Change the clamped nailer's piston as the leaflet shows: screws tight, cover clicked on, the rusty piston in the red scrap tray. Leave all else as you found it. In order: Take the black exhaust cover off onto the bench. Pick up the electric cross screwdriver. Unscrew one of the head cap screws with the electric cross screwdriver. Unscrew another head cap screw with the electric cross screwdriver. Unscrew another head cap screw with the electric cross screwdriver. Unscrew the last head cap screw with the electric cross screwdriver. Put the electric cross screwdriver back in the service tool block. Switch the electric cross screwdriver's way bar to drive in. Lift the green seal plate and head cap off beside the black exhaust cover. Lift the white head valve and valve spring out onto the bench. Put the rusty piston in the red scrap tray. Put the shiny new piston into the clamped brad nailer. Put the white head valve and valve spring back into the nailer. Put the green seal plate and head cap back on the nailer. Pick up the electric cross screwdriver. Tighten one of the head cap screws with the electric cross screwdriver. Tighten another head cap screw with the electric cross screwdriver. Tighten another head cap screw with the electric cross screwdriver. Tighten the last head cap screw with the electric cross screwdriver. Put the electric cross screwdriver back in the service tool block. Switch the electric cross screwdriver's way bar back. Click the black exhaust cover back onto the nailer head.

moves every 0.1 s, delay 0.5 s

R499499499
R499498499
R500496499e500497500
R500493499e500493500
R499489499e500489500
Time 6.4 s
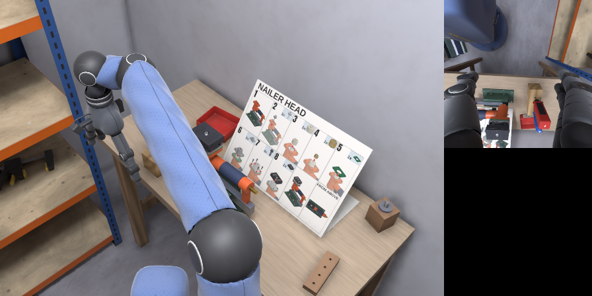C546 R432700439499600500433500574152t500408677i515590678m485590678e501654342

R499486499e500486500
R499483499e500483500
R500480499e500481500
R500477499e501480501
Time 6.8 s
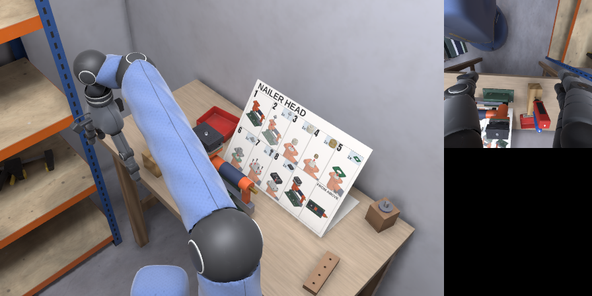C546 R432699439499600500433500574152t500408677i515590678m485590678e501653342

R499473499e503479503
R499473499e503479503
R499475500e502479502
R500478499e500479500
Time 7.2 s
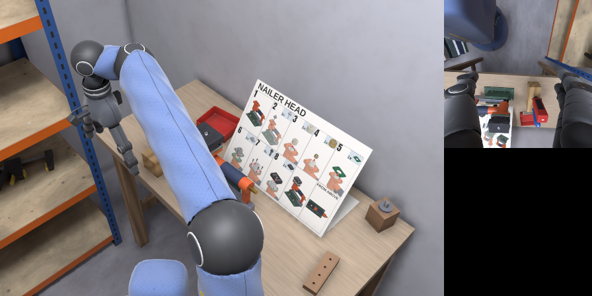C546 R432693438499600500433500574152t500408677i515590678m485590678e501647342

R500478499e500479500
R499479499e499479500
R499479499e500479500
R499478499e500479500
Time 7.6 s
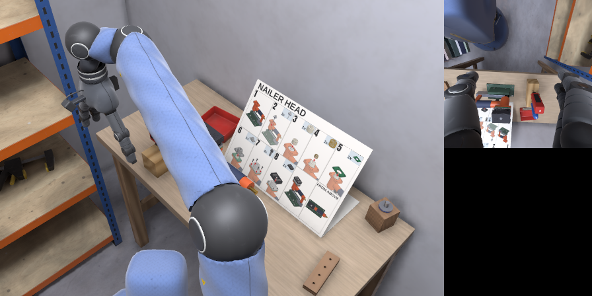C546 R432682439499600500433500574152t500408677i515590678m485590678e502639343

R500478499e500479500
R500478499e500479501
R499477499e501479501
R499478499e500479501
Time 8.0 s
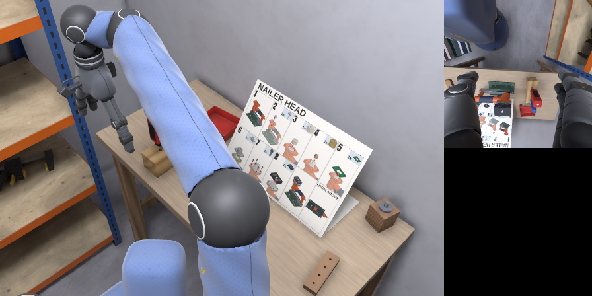C546 R432673439499600500433500574152t500408677i515590678m485590678e502630343

R499479499e499478500
R499478499e500478500
R499477499e500479500
R500478499e500479500
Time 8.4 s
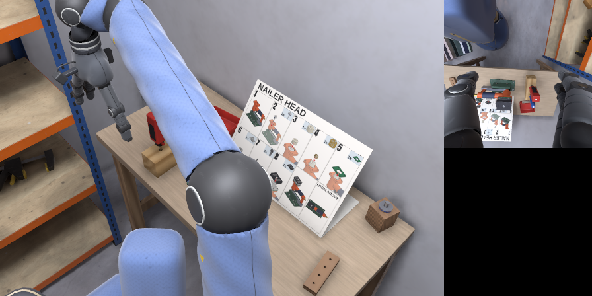C546 R432664439499600500433500574152t500408677i515590678m485590678e502621343

R500477499e501479501
R499477499e500479501
R499479499e500479500
R499478499e500479501
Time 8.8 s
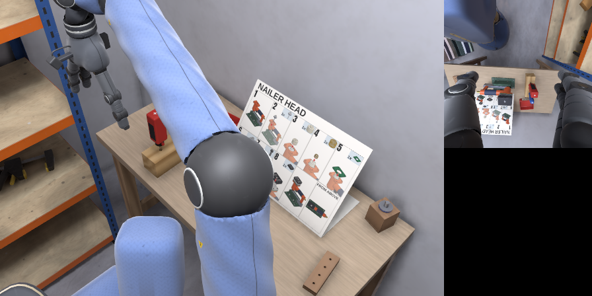C546 R432655439499600500433500574152t500408677i515590678m485590678e502611343

R499478499e500479500
R499479499e500479500
R500478499e501479501
R500476499e501478501
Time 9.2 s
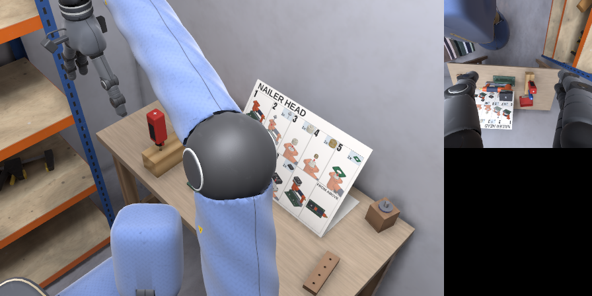C546 R432645439499600500433500574152t500408677i515590678m485590678e502602343

R499477499e500478500
R499479498e499479500
R499478499e500479500
R499478499e500480500
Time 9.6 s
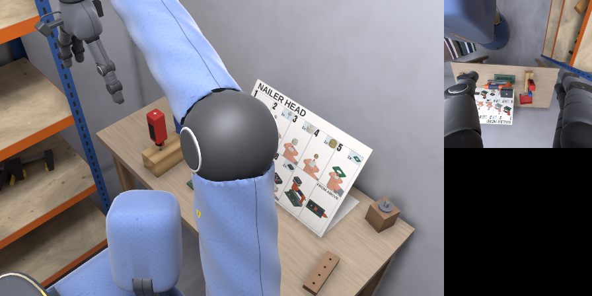C546 R432637439499600500433500574152t500408677i515590678m485590678e502593343

R499478499e501480501
R500479499e500479500
R500479499e500479500
R499478498e500479501
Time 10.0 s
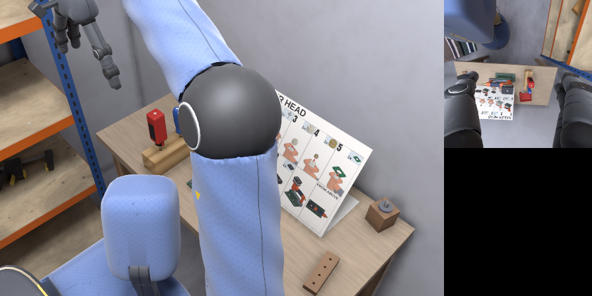C546 R432627439499600500432500574152t500408677i515590678m485590678e502584343

R499478499e500479501
R499477499e500479501
R499478499e501479501
R499479499e500479500
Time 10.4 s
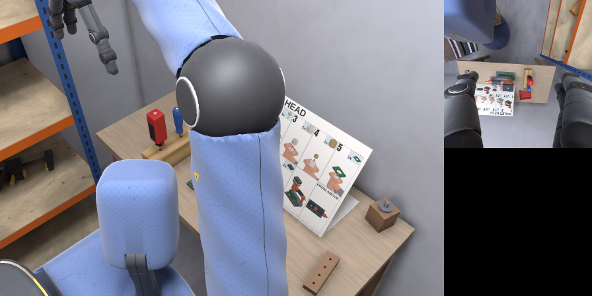C546 R432618439499600500433500574152t500408677i515590678m485590678e502575343

R499481499e498478499
R499483498e496477497
R499487498e497483498
R499490499e499489500
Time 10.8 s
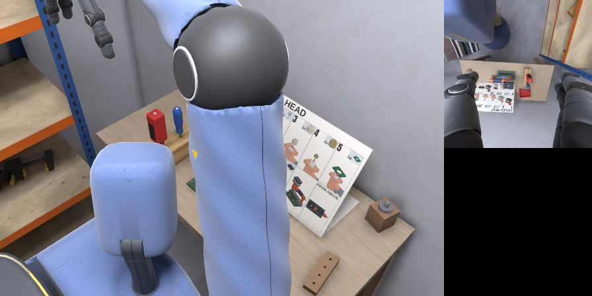C546 R432609439499600500433500574152t500408677i515590678m485590678e502566343

R500494499e501496501
R500496499
hold
hold
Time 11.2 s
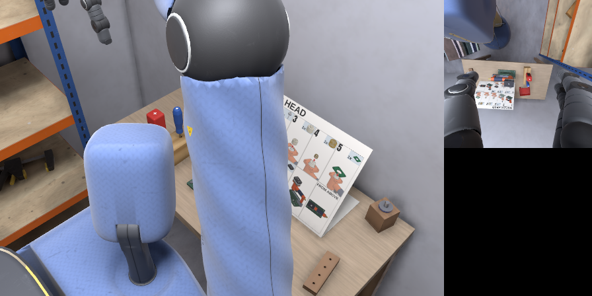C546 R432602439499600500433500574152t500408677i515590678m485590678e501557342

hold
hold
hold
R499499499500502500500
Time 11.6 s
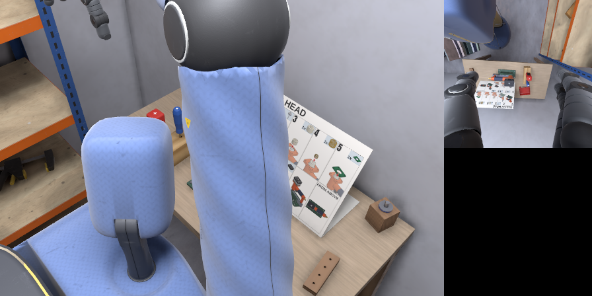C546 R432600439499600500433500574152t500408677i515590678m485590678e501554342

R499500500500503500500
R498501500499505501500
R498501500499507501500
R499501501499508501500
R498502501499510502500
R498503501499511502500
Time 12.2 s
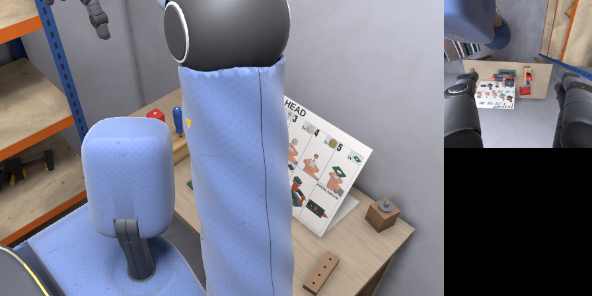C546 R432600439499600500434500575152t500408677i515590678m485590678e501554342

R498503501498513502500e504501504
R497503502498514502500
R498504503498516502500
R498505503497518502500e505502504
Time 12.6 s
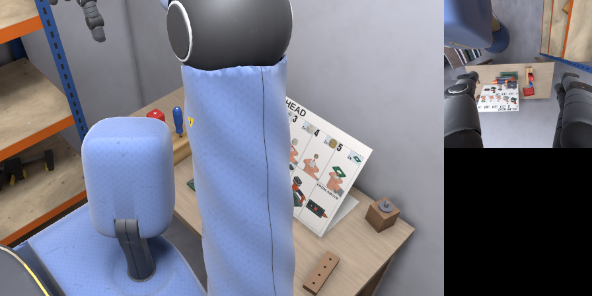C546 R432601439498600498442500582152t500408677i515590678m485590678e502554342

R497505503497519503500e507502506
R497506504497520503500e506502506
R498506505496522502500
R498507505496524502500
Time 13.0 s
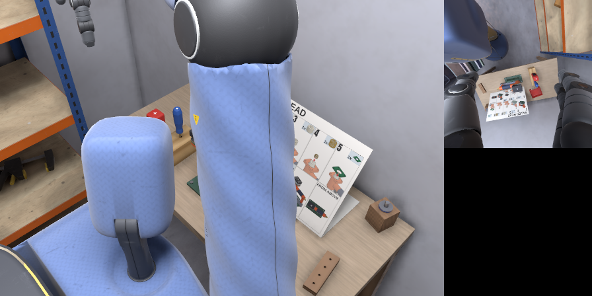C546 R431603441494600496460501591152t500408677i515590678m485590678e503554343

R498507506496524502500
R498508506495525502500
R498509507494527502500
R499509508494528502500
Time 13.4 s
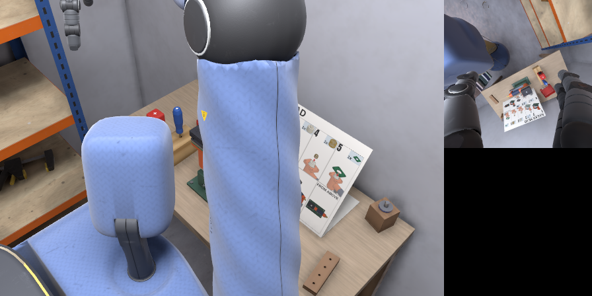C546 R430606443489599493488506599152t500408677i515590678m485590678e506555345

R499509508494529501500e507503505
R499510508494530501500e506503506
R500511510493531501500
R501511511493532501500
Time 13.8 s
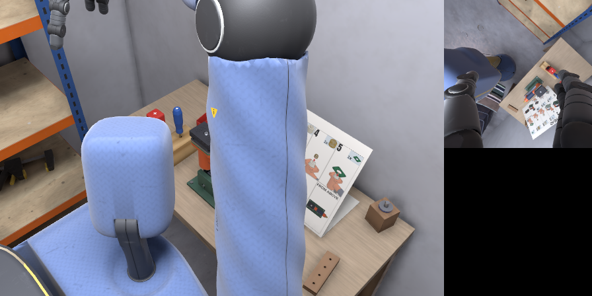C546 R429610445483598490524514596152t500408677i515590678m485590678e508555347

R501512510492532500500
R501513510492533500500
R503514511491534500500
R504513512491534500500
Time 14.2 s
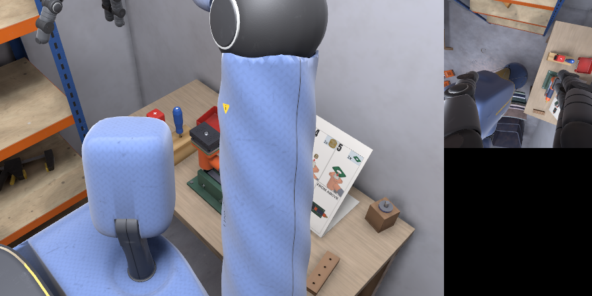C546 R429614450477597488563524574152t500408677i515590678m485590678e512557350

R505514512491535499500e507503506
R505516512490536499500e505503505
R506517511490536499500e507503505
R507517512490536499500
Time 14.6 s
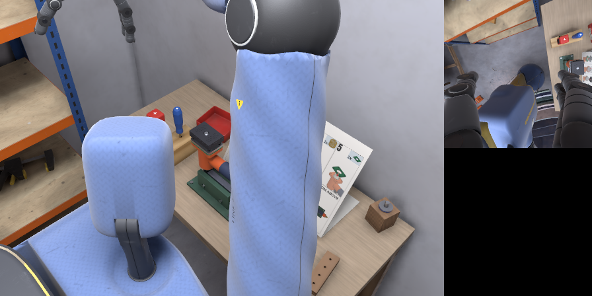C546 R430620455471595488589531533152t500408677i515590678m485590678e516558353

R509517512489536498500
R509517511489536498500
R510518511490536498500
R511518510490536498500e508504505
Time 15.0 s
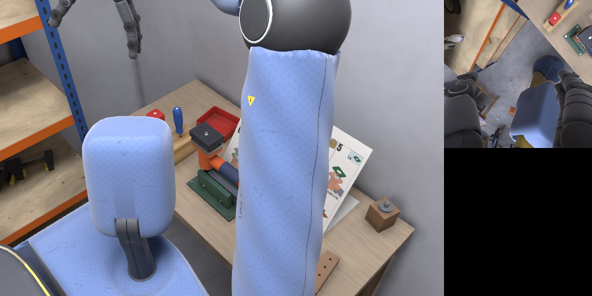C546 R432627461466594490593531478152t500408677i515590678m485590678e519560356

R512519509489535497500e507504505
R514520509489536497500e507504506
R514520509489536497500e508505506
R515520508490536497500e508505506
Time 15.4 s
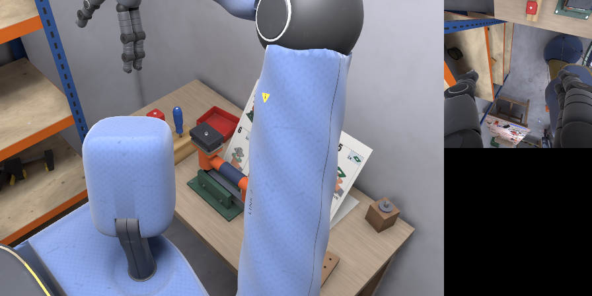C546 R436635466464593492567521429152t500408677i515590678m485590678e524562359

R515520507490534497500e508505506
R517520506490534497500
R517520505491534496500
R518520504491534496500
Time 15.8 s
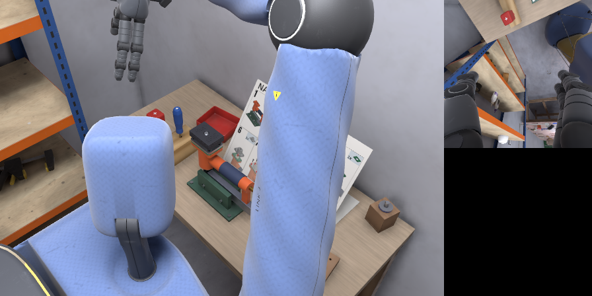C546 R441644471464593496521504402152t500408677i515590678m485590678e528564362

R517519503491532496500e506505506
R517519502492531496500e505504505
R518519501492531496500e505504505
R518518500493530496500
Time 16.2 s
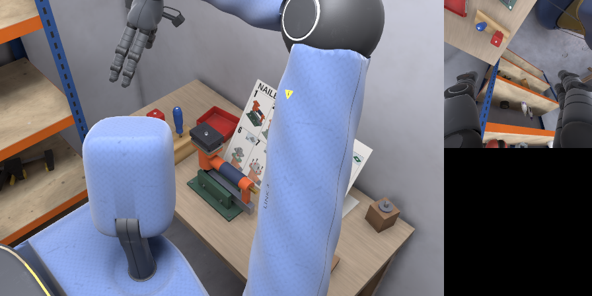C546 R449653475466594499470488405152t500408677i515590678m485590678e532566364

R519518499493530496500
R518517499494529496500
R518516498494528495500
R518515497495527495500e502504504
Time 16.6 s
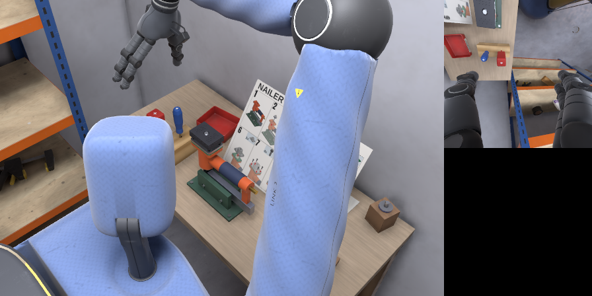C546 R457662476471596501429480433152t500408677i515590678m485590678e536568367

R517514497495525496500e502503503
R517514496496524496500e503504504
R516513496496523495500e504505506
R515512496497522496500e504505506
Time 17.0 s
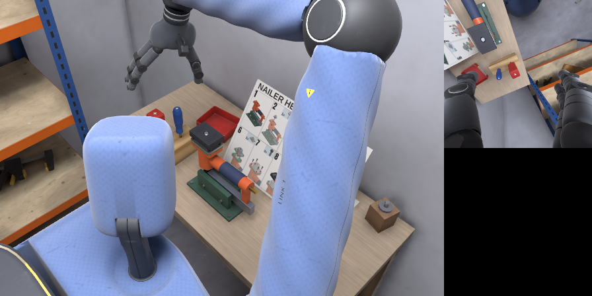C546 R465670477477597503406479473152t500408677i515590678m485590678e540571370

R514511496497520496500e504504504
R514510495497519496500
R513508495498518496500
R513508495498517496500
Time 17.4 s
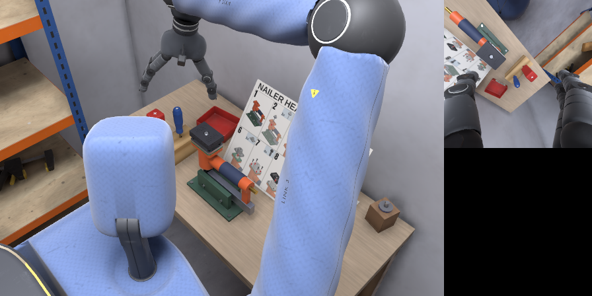C546 R473677475484599503402484511152t500408677i515590678m485590678e542573371

R512507495498515496500
R510506495498514496500
R509505496499512497500
R508505496499511497500
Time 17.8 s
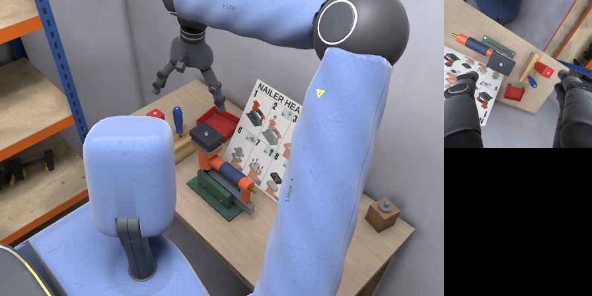C546 R480682474490599502409490541152t500408677i515590678m485590678e544575373

R507504496499510497500
R505503496499508498500
R504502497500506498500
R504502498500505498500
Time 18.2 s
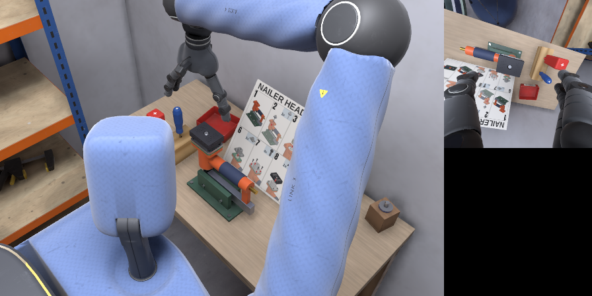C546 R485685472496600501420496560152t500408677i515590678m485590678e546576374

R503501498
R501500499500502500500
R500499499500501500500
R499499499
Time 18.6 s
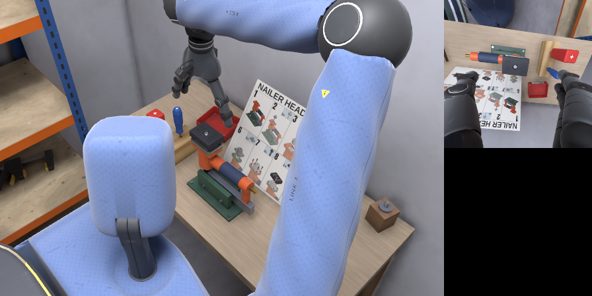C546 R488687471498600500429499570152t500408677i515590678m485590678e547577375

hold
hold
hold
hold
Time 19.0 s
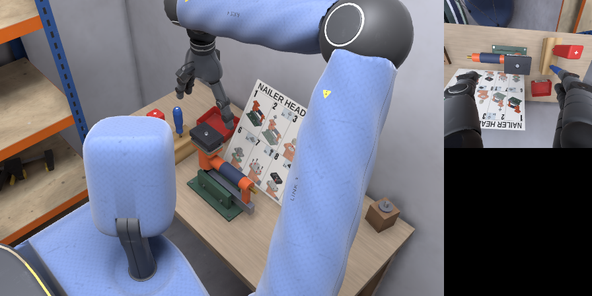C546 R490688471500600500432500574152t500408677i515590678m485590678e547577375

hold
R499498499
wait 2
R499499499
hold
R500499499
R502499499 B499501501
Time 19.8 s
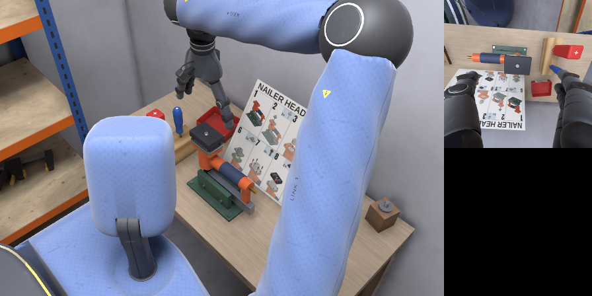C546 R489687471500600500432500573152t500408677i515590678m485590678e547577375

R505499498500501500500 B498502503
R508499497 B497503505
R512499497500501500500 B496504507
R515499497500502500500 B495505508
R518499496 B494507510
R521499495500502499500 B493508512
R522499495500503499500 B493508513
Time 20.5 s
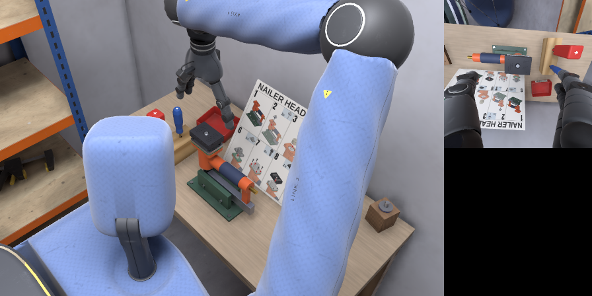C546 R490687471500600500432500574152t500408677i515590678m485590678e547577375

R525499495500503500500e515499491 B492509514
R529498495500503500500 B491510516
R530498494500503500500 B490510517
R531499493500503499500 B489511517
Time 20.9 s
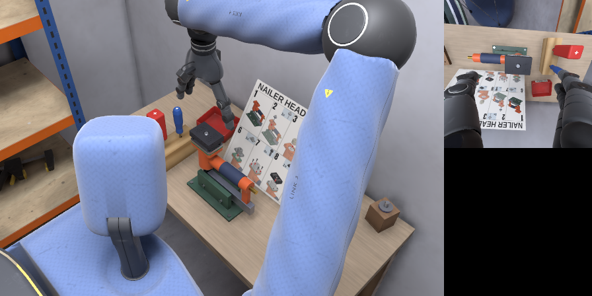C546 R490687470499600500432500573152t500408677i515590678m485590678e548577375

R533499493500504499500 B489512518
R533498494500504500500e519500487 B489512519
R534499494500504500500e519499487 B488512520
R535499493500504499500e519500487 B488512520
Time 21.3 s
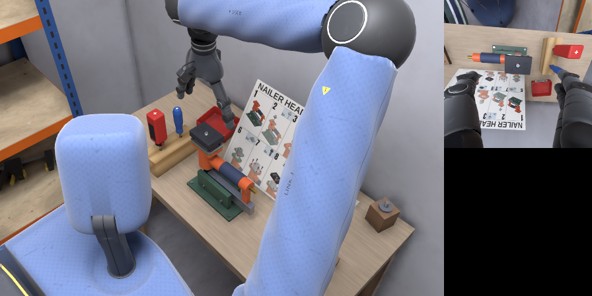C546 R490687471499600500432500573152t500408677i515590678m485590678e548577375

R535499493500503499500e519501488 B488512519
R535499493500503500500e519501487 B489512519
R534499493500504500500 B489512519
R533499494500504499500 B489512519
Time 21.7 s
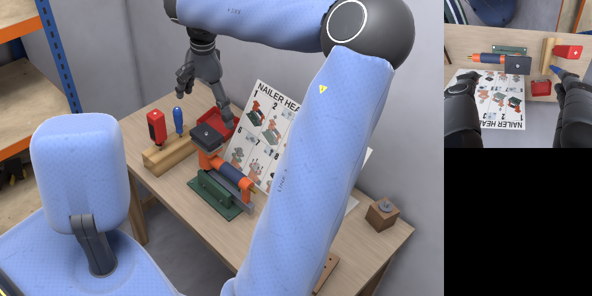C546 R489687471499600500432499573152t500408677i515590678m485590678e547577375

R532499494499504499500 B489511518
R530498494499503499500 B489511517
R528499494500503500500e514500489 B490511516
R526499495500503500500 B491510516
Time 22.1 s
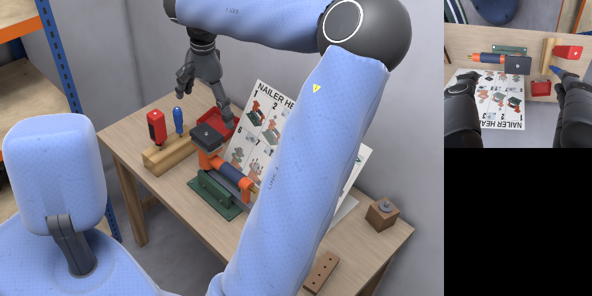C546 R489687470499600500432499573152t500408677i515590678m485590678e546576374

R525499496500503499500 B492509515
R522499496500502499500 B493508513
R519499496500502500500 B493507511
R516499496500502500500 B494506510
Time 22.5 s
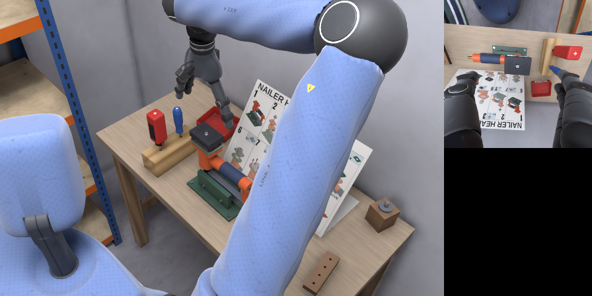C546 R489687470500600500432500573152t500408677i515590678m485590678e545577374

R514498497 B495505508
R511498498500501499500 B496504506
R506499499 B497503505
R503499499
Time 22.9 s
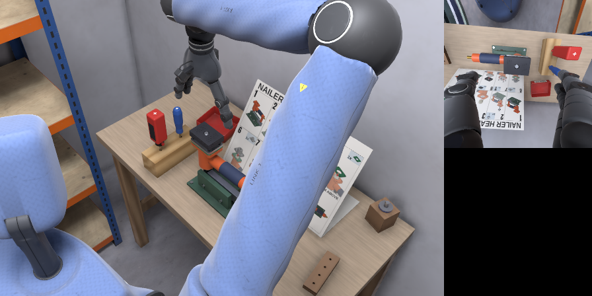C546 R489687471500600500431500573152t500408677i515590678m485590678e543577374

hold
hold
hold
hold
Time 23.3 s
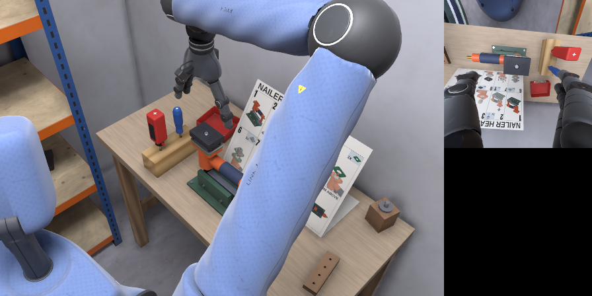C546 R489687470500600500431500572152t500408677i515590678m485590678e543578374

R499504499t500505500i500495500m500495500
R500511499500501500500t500512500i500488500m500488500
R501520499t500511500i500489500m500489500
R501526499500502500500t500510499i500490499m500490499
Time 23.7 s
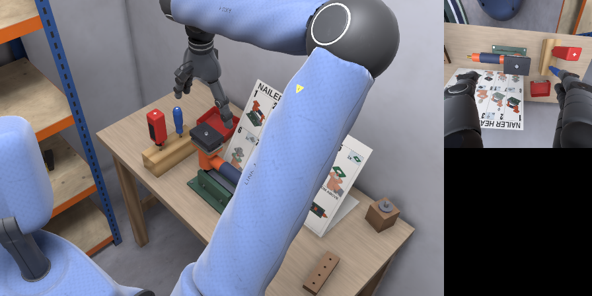C546 R489687471500600500431500572152t500408677i515590678m485590678e542578374

R500523498t500507499i500490499m500489499
R499514498t500506500i500489500m500489500e505506505
R499506499t500506500i500495500m500495500
Rt500507500i500495500m500496500
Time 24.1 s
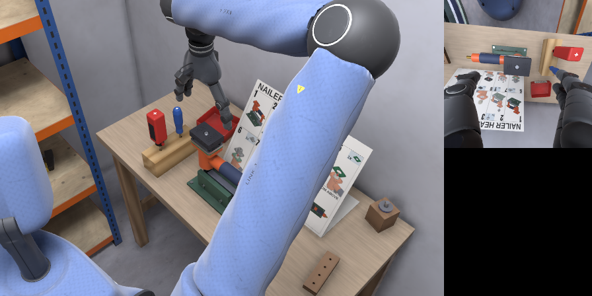C546 R489690470500600500431500573147t500414677i515584679m485584679e543579375

Rt500501500i500498500
Rt500507502i500489501m500489501
Rt500502500i500499500m500499500
Rt500504500i500497500m500497500
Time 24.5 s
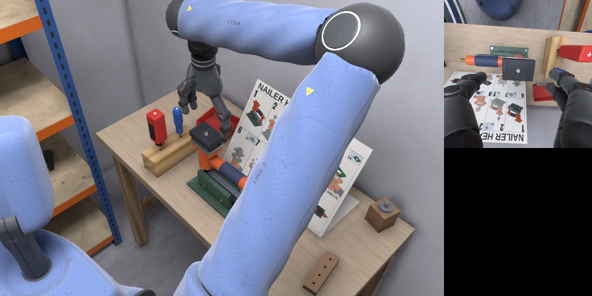C546 R490699470500600500433500574121t500426677i515569678m485569678e547583378

R497498500t500500499i500504500m500504500
hold
Ri500502500
hold
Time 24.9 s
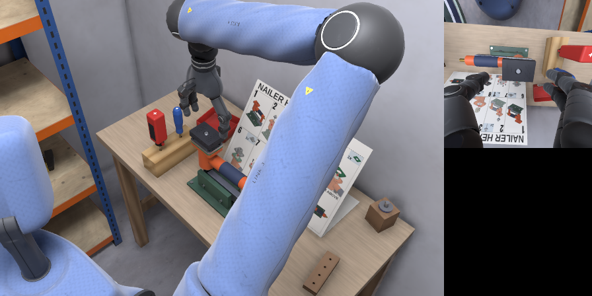C546 R490700470500600500433500574110t500431677i515564678m485563678e547583378

hold
R499504499
R499511499
R499521500
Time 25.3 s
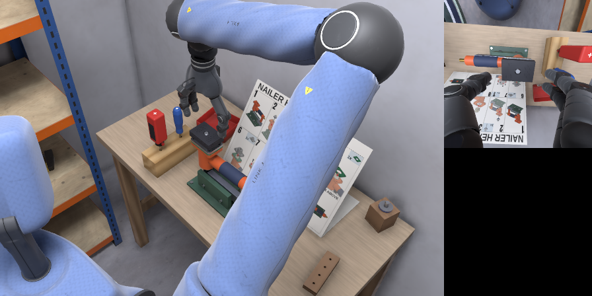C546 R489700470500600500433500574107t500434677i515564679m485564678e547583378

R499526500
R498523500e505512509
R498514499e503507505
R498507499
hold
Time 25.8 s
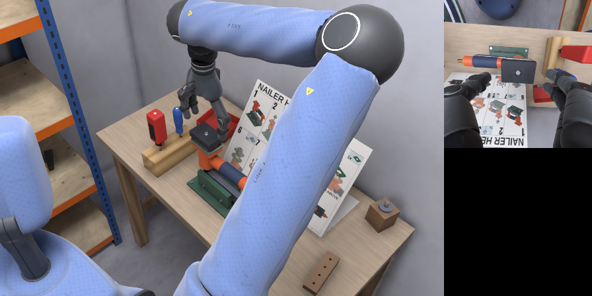C546 R490703470500600500433500574108t500434677i515564678m485564679e547584379

hold
hold
Rt500510500i500493500m500493500
Rt500513500i500489500m500489500
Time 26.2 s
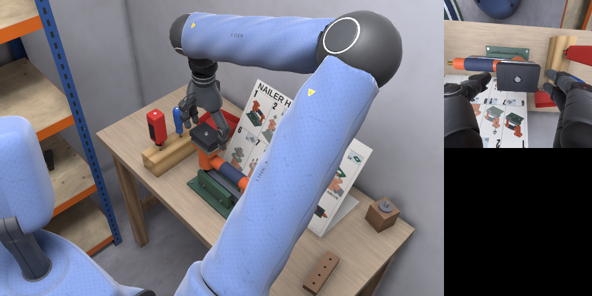C546 R489712470500600500433500574108t500434677i515564678m485565679e549589383

Ri500489500m500489500
Ri500489500m500489500
Rt500503500i500489500m500489500
Rt500504500i500489500m500488500
Rt500499500i500497499m500497499
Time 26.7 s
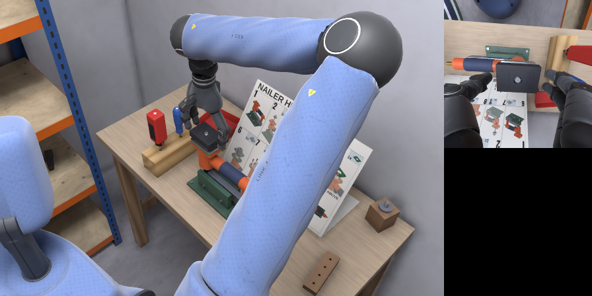C546 R489712470500600500433500574099t500439677i515561678m485561679e549589383

Rt500512499i500489498m500489498
Rt500524497i500481497m500481497
Rt500527495i500477496m500478496
R499496499t500530494i500473495m500473495
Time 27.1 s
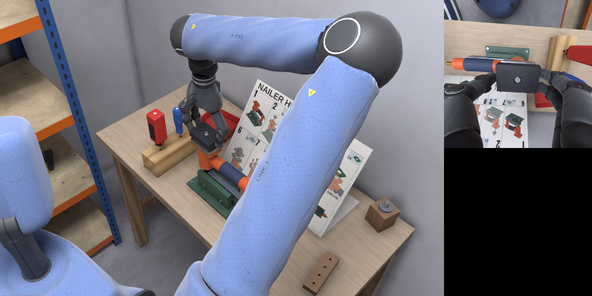C546 R489712470500600500433500574081t500446677i515550679m485550679e549589383

R499493499t500530494i500472495
R499489499
R499489499
R499486498501499500500
R501481496500497500500
R506481488500493499500e501488484
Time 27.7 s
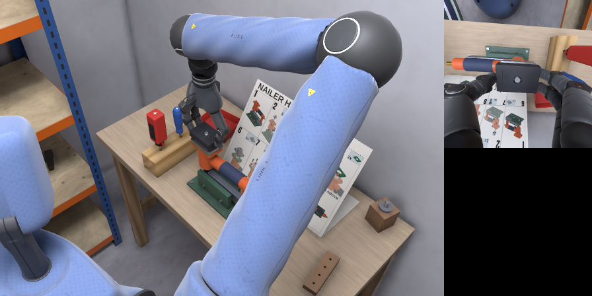C546 R489712470500600500433500574078t500448676i515548678m485548678e549589383

R513484478500488499500e507487475
R520490469500485500500e516491468
R525496463499482500500e522494464
R527501460499481500500e524497464
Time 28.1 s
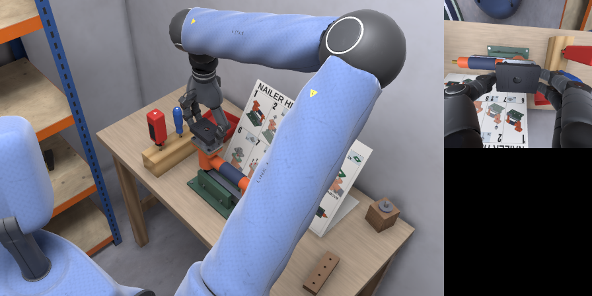C546 R490707469500600501432499573077t500448676i515548678m485548678e549587381

R525505461499481500500e524499465
R525508461499481499500e523501466
R525510461499481499500e523503466
R525513462499481499500e523505468
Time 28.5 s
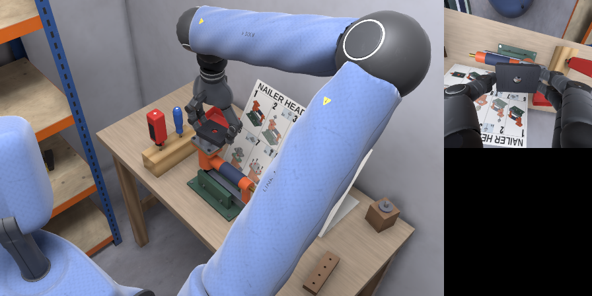C546 R497701459500600501420500559077t500448676i515548678m485548678e553582370

R525516462499481500500e523507468
R523518464499481500500e525512472
R522520465499481499500e535526477
R522524466499481499500e536530479
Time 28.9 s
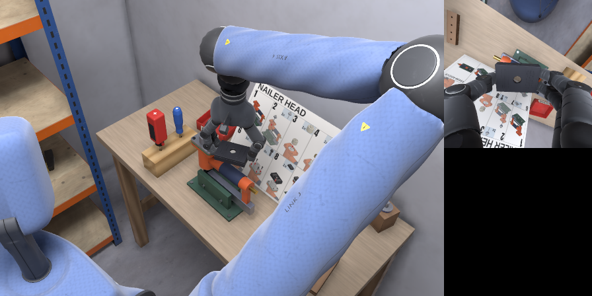C546 R509704443500600501406500534077t500448676i515548678m485548678e563581354

R522528468499481499500e532528479
R520530470500481499500e534535483
R517533472500481499500e533537486
R516536476499481499500e527531489
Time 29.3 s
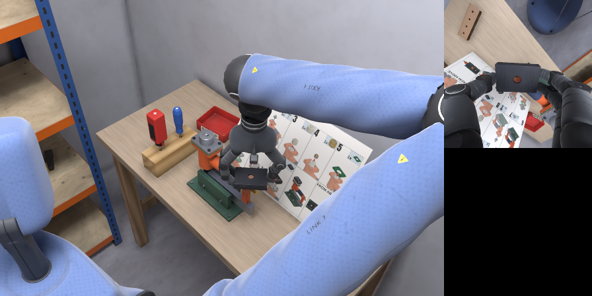C546 R520712427500600501400500506077t500448676i515548678m485548678e574584340

R514539479499481499500e521527493
R510541482499482500500e518526498
R507543486500481500500e516526503
R506544490500481499500e515527508
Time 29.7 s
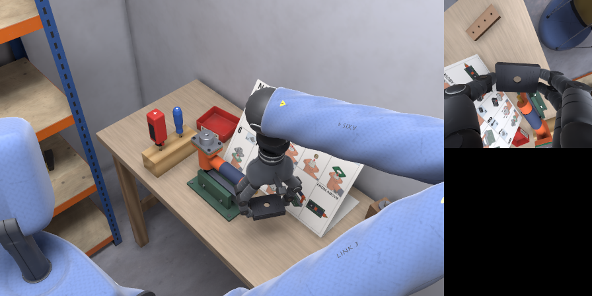C546 R529725414500600501403500478077t500448676i515548678m485548678e588597332

R503542494500483499500e513527513
R500538496500487499500e513530514
R499531499e517535510
R499521500e516534505
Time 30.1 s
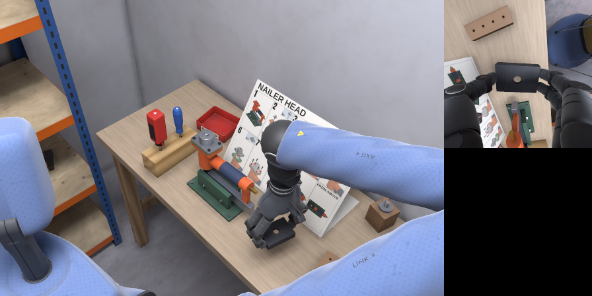C546 R535742405500600500413500451077t500448676i515548678m485548678e598609329

R499513499501500500500e512527500
R499506499e507517498
Re504509497
hold
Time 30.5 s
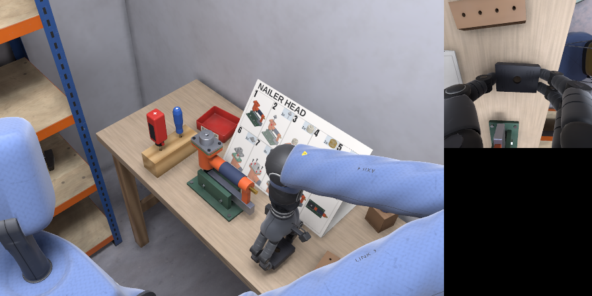C546 R537760403501600500426500433077t500448676i515548678m485548678e603620335

hold
R499500500t500516499i500487499m500487499
Rt500499500i500499500m500499500
Rt500499500i500501500m500501500
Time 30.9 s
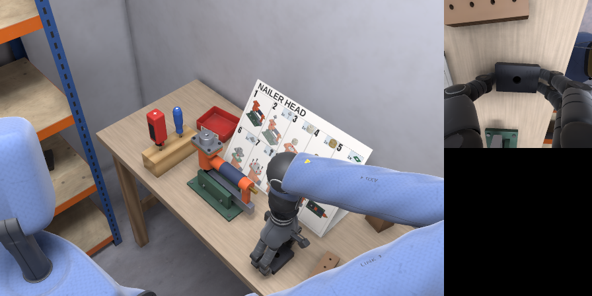C546 R537765403500600500426500433077t500448676i515548678m485548678e607631337

Rt500498500i500503500m500503500
Rt500498500i500504500m500504500
Rt500493500i500510500m500510500
Rt500487500i500518500m500518500
Rt500491500i500519500m500519500
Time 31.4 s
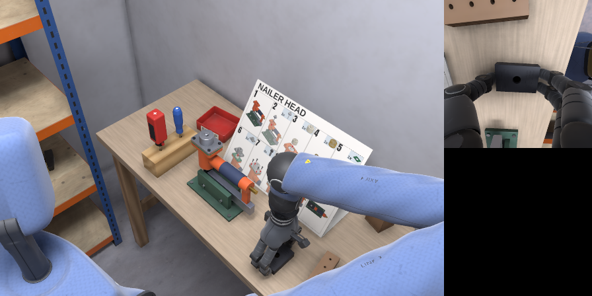C546 R537765403500600500426500433079t500446677i515548678m485548678e607631337

Rt500496500i500515500m500515500
Ri500509500
hold
Ri500501500m500500499
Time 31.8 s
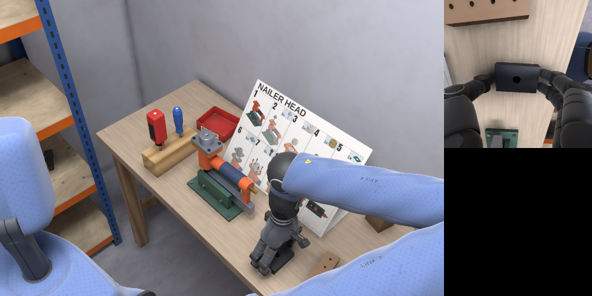C546 R537766403500600500426500433087t500442677i515552678m485552678e607631337

R498497500i500499500m500497500
R498492500i500497500m500494501
R499482500i500495500m500494501
R499470500500502500500i500494500
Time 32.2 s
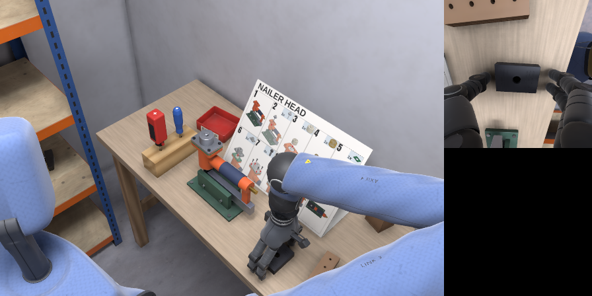C546 R537766403500600500426500433115t500434677i515571678m485571678e607631337

R496461502500506500500e493478486
R491453508500511500500e488472491
R485452514499514500500e485471501
R479455520499515500500e482472510
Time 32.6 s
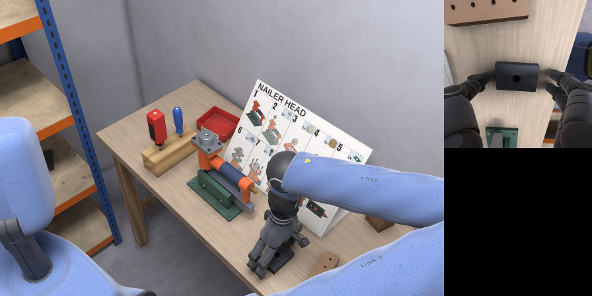C546 R537764403500600500426500433113t500434677i515570678m485568678e607631337

R475458525500516500500e480473518
R472462529500516500500e479476523
R470466531500516500500e478478527
R469469532500515500500e477481529
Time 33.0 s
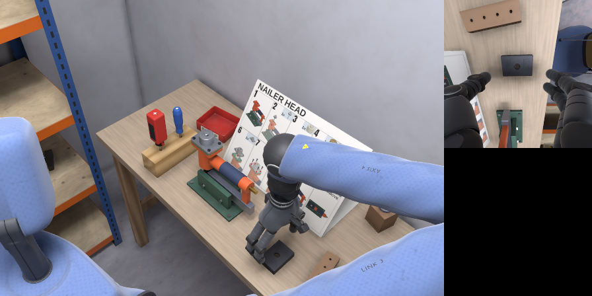C546 R535747405500600501419501442109t500434677i515565678m485565678e604621332

R467471533500515501500e477482529
R467473533500515501500
R466475534500516500500
R466477535501516500500e474489532
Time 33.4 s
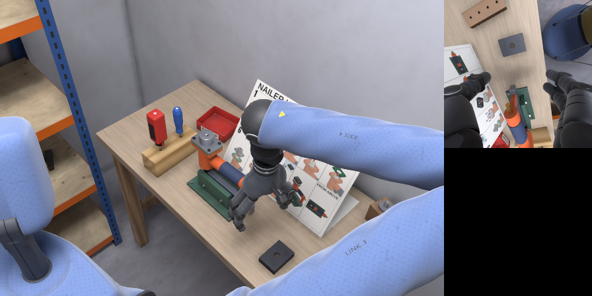C546 R525730416501600500407501462109t500434677i515565678m485565678e595609339

R465479536501515501500e473490531
R464479536501515501500e472492532
R464481536501515500500e472494533
R464483536501516500500e470495534
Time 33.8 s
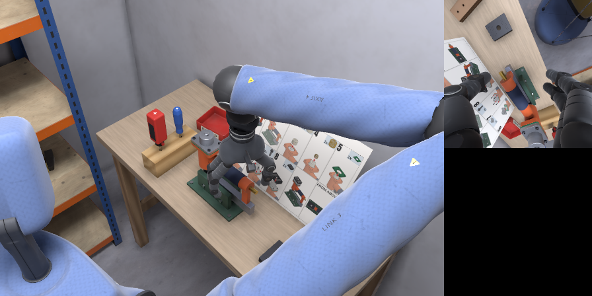C546 R511718430501600500401501484109t500434677i515565678m485565678e583600353

R464484536501516500500e470497533
R464485537501515500500e469499532
R464487537501515501500e467500532
R463488537501515501500
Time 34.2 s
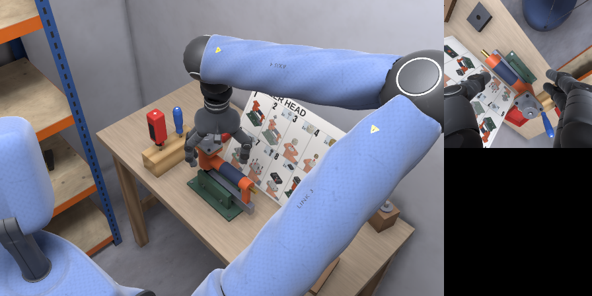C546 R496709446500600500400501508109t500434677i515565678m485565678e570594367

R462490538501516500500e458495529
R462492539501516500500e452491525
R462494538501515500500e455497526
R463498538501515500500e461508530
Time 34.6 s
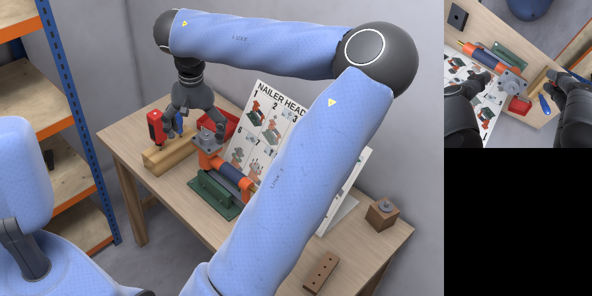C546 R481703462501600500405501531109t500434677i515565678m485565678e555592381

R466505536501514500500e466515532
R472511529501512500500e474517528
R481513519501509500500e484515520
R490512509501506500500
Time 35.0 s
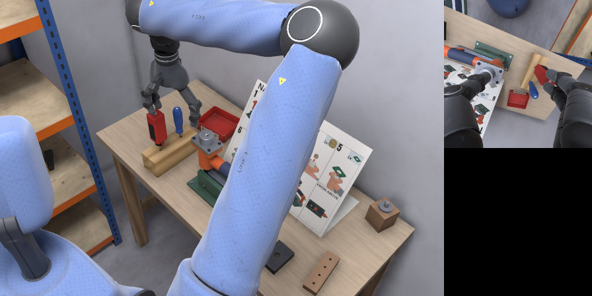C546 R465699478501600499415501552109t500434677i515565678m485565678e536589393

R496508502502503500500
hold
R499500499
R499499499500500500500
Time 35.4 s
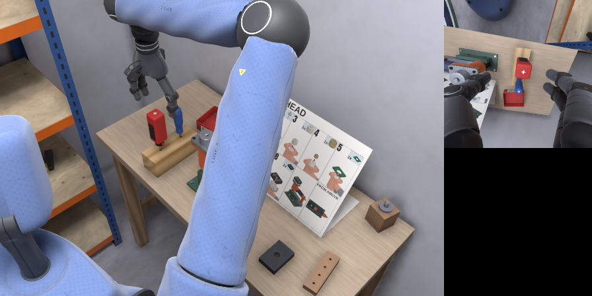C546 R452702492501600499427501568109t500434677i515565678m485565678e521594405

hold
R499502500t500505500i500491500m500493500
R499506499t500509500i500488500m500489500
R500515499t500509500i500488500m500489500
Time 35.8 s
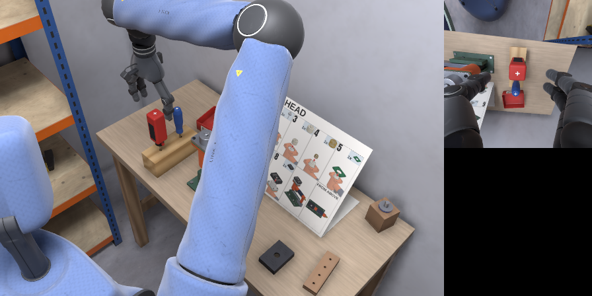C546 R450705494500600500430500571109t500434677i515565678m485565678e519597409

R500525499t500507500i500489500m500489500
R500535499t500506500i500495500m500495500e508520513
R500543499t500506500i500495500m500495500e508523515
R499544499t500507500m500496500e507525515
R499540499t500501500i500495500m500495500e506524514
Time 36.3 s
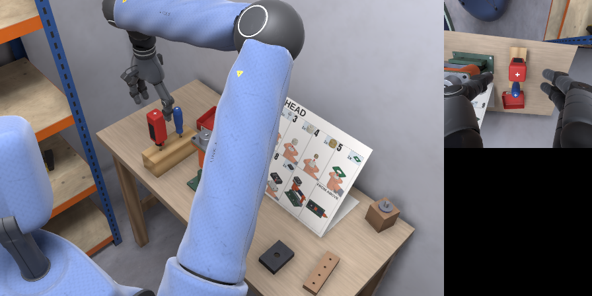C546 R450707493500600500430500571094t500440677i515556678m485557678e519598409

R499529500t500510499i500489499m500488499e505519511
R499518499t500504500i500498500m500498500e504513507
R499510499t500501500i500503500m500503500e503508504
Rm500505500
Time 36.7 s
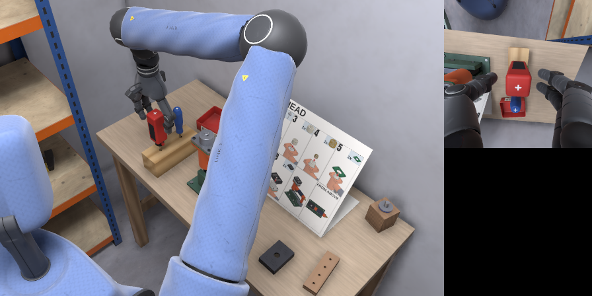C546 R451723493501600500430501571078t500448677i515548678m485549678e522605414

hold
Rt500499500
hold
Rt500509500i500492500m500491500
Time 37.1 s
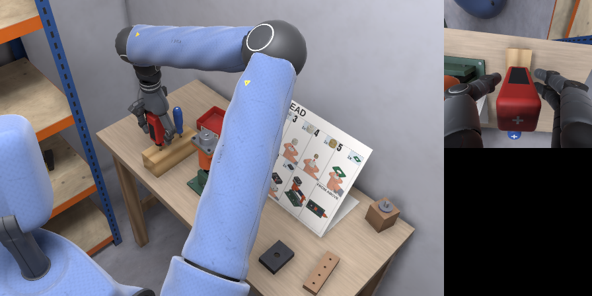C546 R451735493501600500430500571065t500455677i515542678m485542678e524612419

Rt500512500i500488500m500488500
Rt500512500i500488500m500488500
Rt500512500i500488500m500488500
Rt500512500i500489500m500488500
Rt500512500i500489500m500488500
Rt500505498i500497499m500497499
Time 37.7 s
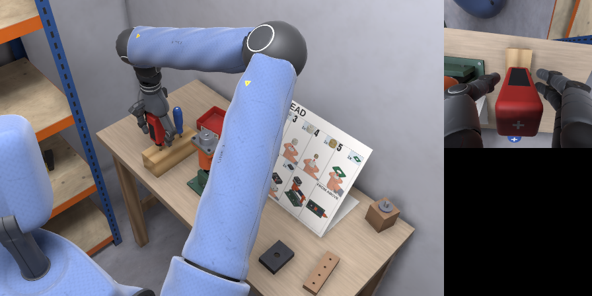C546 R451735493500600500430500571067t500454677i515544678m485544678e524613419

Rt500516493i500489496m500489495
Rt500527488i500481493m500480492
Rt500530487i500478492m500478492
R499495499t500529488m500477492
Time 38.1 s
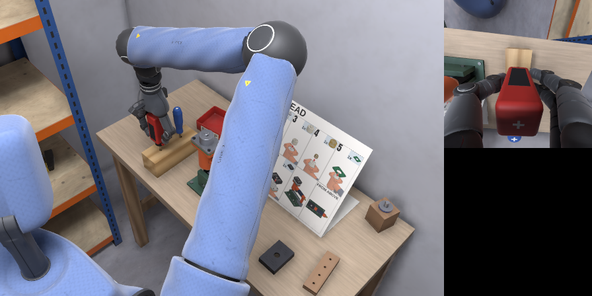C546 R451735493500600500430500571039t500469677i515530678m485530678e524613419

R499490499
R499479499i500477492
R499466499
R500453499e494477486
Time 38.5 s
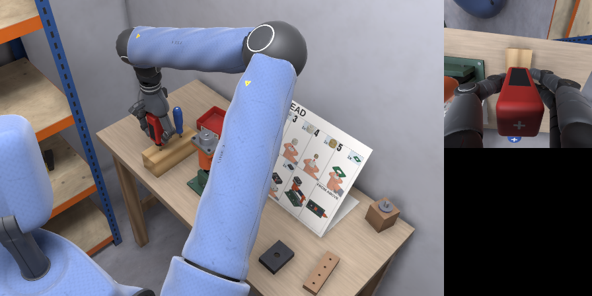C546 R451735493500600500430500571036t500471676i515529678m485529678e524613419

R500445498e492472482
R505443494e496471479
R513446489499501500500e503472476
R521448485500502500500e509471471
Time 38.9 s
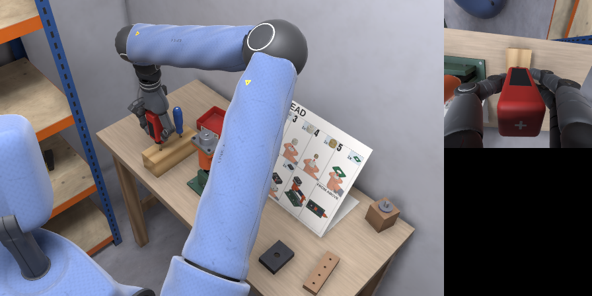C546 R451732493500600500430500571036t500471676i515529678m485529678e524611418

R527452480e507464462
R530456477500501499500e508465460
R533459475e514473462
R534465475499502500500e520481465
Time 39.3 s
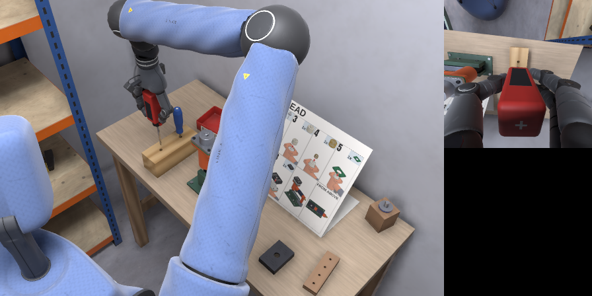C546 R452711492500600501430500571036t500471676i515529678m485529678e523600410

R534472476499502500500e521486468
R528484480e519493476
R520498485500501499500e517500487
R511508491e512504497
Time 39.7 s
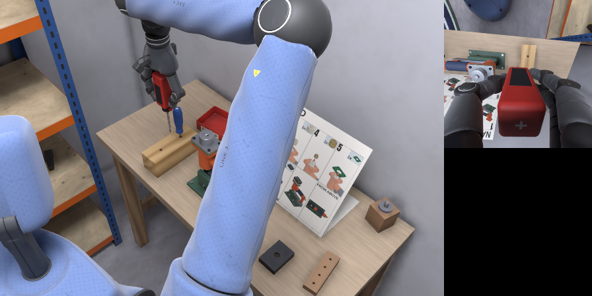C546 R463691485501600501431499572036t500471676i515529678m485529678e527585394

R503512496e507506503
R499509499e503505505
hold
R499499499
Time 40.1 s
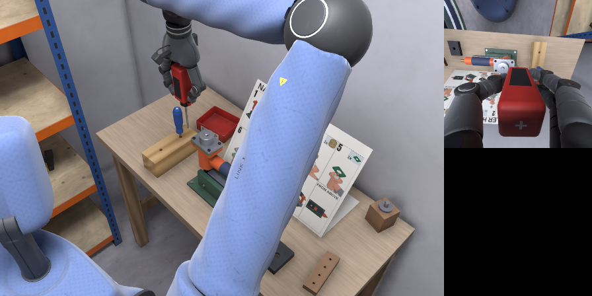C546 R477679475500600502432499574036t500471676i515529678m485529678e537579380

hold
hold
R499501499500500501500
R499504499501500502500
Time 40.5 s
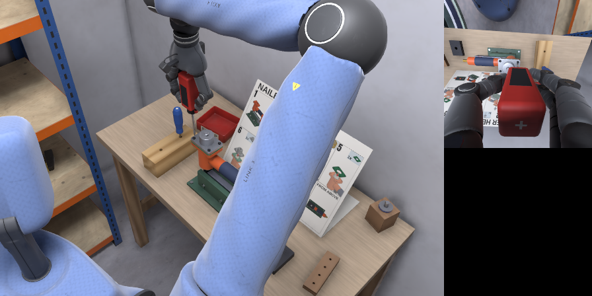C546 R480684473501600501433499574036t500471676i515529678m485529678e540580379

R499506499
R499506499
R497507499
R498509500
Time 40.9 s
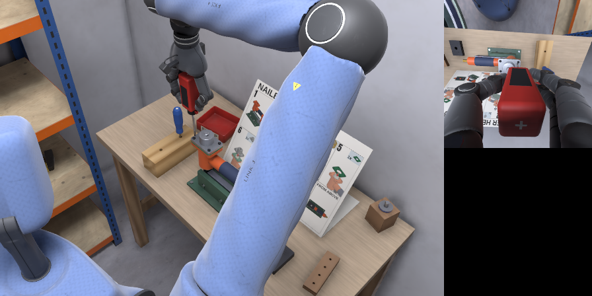C546 R481684473501600501433499574036t500471676i515529678m485529678e541580379

hold
R499509500
hold
Ri500478494m500477493
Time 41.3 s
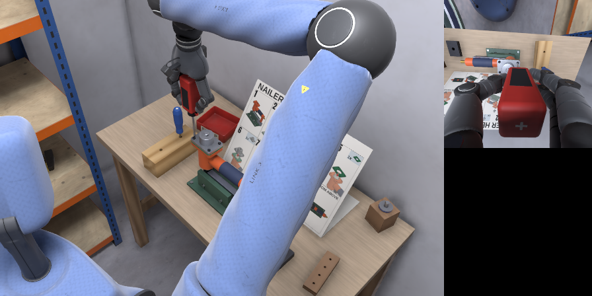C546 R481686472499600503433497574035t500471676i515529678m485529678e544582379

hold
hold
hold
hold
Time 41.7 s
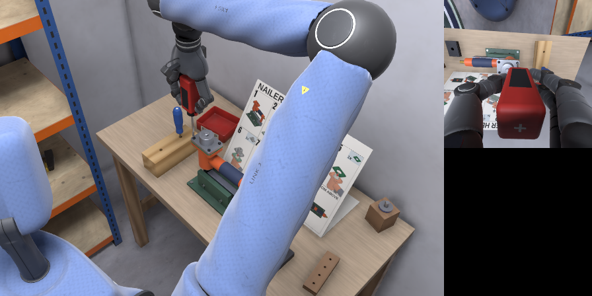C546 R481686473499600503433497574035t500472676i515529677m485529677e544583379

R499509499
hold
R499508500
hold
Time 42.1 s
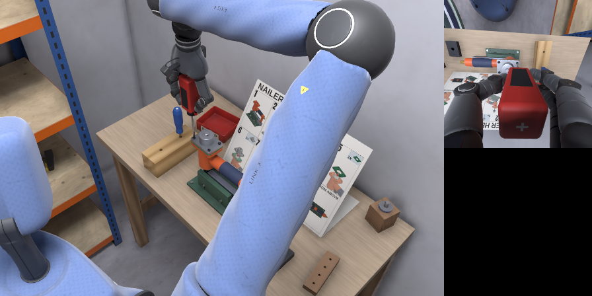C546 R480686473499600503433497574035t500472675i515530677m485530677e544582379

R499508499
hold
R498508499
R499507499
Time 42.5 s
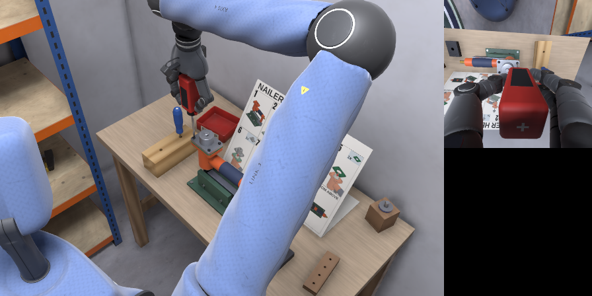C546 R480686473499600503433497574035t500472675i515530677m485530677e544582379

hold
hold
R498507499
hold
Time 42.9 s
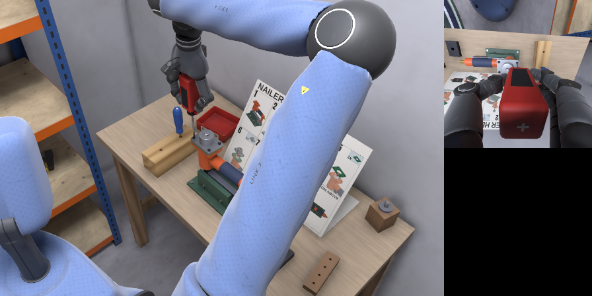C546 R481685473499600503433497574035t500472675i515530677m485530677e544582379

R499507499
hold
R498506500
hold
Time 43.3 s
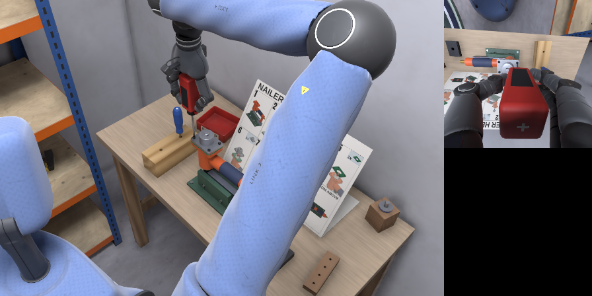C546 R481685473499600503433497574035t500472675i515530677m485530677e544582379

hold
R499503499
hold
hold
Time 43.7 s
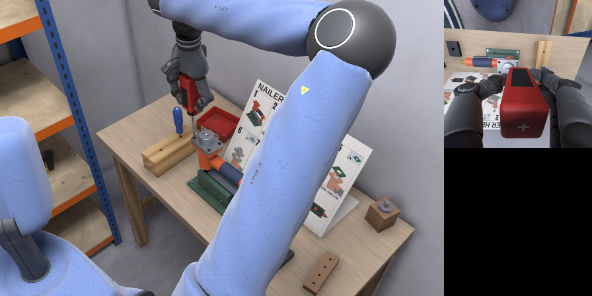C546 R481686473499600503433497574035t500472675i515530678m485530678e544582379

R498503499
hold
hold
hold
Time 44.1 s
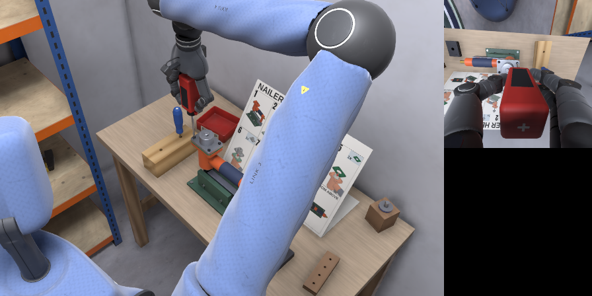C546 R481686473499600503433497574035t500472675i515530678m485530678e544582379

hold
hold
hold
hold
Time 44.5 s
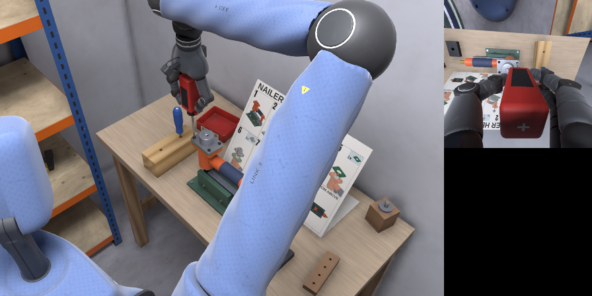C546 R481686473499600503433497574035t500472675i515530678m485530678e544582379

hold
R499500499
R499498499
R500495501
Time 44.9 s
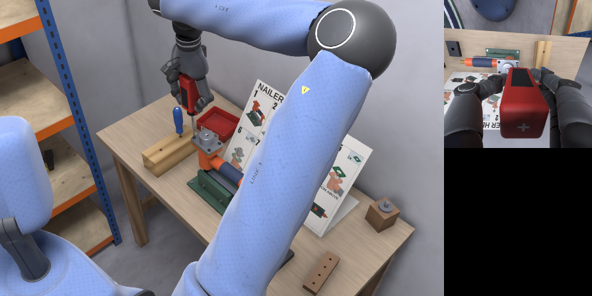C546 R481686473499600503433497574035t500472675i515530678m485530678e544582379

R503492504
R510492510e495497501
R516494514e496499503
R514498513e498502504
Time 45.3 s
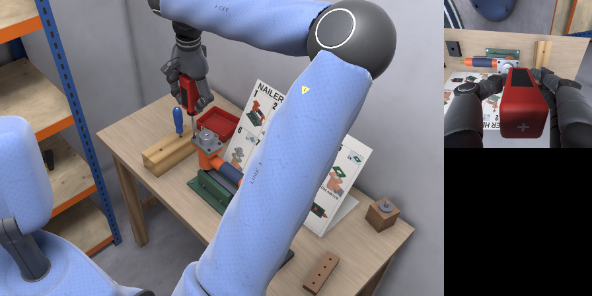C546 R481685473499600503433497574035t500472675i515530678m485530678e544582379

R509501509
R503501504
hold
hold
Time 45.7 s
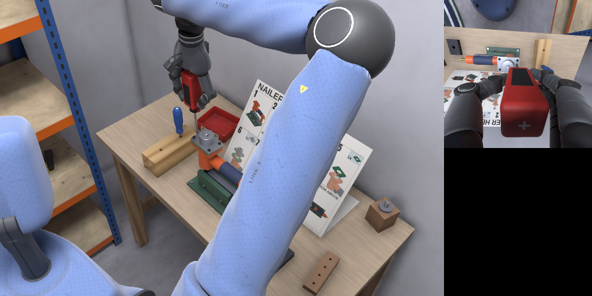C546 R483684475499600502433497574036t500472675i515530678m485530678e543581379

hold
R499498500
R499500500
R499503500501500501500
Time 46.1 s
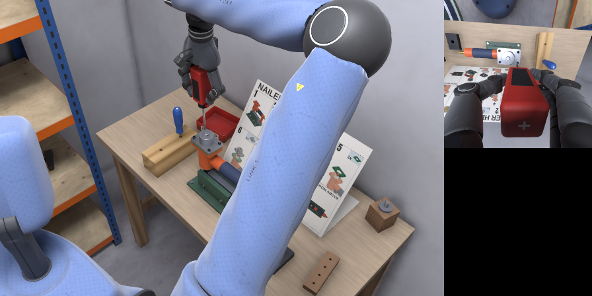C546 R488684479499600502433498574036t500472675i515530678m485530678e543582380

R499506500501499502500
R500506499
R499506499
R498506499
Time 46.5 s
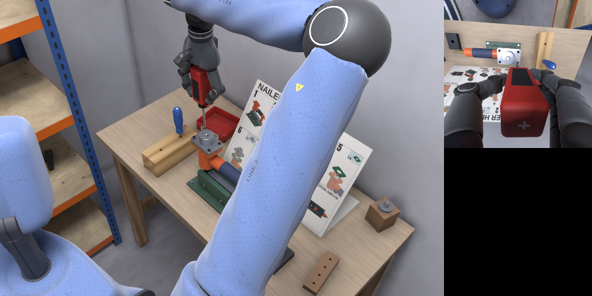C546 R488684479499600502433498574036t500472675i515530678m485530678e543582380

R498507500
hold
hold
hold
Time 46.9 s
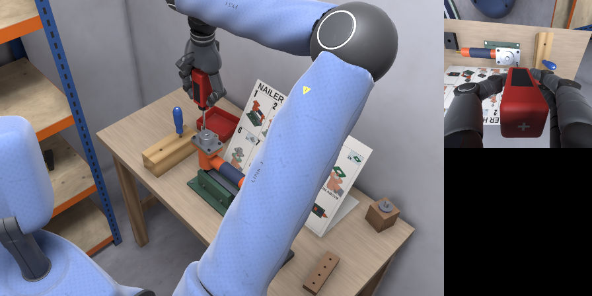C546 R488686479497600503432496574036t500472675i515530678m485530678e546584380

hold
hold
hold
hold
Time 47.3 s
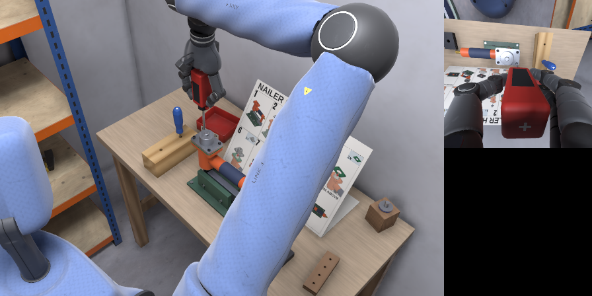C546 R488687479497600504432495574035t500472675i515530678m485530678e546584380

hold
R499507499
hold
R499507500
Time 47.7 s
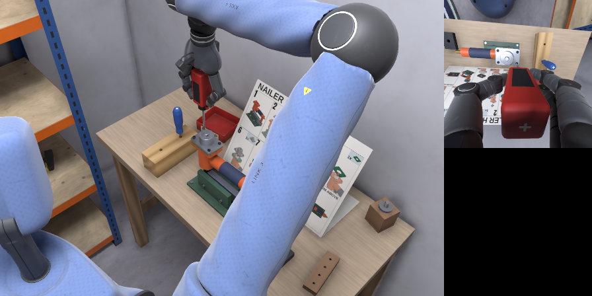C546 R488686479497600503433495574035t500472675i515530678m485530678e546584380

hold
R499507499
R499506499
hold
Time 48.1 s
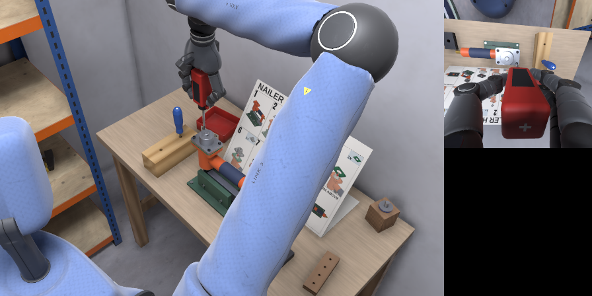C546 R488686479497600504433495574035t500472675i515530678m485530678e546584380

hold
hold
R498506499
hold
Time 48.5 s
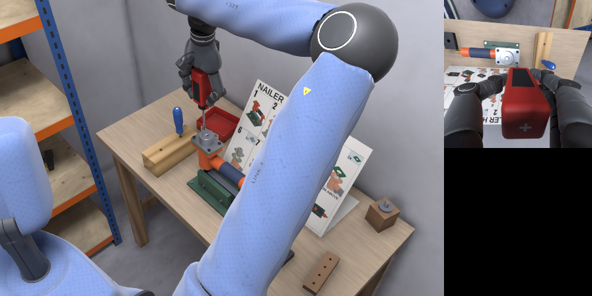C546 R488686479497600503433495574035t500472675i515530678m485530678e546584380

R499506500
hold
R499506499
hold
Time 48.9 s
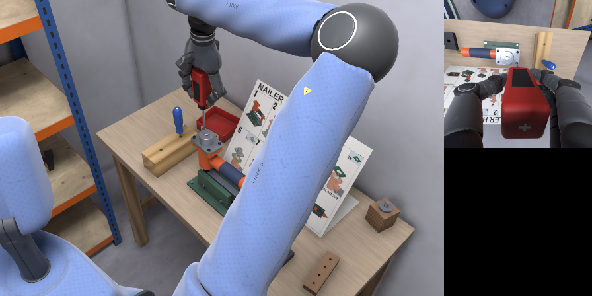C546 R488686479497600504433495574035t500472675i515530678m485530678e546584380

R499505499
hold
hold
hold
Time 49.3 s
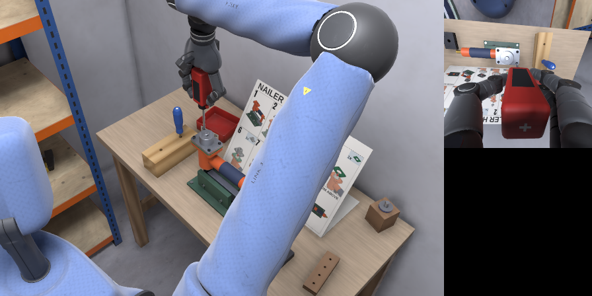C546 R488686479497600503433495574035t500472675i515530678m485530678e546584380

hold
hold
hold
hold
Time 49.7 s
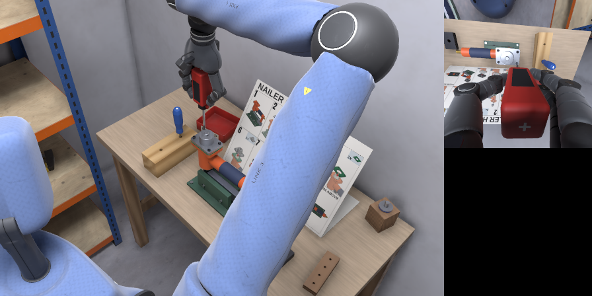C546 R488686479497600504433495574035t500472675i515530678m485530678e546584380

hold
hold
R498501500
R499498500
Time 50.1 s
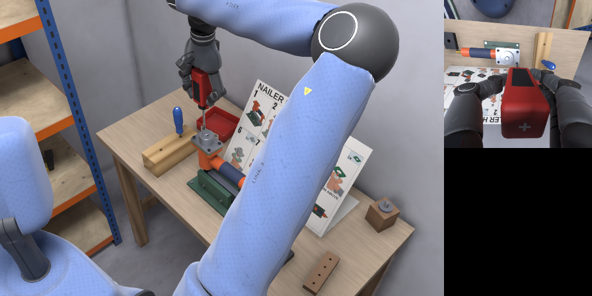C546 R488686479497600504432495574035t500472675i515530678m485530678e546584380

R499493499
R501487496e498494493
R508481487e504491484
R517481478e513491476
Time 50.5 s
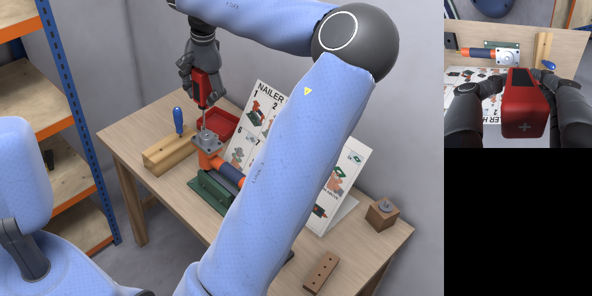C546 R488686479497600504432495574035t500472675i515530678m485530678e546584380

R522492473e522497475
R522505473e524504479
R514511482e518507489
R505510493e510506498
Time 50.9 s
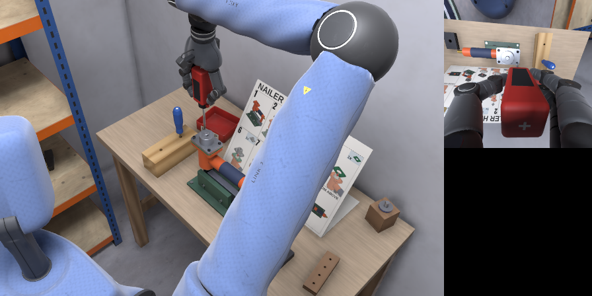C546 R489684479497600503432496574036t500472675i515530678m485530678e545583379

R499505498e504503502
Re501502502
R498498499
hold
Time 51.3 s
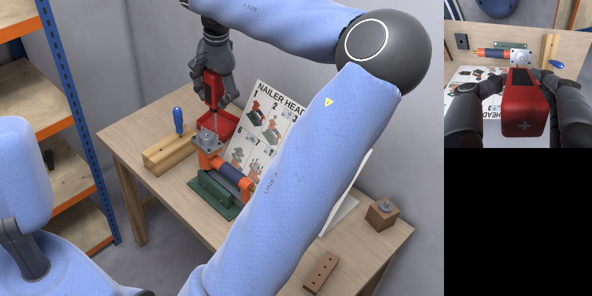C546 R498681469497600504432495574036t500472675i515530678m485530678e553581368

hold
R498502500
R498505500
R498506500
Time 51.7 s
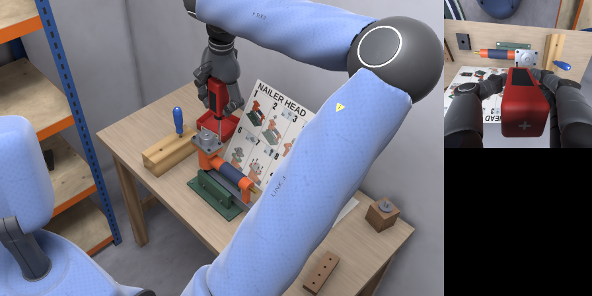C546 R499684467497600503432496574036t500472675i515530678m485530678e556582368

R499505500
R499505499
R499506499
R499507500500500500500
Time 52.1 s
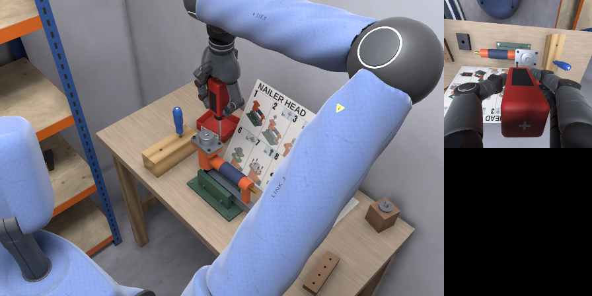C546 R499685467497600503432496574036t500472675i515530678m485530678e556583368

hold
hold
hold
hold
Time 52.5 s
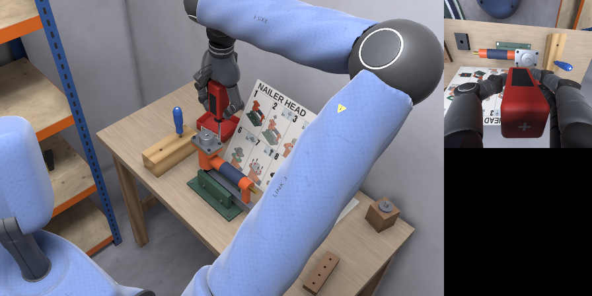C546 R499687467497600503433496574035t500472675i515530678m485530678e557584368

hold
R498507499
R498506499
hold
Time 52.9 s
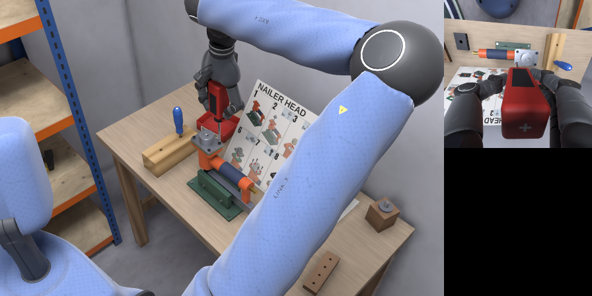C546 R499687467497600504433495574035t500472675i515530678m485530678e557584369

hold
hold
hold
R499506499
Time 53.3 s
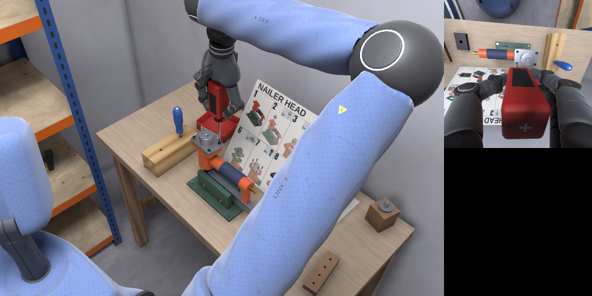C546 R499687467497600504433495574035t500472675i515530678m485530678e557584369

hold
hold
hold
R498506500
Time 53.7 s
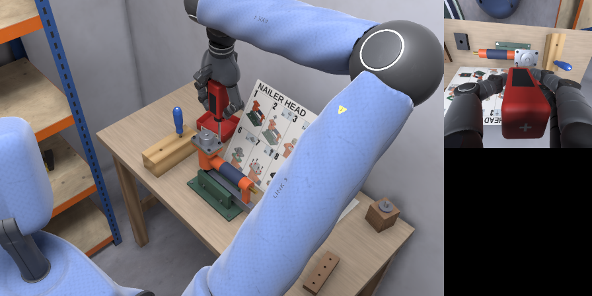C546 R499686467497600504433495574035t500472675i515530678m485530678e557584369

hold
R499506499
R499506499
hold
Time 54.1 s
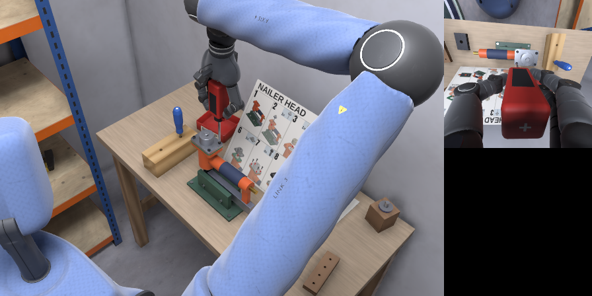C546 R499686467497600504433495574035t500472675i515530678m485530678e557584368

hold
R498506499
hold
R499505499
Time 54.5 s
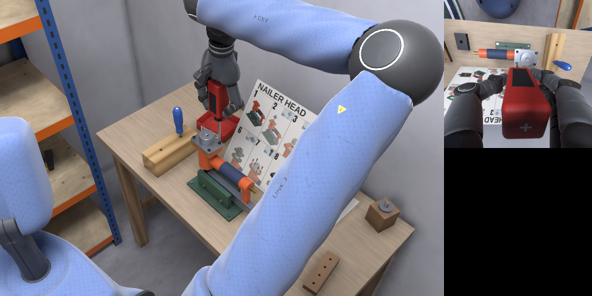C546 R499686467497600504433495574035t500472675i515530678m485530678e557584368

hold
hold
hold
hold
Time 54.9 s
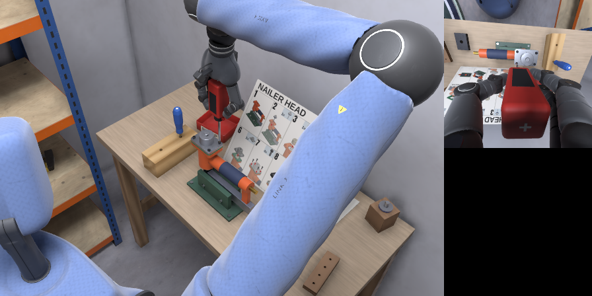C546 R499686467497600504433495574035t500472675i515530678m485530678e557584368

hold
hold
hold
hold
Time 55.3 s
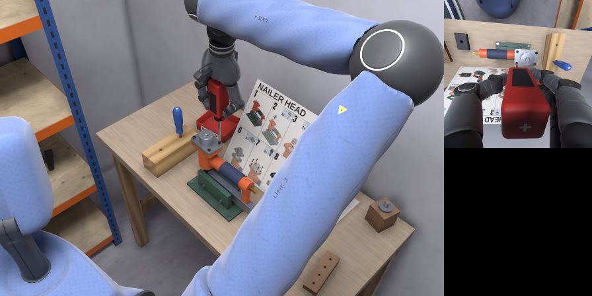C546 R499686467497600504433495574035t500472675i515530678m485530678e557584368

R498502499e499500501
R498498499e498498499
R496495498e498498499
R494492495e499497498
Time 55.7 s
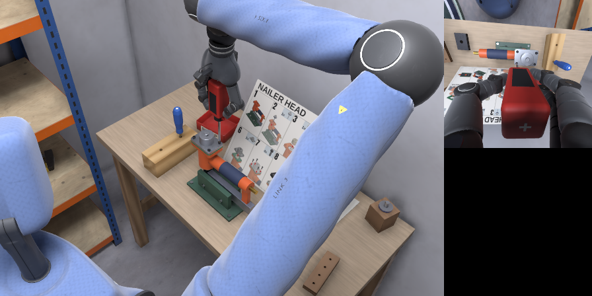C546 R499686467497600504433495574035t500472675i515530678m485530678e557584368

R487491489e499496496
R481493483e500497495
R482498485e501500497
R487501490e502501500
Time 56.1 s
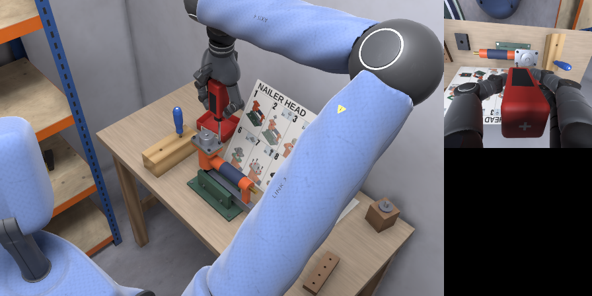C546 R499686467497600503433495574035t500472675i515530678m485530678e557583368

hold
R497500499
hold
hold
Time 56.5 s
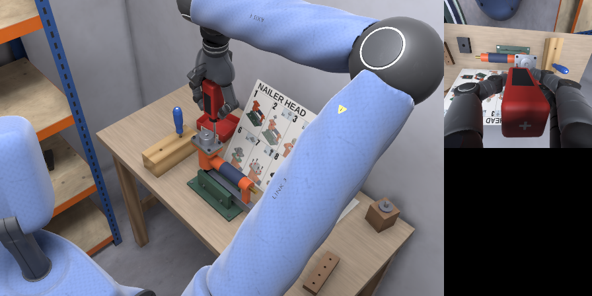C546 R495684463497600504433495574036t500472675i515530678m485530678e556582366

R499501499
R499504499
R499506500
R498506500
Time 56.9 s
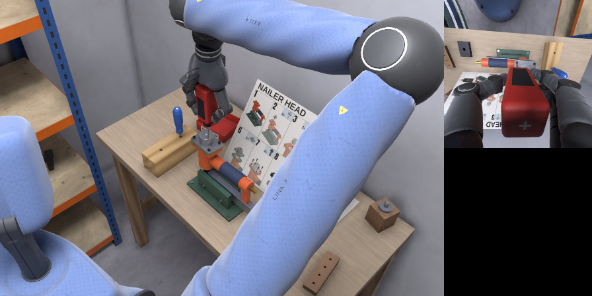C546 R492684460497600503433495574036t500472675i515530678m485530678e556582366

R498505499
R499507499500500500500
R499508499
hold
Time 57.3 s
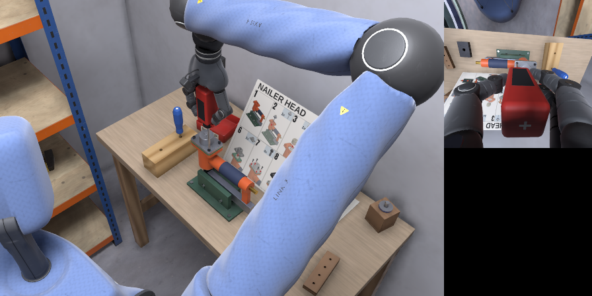C546 R492686460497600503433495574036t500472675i515530678m485530678e557582366

hold
hold
hold
R499507500
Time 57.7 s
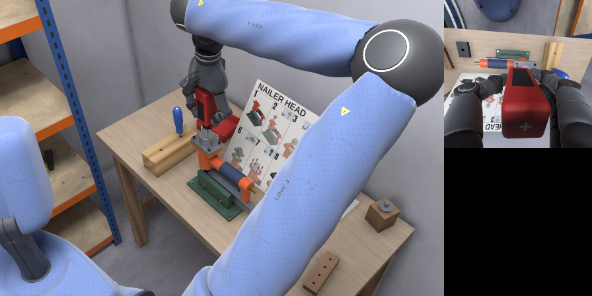C546 R492687460497600504433495574035t500472675i515530678m485530678e557583367

hold
R499507499
hold
R499507499
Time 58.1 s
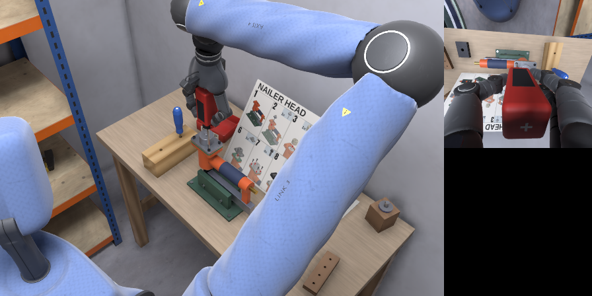C546 R492687460497600504433495574035t500472675i515530678m485530678e558583367

hold
R499506499
hold
hold
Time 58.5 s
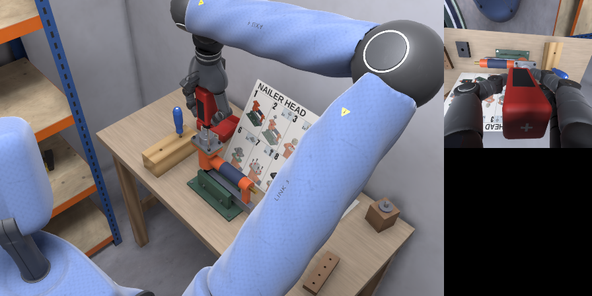C546 R492686460497600504433495574035t500472675i515530678m485530678e557583367

hold
R499506499
hold
hold
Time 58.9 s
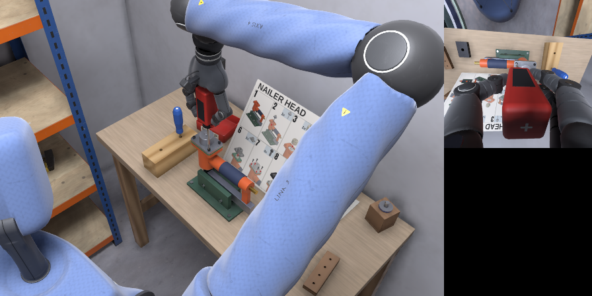C546 R492686460497600504433495574035t500472675i515530678m485530678e557583367

R499506499
hold
R499505499
hold
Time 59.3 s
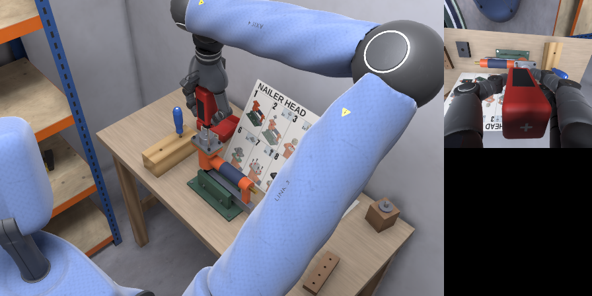C546 R492686460497600504433495574035t500472675i515530678m485530678e557583367

hold
hold
R498505499
hold
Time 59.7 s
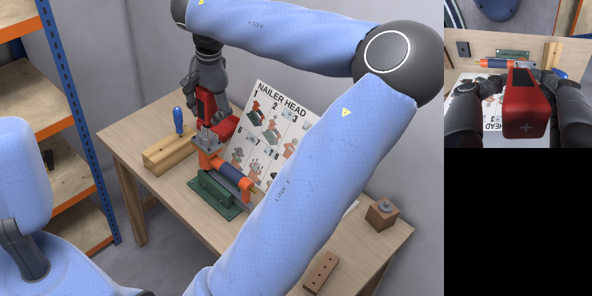C546 R492686460497600504433495574035t500472675i515530678m485530678e557583366

hold
hold
hold
hold
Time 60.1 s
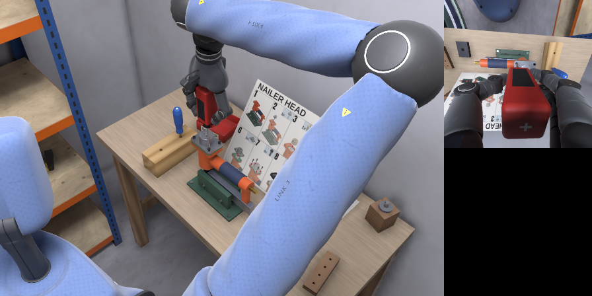C546 R492686460497600504433495574035t500472675i515530678m485530678e558583366

hold
hold
hold
hold
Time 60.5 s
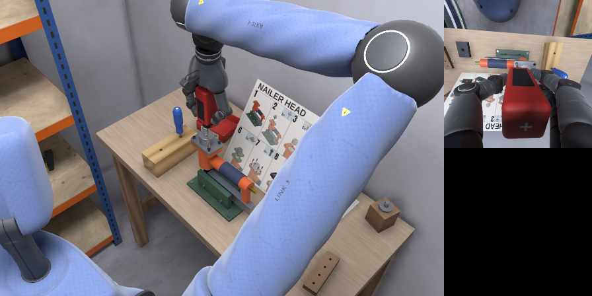C546 R492686460497600504433495574035t500472675i515530678m485530678e557583366

hold
R499501499
R499497499
R498490499
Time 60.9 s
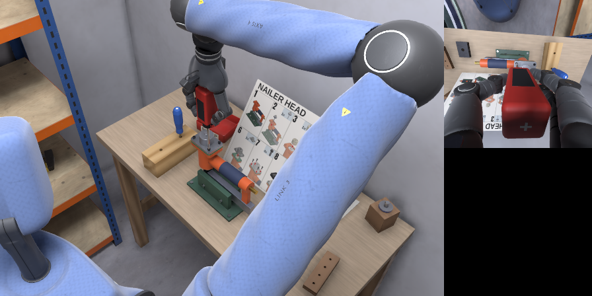C546 R492686460497600504433495574035t500472675i515530678m485530678e557583366

R496483499e494493495
R488482499e491491497
R479487499e488493504
R466498502e486498515
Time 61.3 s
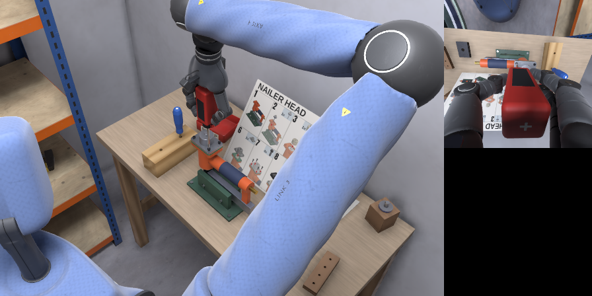C546 R492686460497600504433495574035t500472675i515530678m485530678e557583366

R458507507500499500500e483502524
R454516512e479507532
R455521517500499500500e478510536
R459525523e477513538
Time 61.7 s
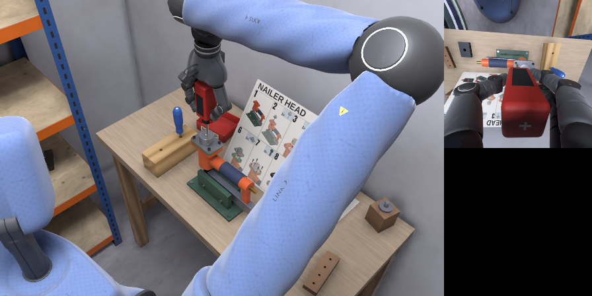C546 R490681460497600504433495574035t500472675i515530678m485530678e555580365

R463527528501499501500e477516540
R468529532501498501500e477519539
R474529535e477521538
R480530537501499500500e478522537
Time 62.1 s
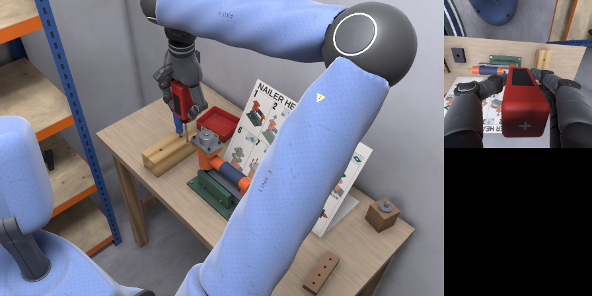C546 R474684463497600503432495573035t500472675i515530678m485530678e546580374

R485531537501499500500e480523535
R490531532e485523529
R494528524e491521522
R498520513e498516514
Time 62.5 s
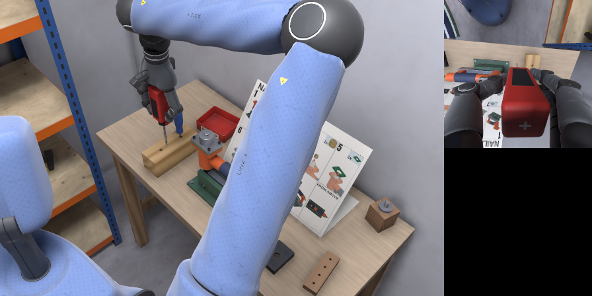C546 R459696474497600503431496572035t500472675i515530678m485530678e535586391

R500512504501499500500e502510508
R501505500e503505503
Re502503501
hold
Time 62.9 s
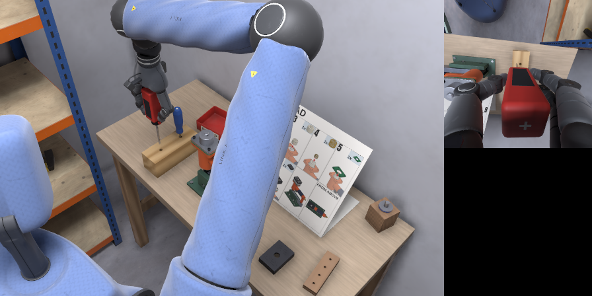C546 R452710489497600502430496571035t500472675i515530678m485530678e525595405

hold
R499503500501500500500
R499510500
R499522500
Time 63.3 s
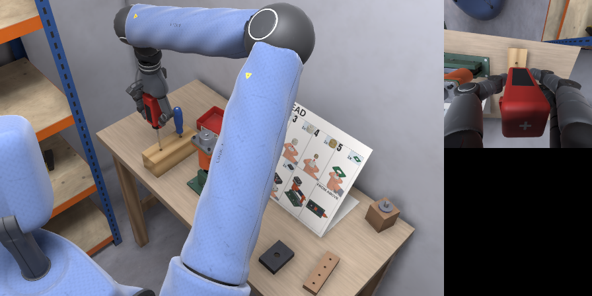C546 R451717493497600503429496570035t500472675i515530678m485530678e524599409

R499530500e504518513
R499532500e504518513
R499527499e503516511
R499520499e503513508
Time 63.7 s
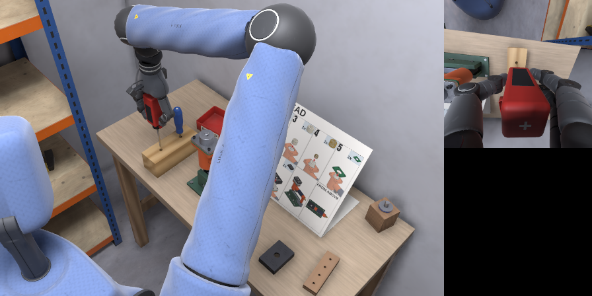C546 R451717493497600504429495570035t500472675i515530678m485530678e524600409

R499512499e502509505
R499504499e502505502
Re501503501
hold
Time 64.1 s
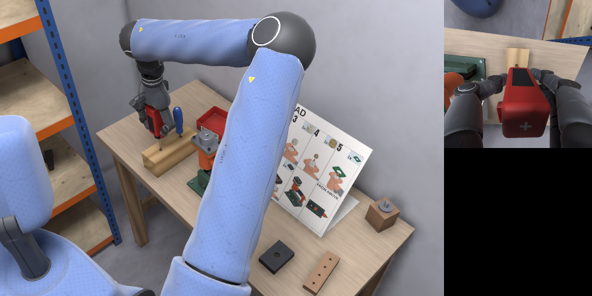C546 R451729493497600504429495570035t500472675i515530678m485530678e526606413

hold
R499499500t500514496i500488497m500488497
Rt500500501i500499500m500499500
Rt500499500i500501500m500501500
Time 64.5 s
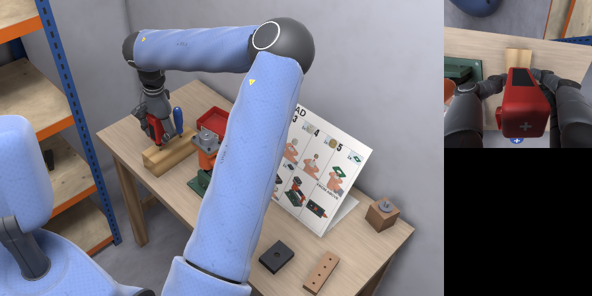C546 R451736493497600504429495570036t500472675i515530678m485530678e526609415

Rt500498500i500503500m500503500
Rt500497499i500504500m500504500
Rt500492500i500508500m500508500
Rt500484501i500513500m500513500
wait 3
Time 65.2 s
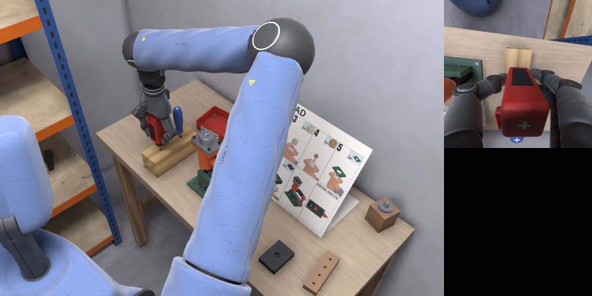C546 R451736493497600504429495570040t500469676i515532678m485532678e526609415

hold
Rt500499500
R499497499
R499493499
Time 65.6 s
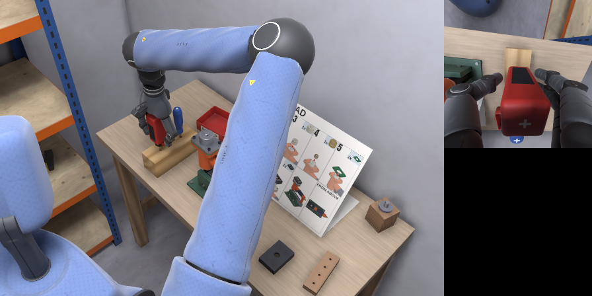C546 R451736493497600504429495570066t500455677i515544678m485544678e526609415

R499484499
R499474500e498488492
R499464500e496482489
R498457499e494479487
R498455499e494479486
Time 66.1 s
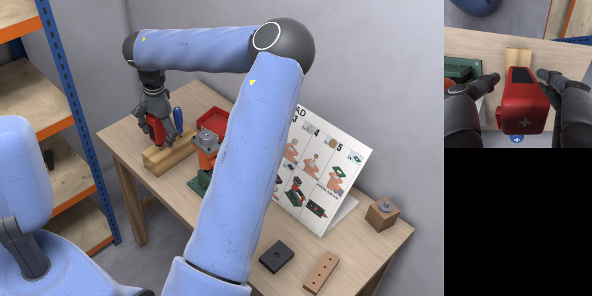C546 R451735493497600504429495570071t500452677i515546678m485546678e526609415

R498461500e493482488
R499470500e494487491
R499480500e496492495
R499489500e498497498
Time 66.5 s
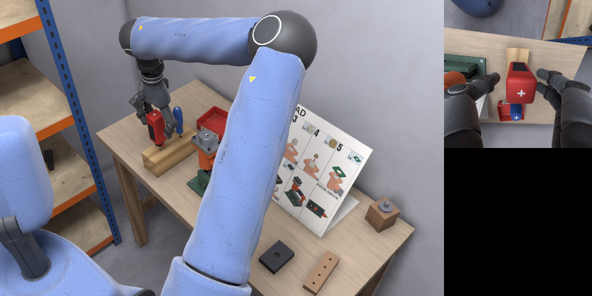C546 R451723493496600504429494570071t500452677i515546678m485546678e526604412

Re498500501
hold
hold
hold
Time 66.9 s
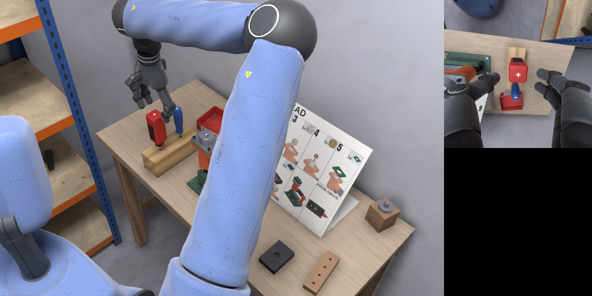C546 R451708493496600504429494570071t500452677i515546678m485546678e524595406

R499501500499499500500t500504500i500496500m500496500
R499504502497497499500t500505500i500495500m500495500
R500510506494494498500t500505500i500495500m500495500
R500515509492492498500t500501500i500499500m500499500
R500520511490490497500t500508499i500494499m500494499
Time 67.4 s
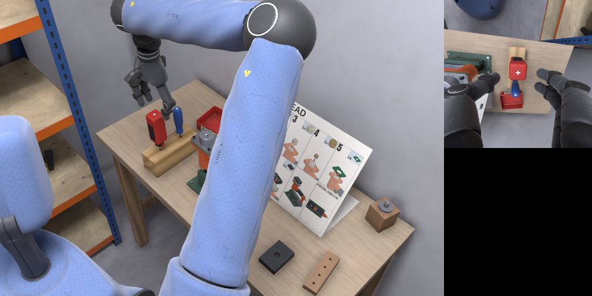C546 R451706493497600504429495570071t500452677i515546678m485546678e523594405

R501522511488488496500t500503500i500498500m500498500e451511523
R500522511488488496500t500507499i500494499m500494499e446513523
R500520510490490497500t500498500i500501500m500501500e451514520
R501524507494493497500i500501500m500501500
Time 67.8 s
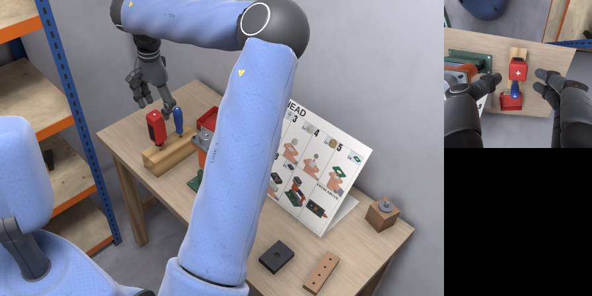C546 R452709494498600499426499567063t500457677i515542678m485542678e519595407

R501529503497496498500
R500534500
R500535499
R501529498
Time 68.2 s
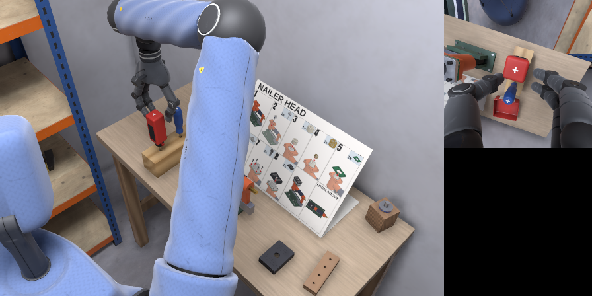C546 R452718498503598483416512553054t500462676i515538678m485538678e501600416

R502520497
R504511494e513513506
R506504492e516511504
R506501492
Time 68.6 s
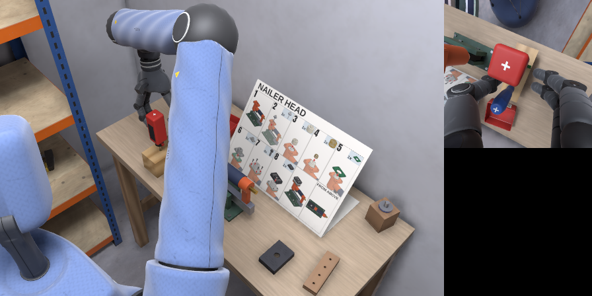C546 R452730500507597476413517546057t500460676i515539678m485539678e493607422

R506500493
R504499494i500497500
hold
hold
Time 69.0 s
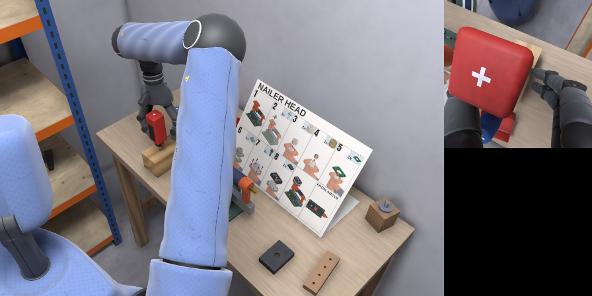C546 R453740499507597477413517546057t500459676i515539678m485539678e497613426

hold
R496499503t500491500i500507500m500509500
R492498506t500483500i500518499m500518500
R491492507t500479500i500523499m500522500
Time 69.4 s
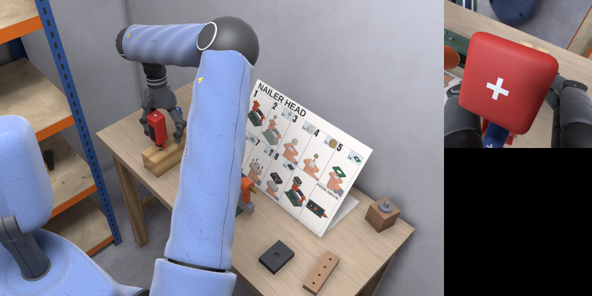C546 R456741497507597477413517546058t500459676i515540678m485539678e502614425

R493484505t500485500i500516500
R497471502i500507500
R499460500i500501500
R499451499e484474486
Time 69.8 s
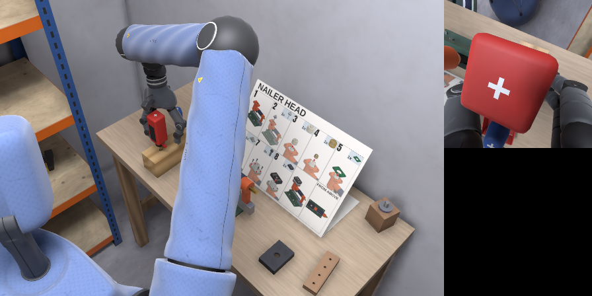C546 R456741497507597477413517546061t500457676i515542678m485541678e502614425

R500447499
R500445498500501500500
R503450496501502500500
R512458488503505500500
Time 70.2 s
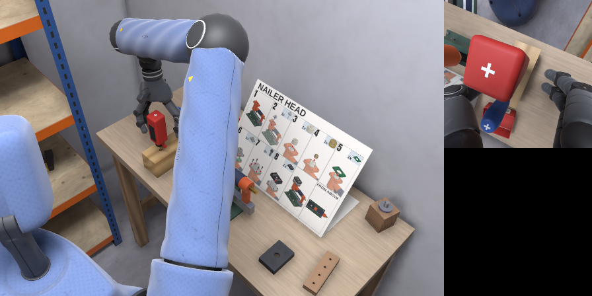C546 R453735500507597477413517546103t500437676i515563678m485562678e497612425

R522467480504507500500e533475473
R531479473505508501500e550478470
R534487469506508501500e560486470
R538496467506508501500e567494470
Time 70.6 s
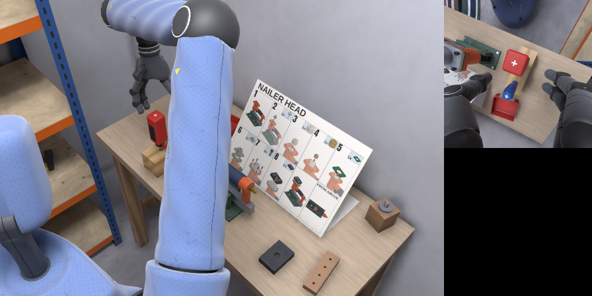C546 R453713500507597478413517547104t500436676i515562678m485562678e492600417

R540502465506509501500e570499468
R539509464506509501500e569505468
R538515465506509501500e564510469
R530522472505508501500e553514476
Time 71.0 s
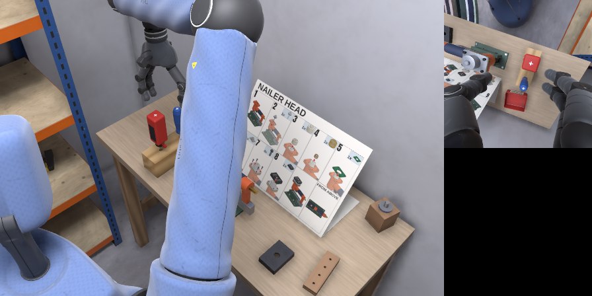C546 R461699493504599483418513555104t500436676i515562678m485562678e505589406

R522527479505507501500e542517485
R510531489503505500500
R503534496
R499529500500500500500
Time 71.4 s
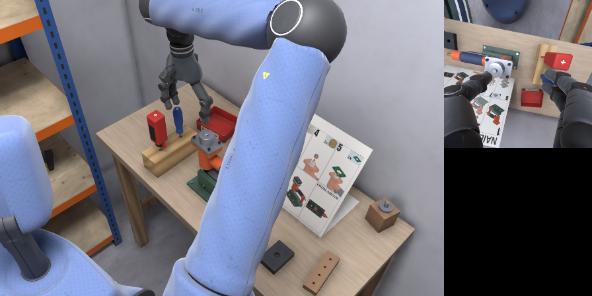C546 R479700479502600493425506566104t500436676i515562678m485562678e535587392

R499520500
R499508499
hold
R499499499
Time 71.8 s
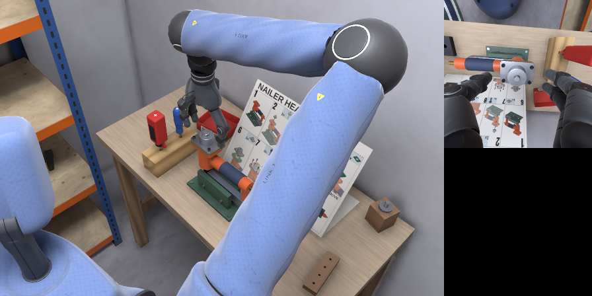C546 R489712470500600500433500574104t500436676i515562678m485562678e553594385

hold
Rt500503500i500498500m500498500
Rt500512500i500489500m500489500
Rt500513500i500487500m500487500
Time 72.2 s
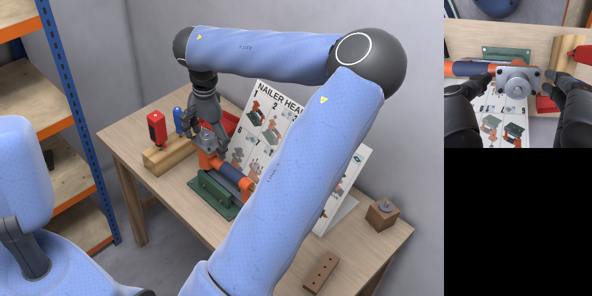C546 R489721470500600500433500574104t500436676i515562678m485562678e556599389

Rt500509500i500488500m500488500
Rt500504500i500489500m500489500
Rt500494500i500498500m500498500
Rt500501500i500495500m500495500
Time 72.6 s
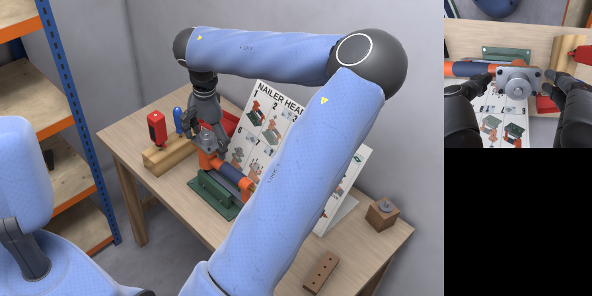C546 R489721470500600500433500574101t500438676i515561678m485561678e556599389

Rt500509499i500491499m500491499
Ri500489499m500489499
R499496499t500513499i500484498m500484498e498497499
R499491499t500513499i500483498m500483498
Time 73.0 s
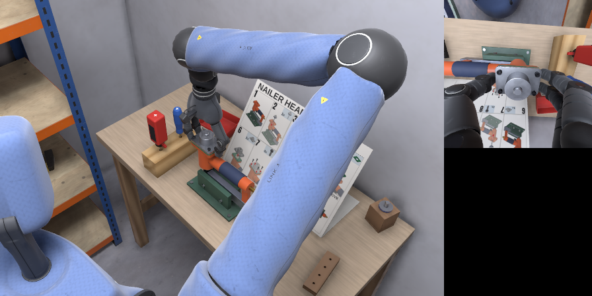C546 R489721470500600500433500574081t500447677i515550678m485550678e556599389

R499484499
R499479499t500513499
R500474498t500515499i500487499m500487499
R501468496e496485486
R508469486
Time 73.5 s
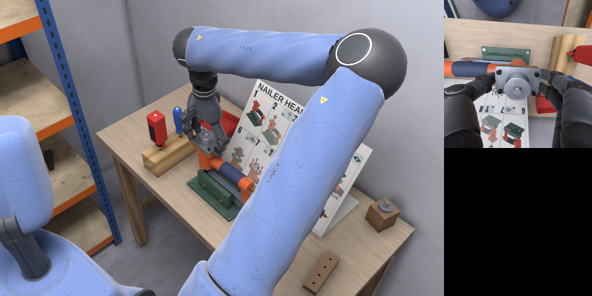C546 R489721470500600500433500574079t500448676i515549678m485549678e555599388

R516476474
R525487463
R530495457e530498461
R531502455e531501459
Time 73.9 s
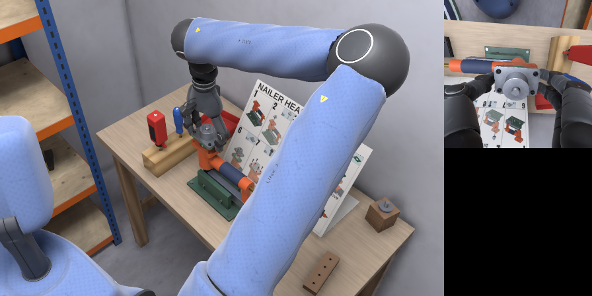C546 R490713469500600500433500574078t500446677i515547678m485547678e555595385

R530505454e531505459
R530510455e531509460
R530512455e531511460
R530514456e530514460
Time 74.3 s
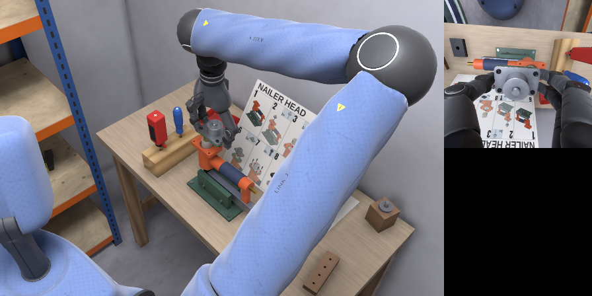C546 R497704460500600501433499574078t500446677i515547678m485547678e561590372

R530516457e529516460
R529519457e528518461
R528521457e527520461
R528525459e526524462
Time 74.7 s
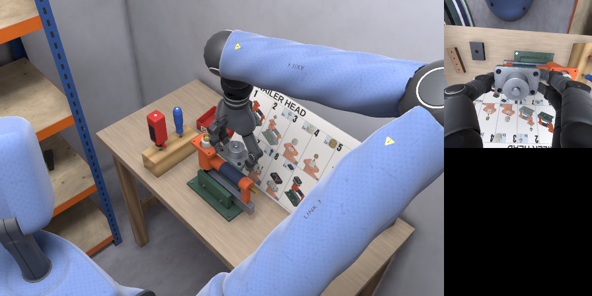C546 R511706440499600501433499574078t500446677i515547678m485547678e575591354

R526529461e525527464
R521533469e522527476
R514537478e519527489
R507544489e516527504
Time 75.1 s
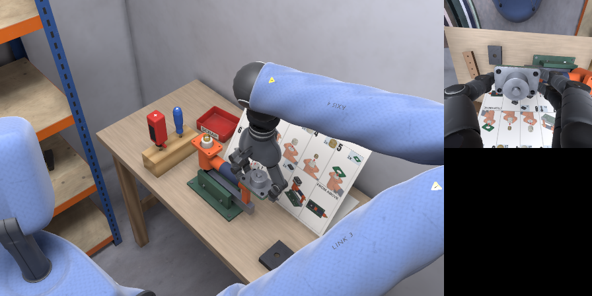C546 R524714422499600501433499574078t500446677i515547678m485547678e588598336

R502550495e514528515
R499549499e512527520
R498543500e510525519
R498532500e509522513
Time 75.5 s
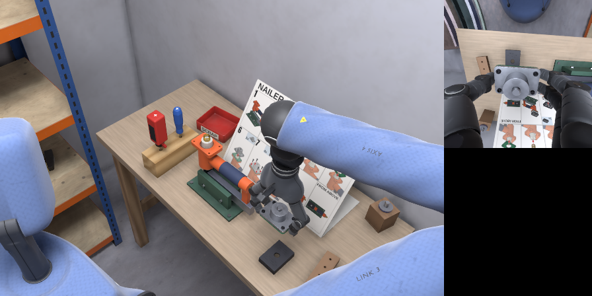C546 R536727406499600501433499574078t500446677i515547678m485547678e598608322

R499519499e510522505
R499508499e508517500
Re504509498
R498499500
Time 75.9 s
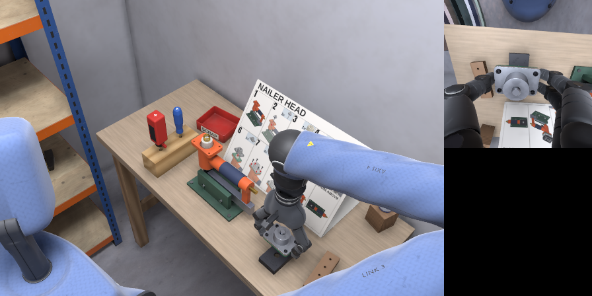C546 R538748403500600499433500574078t500446677i515547678m485547678e604619328

hold
hold
R498502501500500499500
R497505502500500498500
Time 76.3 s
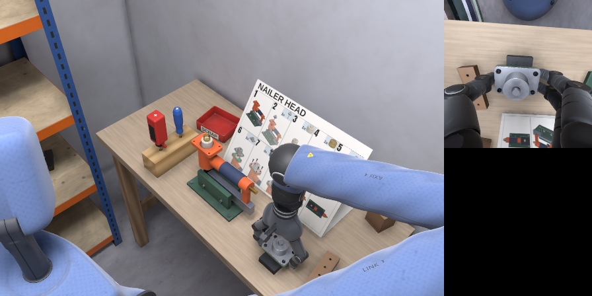C546 R538758403500600500433500574078t500446677i515547678m485547678e607627333

R497510502
R498512501500500499500
R499510500
R498506499
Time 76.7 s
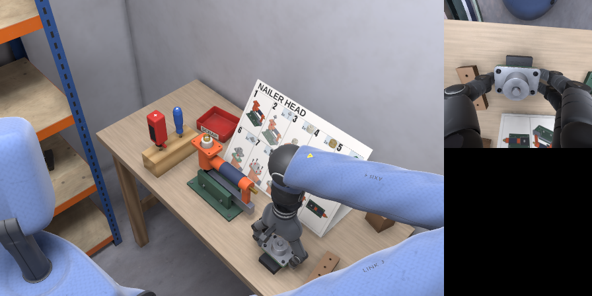C546 R538758403500600500433500574078t500446677i515547678m485547678e607627333

hold
hold
R499500500
hold
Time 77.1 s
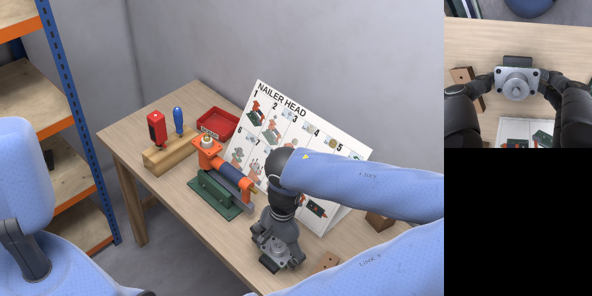C546 R537763404502600500433501574078t500446677i515547678m485547678e606629338

hold
Rt500512499i500491499m500491499
Rt500504500i500497500m500497500
Rt500499500i500501500m500501500
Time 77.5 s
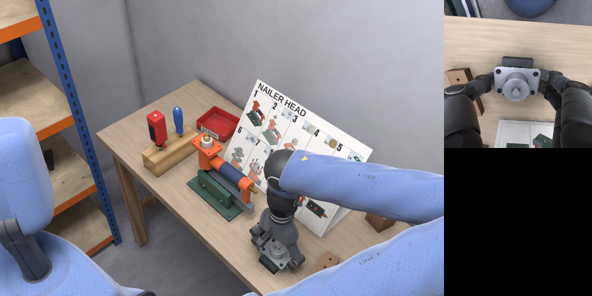C546 R537764404502600500433502574078t500446677i515547678m485547678e607630339

Rt500498500i500502500m500502500
Rt500497500i500503500m500503500
Rt500496500i500504500m500504500
Rt500489500i500514500m500514500
Rt500493500
Rt500497500
hold
Rm500501500
hold
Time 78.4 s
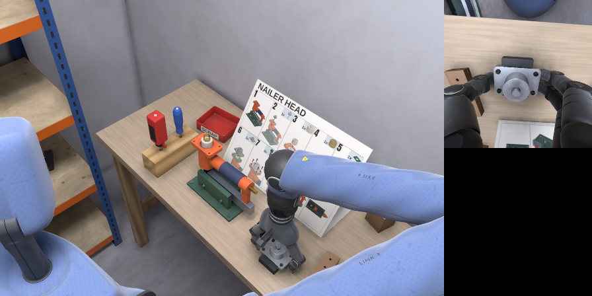C546 R537765404502600500433501574086t500442677i515550678m485550678e607631339

hold
R499494499e498496497
R499487499
R499476500
R498466499
R498455500e493477479
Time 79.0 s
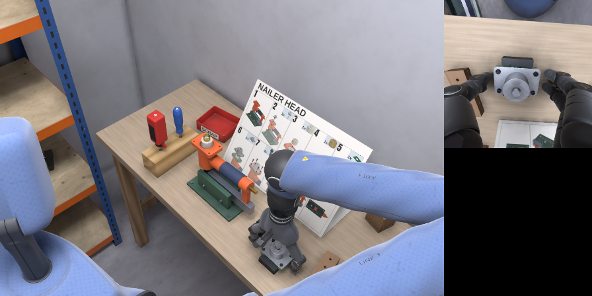C546 R537764404502600500433501574104t500436677i515562678m485562678e607631339

R499449500e490473477
R499448500e491475476
R498451500e491479479
R498460501
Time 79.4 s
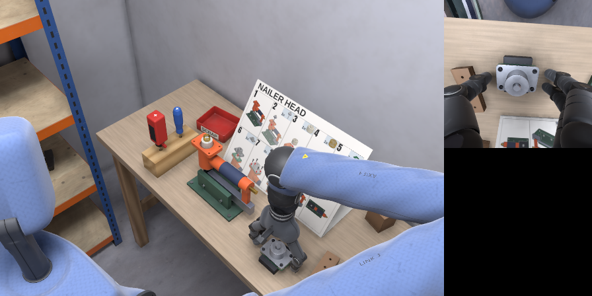C546 R537760404502600500433501574104t500436677i515562678m485563678e606627336

R495467505
R489471515
R482472525e484480521
R475473533e479478530
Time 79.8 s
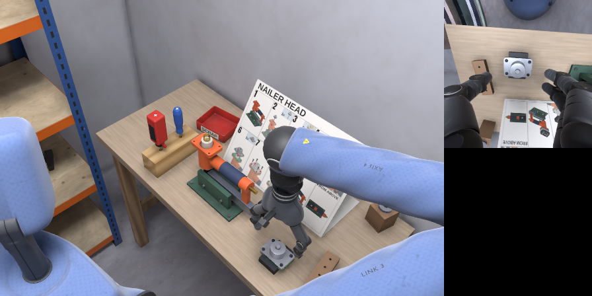C546 R537739404502600501433501574104t500436677i515562678m485563678e602616326

R471473538e478479534
R470476539e478483535
R471478540e478485535
R470480541501500501500e477487536
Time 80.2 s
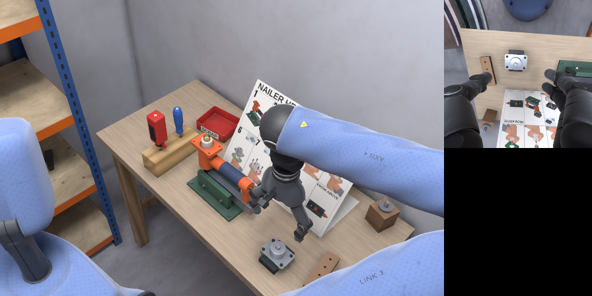C546 R535724406502600500433501574104t500436677i515562678m485563678e598609324

R470482541e477489535
R469483541e475491537
R469485541e474493536
R469487541e474495537
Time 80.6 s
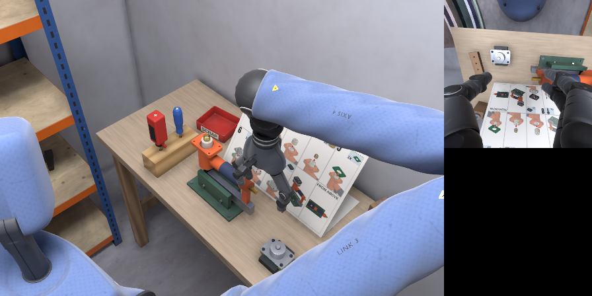C546 R524714421502600500433502574104t500436677i515562678m485563678e587598338

R469490542501500501500e473497537
R468494543e472499539
R469499541e473503538
R474507535e479508534
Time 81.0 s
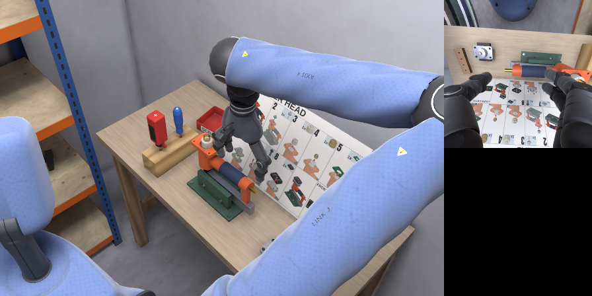C546 R512706439501600500433501574104t500436677i515562678m485563678e575592355

R481514526e486511528
R489515515e495511518
R495512505e502509509
R498506500e504506503
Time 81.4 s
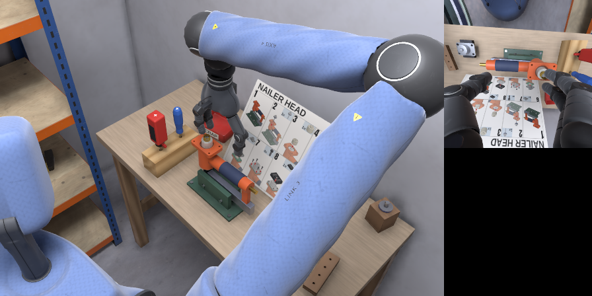C546 R498702457501600499433501574104t500436677i515562678m485563678e562590371

hold
hold
R499499500500500500500
Rt500505500i500496500m500496500
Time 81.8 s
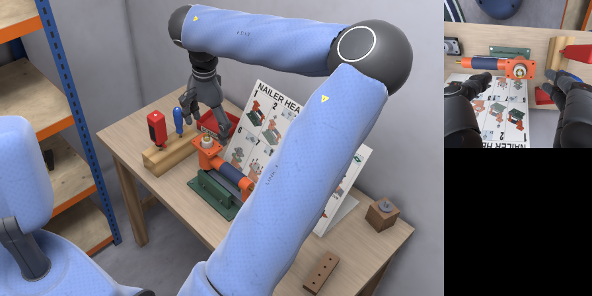C546 R490707469501600499433501574104t500436677i515562678m485563678e554593383

R500503499t500513500i500488500m500488500
R500507499i500488500m500488500
R500514499i500488500m500488500
R499519499t500504500i500488500m500488500
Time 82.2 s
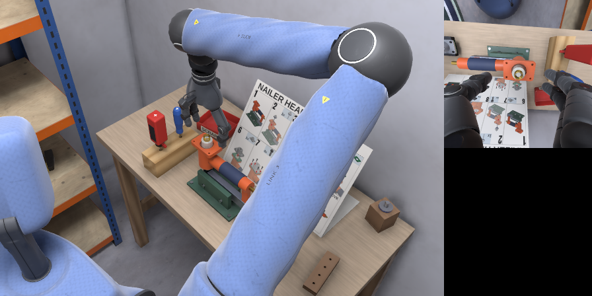C546 R490709469500600500433500574104t500436677i515562678m485563678e555594384

R499517500t500503500i500488500m500488500
R498510500t500511500i500495500m500495500
R498504499t500502500i500499500
Rt500508499i500494499m500494499
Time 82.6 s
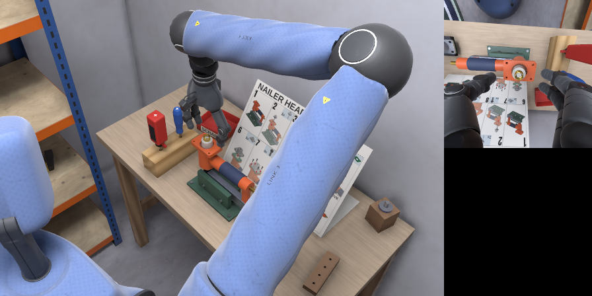C546 R490710469500600500433500574084t500446677i515553678m485553678e555595384

Rt500503500i500498500m500498500
Rt500508499i500495499m500495499
Rt500502500i500498500m500497500
Rt500509500i500489500m500489500
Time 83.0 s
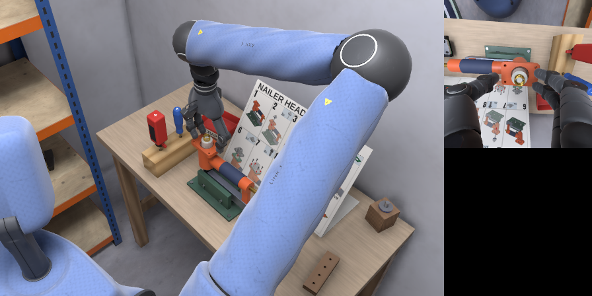C546 R490717469500600500433500574066t500452677i515541678m485541678e557599387

Rt500511501i500489501m500489501
Rt500511500i500489500m500489500
Rt500512500i500488500m500488500
Rt500512500i500489500m500489500
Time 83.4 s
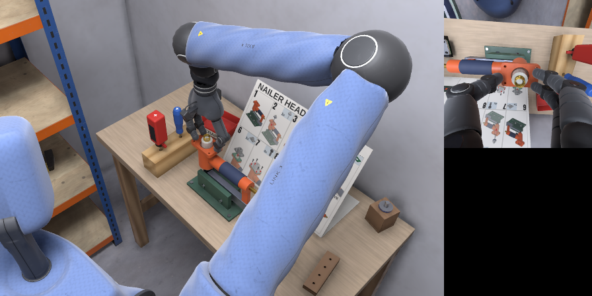C546 R490718469500600500433500574056t500459676i515537678m485538678e557599387

Rt500501500i500500499m500500499
Rt500501498i500498498m500499498
Rt500505496i500496497m500496497
hold
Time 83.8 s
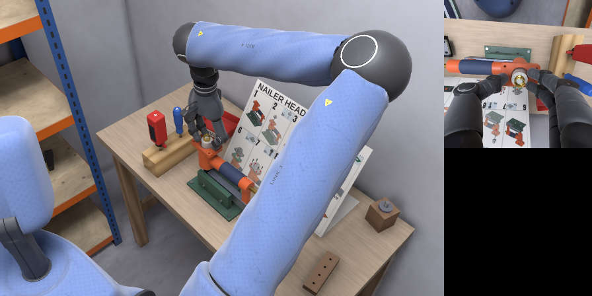C546 R490718469500600500433500574033t500471677i515526678m485526678e557599387

Rt500507498i500494499m500494499
R499494500e499497498
R499489500e498494497
R498484499i500494498m500494498e497493495
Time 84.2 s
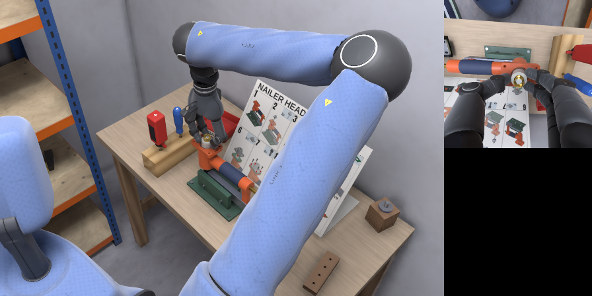C546 R490718469500600500433500574025t500475677i515523678m485522678e557599387

R497481498e497492494
R493477494e496490492
R487476489e496489492
R478486482e497493495
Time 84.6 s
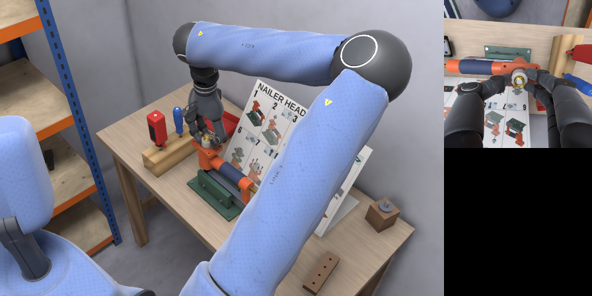C546 R490717469500600500433500574023t500477676i515522678m485521678e557598387

R472499477e498498500
R471517475e500507508
R474532478e503515514
R481543483e505522520
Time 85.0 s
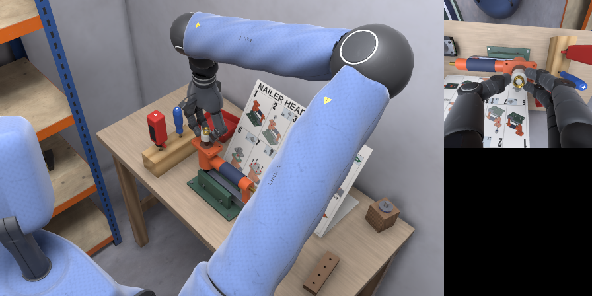C546 R489709468500600500433500574023t500476676i515522678m485521678e555594384

R487549489e506526523
R492551494e506529524
R495552497e506532524
R498553498e506533524
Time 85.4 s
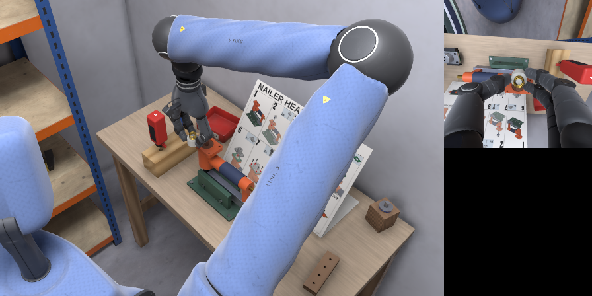C546 R479709459501600501433500574023t500476676i515522678m485521678e554592383

R499552499e505533523
R499549499e504532521
R498545499e503531519
R498536500e503526515
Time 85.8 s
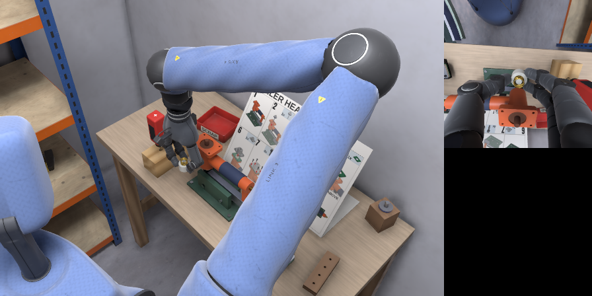C546 R474729454501600500433500574023t500476676i515522678m485521678e554602393

R500524500e503519510
R499515500e503513506
R499509499e502508504
R499504499e502505502
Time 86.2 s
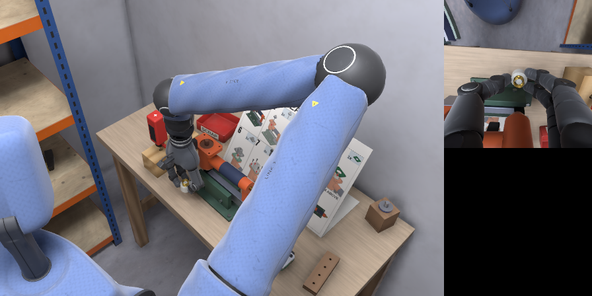C546 R474752454500600500433501574023t500476676i515522678m485521678e555615403

Re502503500
hold
R499501500
Rt500505499i500496499m500496499
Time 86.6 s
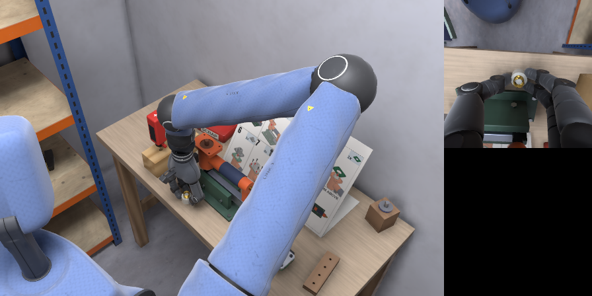C546 R473764454500600500433500574023t500476676i515522678m485521678e555624408

Rt500502500i500499500m500499500
Rt500499500i500501500m500501500
Rt500498500i500502500m500502500
Rt500497500i500503500m500504500
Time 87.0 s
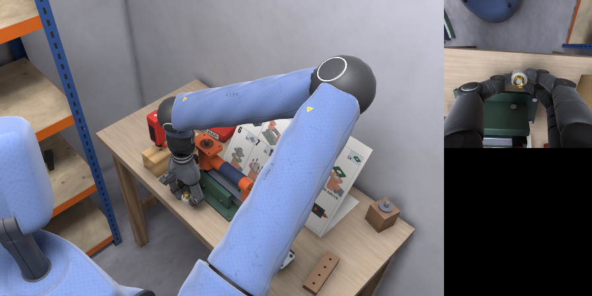C546 R473765454500600500433500574022t500477676i515522677m485521677e555624408

Rt500496500i500504500m500505500
Rt500493500i500509500m500508500
Ri500510500
Ri500506500m500505500
hold
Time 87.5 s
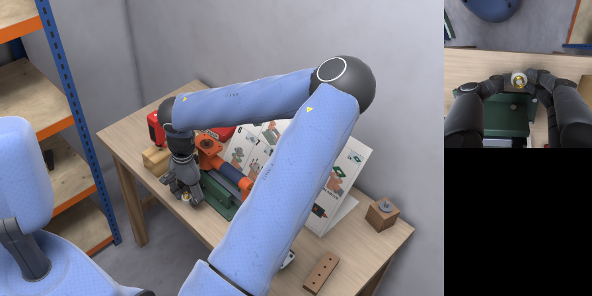C546 R473766454500600500433500574026t500474676i515523678m485523678e555625408

Ri500499500
R499495499
R499491499t500499501
R499484500
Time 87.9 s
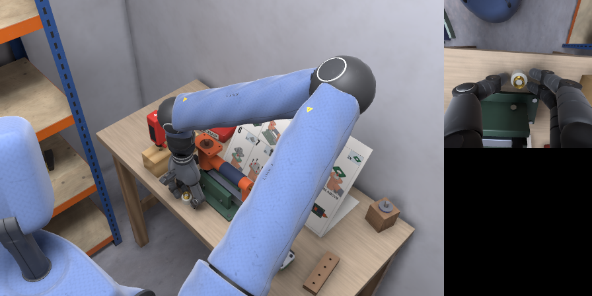C546 R473765454500600500433500574041t500468676i515532678m485530678e555625408

R499480500
R499482500e501489493
R499488500e499492496
R499494500
hold
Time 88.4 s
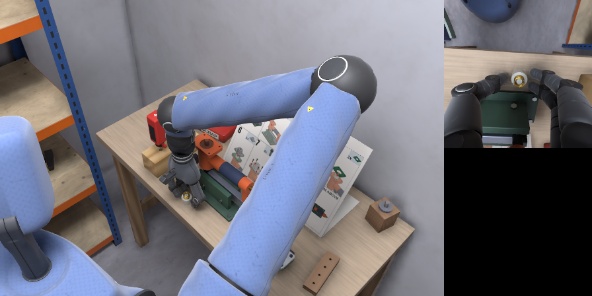C546 R473764454500600500433500574043t500467676i515532678m485532678e556624408

hold
Ri500501501m500500501
Rt500492503i500509503m500508503
Rt500476505i500523504m500523504
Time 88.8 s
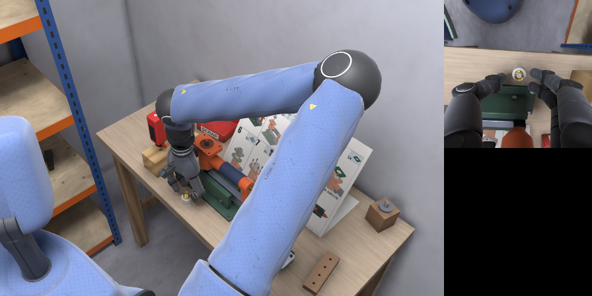C546 R473757454500600500433500574043t500466677i515532678m485532678e555619405

Rt500455502i500542502m500543502
Rt500453497i500543499m500544499
Rt500470496m500530497
Rt500485496i500518496m500518496
Rt500493497
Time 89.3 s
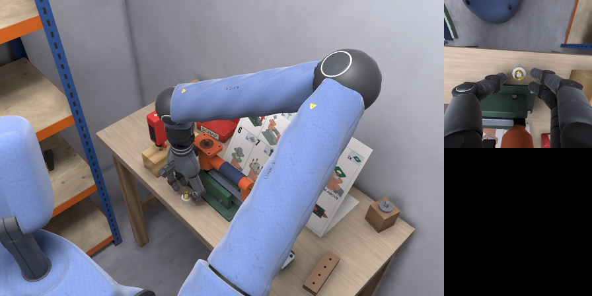C546 R473757454500600500433500574048t500464678i515535679m485534679e555619405

Rt500496498
R499498500t500504499i500497499m500497499
R499493500t500513500i500489500m500488500
R498486499t500512500i500489500
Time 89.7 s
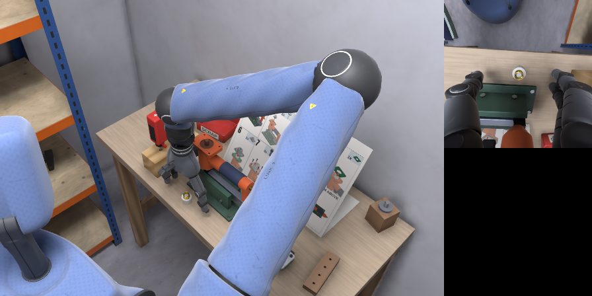C546 R473757454500600500433500574146t500413679i515582681m485582681e555619405

R498474499t500510500i500489500m500489500
R499463500t500507500i500489500m500490500e501479484
R499452500t500506500i500489500m500490500e500472479
R499446500t500506500i500489500m500490500e499470477
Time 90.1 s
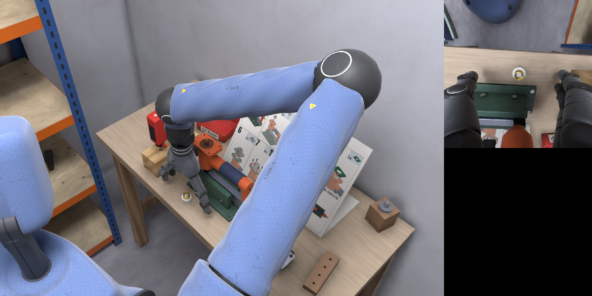C546 R473757454500600500433500574152t500409677i515589678m485589678e555619405

R503444504t500507500i500489500m500490500e499471476
R509446509t500507500i500489500m500490500e499474476
R517453517t500508500i500489500m500490500e500480479
R525463523t500508500i500489500m500489500e501486485
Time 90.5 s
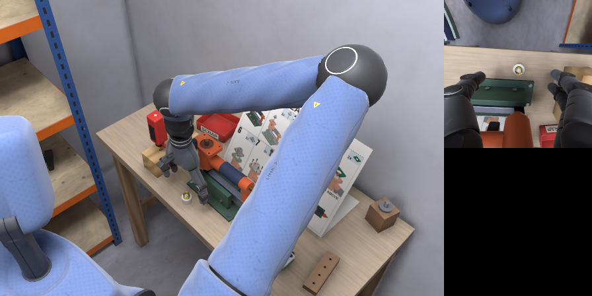C546 R473747454500600500433500574127t500424677i515573679m485573679e556613400

R529478527t500509499i500489496m500489499e502494492
R527491526t500509500i500488491m500489495e502501499
R520501519t500509500i500488485m500488489e502504503
R510504510t500509500i500488486m500487483
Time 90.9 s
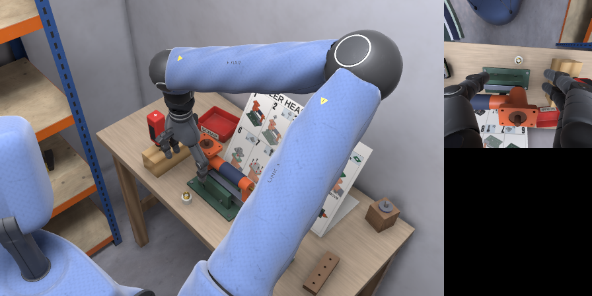C546 R476724456500600501433499574105t500432677i515559678m485561679e555600390

R503503503t500511493i500489491m500489487
Rt500512487i500490496m500490493
Rt500512484i500494499m500490498
Rt500511489i500495500m500495500
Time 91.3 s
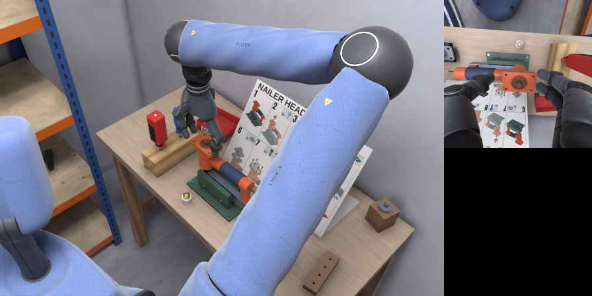C546 R487714466500600500433500574080t500443676i515544674m485547677e556596385

Rt500508494i500496500m500495500
Rt500506498m500497500
Rt500505500
Rt500505500
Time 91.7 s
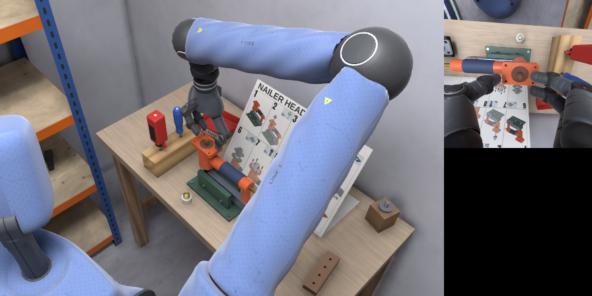C546 R490715469500600500433500574050t500457670i515529660m485531660e556597386

hold
R499502500
R499506500t500502499i500498499m500498499
R499512500t500505498i500495498m500495498
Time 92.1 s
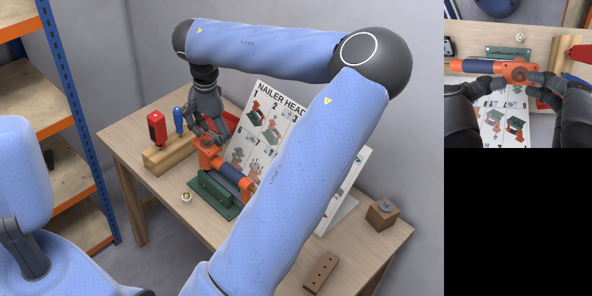C546 R490715469500600500433500574032t500469658i515524660m485524660e556597386

R499516500t500501500i500500501m500500501
R499515499t500500501i500501501m500502501
R498510499i500502501m500502501
R498504499m500501500
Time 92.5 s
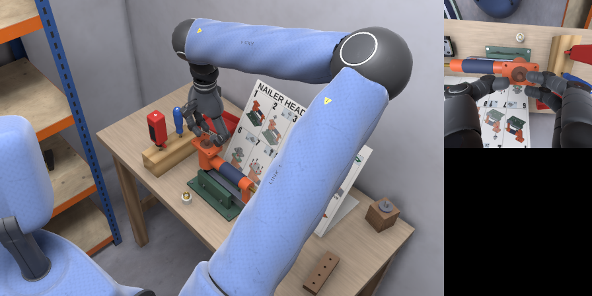C546 R490716469500600500433500574027t500474658i515523660m485523660e556597386

hold
hold
Rt500505500i500496500m500495500
hold
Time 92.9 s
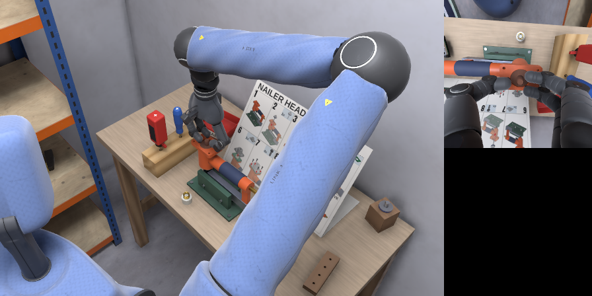C546 R490722469500600500433500574023t500476658i515521660m485522660e558601389

Rt500505500i500495500m500495500
Rt500503500i500496500m500495500
Rt500503500i500496500m500495500
Rt500503500i500496500m500495500
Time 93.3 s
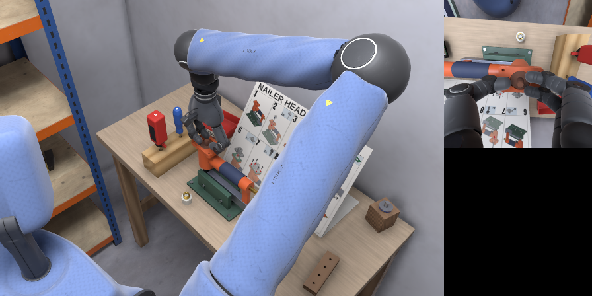C546 R490723469500600500433500574023t500476658i515522660m485522660e558602389

Rt500503500i500496500m500495500
Rt500503500i500496500m500495500
Rt500504500i500496500m500495500
Rt500504500i500495500m500496500
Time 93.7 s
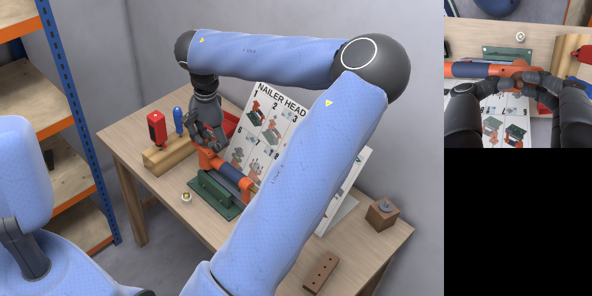C546 R490723469500600500433500574011t500482658i515516660m485516660e558602389

Rt500499500i500495500
Rt500500499i500500499m500499499
Rt500502498i500500498m500498498
Ri500500499
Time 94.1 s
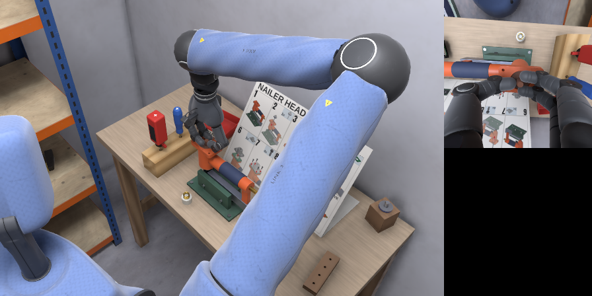C546 R490723469500600500433500574003t500486658i515512660m485510660e558602389

Rt500503499i500498500m500498499
Rt500502500i500499500e506509503
Re511517505
Re512520506
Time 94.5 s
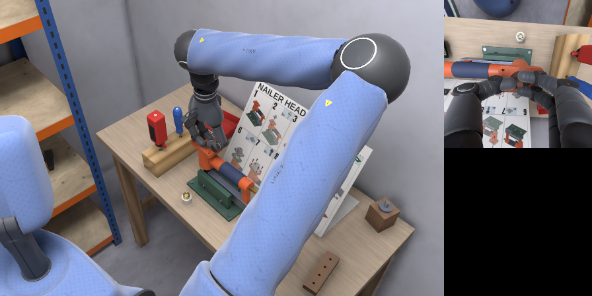C546 R490723469500600500433500574000t500486658i515509660m485508660e558602389

Re510518506
R498495500
R498491500e497493497
R499485500e491480491
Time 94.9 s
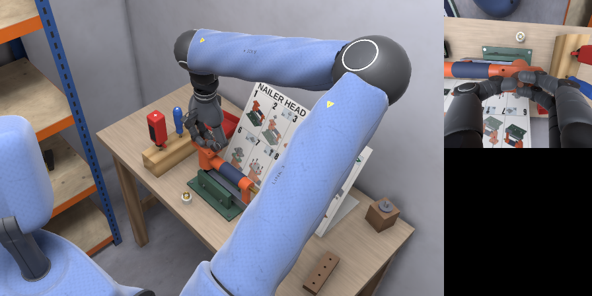C546 R490723469500600500433500574000t500487658i515510660m485508660e559603390

R499480499e491480490
R498470499e493482489
R499463500e493482488
R499462501e489479487
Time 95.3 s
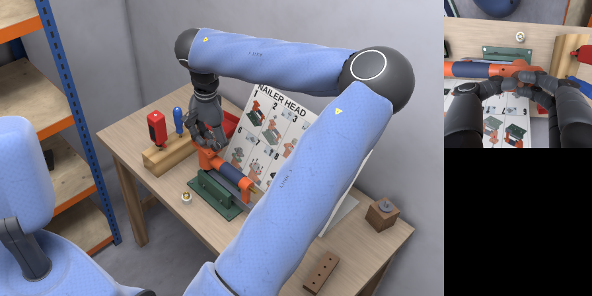C546 R490722469500600500433500574000t500487658i515510660m485508660e562609391

R498467503500501499500e481472486
R499478511501502497500e475475495
R501489521502504495500e475487508
R504503533504506492500e474499521
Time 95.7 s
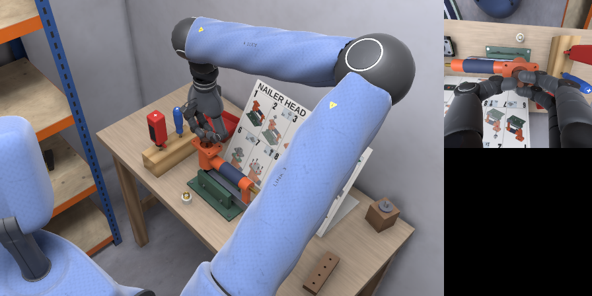C546 R490712469500600500433500574000t500487658i515510660m485508660e559600387

R505512542505508490500i500498499e469504530
R505518545505509489500t500502499e465508535
R505520546506509488500e463512537
R505524546507509488500e461516538
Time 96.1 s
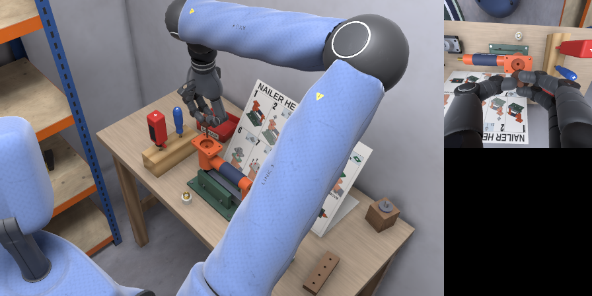C546 R490701472503600501434501575000t500487658i515510660m485508660e551589382

R505525546507510488500e460520539
R505526545507510488500e459524539
R505528545507509488500e458527539
R504529544507509487500
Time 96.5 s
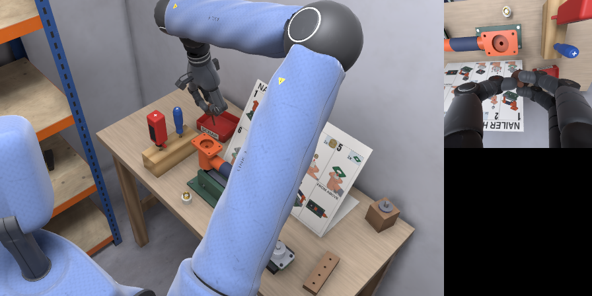C546 R493707490516598506444504583000t500487658i515510660m485508660e538590393

R504531543507509487500
R504532541507509488500
R504533540507508488500
R503533533507507489500e465552533
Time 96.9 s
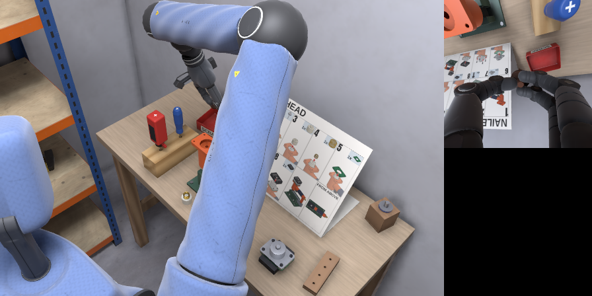C546 R496718510533594510457505590000t500487658i515510660m485508660e520598409

R501530524506506490500e481554527
R501523512504504493500e494543519
R501516504e501528511
R500507500502500498500
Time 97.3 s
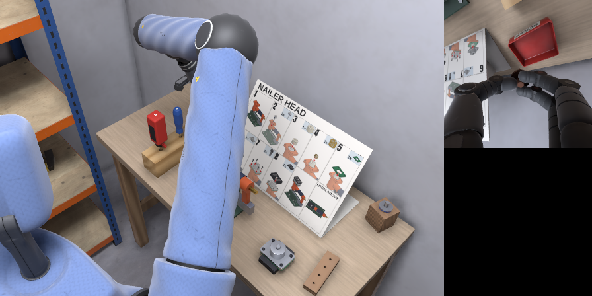C546 R499731528549586512471504596000t500487658i515510660m485508660e502612424

hold
hold
R500499499
hold
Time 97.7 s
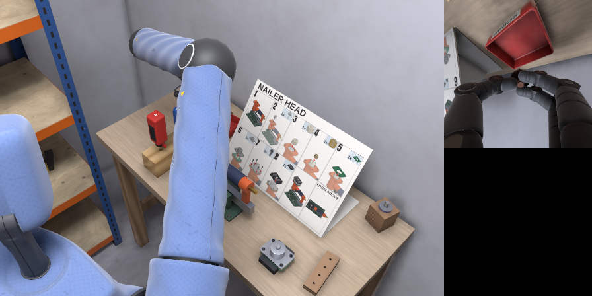C546 R500742537559580512479501598000t500487658i515510660m485507660e492632435

hold
R500499498
R501499498
hold
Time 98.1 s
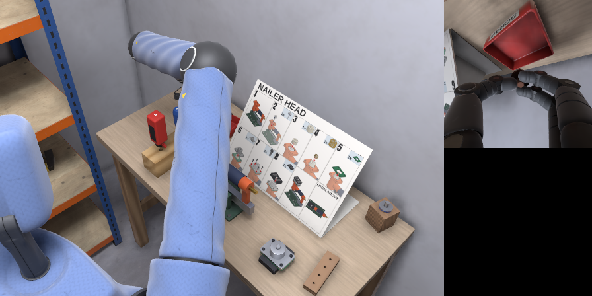C546 R500744537560579513479500598000t500487658i515510660m485507660e492634436

hold
hold
R499502498
R499508498
R499516498
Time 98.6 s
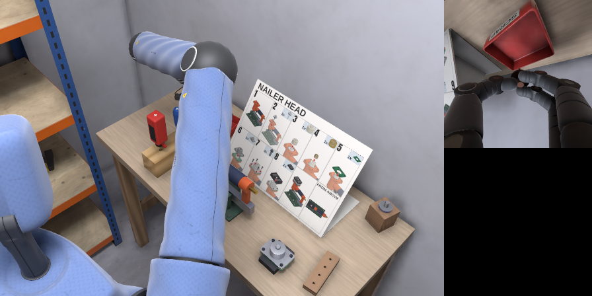C546 R500744537560579513479500598000t500487658i515510660m485507660e493634436

R500521498
R500520499
R499516499
R499510499
R500506499
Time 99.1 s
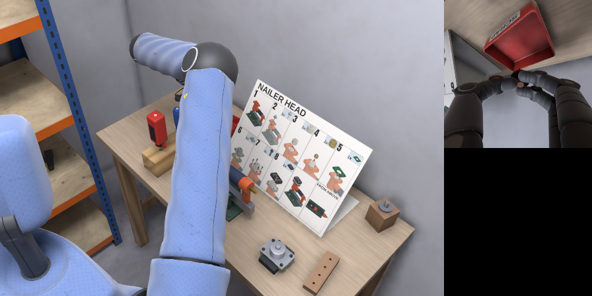C546 R500746537560579513479500598000t500487658i515510660m485507660e493635436

R500503499
hold
hold
hold
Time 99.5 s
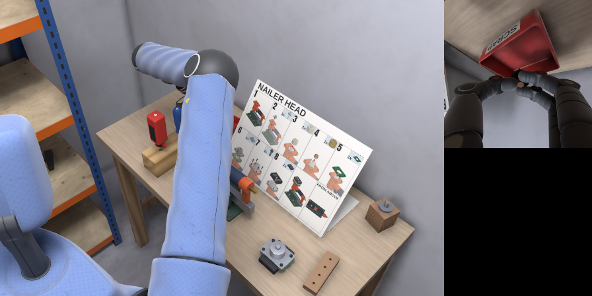C546 R500755537560579513479500598000t500487658i515510660m485507660e494641438

Ri500499499
Rt500499500i500502500m500503500
Rt500495500i500506500m500508500
Rt500494500i500507500m500509500
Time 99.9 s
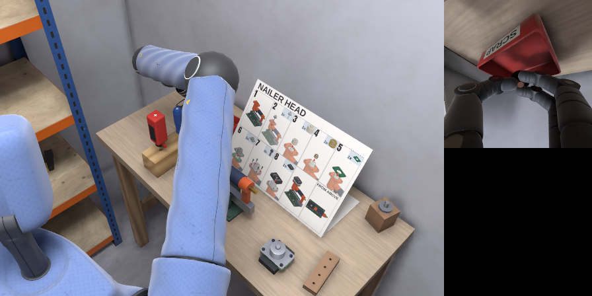C546 R500757537560579513479500598000t500487658i515510660m485507660e494642439

Ri500506500m500509501
Rm500506501
Ri500502500m500504501
hold
hold
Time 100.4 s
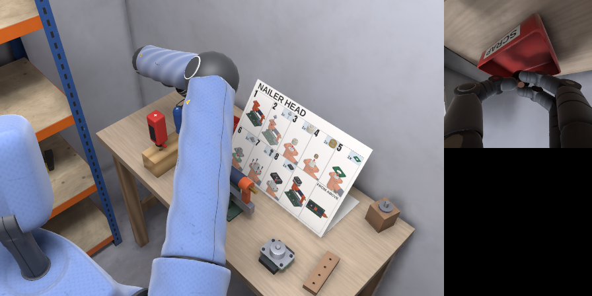C546 R500757537560579513479500598003t500486658i515512660m485510659e494642439

Ri500499500
hold
Rm500500501
Ri500498500
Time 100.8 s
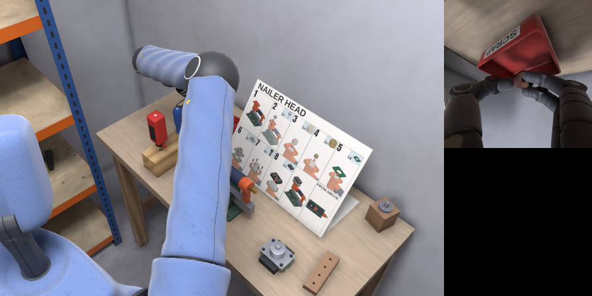C546 R500757537560579513479500598015t500481658i515518660m485518660e494642439

Rm500499500
Ri500509498
Ri500517506
Ri500517506
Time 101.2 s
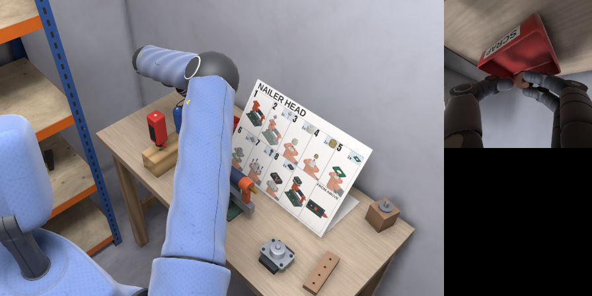C546 R500757537560579513479500598015t500481658i515519660m485519660e494642439

Ri500517504
Ri500506504
Ri500495504
Ri500492504
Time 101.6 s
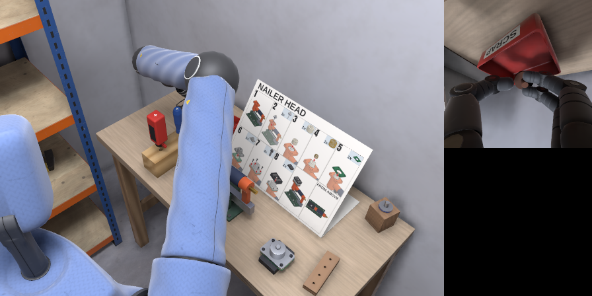C546 R500757537560579513479500598015t500481658i515519660m485518660e494642439

Ri500493503
Ri500497503
Ri500500503
Ri500502503
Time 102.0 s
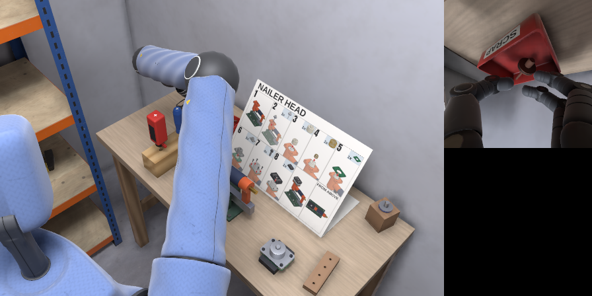C546 R500757537560579513479500598025t500481658i515539666m485518660e494642439

Ri500503503
Ri500504503
Ri500504503
Ri500504503
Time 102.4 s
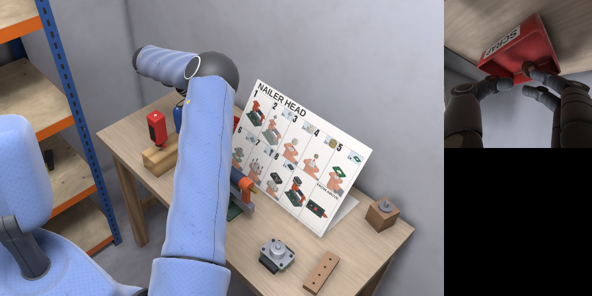C546 R500757537560579513479500598021t500481658i515531671m485518660e494642439

hold
hold
hold
Rt500497501i500503500m500503500
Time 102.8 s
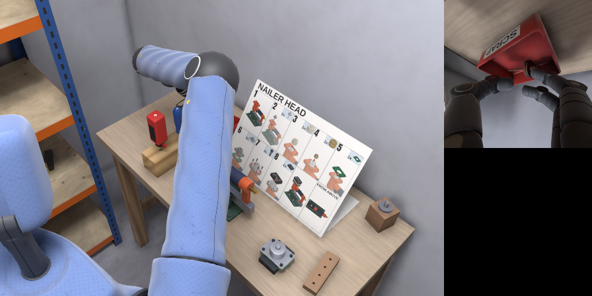C546 R500757537560579513479500598023t500481658i515535675m485518660e494642439

R498494499t500495500i500498486m500504499
R495487498i500495482m500504500
R492476497i500494485m500502500e494489497
R490469496t500499500i500492494e493484495
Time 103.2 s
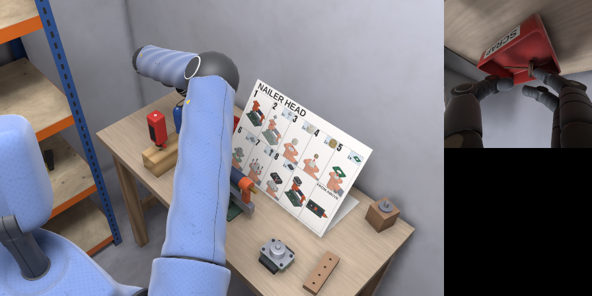C546 R500757537560579513479500598025t500481658i515539678m485518660e494642439

R494465493499500501500i500490498e500480492
R502467489499499503500i500495500e506471488
R511465480498497505500i500495500e518458479
R516462470496495506500i500500499m500499500e534454472
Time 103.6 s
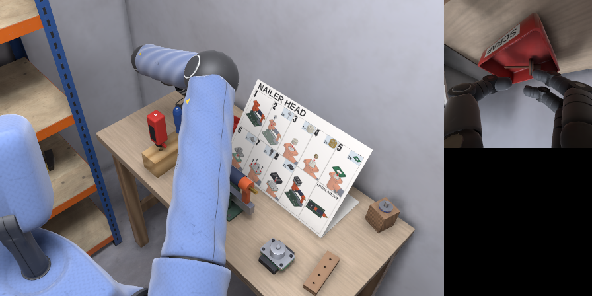C546 R499754537560579513479500598029t500477658i515535666m485522660e494641438

R520461463496494508500t500503499i500497499m500497499e541451466
R522465459496494508500t500500499i500499500m500499500e540451462
R523469455495494508500t500499500i500498500m500501500e546458459
R523473454495494509500i500499501e552468459
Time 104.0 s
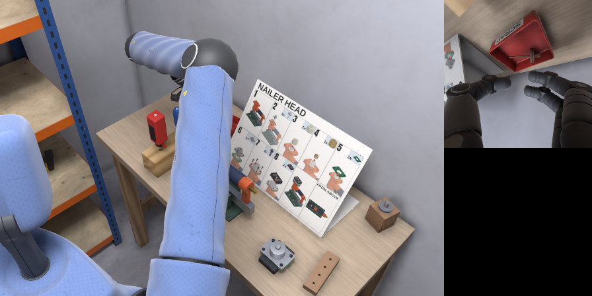C546 R497741534559580513478500597025t500476658i515526660m485522660e494630434

R525479453495494509500e555476459
R527480452495494508500e555480457
R526484451495494508500e554485457
R527487451495494508500e553490455
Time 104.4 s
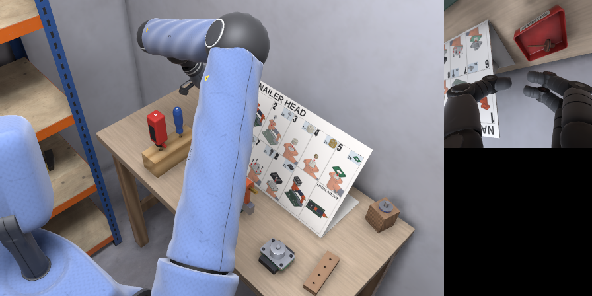C546 R505727520550585514469502595022t500478658i515524659m485521660e509608420

R527489451495494508500e552493454
R528491452495494508500e549497454
R529492453495494508500e547500453
R530494453495494508500e545503452
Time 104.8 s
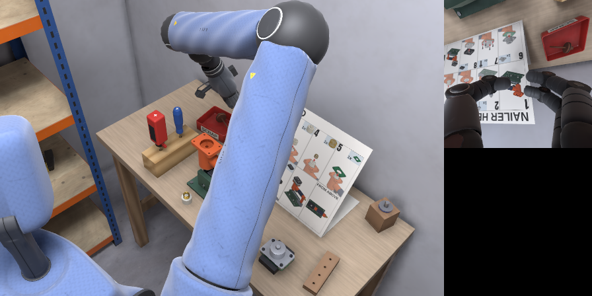C546 R515717501539591514460503591024t500476658i515523660m485522660e531594401

R530495455495495508500e542505453
R530496457495495508500e543512455
R532497458495494507500e543517456
R534498457495494507500e538517454
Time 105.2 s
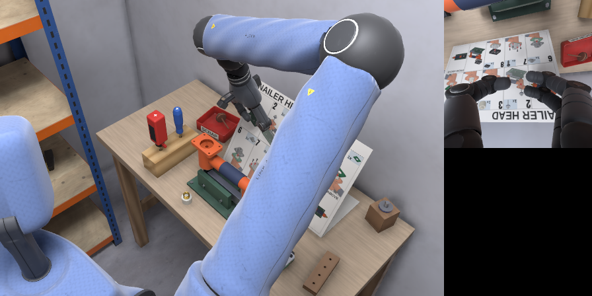C546 R527713480527595512451504587024t500476658i515523660m485522660e553590381

R536498456495494507500e533515452
R537499457495494508500e529514453
R537500458496495506500e525513456
R538501460497497504500e522514458
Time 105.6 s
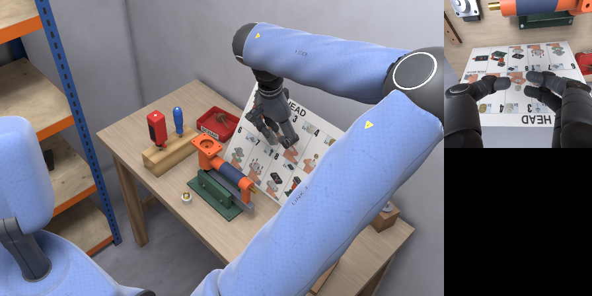C546 R540711461515598508443502582024t500476658i515523660m485522660e571591360

R539502461498498502500e519514458
R541503462e517515460
R542505464e515515462
R543508466e514516465
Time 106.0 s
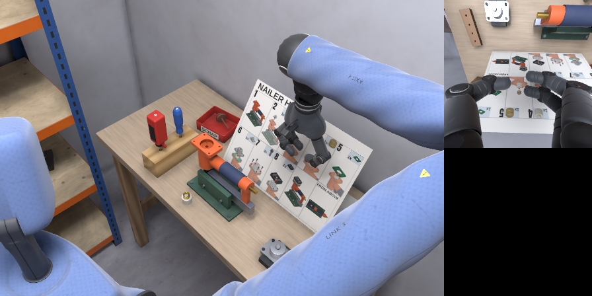C546 R555710443504600503435500576024t500476658i515523660m485522660e586597339

R544510470e512517470
R546513475e512519476
R548518483e511519486
R547523492e511518496
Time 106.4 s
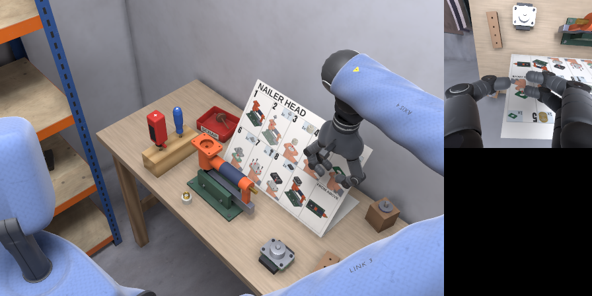C546 R573712426499600501432499574024t500476658i515523660m485522660e595603320

R544527505e509516510
R540531516e508515523
R532531525e506513533
R524528530
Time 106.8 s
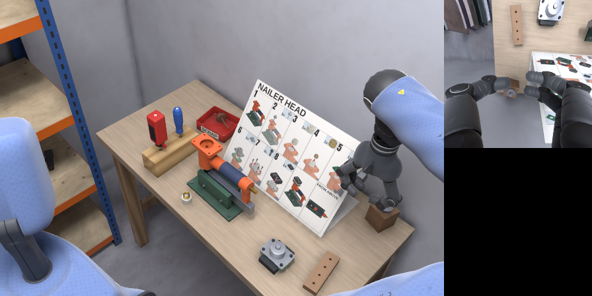C546 R592717414499600501432499574024t500476658i515523660m485522660e601610306

R516522530e506517533
R510517526e509523526
R506512520e507519520
R503508514
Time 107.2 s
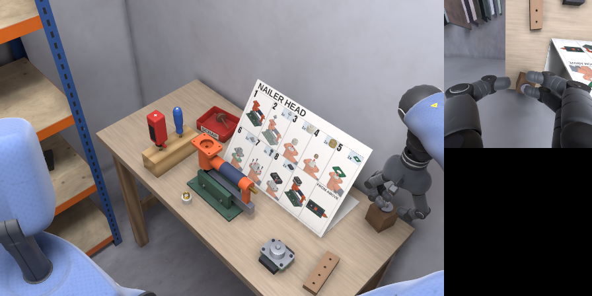C546 R611729415499600500432499574024t500476658i515523660m485522660e604616309

R500504508
hold
R499498500
R499498500500500500500
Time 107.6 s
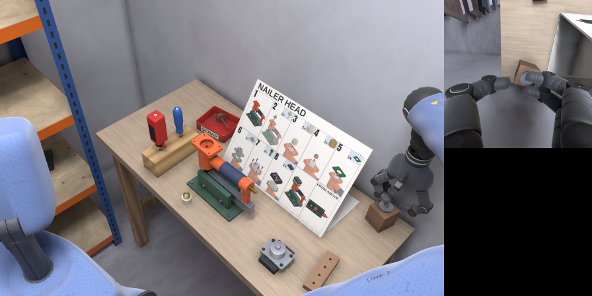C546 R619739427499600500433500574024t500476658i515523660m485522660e606622322

hold
hold
R498501501
R496505503e505512504
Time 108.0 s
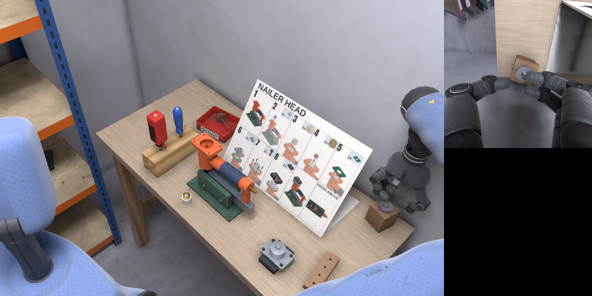C546 R620742431500600500433500574024t500476658i515523660m485522660e607625326

R495511504e509521505
R495517504e508521506
R497516503
R497511501
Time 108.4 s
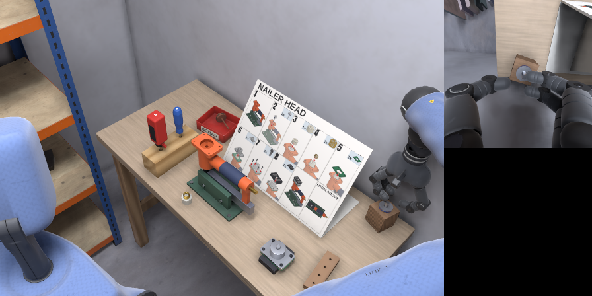C546 R620742431500600500433500574024t500476658i515523660m485522660e607625326

hold
hold
R499498500
R499499500
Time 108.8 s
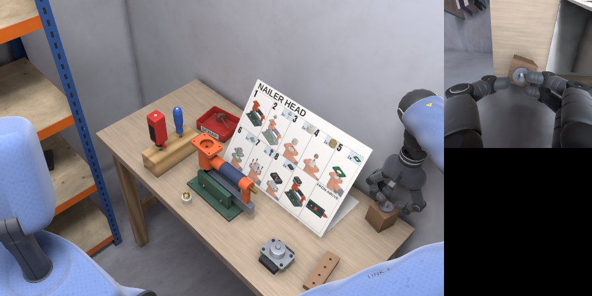C546 R619747432500600500433500574024t500476658i515523660m485522660e609630328

hold
hold
hold
R498497500
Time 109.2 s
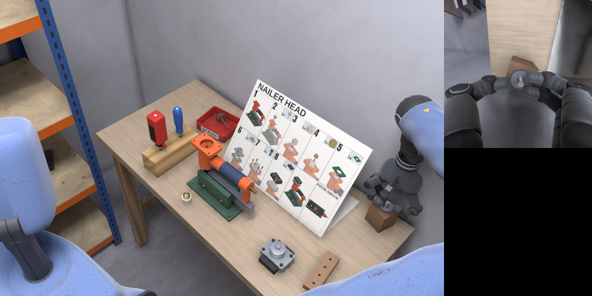C546 R619750432500600500433500574024t500476658i515523660m485522660e610632328

hold
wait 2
Rt500505500i500495500m500495500
hold
Ri500495499m500495500
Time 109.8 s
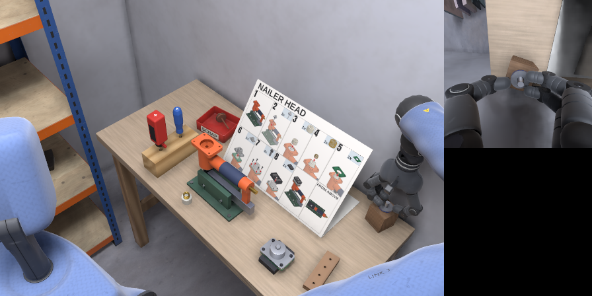C546 R619750433500600500433500574024t500476658i515523660m485522660e610632328

Rt500503501i500495500m500495500
Ri500495500m500495500
Rt500503500i500495500m500495500
Rt500504500i500495500m500495500
Rt500504500i500495500m500495500
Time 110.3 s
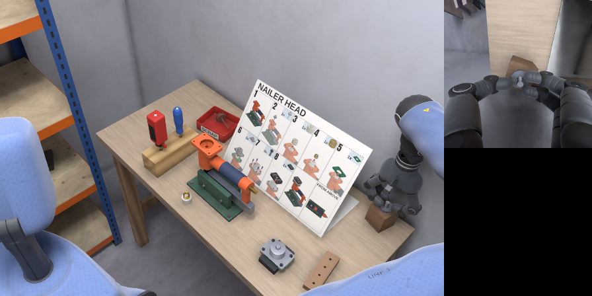C546 R618750433500600500433500574016t500480658i515519660m485518660e610632328

Rt500504500i500495500m500495500
Rt500501500i500496500
Rt500501498i500499499m500500499
Rt500502497i500499498m500499498
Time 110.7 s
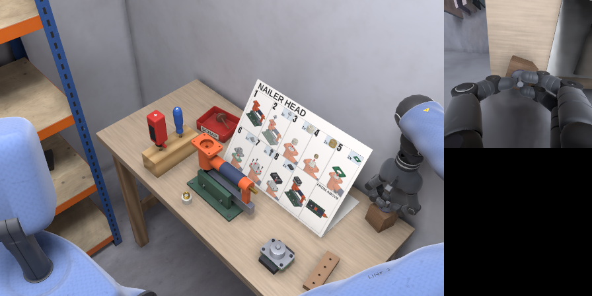C546 R618750433500600500433500574007t500483659i515513660m485512660e610632328

R499497500
R498492500t500504499i500497499m500497499
R498485500t500503499
R498476500
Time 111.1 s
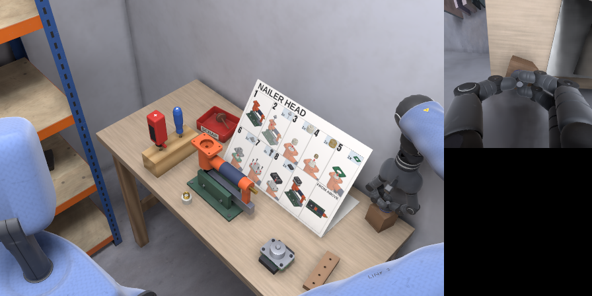C546 R618750433500600500433500574001t500486659i515509661m485508661e610632328

R499469499
R499462499t500502499i500498499m500499500e494485498
R499462498e493483498
R499469494
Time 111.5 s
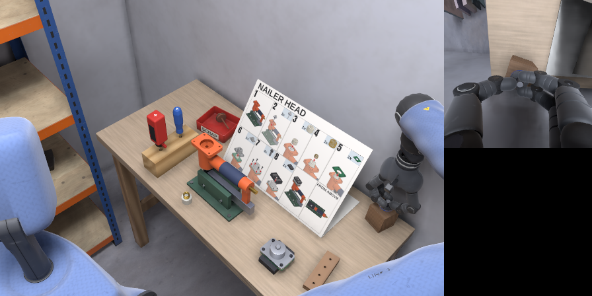C546 R618749433500600500433500574000t500487658i515509660m485508659e609632328

R496476487
R490476477
R480472470e499493470
R469470468e498492468
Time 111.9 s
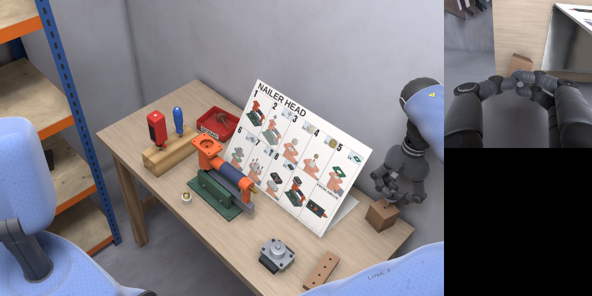C546 R619735433500600500433500574000t500487658i515509660m485507659e608627326

R460470473e494486473
R454472481t500503499i500497499e488477482
R449474491499500501500e487477492
R446476501e489481503
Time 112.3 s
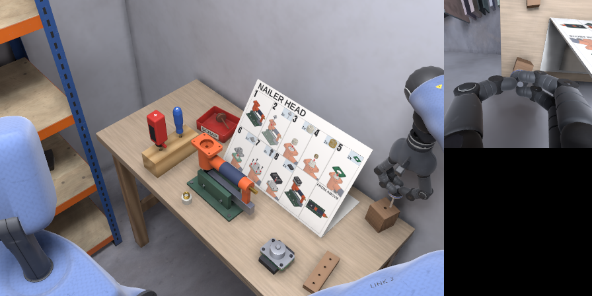C546 R616725426500600500433500574000t500487658i515509660m485507660e607622319

R446480509m500498499e491484512
R446482515500500502500e490484519
R447484519e489485524
R446484523e487484528
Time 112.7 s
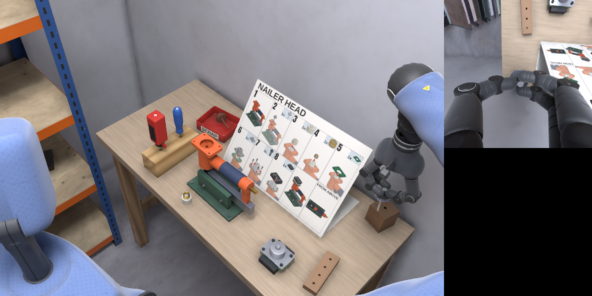C546 R599713415501600501432500574000t500487658i515509660m485507660e604615307

R447486525e479475530
R448487527e475472530
R448487528e478479532
R449489528501500501500e483488533
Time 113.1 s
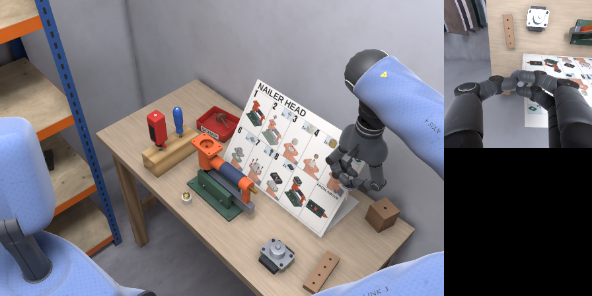C546 R577705419500600501433499574000t500487658i515509660m485507659e598607311

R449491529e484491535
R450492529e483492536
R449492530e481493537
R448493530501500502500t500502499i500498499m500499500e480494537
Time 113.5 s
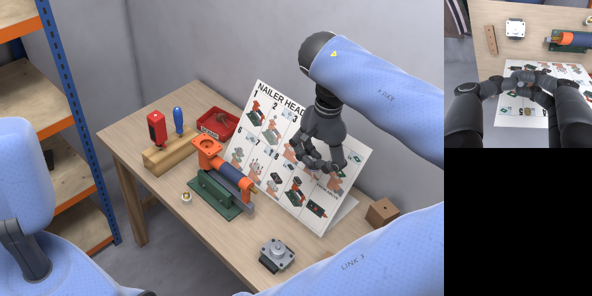C546 R556699430500600501433499574000t500487658i515509660m485507659e589596323

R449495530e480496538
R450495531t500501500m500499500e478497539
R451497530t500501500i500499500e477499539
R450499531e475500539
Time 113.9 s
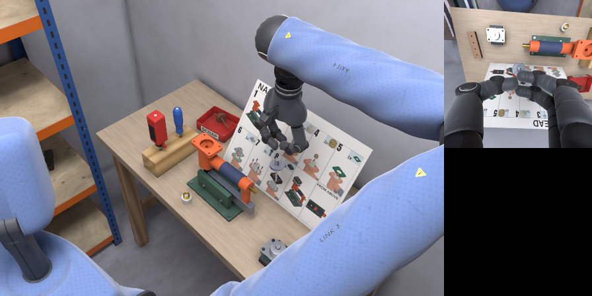C546 R535696442500600501433499574000t500489657i515507659m485506659e580589339

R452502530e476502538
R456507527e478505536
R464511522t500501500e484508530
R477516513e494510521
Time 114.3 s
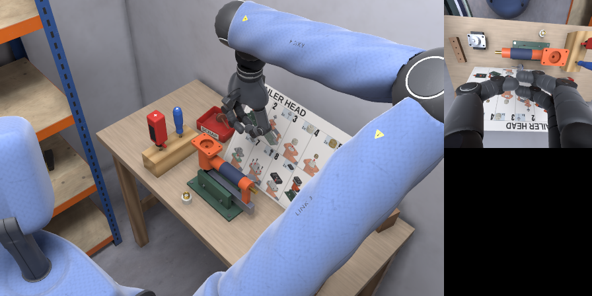C546 R513694455498600501433498574000t500490657i515506659m485505659e569586355

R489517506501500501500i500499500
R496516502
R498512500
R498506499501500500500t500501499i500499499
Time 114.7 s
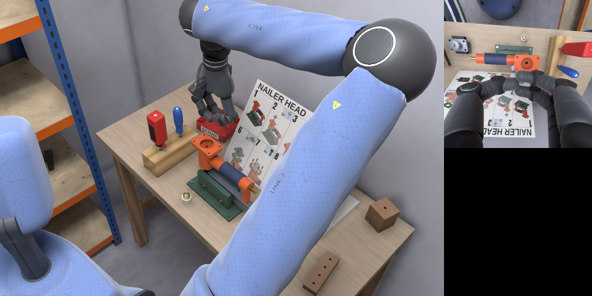C546 R494696467498600501433498574000t500491657i515505659m485505659e556586372

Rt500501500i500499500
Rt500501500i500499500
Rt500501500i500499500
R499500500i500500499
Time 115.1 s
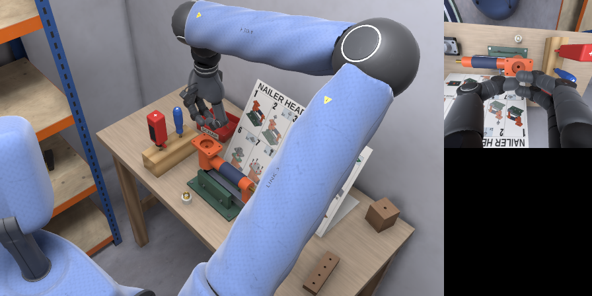C546 R490703469498600502433497574000t500491658i515505659m485505659e554589379

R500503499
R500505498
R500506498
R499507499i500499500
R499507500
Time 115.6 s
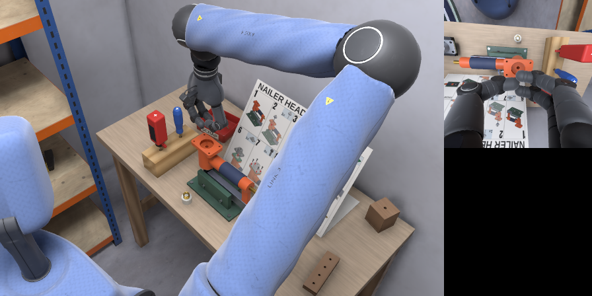C546 R490704469498600503433496574000t500491658i515505660m485505659e555590379

R499506500
R499505499
R499503499
hold
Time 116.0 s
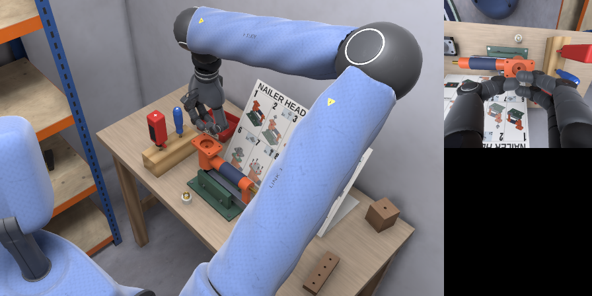C546 R490706469498600503433496574000t500491658i515506659m485505659e556591380

hold
R498502500e500501501
R498508500e501503503
R499516500
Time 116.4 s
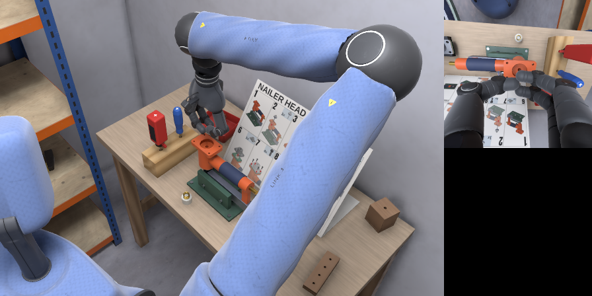C546 R491710469498600502433497574000t500491658i515506659m485505659e557593381

R499521500
R499523499
R499520499
R499513499
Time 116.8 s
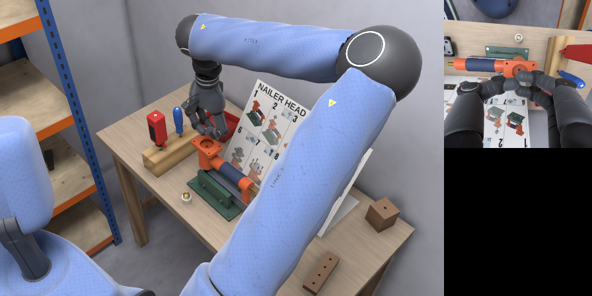C546 R490711469498600503433496574000t500491658i515505659m485505659e557593381

R498507499
hold
hold
hold
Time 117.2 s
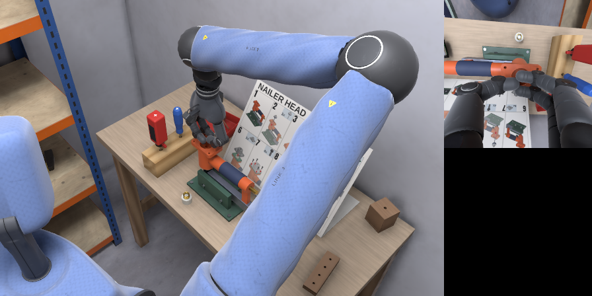C546 R491720469498600502433497574000t500491658i515505659m485505659e558598385

R499498500t500499500i500501500m500501500
Rt500494501i500507501m500507501
R499498500t500487502i500513500m500514500
R499498500t500487501i500515501m500515501
R499495500t500489500i500511500e498497499
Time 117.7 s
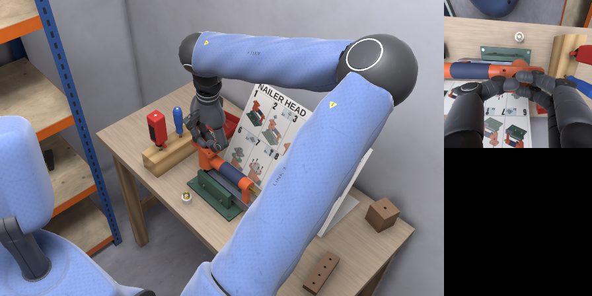C546 R491723469498600502433497574000t500491658i515505659m485505659e559600386

R498492500t500493499
R498485499t500498500m500502500
R498480499t500501500
R499481499
R499487500
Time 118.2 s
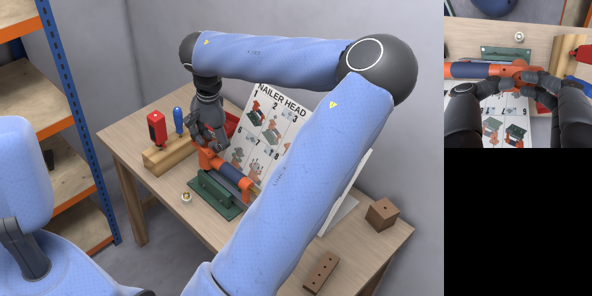C546 R491723469498600503433497574014t500480659i515517660m485517660e559600386

hold
R498498500
hold
hold
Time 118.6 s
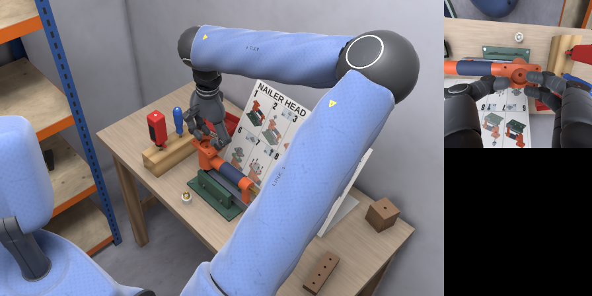C546 R490717469498600503433496574025t500475659i515522660m485522660e558597384

hold
hold
hold
hold
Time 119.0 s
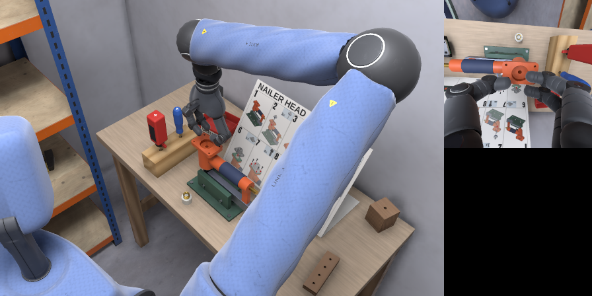C546 R491714469498600503433496574024t500476658i515523660m485522660e558595383

hold
Rt500498503i500503503m500503503
Rt500487512i500517513m500517513
Rt500459521i500541520m500542520
Rt500446515i500554514m500554514
Rt500454505i500547504m500547504
Rm500526498
Rt500486497i500512498m500512497
Rt500493498i500504499
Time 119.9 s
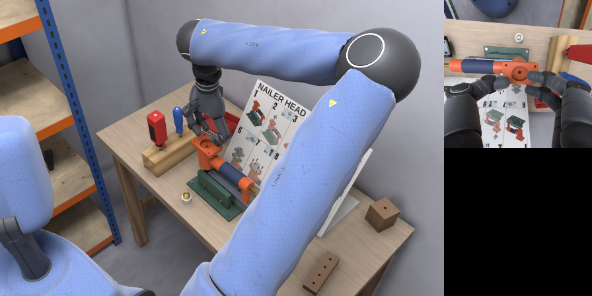C546 R490714469498600503433496574034t500471664i515528665m485528666e558595383

hold
R501498499t500508500i500492500m500492500
R506496498500499502500t500512500i500488500m500488500
R514491497500498504500t500511499i500490499m500489499e517503484
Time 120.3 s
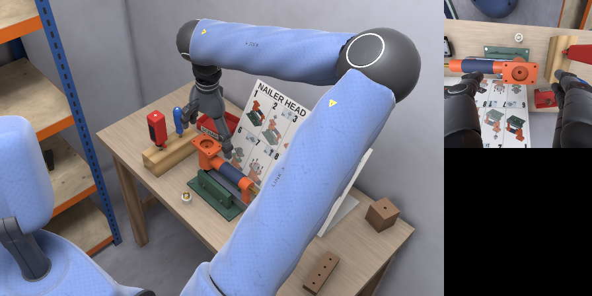C546 R490714469498600503433496574149t500415679i515586679m485586680e558595383

R523487497501497506500t500508499i500490499m500489499e525504477
R529487496501497508500t500506500i500489500m500488500e531509474
R533493496500497509500t500506500i500488500m500487500e533514474
R534501498500497508500t500506500i500488500m500487500
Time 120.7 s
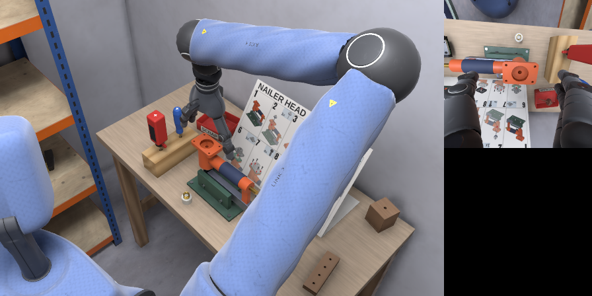C546 R491714469498600503433497574152t500411677i515588679m485588678e558595383

R532509499500497508500t500507500i500489500m500488500
R530514499500497507500t500508500i500488500m500487500
R530516499501497506500t500509500i500488500m500487500
R531517499501498506500t500509500i500488500m500488500e523520487
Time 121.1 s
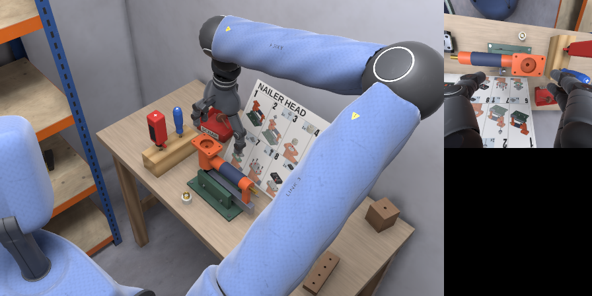C546 R500710467489599503431490571125t500424677i515572678m485571678e568597374

R531517499500498507500t500509500i500488500m500488500e521520488
R529518499500497507500t500510500i500488500m500488500e519521490
R527520499501498506500t500510500i500488500m500488500
R519521500501499504500t500510500i500488500m500489500
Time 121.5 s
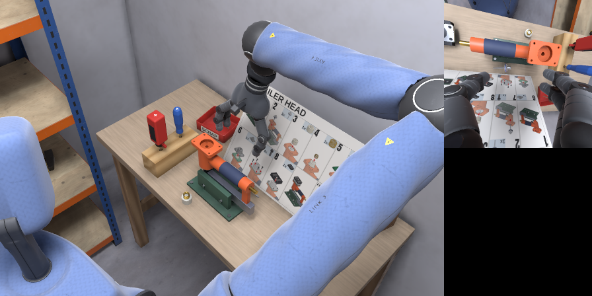C546 R514713467477597502429482568101t500433677i515558678m485555678e581605366

R507523500500499503500t500511500i500495500m500495500
R497524500t500512500i500495500m500496500
R491524500t500512500i500496500e504514508
R489523500t500504500i500499500m500499500e502512509
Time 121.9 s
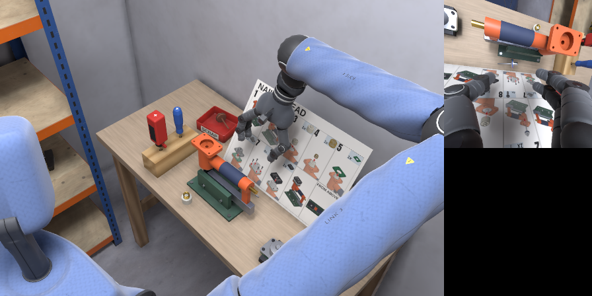C546 R527721467467594501429474565075t500444677i515543678m485540678e589614361

R488523500t500507498i500493498m500494499e502513510
R489524500t500504500i500499500m500500501e503515509
R489524500t500507498i500496499m500496499e503516510
R490521500t500514496i500491497m500491497e503514508
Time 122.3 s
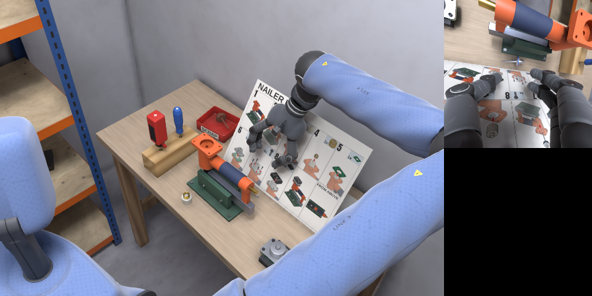C546 R532732467462592501429470564052t500458677i515533678m485531678e594622361

R492514500t500501500i500502500m500502500
R494509500
Ri500506502
hold
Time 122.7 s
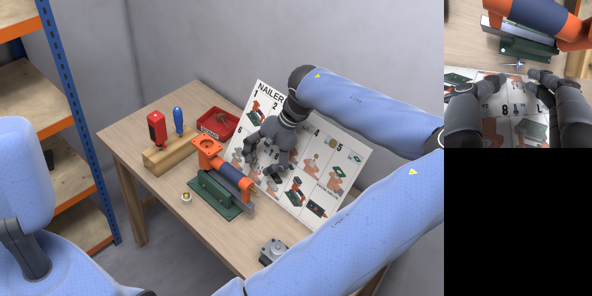C546 R528742467462593501429470564038t500467676i515528677m485527678e595626365

Rt500499501
hold
R497501499501499500500
R494505499501497499500
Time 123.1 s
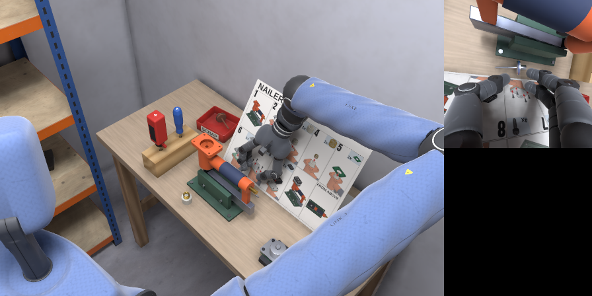C546 R525750467462593501429470564033t500471675i515527677m485527677e595631368

R492510498500497499500
R490514498500496499500
R490515498
R492514499
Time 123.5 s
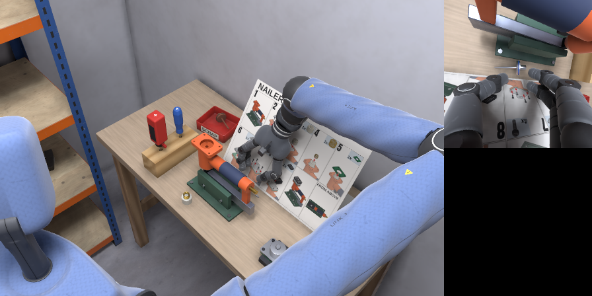C546 R525750467462593501429470564038t500469677i515529678m485529678e595631368

R494512500e499506507
R494510500e499505506
R495507499
hold
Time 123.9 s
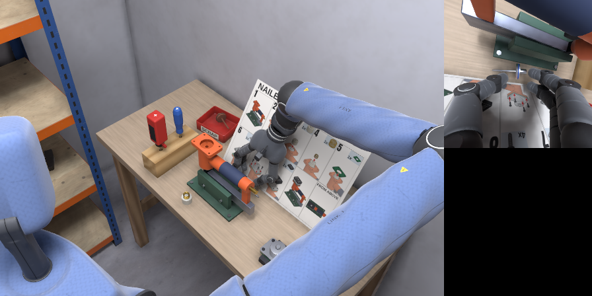C546 R522755467463593500425470560038t500469677i515529678m485529678e594632370

hold
hold
R496501499501497499500
R494502498501495499500t500498500
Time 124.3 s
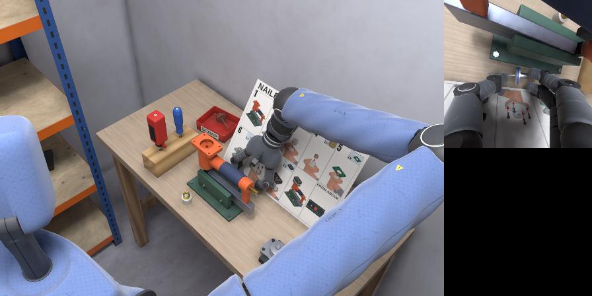C546 R519760466463593500425470560037t500469677i515529678m485529678e594635373

R494502498501496499500
Rt500497501
hold
R499501499
Rt500496502
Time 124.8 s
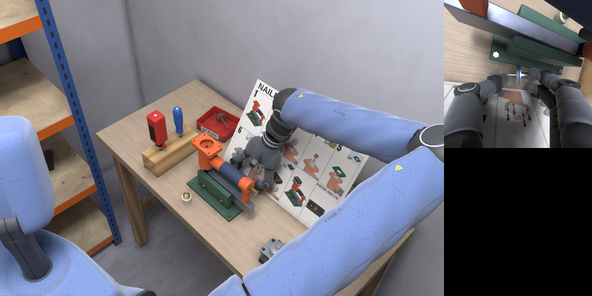C546 R519761466464593500424471558036t500470676i515529678m485529678e593635374

hold
Rt500501501i500496500m500496500
Rt500504500
Ri500495500m500495500
Rt500504500i500495500m500495500
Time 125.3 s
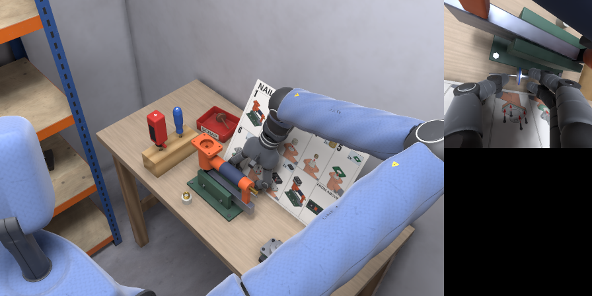C546 R518761466465594499422472555036t500471676i515529678m485529678e592634375

Rt500503501i500495500m500495500
Rt500503501i500495500m500495500
Rt500504501i500500501m500495500
Rt500505500m500499500
Rt500506500
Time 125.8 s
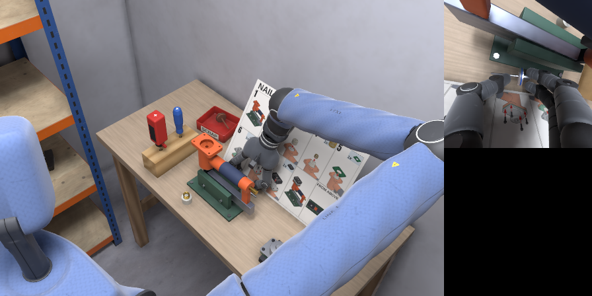C546 R518761466465594499422472556027t500475676i515525678m485525678e592634375

Rt500506500i500500499m500501500
Rt500505500
Rt500505500
Rt500505500
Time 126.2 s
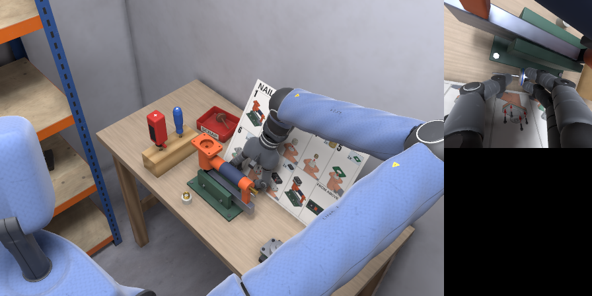C546 R518761466465594499422471556021t500478677i515523679m485520678e592634375

Rt500505500
Rt500505500
Rt500504498i500495499m500495499
Rt500508495i500491497m500490497
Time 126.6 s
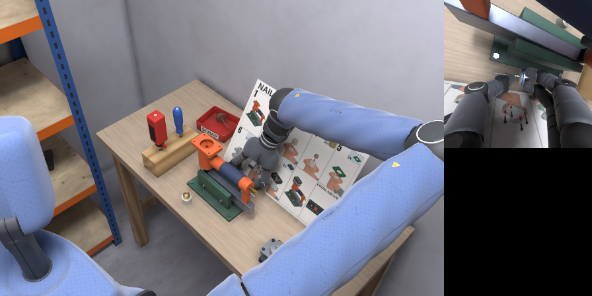C546 R518761466465594499422471556015t500485677i515524678m485522678e593634375

Rt500512493i500488496m500487495
hold
R500496499i500490497
R501492500m500490497
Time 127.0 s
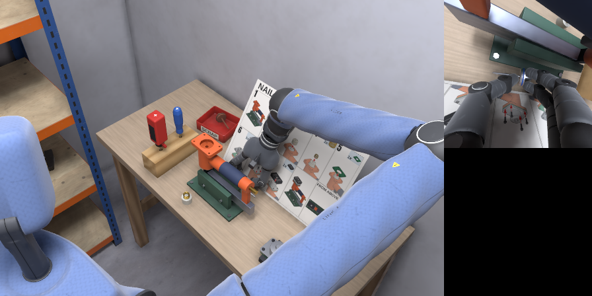C546 R518761466465594499422471556010t500490677i515524678m485522678e593634375

R503488500
R504485500
R507478500
R509472500e499486490
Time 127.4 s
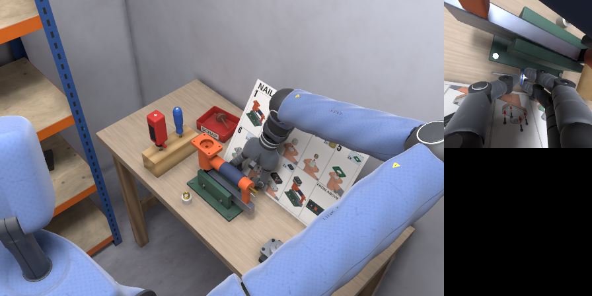C546 R518761466465594499422471556004t500492674i515521677m485518677e593634375

R510468500e498483489
R510467500e498484489
R510468500e498486490
R510471499e498487491
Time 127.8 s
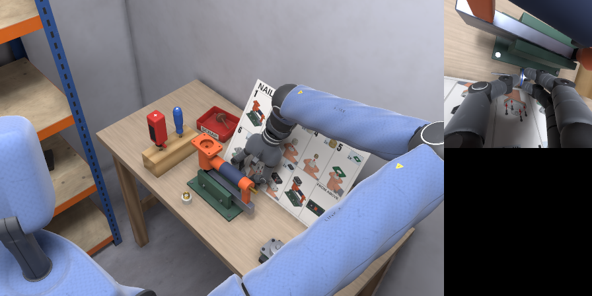C546 R520756466464593499422471555004t500492675i515520677m485518678e593632373

R506479499e498491495
R503486500
R501494500
hold
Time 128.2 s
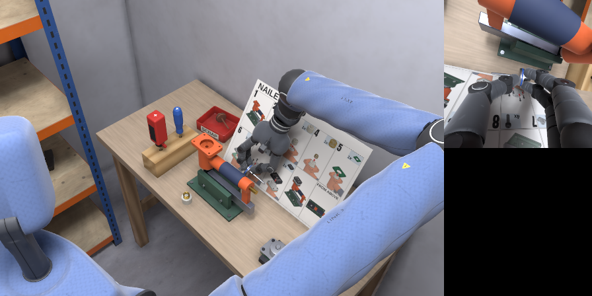C546 R525743466464593500422471556004t500492675i515520677m485518678e593626367

hold
hold
R499493500
R499488500
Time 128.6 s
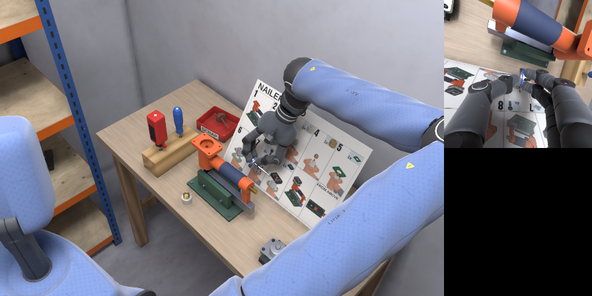C546 R528736466464593499422471556004t500492675i515520677m485518678e592621364

R498485500500498500500
R498487499500496501500
R499490499501492501500
R500493499502487502500
R500494498502484502500e492492506
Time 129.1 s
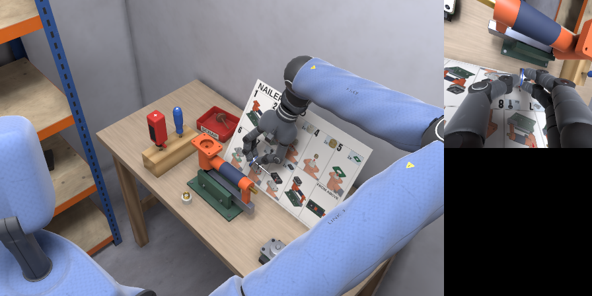C546 R528734466464593499422471556004t500492675i515520677m485518678e592620364

R501495497502482503500e490490507
R500495496502482503500
R501496495502481503500
R502497495502481502500
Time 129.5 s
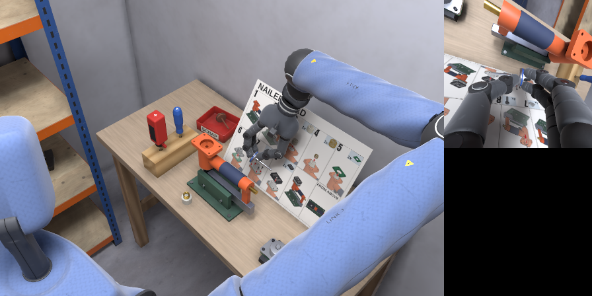C546 R528730466463593497418469548004t500492675i515520677m485518678e591618363

R502498495502481502500e496503510
R501498494502482503500
R502499494502481503500
R501498495502481502500e492498512
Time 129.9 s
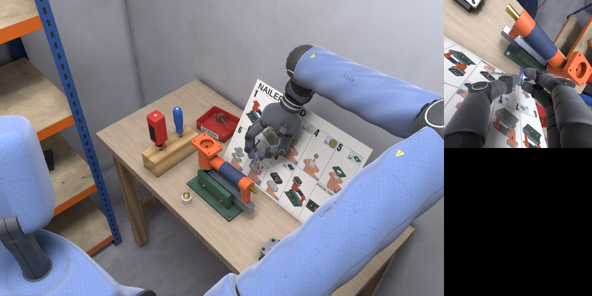C546 R528728464461591490410464524004t500492675i515520677m485518678e587614365

R500498495502481502500e493501512
R501499494502482503500e492500512
R501499494502482503500e492501513
R501500495502481502500e490499514
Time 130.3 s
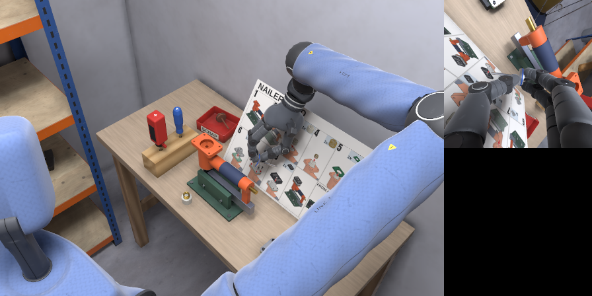C546 R530728462460590483409459498004t500492675i515520677m485518678e585613368

R500500495502481502500e490499514
R500500495502481502500e491501514
R501500494502482503500e488496513
R501500494502482503500e483490513
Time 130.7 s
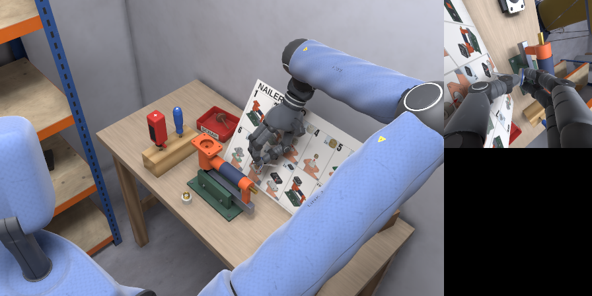C546 R531728459462589476415456471004t500492675i515520677m485518678e581612372

R501499495502481502500
R501500495502481502500
R501500495502481502500
R501500494502481503500e489497510
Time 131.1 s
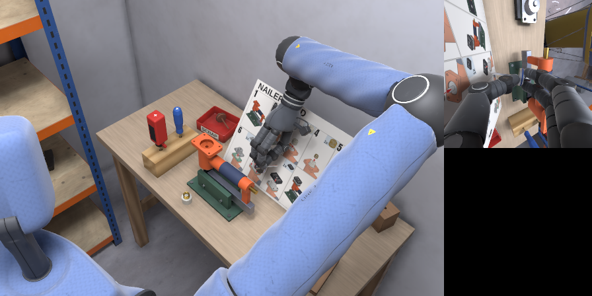C546 R532728457466589469429454447004t500492675i515520677m485518678e578611376

R501500494503481503500e493501508
R501500494503481502500e489496508
R500500494502482502500e484491508
R499499495502482502500
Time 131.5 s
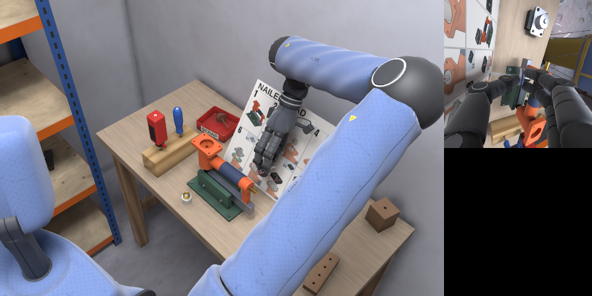C546 R533729455472589463448454428004t500492675i515520677m485518678e571606380

R501501494502481502500
R501501494502481502500e489494505
R501501494502482503500t500510496i500489497m500489496e499502503
R501501494502482503500e499501503
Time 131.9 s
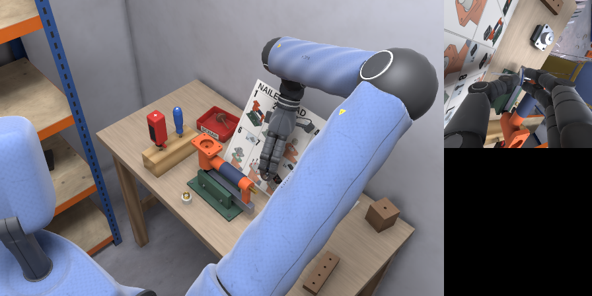C546 R534729452479589460472455415004t500492675i515520677m485518678e566604383

R501501494502481502500
R500500494503481502500
R499500495503482503500
R500501494502481503500e503503499
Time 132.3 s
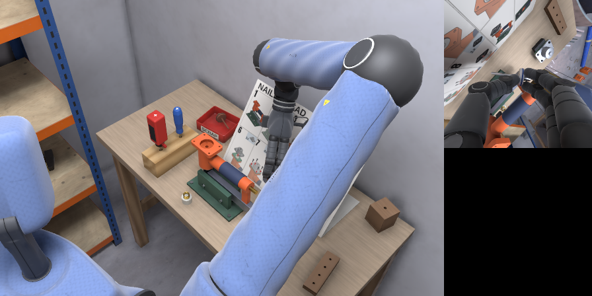C546 R535730450486590458498458409004t500492675i515520677m485518678e560599384

R501502494502481502500e506505499
R501502495502482503500e502500498
R500501495502482503500
R499501496502484502500
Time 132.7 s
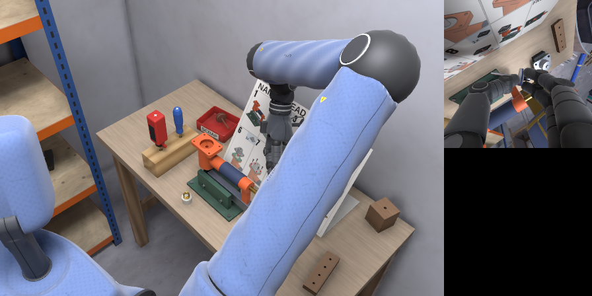C546 R536731448494591459525462411004t500492675i515520678m485518678e558597384

R499503496502486502500e505503498
R500507495502490501500e513511498
R501512494501494501500e516516500
R500521491
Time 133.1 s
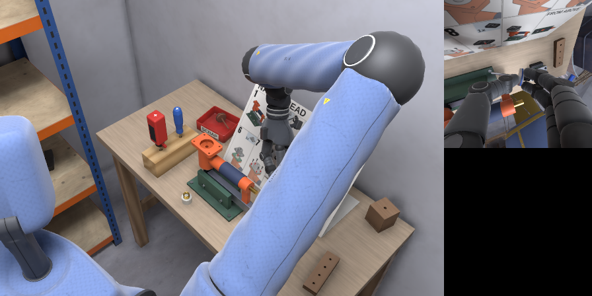C546 R538732446500592461550466420004t500492675i515520678m485518678e559597383

R500530488
R501538485
R501541484e525532505
R500536486e528537503
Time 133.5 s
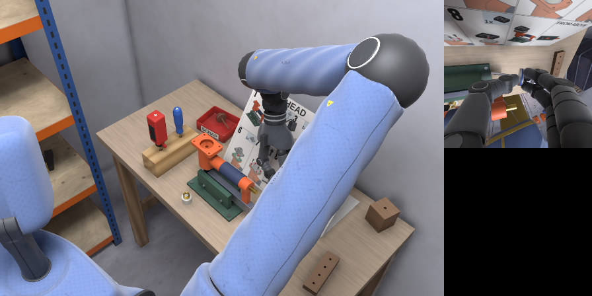C546 R538735444505593464565470430004t500492675i515520678m485518678e561597381

R500526489e522529501
R500515493
R499508496
R498505497
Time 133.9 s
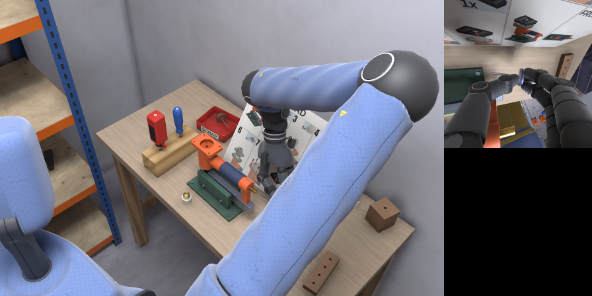C546 R539749438505593464566470431004t500492675i515520678m485518678e568605383

R499505497
hold
hold
hold
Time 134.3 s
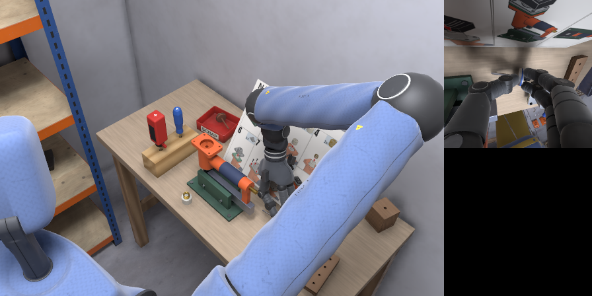C546 R539760435505593464566470431004t500492675i515520678m485518678e576616384

Rt500505498i500494498m500495498
Rt500499500i500499500m500499500
Rt500498500i500501500m500501500
Rt500497500i500503500m500503500
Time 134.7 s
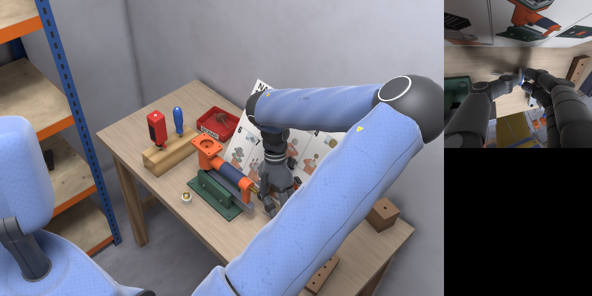C546 R539761434505593464566470431004t500493675i515520678m485518678e577617384

Rt500496501i500504500m500504500
Rt500486501i500508500m500508500
Rt500473502i500515500m500519500
Rt500463502i500518500m500527500
Rt500464501i500511500m500524499
Rt500471500i500503500m500506500
Rt500481500i500498500m500494500
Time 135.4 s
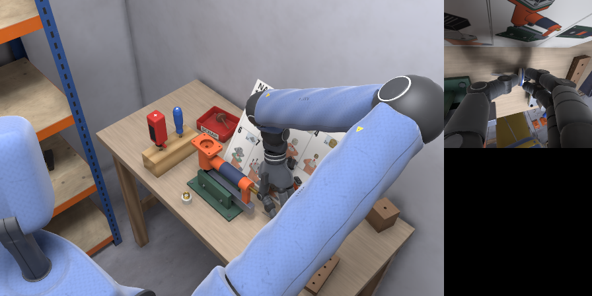C546 R539761434505593464566470431008t500491674i515523678m485521678e577617384

Ri500498500
Rt500505502
Rt500510502m500497500
Rt500512502
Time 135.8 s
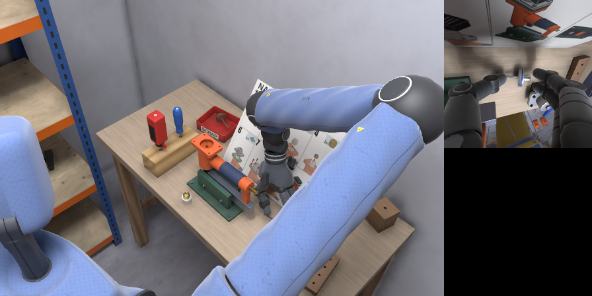C546 R539761434505593465566470431060t500461675i515540678m485545678e577617383

Rt500510501
Rt500508501
Rt500506500
R499496501t500503500
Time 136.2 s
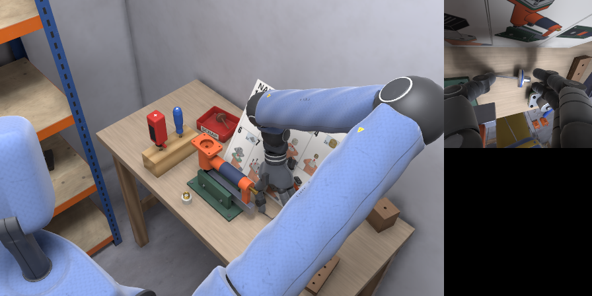C546 R539762434505593465566470431072t500445675i515539678m485540678e577617383

R498492502t500501500
R498487504t500499500
R498486504501502500500
R499487503501504501500
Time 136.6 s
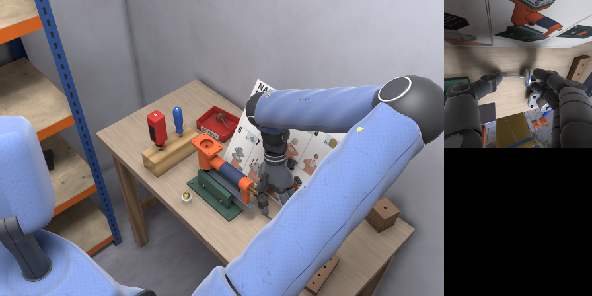C546 R539762434505593464566470431057t500459677i515539678m485539678e577618384

R500491502501506501500
R500494501501509501500
R500496500501510502500
R500496499502513502500
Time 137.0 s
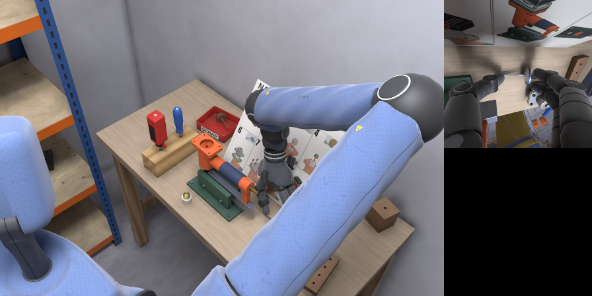C546 R539759435505593464566470431055t500461677i515539678m485539678e576616384

R500495498502515503500
R500495498503517503500
R501496498503518503500e523512474
R501496497503518504500
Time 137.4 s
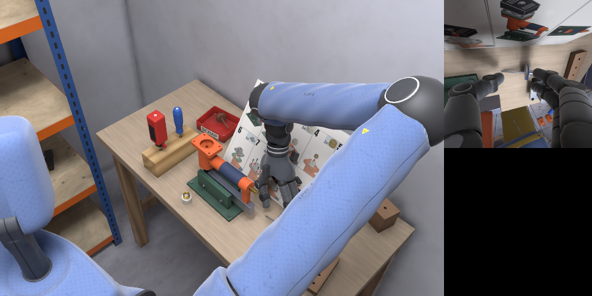C546 R539756436500594465559472425055t500461677i515539678m485539678e579616380

R501496497503519504500
R501497496503519504500
R501497496502518503500
R501497496502518503500
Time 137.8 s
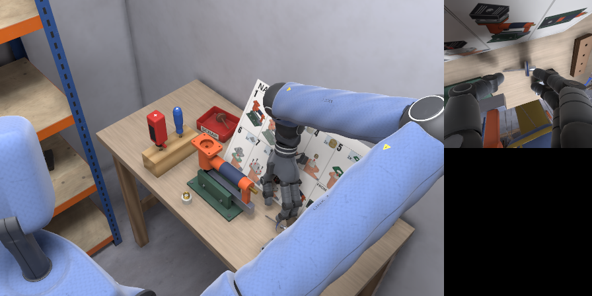C546 R540754435490595469543476413055t500461677i515539678m485538678e587620372

R501497496503519504500
R501498495503519504500e519518465
R501499495503518503500
R501498496503518503500
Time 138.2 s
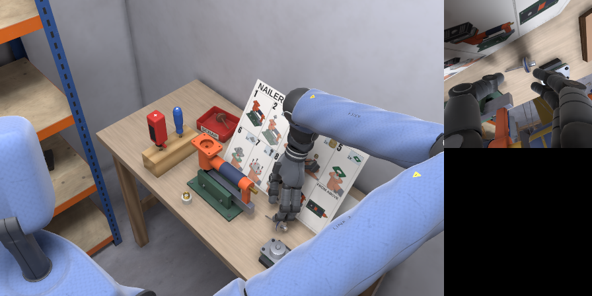C546 R540753434478595478518482403055t500461677i515539678m485538678e597626359

R501498496503518504500
R502499495503519504500
R501499495503518504500
R501499495503518503500e511517466
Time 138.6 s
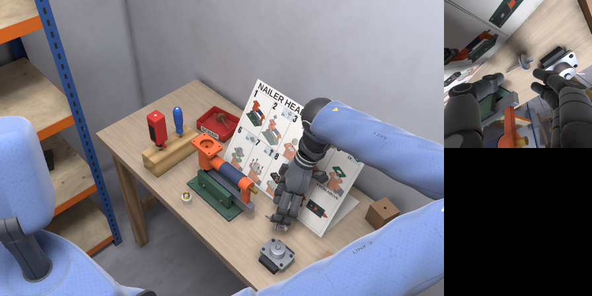C546 R541753433468594488492485401055t500461677i515539678m485538678e605632346

R501500495503518503500e509516467
R501500495503519503500e509518465
R501500495503519504500e508520465
R501499495503519504500e506519467
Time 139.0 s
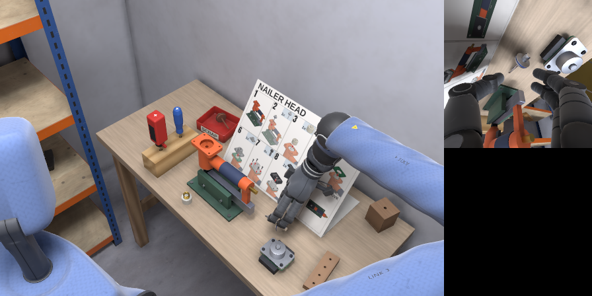C546 R542752432463593501466488407055t500461677i515539678m485538678e612640331

R501499496503518503500e506517468
R500500495503518503500e504518471
R500500495503518503500e504517470
R501500495503518503500e503516471
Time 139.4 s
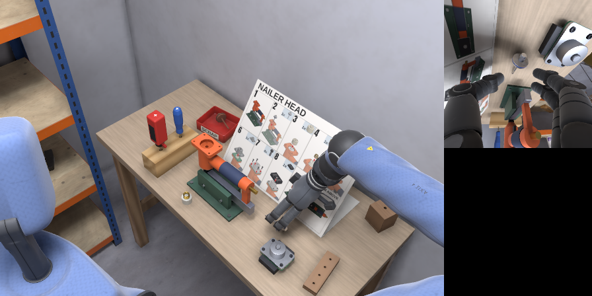C546 R543753430461591515443489419055t500461677i515539678m485538678e616647318

R501500495503518503500e502514472
R500500495503513503500e500512478
R500499498502506501500
R499499499
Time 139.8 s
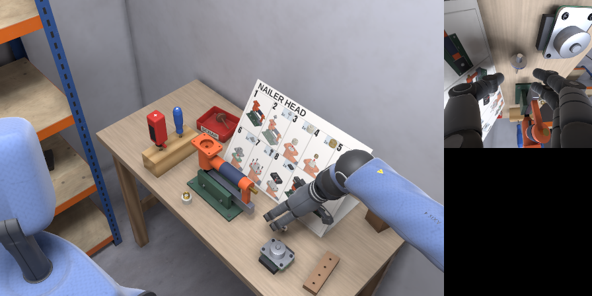C546 R544753429463588530423488437055t500461677i515539678m485538678e618653306

hold
R499499499500500500500
R499498500
hold
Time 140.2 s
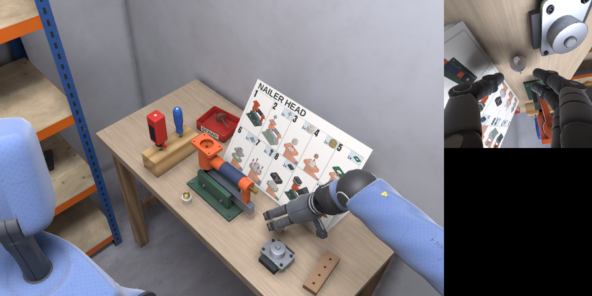C546 R545754427467585542411487457055t500461677i515539678m485538678e619658296

R500500500499500501500
R501503499497499502500
R503506498496499503500
R503509498495499504500
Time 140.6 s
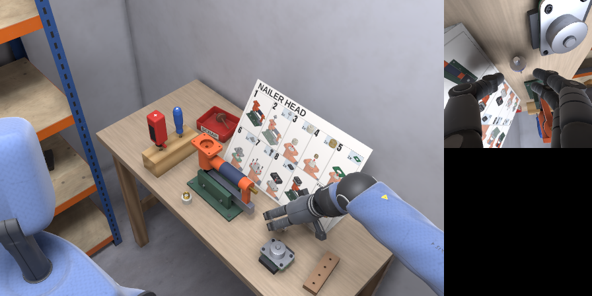C546 R545754427468585543410487458055t500461677i515539678m485538678e619659295

R502511499496499504500
R498511501497499503500
R495512504
R494511505
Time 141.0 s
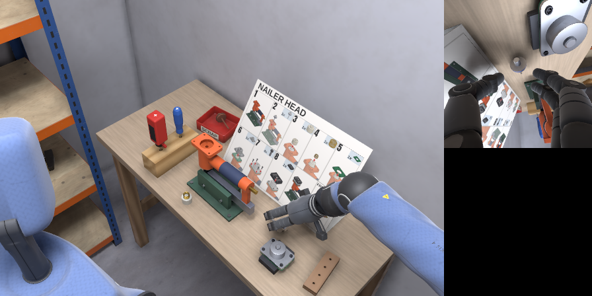C546 R545754427466585541410485458055t500461677i515539678m485538678e619659296

R494509504
R495507503
hold
R497502500t500498500
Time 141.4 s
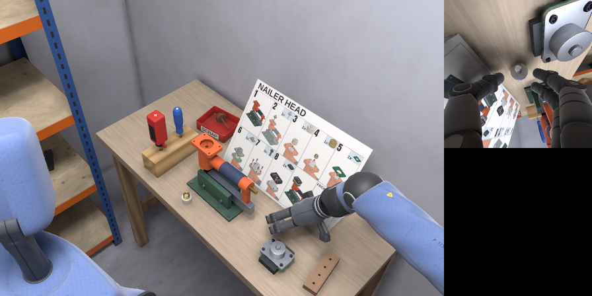C546 R546759426461585535412477458055t500461677i515539678m485538678e619661298

hold
hold
R496502500
R495503500t500497501
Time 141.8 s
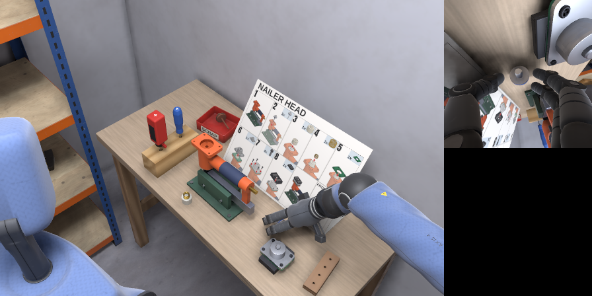C546 R544763428461585535412477458055t500461677i515539678m485538678e620662302

R495503500
hold
hold
hold
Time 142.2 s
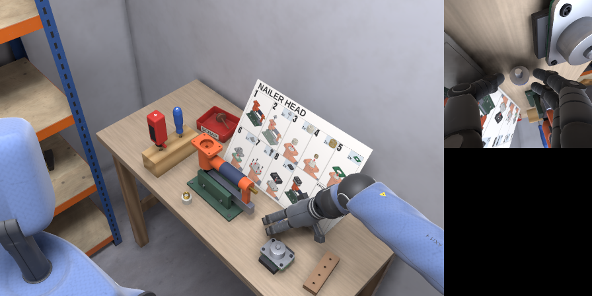C546 R544764428462585535412478458055t500461676i515539678m485538678e620662302

Rt500500501i500495501m500512501
Rt500508501i500495502
Ri500495502m500512501
Ri500495501m500512500
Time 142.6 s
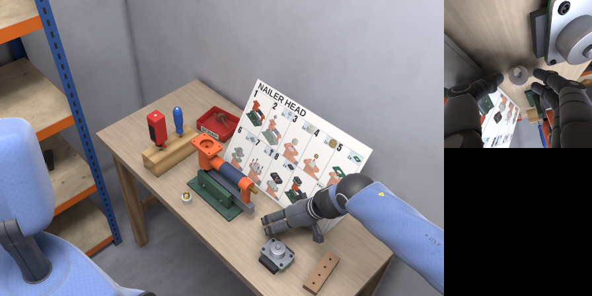C546 R543764428463586536412479458056t500460676i515539678m485538678e620662303

R497503499t500504501i500493501m500512500
Rt500503501i500493500m500512499
Rt500503501i500492500m500509499
Rt500503500i500491499
Ri500491499
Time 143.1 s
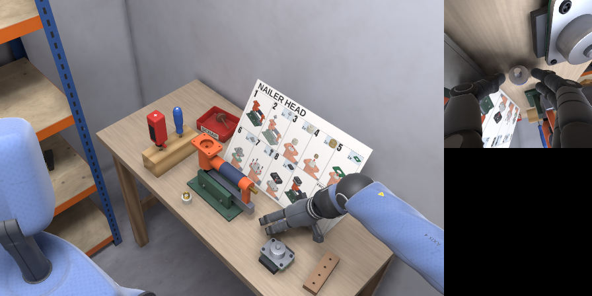C546 R543764429463586536412479458054t500465677i515534680m485550679e620662303

Ri500491498
Ri500493498
hold
hold
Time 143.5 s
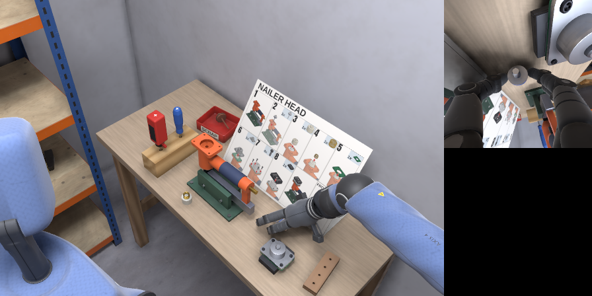C546 R543764429462585536412479458054t500469677i515527681m485564678e620662303

R498499499i500494499e499497500
R498495499t500502500e499496499
R498490499t500503500
R499485499t500505500
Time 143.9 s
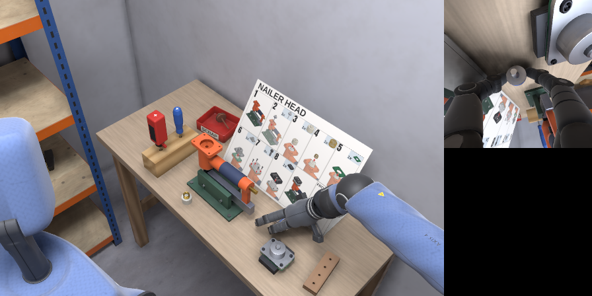C546 R543764429462585536412479458054t500468677i515523681m485566678e620662303

R501479499t500506500
R502474498t500506500
R502471498t500506500
R502472498t500506500
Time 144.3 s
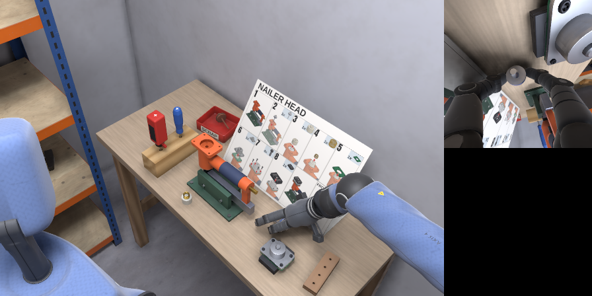C546 R543763429462585535412478458054t500468678i515523681m485566678e620660303

R502478499t500506500e498492493
R501486500
R500493500
R499497500
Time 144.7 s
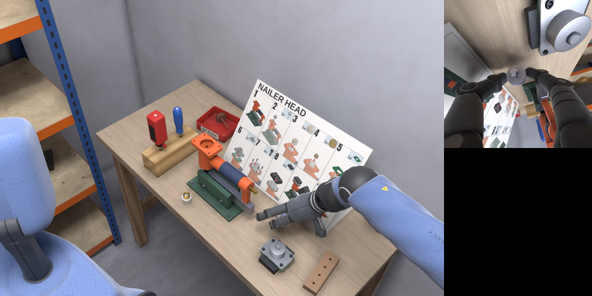C546 R544755428461585535412477458053t500469679i515523681m485566678e619658300

hold
hold
R499494499
R499487499
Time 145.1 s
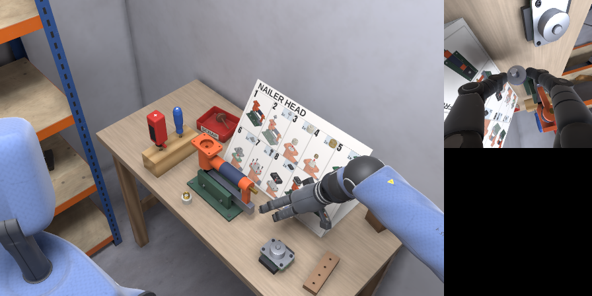C546 R545746428461585535412477458053t500470680i515524681m485566678e618655298

R498475500
R498465500
R499462500e496486494
R499466500
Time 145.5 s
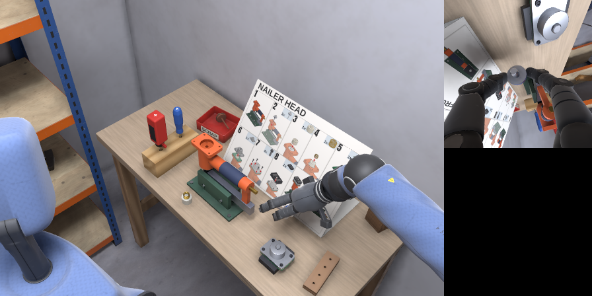C546 R545746428461585535412477458053t500470680i515524681m485566678e618655298

R498472500497502500500
R498479500494506500500
R498480500491509501500
R497477501489511501500
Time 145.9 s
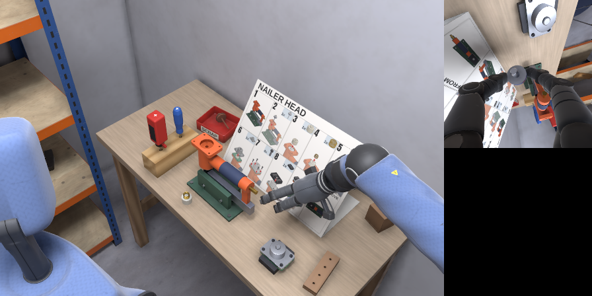C546 R545735428461585535412477458053t500470680i515524681m485566678e618652296

R493476505487513501500e492473525
R489478509486513501500e491470531
R485480512486514501500
R483483514487514501500
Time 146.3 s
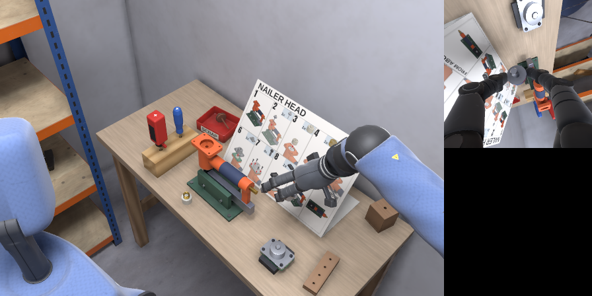C546 R545724428463587533410475465053t500470680i515524681m485566678e616646297

R482485515487513501500
R482487515487513501500
R480488516487513501500
R480489516486514501500e484481539
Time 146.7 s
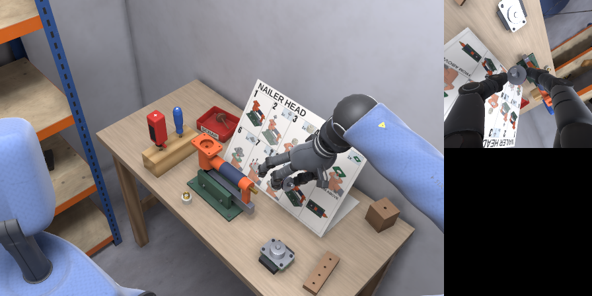C546 R542715430466591523406468487053t500470680i515524681m485566678e613635307

R480489516487514501500
R480489515487513501500
R481490515487513501500
R481491516487513501500e483490536
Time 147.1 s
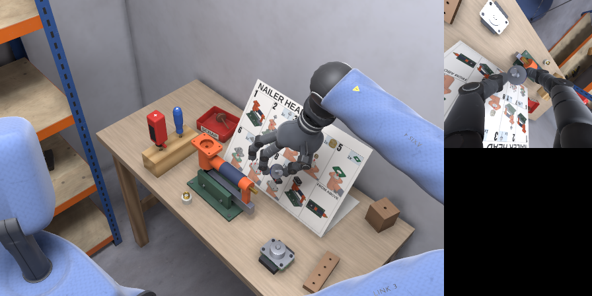C546 R535709436468594511406467513053t500470680i515524681m485566678e608625323

R480492516487513502500e479483531
R479492516487514502500e477482530
R480492516487514501500e480490531
R480492517487513501500e479491531
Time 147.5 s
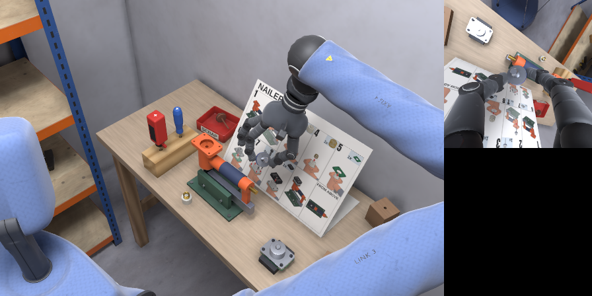C546 R527705442468595498412471537053t500470680i515524681m485566678e600618340

R481493517487513501500e478489528
R480494516488514501500e480494528
R479494516488514501500e484502529
R480495516487514502500e483501528
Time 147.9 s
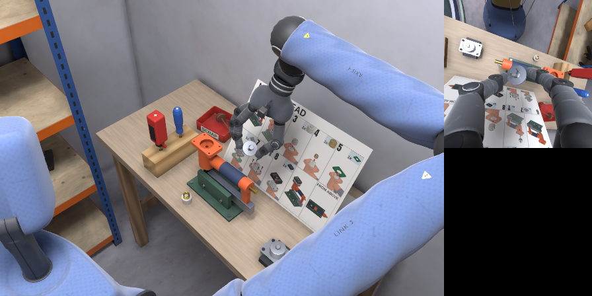C546 R519702449465593487422479559053t500470680i515524681m485566678e591611354

R480496517487513502500e481499526
R480496516487513501500e484504526
R479497516487514501500e489512527
R480498516487514502500e491512524
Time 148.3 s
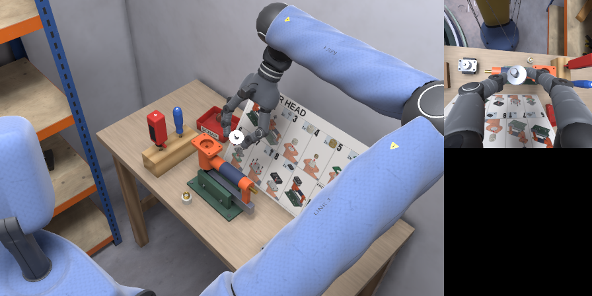C546 R511700456460589477436491577053t500470680i515524681m485566678e581607366

R480501516487513502500e490511522
R481502515488513501500e494515521
R484506512489512501500e501522518
R489509508492510501500
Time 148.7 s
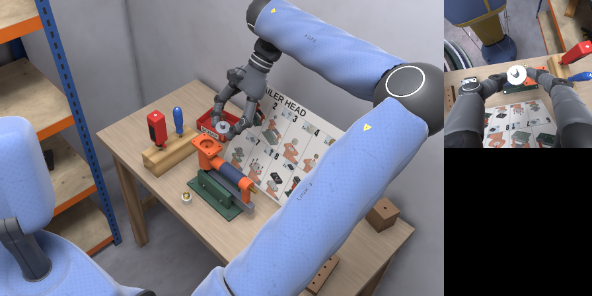C546 R503698463453583469453507588053t500470680i515524681m485566678e573607378

R494513504495506501500
R496515501498503501500
R498515500
R499512499
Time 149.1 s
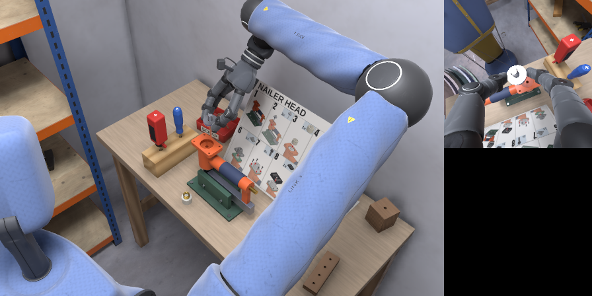C546 R494699470445575464471523593053t500470680i515524681m485566678e569612387

R498506499
hold
hold
hold
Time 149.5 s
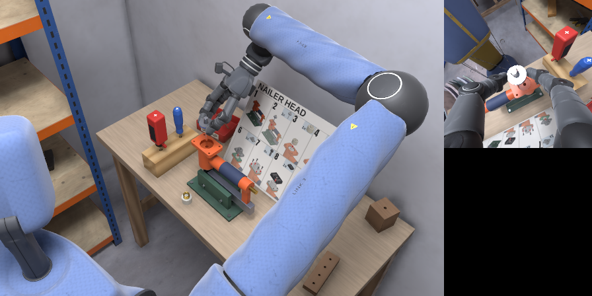C546 R492705471442572463478529593053t500470680i515524681m485566678e572621392

R499502500
R499506500
R499508500
R499507500
R499506500
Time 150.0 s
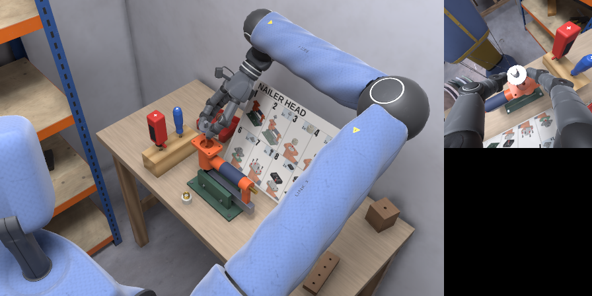C546 R492707471441572463477529593053t500470680i515524681m485566678e574624392

R499505499
R498503499
hold
hold
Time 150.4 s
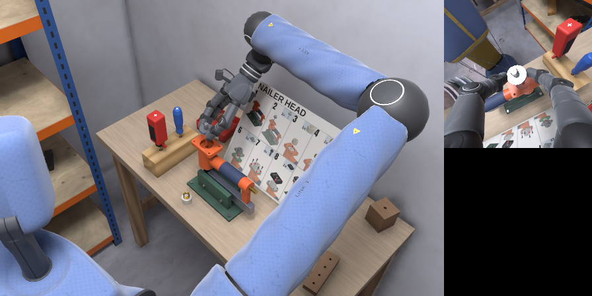C546 R492710471441572463478529593053t500470680i515524681m485566678e574626393

hold
R499503500
R499508500
R499512500
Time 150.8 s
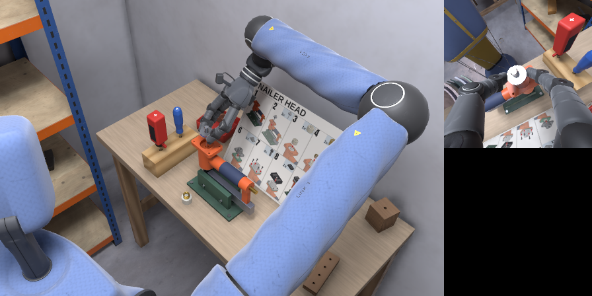C546 R493713471441572463477529593053t500470680i515524681m485566678e575627393

R499513499
R498510499
R498506499e498502503
hold
R499501499t500506499
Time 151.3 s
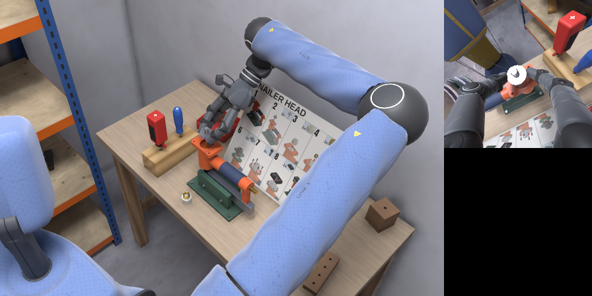C546 R493714472441572463478529593053t500470680i515524681m485566678e575629393

Rt500507500
hold
Ri500494499
hold
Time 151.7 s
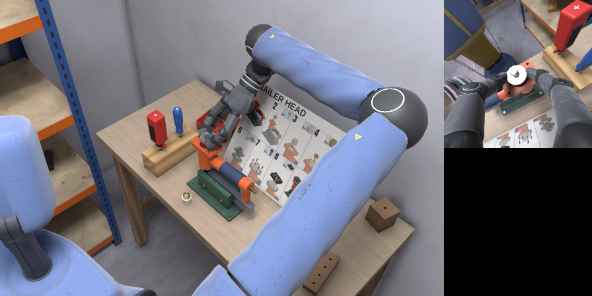C546 R492719472441572463477529593053t500470680i515524681m485566678e576631394

R498501499499500499500t500495499i500504500
Rt500492499i500507500
Rt500494498
Rt500492499i500509501
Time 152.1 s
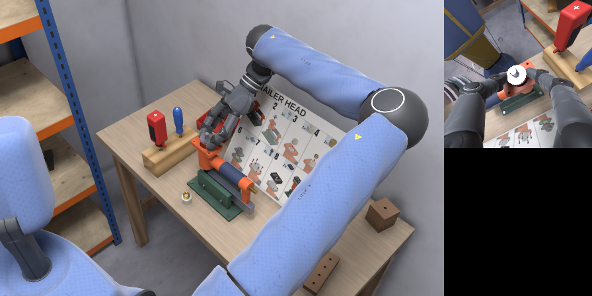C546 R493719472441572463477529593053t500470681i515524681m485566678e577631394

Rt500489499i500512502
R499501500t500487500i500511502
Rt500487499
Rt500492500i500509502
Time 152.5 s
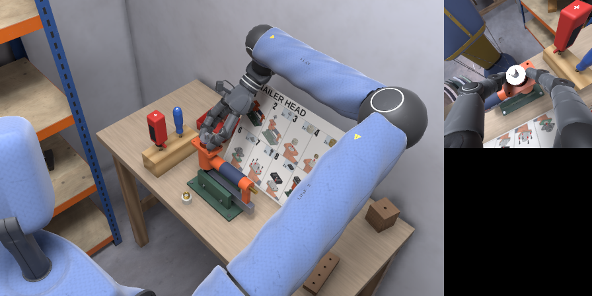C546 R492719471441572463477529593057t500465681i515524680m485566678e576631394

hold
Ri500508502
hold
Ri500507502
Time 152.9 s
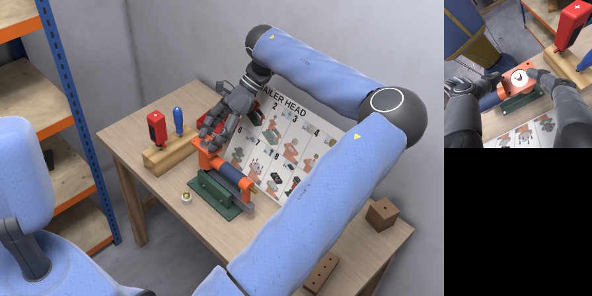C546 R493719471441572463477529593070t500453680i515525680m485566678e576631394

hold
Rt500497497i500513498m500497500
R499496500t500505497m500489500
R499490499t500508498i500513499m500488500
R498481499t500511499m500488500
R498473499t500511500m500488500
R497473499502498498500t500505500m500488500
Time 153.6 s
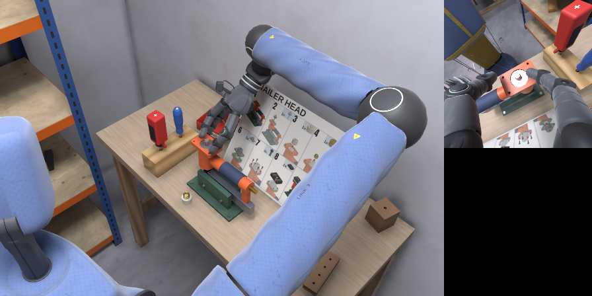C546 R493719471441572463477529593078t500445679i515525679m485566678e576631394

R496477498504496497500t500504500m500488500
R491478493506493494500t500506499i500496500m500497500e483468495
R486478488508491492500t500502500i500500501m500499500e482464492
R479482482510490491500i500501500m500497500e485468490
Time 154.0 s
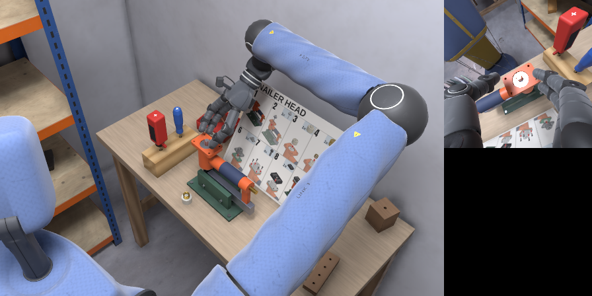C546 R493714472441572463478529593069t500454677i515538678m485552678e575629393

R475490478511489490500
R473498477511489490500
R473504477511489490500
R475511478511489490500
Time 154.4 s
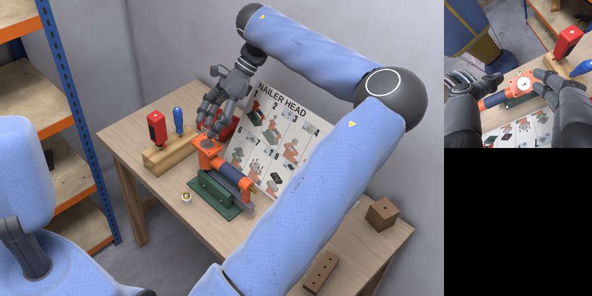C546 R491704470448578464473524593056t500461676i515537678m485542678e571618391

R478517480511489490500e490488498
R483522486511489491500e489489501
R490526492511489491500e489493504
R496529497510490491500e490497507
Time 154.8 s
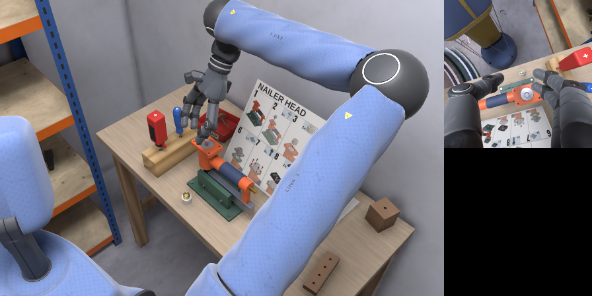C546 R481701461465589471460514591056t500460677i515539678m485539678e566607387

R498531498511490491500e489498508
R498528499510490492500e490498508
R497524498509491493500
R498523499506494495500
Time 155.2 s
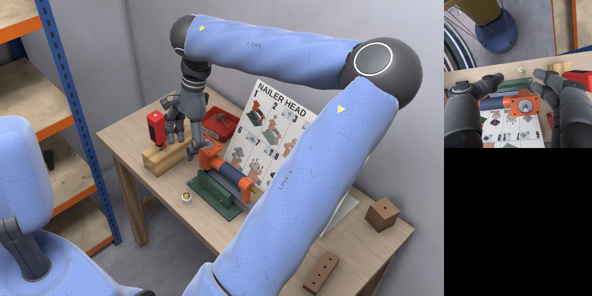C546 R474710454482597482447506585056t500460677i515539678m485539678e561601386

R499525499504497497500
R499534500e501518516
R499543499e502524520
R499544500e502526520
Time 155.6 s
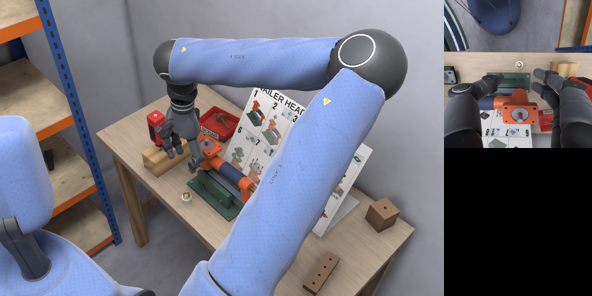C546 R474723454496600495436501577056t500460677i515539678m485539678e556599389

R499538500
R499528499
R499517499
R499508499
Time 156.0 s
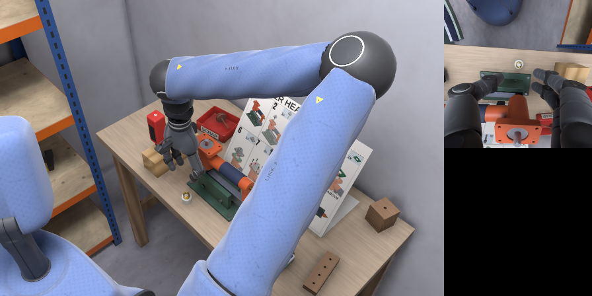C546 R474736454500600500433500574056t500460677i515539678m485539678e554603394

hold
hold
hold
R498504500
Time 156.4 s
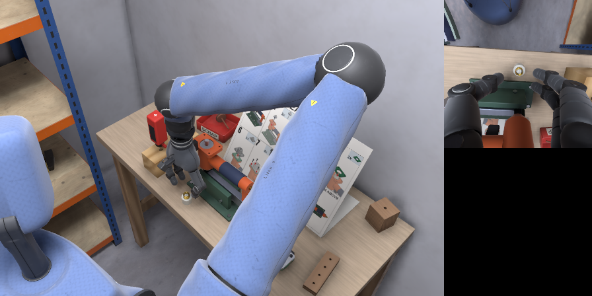C546 R474751454500600500433500574056t500460677i515539678m485539678e555613402

R498510500
R499518500
R499523500e500515510
R499520500
R499514500
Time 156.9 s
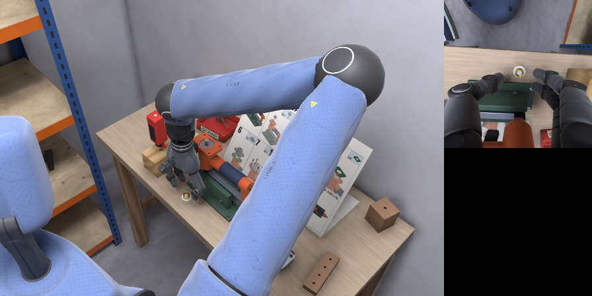C546 R474753453500600500433500574056t500460677i515539678m485539678e555615403

R499506499
hold
hold
hold
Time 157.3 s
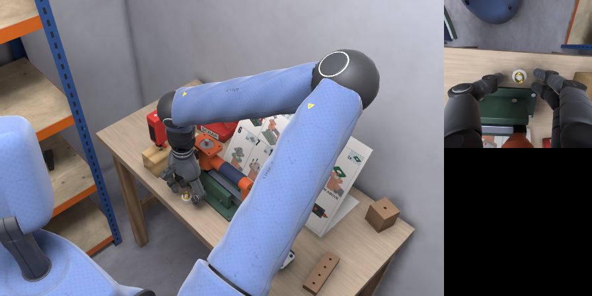C546 R473761454500600500433500574056t500460677i515539678m485539678e555619406

Rt500504500i500496500m500496500
Rt500512500i500488500m500488500
Rt500512500m500488500
Rt500512500i500488500m500488500
Rt500512500i500489500m500488500
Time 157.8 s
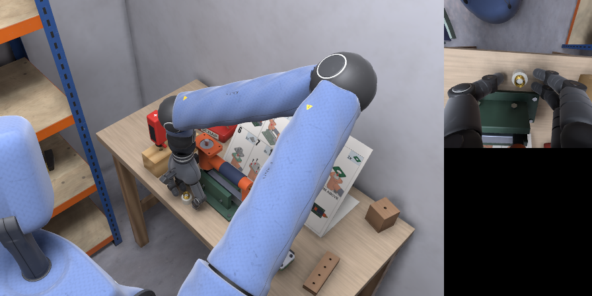C546 R473764453500600500433500574056t500460677i515539678m485539678e555622407

Rt500505500i500489500m500489500
Ri500499500m500499500
Rt500505497i500499498m500498498
Rt500509496i500497498m500497497
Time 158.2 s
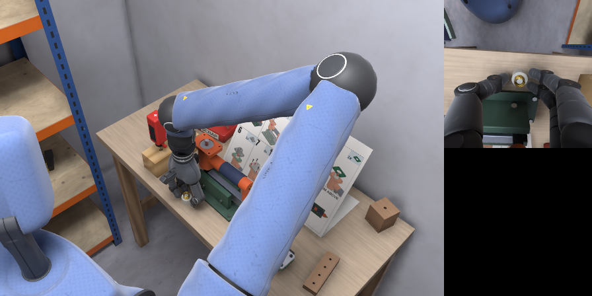C546 R473764454500600500433500574034t500472677i515528678m485528678e555622407

Rt500510496i500494497m500494497
Ri500493498m500493498
R499494500t500508498
R499488500
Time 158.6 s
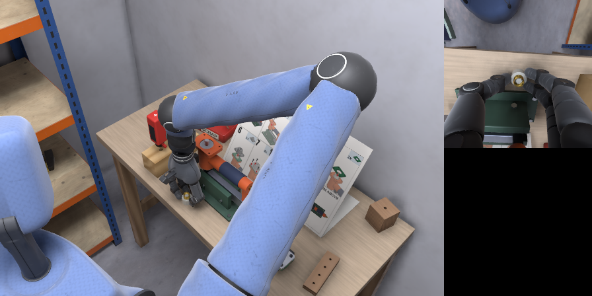C546 R473764454500600500433500574024t500476678i515523679m485522679e555622407

R499478500
R499469499e499480487
R498458499
R498450499
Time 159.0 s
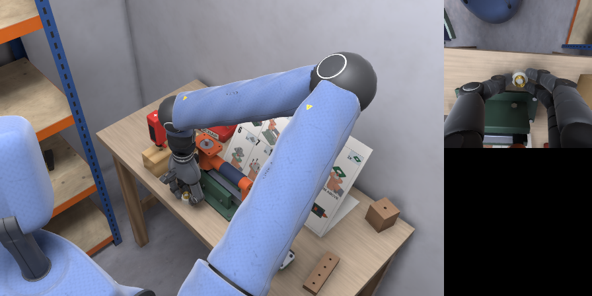C546 R474764453500600500433500574022t500478676i515523678m485523678e555622407

R499448500e499471478
R499448500e496471478
R500448501e496473478
R502449503e497476478
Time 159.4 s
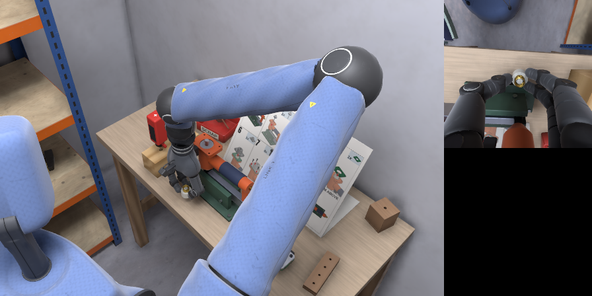C546 R474754454500600500433500574022t500478677i515523678m485523678e555616404

R506450507e497477479
R510451511e496479480
R516457516e496483483
R522467521e497489489
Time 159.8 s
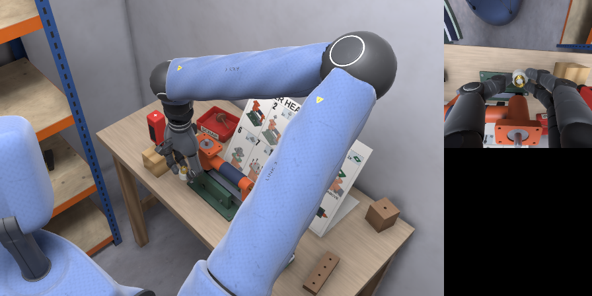C546 R474732454500600501433499574022t500478677i515523678m485523678e555603394

R525481524e499496497
R525495524e500502503
R519509518
R511516511
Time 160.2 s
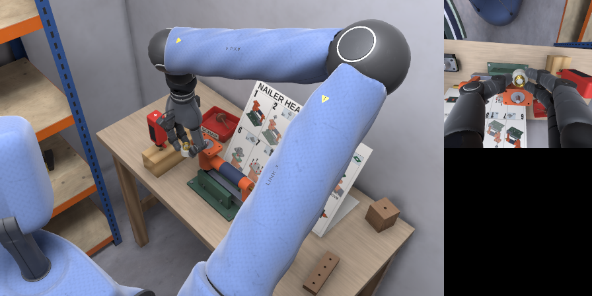C546 R477711457499600500433499574022t500478677i515523678m485523678e554593384

R504516504
R499511501
R498505499
hold
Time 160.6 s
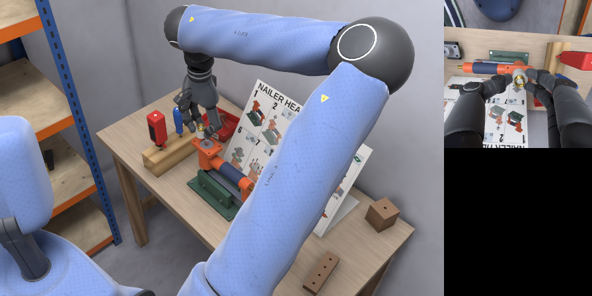C546 R488705467499600500433500574022t500478677i515523678m485523678e553590381

hold
hold
R498502500
R498504500
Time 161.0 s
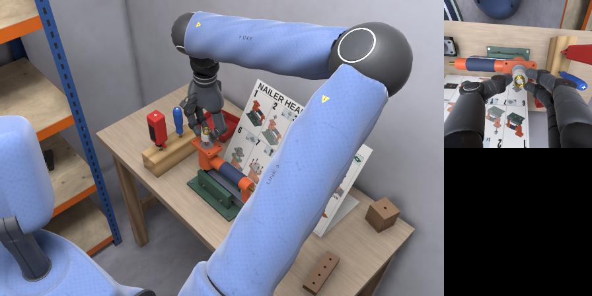C546 R490711469499600500433500574022t500478677i515523678m485523678e555594384

R499506499
R499505499
R499504500
R498503500
hold
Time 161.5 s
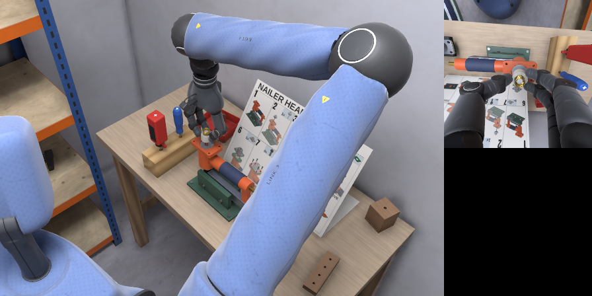C546 R490712469500600500433500574022t500478677i515523678m485523678e555594384

hold
R499499500
hold
hold
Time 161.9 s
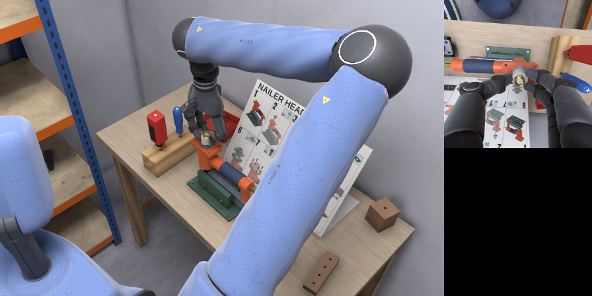C546 R490714469500600500433500574022t500478677i515523678m485523678e556596385

R499501500
R499504499
R499506499
R498505500e499501502
R498502500e498500502
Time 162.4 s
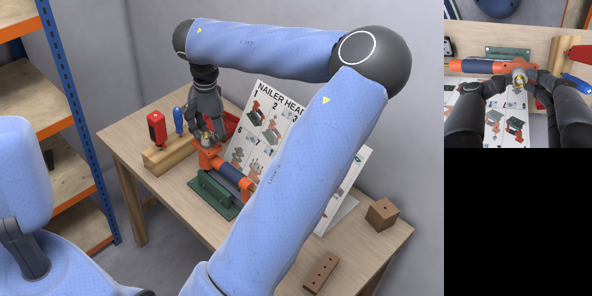C546 R490715469500600500433500574022t500478677i515523678m485523678e556596386

hold
hold
hold
Rt500504498i500497499m500497499
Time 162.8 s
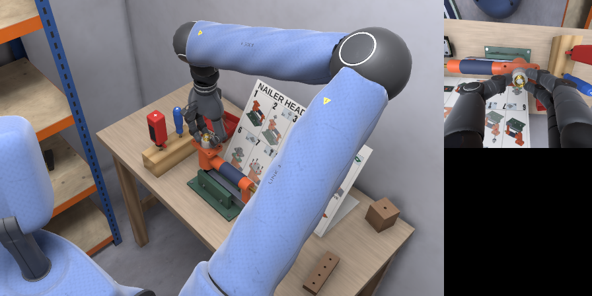C546 R490717469500600500433500574022t500478677i515523678m485523678e556597386

Rt500499500i500499500m500499500
Rt500499500i500502500m500502500
Rt500498500i500503500m500503500
Rt500497500i500504500m500504500
Rt500491500i500508500m500508500
Rt500485500i500514500m500513500
Ri500510500
Ri500506500
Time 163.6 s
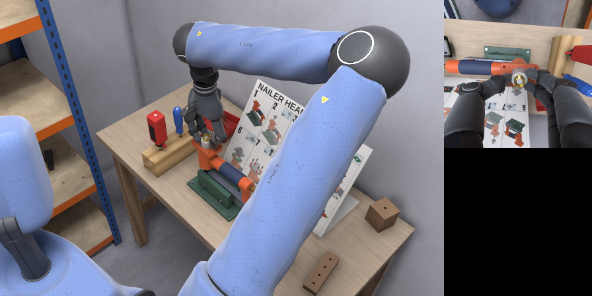C546 R490718469500600500433500574025t500476677i515524678m485523678e555597387

hold
hold
hold
R499494499t500492500i500509500m500509500
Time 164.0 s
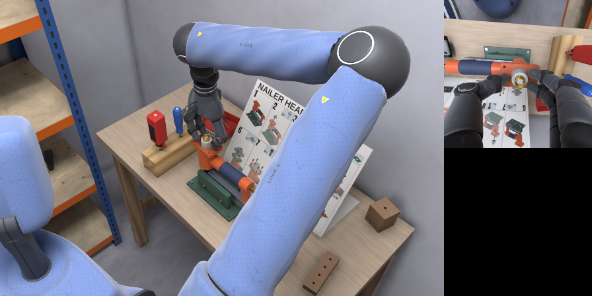C546 R490718469500600500433500574043t500467677i515533678m485532678e556597387

R499487499t500483500i500517500m500517500
R499476499t500478500i500522500m500522500
R500470497
R506471488i500509500
R514476478e509487473
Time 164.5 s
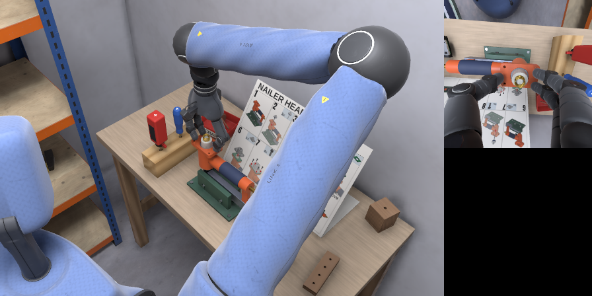C546 R490718469500600500433500574057t500460677i515539678m485539678e556597387

R522484467
R527491459m500501500
R531498455e531501460
R531503455e530503459
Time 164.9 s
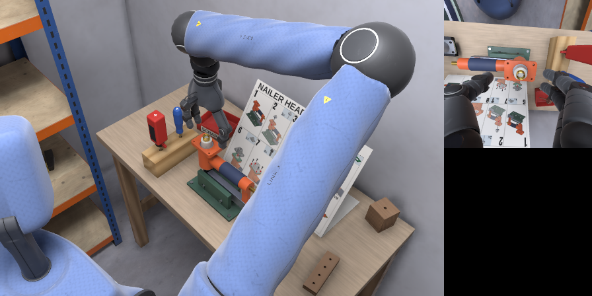C546 R491708468499600500433499574100t500438677i515560678m485560678e555593383

R530507455499500499500e530507460
R530510456e529510461
R530511457e529512460
R530513456e529514459
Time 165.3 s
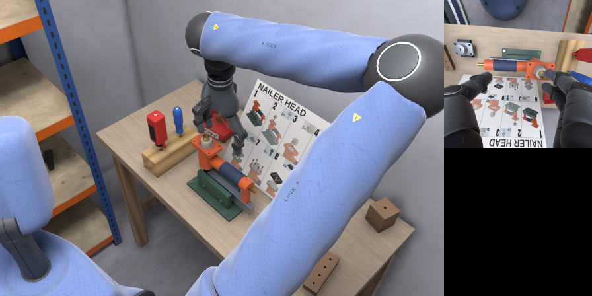C546 R501702454499600501433499574103t500436677i515562678m485562678e564589368

R529517456e528517459
R528519458e527519460
R527521460e525522462
R526525461e525524464
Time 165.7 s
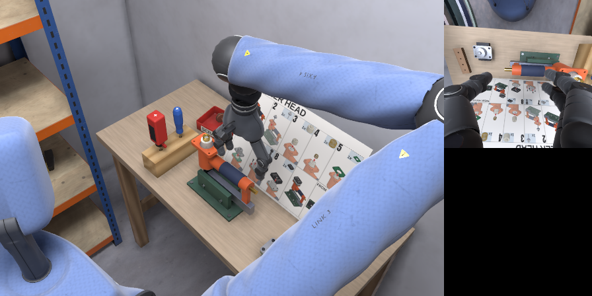C546 R515706435500600501433499574103t500436677i515562678m485562678e577591350

R522530467e522525473
R517534475e520526483
R509539486e516525498
R502542494e513523511
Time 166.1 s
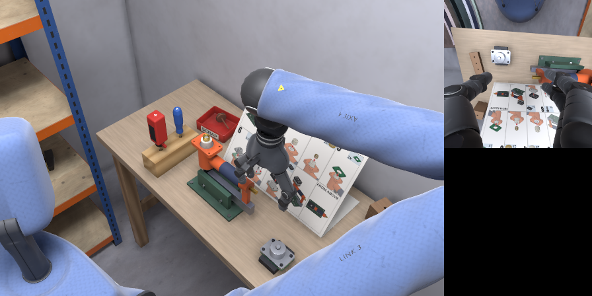C546 R528714417500600501433499574103t500436677i515562678m485562678e589598332

R499541499e511522517
R498537500e510521515
R499527499e507517509
R499515499e505511503
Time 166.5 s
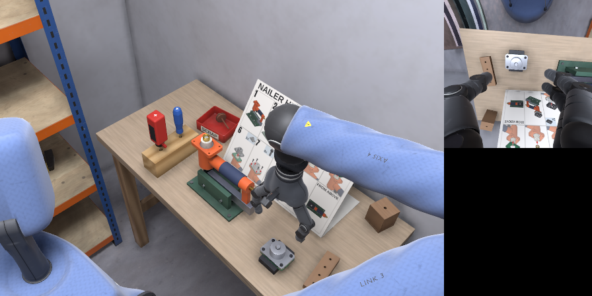C546 R538728404500600500433499574103t500436677i515562678m485562678e599608320

R498506499
hold
R499499500
hold
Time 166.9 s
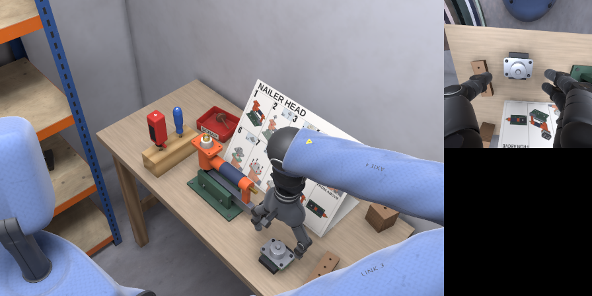C546 R538745403500600499433501574103t500436677i515562678m485562678e603617327

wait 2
R498502500
R498507500
R499516499
R499522500
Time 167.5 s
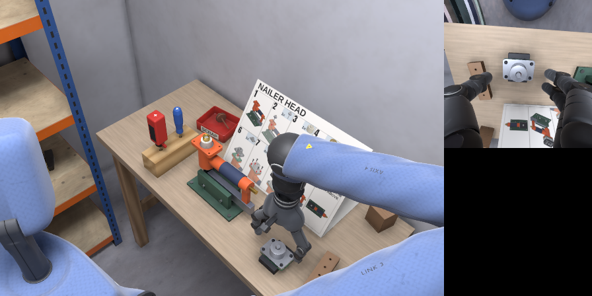C546 R538748403500600500433500574103t500436677i515562678m485562678e604619329

R499525500e511525509
R499524500e513532508
R499518499e511526503
R499511499
hold
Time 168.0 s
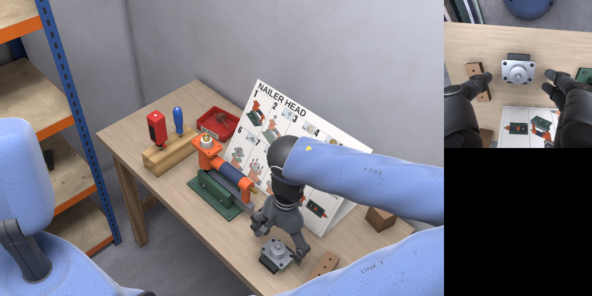C546 R538752403500600500433500574103t500436677i515562678m485562678e604622331

R498500500
hold
hold
Rt500505500i500496500m500496500
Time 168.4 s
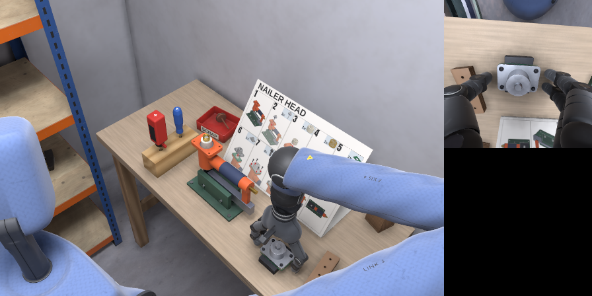C546 R538762403500600499433500574103t500436677i515562678m485562678e608632335

R499499499t500512500i500488500m500488500
Rm500488500
Rt500508500i500488500m500488500
Rt500504500i500490500m500490500
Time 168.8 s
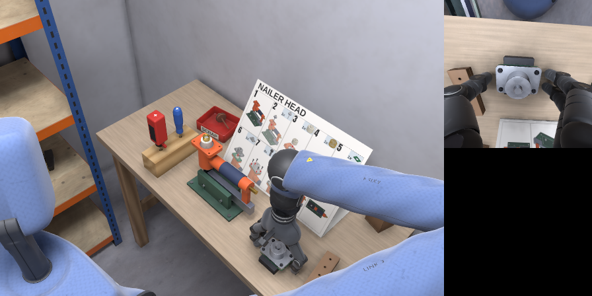C546 R538763403500600500433500574103t500436677i515562678m485562678e608633336

Rt500495500i500499500m500499500
Rt500502500i500497500m500496500
Rt500510499i500493499m500493499
R499498500t500513499i500492499m500492499
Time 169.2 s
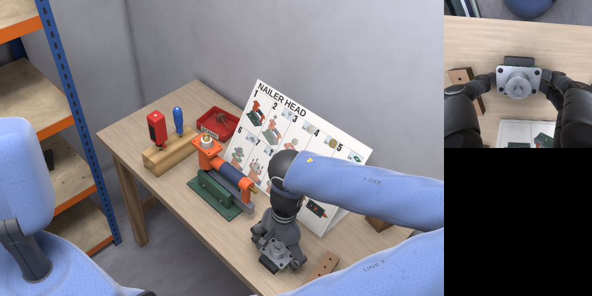C546 R538763403500600500433500574083t500447677i515552678m485552678e608633336

R499494500t500516498i500487498m500487498
R499487500t500516498
R498475499m500487499
R498465500i500487499e496483484
R498455500e494477480
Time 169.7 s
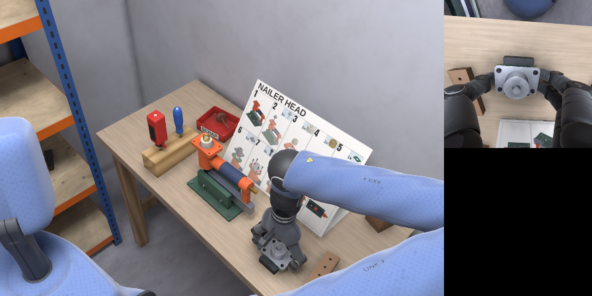C546 R538763403500600500433500574080t500446677i515548678m485548678e608633336

R499449500e492475477
R499448500e492477478
R497452502e492479483
R493457509e489479495
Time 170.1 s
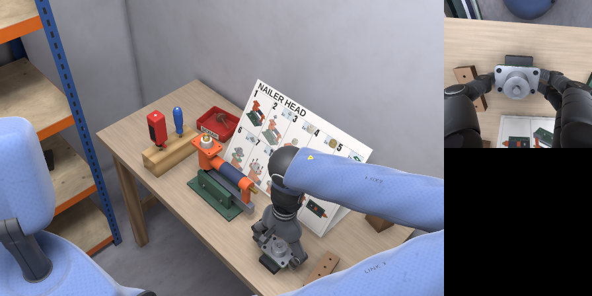C546 R538758403500600500433500574078t500447676i515548678m485548678e608630333

R486460518e485477508
R479464527e482476522
R475467534e480476530
R472471537e478479534
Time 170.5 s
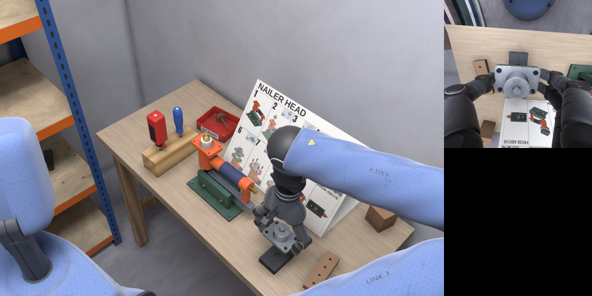C546 R538738403500600501433500574078t500447676i515548678m485548678e605620324

R471475538e477482535
R470477539e476484537
R470479540e476486537
R469481541e475488538
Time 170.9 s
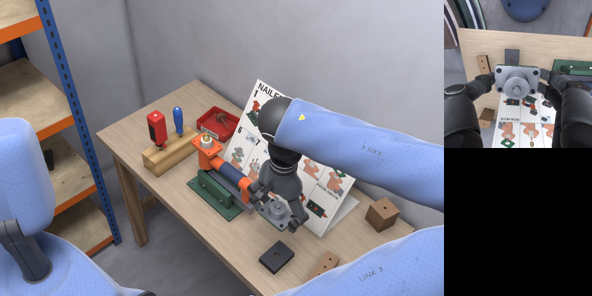C546 R533722410500600500433500574078t500447676i515548678m485548678e598609327

R469484541e474490538
R469486542e473492538
R469487542e472494538
R468490542e471496539
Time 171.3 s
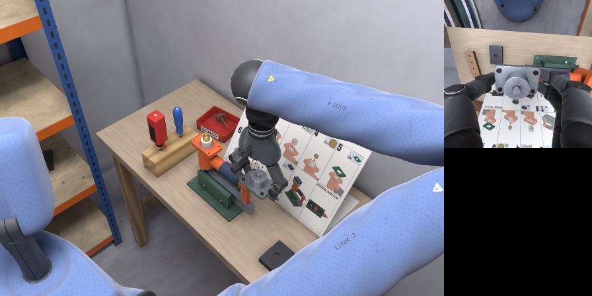C546 R521711426501600500433501574078t500447676i515548678m485548678e587600343

R468494542e471499539
R469501541e472503539
R473507536e476507535
R481515526e486511528
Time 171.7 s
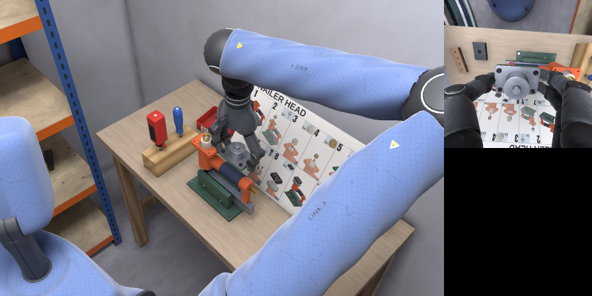C546 R508704444500600499433501574078t500447676i515548678m485548678e574594360

R489520514e496513520
R495518505e503512512
R498513500e504510506
R499506499e504506502
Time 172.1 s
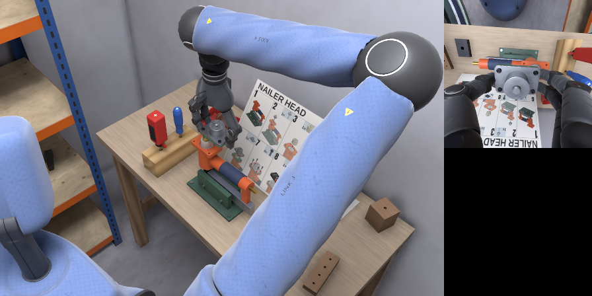C546 R495702462500600499433501574078t500447676i515548678m485548678e560592377

hold
hold
hold
R498502500
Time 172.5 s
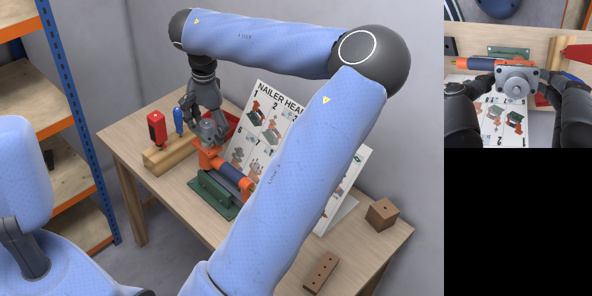C546 R490710470500600499433501574078t500447676i515548678m485548678e556596386

R497505501500500499500
R497507501
R497507501
R498507500
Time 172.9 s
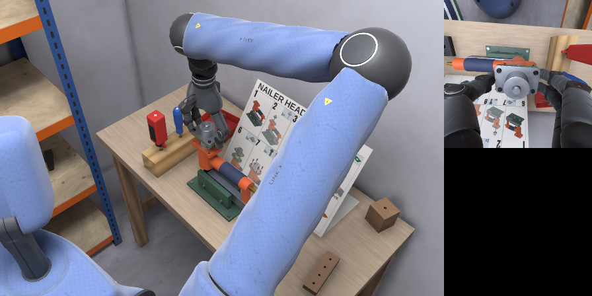C546 R490712470500600500433500574078t500447676i515548678m485548678e556598387

R498506499
R498504499
R498503500
R499501500
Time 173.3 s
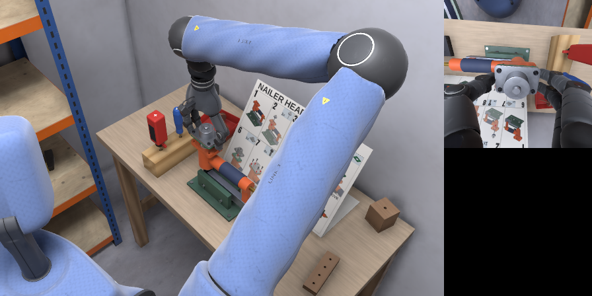C546 R489715470501600500433501574078t500447676i515548678m485548678e556599388

hold
hold
hold
R498502499
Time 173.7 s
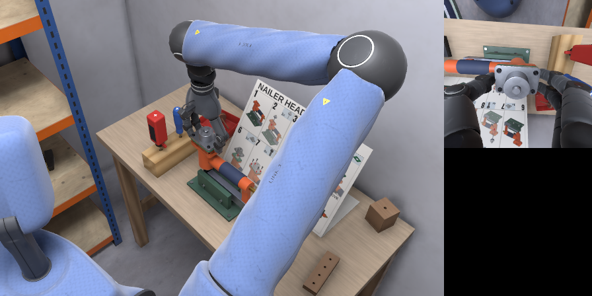C546 R489718470501600500433501574078t500447676i515548678m485548678e556600390

R499505499
R499507500
R499505500
hold
hold
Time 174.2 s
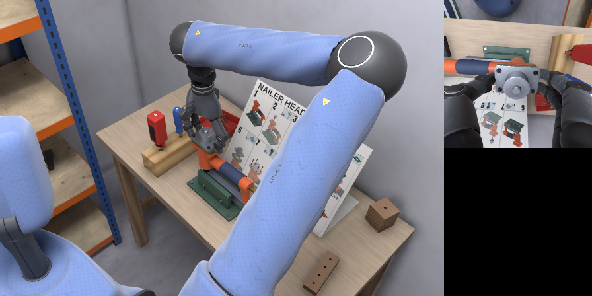C546 R489718470501600500433501574078t500447676i515548678m485548678e557601390

R499501499t500507500i500493500m500493500
Rt500499500i500499500m500499500
Rt500498500i500501500m500501500
Rt500498500i500503500m500503500
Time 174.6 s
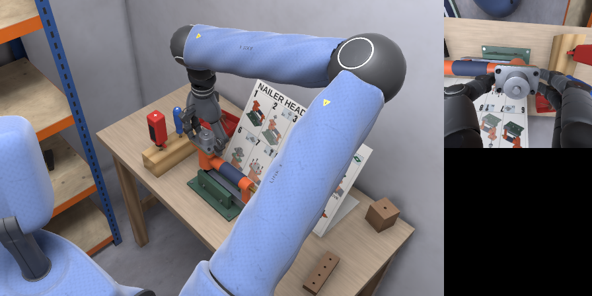C546 R489721470501600500433501574078t500447676i515548678m485548678e557602391

Rt500497500i500504500m500504500
Rt500493500i500510500m500510500
Ri500510500m500510500
hold
Rt500499500
hold
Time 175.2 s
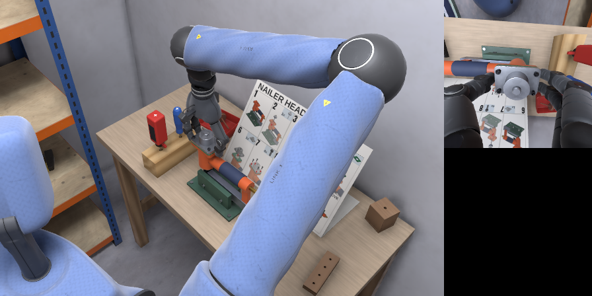C546 R489721470501600500433501574083t500444676i515550678m485550678e557603391

hold
hold
R498493500
R498486500e496492496
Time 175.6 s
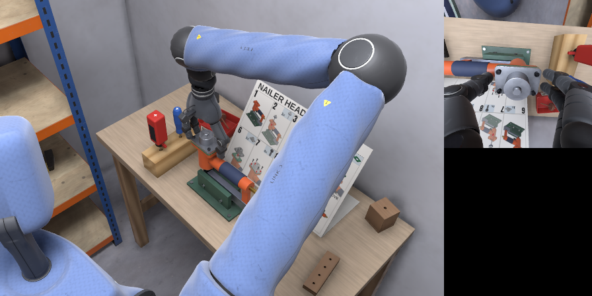C546 R489721470501600500433501574099t500438676i515560678m485560678e557603391

R498475500e494486491
R498465499
R496459501
R491460504500499500500
R479468512e476485505
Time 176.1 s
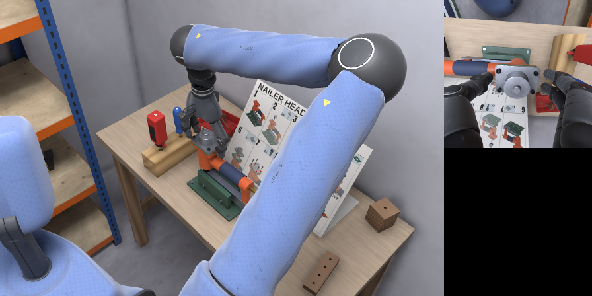C546 R489720470501600500433501574100t500438676i515560678m485560678e557602391

R467478519499499500500e467489516
R457489525499498500500e462496526
R453498527500498500500e462503530
R453506528501498500500e463508532
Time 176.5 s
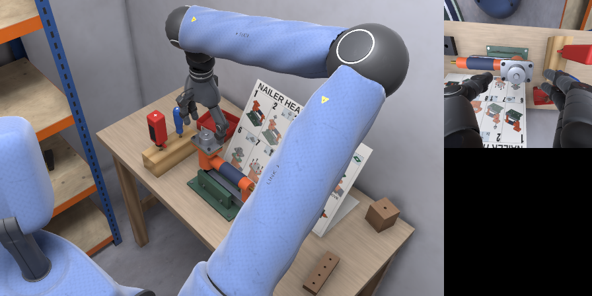C546 R488705471501600500433500574100t500438676i515561678m485560678e554595386

R455509527501498500500e464511531
R459511524e467512529
R466512519501499501500e474512523
R477511512501499501500e484511517
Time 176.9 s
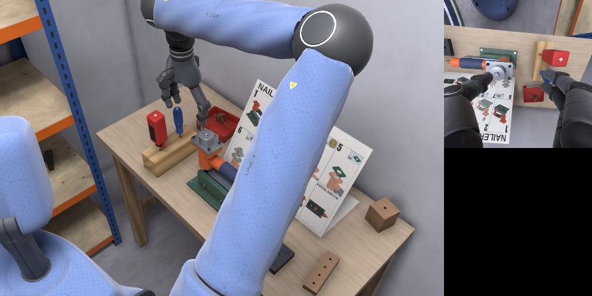C546 R474698479501600499431501572100t500438676i515561678m485560678e541590391

R486508506
R494503503
hold
hold
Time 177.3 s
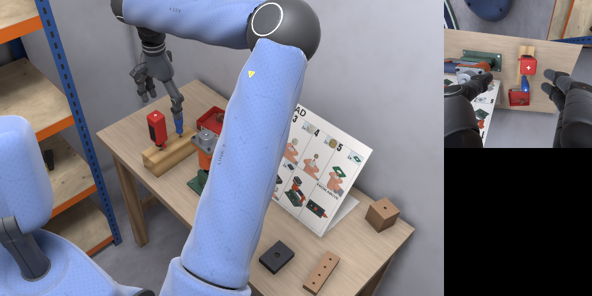C546 R456702490501600499429501571100t500438676i515561678m485561678e524593404

hold
R499504498t500510501i500492500m500492500
R500510498t500514501i500489500m500489500
R500520497t500511500i500489500m500489500
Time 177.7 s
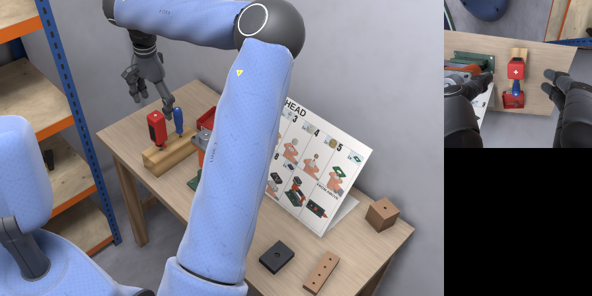C546 R451705493500600500429500570100t500438676i515561678m485561678e519596408

R500529497i500495500m500496500
R500539498t500498500i500500499e507521514
R500545499t500506499i500494499m500494499e506524516
R499542499t500502500i500497500m500497500e506524515
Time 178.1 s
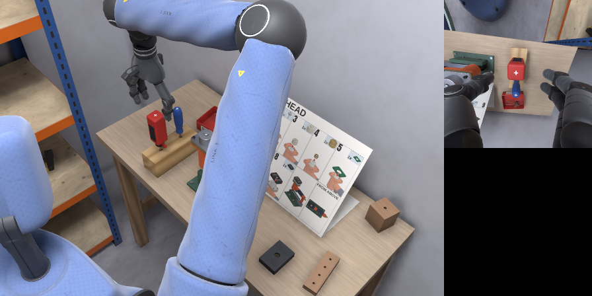C546 R451706493500600500429500570091t500443677i515557678m485557678e520597408

R498535499t500508499i500494500m500494499e505522513
R499524499t500499500i500500501m500500501
R499514500i500501500m500501500
hold
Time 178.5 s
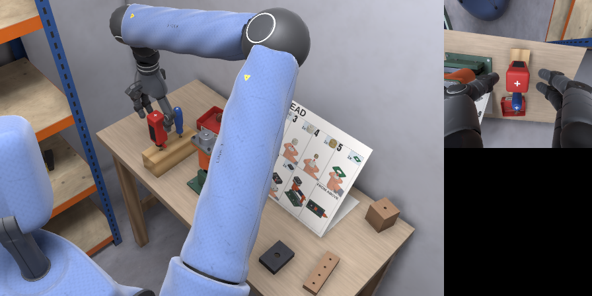C546 R451720492500600500429500570077t500450677i515550678m485550678e523603412

R499501499
Rt500499500
hold
Rt500504500i500496500m500496500
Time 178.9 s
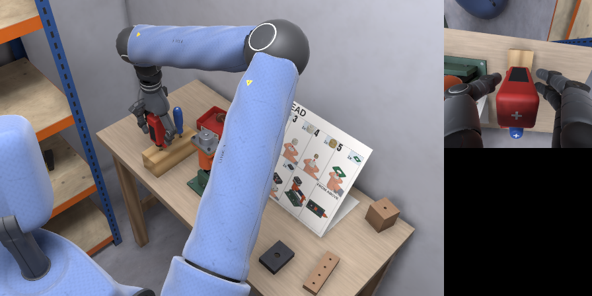C546 R451734492500600500429500570068t500455676i515545678m485546678e525611417

Rt500512500i500488500m500488500
Rt500512500i500488500m500488500
Rt500512500i500488500m500488500
Rt500512500i500488500m500488500
Rt500512500i500488500m500488500
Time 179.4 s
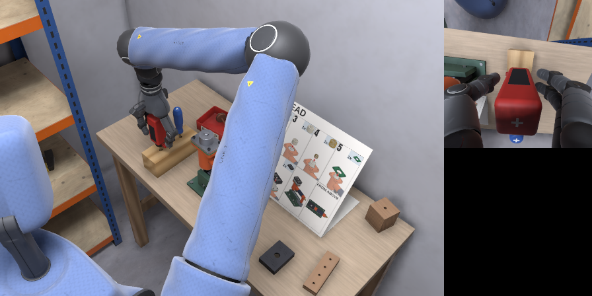C546 R451735492500600500429500570072t500453676i515547678m485547678e525612418

Ri500501500m500501500
Rt500510496i500493497m500492497
Rt500520492i500483494m500483494
Rt500526488i500474491m500474491
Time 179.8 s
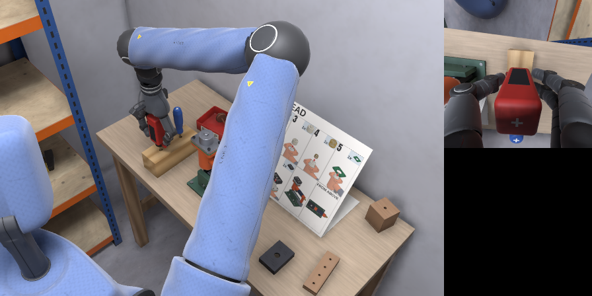C546 R451735492500600500429500570047t500465676i515534678m485534678e525612418

R499498500i500476492
R499493500t500527488i500476492m500475492
R499485499
R499472499
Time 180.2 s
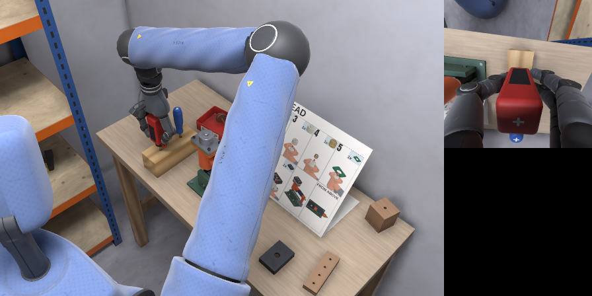C546 R451735492500600500429500570038t500472677i515532679m485532679e525612418

R499459499e494479488
R500448499e492473484
R502443497e493472482
R509444492499501500500e499473478
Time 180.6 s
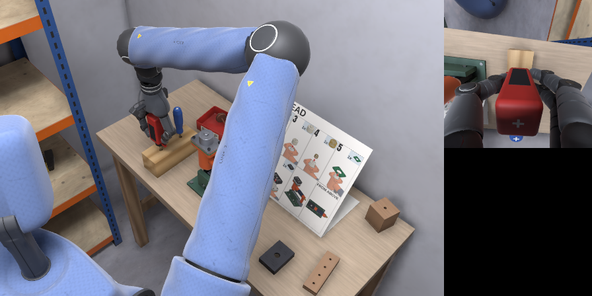C546 R451734492500600500429500570036t500472676i515530678m485531678e525612418

R517446487499502500500e504473475
R523450483499502500500e504467468
R528452480499502500500e503463462
R531456477499502499500e508469462
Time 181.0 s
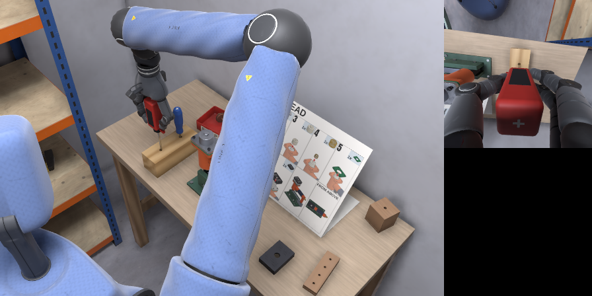C546 R451716492500600500429500570036t500472676i515530678m485531678e524604412

R534460476e514477465
R534467477498501500500e516483469
R531476479498502500500e510483470
R523490484e504484476
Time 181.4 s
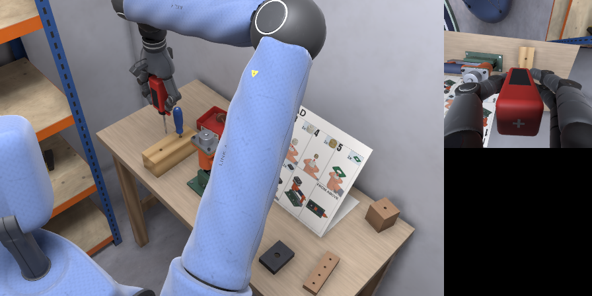C546 R460695486500600500430500572036t500472676i515530678m485531678e525590400

R514502488e504492487
R506509494499500499500e505502498
R502511498e505506504
R499507500e503504504
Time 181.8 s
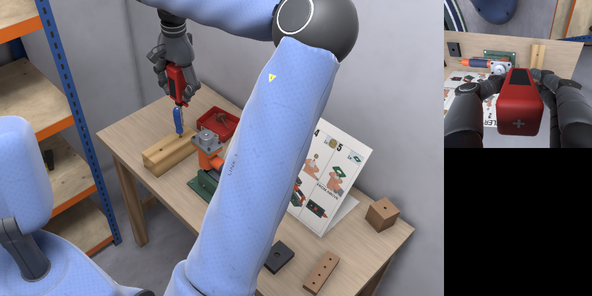C546 R474680476499600498432501573036t500472676i515530678m485531678e532579384

Re501502502
hold
hold
R499501499
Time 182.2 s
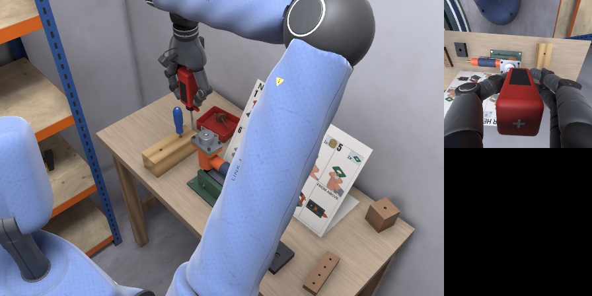C546 R480681473500600498432502574036t500472676i515530678m485531678e535576377

R500505499501500501500
R499506499
R499505499
R498506499
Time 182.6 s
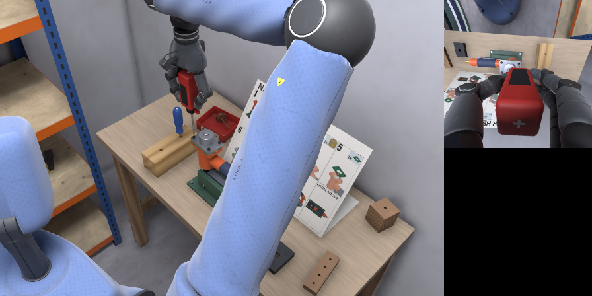C546 R480683472500600497433502574036t500472676i515530678m485531678e535576378

R498506500
hold
hold
hold
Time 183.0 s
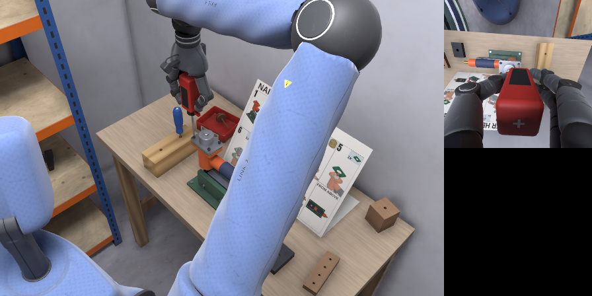C546 R481685472499600498432501574036t500472676i515530678m485531678e538578378

hold
hold
hold
hold
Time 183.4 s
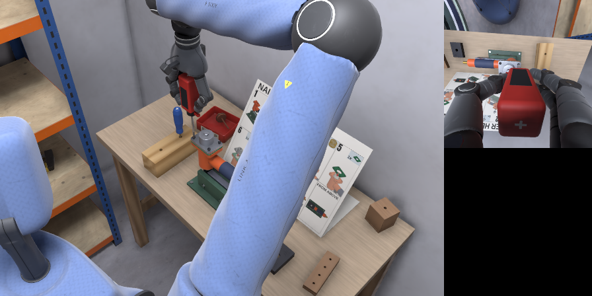C546 R480685472499600499432500574035t500473675i515530678m485531678e538578378

R499505499
hold
R499505499
hold
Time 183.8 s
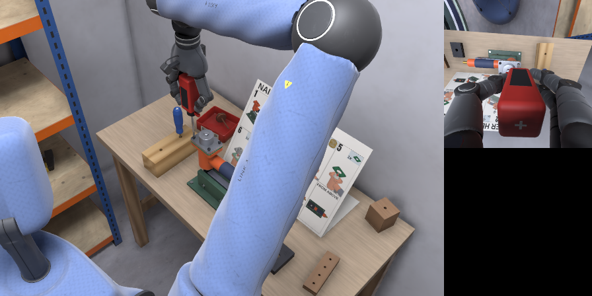C546 R480686473499600499432500574035t500473675i515530678m485531678e538579379

hold
R498505499
hold
R499505499t500526490
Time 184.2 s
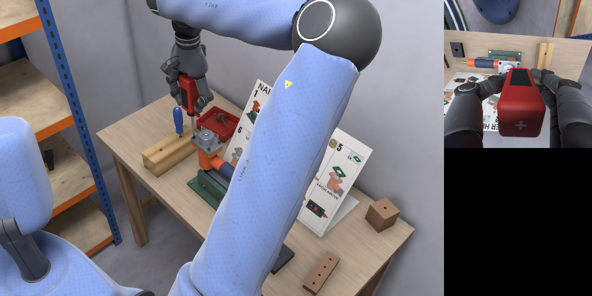C546 R480686473499600499432500574035t500473675i515530678m485531678e538579379

R499505499
hold
hold
R499505499
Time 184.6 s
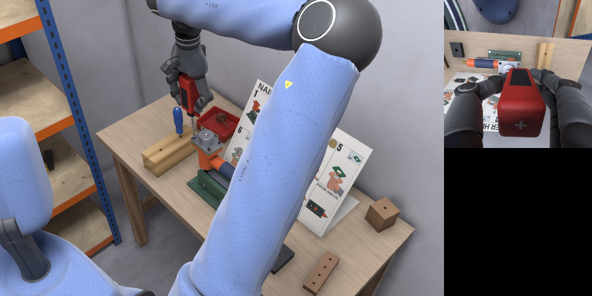C546 R480686473499600499432500574035t500473675i515530678m485531678e538579379

hold
hold
R498505499
hold
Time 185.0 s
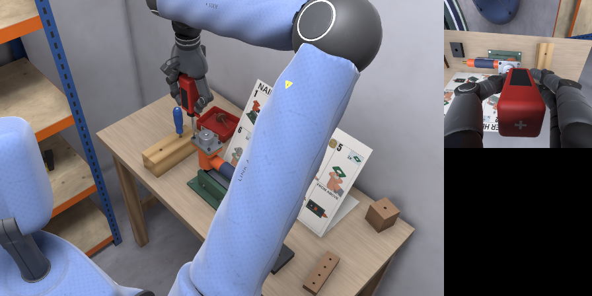C546 R480686472499600499432500574035t500473675i515530678m485531678e538579379

R499505499
hold
hold
hold
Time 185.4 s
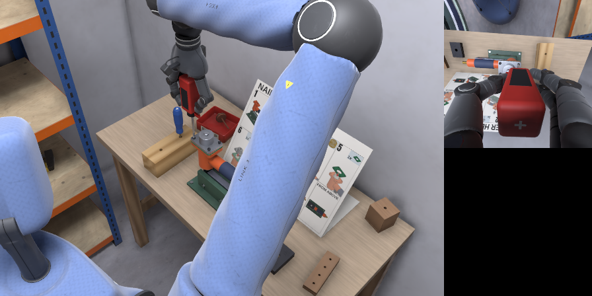C546 R480686472499600499432500574035t500473675i515530678m485531678e538579379

hold
hold
hold
hold
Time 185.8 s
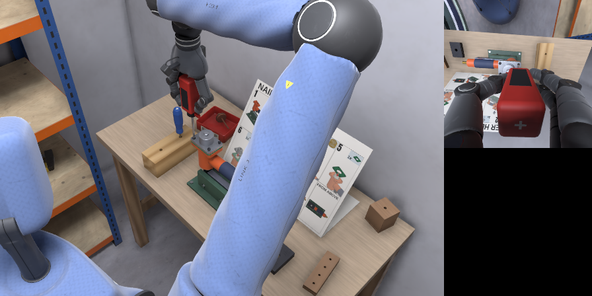C546 R480686472499600499432500574035t500473675i515530677m485531678e539579379

hold
hold
hold
hold
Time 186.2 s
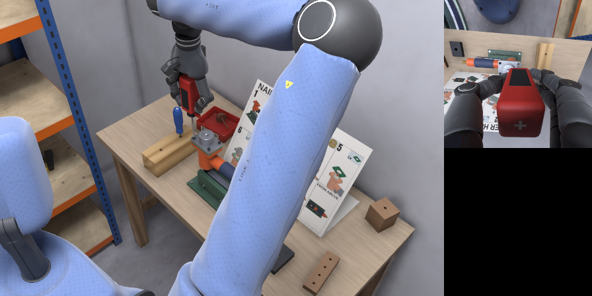C546 R480686473499600499431500573035t500473675i515530677m485531678e538579379

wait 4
R499501499
R499497499
R498494499e496497499
R499490499
R502486502
R506483506
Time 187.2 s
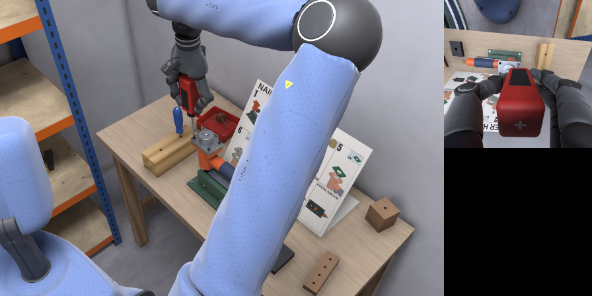C546 R480686472499600499431500573035t500473675i515530677m485531678e538579379

R512483511t500528489m500476492
R516484515
R512498512
R507503509
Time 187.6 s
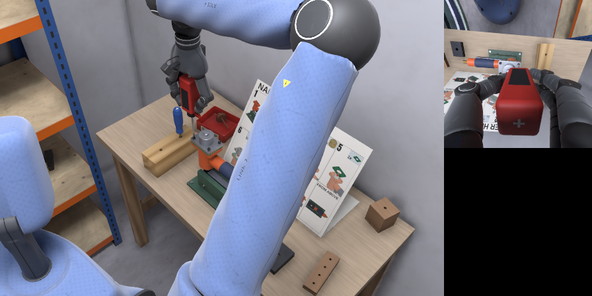C546 R480686472499600498431501573036t500472676i515530678m485531678e537578378

R502502504
hold
hold
hold
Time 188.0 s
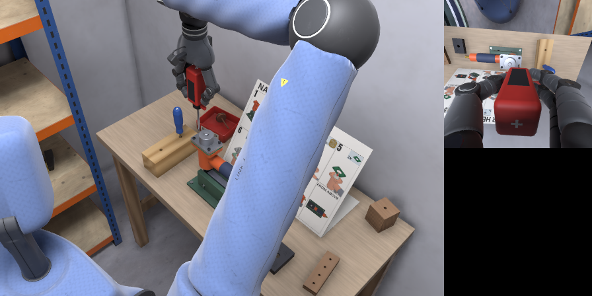C546 R485681476499600498432500574036t500471676i515529678m485530678e536577378

R498501500500500498500
R498504501
R498505501500500498500e497501504
R499506500e500502503
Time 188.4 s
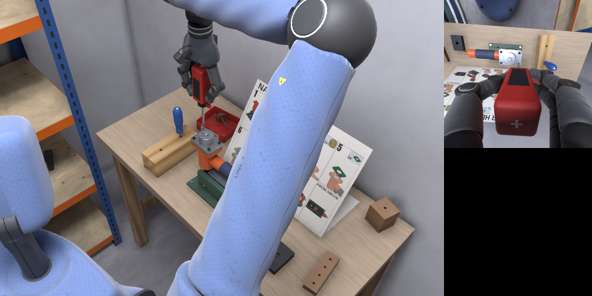C546 R488683479499600498432501574036t500471676i515529678m485530678e536578379

R498505499e502503503
R498506499e504505504
R499506500500500500500e503505504
R499506500e503504503
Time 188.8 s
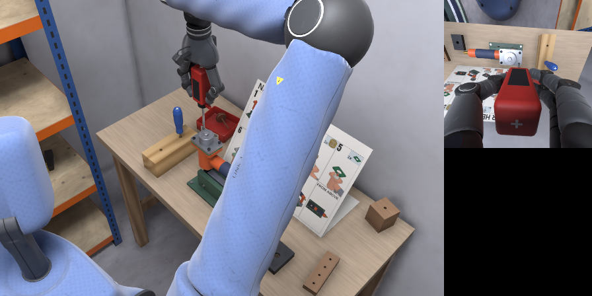C546 R487684479501600498432502574036t500471676i515529678m485530678e535578380

Re503504503
hold
hold
hold
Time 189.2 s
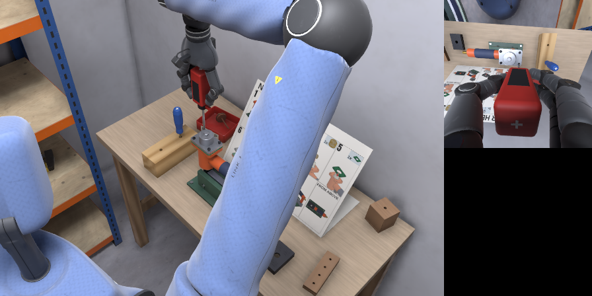C546 R487685479502600499433502574035t500471676i515529678m485530678e535578380

hold
R499506499
hold
hold
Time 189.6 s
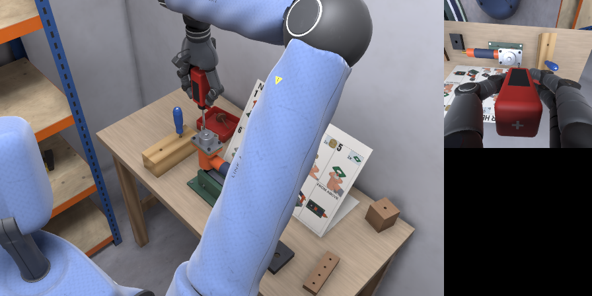C546 R487685479501600499433502574035t500472676i515529678m485530678e535578380

hold
hold
hold
hold
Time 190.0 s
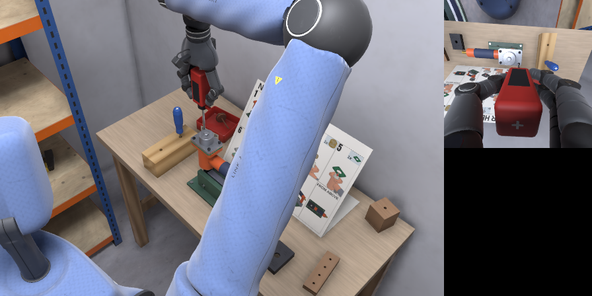C546 R487685479501600499433502574035t500472676i515529678m485530678e535578380

hold
R499505499
hold
R498505499
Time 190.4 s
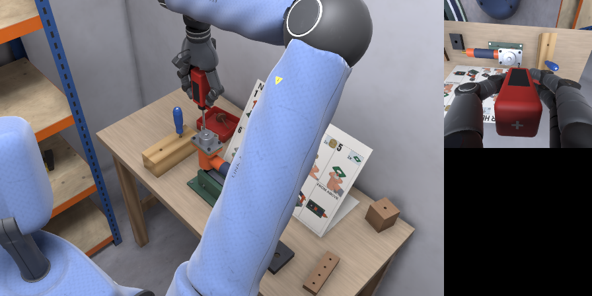C546 R487686479501600499433502574035t500472676i515529678m485530678e535578381

hold
hold
R499505499
hold
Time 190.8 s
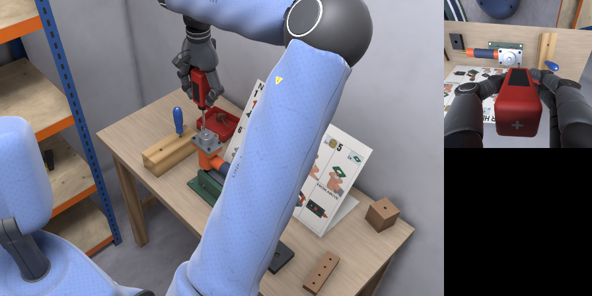C546 R488686479501600499433502574035t500472676i515529678m485530678e535578381

hold
hold
hold
hold
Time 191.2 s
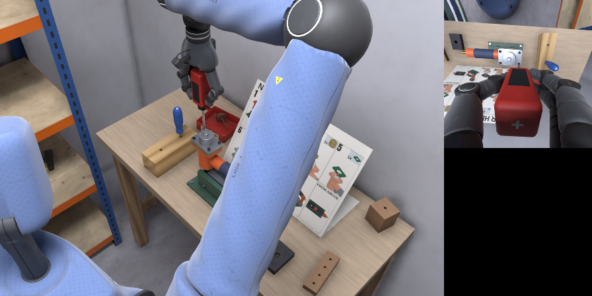C546 R487686479501600499433502574035t500472676i515529678m485530678e535579381

hold
hold
hold
hold
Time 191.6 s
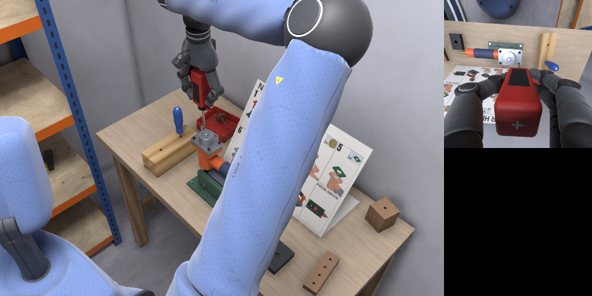C546 R487686479501600499433502574035t500472676i515529678m485530678e536579381

R499504499
hold
hold
hold
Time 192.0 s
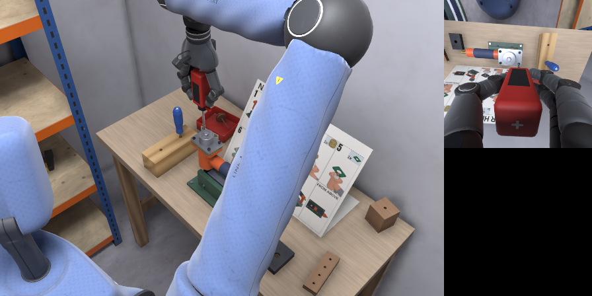C546 R487686479501600499432502574035t500472676i515529678m485530678e536579381

hold
hold
hold
hold
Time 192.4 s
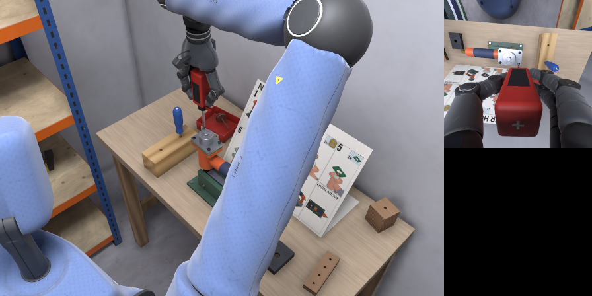C546 R487686479501600499432502573035t500472676i515529678m485530678e536579381

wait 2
R499501499
R499497499
R498493499
R499488498
R501480495
R505472491e498488486
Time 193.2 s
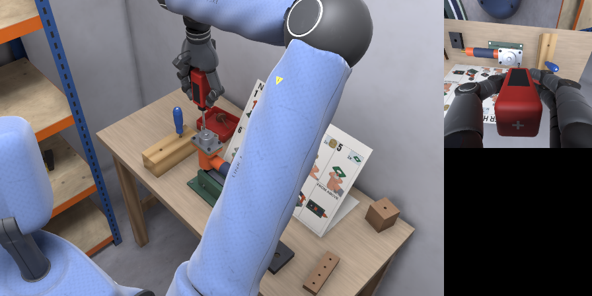C546 R487686479501600499431502573035t500472676i515529678m485530678e536579381

R513469482e504486477
R519482474e514493476
R522502476e521502482
R519511482e521505488
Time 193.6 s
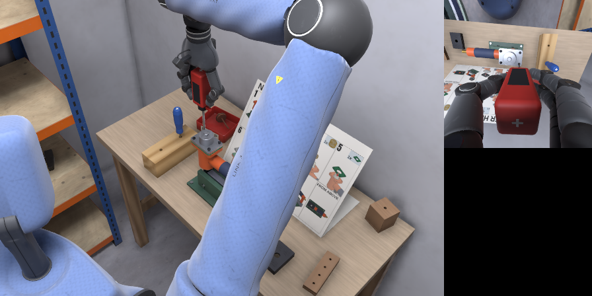C546 R488686479501600498431502573036t500472677i515530678m485531679e535578380

R509513489e515506496
R502509494e508505500
R498503498e502502502
hold
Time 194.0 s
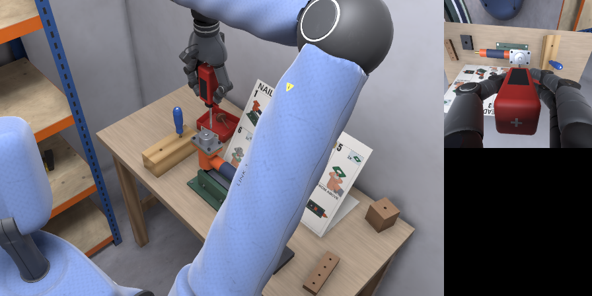C546 R494677471501600499432501574036t500472677i515530678m485531679e539574371

hold
hold
R499501500499500500500
R499503500
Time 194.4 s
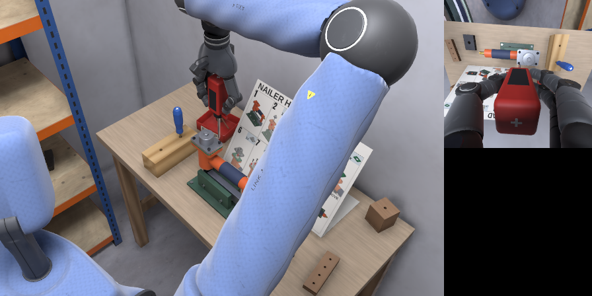C546 R499683467501600499433502574036t500472677i515530678m485531679e545576368

R499505500
R499505499
R499505499
R498507499
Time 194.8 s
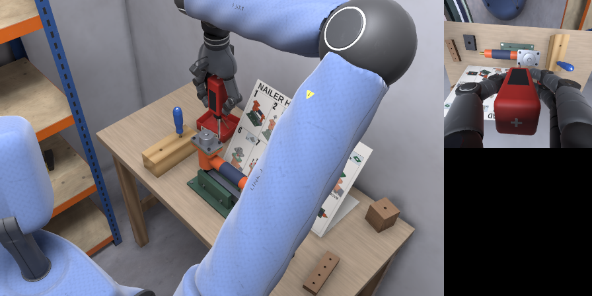C546 R499683467501600498433502574036t500472677i515530678m485531679e545576368

hold
hold
hold
R499506500
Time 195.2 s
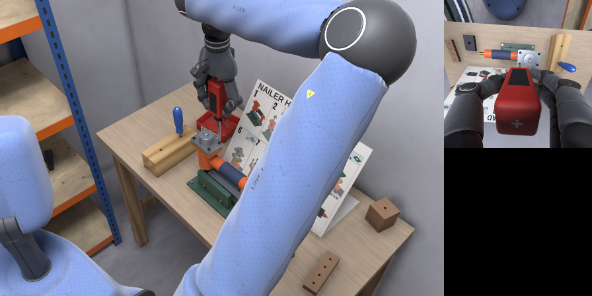C546 R499685467501600498433503574036t500472676i515530678m485531678e546577369

hold
hold
hold
hold
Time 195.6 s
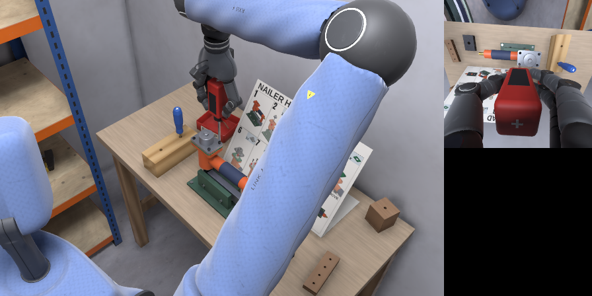C546 R499685467501600498433503574035t500472676i515530678m485530678e546577369

R499506500
hold
hold
hold
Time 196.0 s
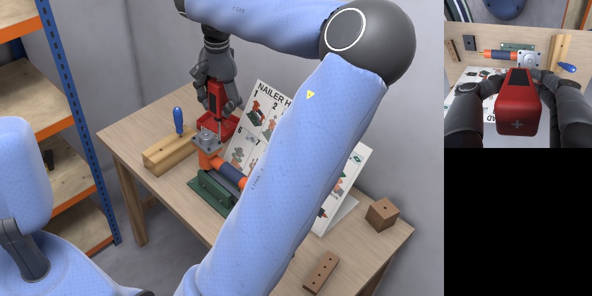C546 R499685467501600498433503574035t500472676i515530678m485530678e546577369

hold
hold
hold
R499505499
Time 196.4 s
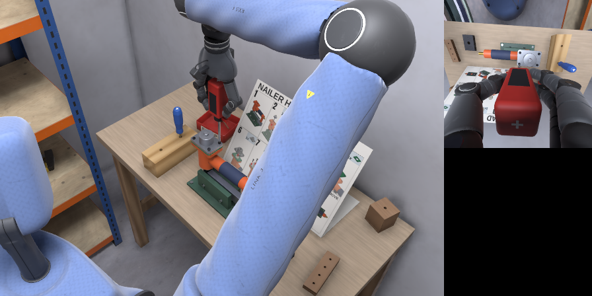C546 R499685467501600498433503574035t500472676i515530678m485530678e546577370

hold
hold
R498505499
hold
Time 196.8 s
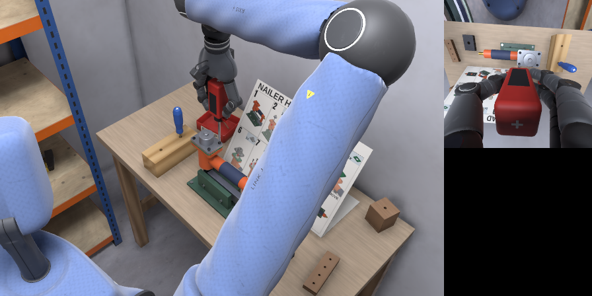C546 R499686467501600498433503574035t500472676i515530678m485530678e546577370

R499505500
R499505500
hold
hold
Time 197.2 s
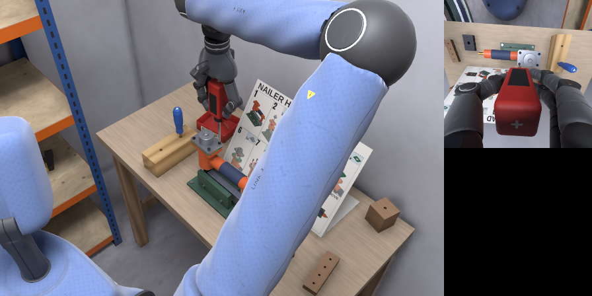C546 R499686467501600498433503574035t500472676i515530678m485530678e546577370

hold
hold
hold
hold
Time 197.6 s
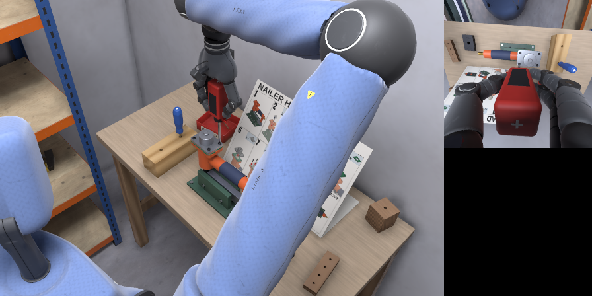C546 R499686467501600498433503574035t500472676i515530678m485530678e546577370

hold
hold
hold
hold
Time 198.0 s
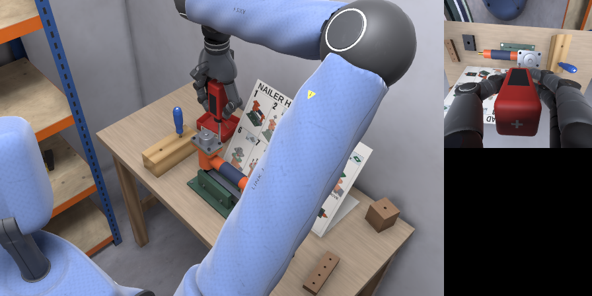C546 R499686467501600498432503574035t500472676i515530678m485531678e546577370

hold
hold
hold
hold
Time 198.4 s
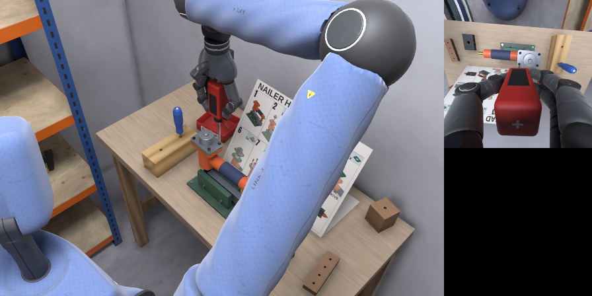C546 R499686467501600498432503573036t500472676i515529678m485531678e546577370

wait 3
R499501500
R499497500
R499494499
R498490499
R495486496
R491482492e493492494
R484482487e493491492
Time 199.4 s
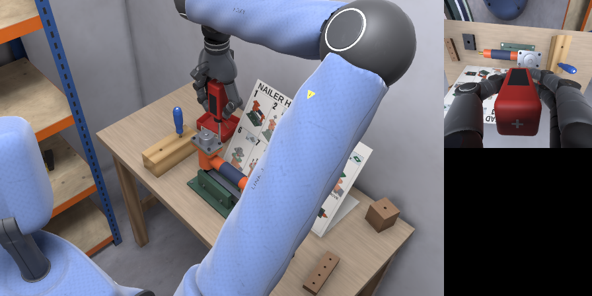C546 R499686467501600498431503573036t500472676i515529678m485531678e546577370

R479483483
R484497486
R491504493499501500500
R496504499
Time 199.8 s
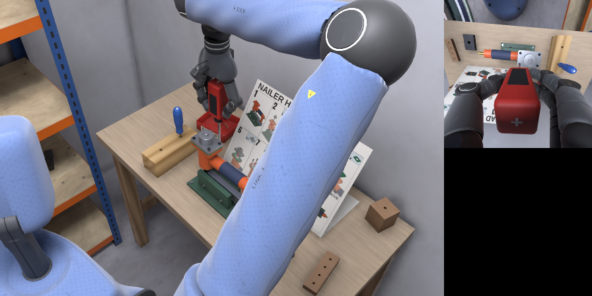C546 R499686467501600497431503573036t500472676i515530678m485531679e546577369

hold
R498498499
hold
hold
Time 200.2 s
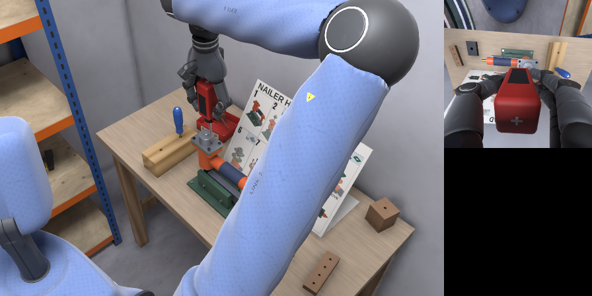C546 R492681460502600498432502574036t500472677i515530678m485531678e545574365

hold
R499502500499500501500
R498504499
R499506499499500501500
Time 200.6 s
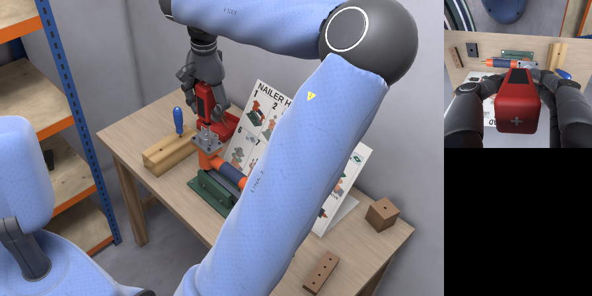C546 R491682460502600497433503574036t500472677i515530678m485531678e545575366

R498505499
R498505500
R498507500
hold
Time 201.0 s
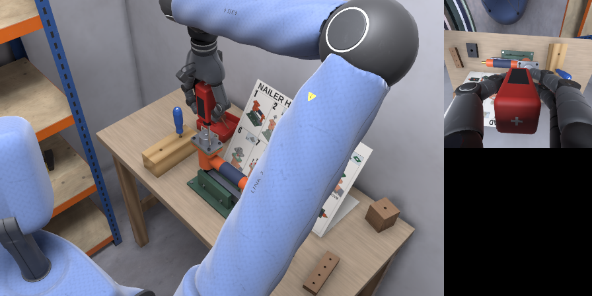C546 R491683460501600497433503574036t500472677i515530678m485531678e545575366

hold
hold
R499506499
hold
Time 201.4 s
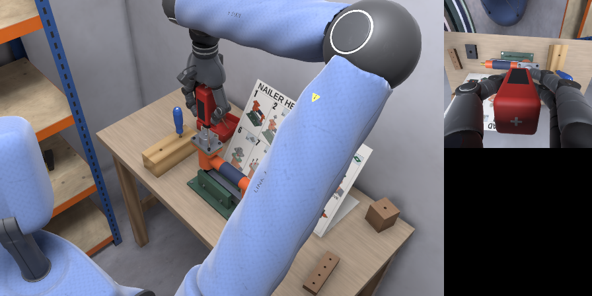C546 R491685460500600496433503574035t500472676i515529678m485530678e547576368

hold
R499506499500500500500
hold
hold
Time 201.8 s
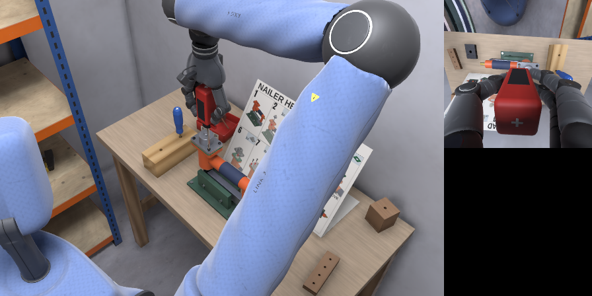C546 R491685460500600496433503574035t500472676i515529677m485530678e547577368

R498506499
hold
hold
hold
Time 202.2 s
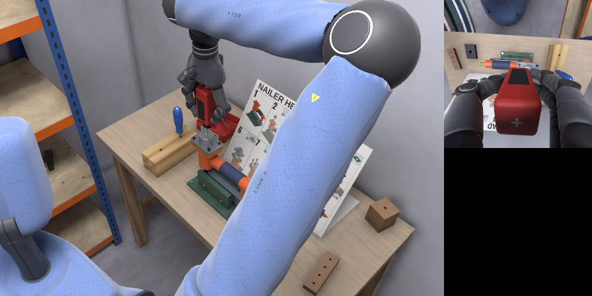C546 R491685460500600496433503574035t500472676i515529677m485530678e547577368

hold
hold
hold
hold
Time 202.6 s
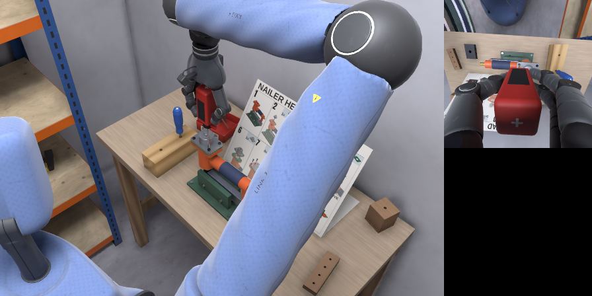C546 R491685460500600496433502574035t500472676i515529677m485530678e547577368

R499505499
hold
R498505499
hold
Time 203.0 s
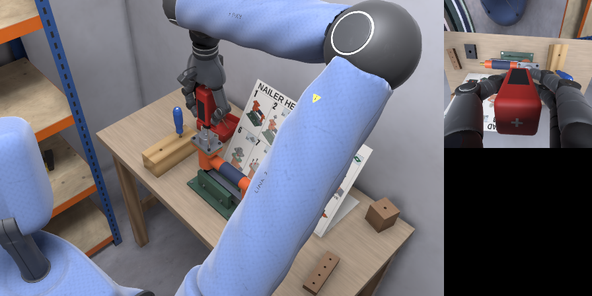C546 R491686460500600496433503574035t500472676i515529677m485530678e547577368

hold
R499505499
hold
hold
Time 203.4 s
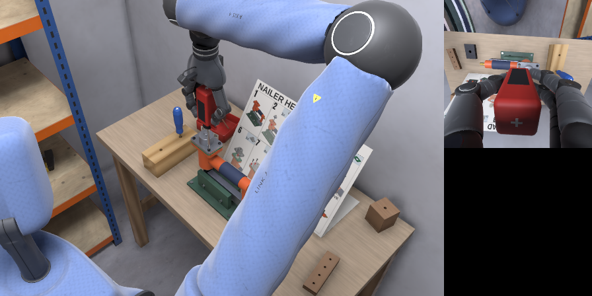C546 R492686460500600496433502574035t500472676i515529677m485530678e547577368

hold
hold
hold
hold
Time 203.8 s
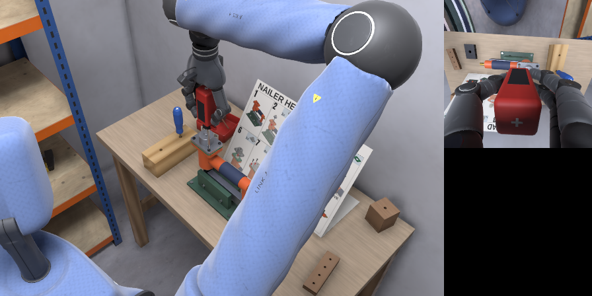C546 R491686460500600496433503574035t500472676i515529677m485530678e547577368

hold
hold
hold
hold
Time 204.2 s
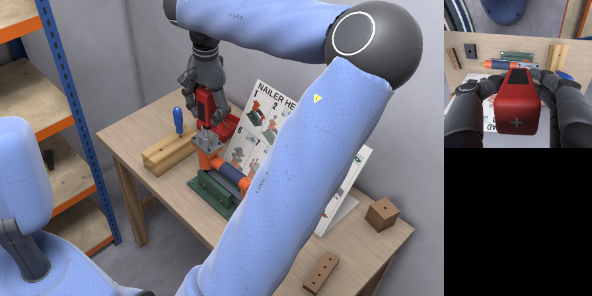C546 R491686460500600497432502574035t500472676i515529677m485531678e548577368

hold
hold
hold
hold
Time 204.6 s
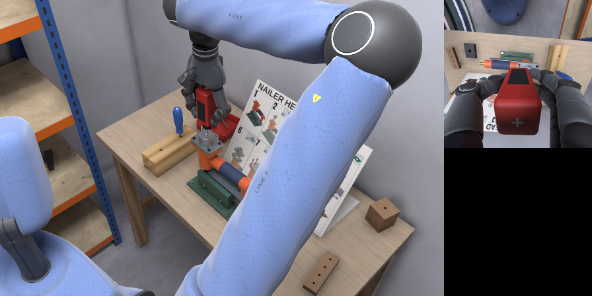C546 R491686460500600496431502573036t500472676i515529677m485531678e547577368

R499501500
R498497500
R498489499
R496482499e493492495
R488478499e489490496
R477477499e485491501
R465488500e483496512
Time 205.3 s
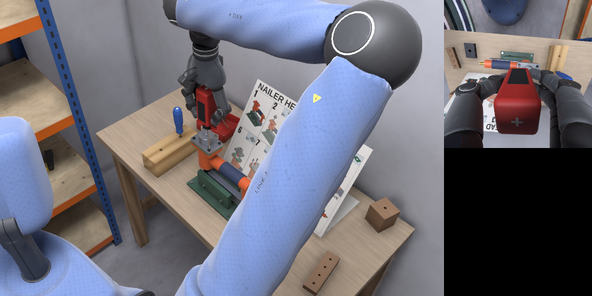C546 R491686460500600496431503573036t500472676i515529677m485531678e547577368

R458508506e483505525
R455519515e480510533
R457522519500499500500e479513536
R460524523e479515538
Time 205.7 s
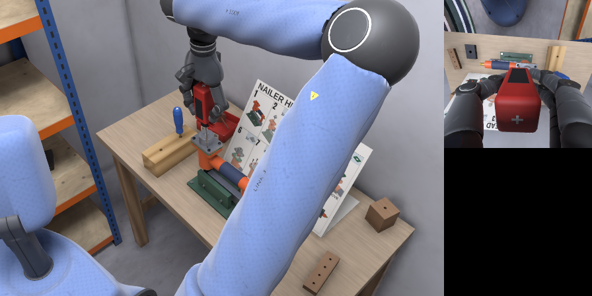C546 R489681460500600496432502573036t500472677i515529678m485530679e545575367

R464526527e477517539
R470528531e477520538
R475529534e478522537
R480531537e479524536
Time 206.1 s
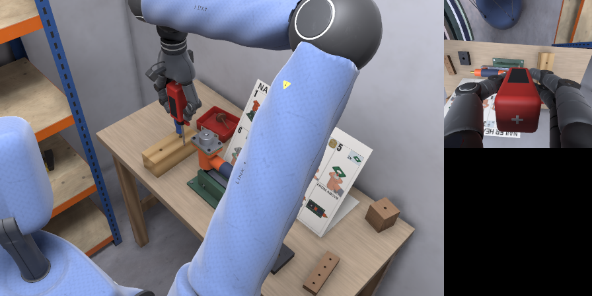C546 R471685464500600496433503574036t500472677i515529678m485530679e536575375

R485531537501499501500e480524534
R490530531
R495527523
R498520512
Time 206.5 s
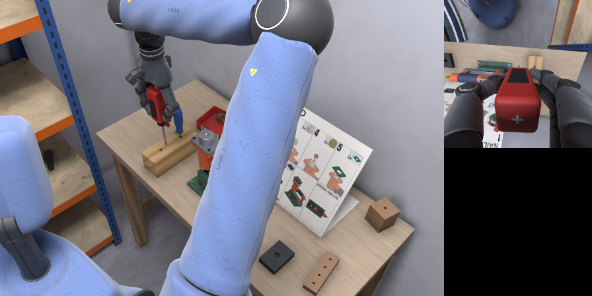C546 R457697476501600496432504573036t500472677i515529678m485530679e525582391

R500513504
hold
R500500499
hold
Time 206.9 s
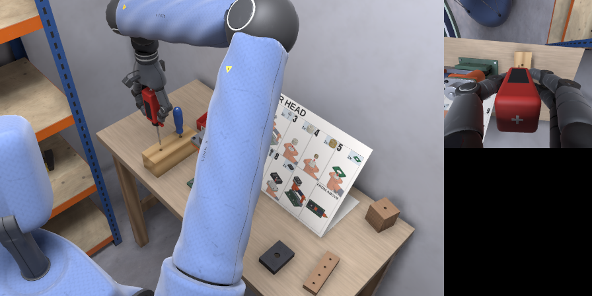C546 R451711490500600495431503573036t500472677i515529678m485530679e516591405

hold
hold
hold
R500498499
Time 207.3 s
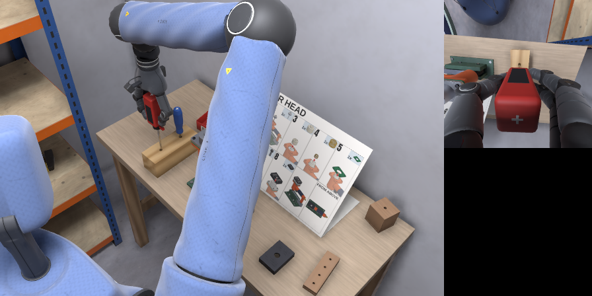C546 R451716492500600496431503573036t500472677i515529678m485530679e515596409

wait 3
R499503500
R498510500500500501500
R498521500e504514510
R499529501e504518513
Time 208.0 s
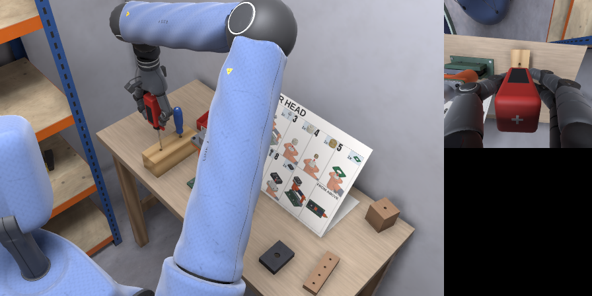C546 R451716492500600496431502573036t500472677i515529678m485530679e516596409

R499531500e504519514
R499528499e504518512
R499520499e503513508
R499511499e502509505
R499503499e501505503
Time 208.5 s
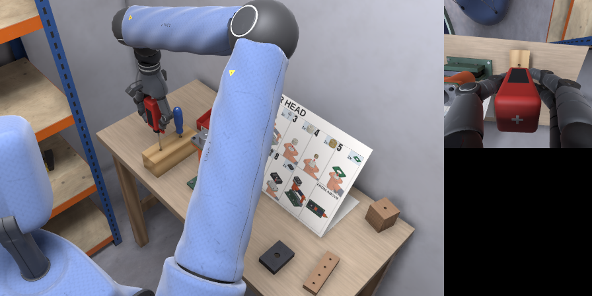C546 R451721493499600496431502573036t500472677i515529678m485530679e517599411

Re501503502
hold
hold
R499500499t500522492i500483495m500482495
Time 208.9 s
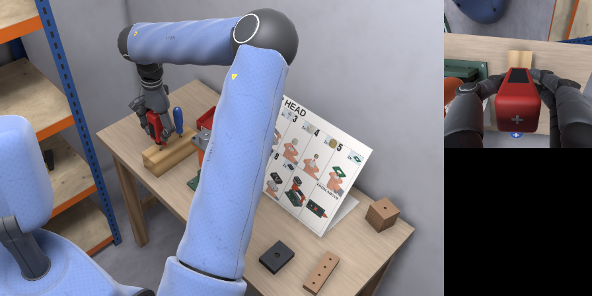C546 R451734493499600496431502573036t500472677i515529678m485530679e518605416

Rt500508498i500494499m500494499
Rt500499500i500501500m500501500
Rt500498500i500502500m500502500
Rt500497500i500503500m500503500
Rt500496500i500504500m500504500
Rt500487499i500511500m500511499
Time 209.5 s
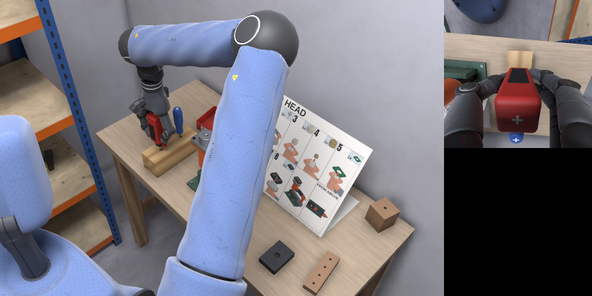C546 R451735493499600496431502573036t500471677i515529678m485530679e519606416

Rt500484500i500514500m500517499
Rt500488500m500510499
Rm500504500
Ri500502500m500499500
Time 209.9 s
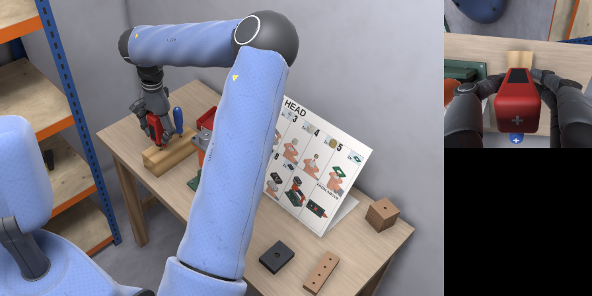C546 R451735493499600496431502573043t500468677i515532678m485534679e519606416

hold
R500498500
R500495500
R499489499
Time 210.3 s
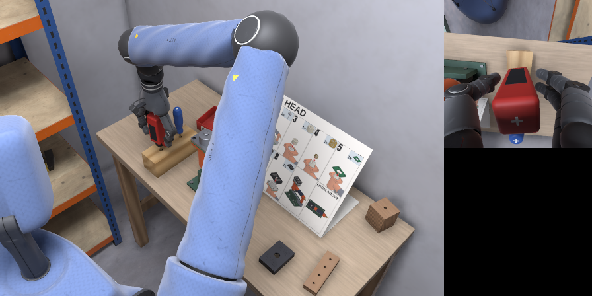C546 R451735493499600496431502573071t500453677i515545678m485548678e519606416

R498479499
R499470499e495485491
R499461499e493480487
R498456499e492479486
R498459500e492482488
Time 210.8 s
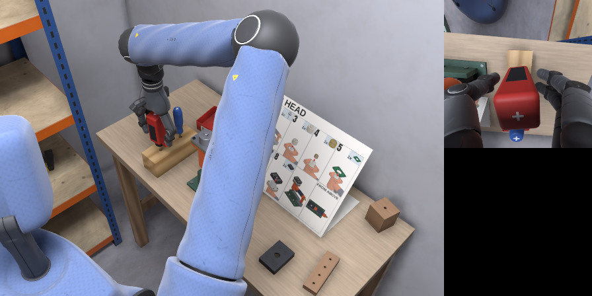C546 R451734493499600496431502573072t500452677i515546678m485547678e519606416

R499466500e492485490
R500477500e494491494
R499485500e496495497
Re497498500
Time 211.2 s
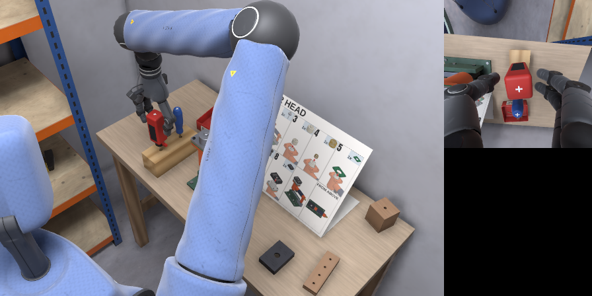C546 R451720492499600497431502573072t500452677i515546678m485547678e518599411

hold
R499499499
hold
hold
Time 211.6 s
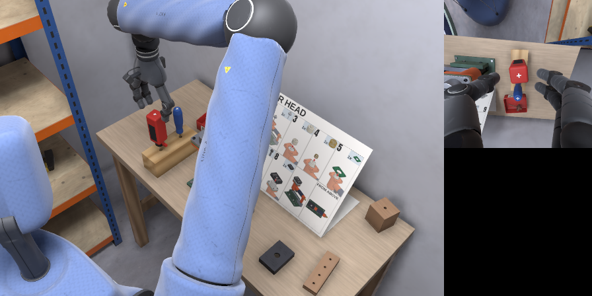C546 R451708493499600497431502573072t500452677i515546678m485547678e515592406

hold
R499502500500501502500t500492500i500509500m500508500
R500505502499502504500t500483500i500517500m500517500
R502509504499503507500t500484500i500516500m500516500
R502512506499505510500
R502518507499506513500
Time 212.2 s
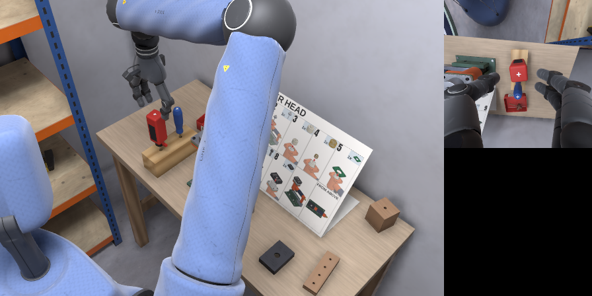C546 R451706493499600496431502573072t500452677i515546678m485547678e514591405

R503521508499507515500
R503521508499507516500
R502520507499506514500e543541504
R501522505500504510500e530534504
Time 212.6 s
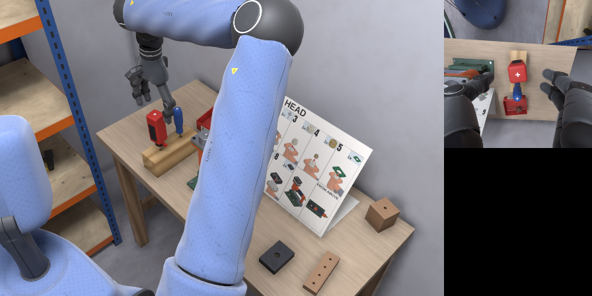C546 R451709494493600495433499575100t500438677i515561678m485561678e520595407

R498525503500502507500e520529505
R498531501
R499534500
R499528500
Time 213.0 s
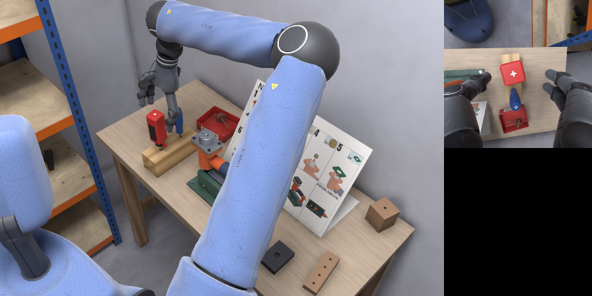C546 R452717497473596495442488581107t500434677i515564678m485564678e539610410

R498521501
R494512503
R491506505
R491501506
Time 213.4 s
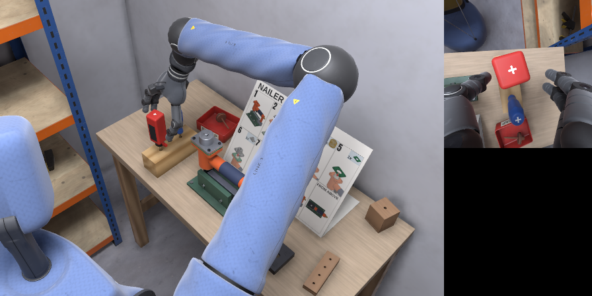C546 R452729499463593495447483583107t500434677i515564678m485564678e548622413

R492500505
Re495500503
R497500501t500503500
Rt500501500
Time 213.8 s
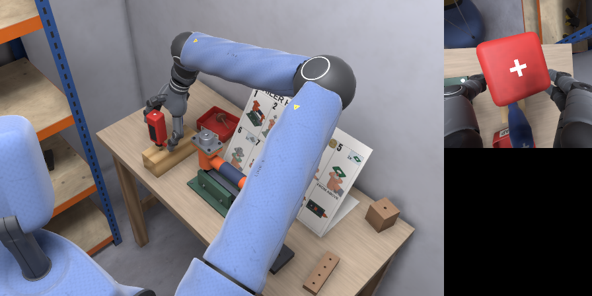C546 R452739500462592495447483583107t500434677i515564678m485564678e548629416

hold
hold
hold
hold
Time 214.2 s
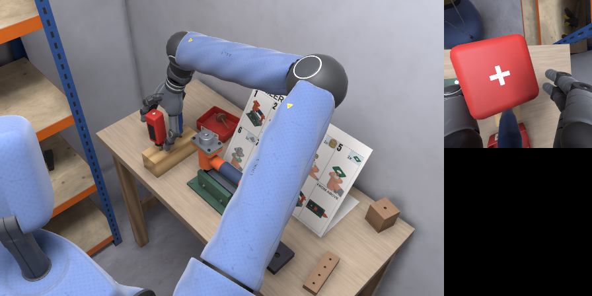C546 R449740502462593495447483583108t500433677i515564678m485564678e545629418

R498498500
hold
R498499500
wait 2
R503499496
R507497493
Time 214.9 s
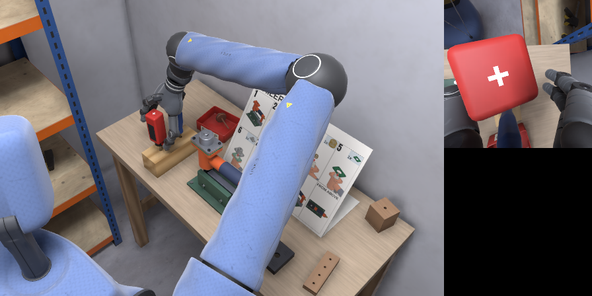C546 R449739502462593495447483583108t500434677i515564678m485564678e545629418

R507491494
R505482496
R501469497
R499458498e495478491
R498451499e492473489
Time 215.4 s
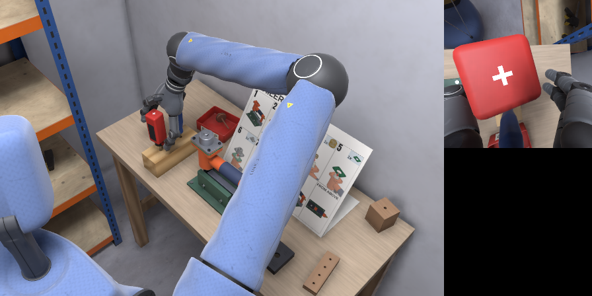C546 R450739501463593495447483583108t500434677i515564678m485564678e546629417

R498448500e491472489
R499451499500499500500e491474489
R501459495500497499500
R504471484501493498500
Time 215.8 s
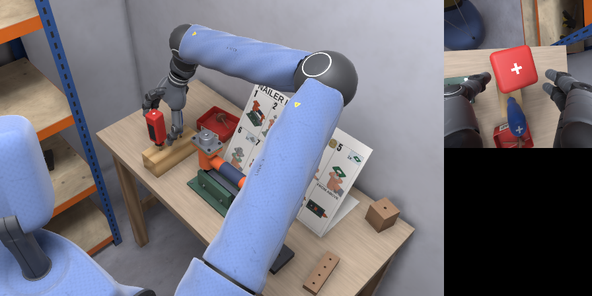C546 R452730499462592496447482583108t500434677i515564678m485564678e548625414

R509479473502489498500
R516488461502485498500
R521493453503483498500e518480470
R524498451503482497500e519481467
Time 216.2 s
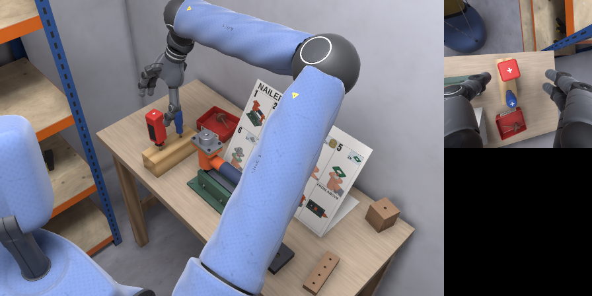C546 R452709499462593496446482582108t500434677i515564678m485564678e546613408

R525502452503482497500e518484468
R527506452502482497500e518486468
R528507454502482497500e517486468
R530509455503482497500e516488468
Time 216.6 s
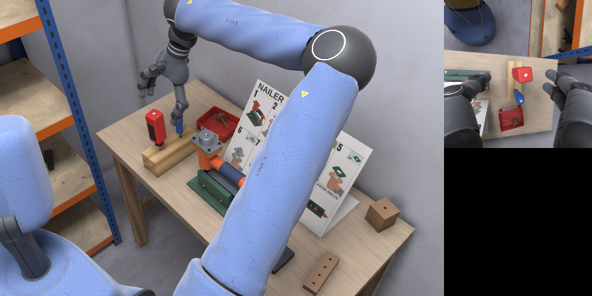C546 R458702486466594493432481571108t500434677i515564678m485564678e548604399

R531510455503482496500e516489467
R532511457503482496500e515491468
R532512459502482497500e515492469
R533514460502482497500e515494469
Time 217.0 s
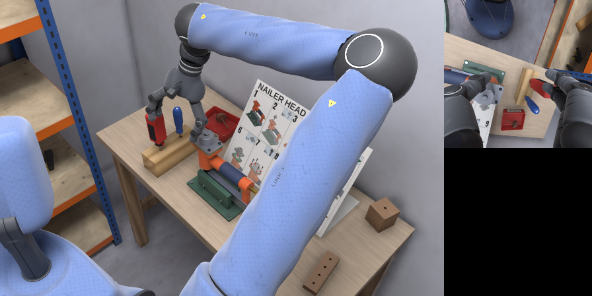C546 R469703466472595490416480550108t500434677i515564678m485564678e557596384

R534515461503483496500e515495468
R535516462503483496500e515497469
R536517463503482496500e515499469
R536519465503482497500e516502470
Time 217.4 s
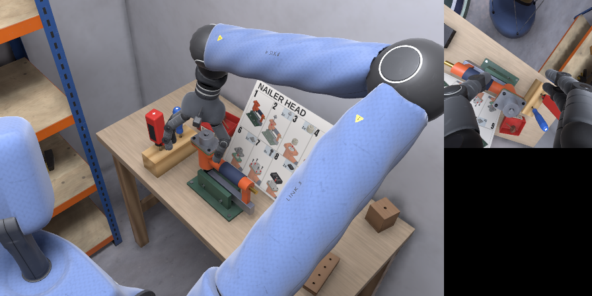C546 R484708447478597490405481524108t500434677i515564678m485564678e565592369

R537521467503483497500e517505471
R537522468503483496500e525516474
R537525469503482496500e532527476
R536527472503482496500e536536478
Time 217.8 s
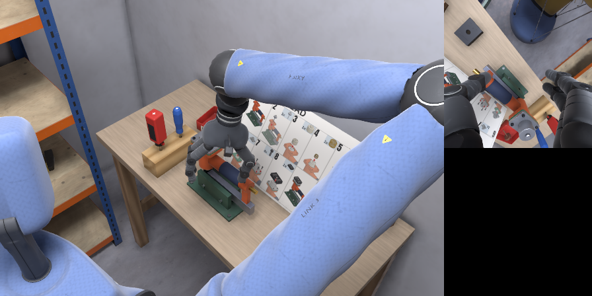C546 R499715431485598490401484498108t500434677i515564678m485564678e573589355

R535529475504483496500e535539479
R533533478504483496500e535544481
R530536480503483496500e533546484
R523537485503485496500
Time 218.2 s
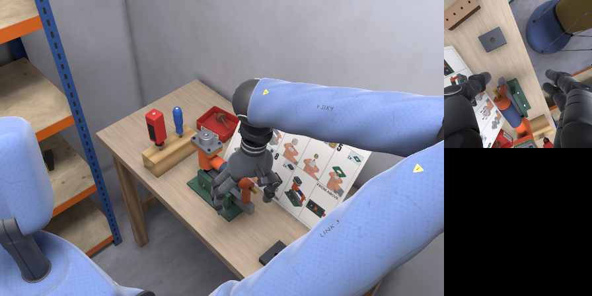C546 R516725417491599492405489471108t500434677i515564678m485564678e582593342

R515534491503487497500
R507526496502491497500
R502515498501495498500
R499506499
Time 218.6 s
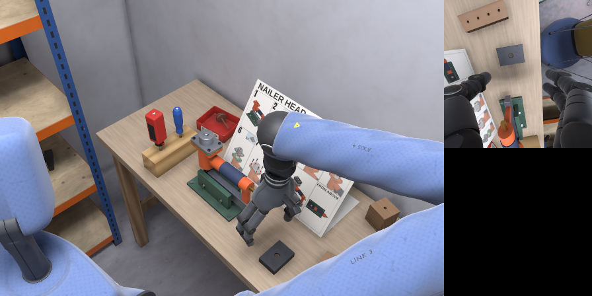C546 R532739407496600497415495447108t500434677i515564678m485564678e597609332

hold
hold
hold
R500504500
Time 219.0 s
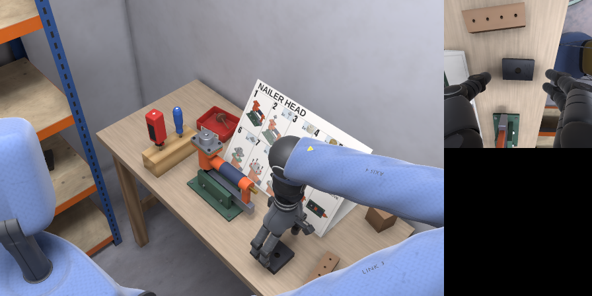C546 R538752403500600499425499434108t500434677i515564678m485564678e604622330

R500511501e503507503
R500520501e507518507
R499525500e514533507
R499523499e513532505
R499515500
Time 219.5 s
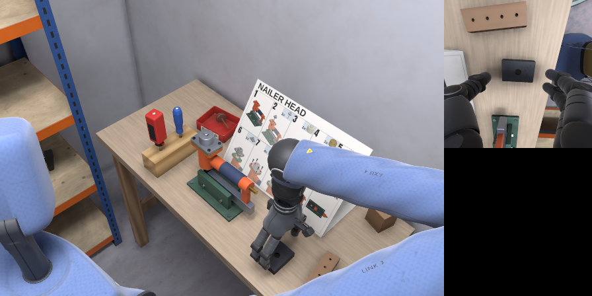C546 R538753403500600500426500433108t500434677i515564678m485564678e605623331

R499506500
hold
hold
hold
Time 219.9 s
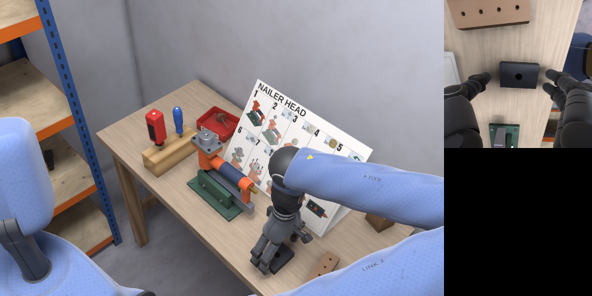C546 R538763403500600499426499433108t500434677i515564678m485564678e607630334

hold
hold
Rt500508500i500492500m500492500
Rt500512500i500488500m500488500
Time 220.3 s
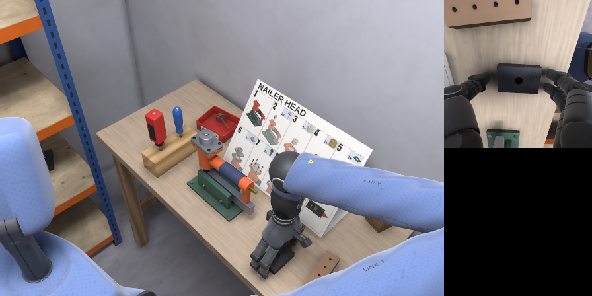C546 R538765403500600500426500433108t500434677i515564678m485564678e609634336

Ri500488500m500488500
Rt500507500i500488500m500488500
Rt500504500i500488500m500488500
Rt500499500i500490500m500490500
Rt500505499i500495499m500495499
Rt500520498i500488498m500488498
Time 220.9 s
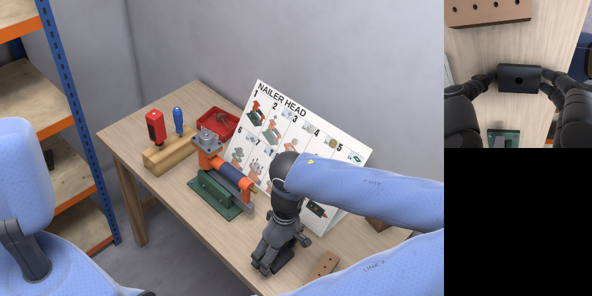C546 R538765403500600500426500433090t500443677i515555678m485555678e609634336

Rt500531496i500482497m500482497
Rt500529496i500481497m500481497
R498495500t500533494i500475495m500475495
R498490500
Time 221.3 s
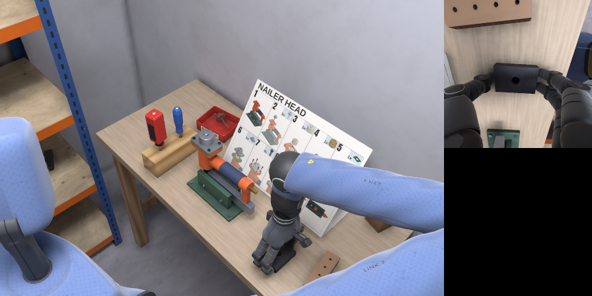C546 R538765403500600500426500433081t500443677i515546678m485546678e609634336

R499482500500501500500t500532494
R499473499500504500500
R497464501500508500500e495482486
R495457504500514500500e492477488
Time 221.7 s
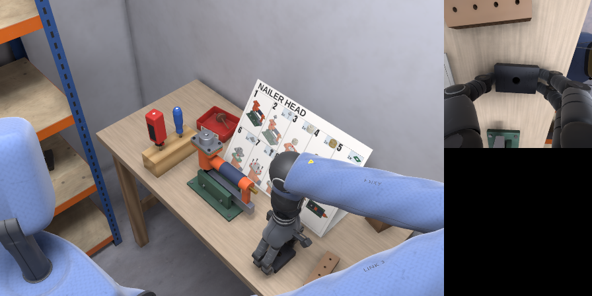C546 R538765403500600500426500433078t500446677i515546678m485546678e609634336

R492454508500518500500e490475492
R490453512500519500500e488475497
R487455517499519500500e486475504
R484457521499520500500e484475510
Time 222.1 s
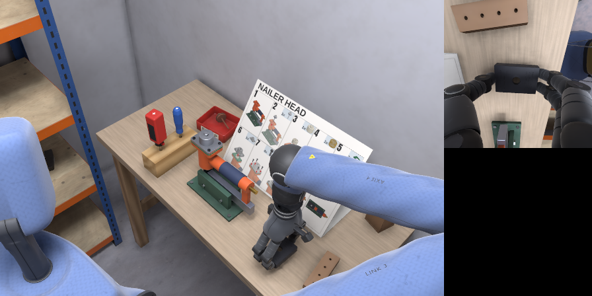C546 R538757403500600500423500436078t500446676i515546678m485546678e608631333

R481460523500520500500e483477514
R479461526500519500500e483479517
R478465528500519500500e482481521
R477468530500519500500e481482524
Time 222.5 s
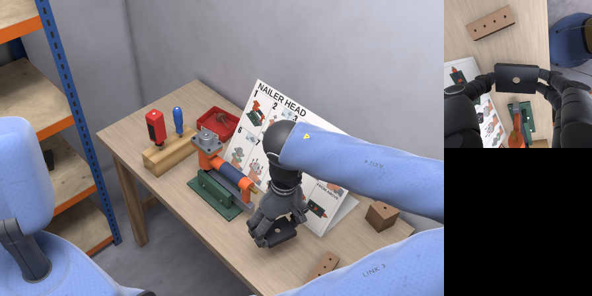C546 R535738407500600501409500458078t500446676i515546678m485546678e604620329

R474470533500520501500e474474524
R474474534500519501500e468470523
R473475534500519500500e471477525
R473478535501519500500e476487529
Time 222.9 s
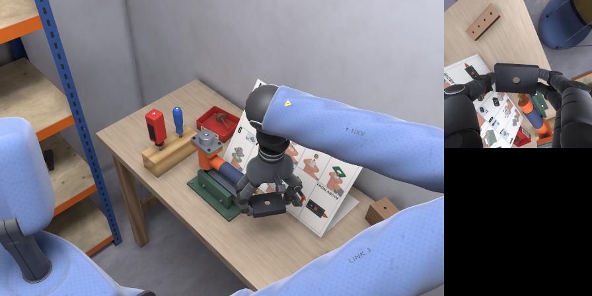C546 R527721418500600500401500486078t500446676i515546678m485546678e596608335

R472480537501520500500e478492532
R472483537501519500500e477495533
R471486537501519500500e477497534
R470488538501519500500e476499535
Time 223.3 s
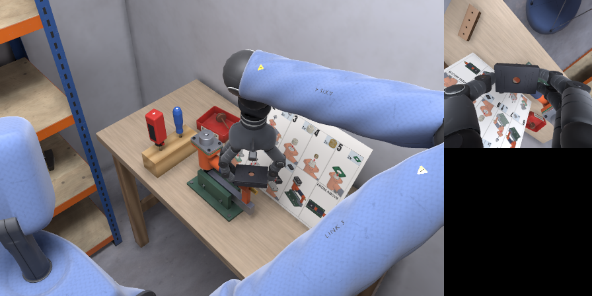C546 R517709432500600499401500515078t500446676i515546678m485546678e583597346

R470491538501519500500e476501536
R470496537501518501500e476504536
R475502532501517501500
R482508523501513500500
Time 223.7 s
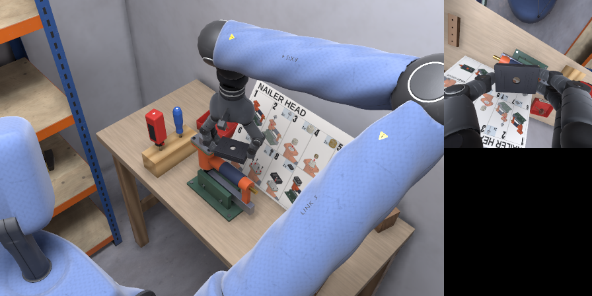C546 R505701448500600500410500543078t500446676i515546678m485546678e571591360

R489512513501508500500
R494513505501504500500
R498509500
R499504499
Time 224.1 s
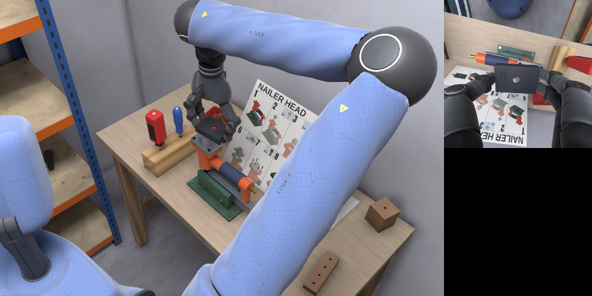C546 R493699464500600499425500566078t500446676i515546678m485546678e559591376

hold
R498499500
hold
R497501501500500499500
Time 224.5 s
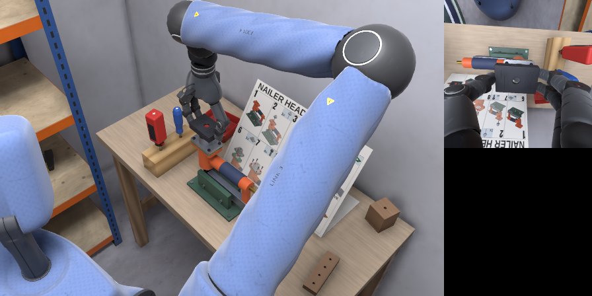C546 R489704469500600500433500574077t500446676i515546678m485546678e556595384

R496503503500500498500
R495507504500500497500
R497509502
R498510500
R499509499e502505503
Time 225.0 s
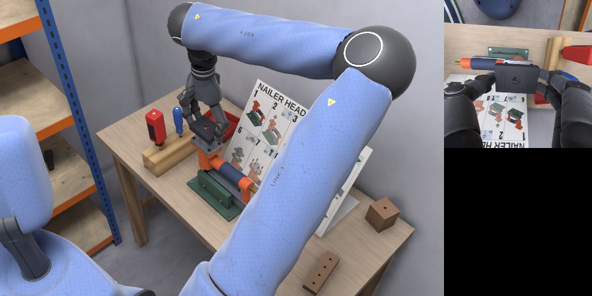C546 R489705469500600500433500574078t500446676i515546678m485546678e557595384

R499509499e501505503
R498508500e502506504
R498508500e503507505
R498510499e503508505
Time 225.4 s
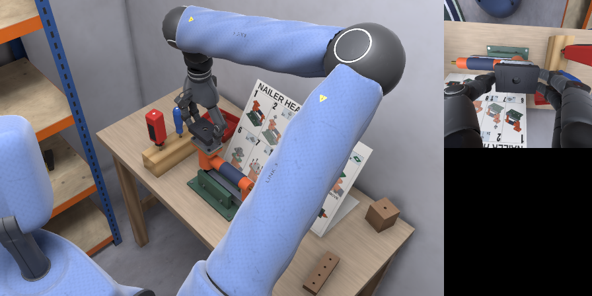C546 R488709470502600500433502574078t500446676i515546678m485546678e554596387

R498510499e503507505
R498510499e502507504
Re502506504
hold
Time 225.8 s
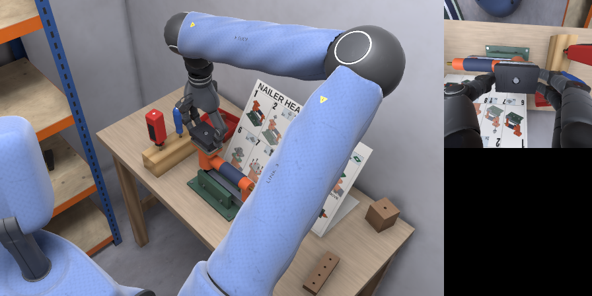C546 R488712470503600500433501574077t500446676i515546678m485546678e554598388

hold
hold
R498504498
R498500498
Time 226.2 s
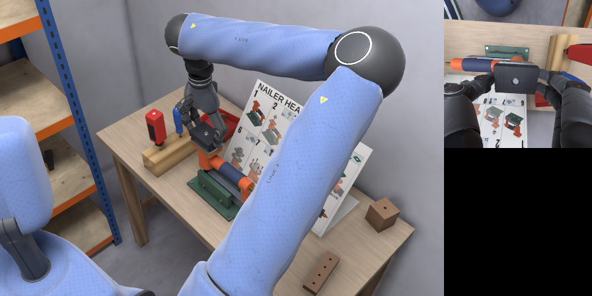C546 R488713471502600500433501574077t500445676i515545677m485545677e555598389

R498497498
R498495499
hold
R498496499500500500500
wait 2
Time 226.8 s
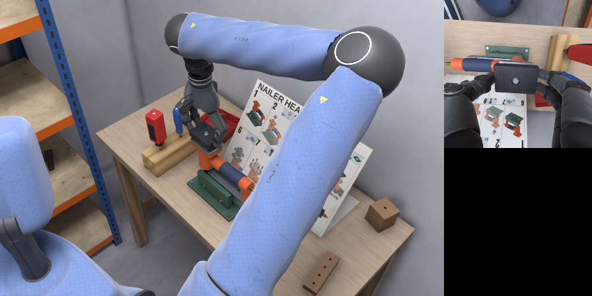C546 R488712471502600500433501574077t500445676i515545677m485545677e555598389

Rt500516499i500487499m500487499
Rt500500499i500499500m500499500
Rt500499500i500501500m500501500
Rt500498500i500502500m500502500
R498497499t500497501i500503500m500503500
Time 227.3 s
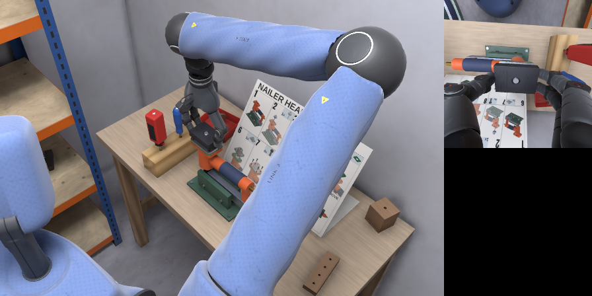C546 R488712471502600500433501574078t500446676i515546677m485546678e555598388

Rt500493500i500511500m500511500
Rt500488500i500516500m500516500
Rt500493500
Rt500498500
hold
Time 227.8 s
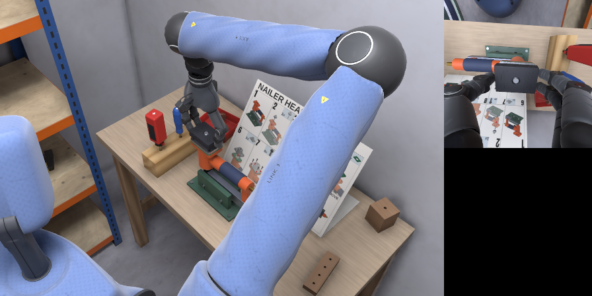C546 R488712470502600500433501574083t500443676i515548678m485548678e555598388

hold
hold
hold
hold
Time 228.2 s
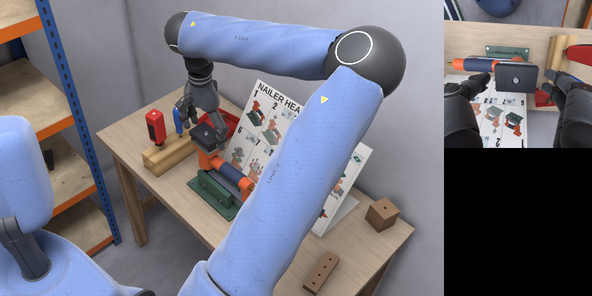C546 R488711470502600500433501574108t500433676i515563678m485563678e555598388

R498496500
R498490499
R499480499e495490493
R499468499e485475485
R498459499e479467480
R498456499e481472482
R498464500e488483488
R499475500e492490493
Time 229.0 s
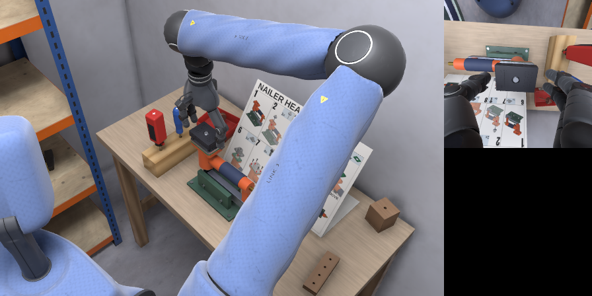C546 R488710470502600500433501574108t500434676i515564678m485564678e554597388

R500487500
R499494500
hold
hold
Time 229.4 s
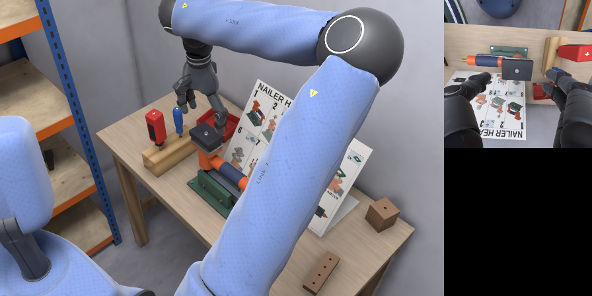C546 R488695470502600500433501574108t500434676i515564678m485564678e548585380

hold
hold
hold
hold
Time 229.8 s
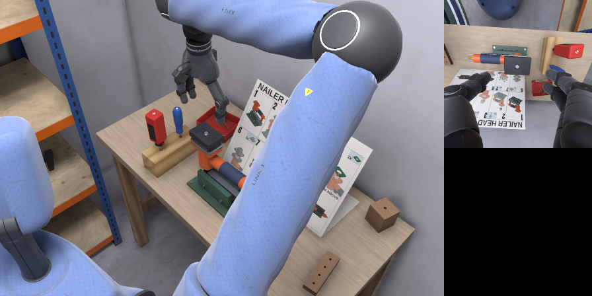C546 R488688470502600500433501574108t500434676i515564678m485564678e546582377

hold
hold
hold
hold
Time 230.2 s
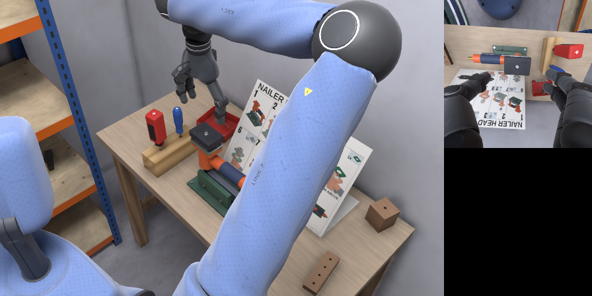C546 R488688470502600500433501574108t500434676i515564678m485564678e545582377

hold
hold
hold
hold
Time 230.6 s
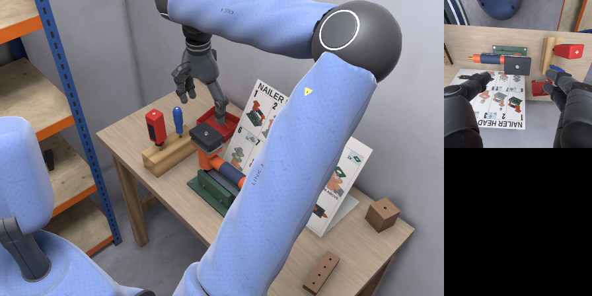C546 R488688470502600500433501574108t500434676i515564678m485564678e545582377

done
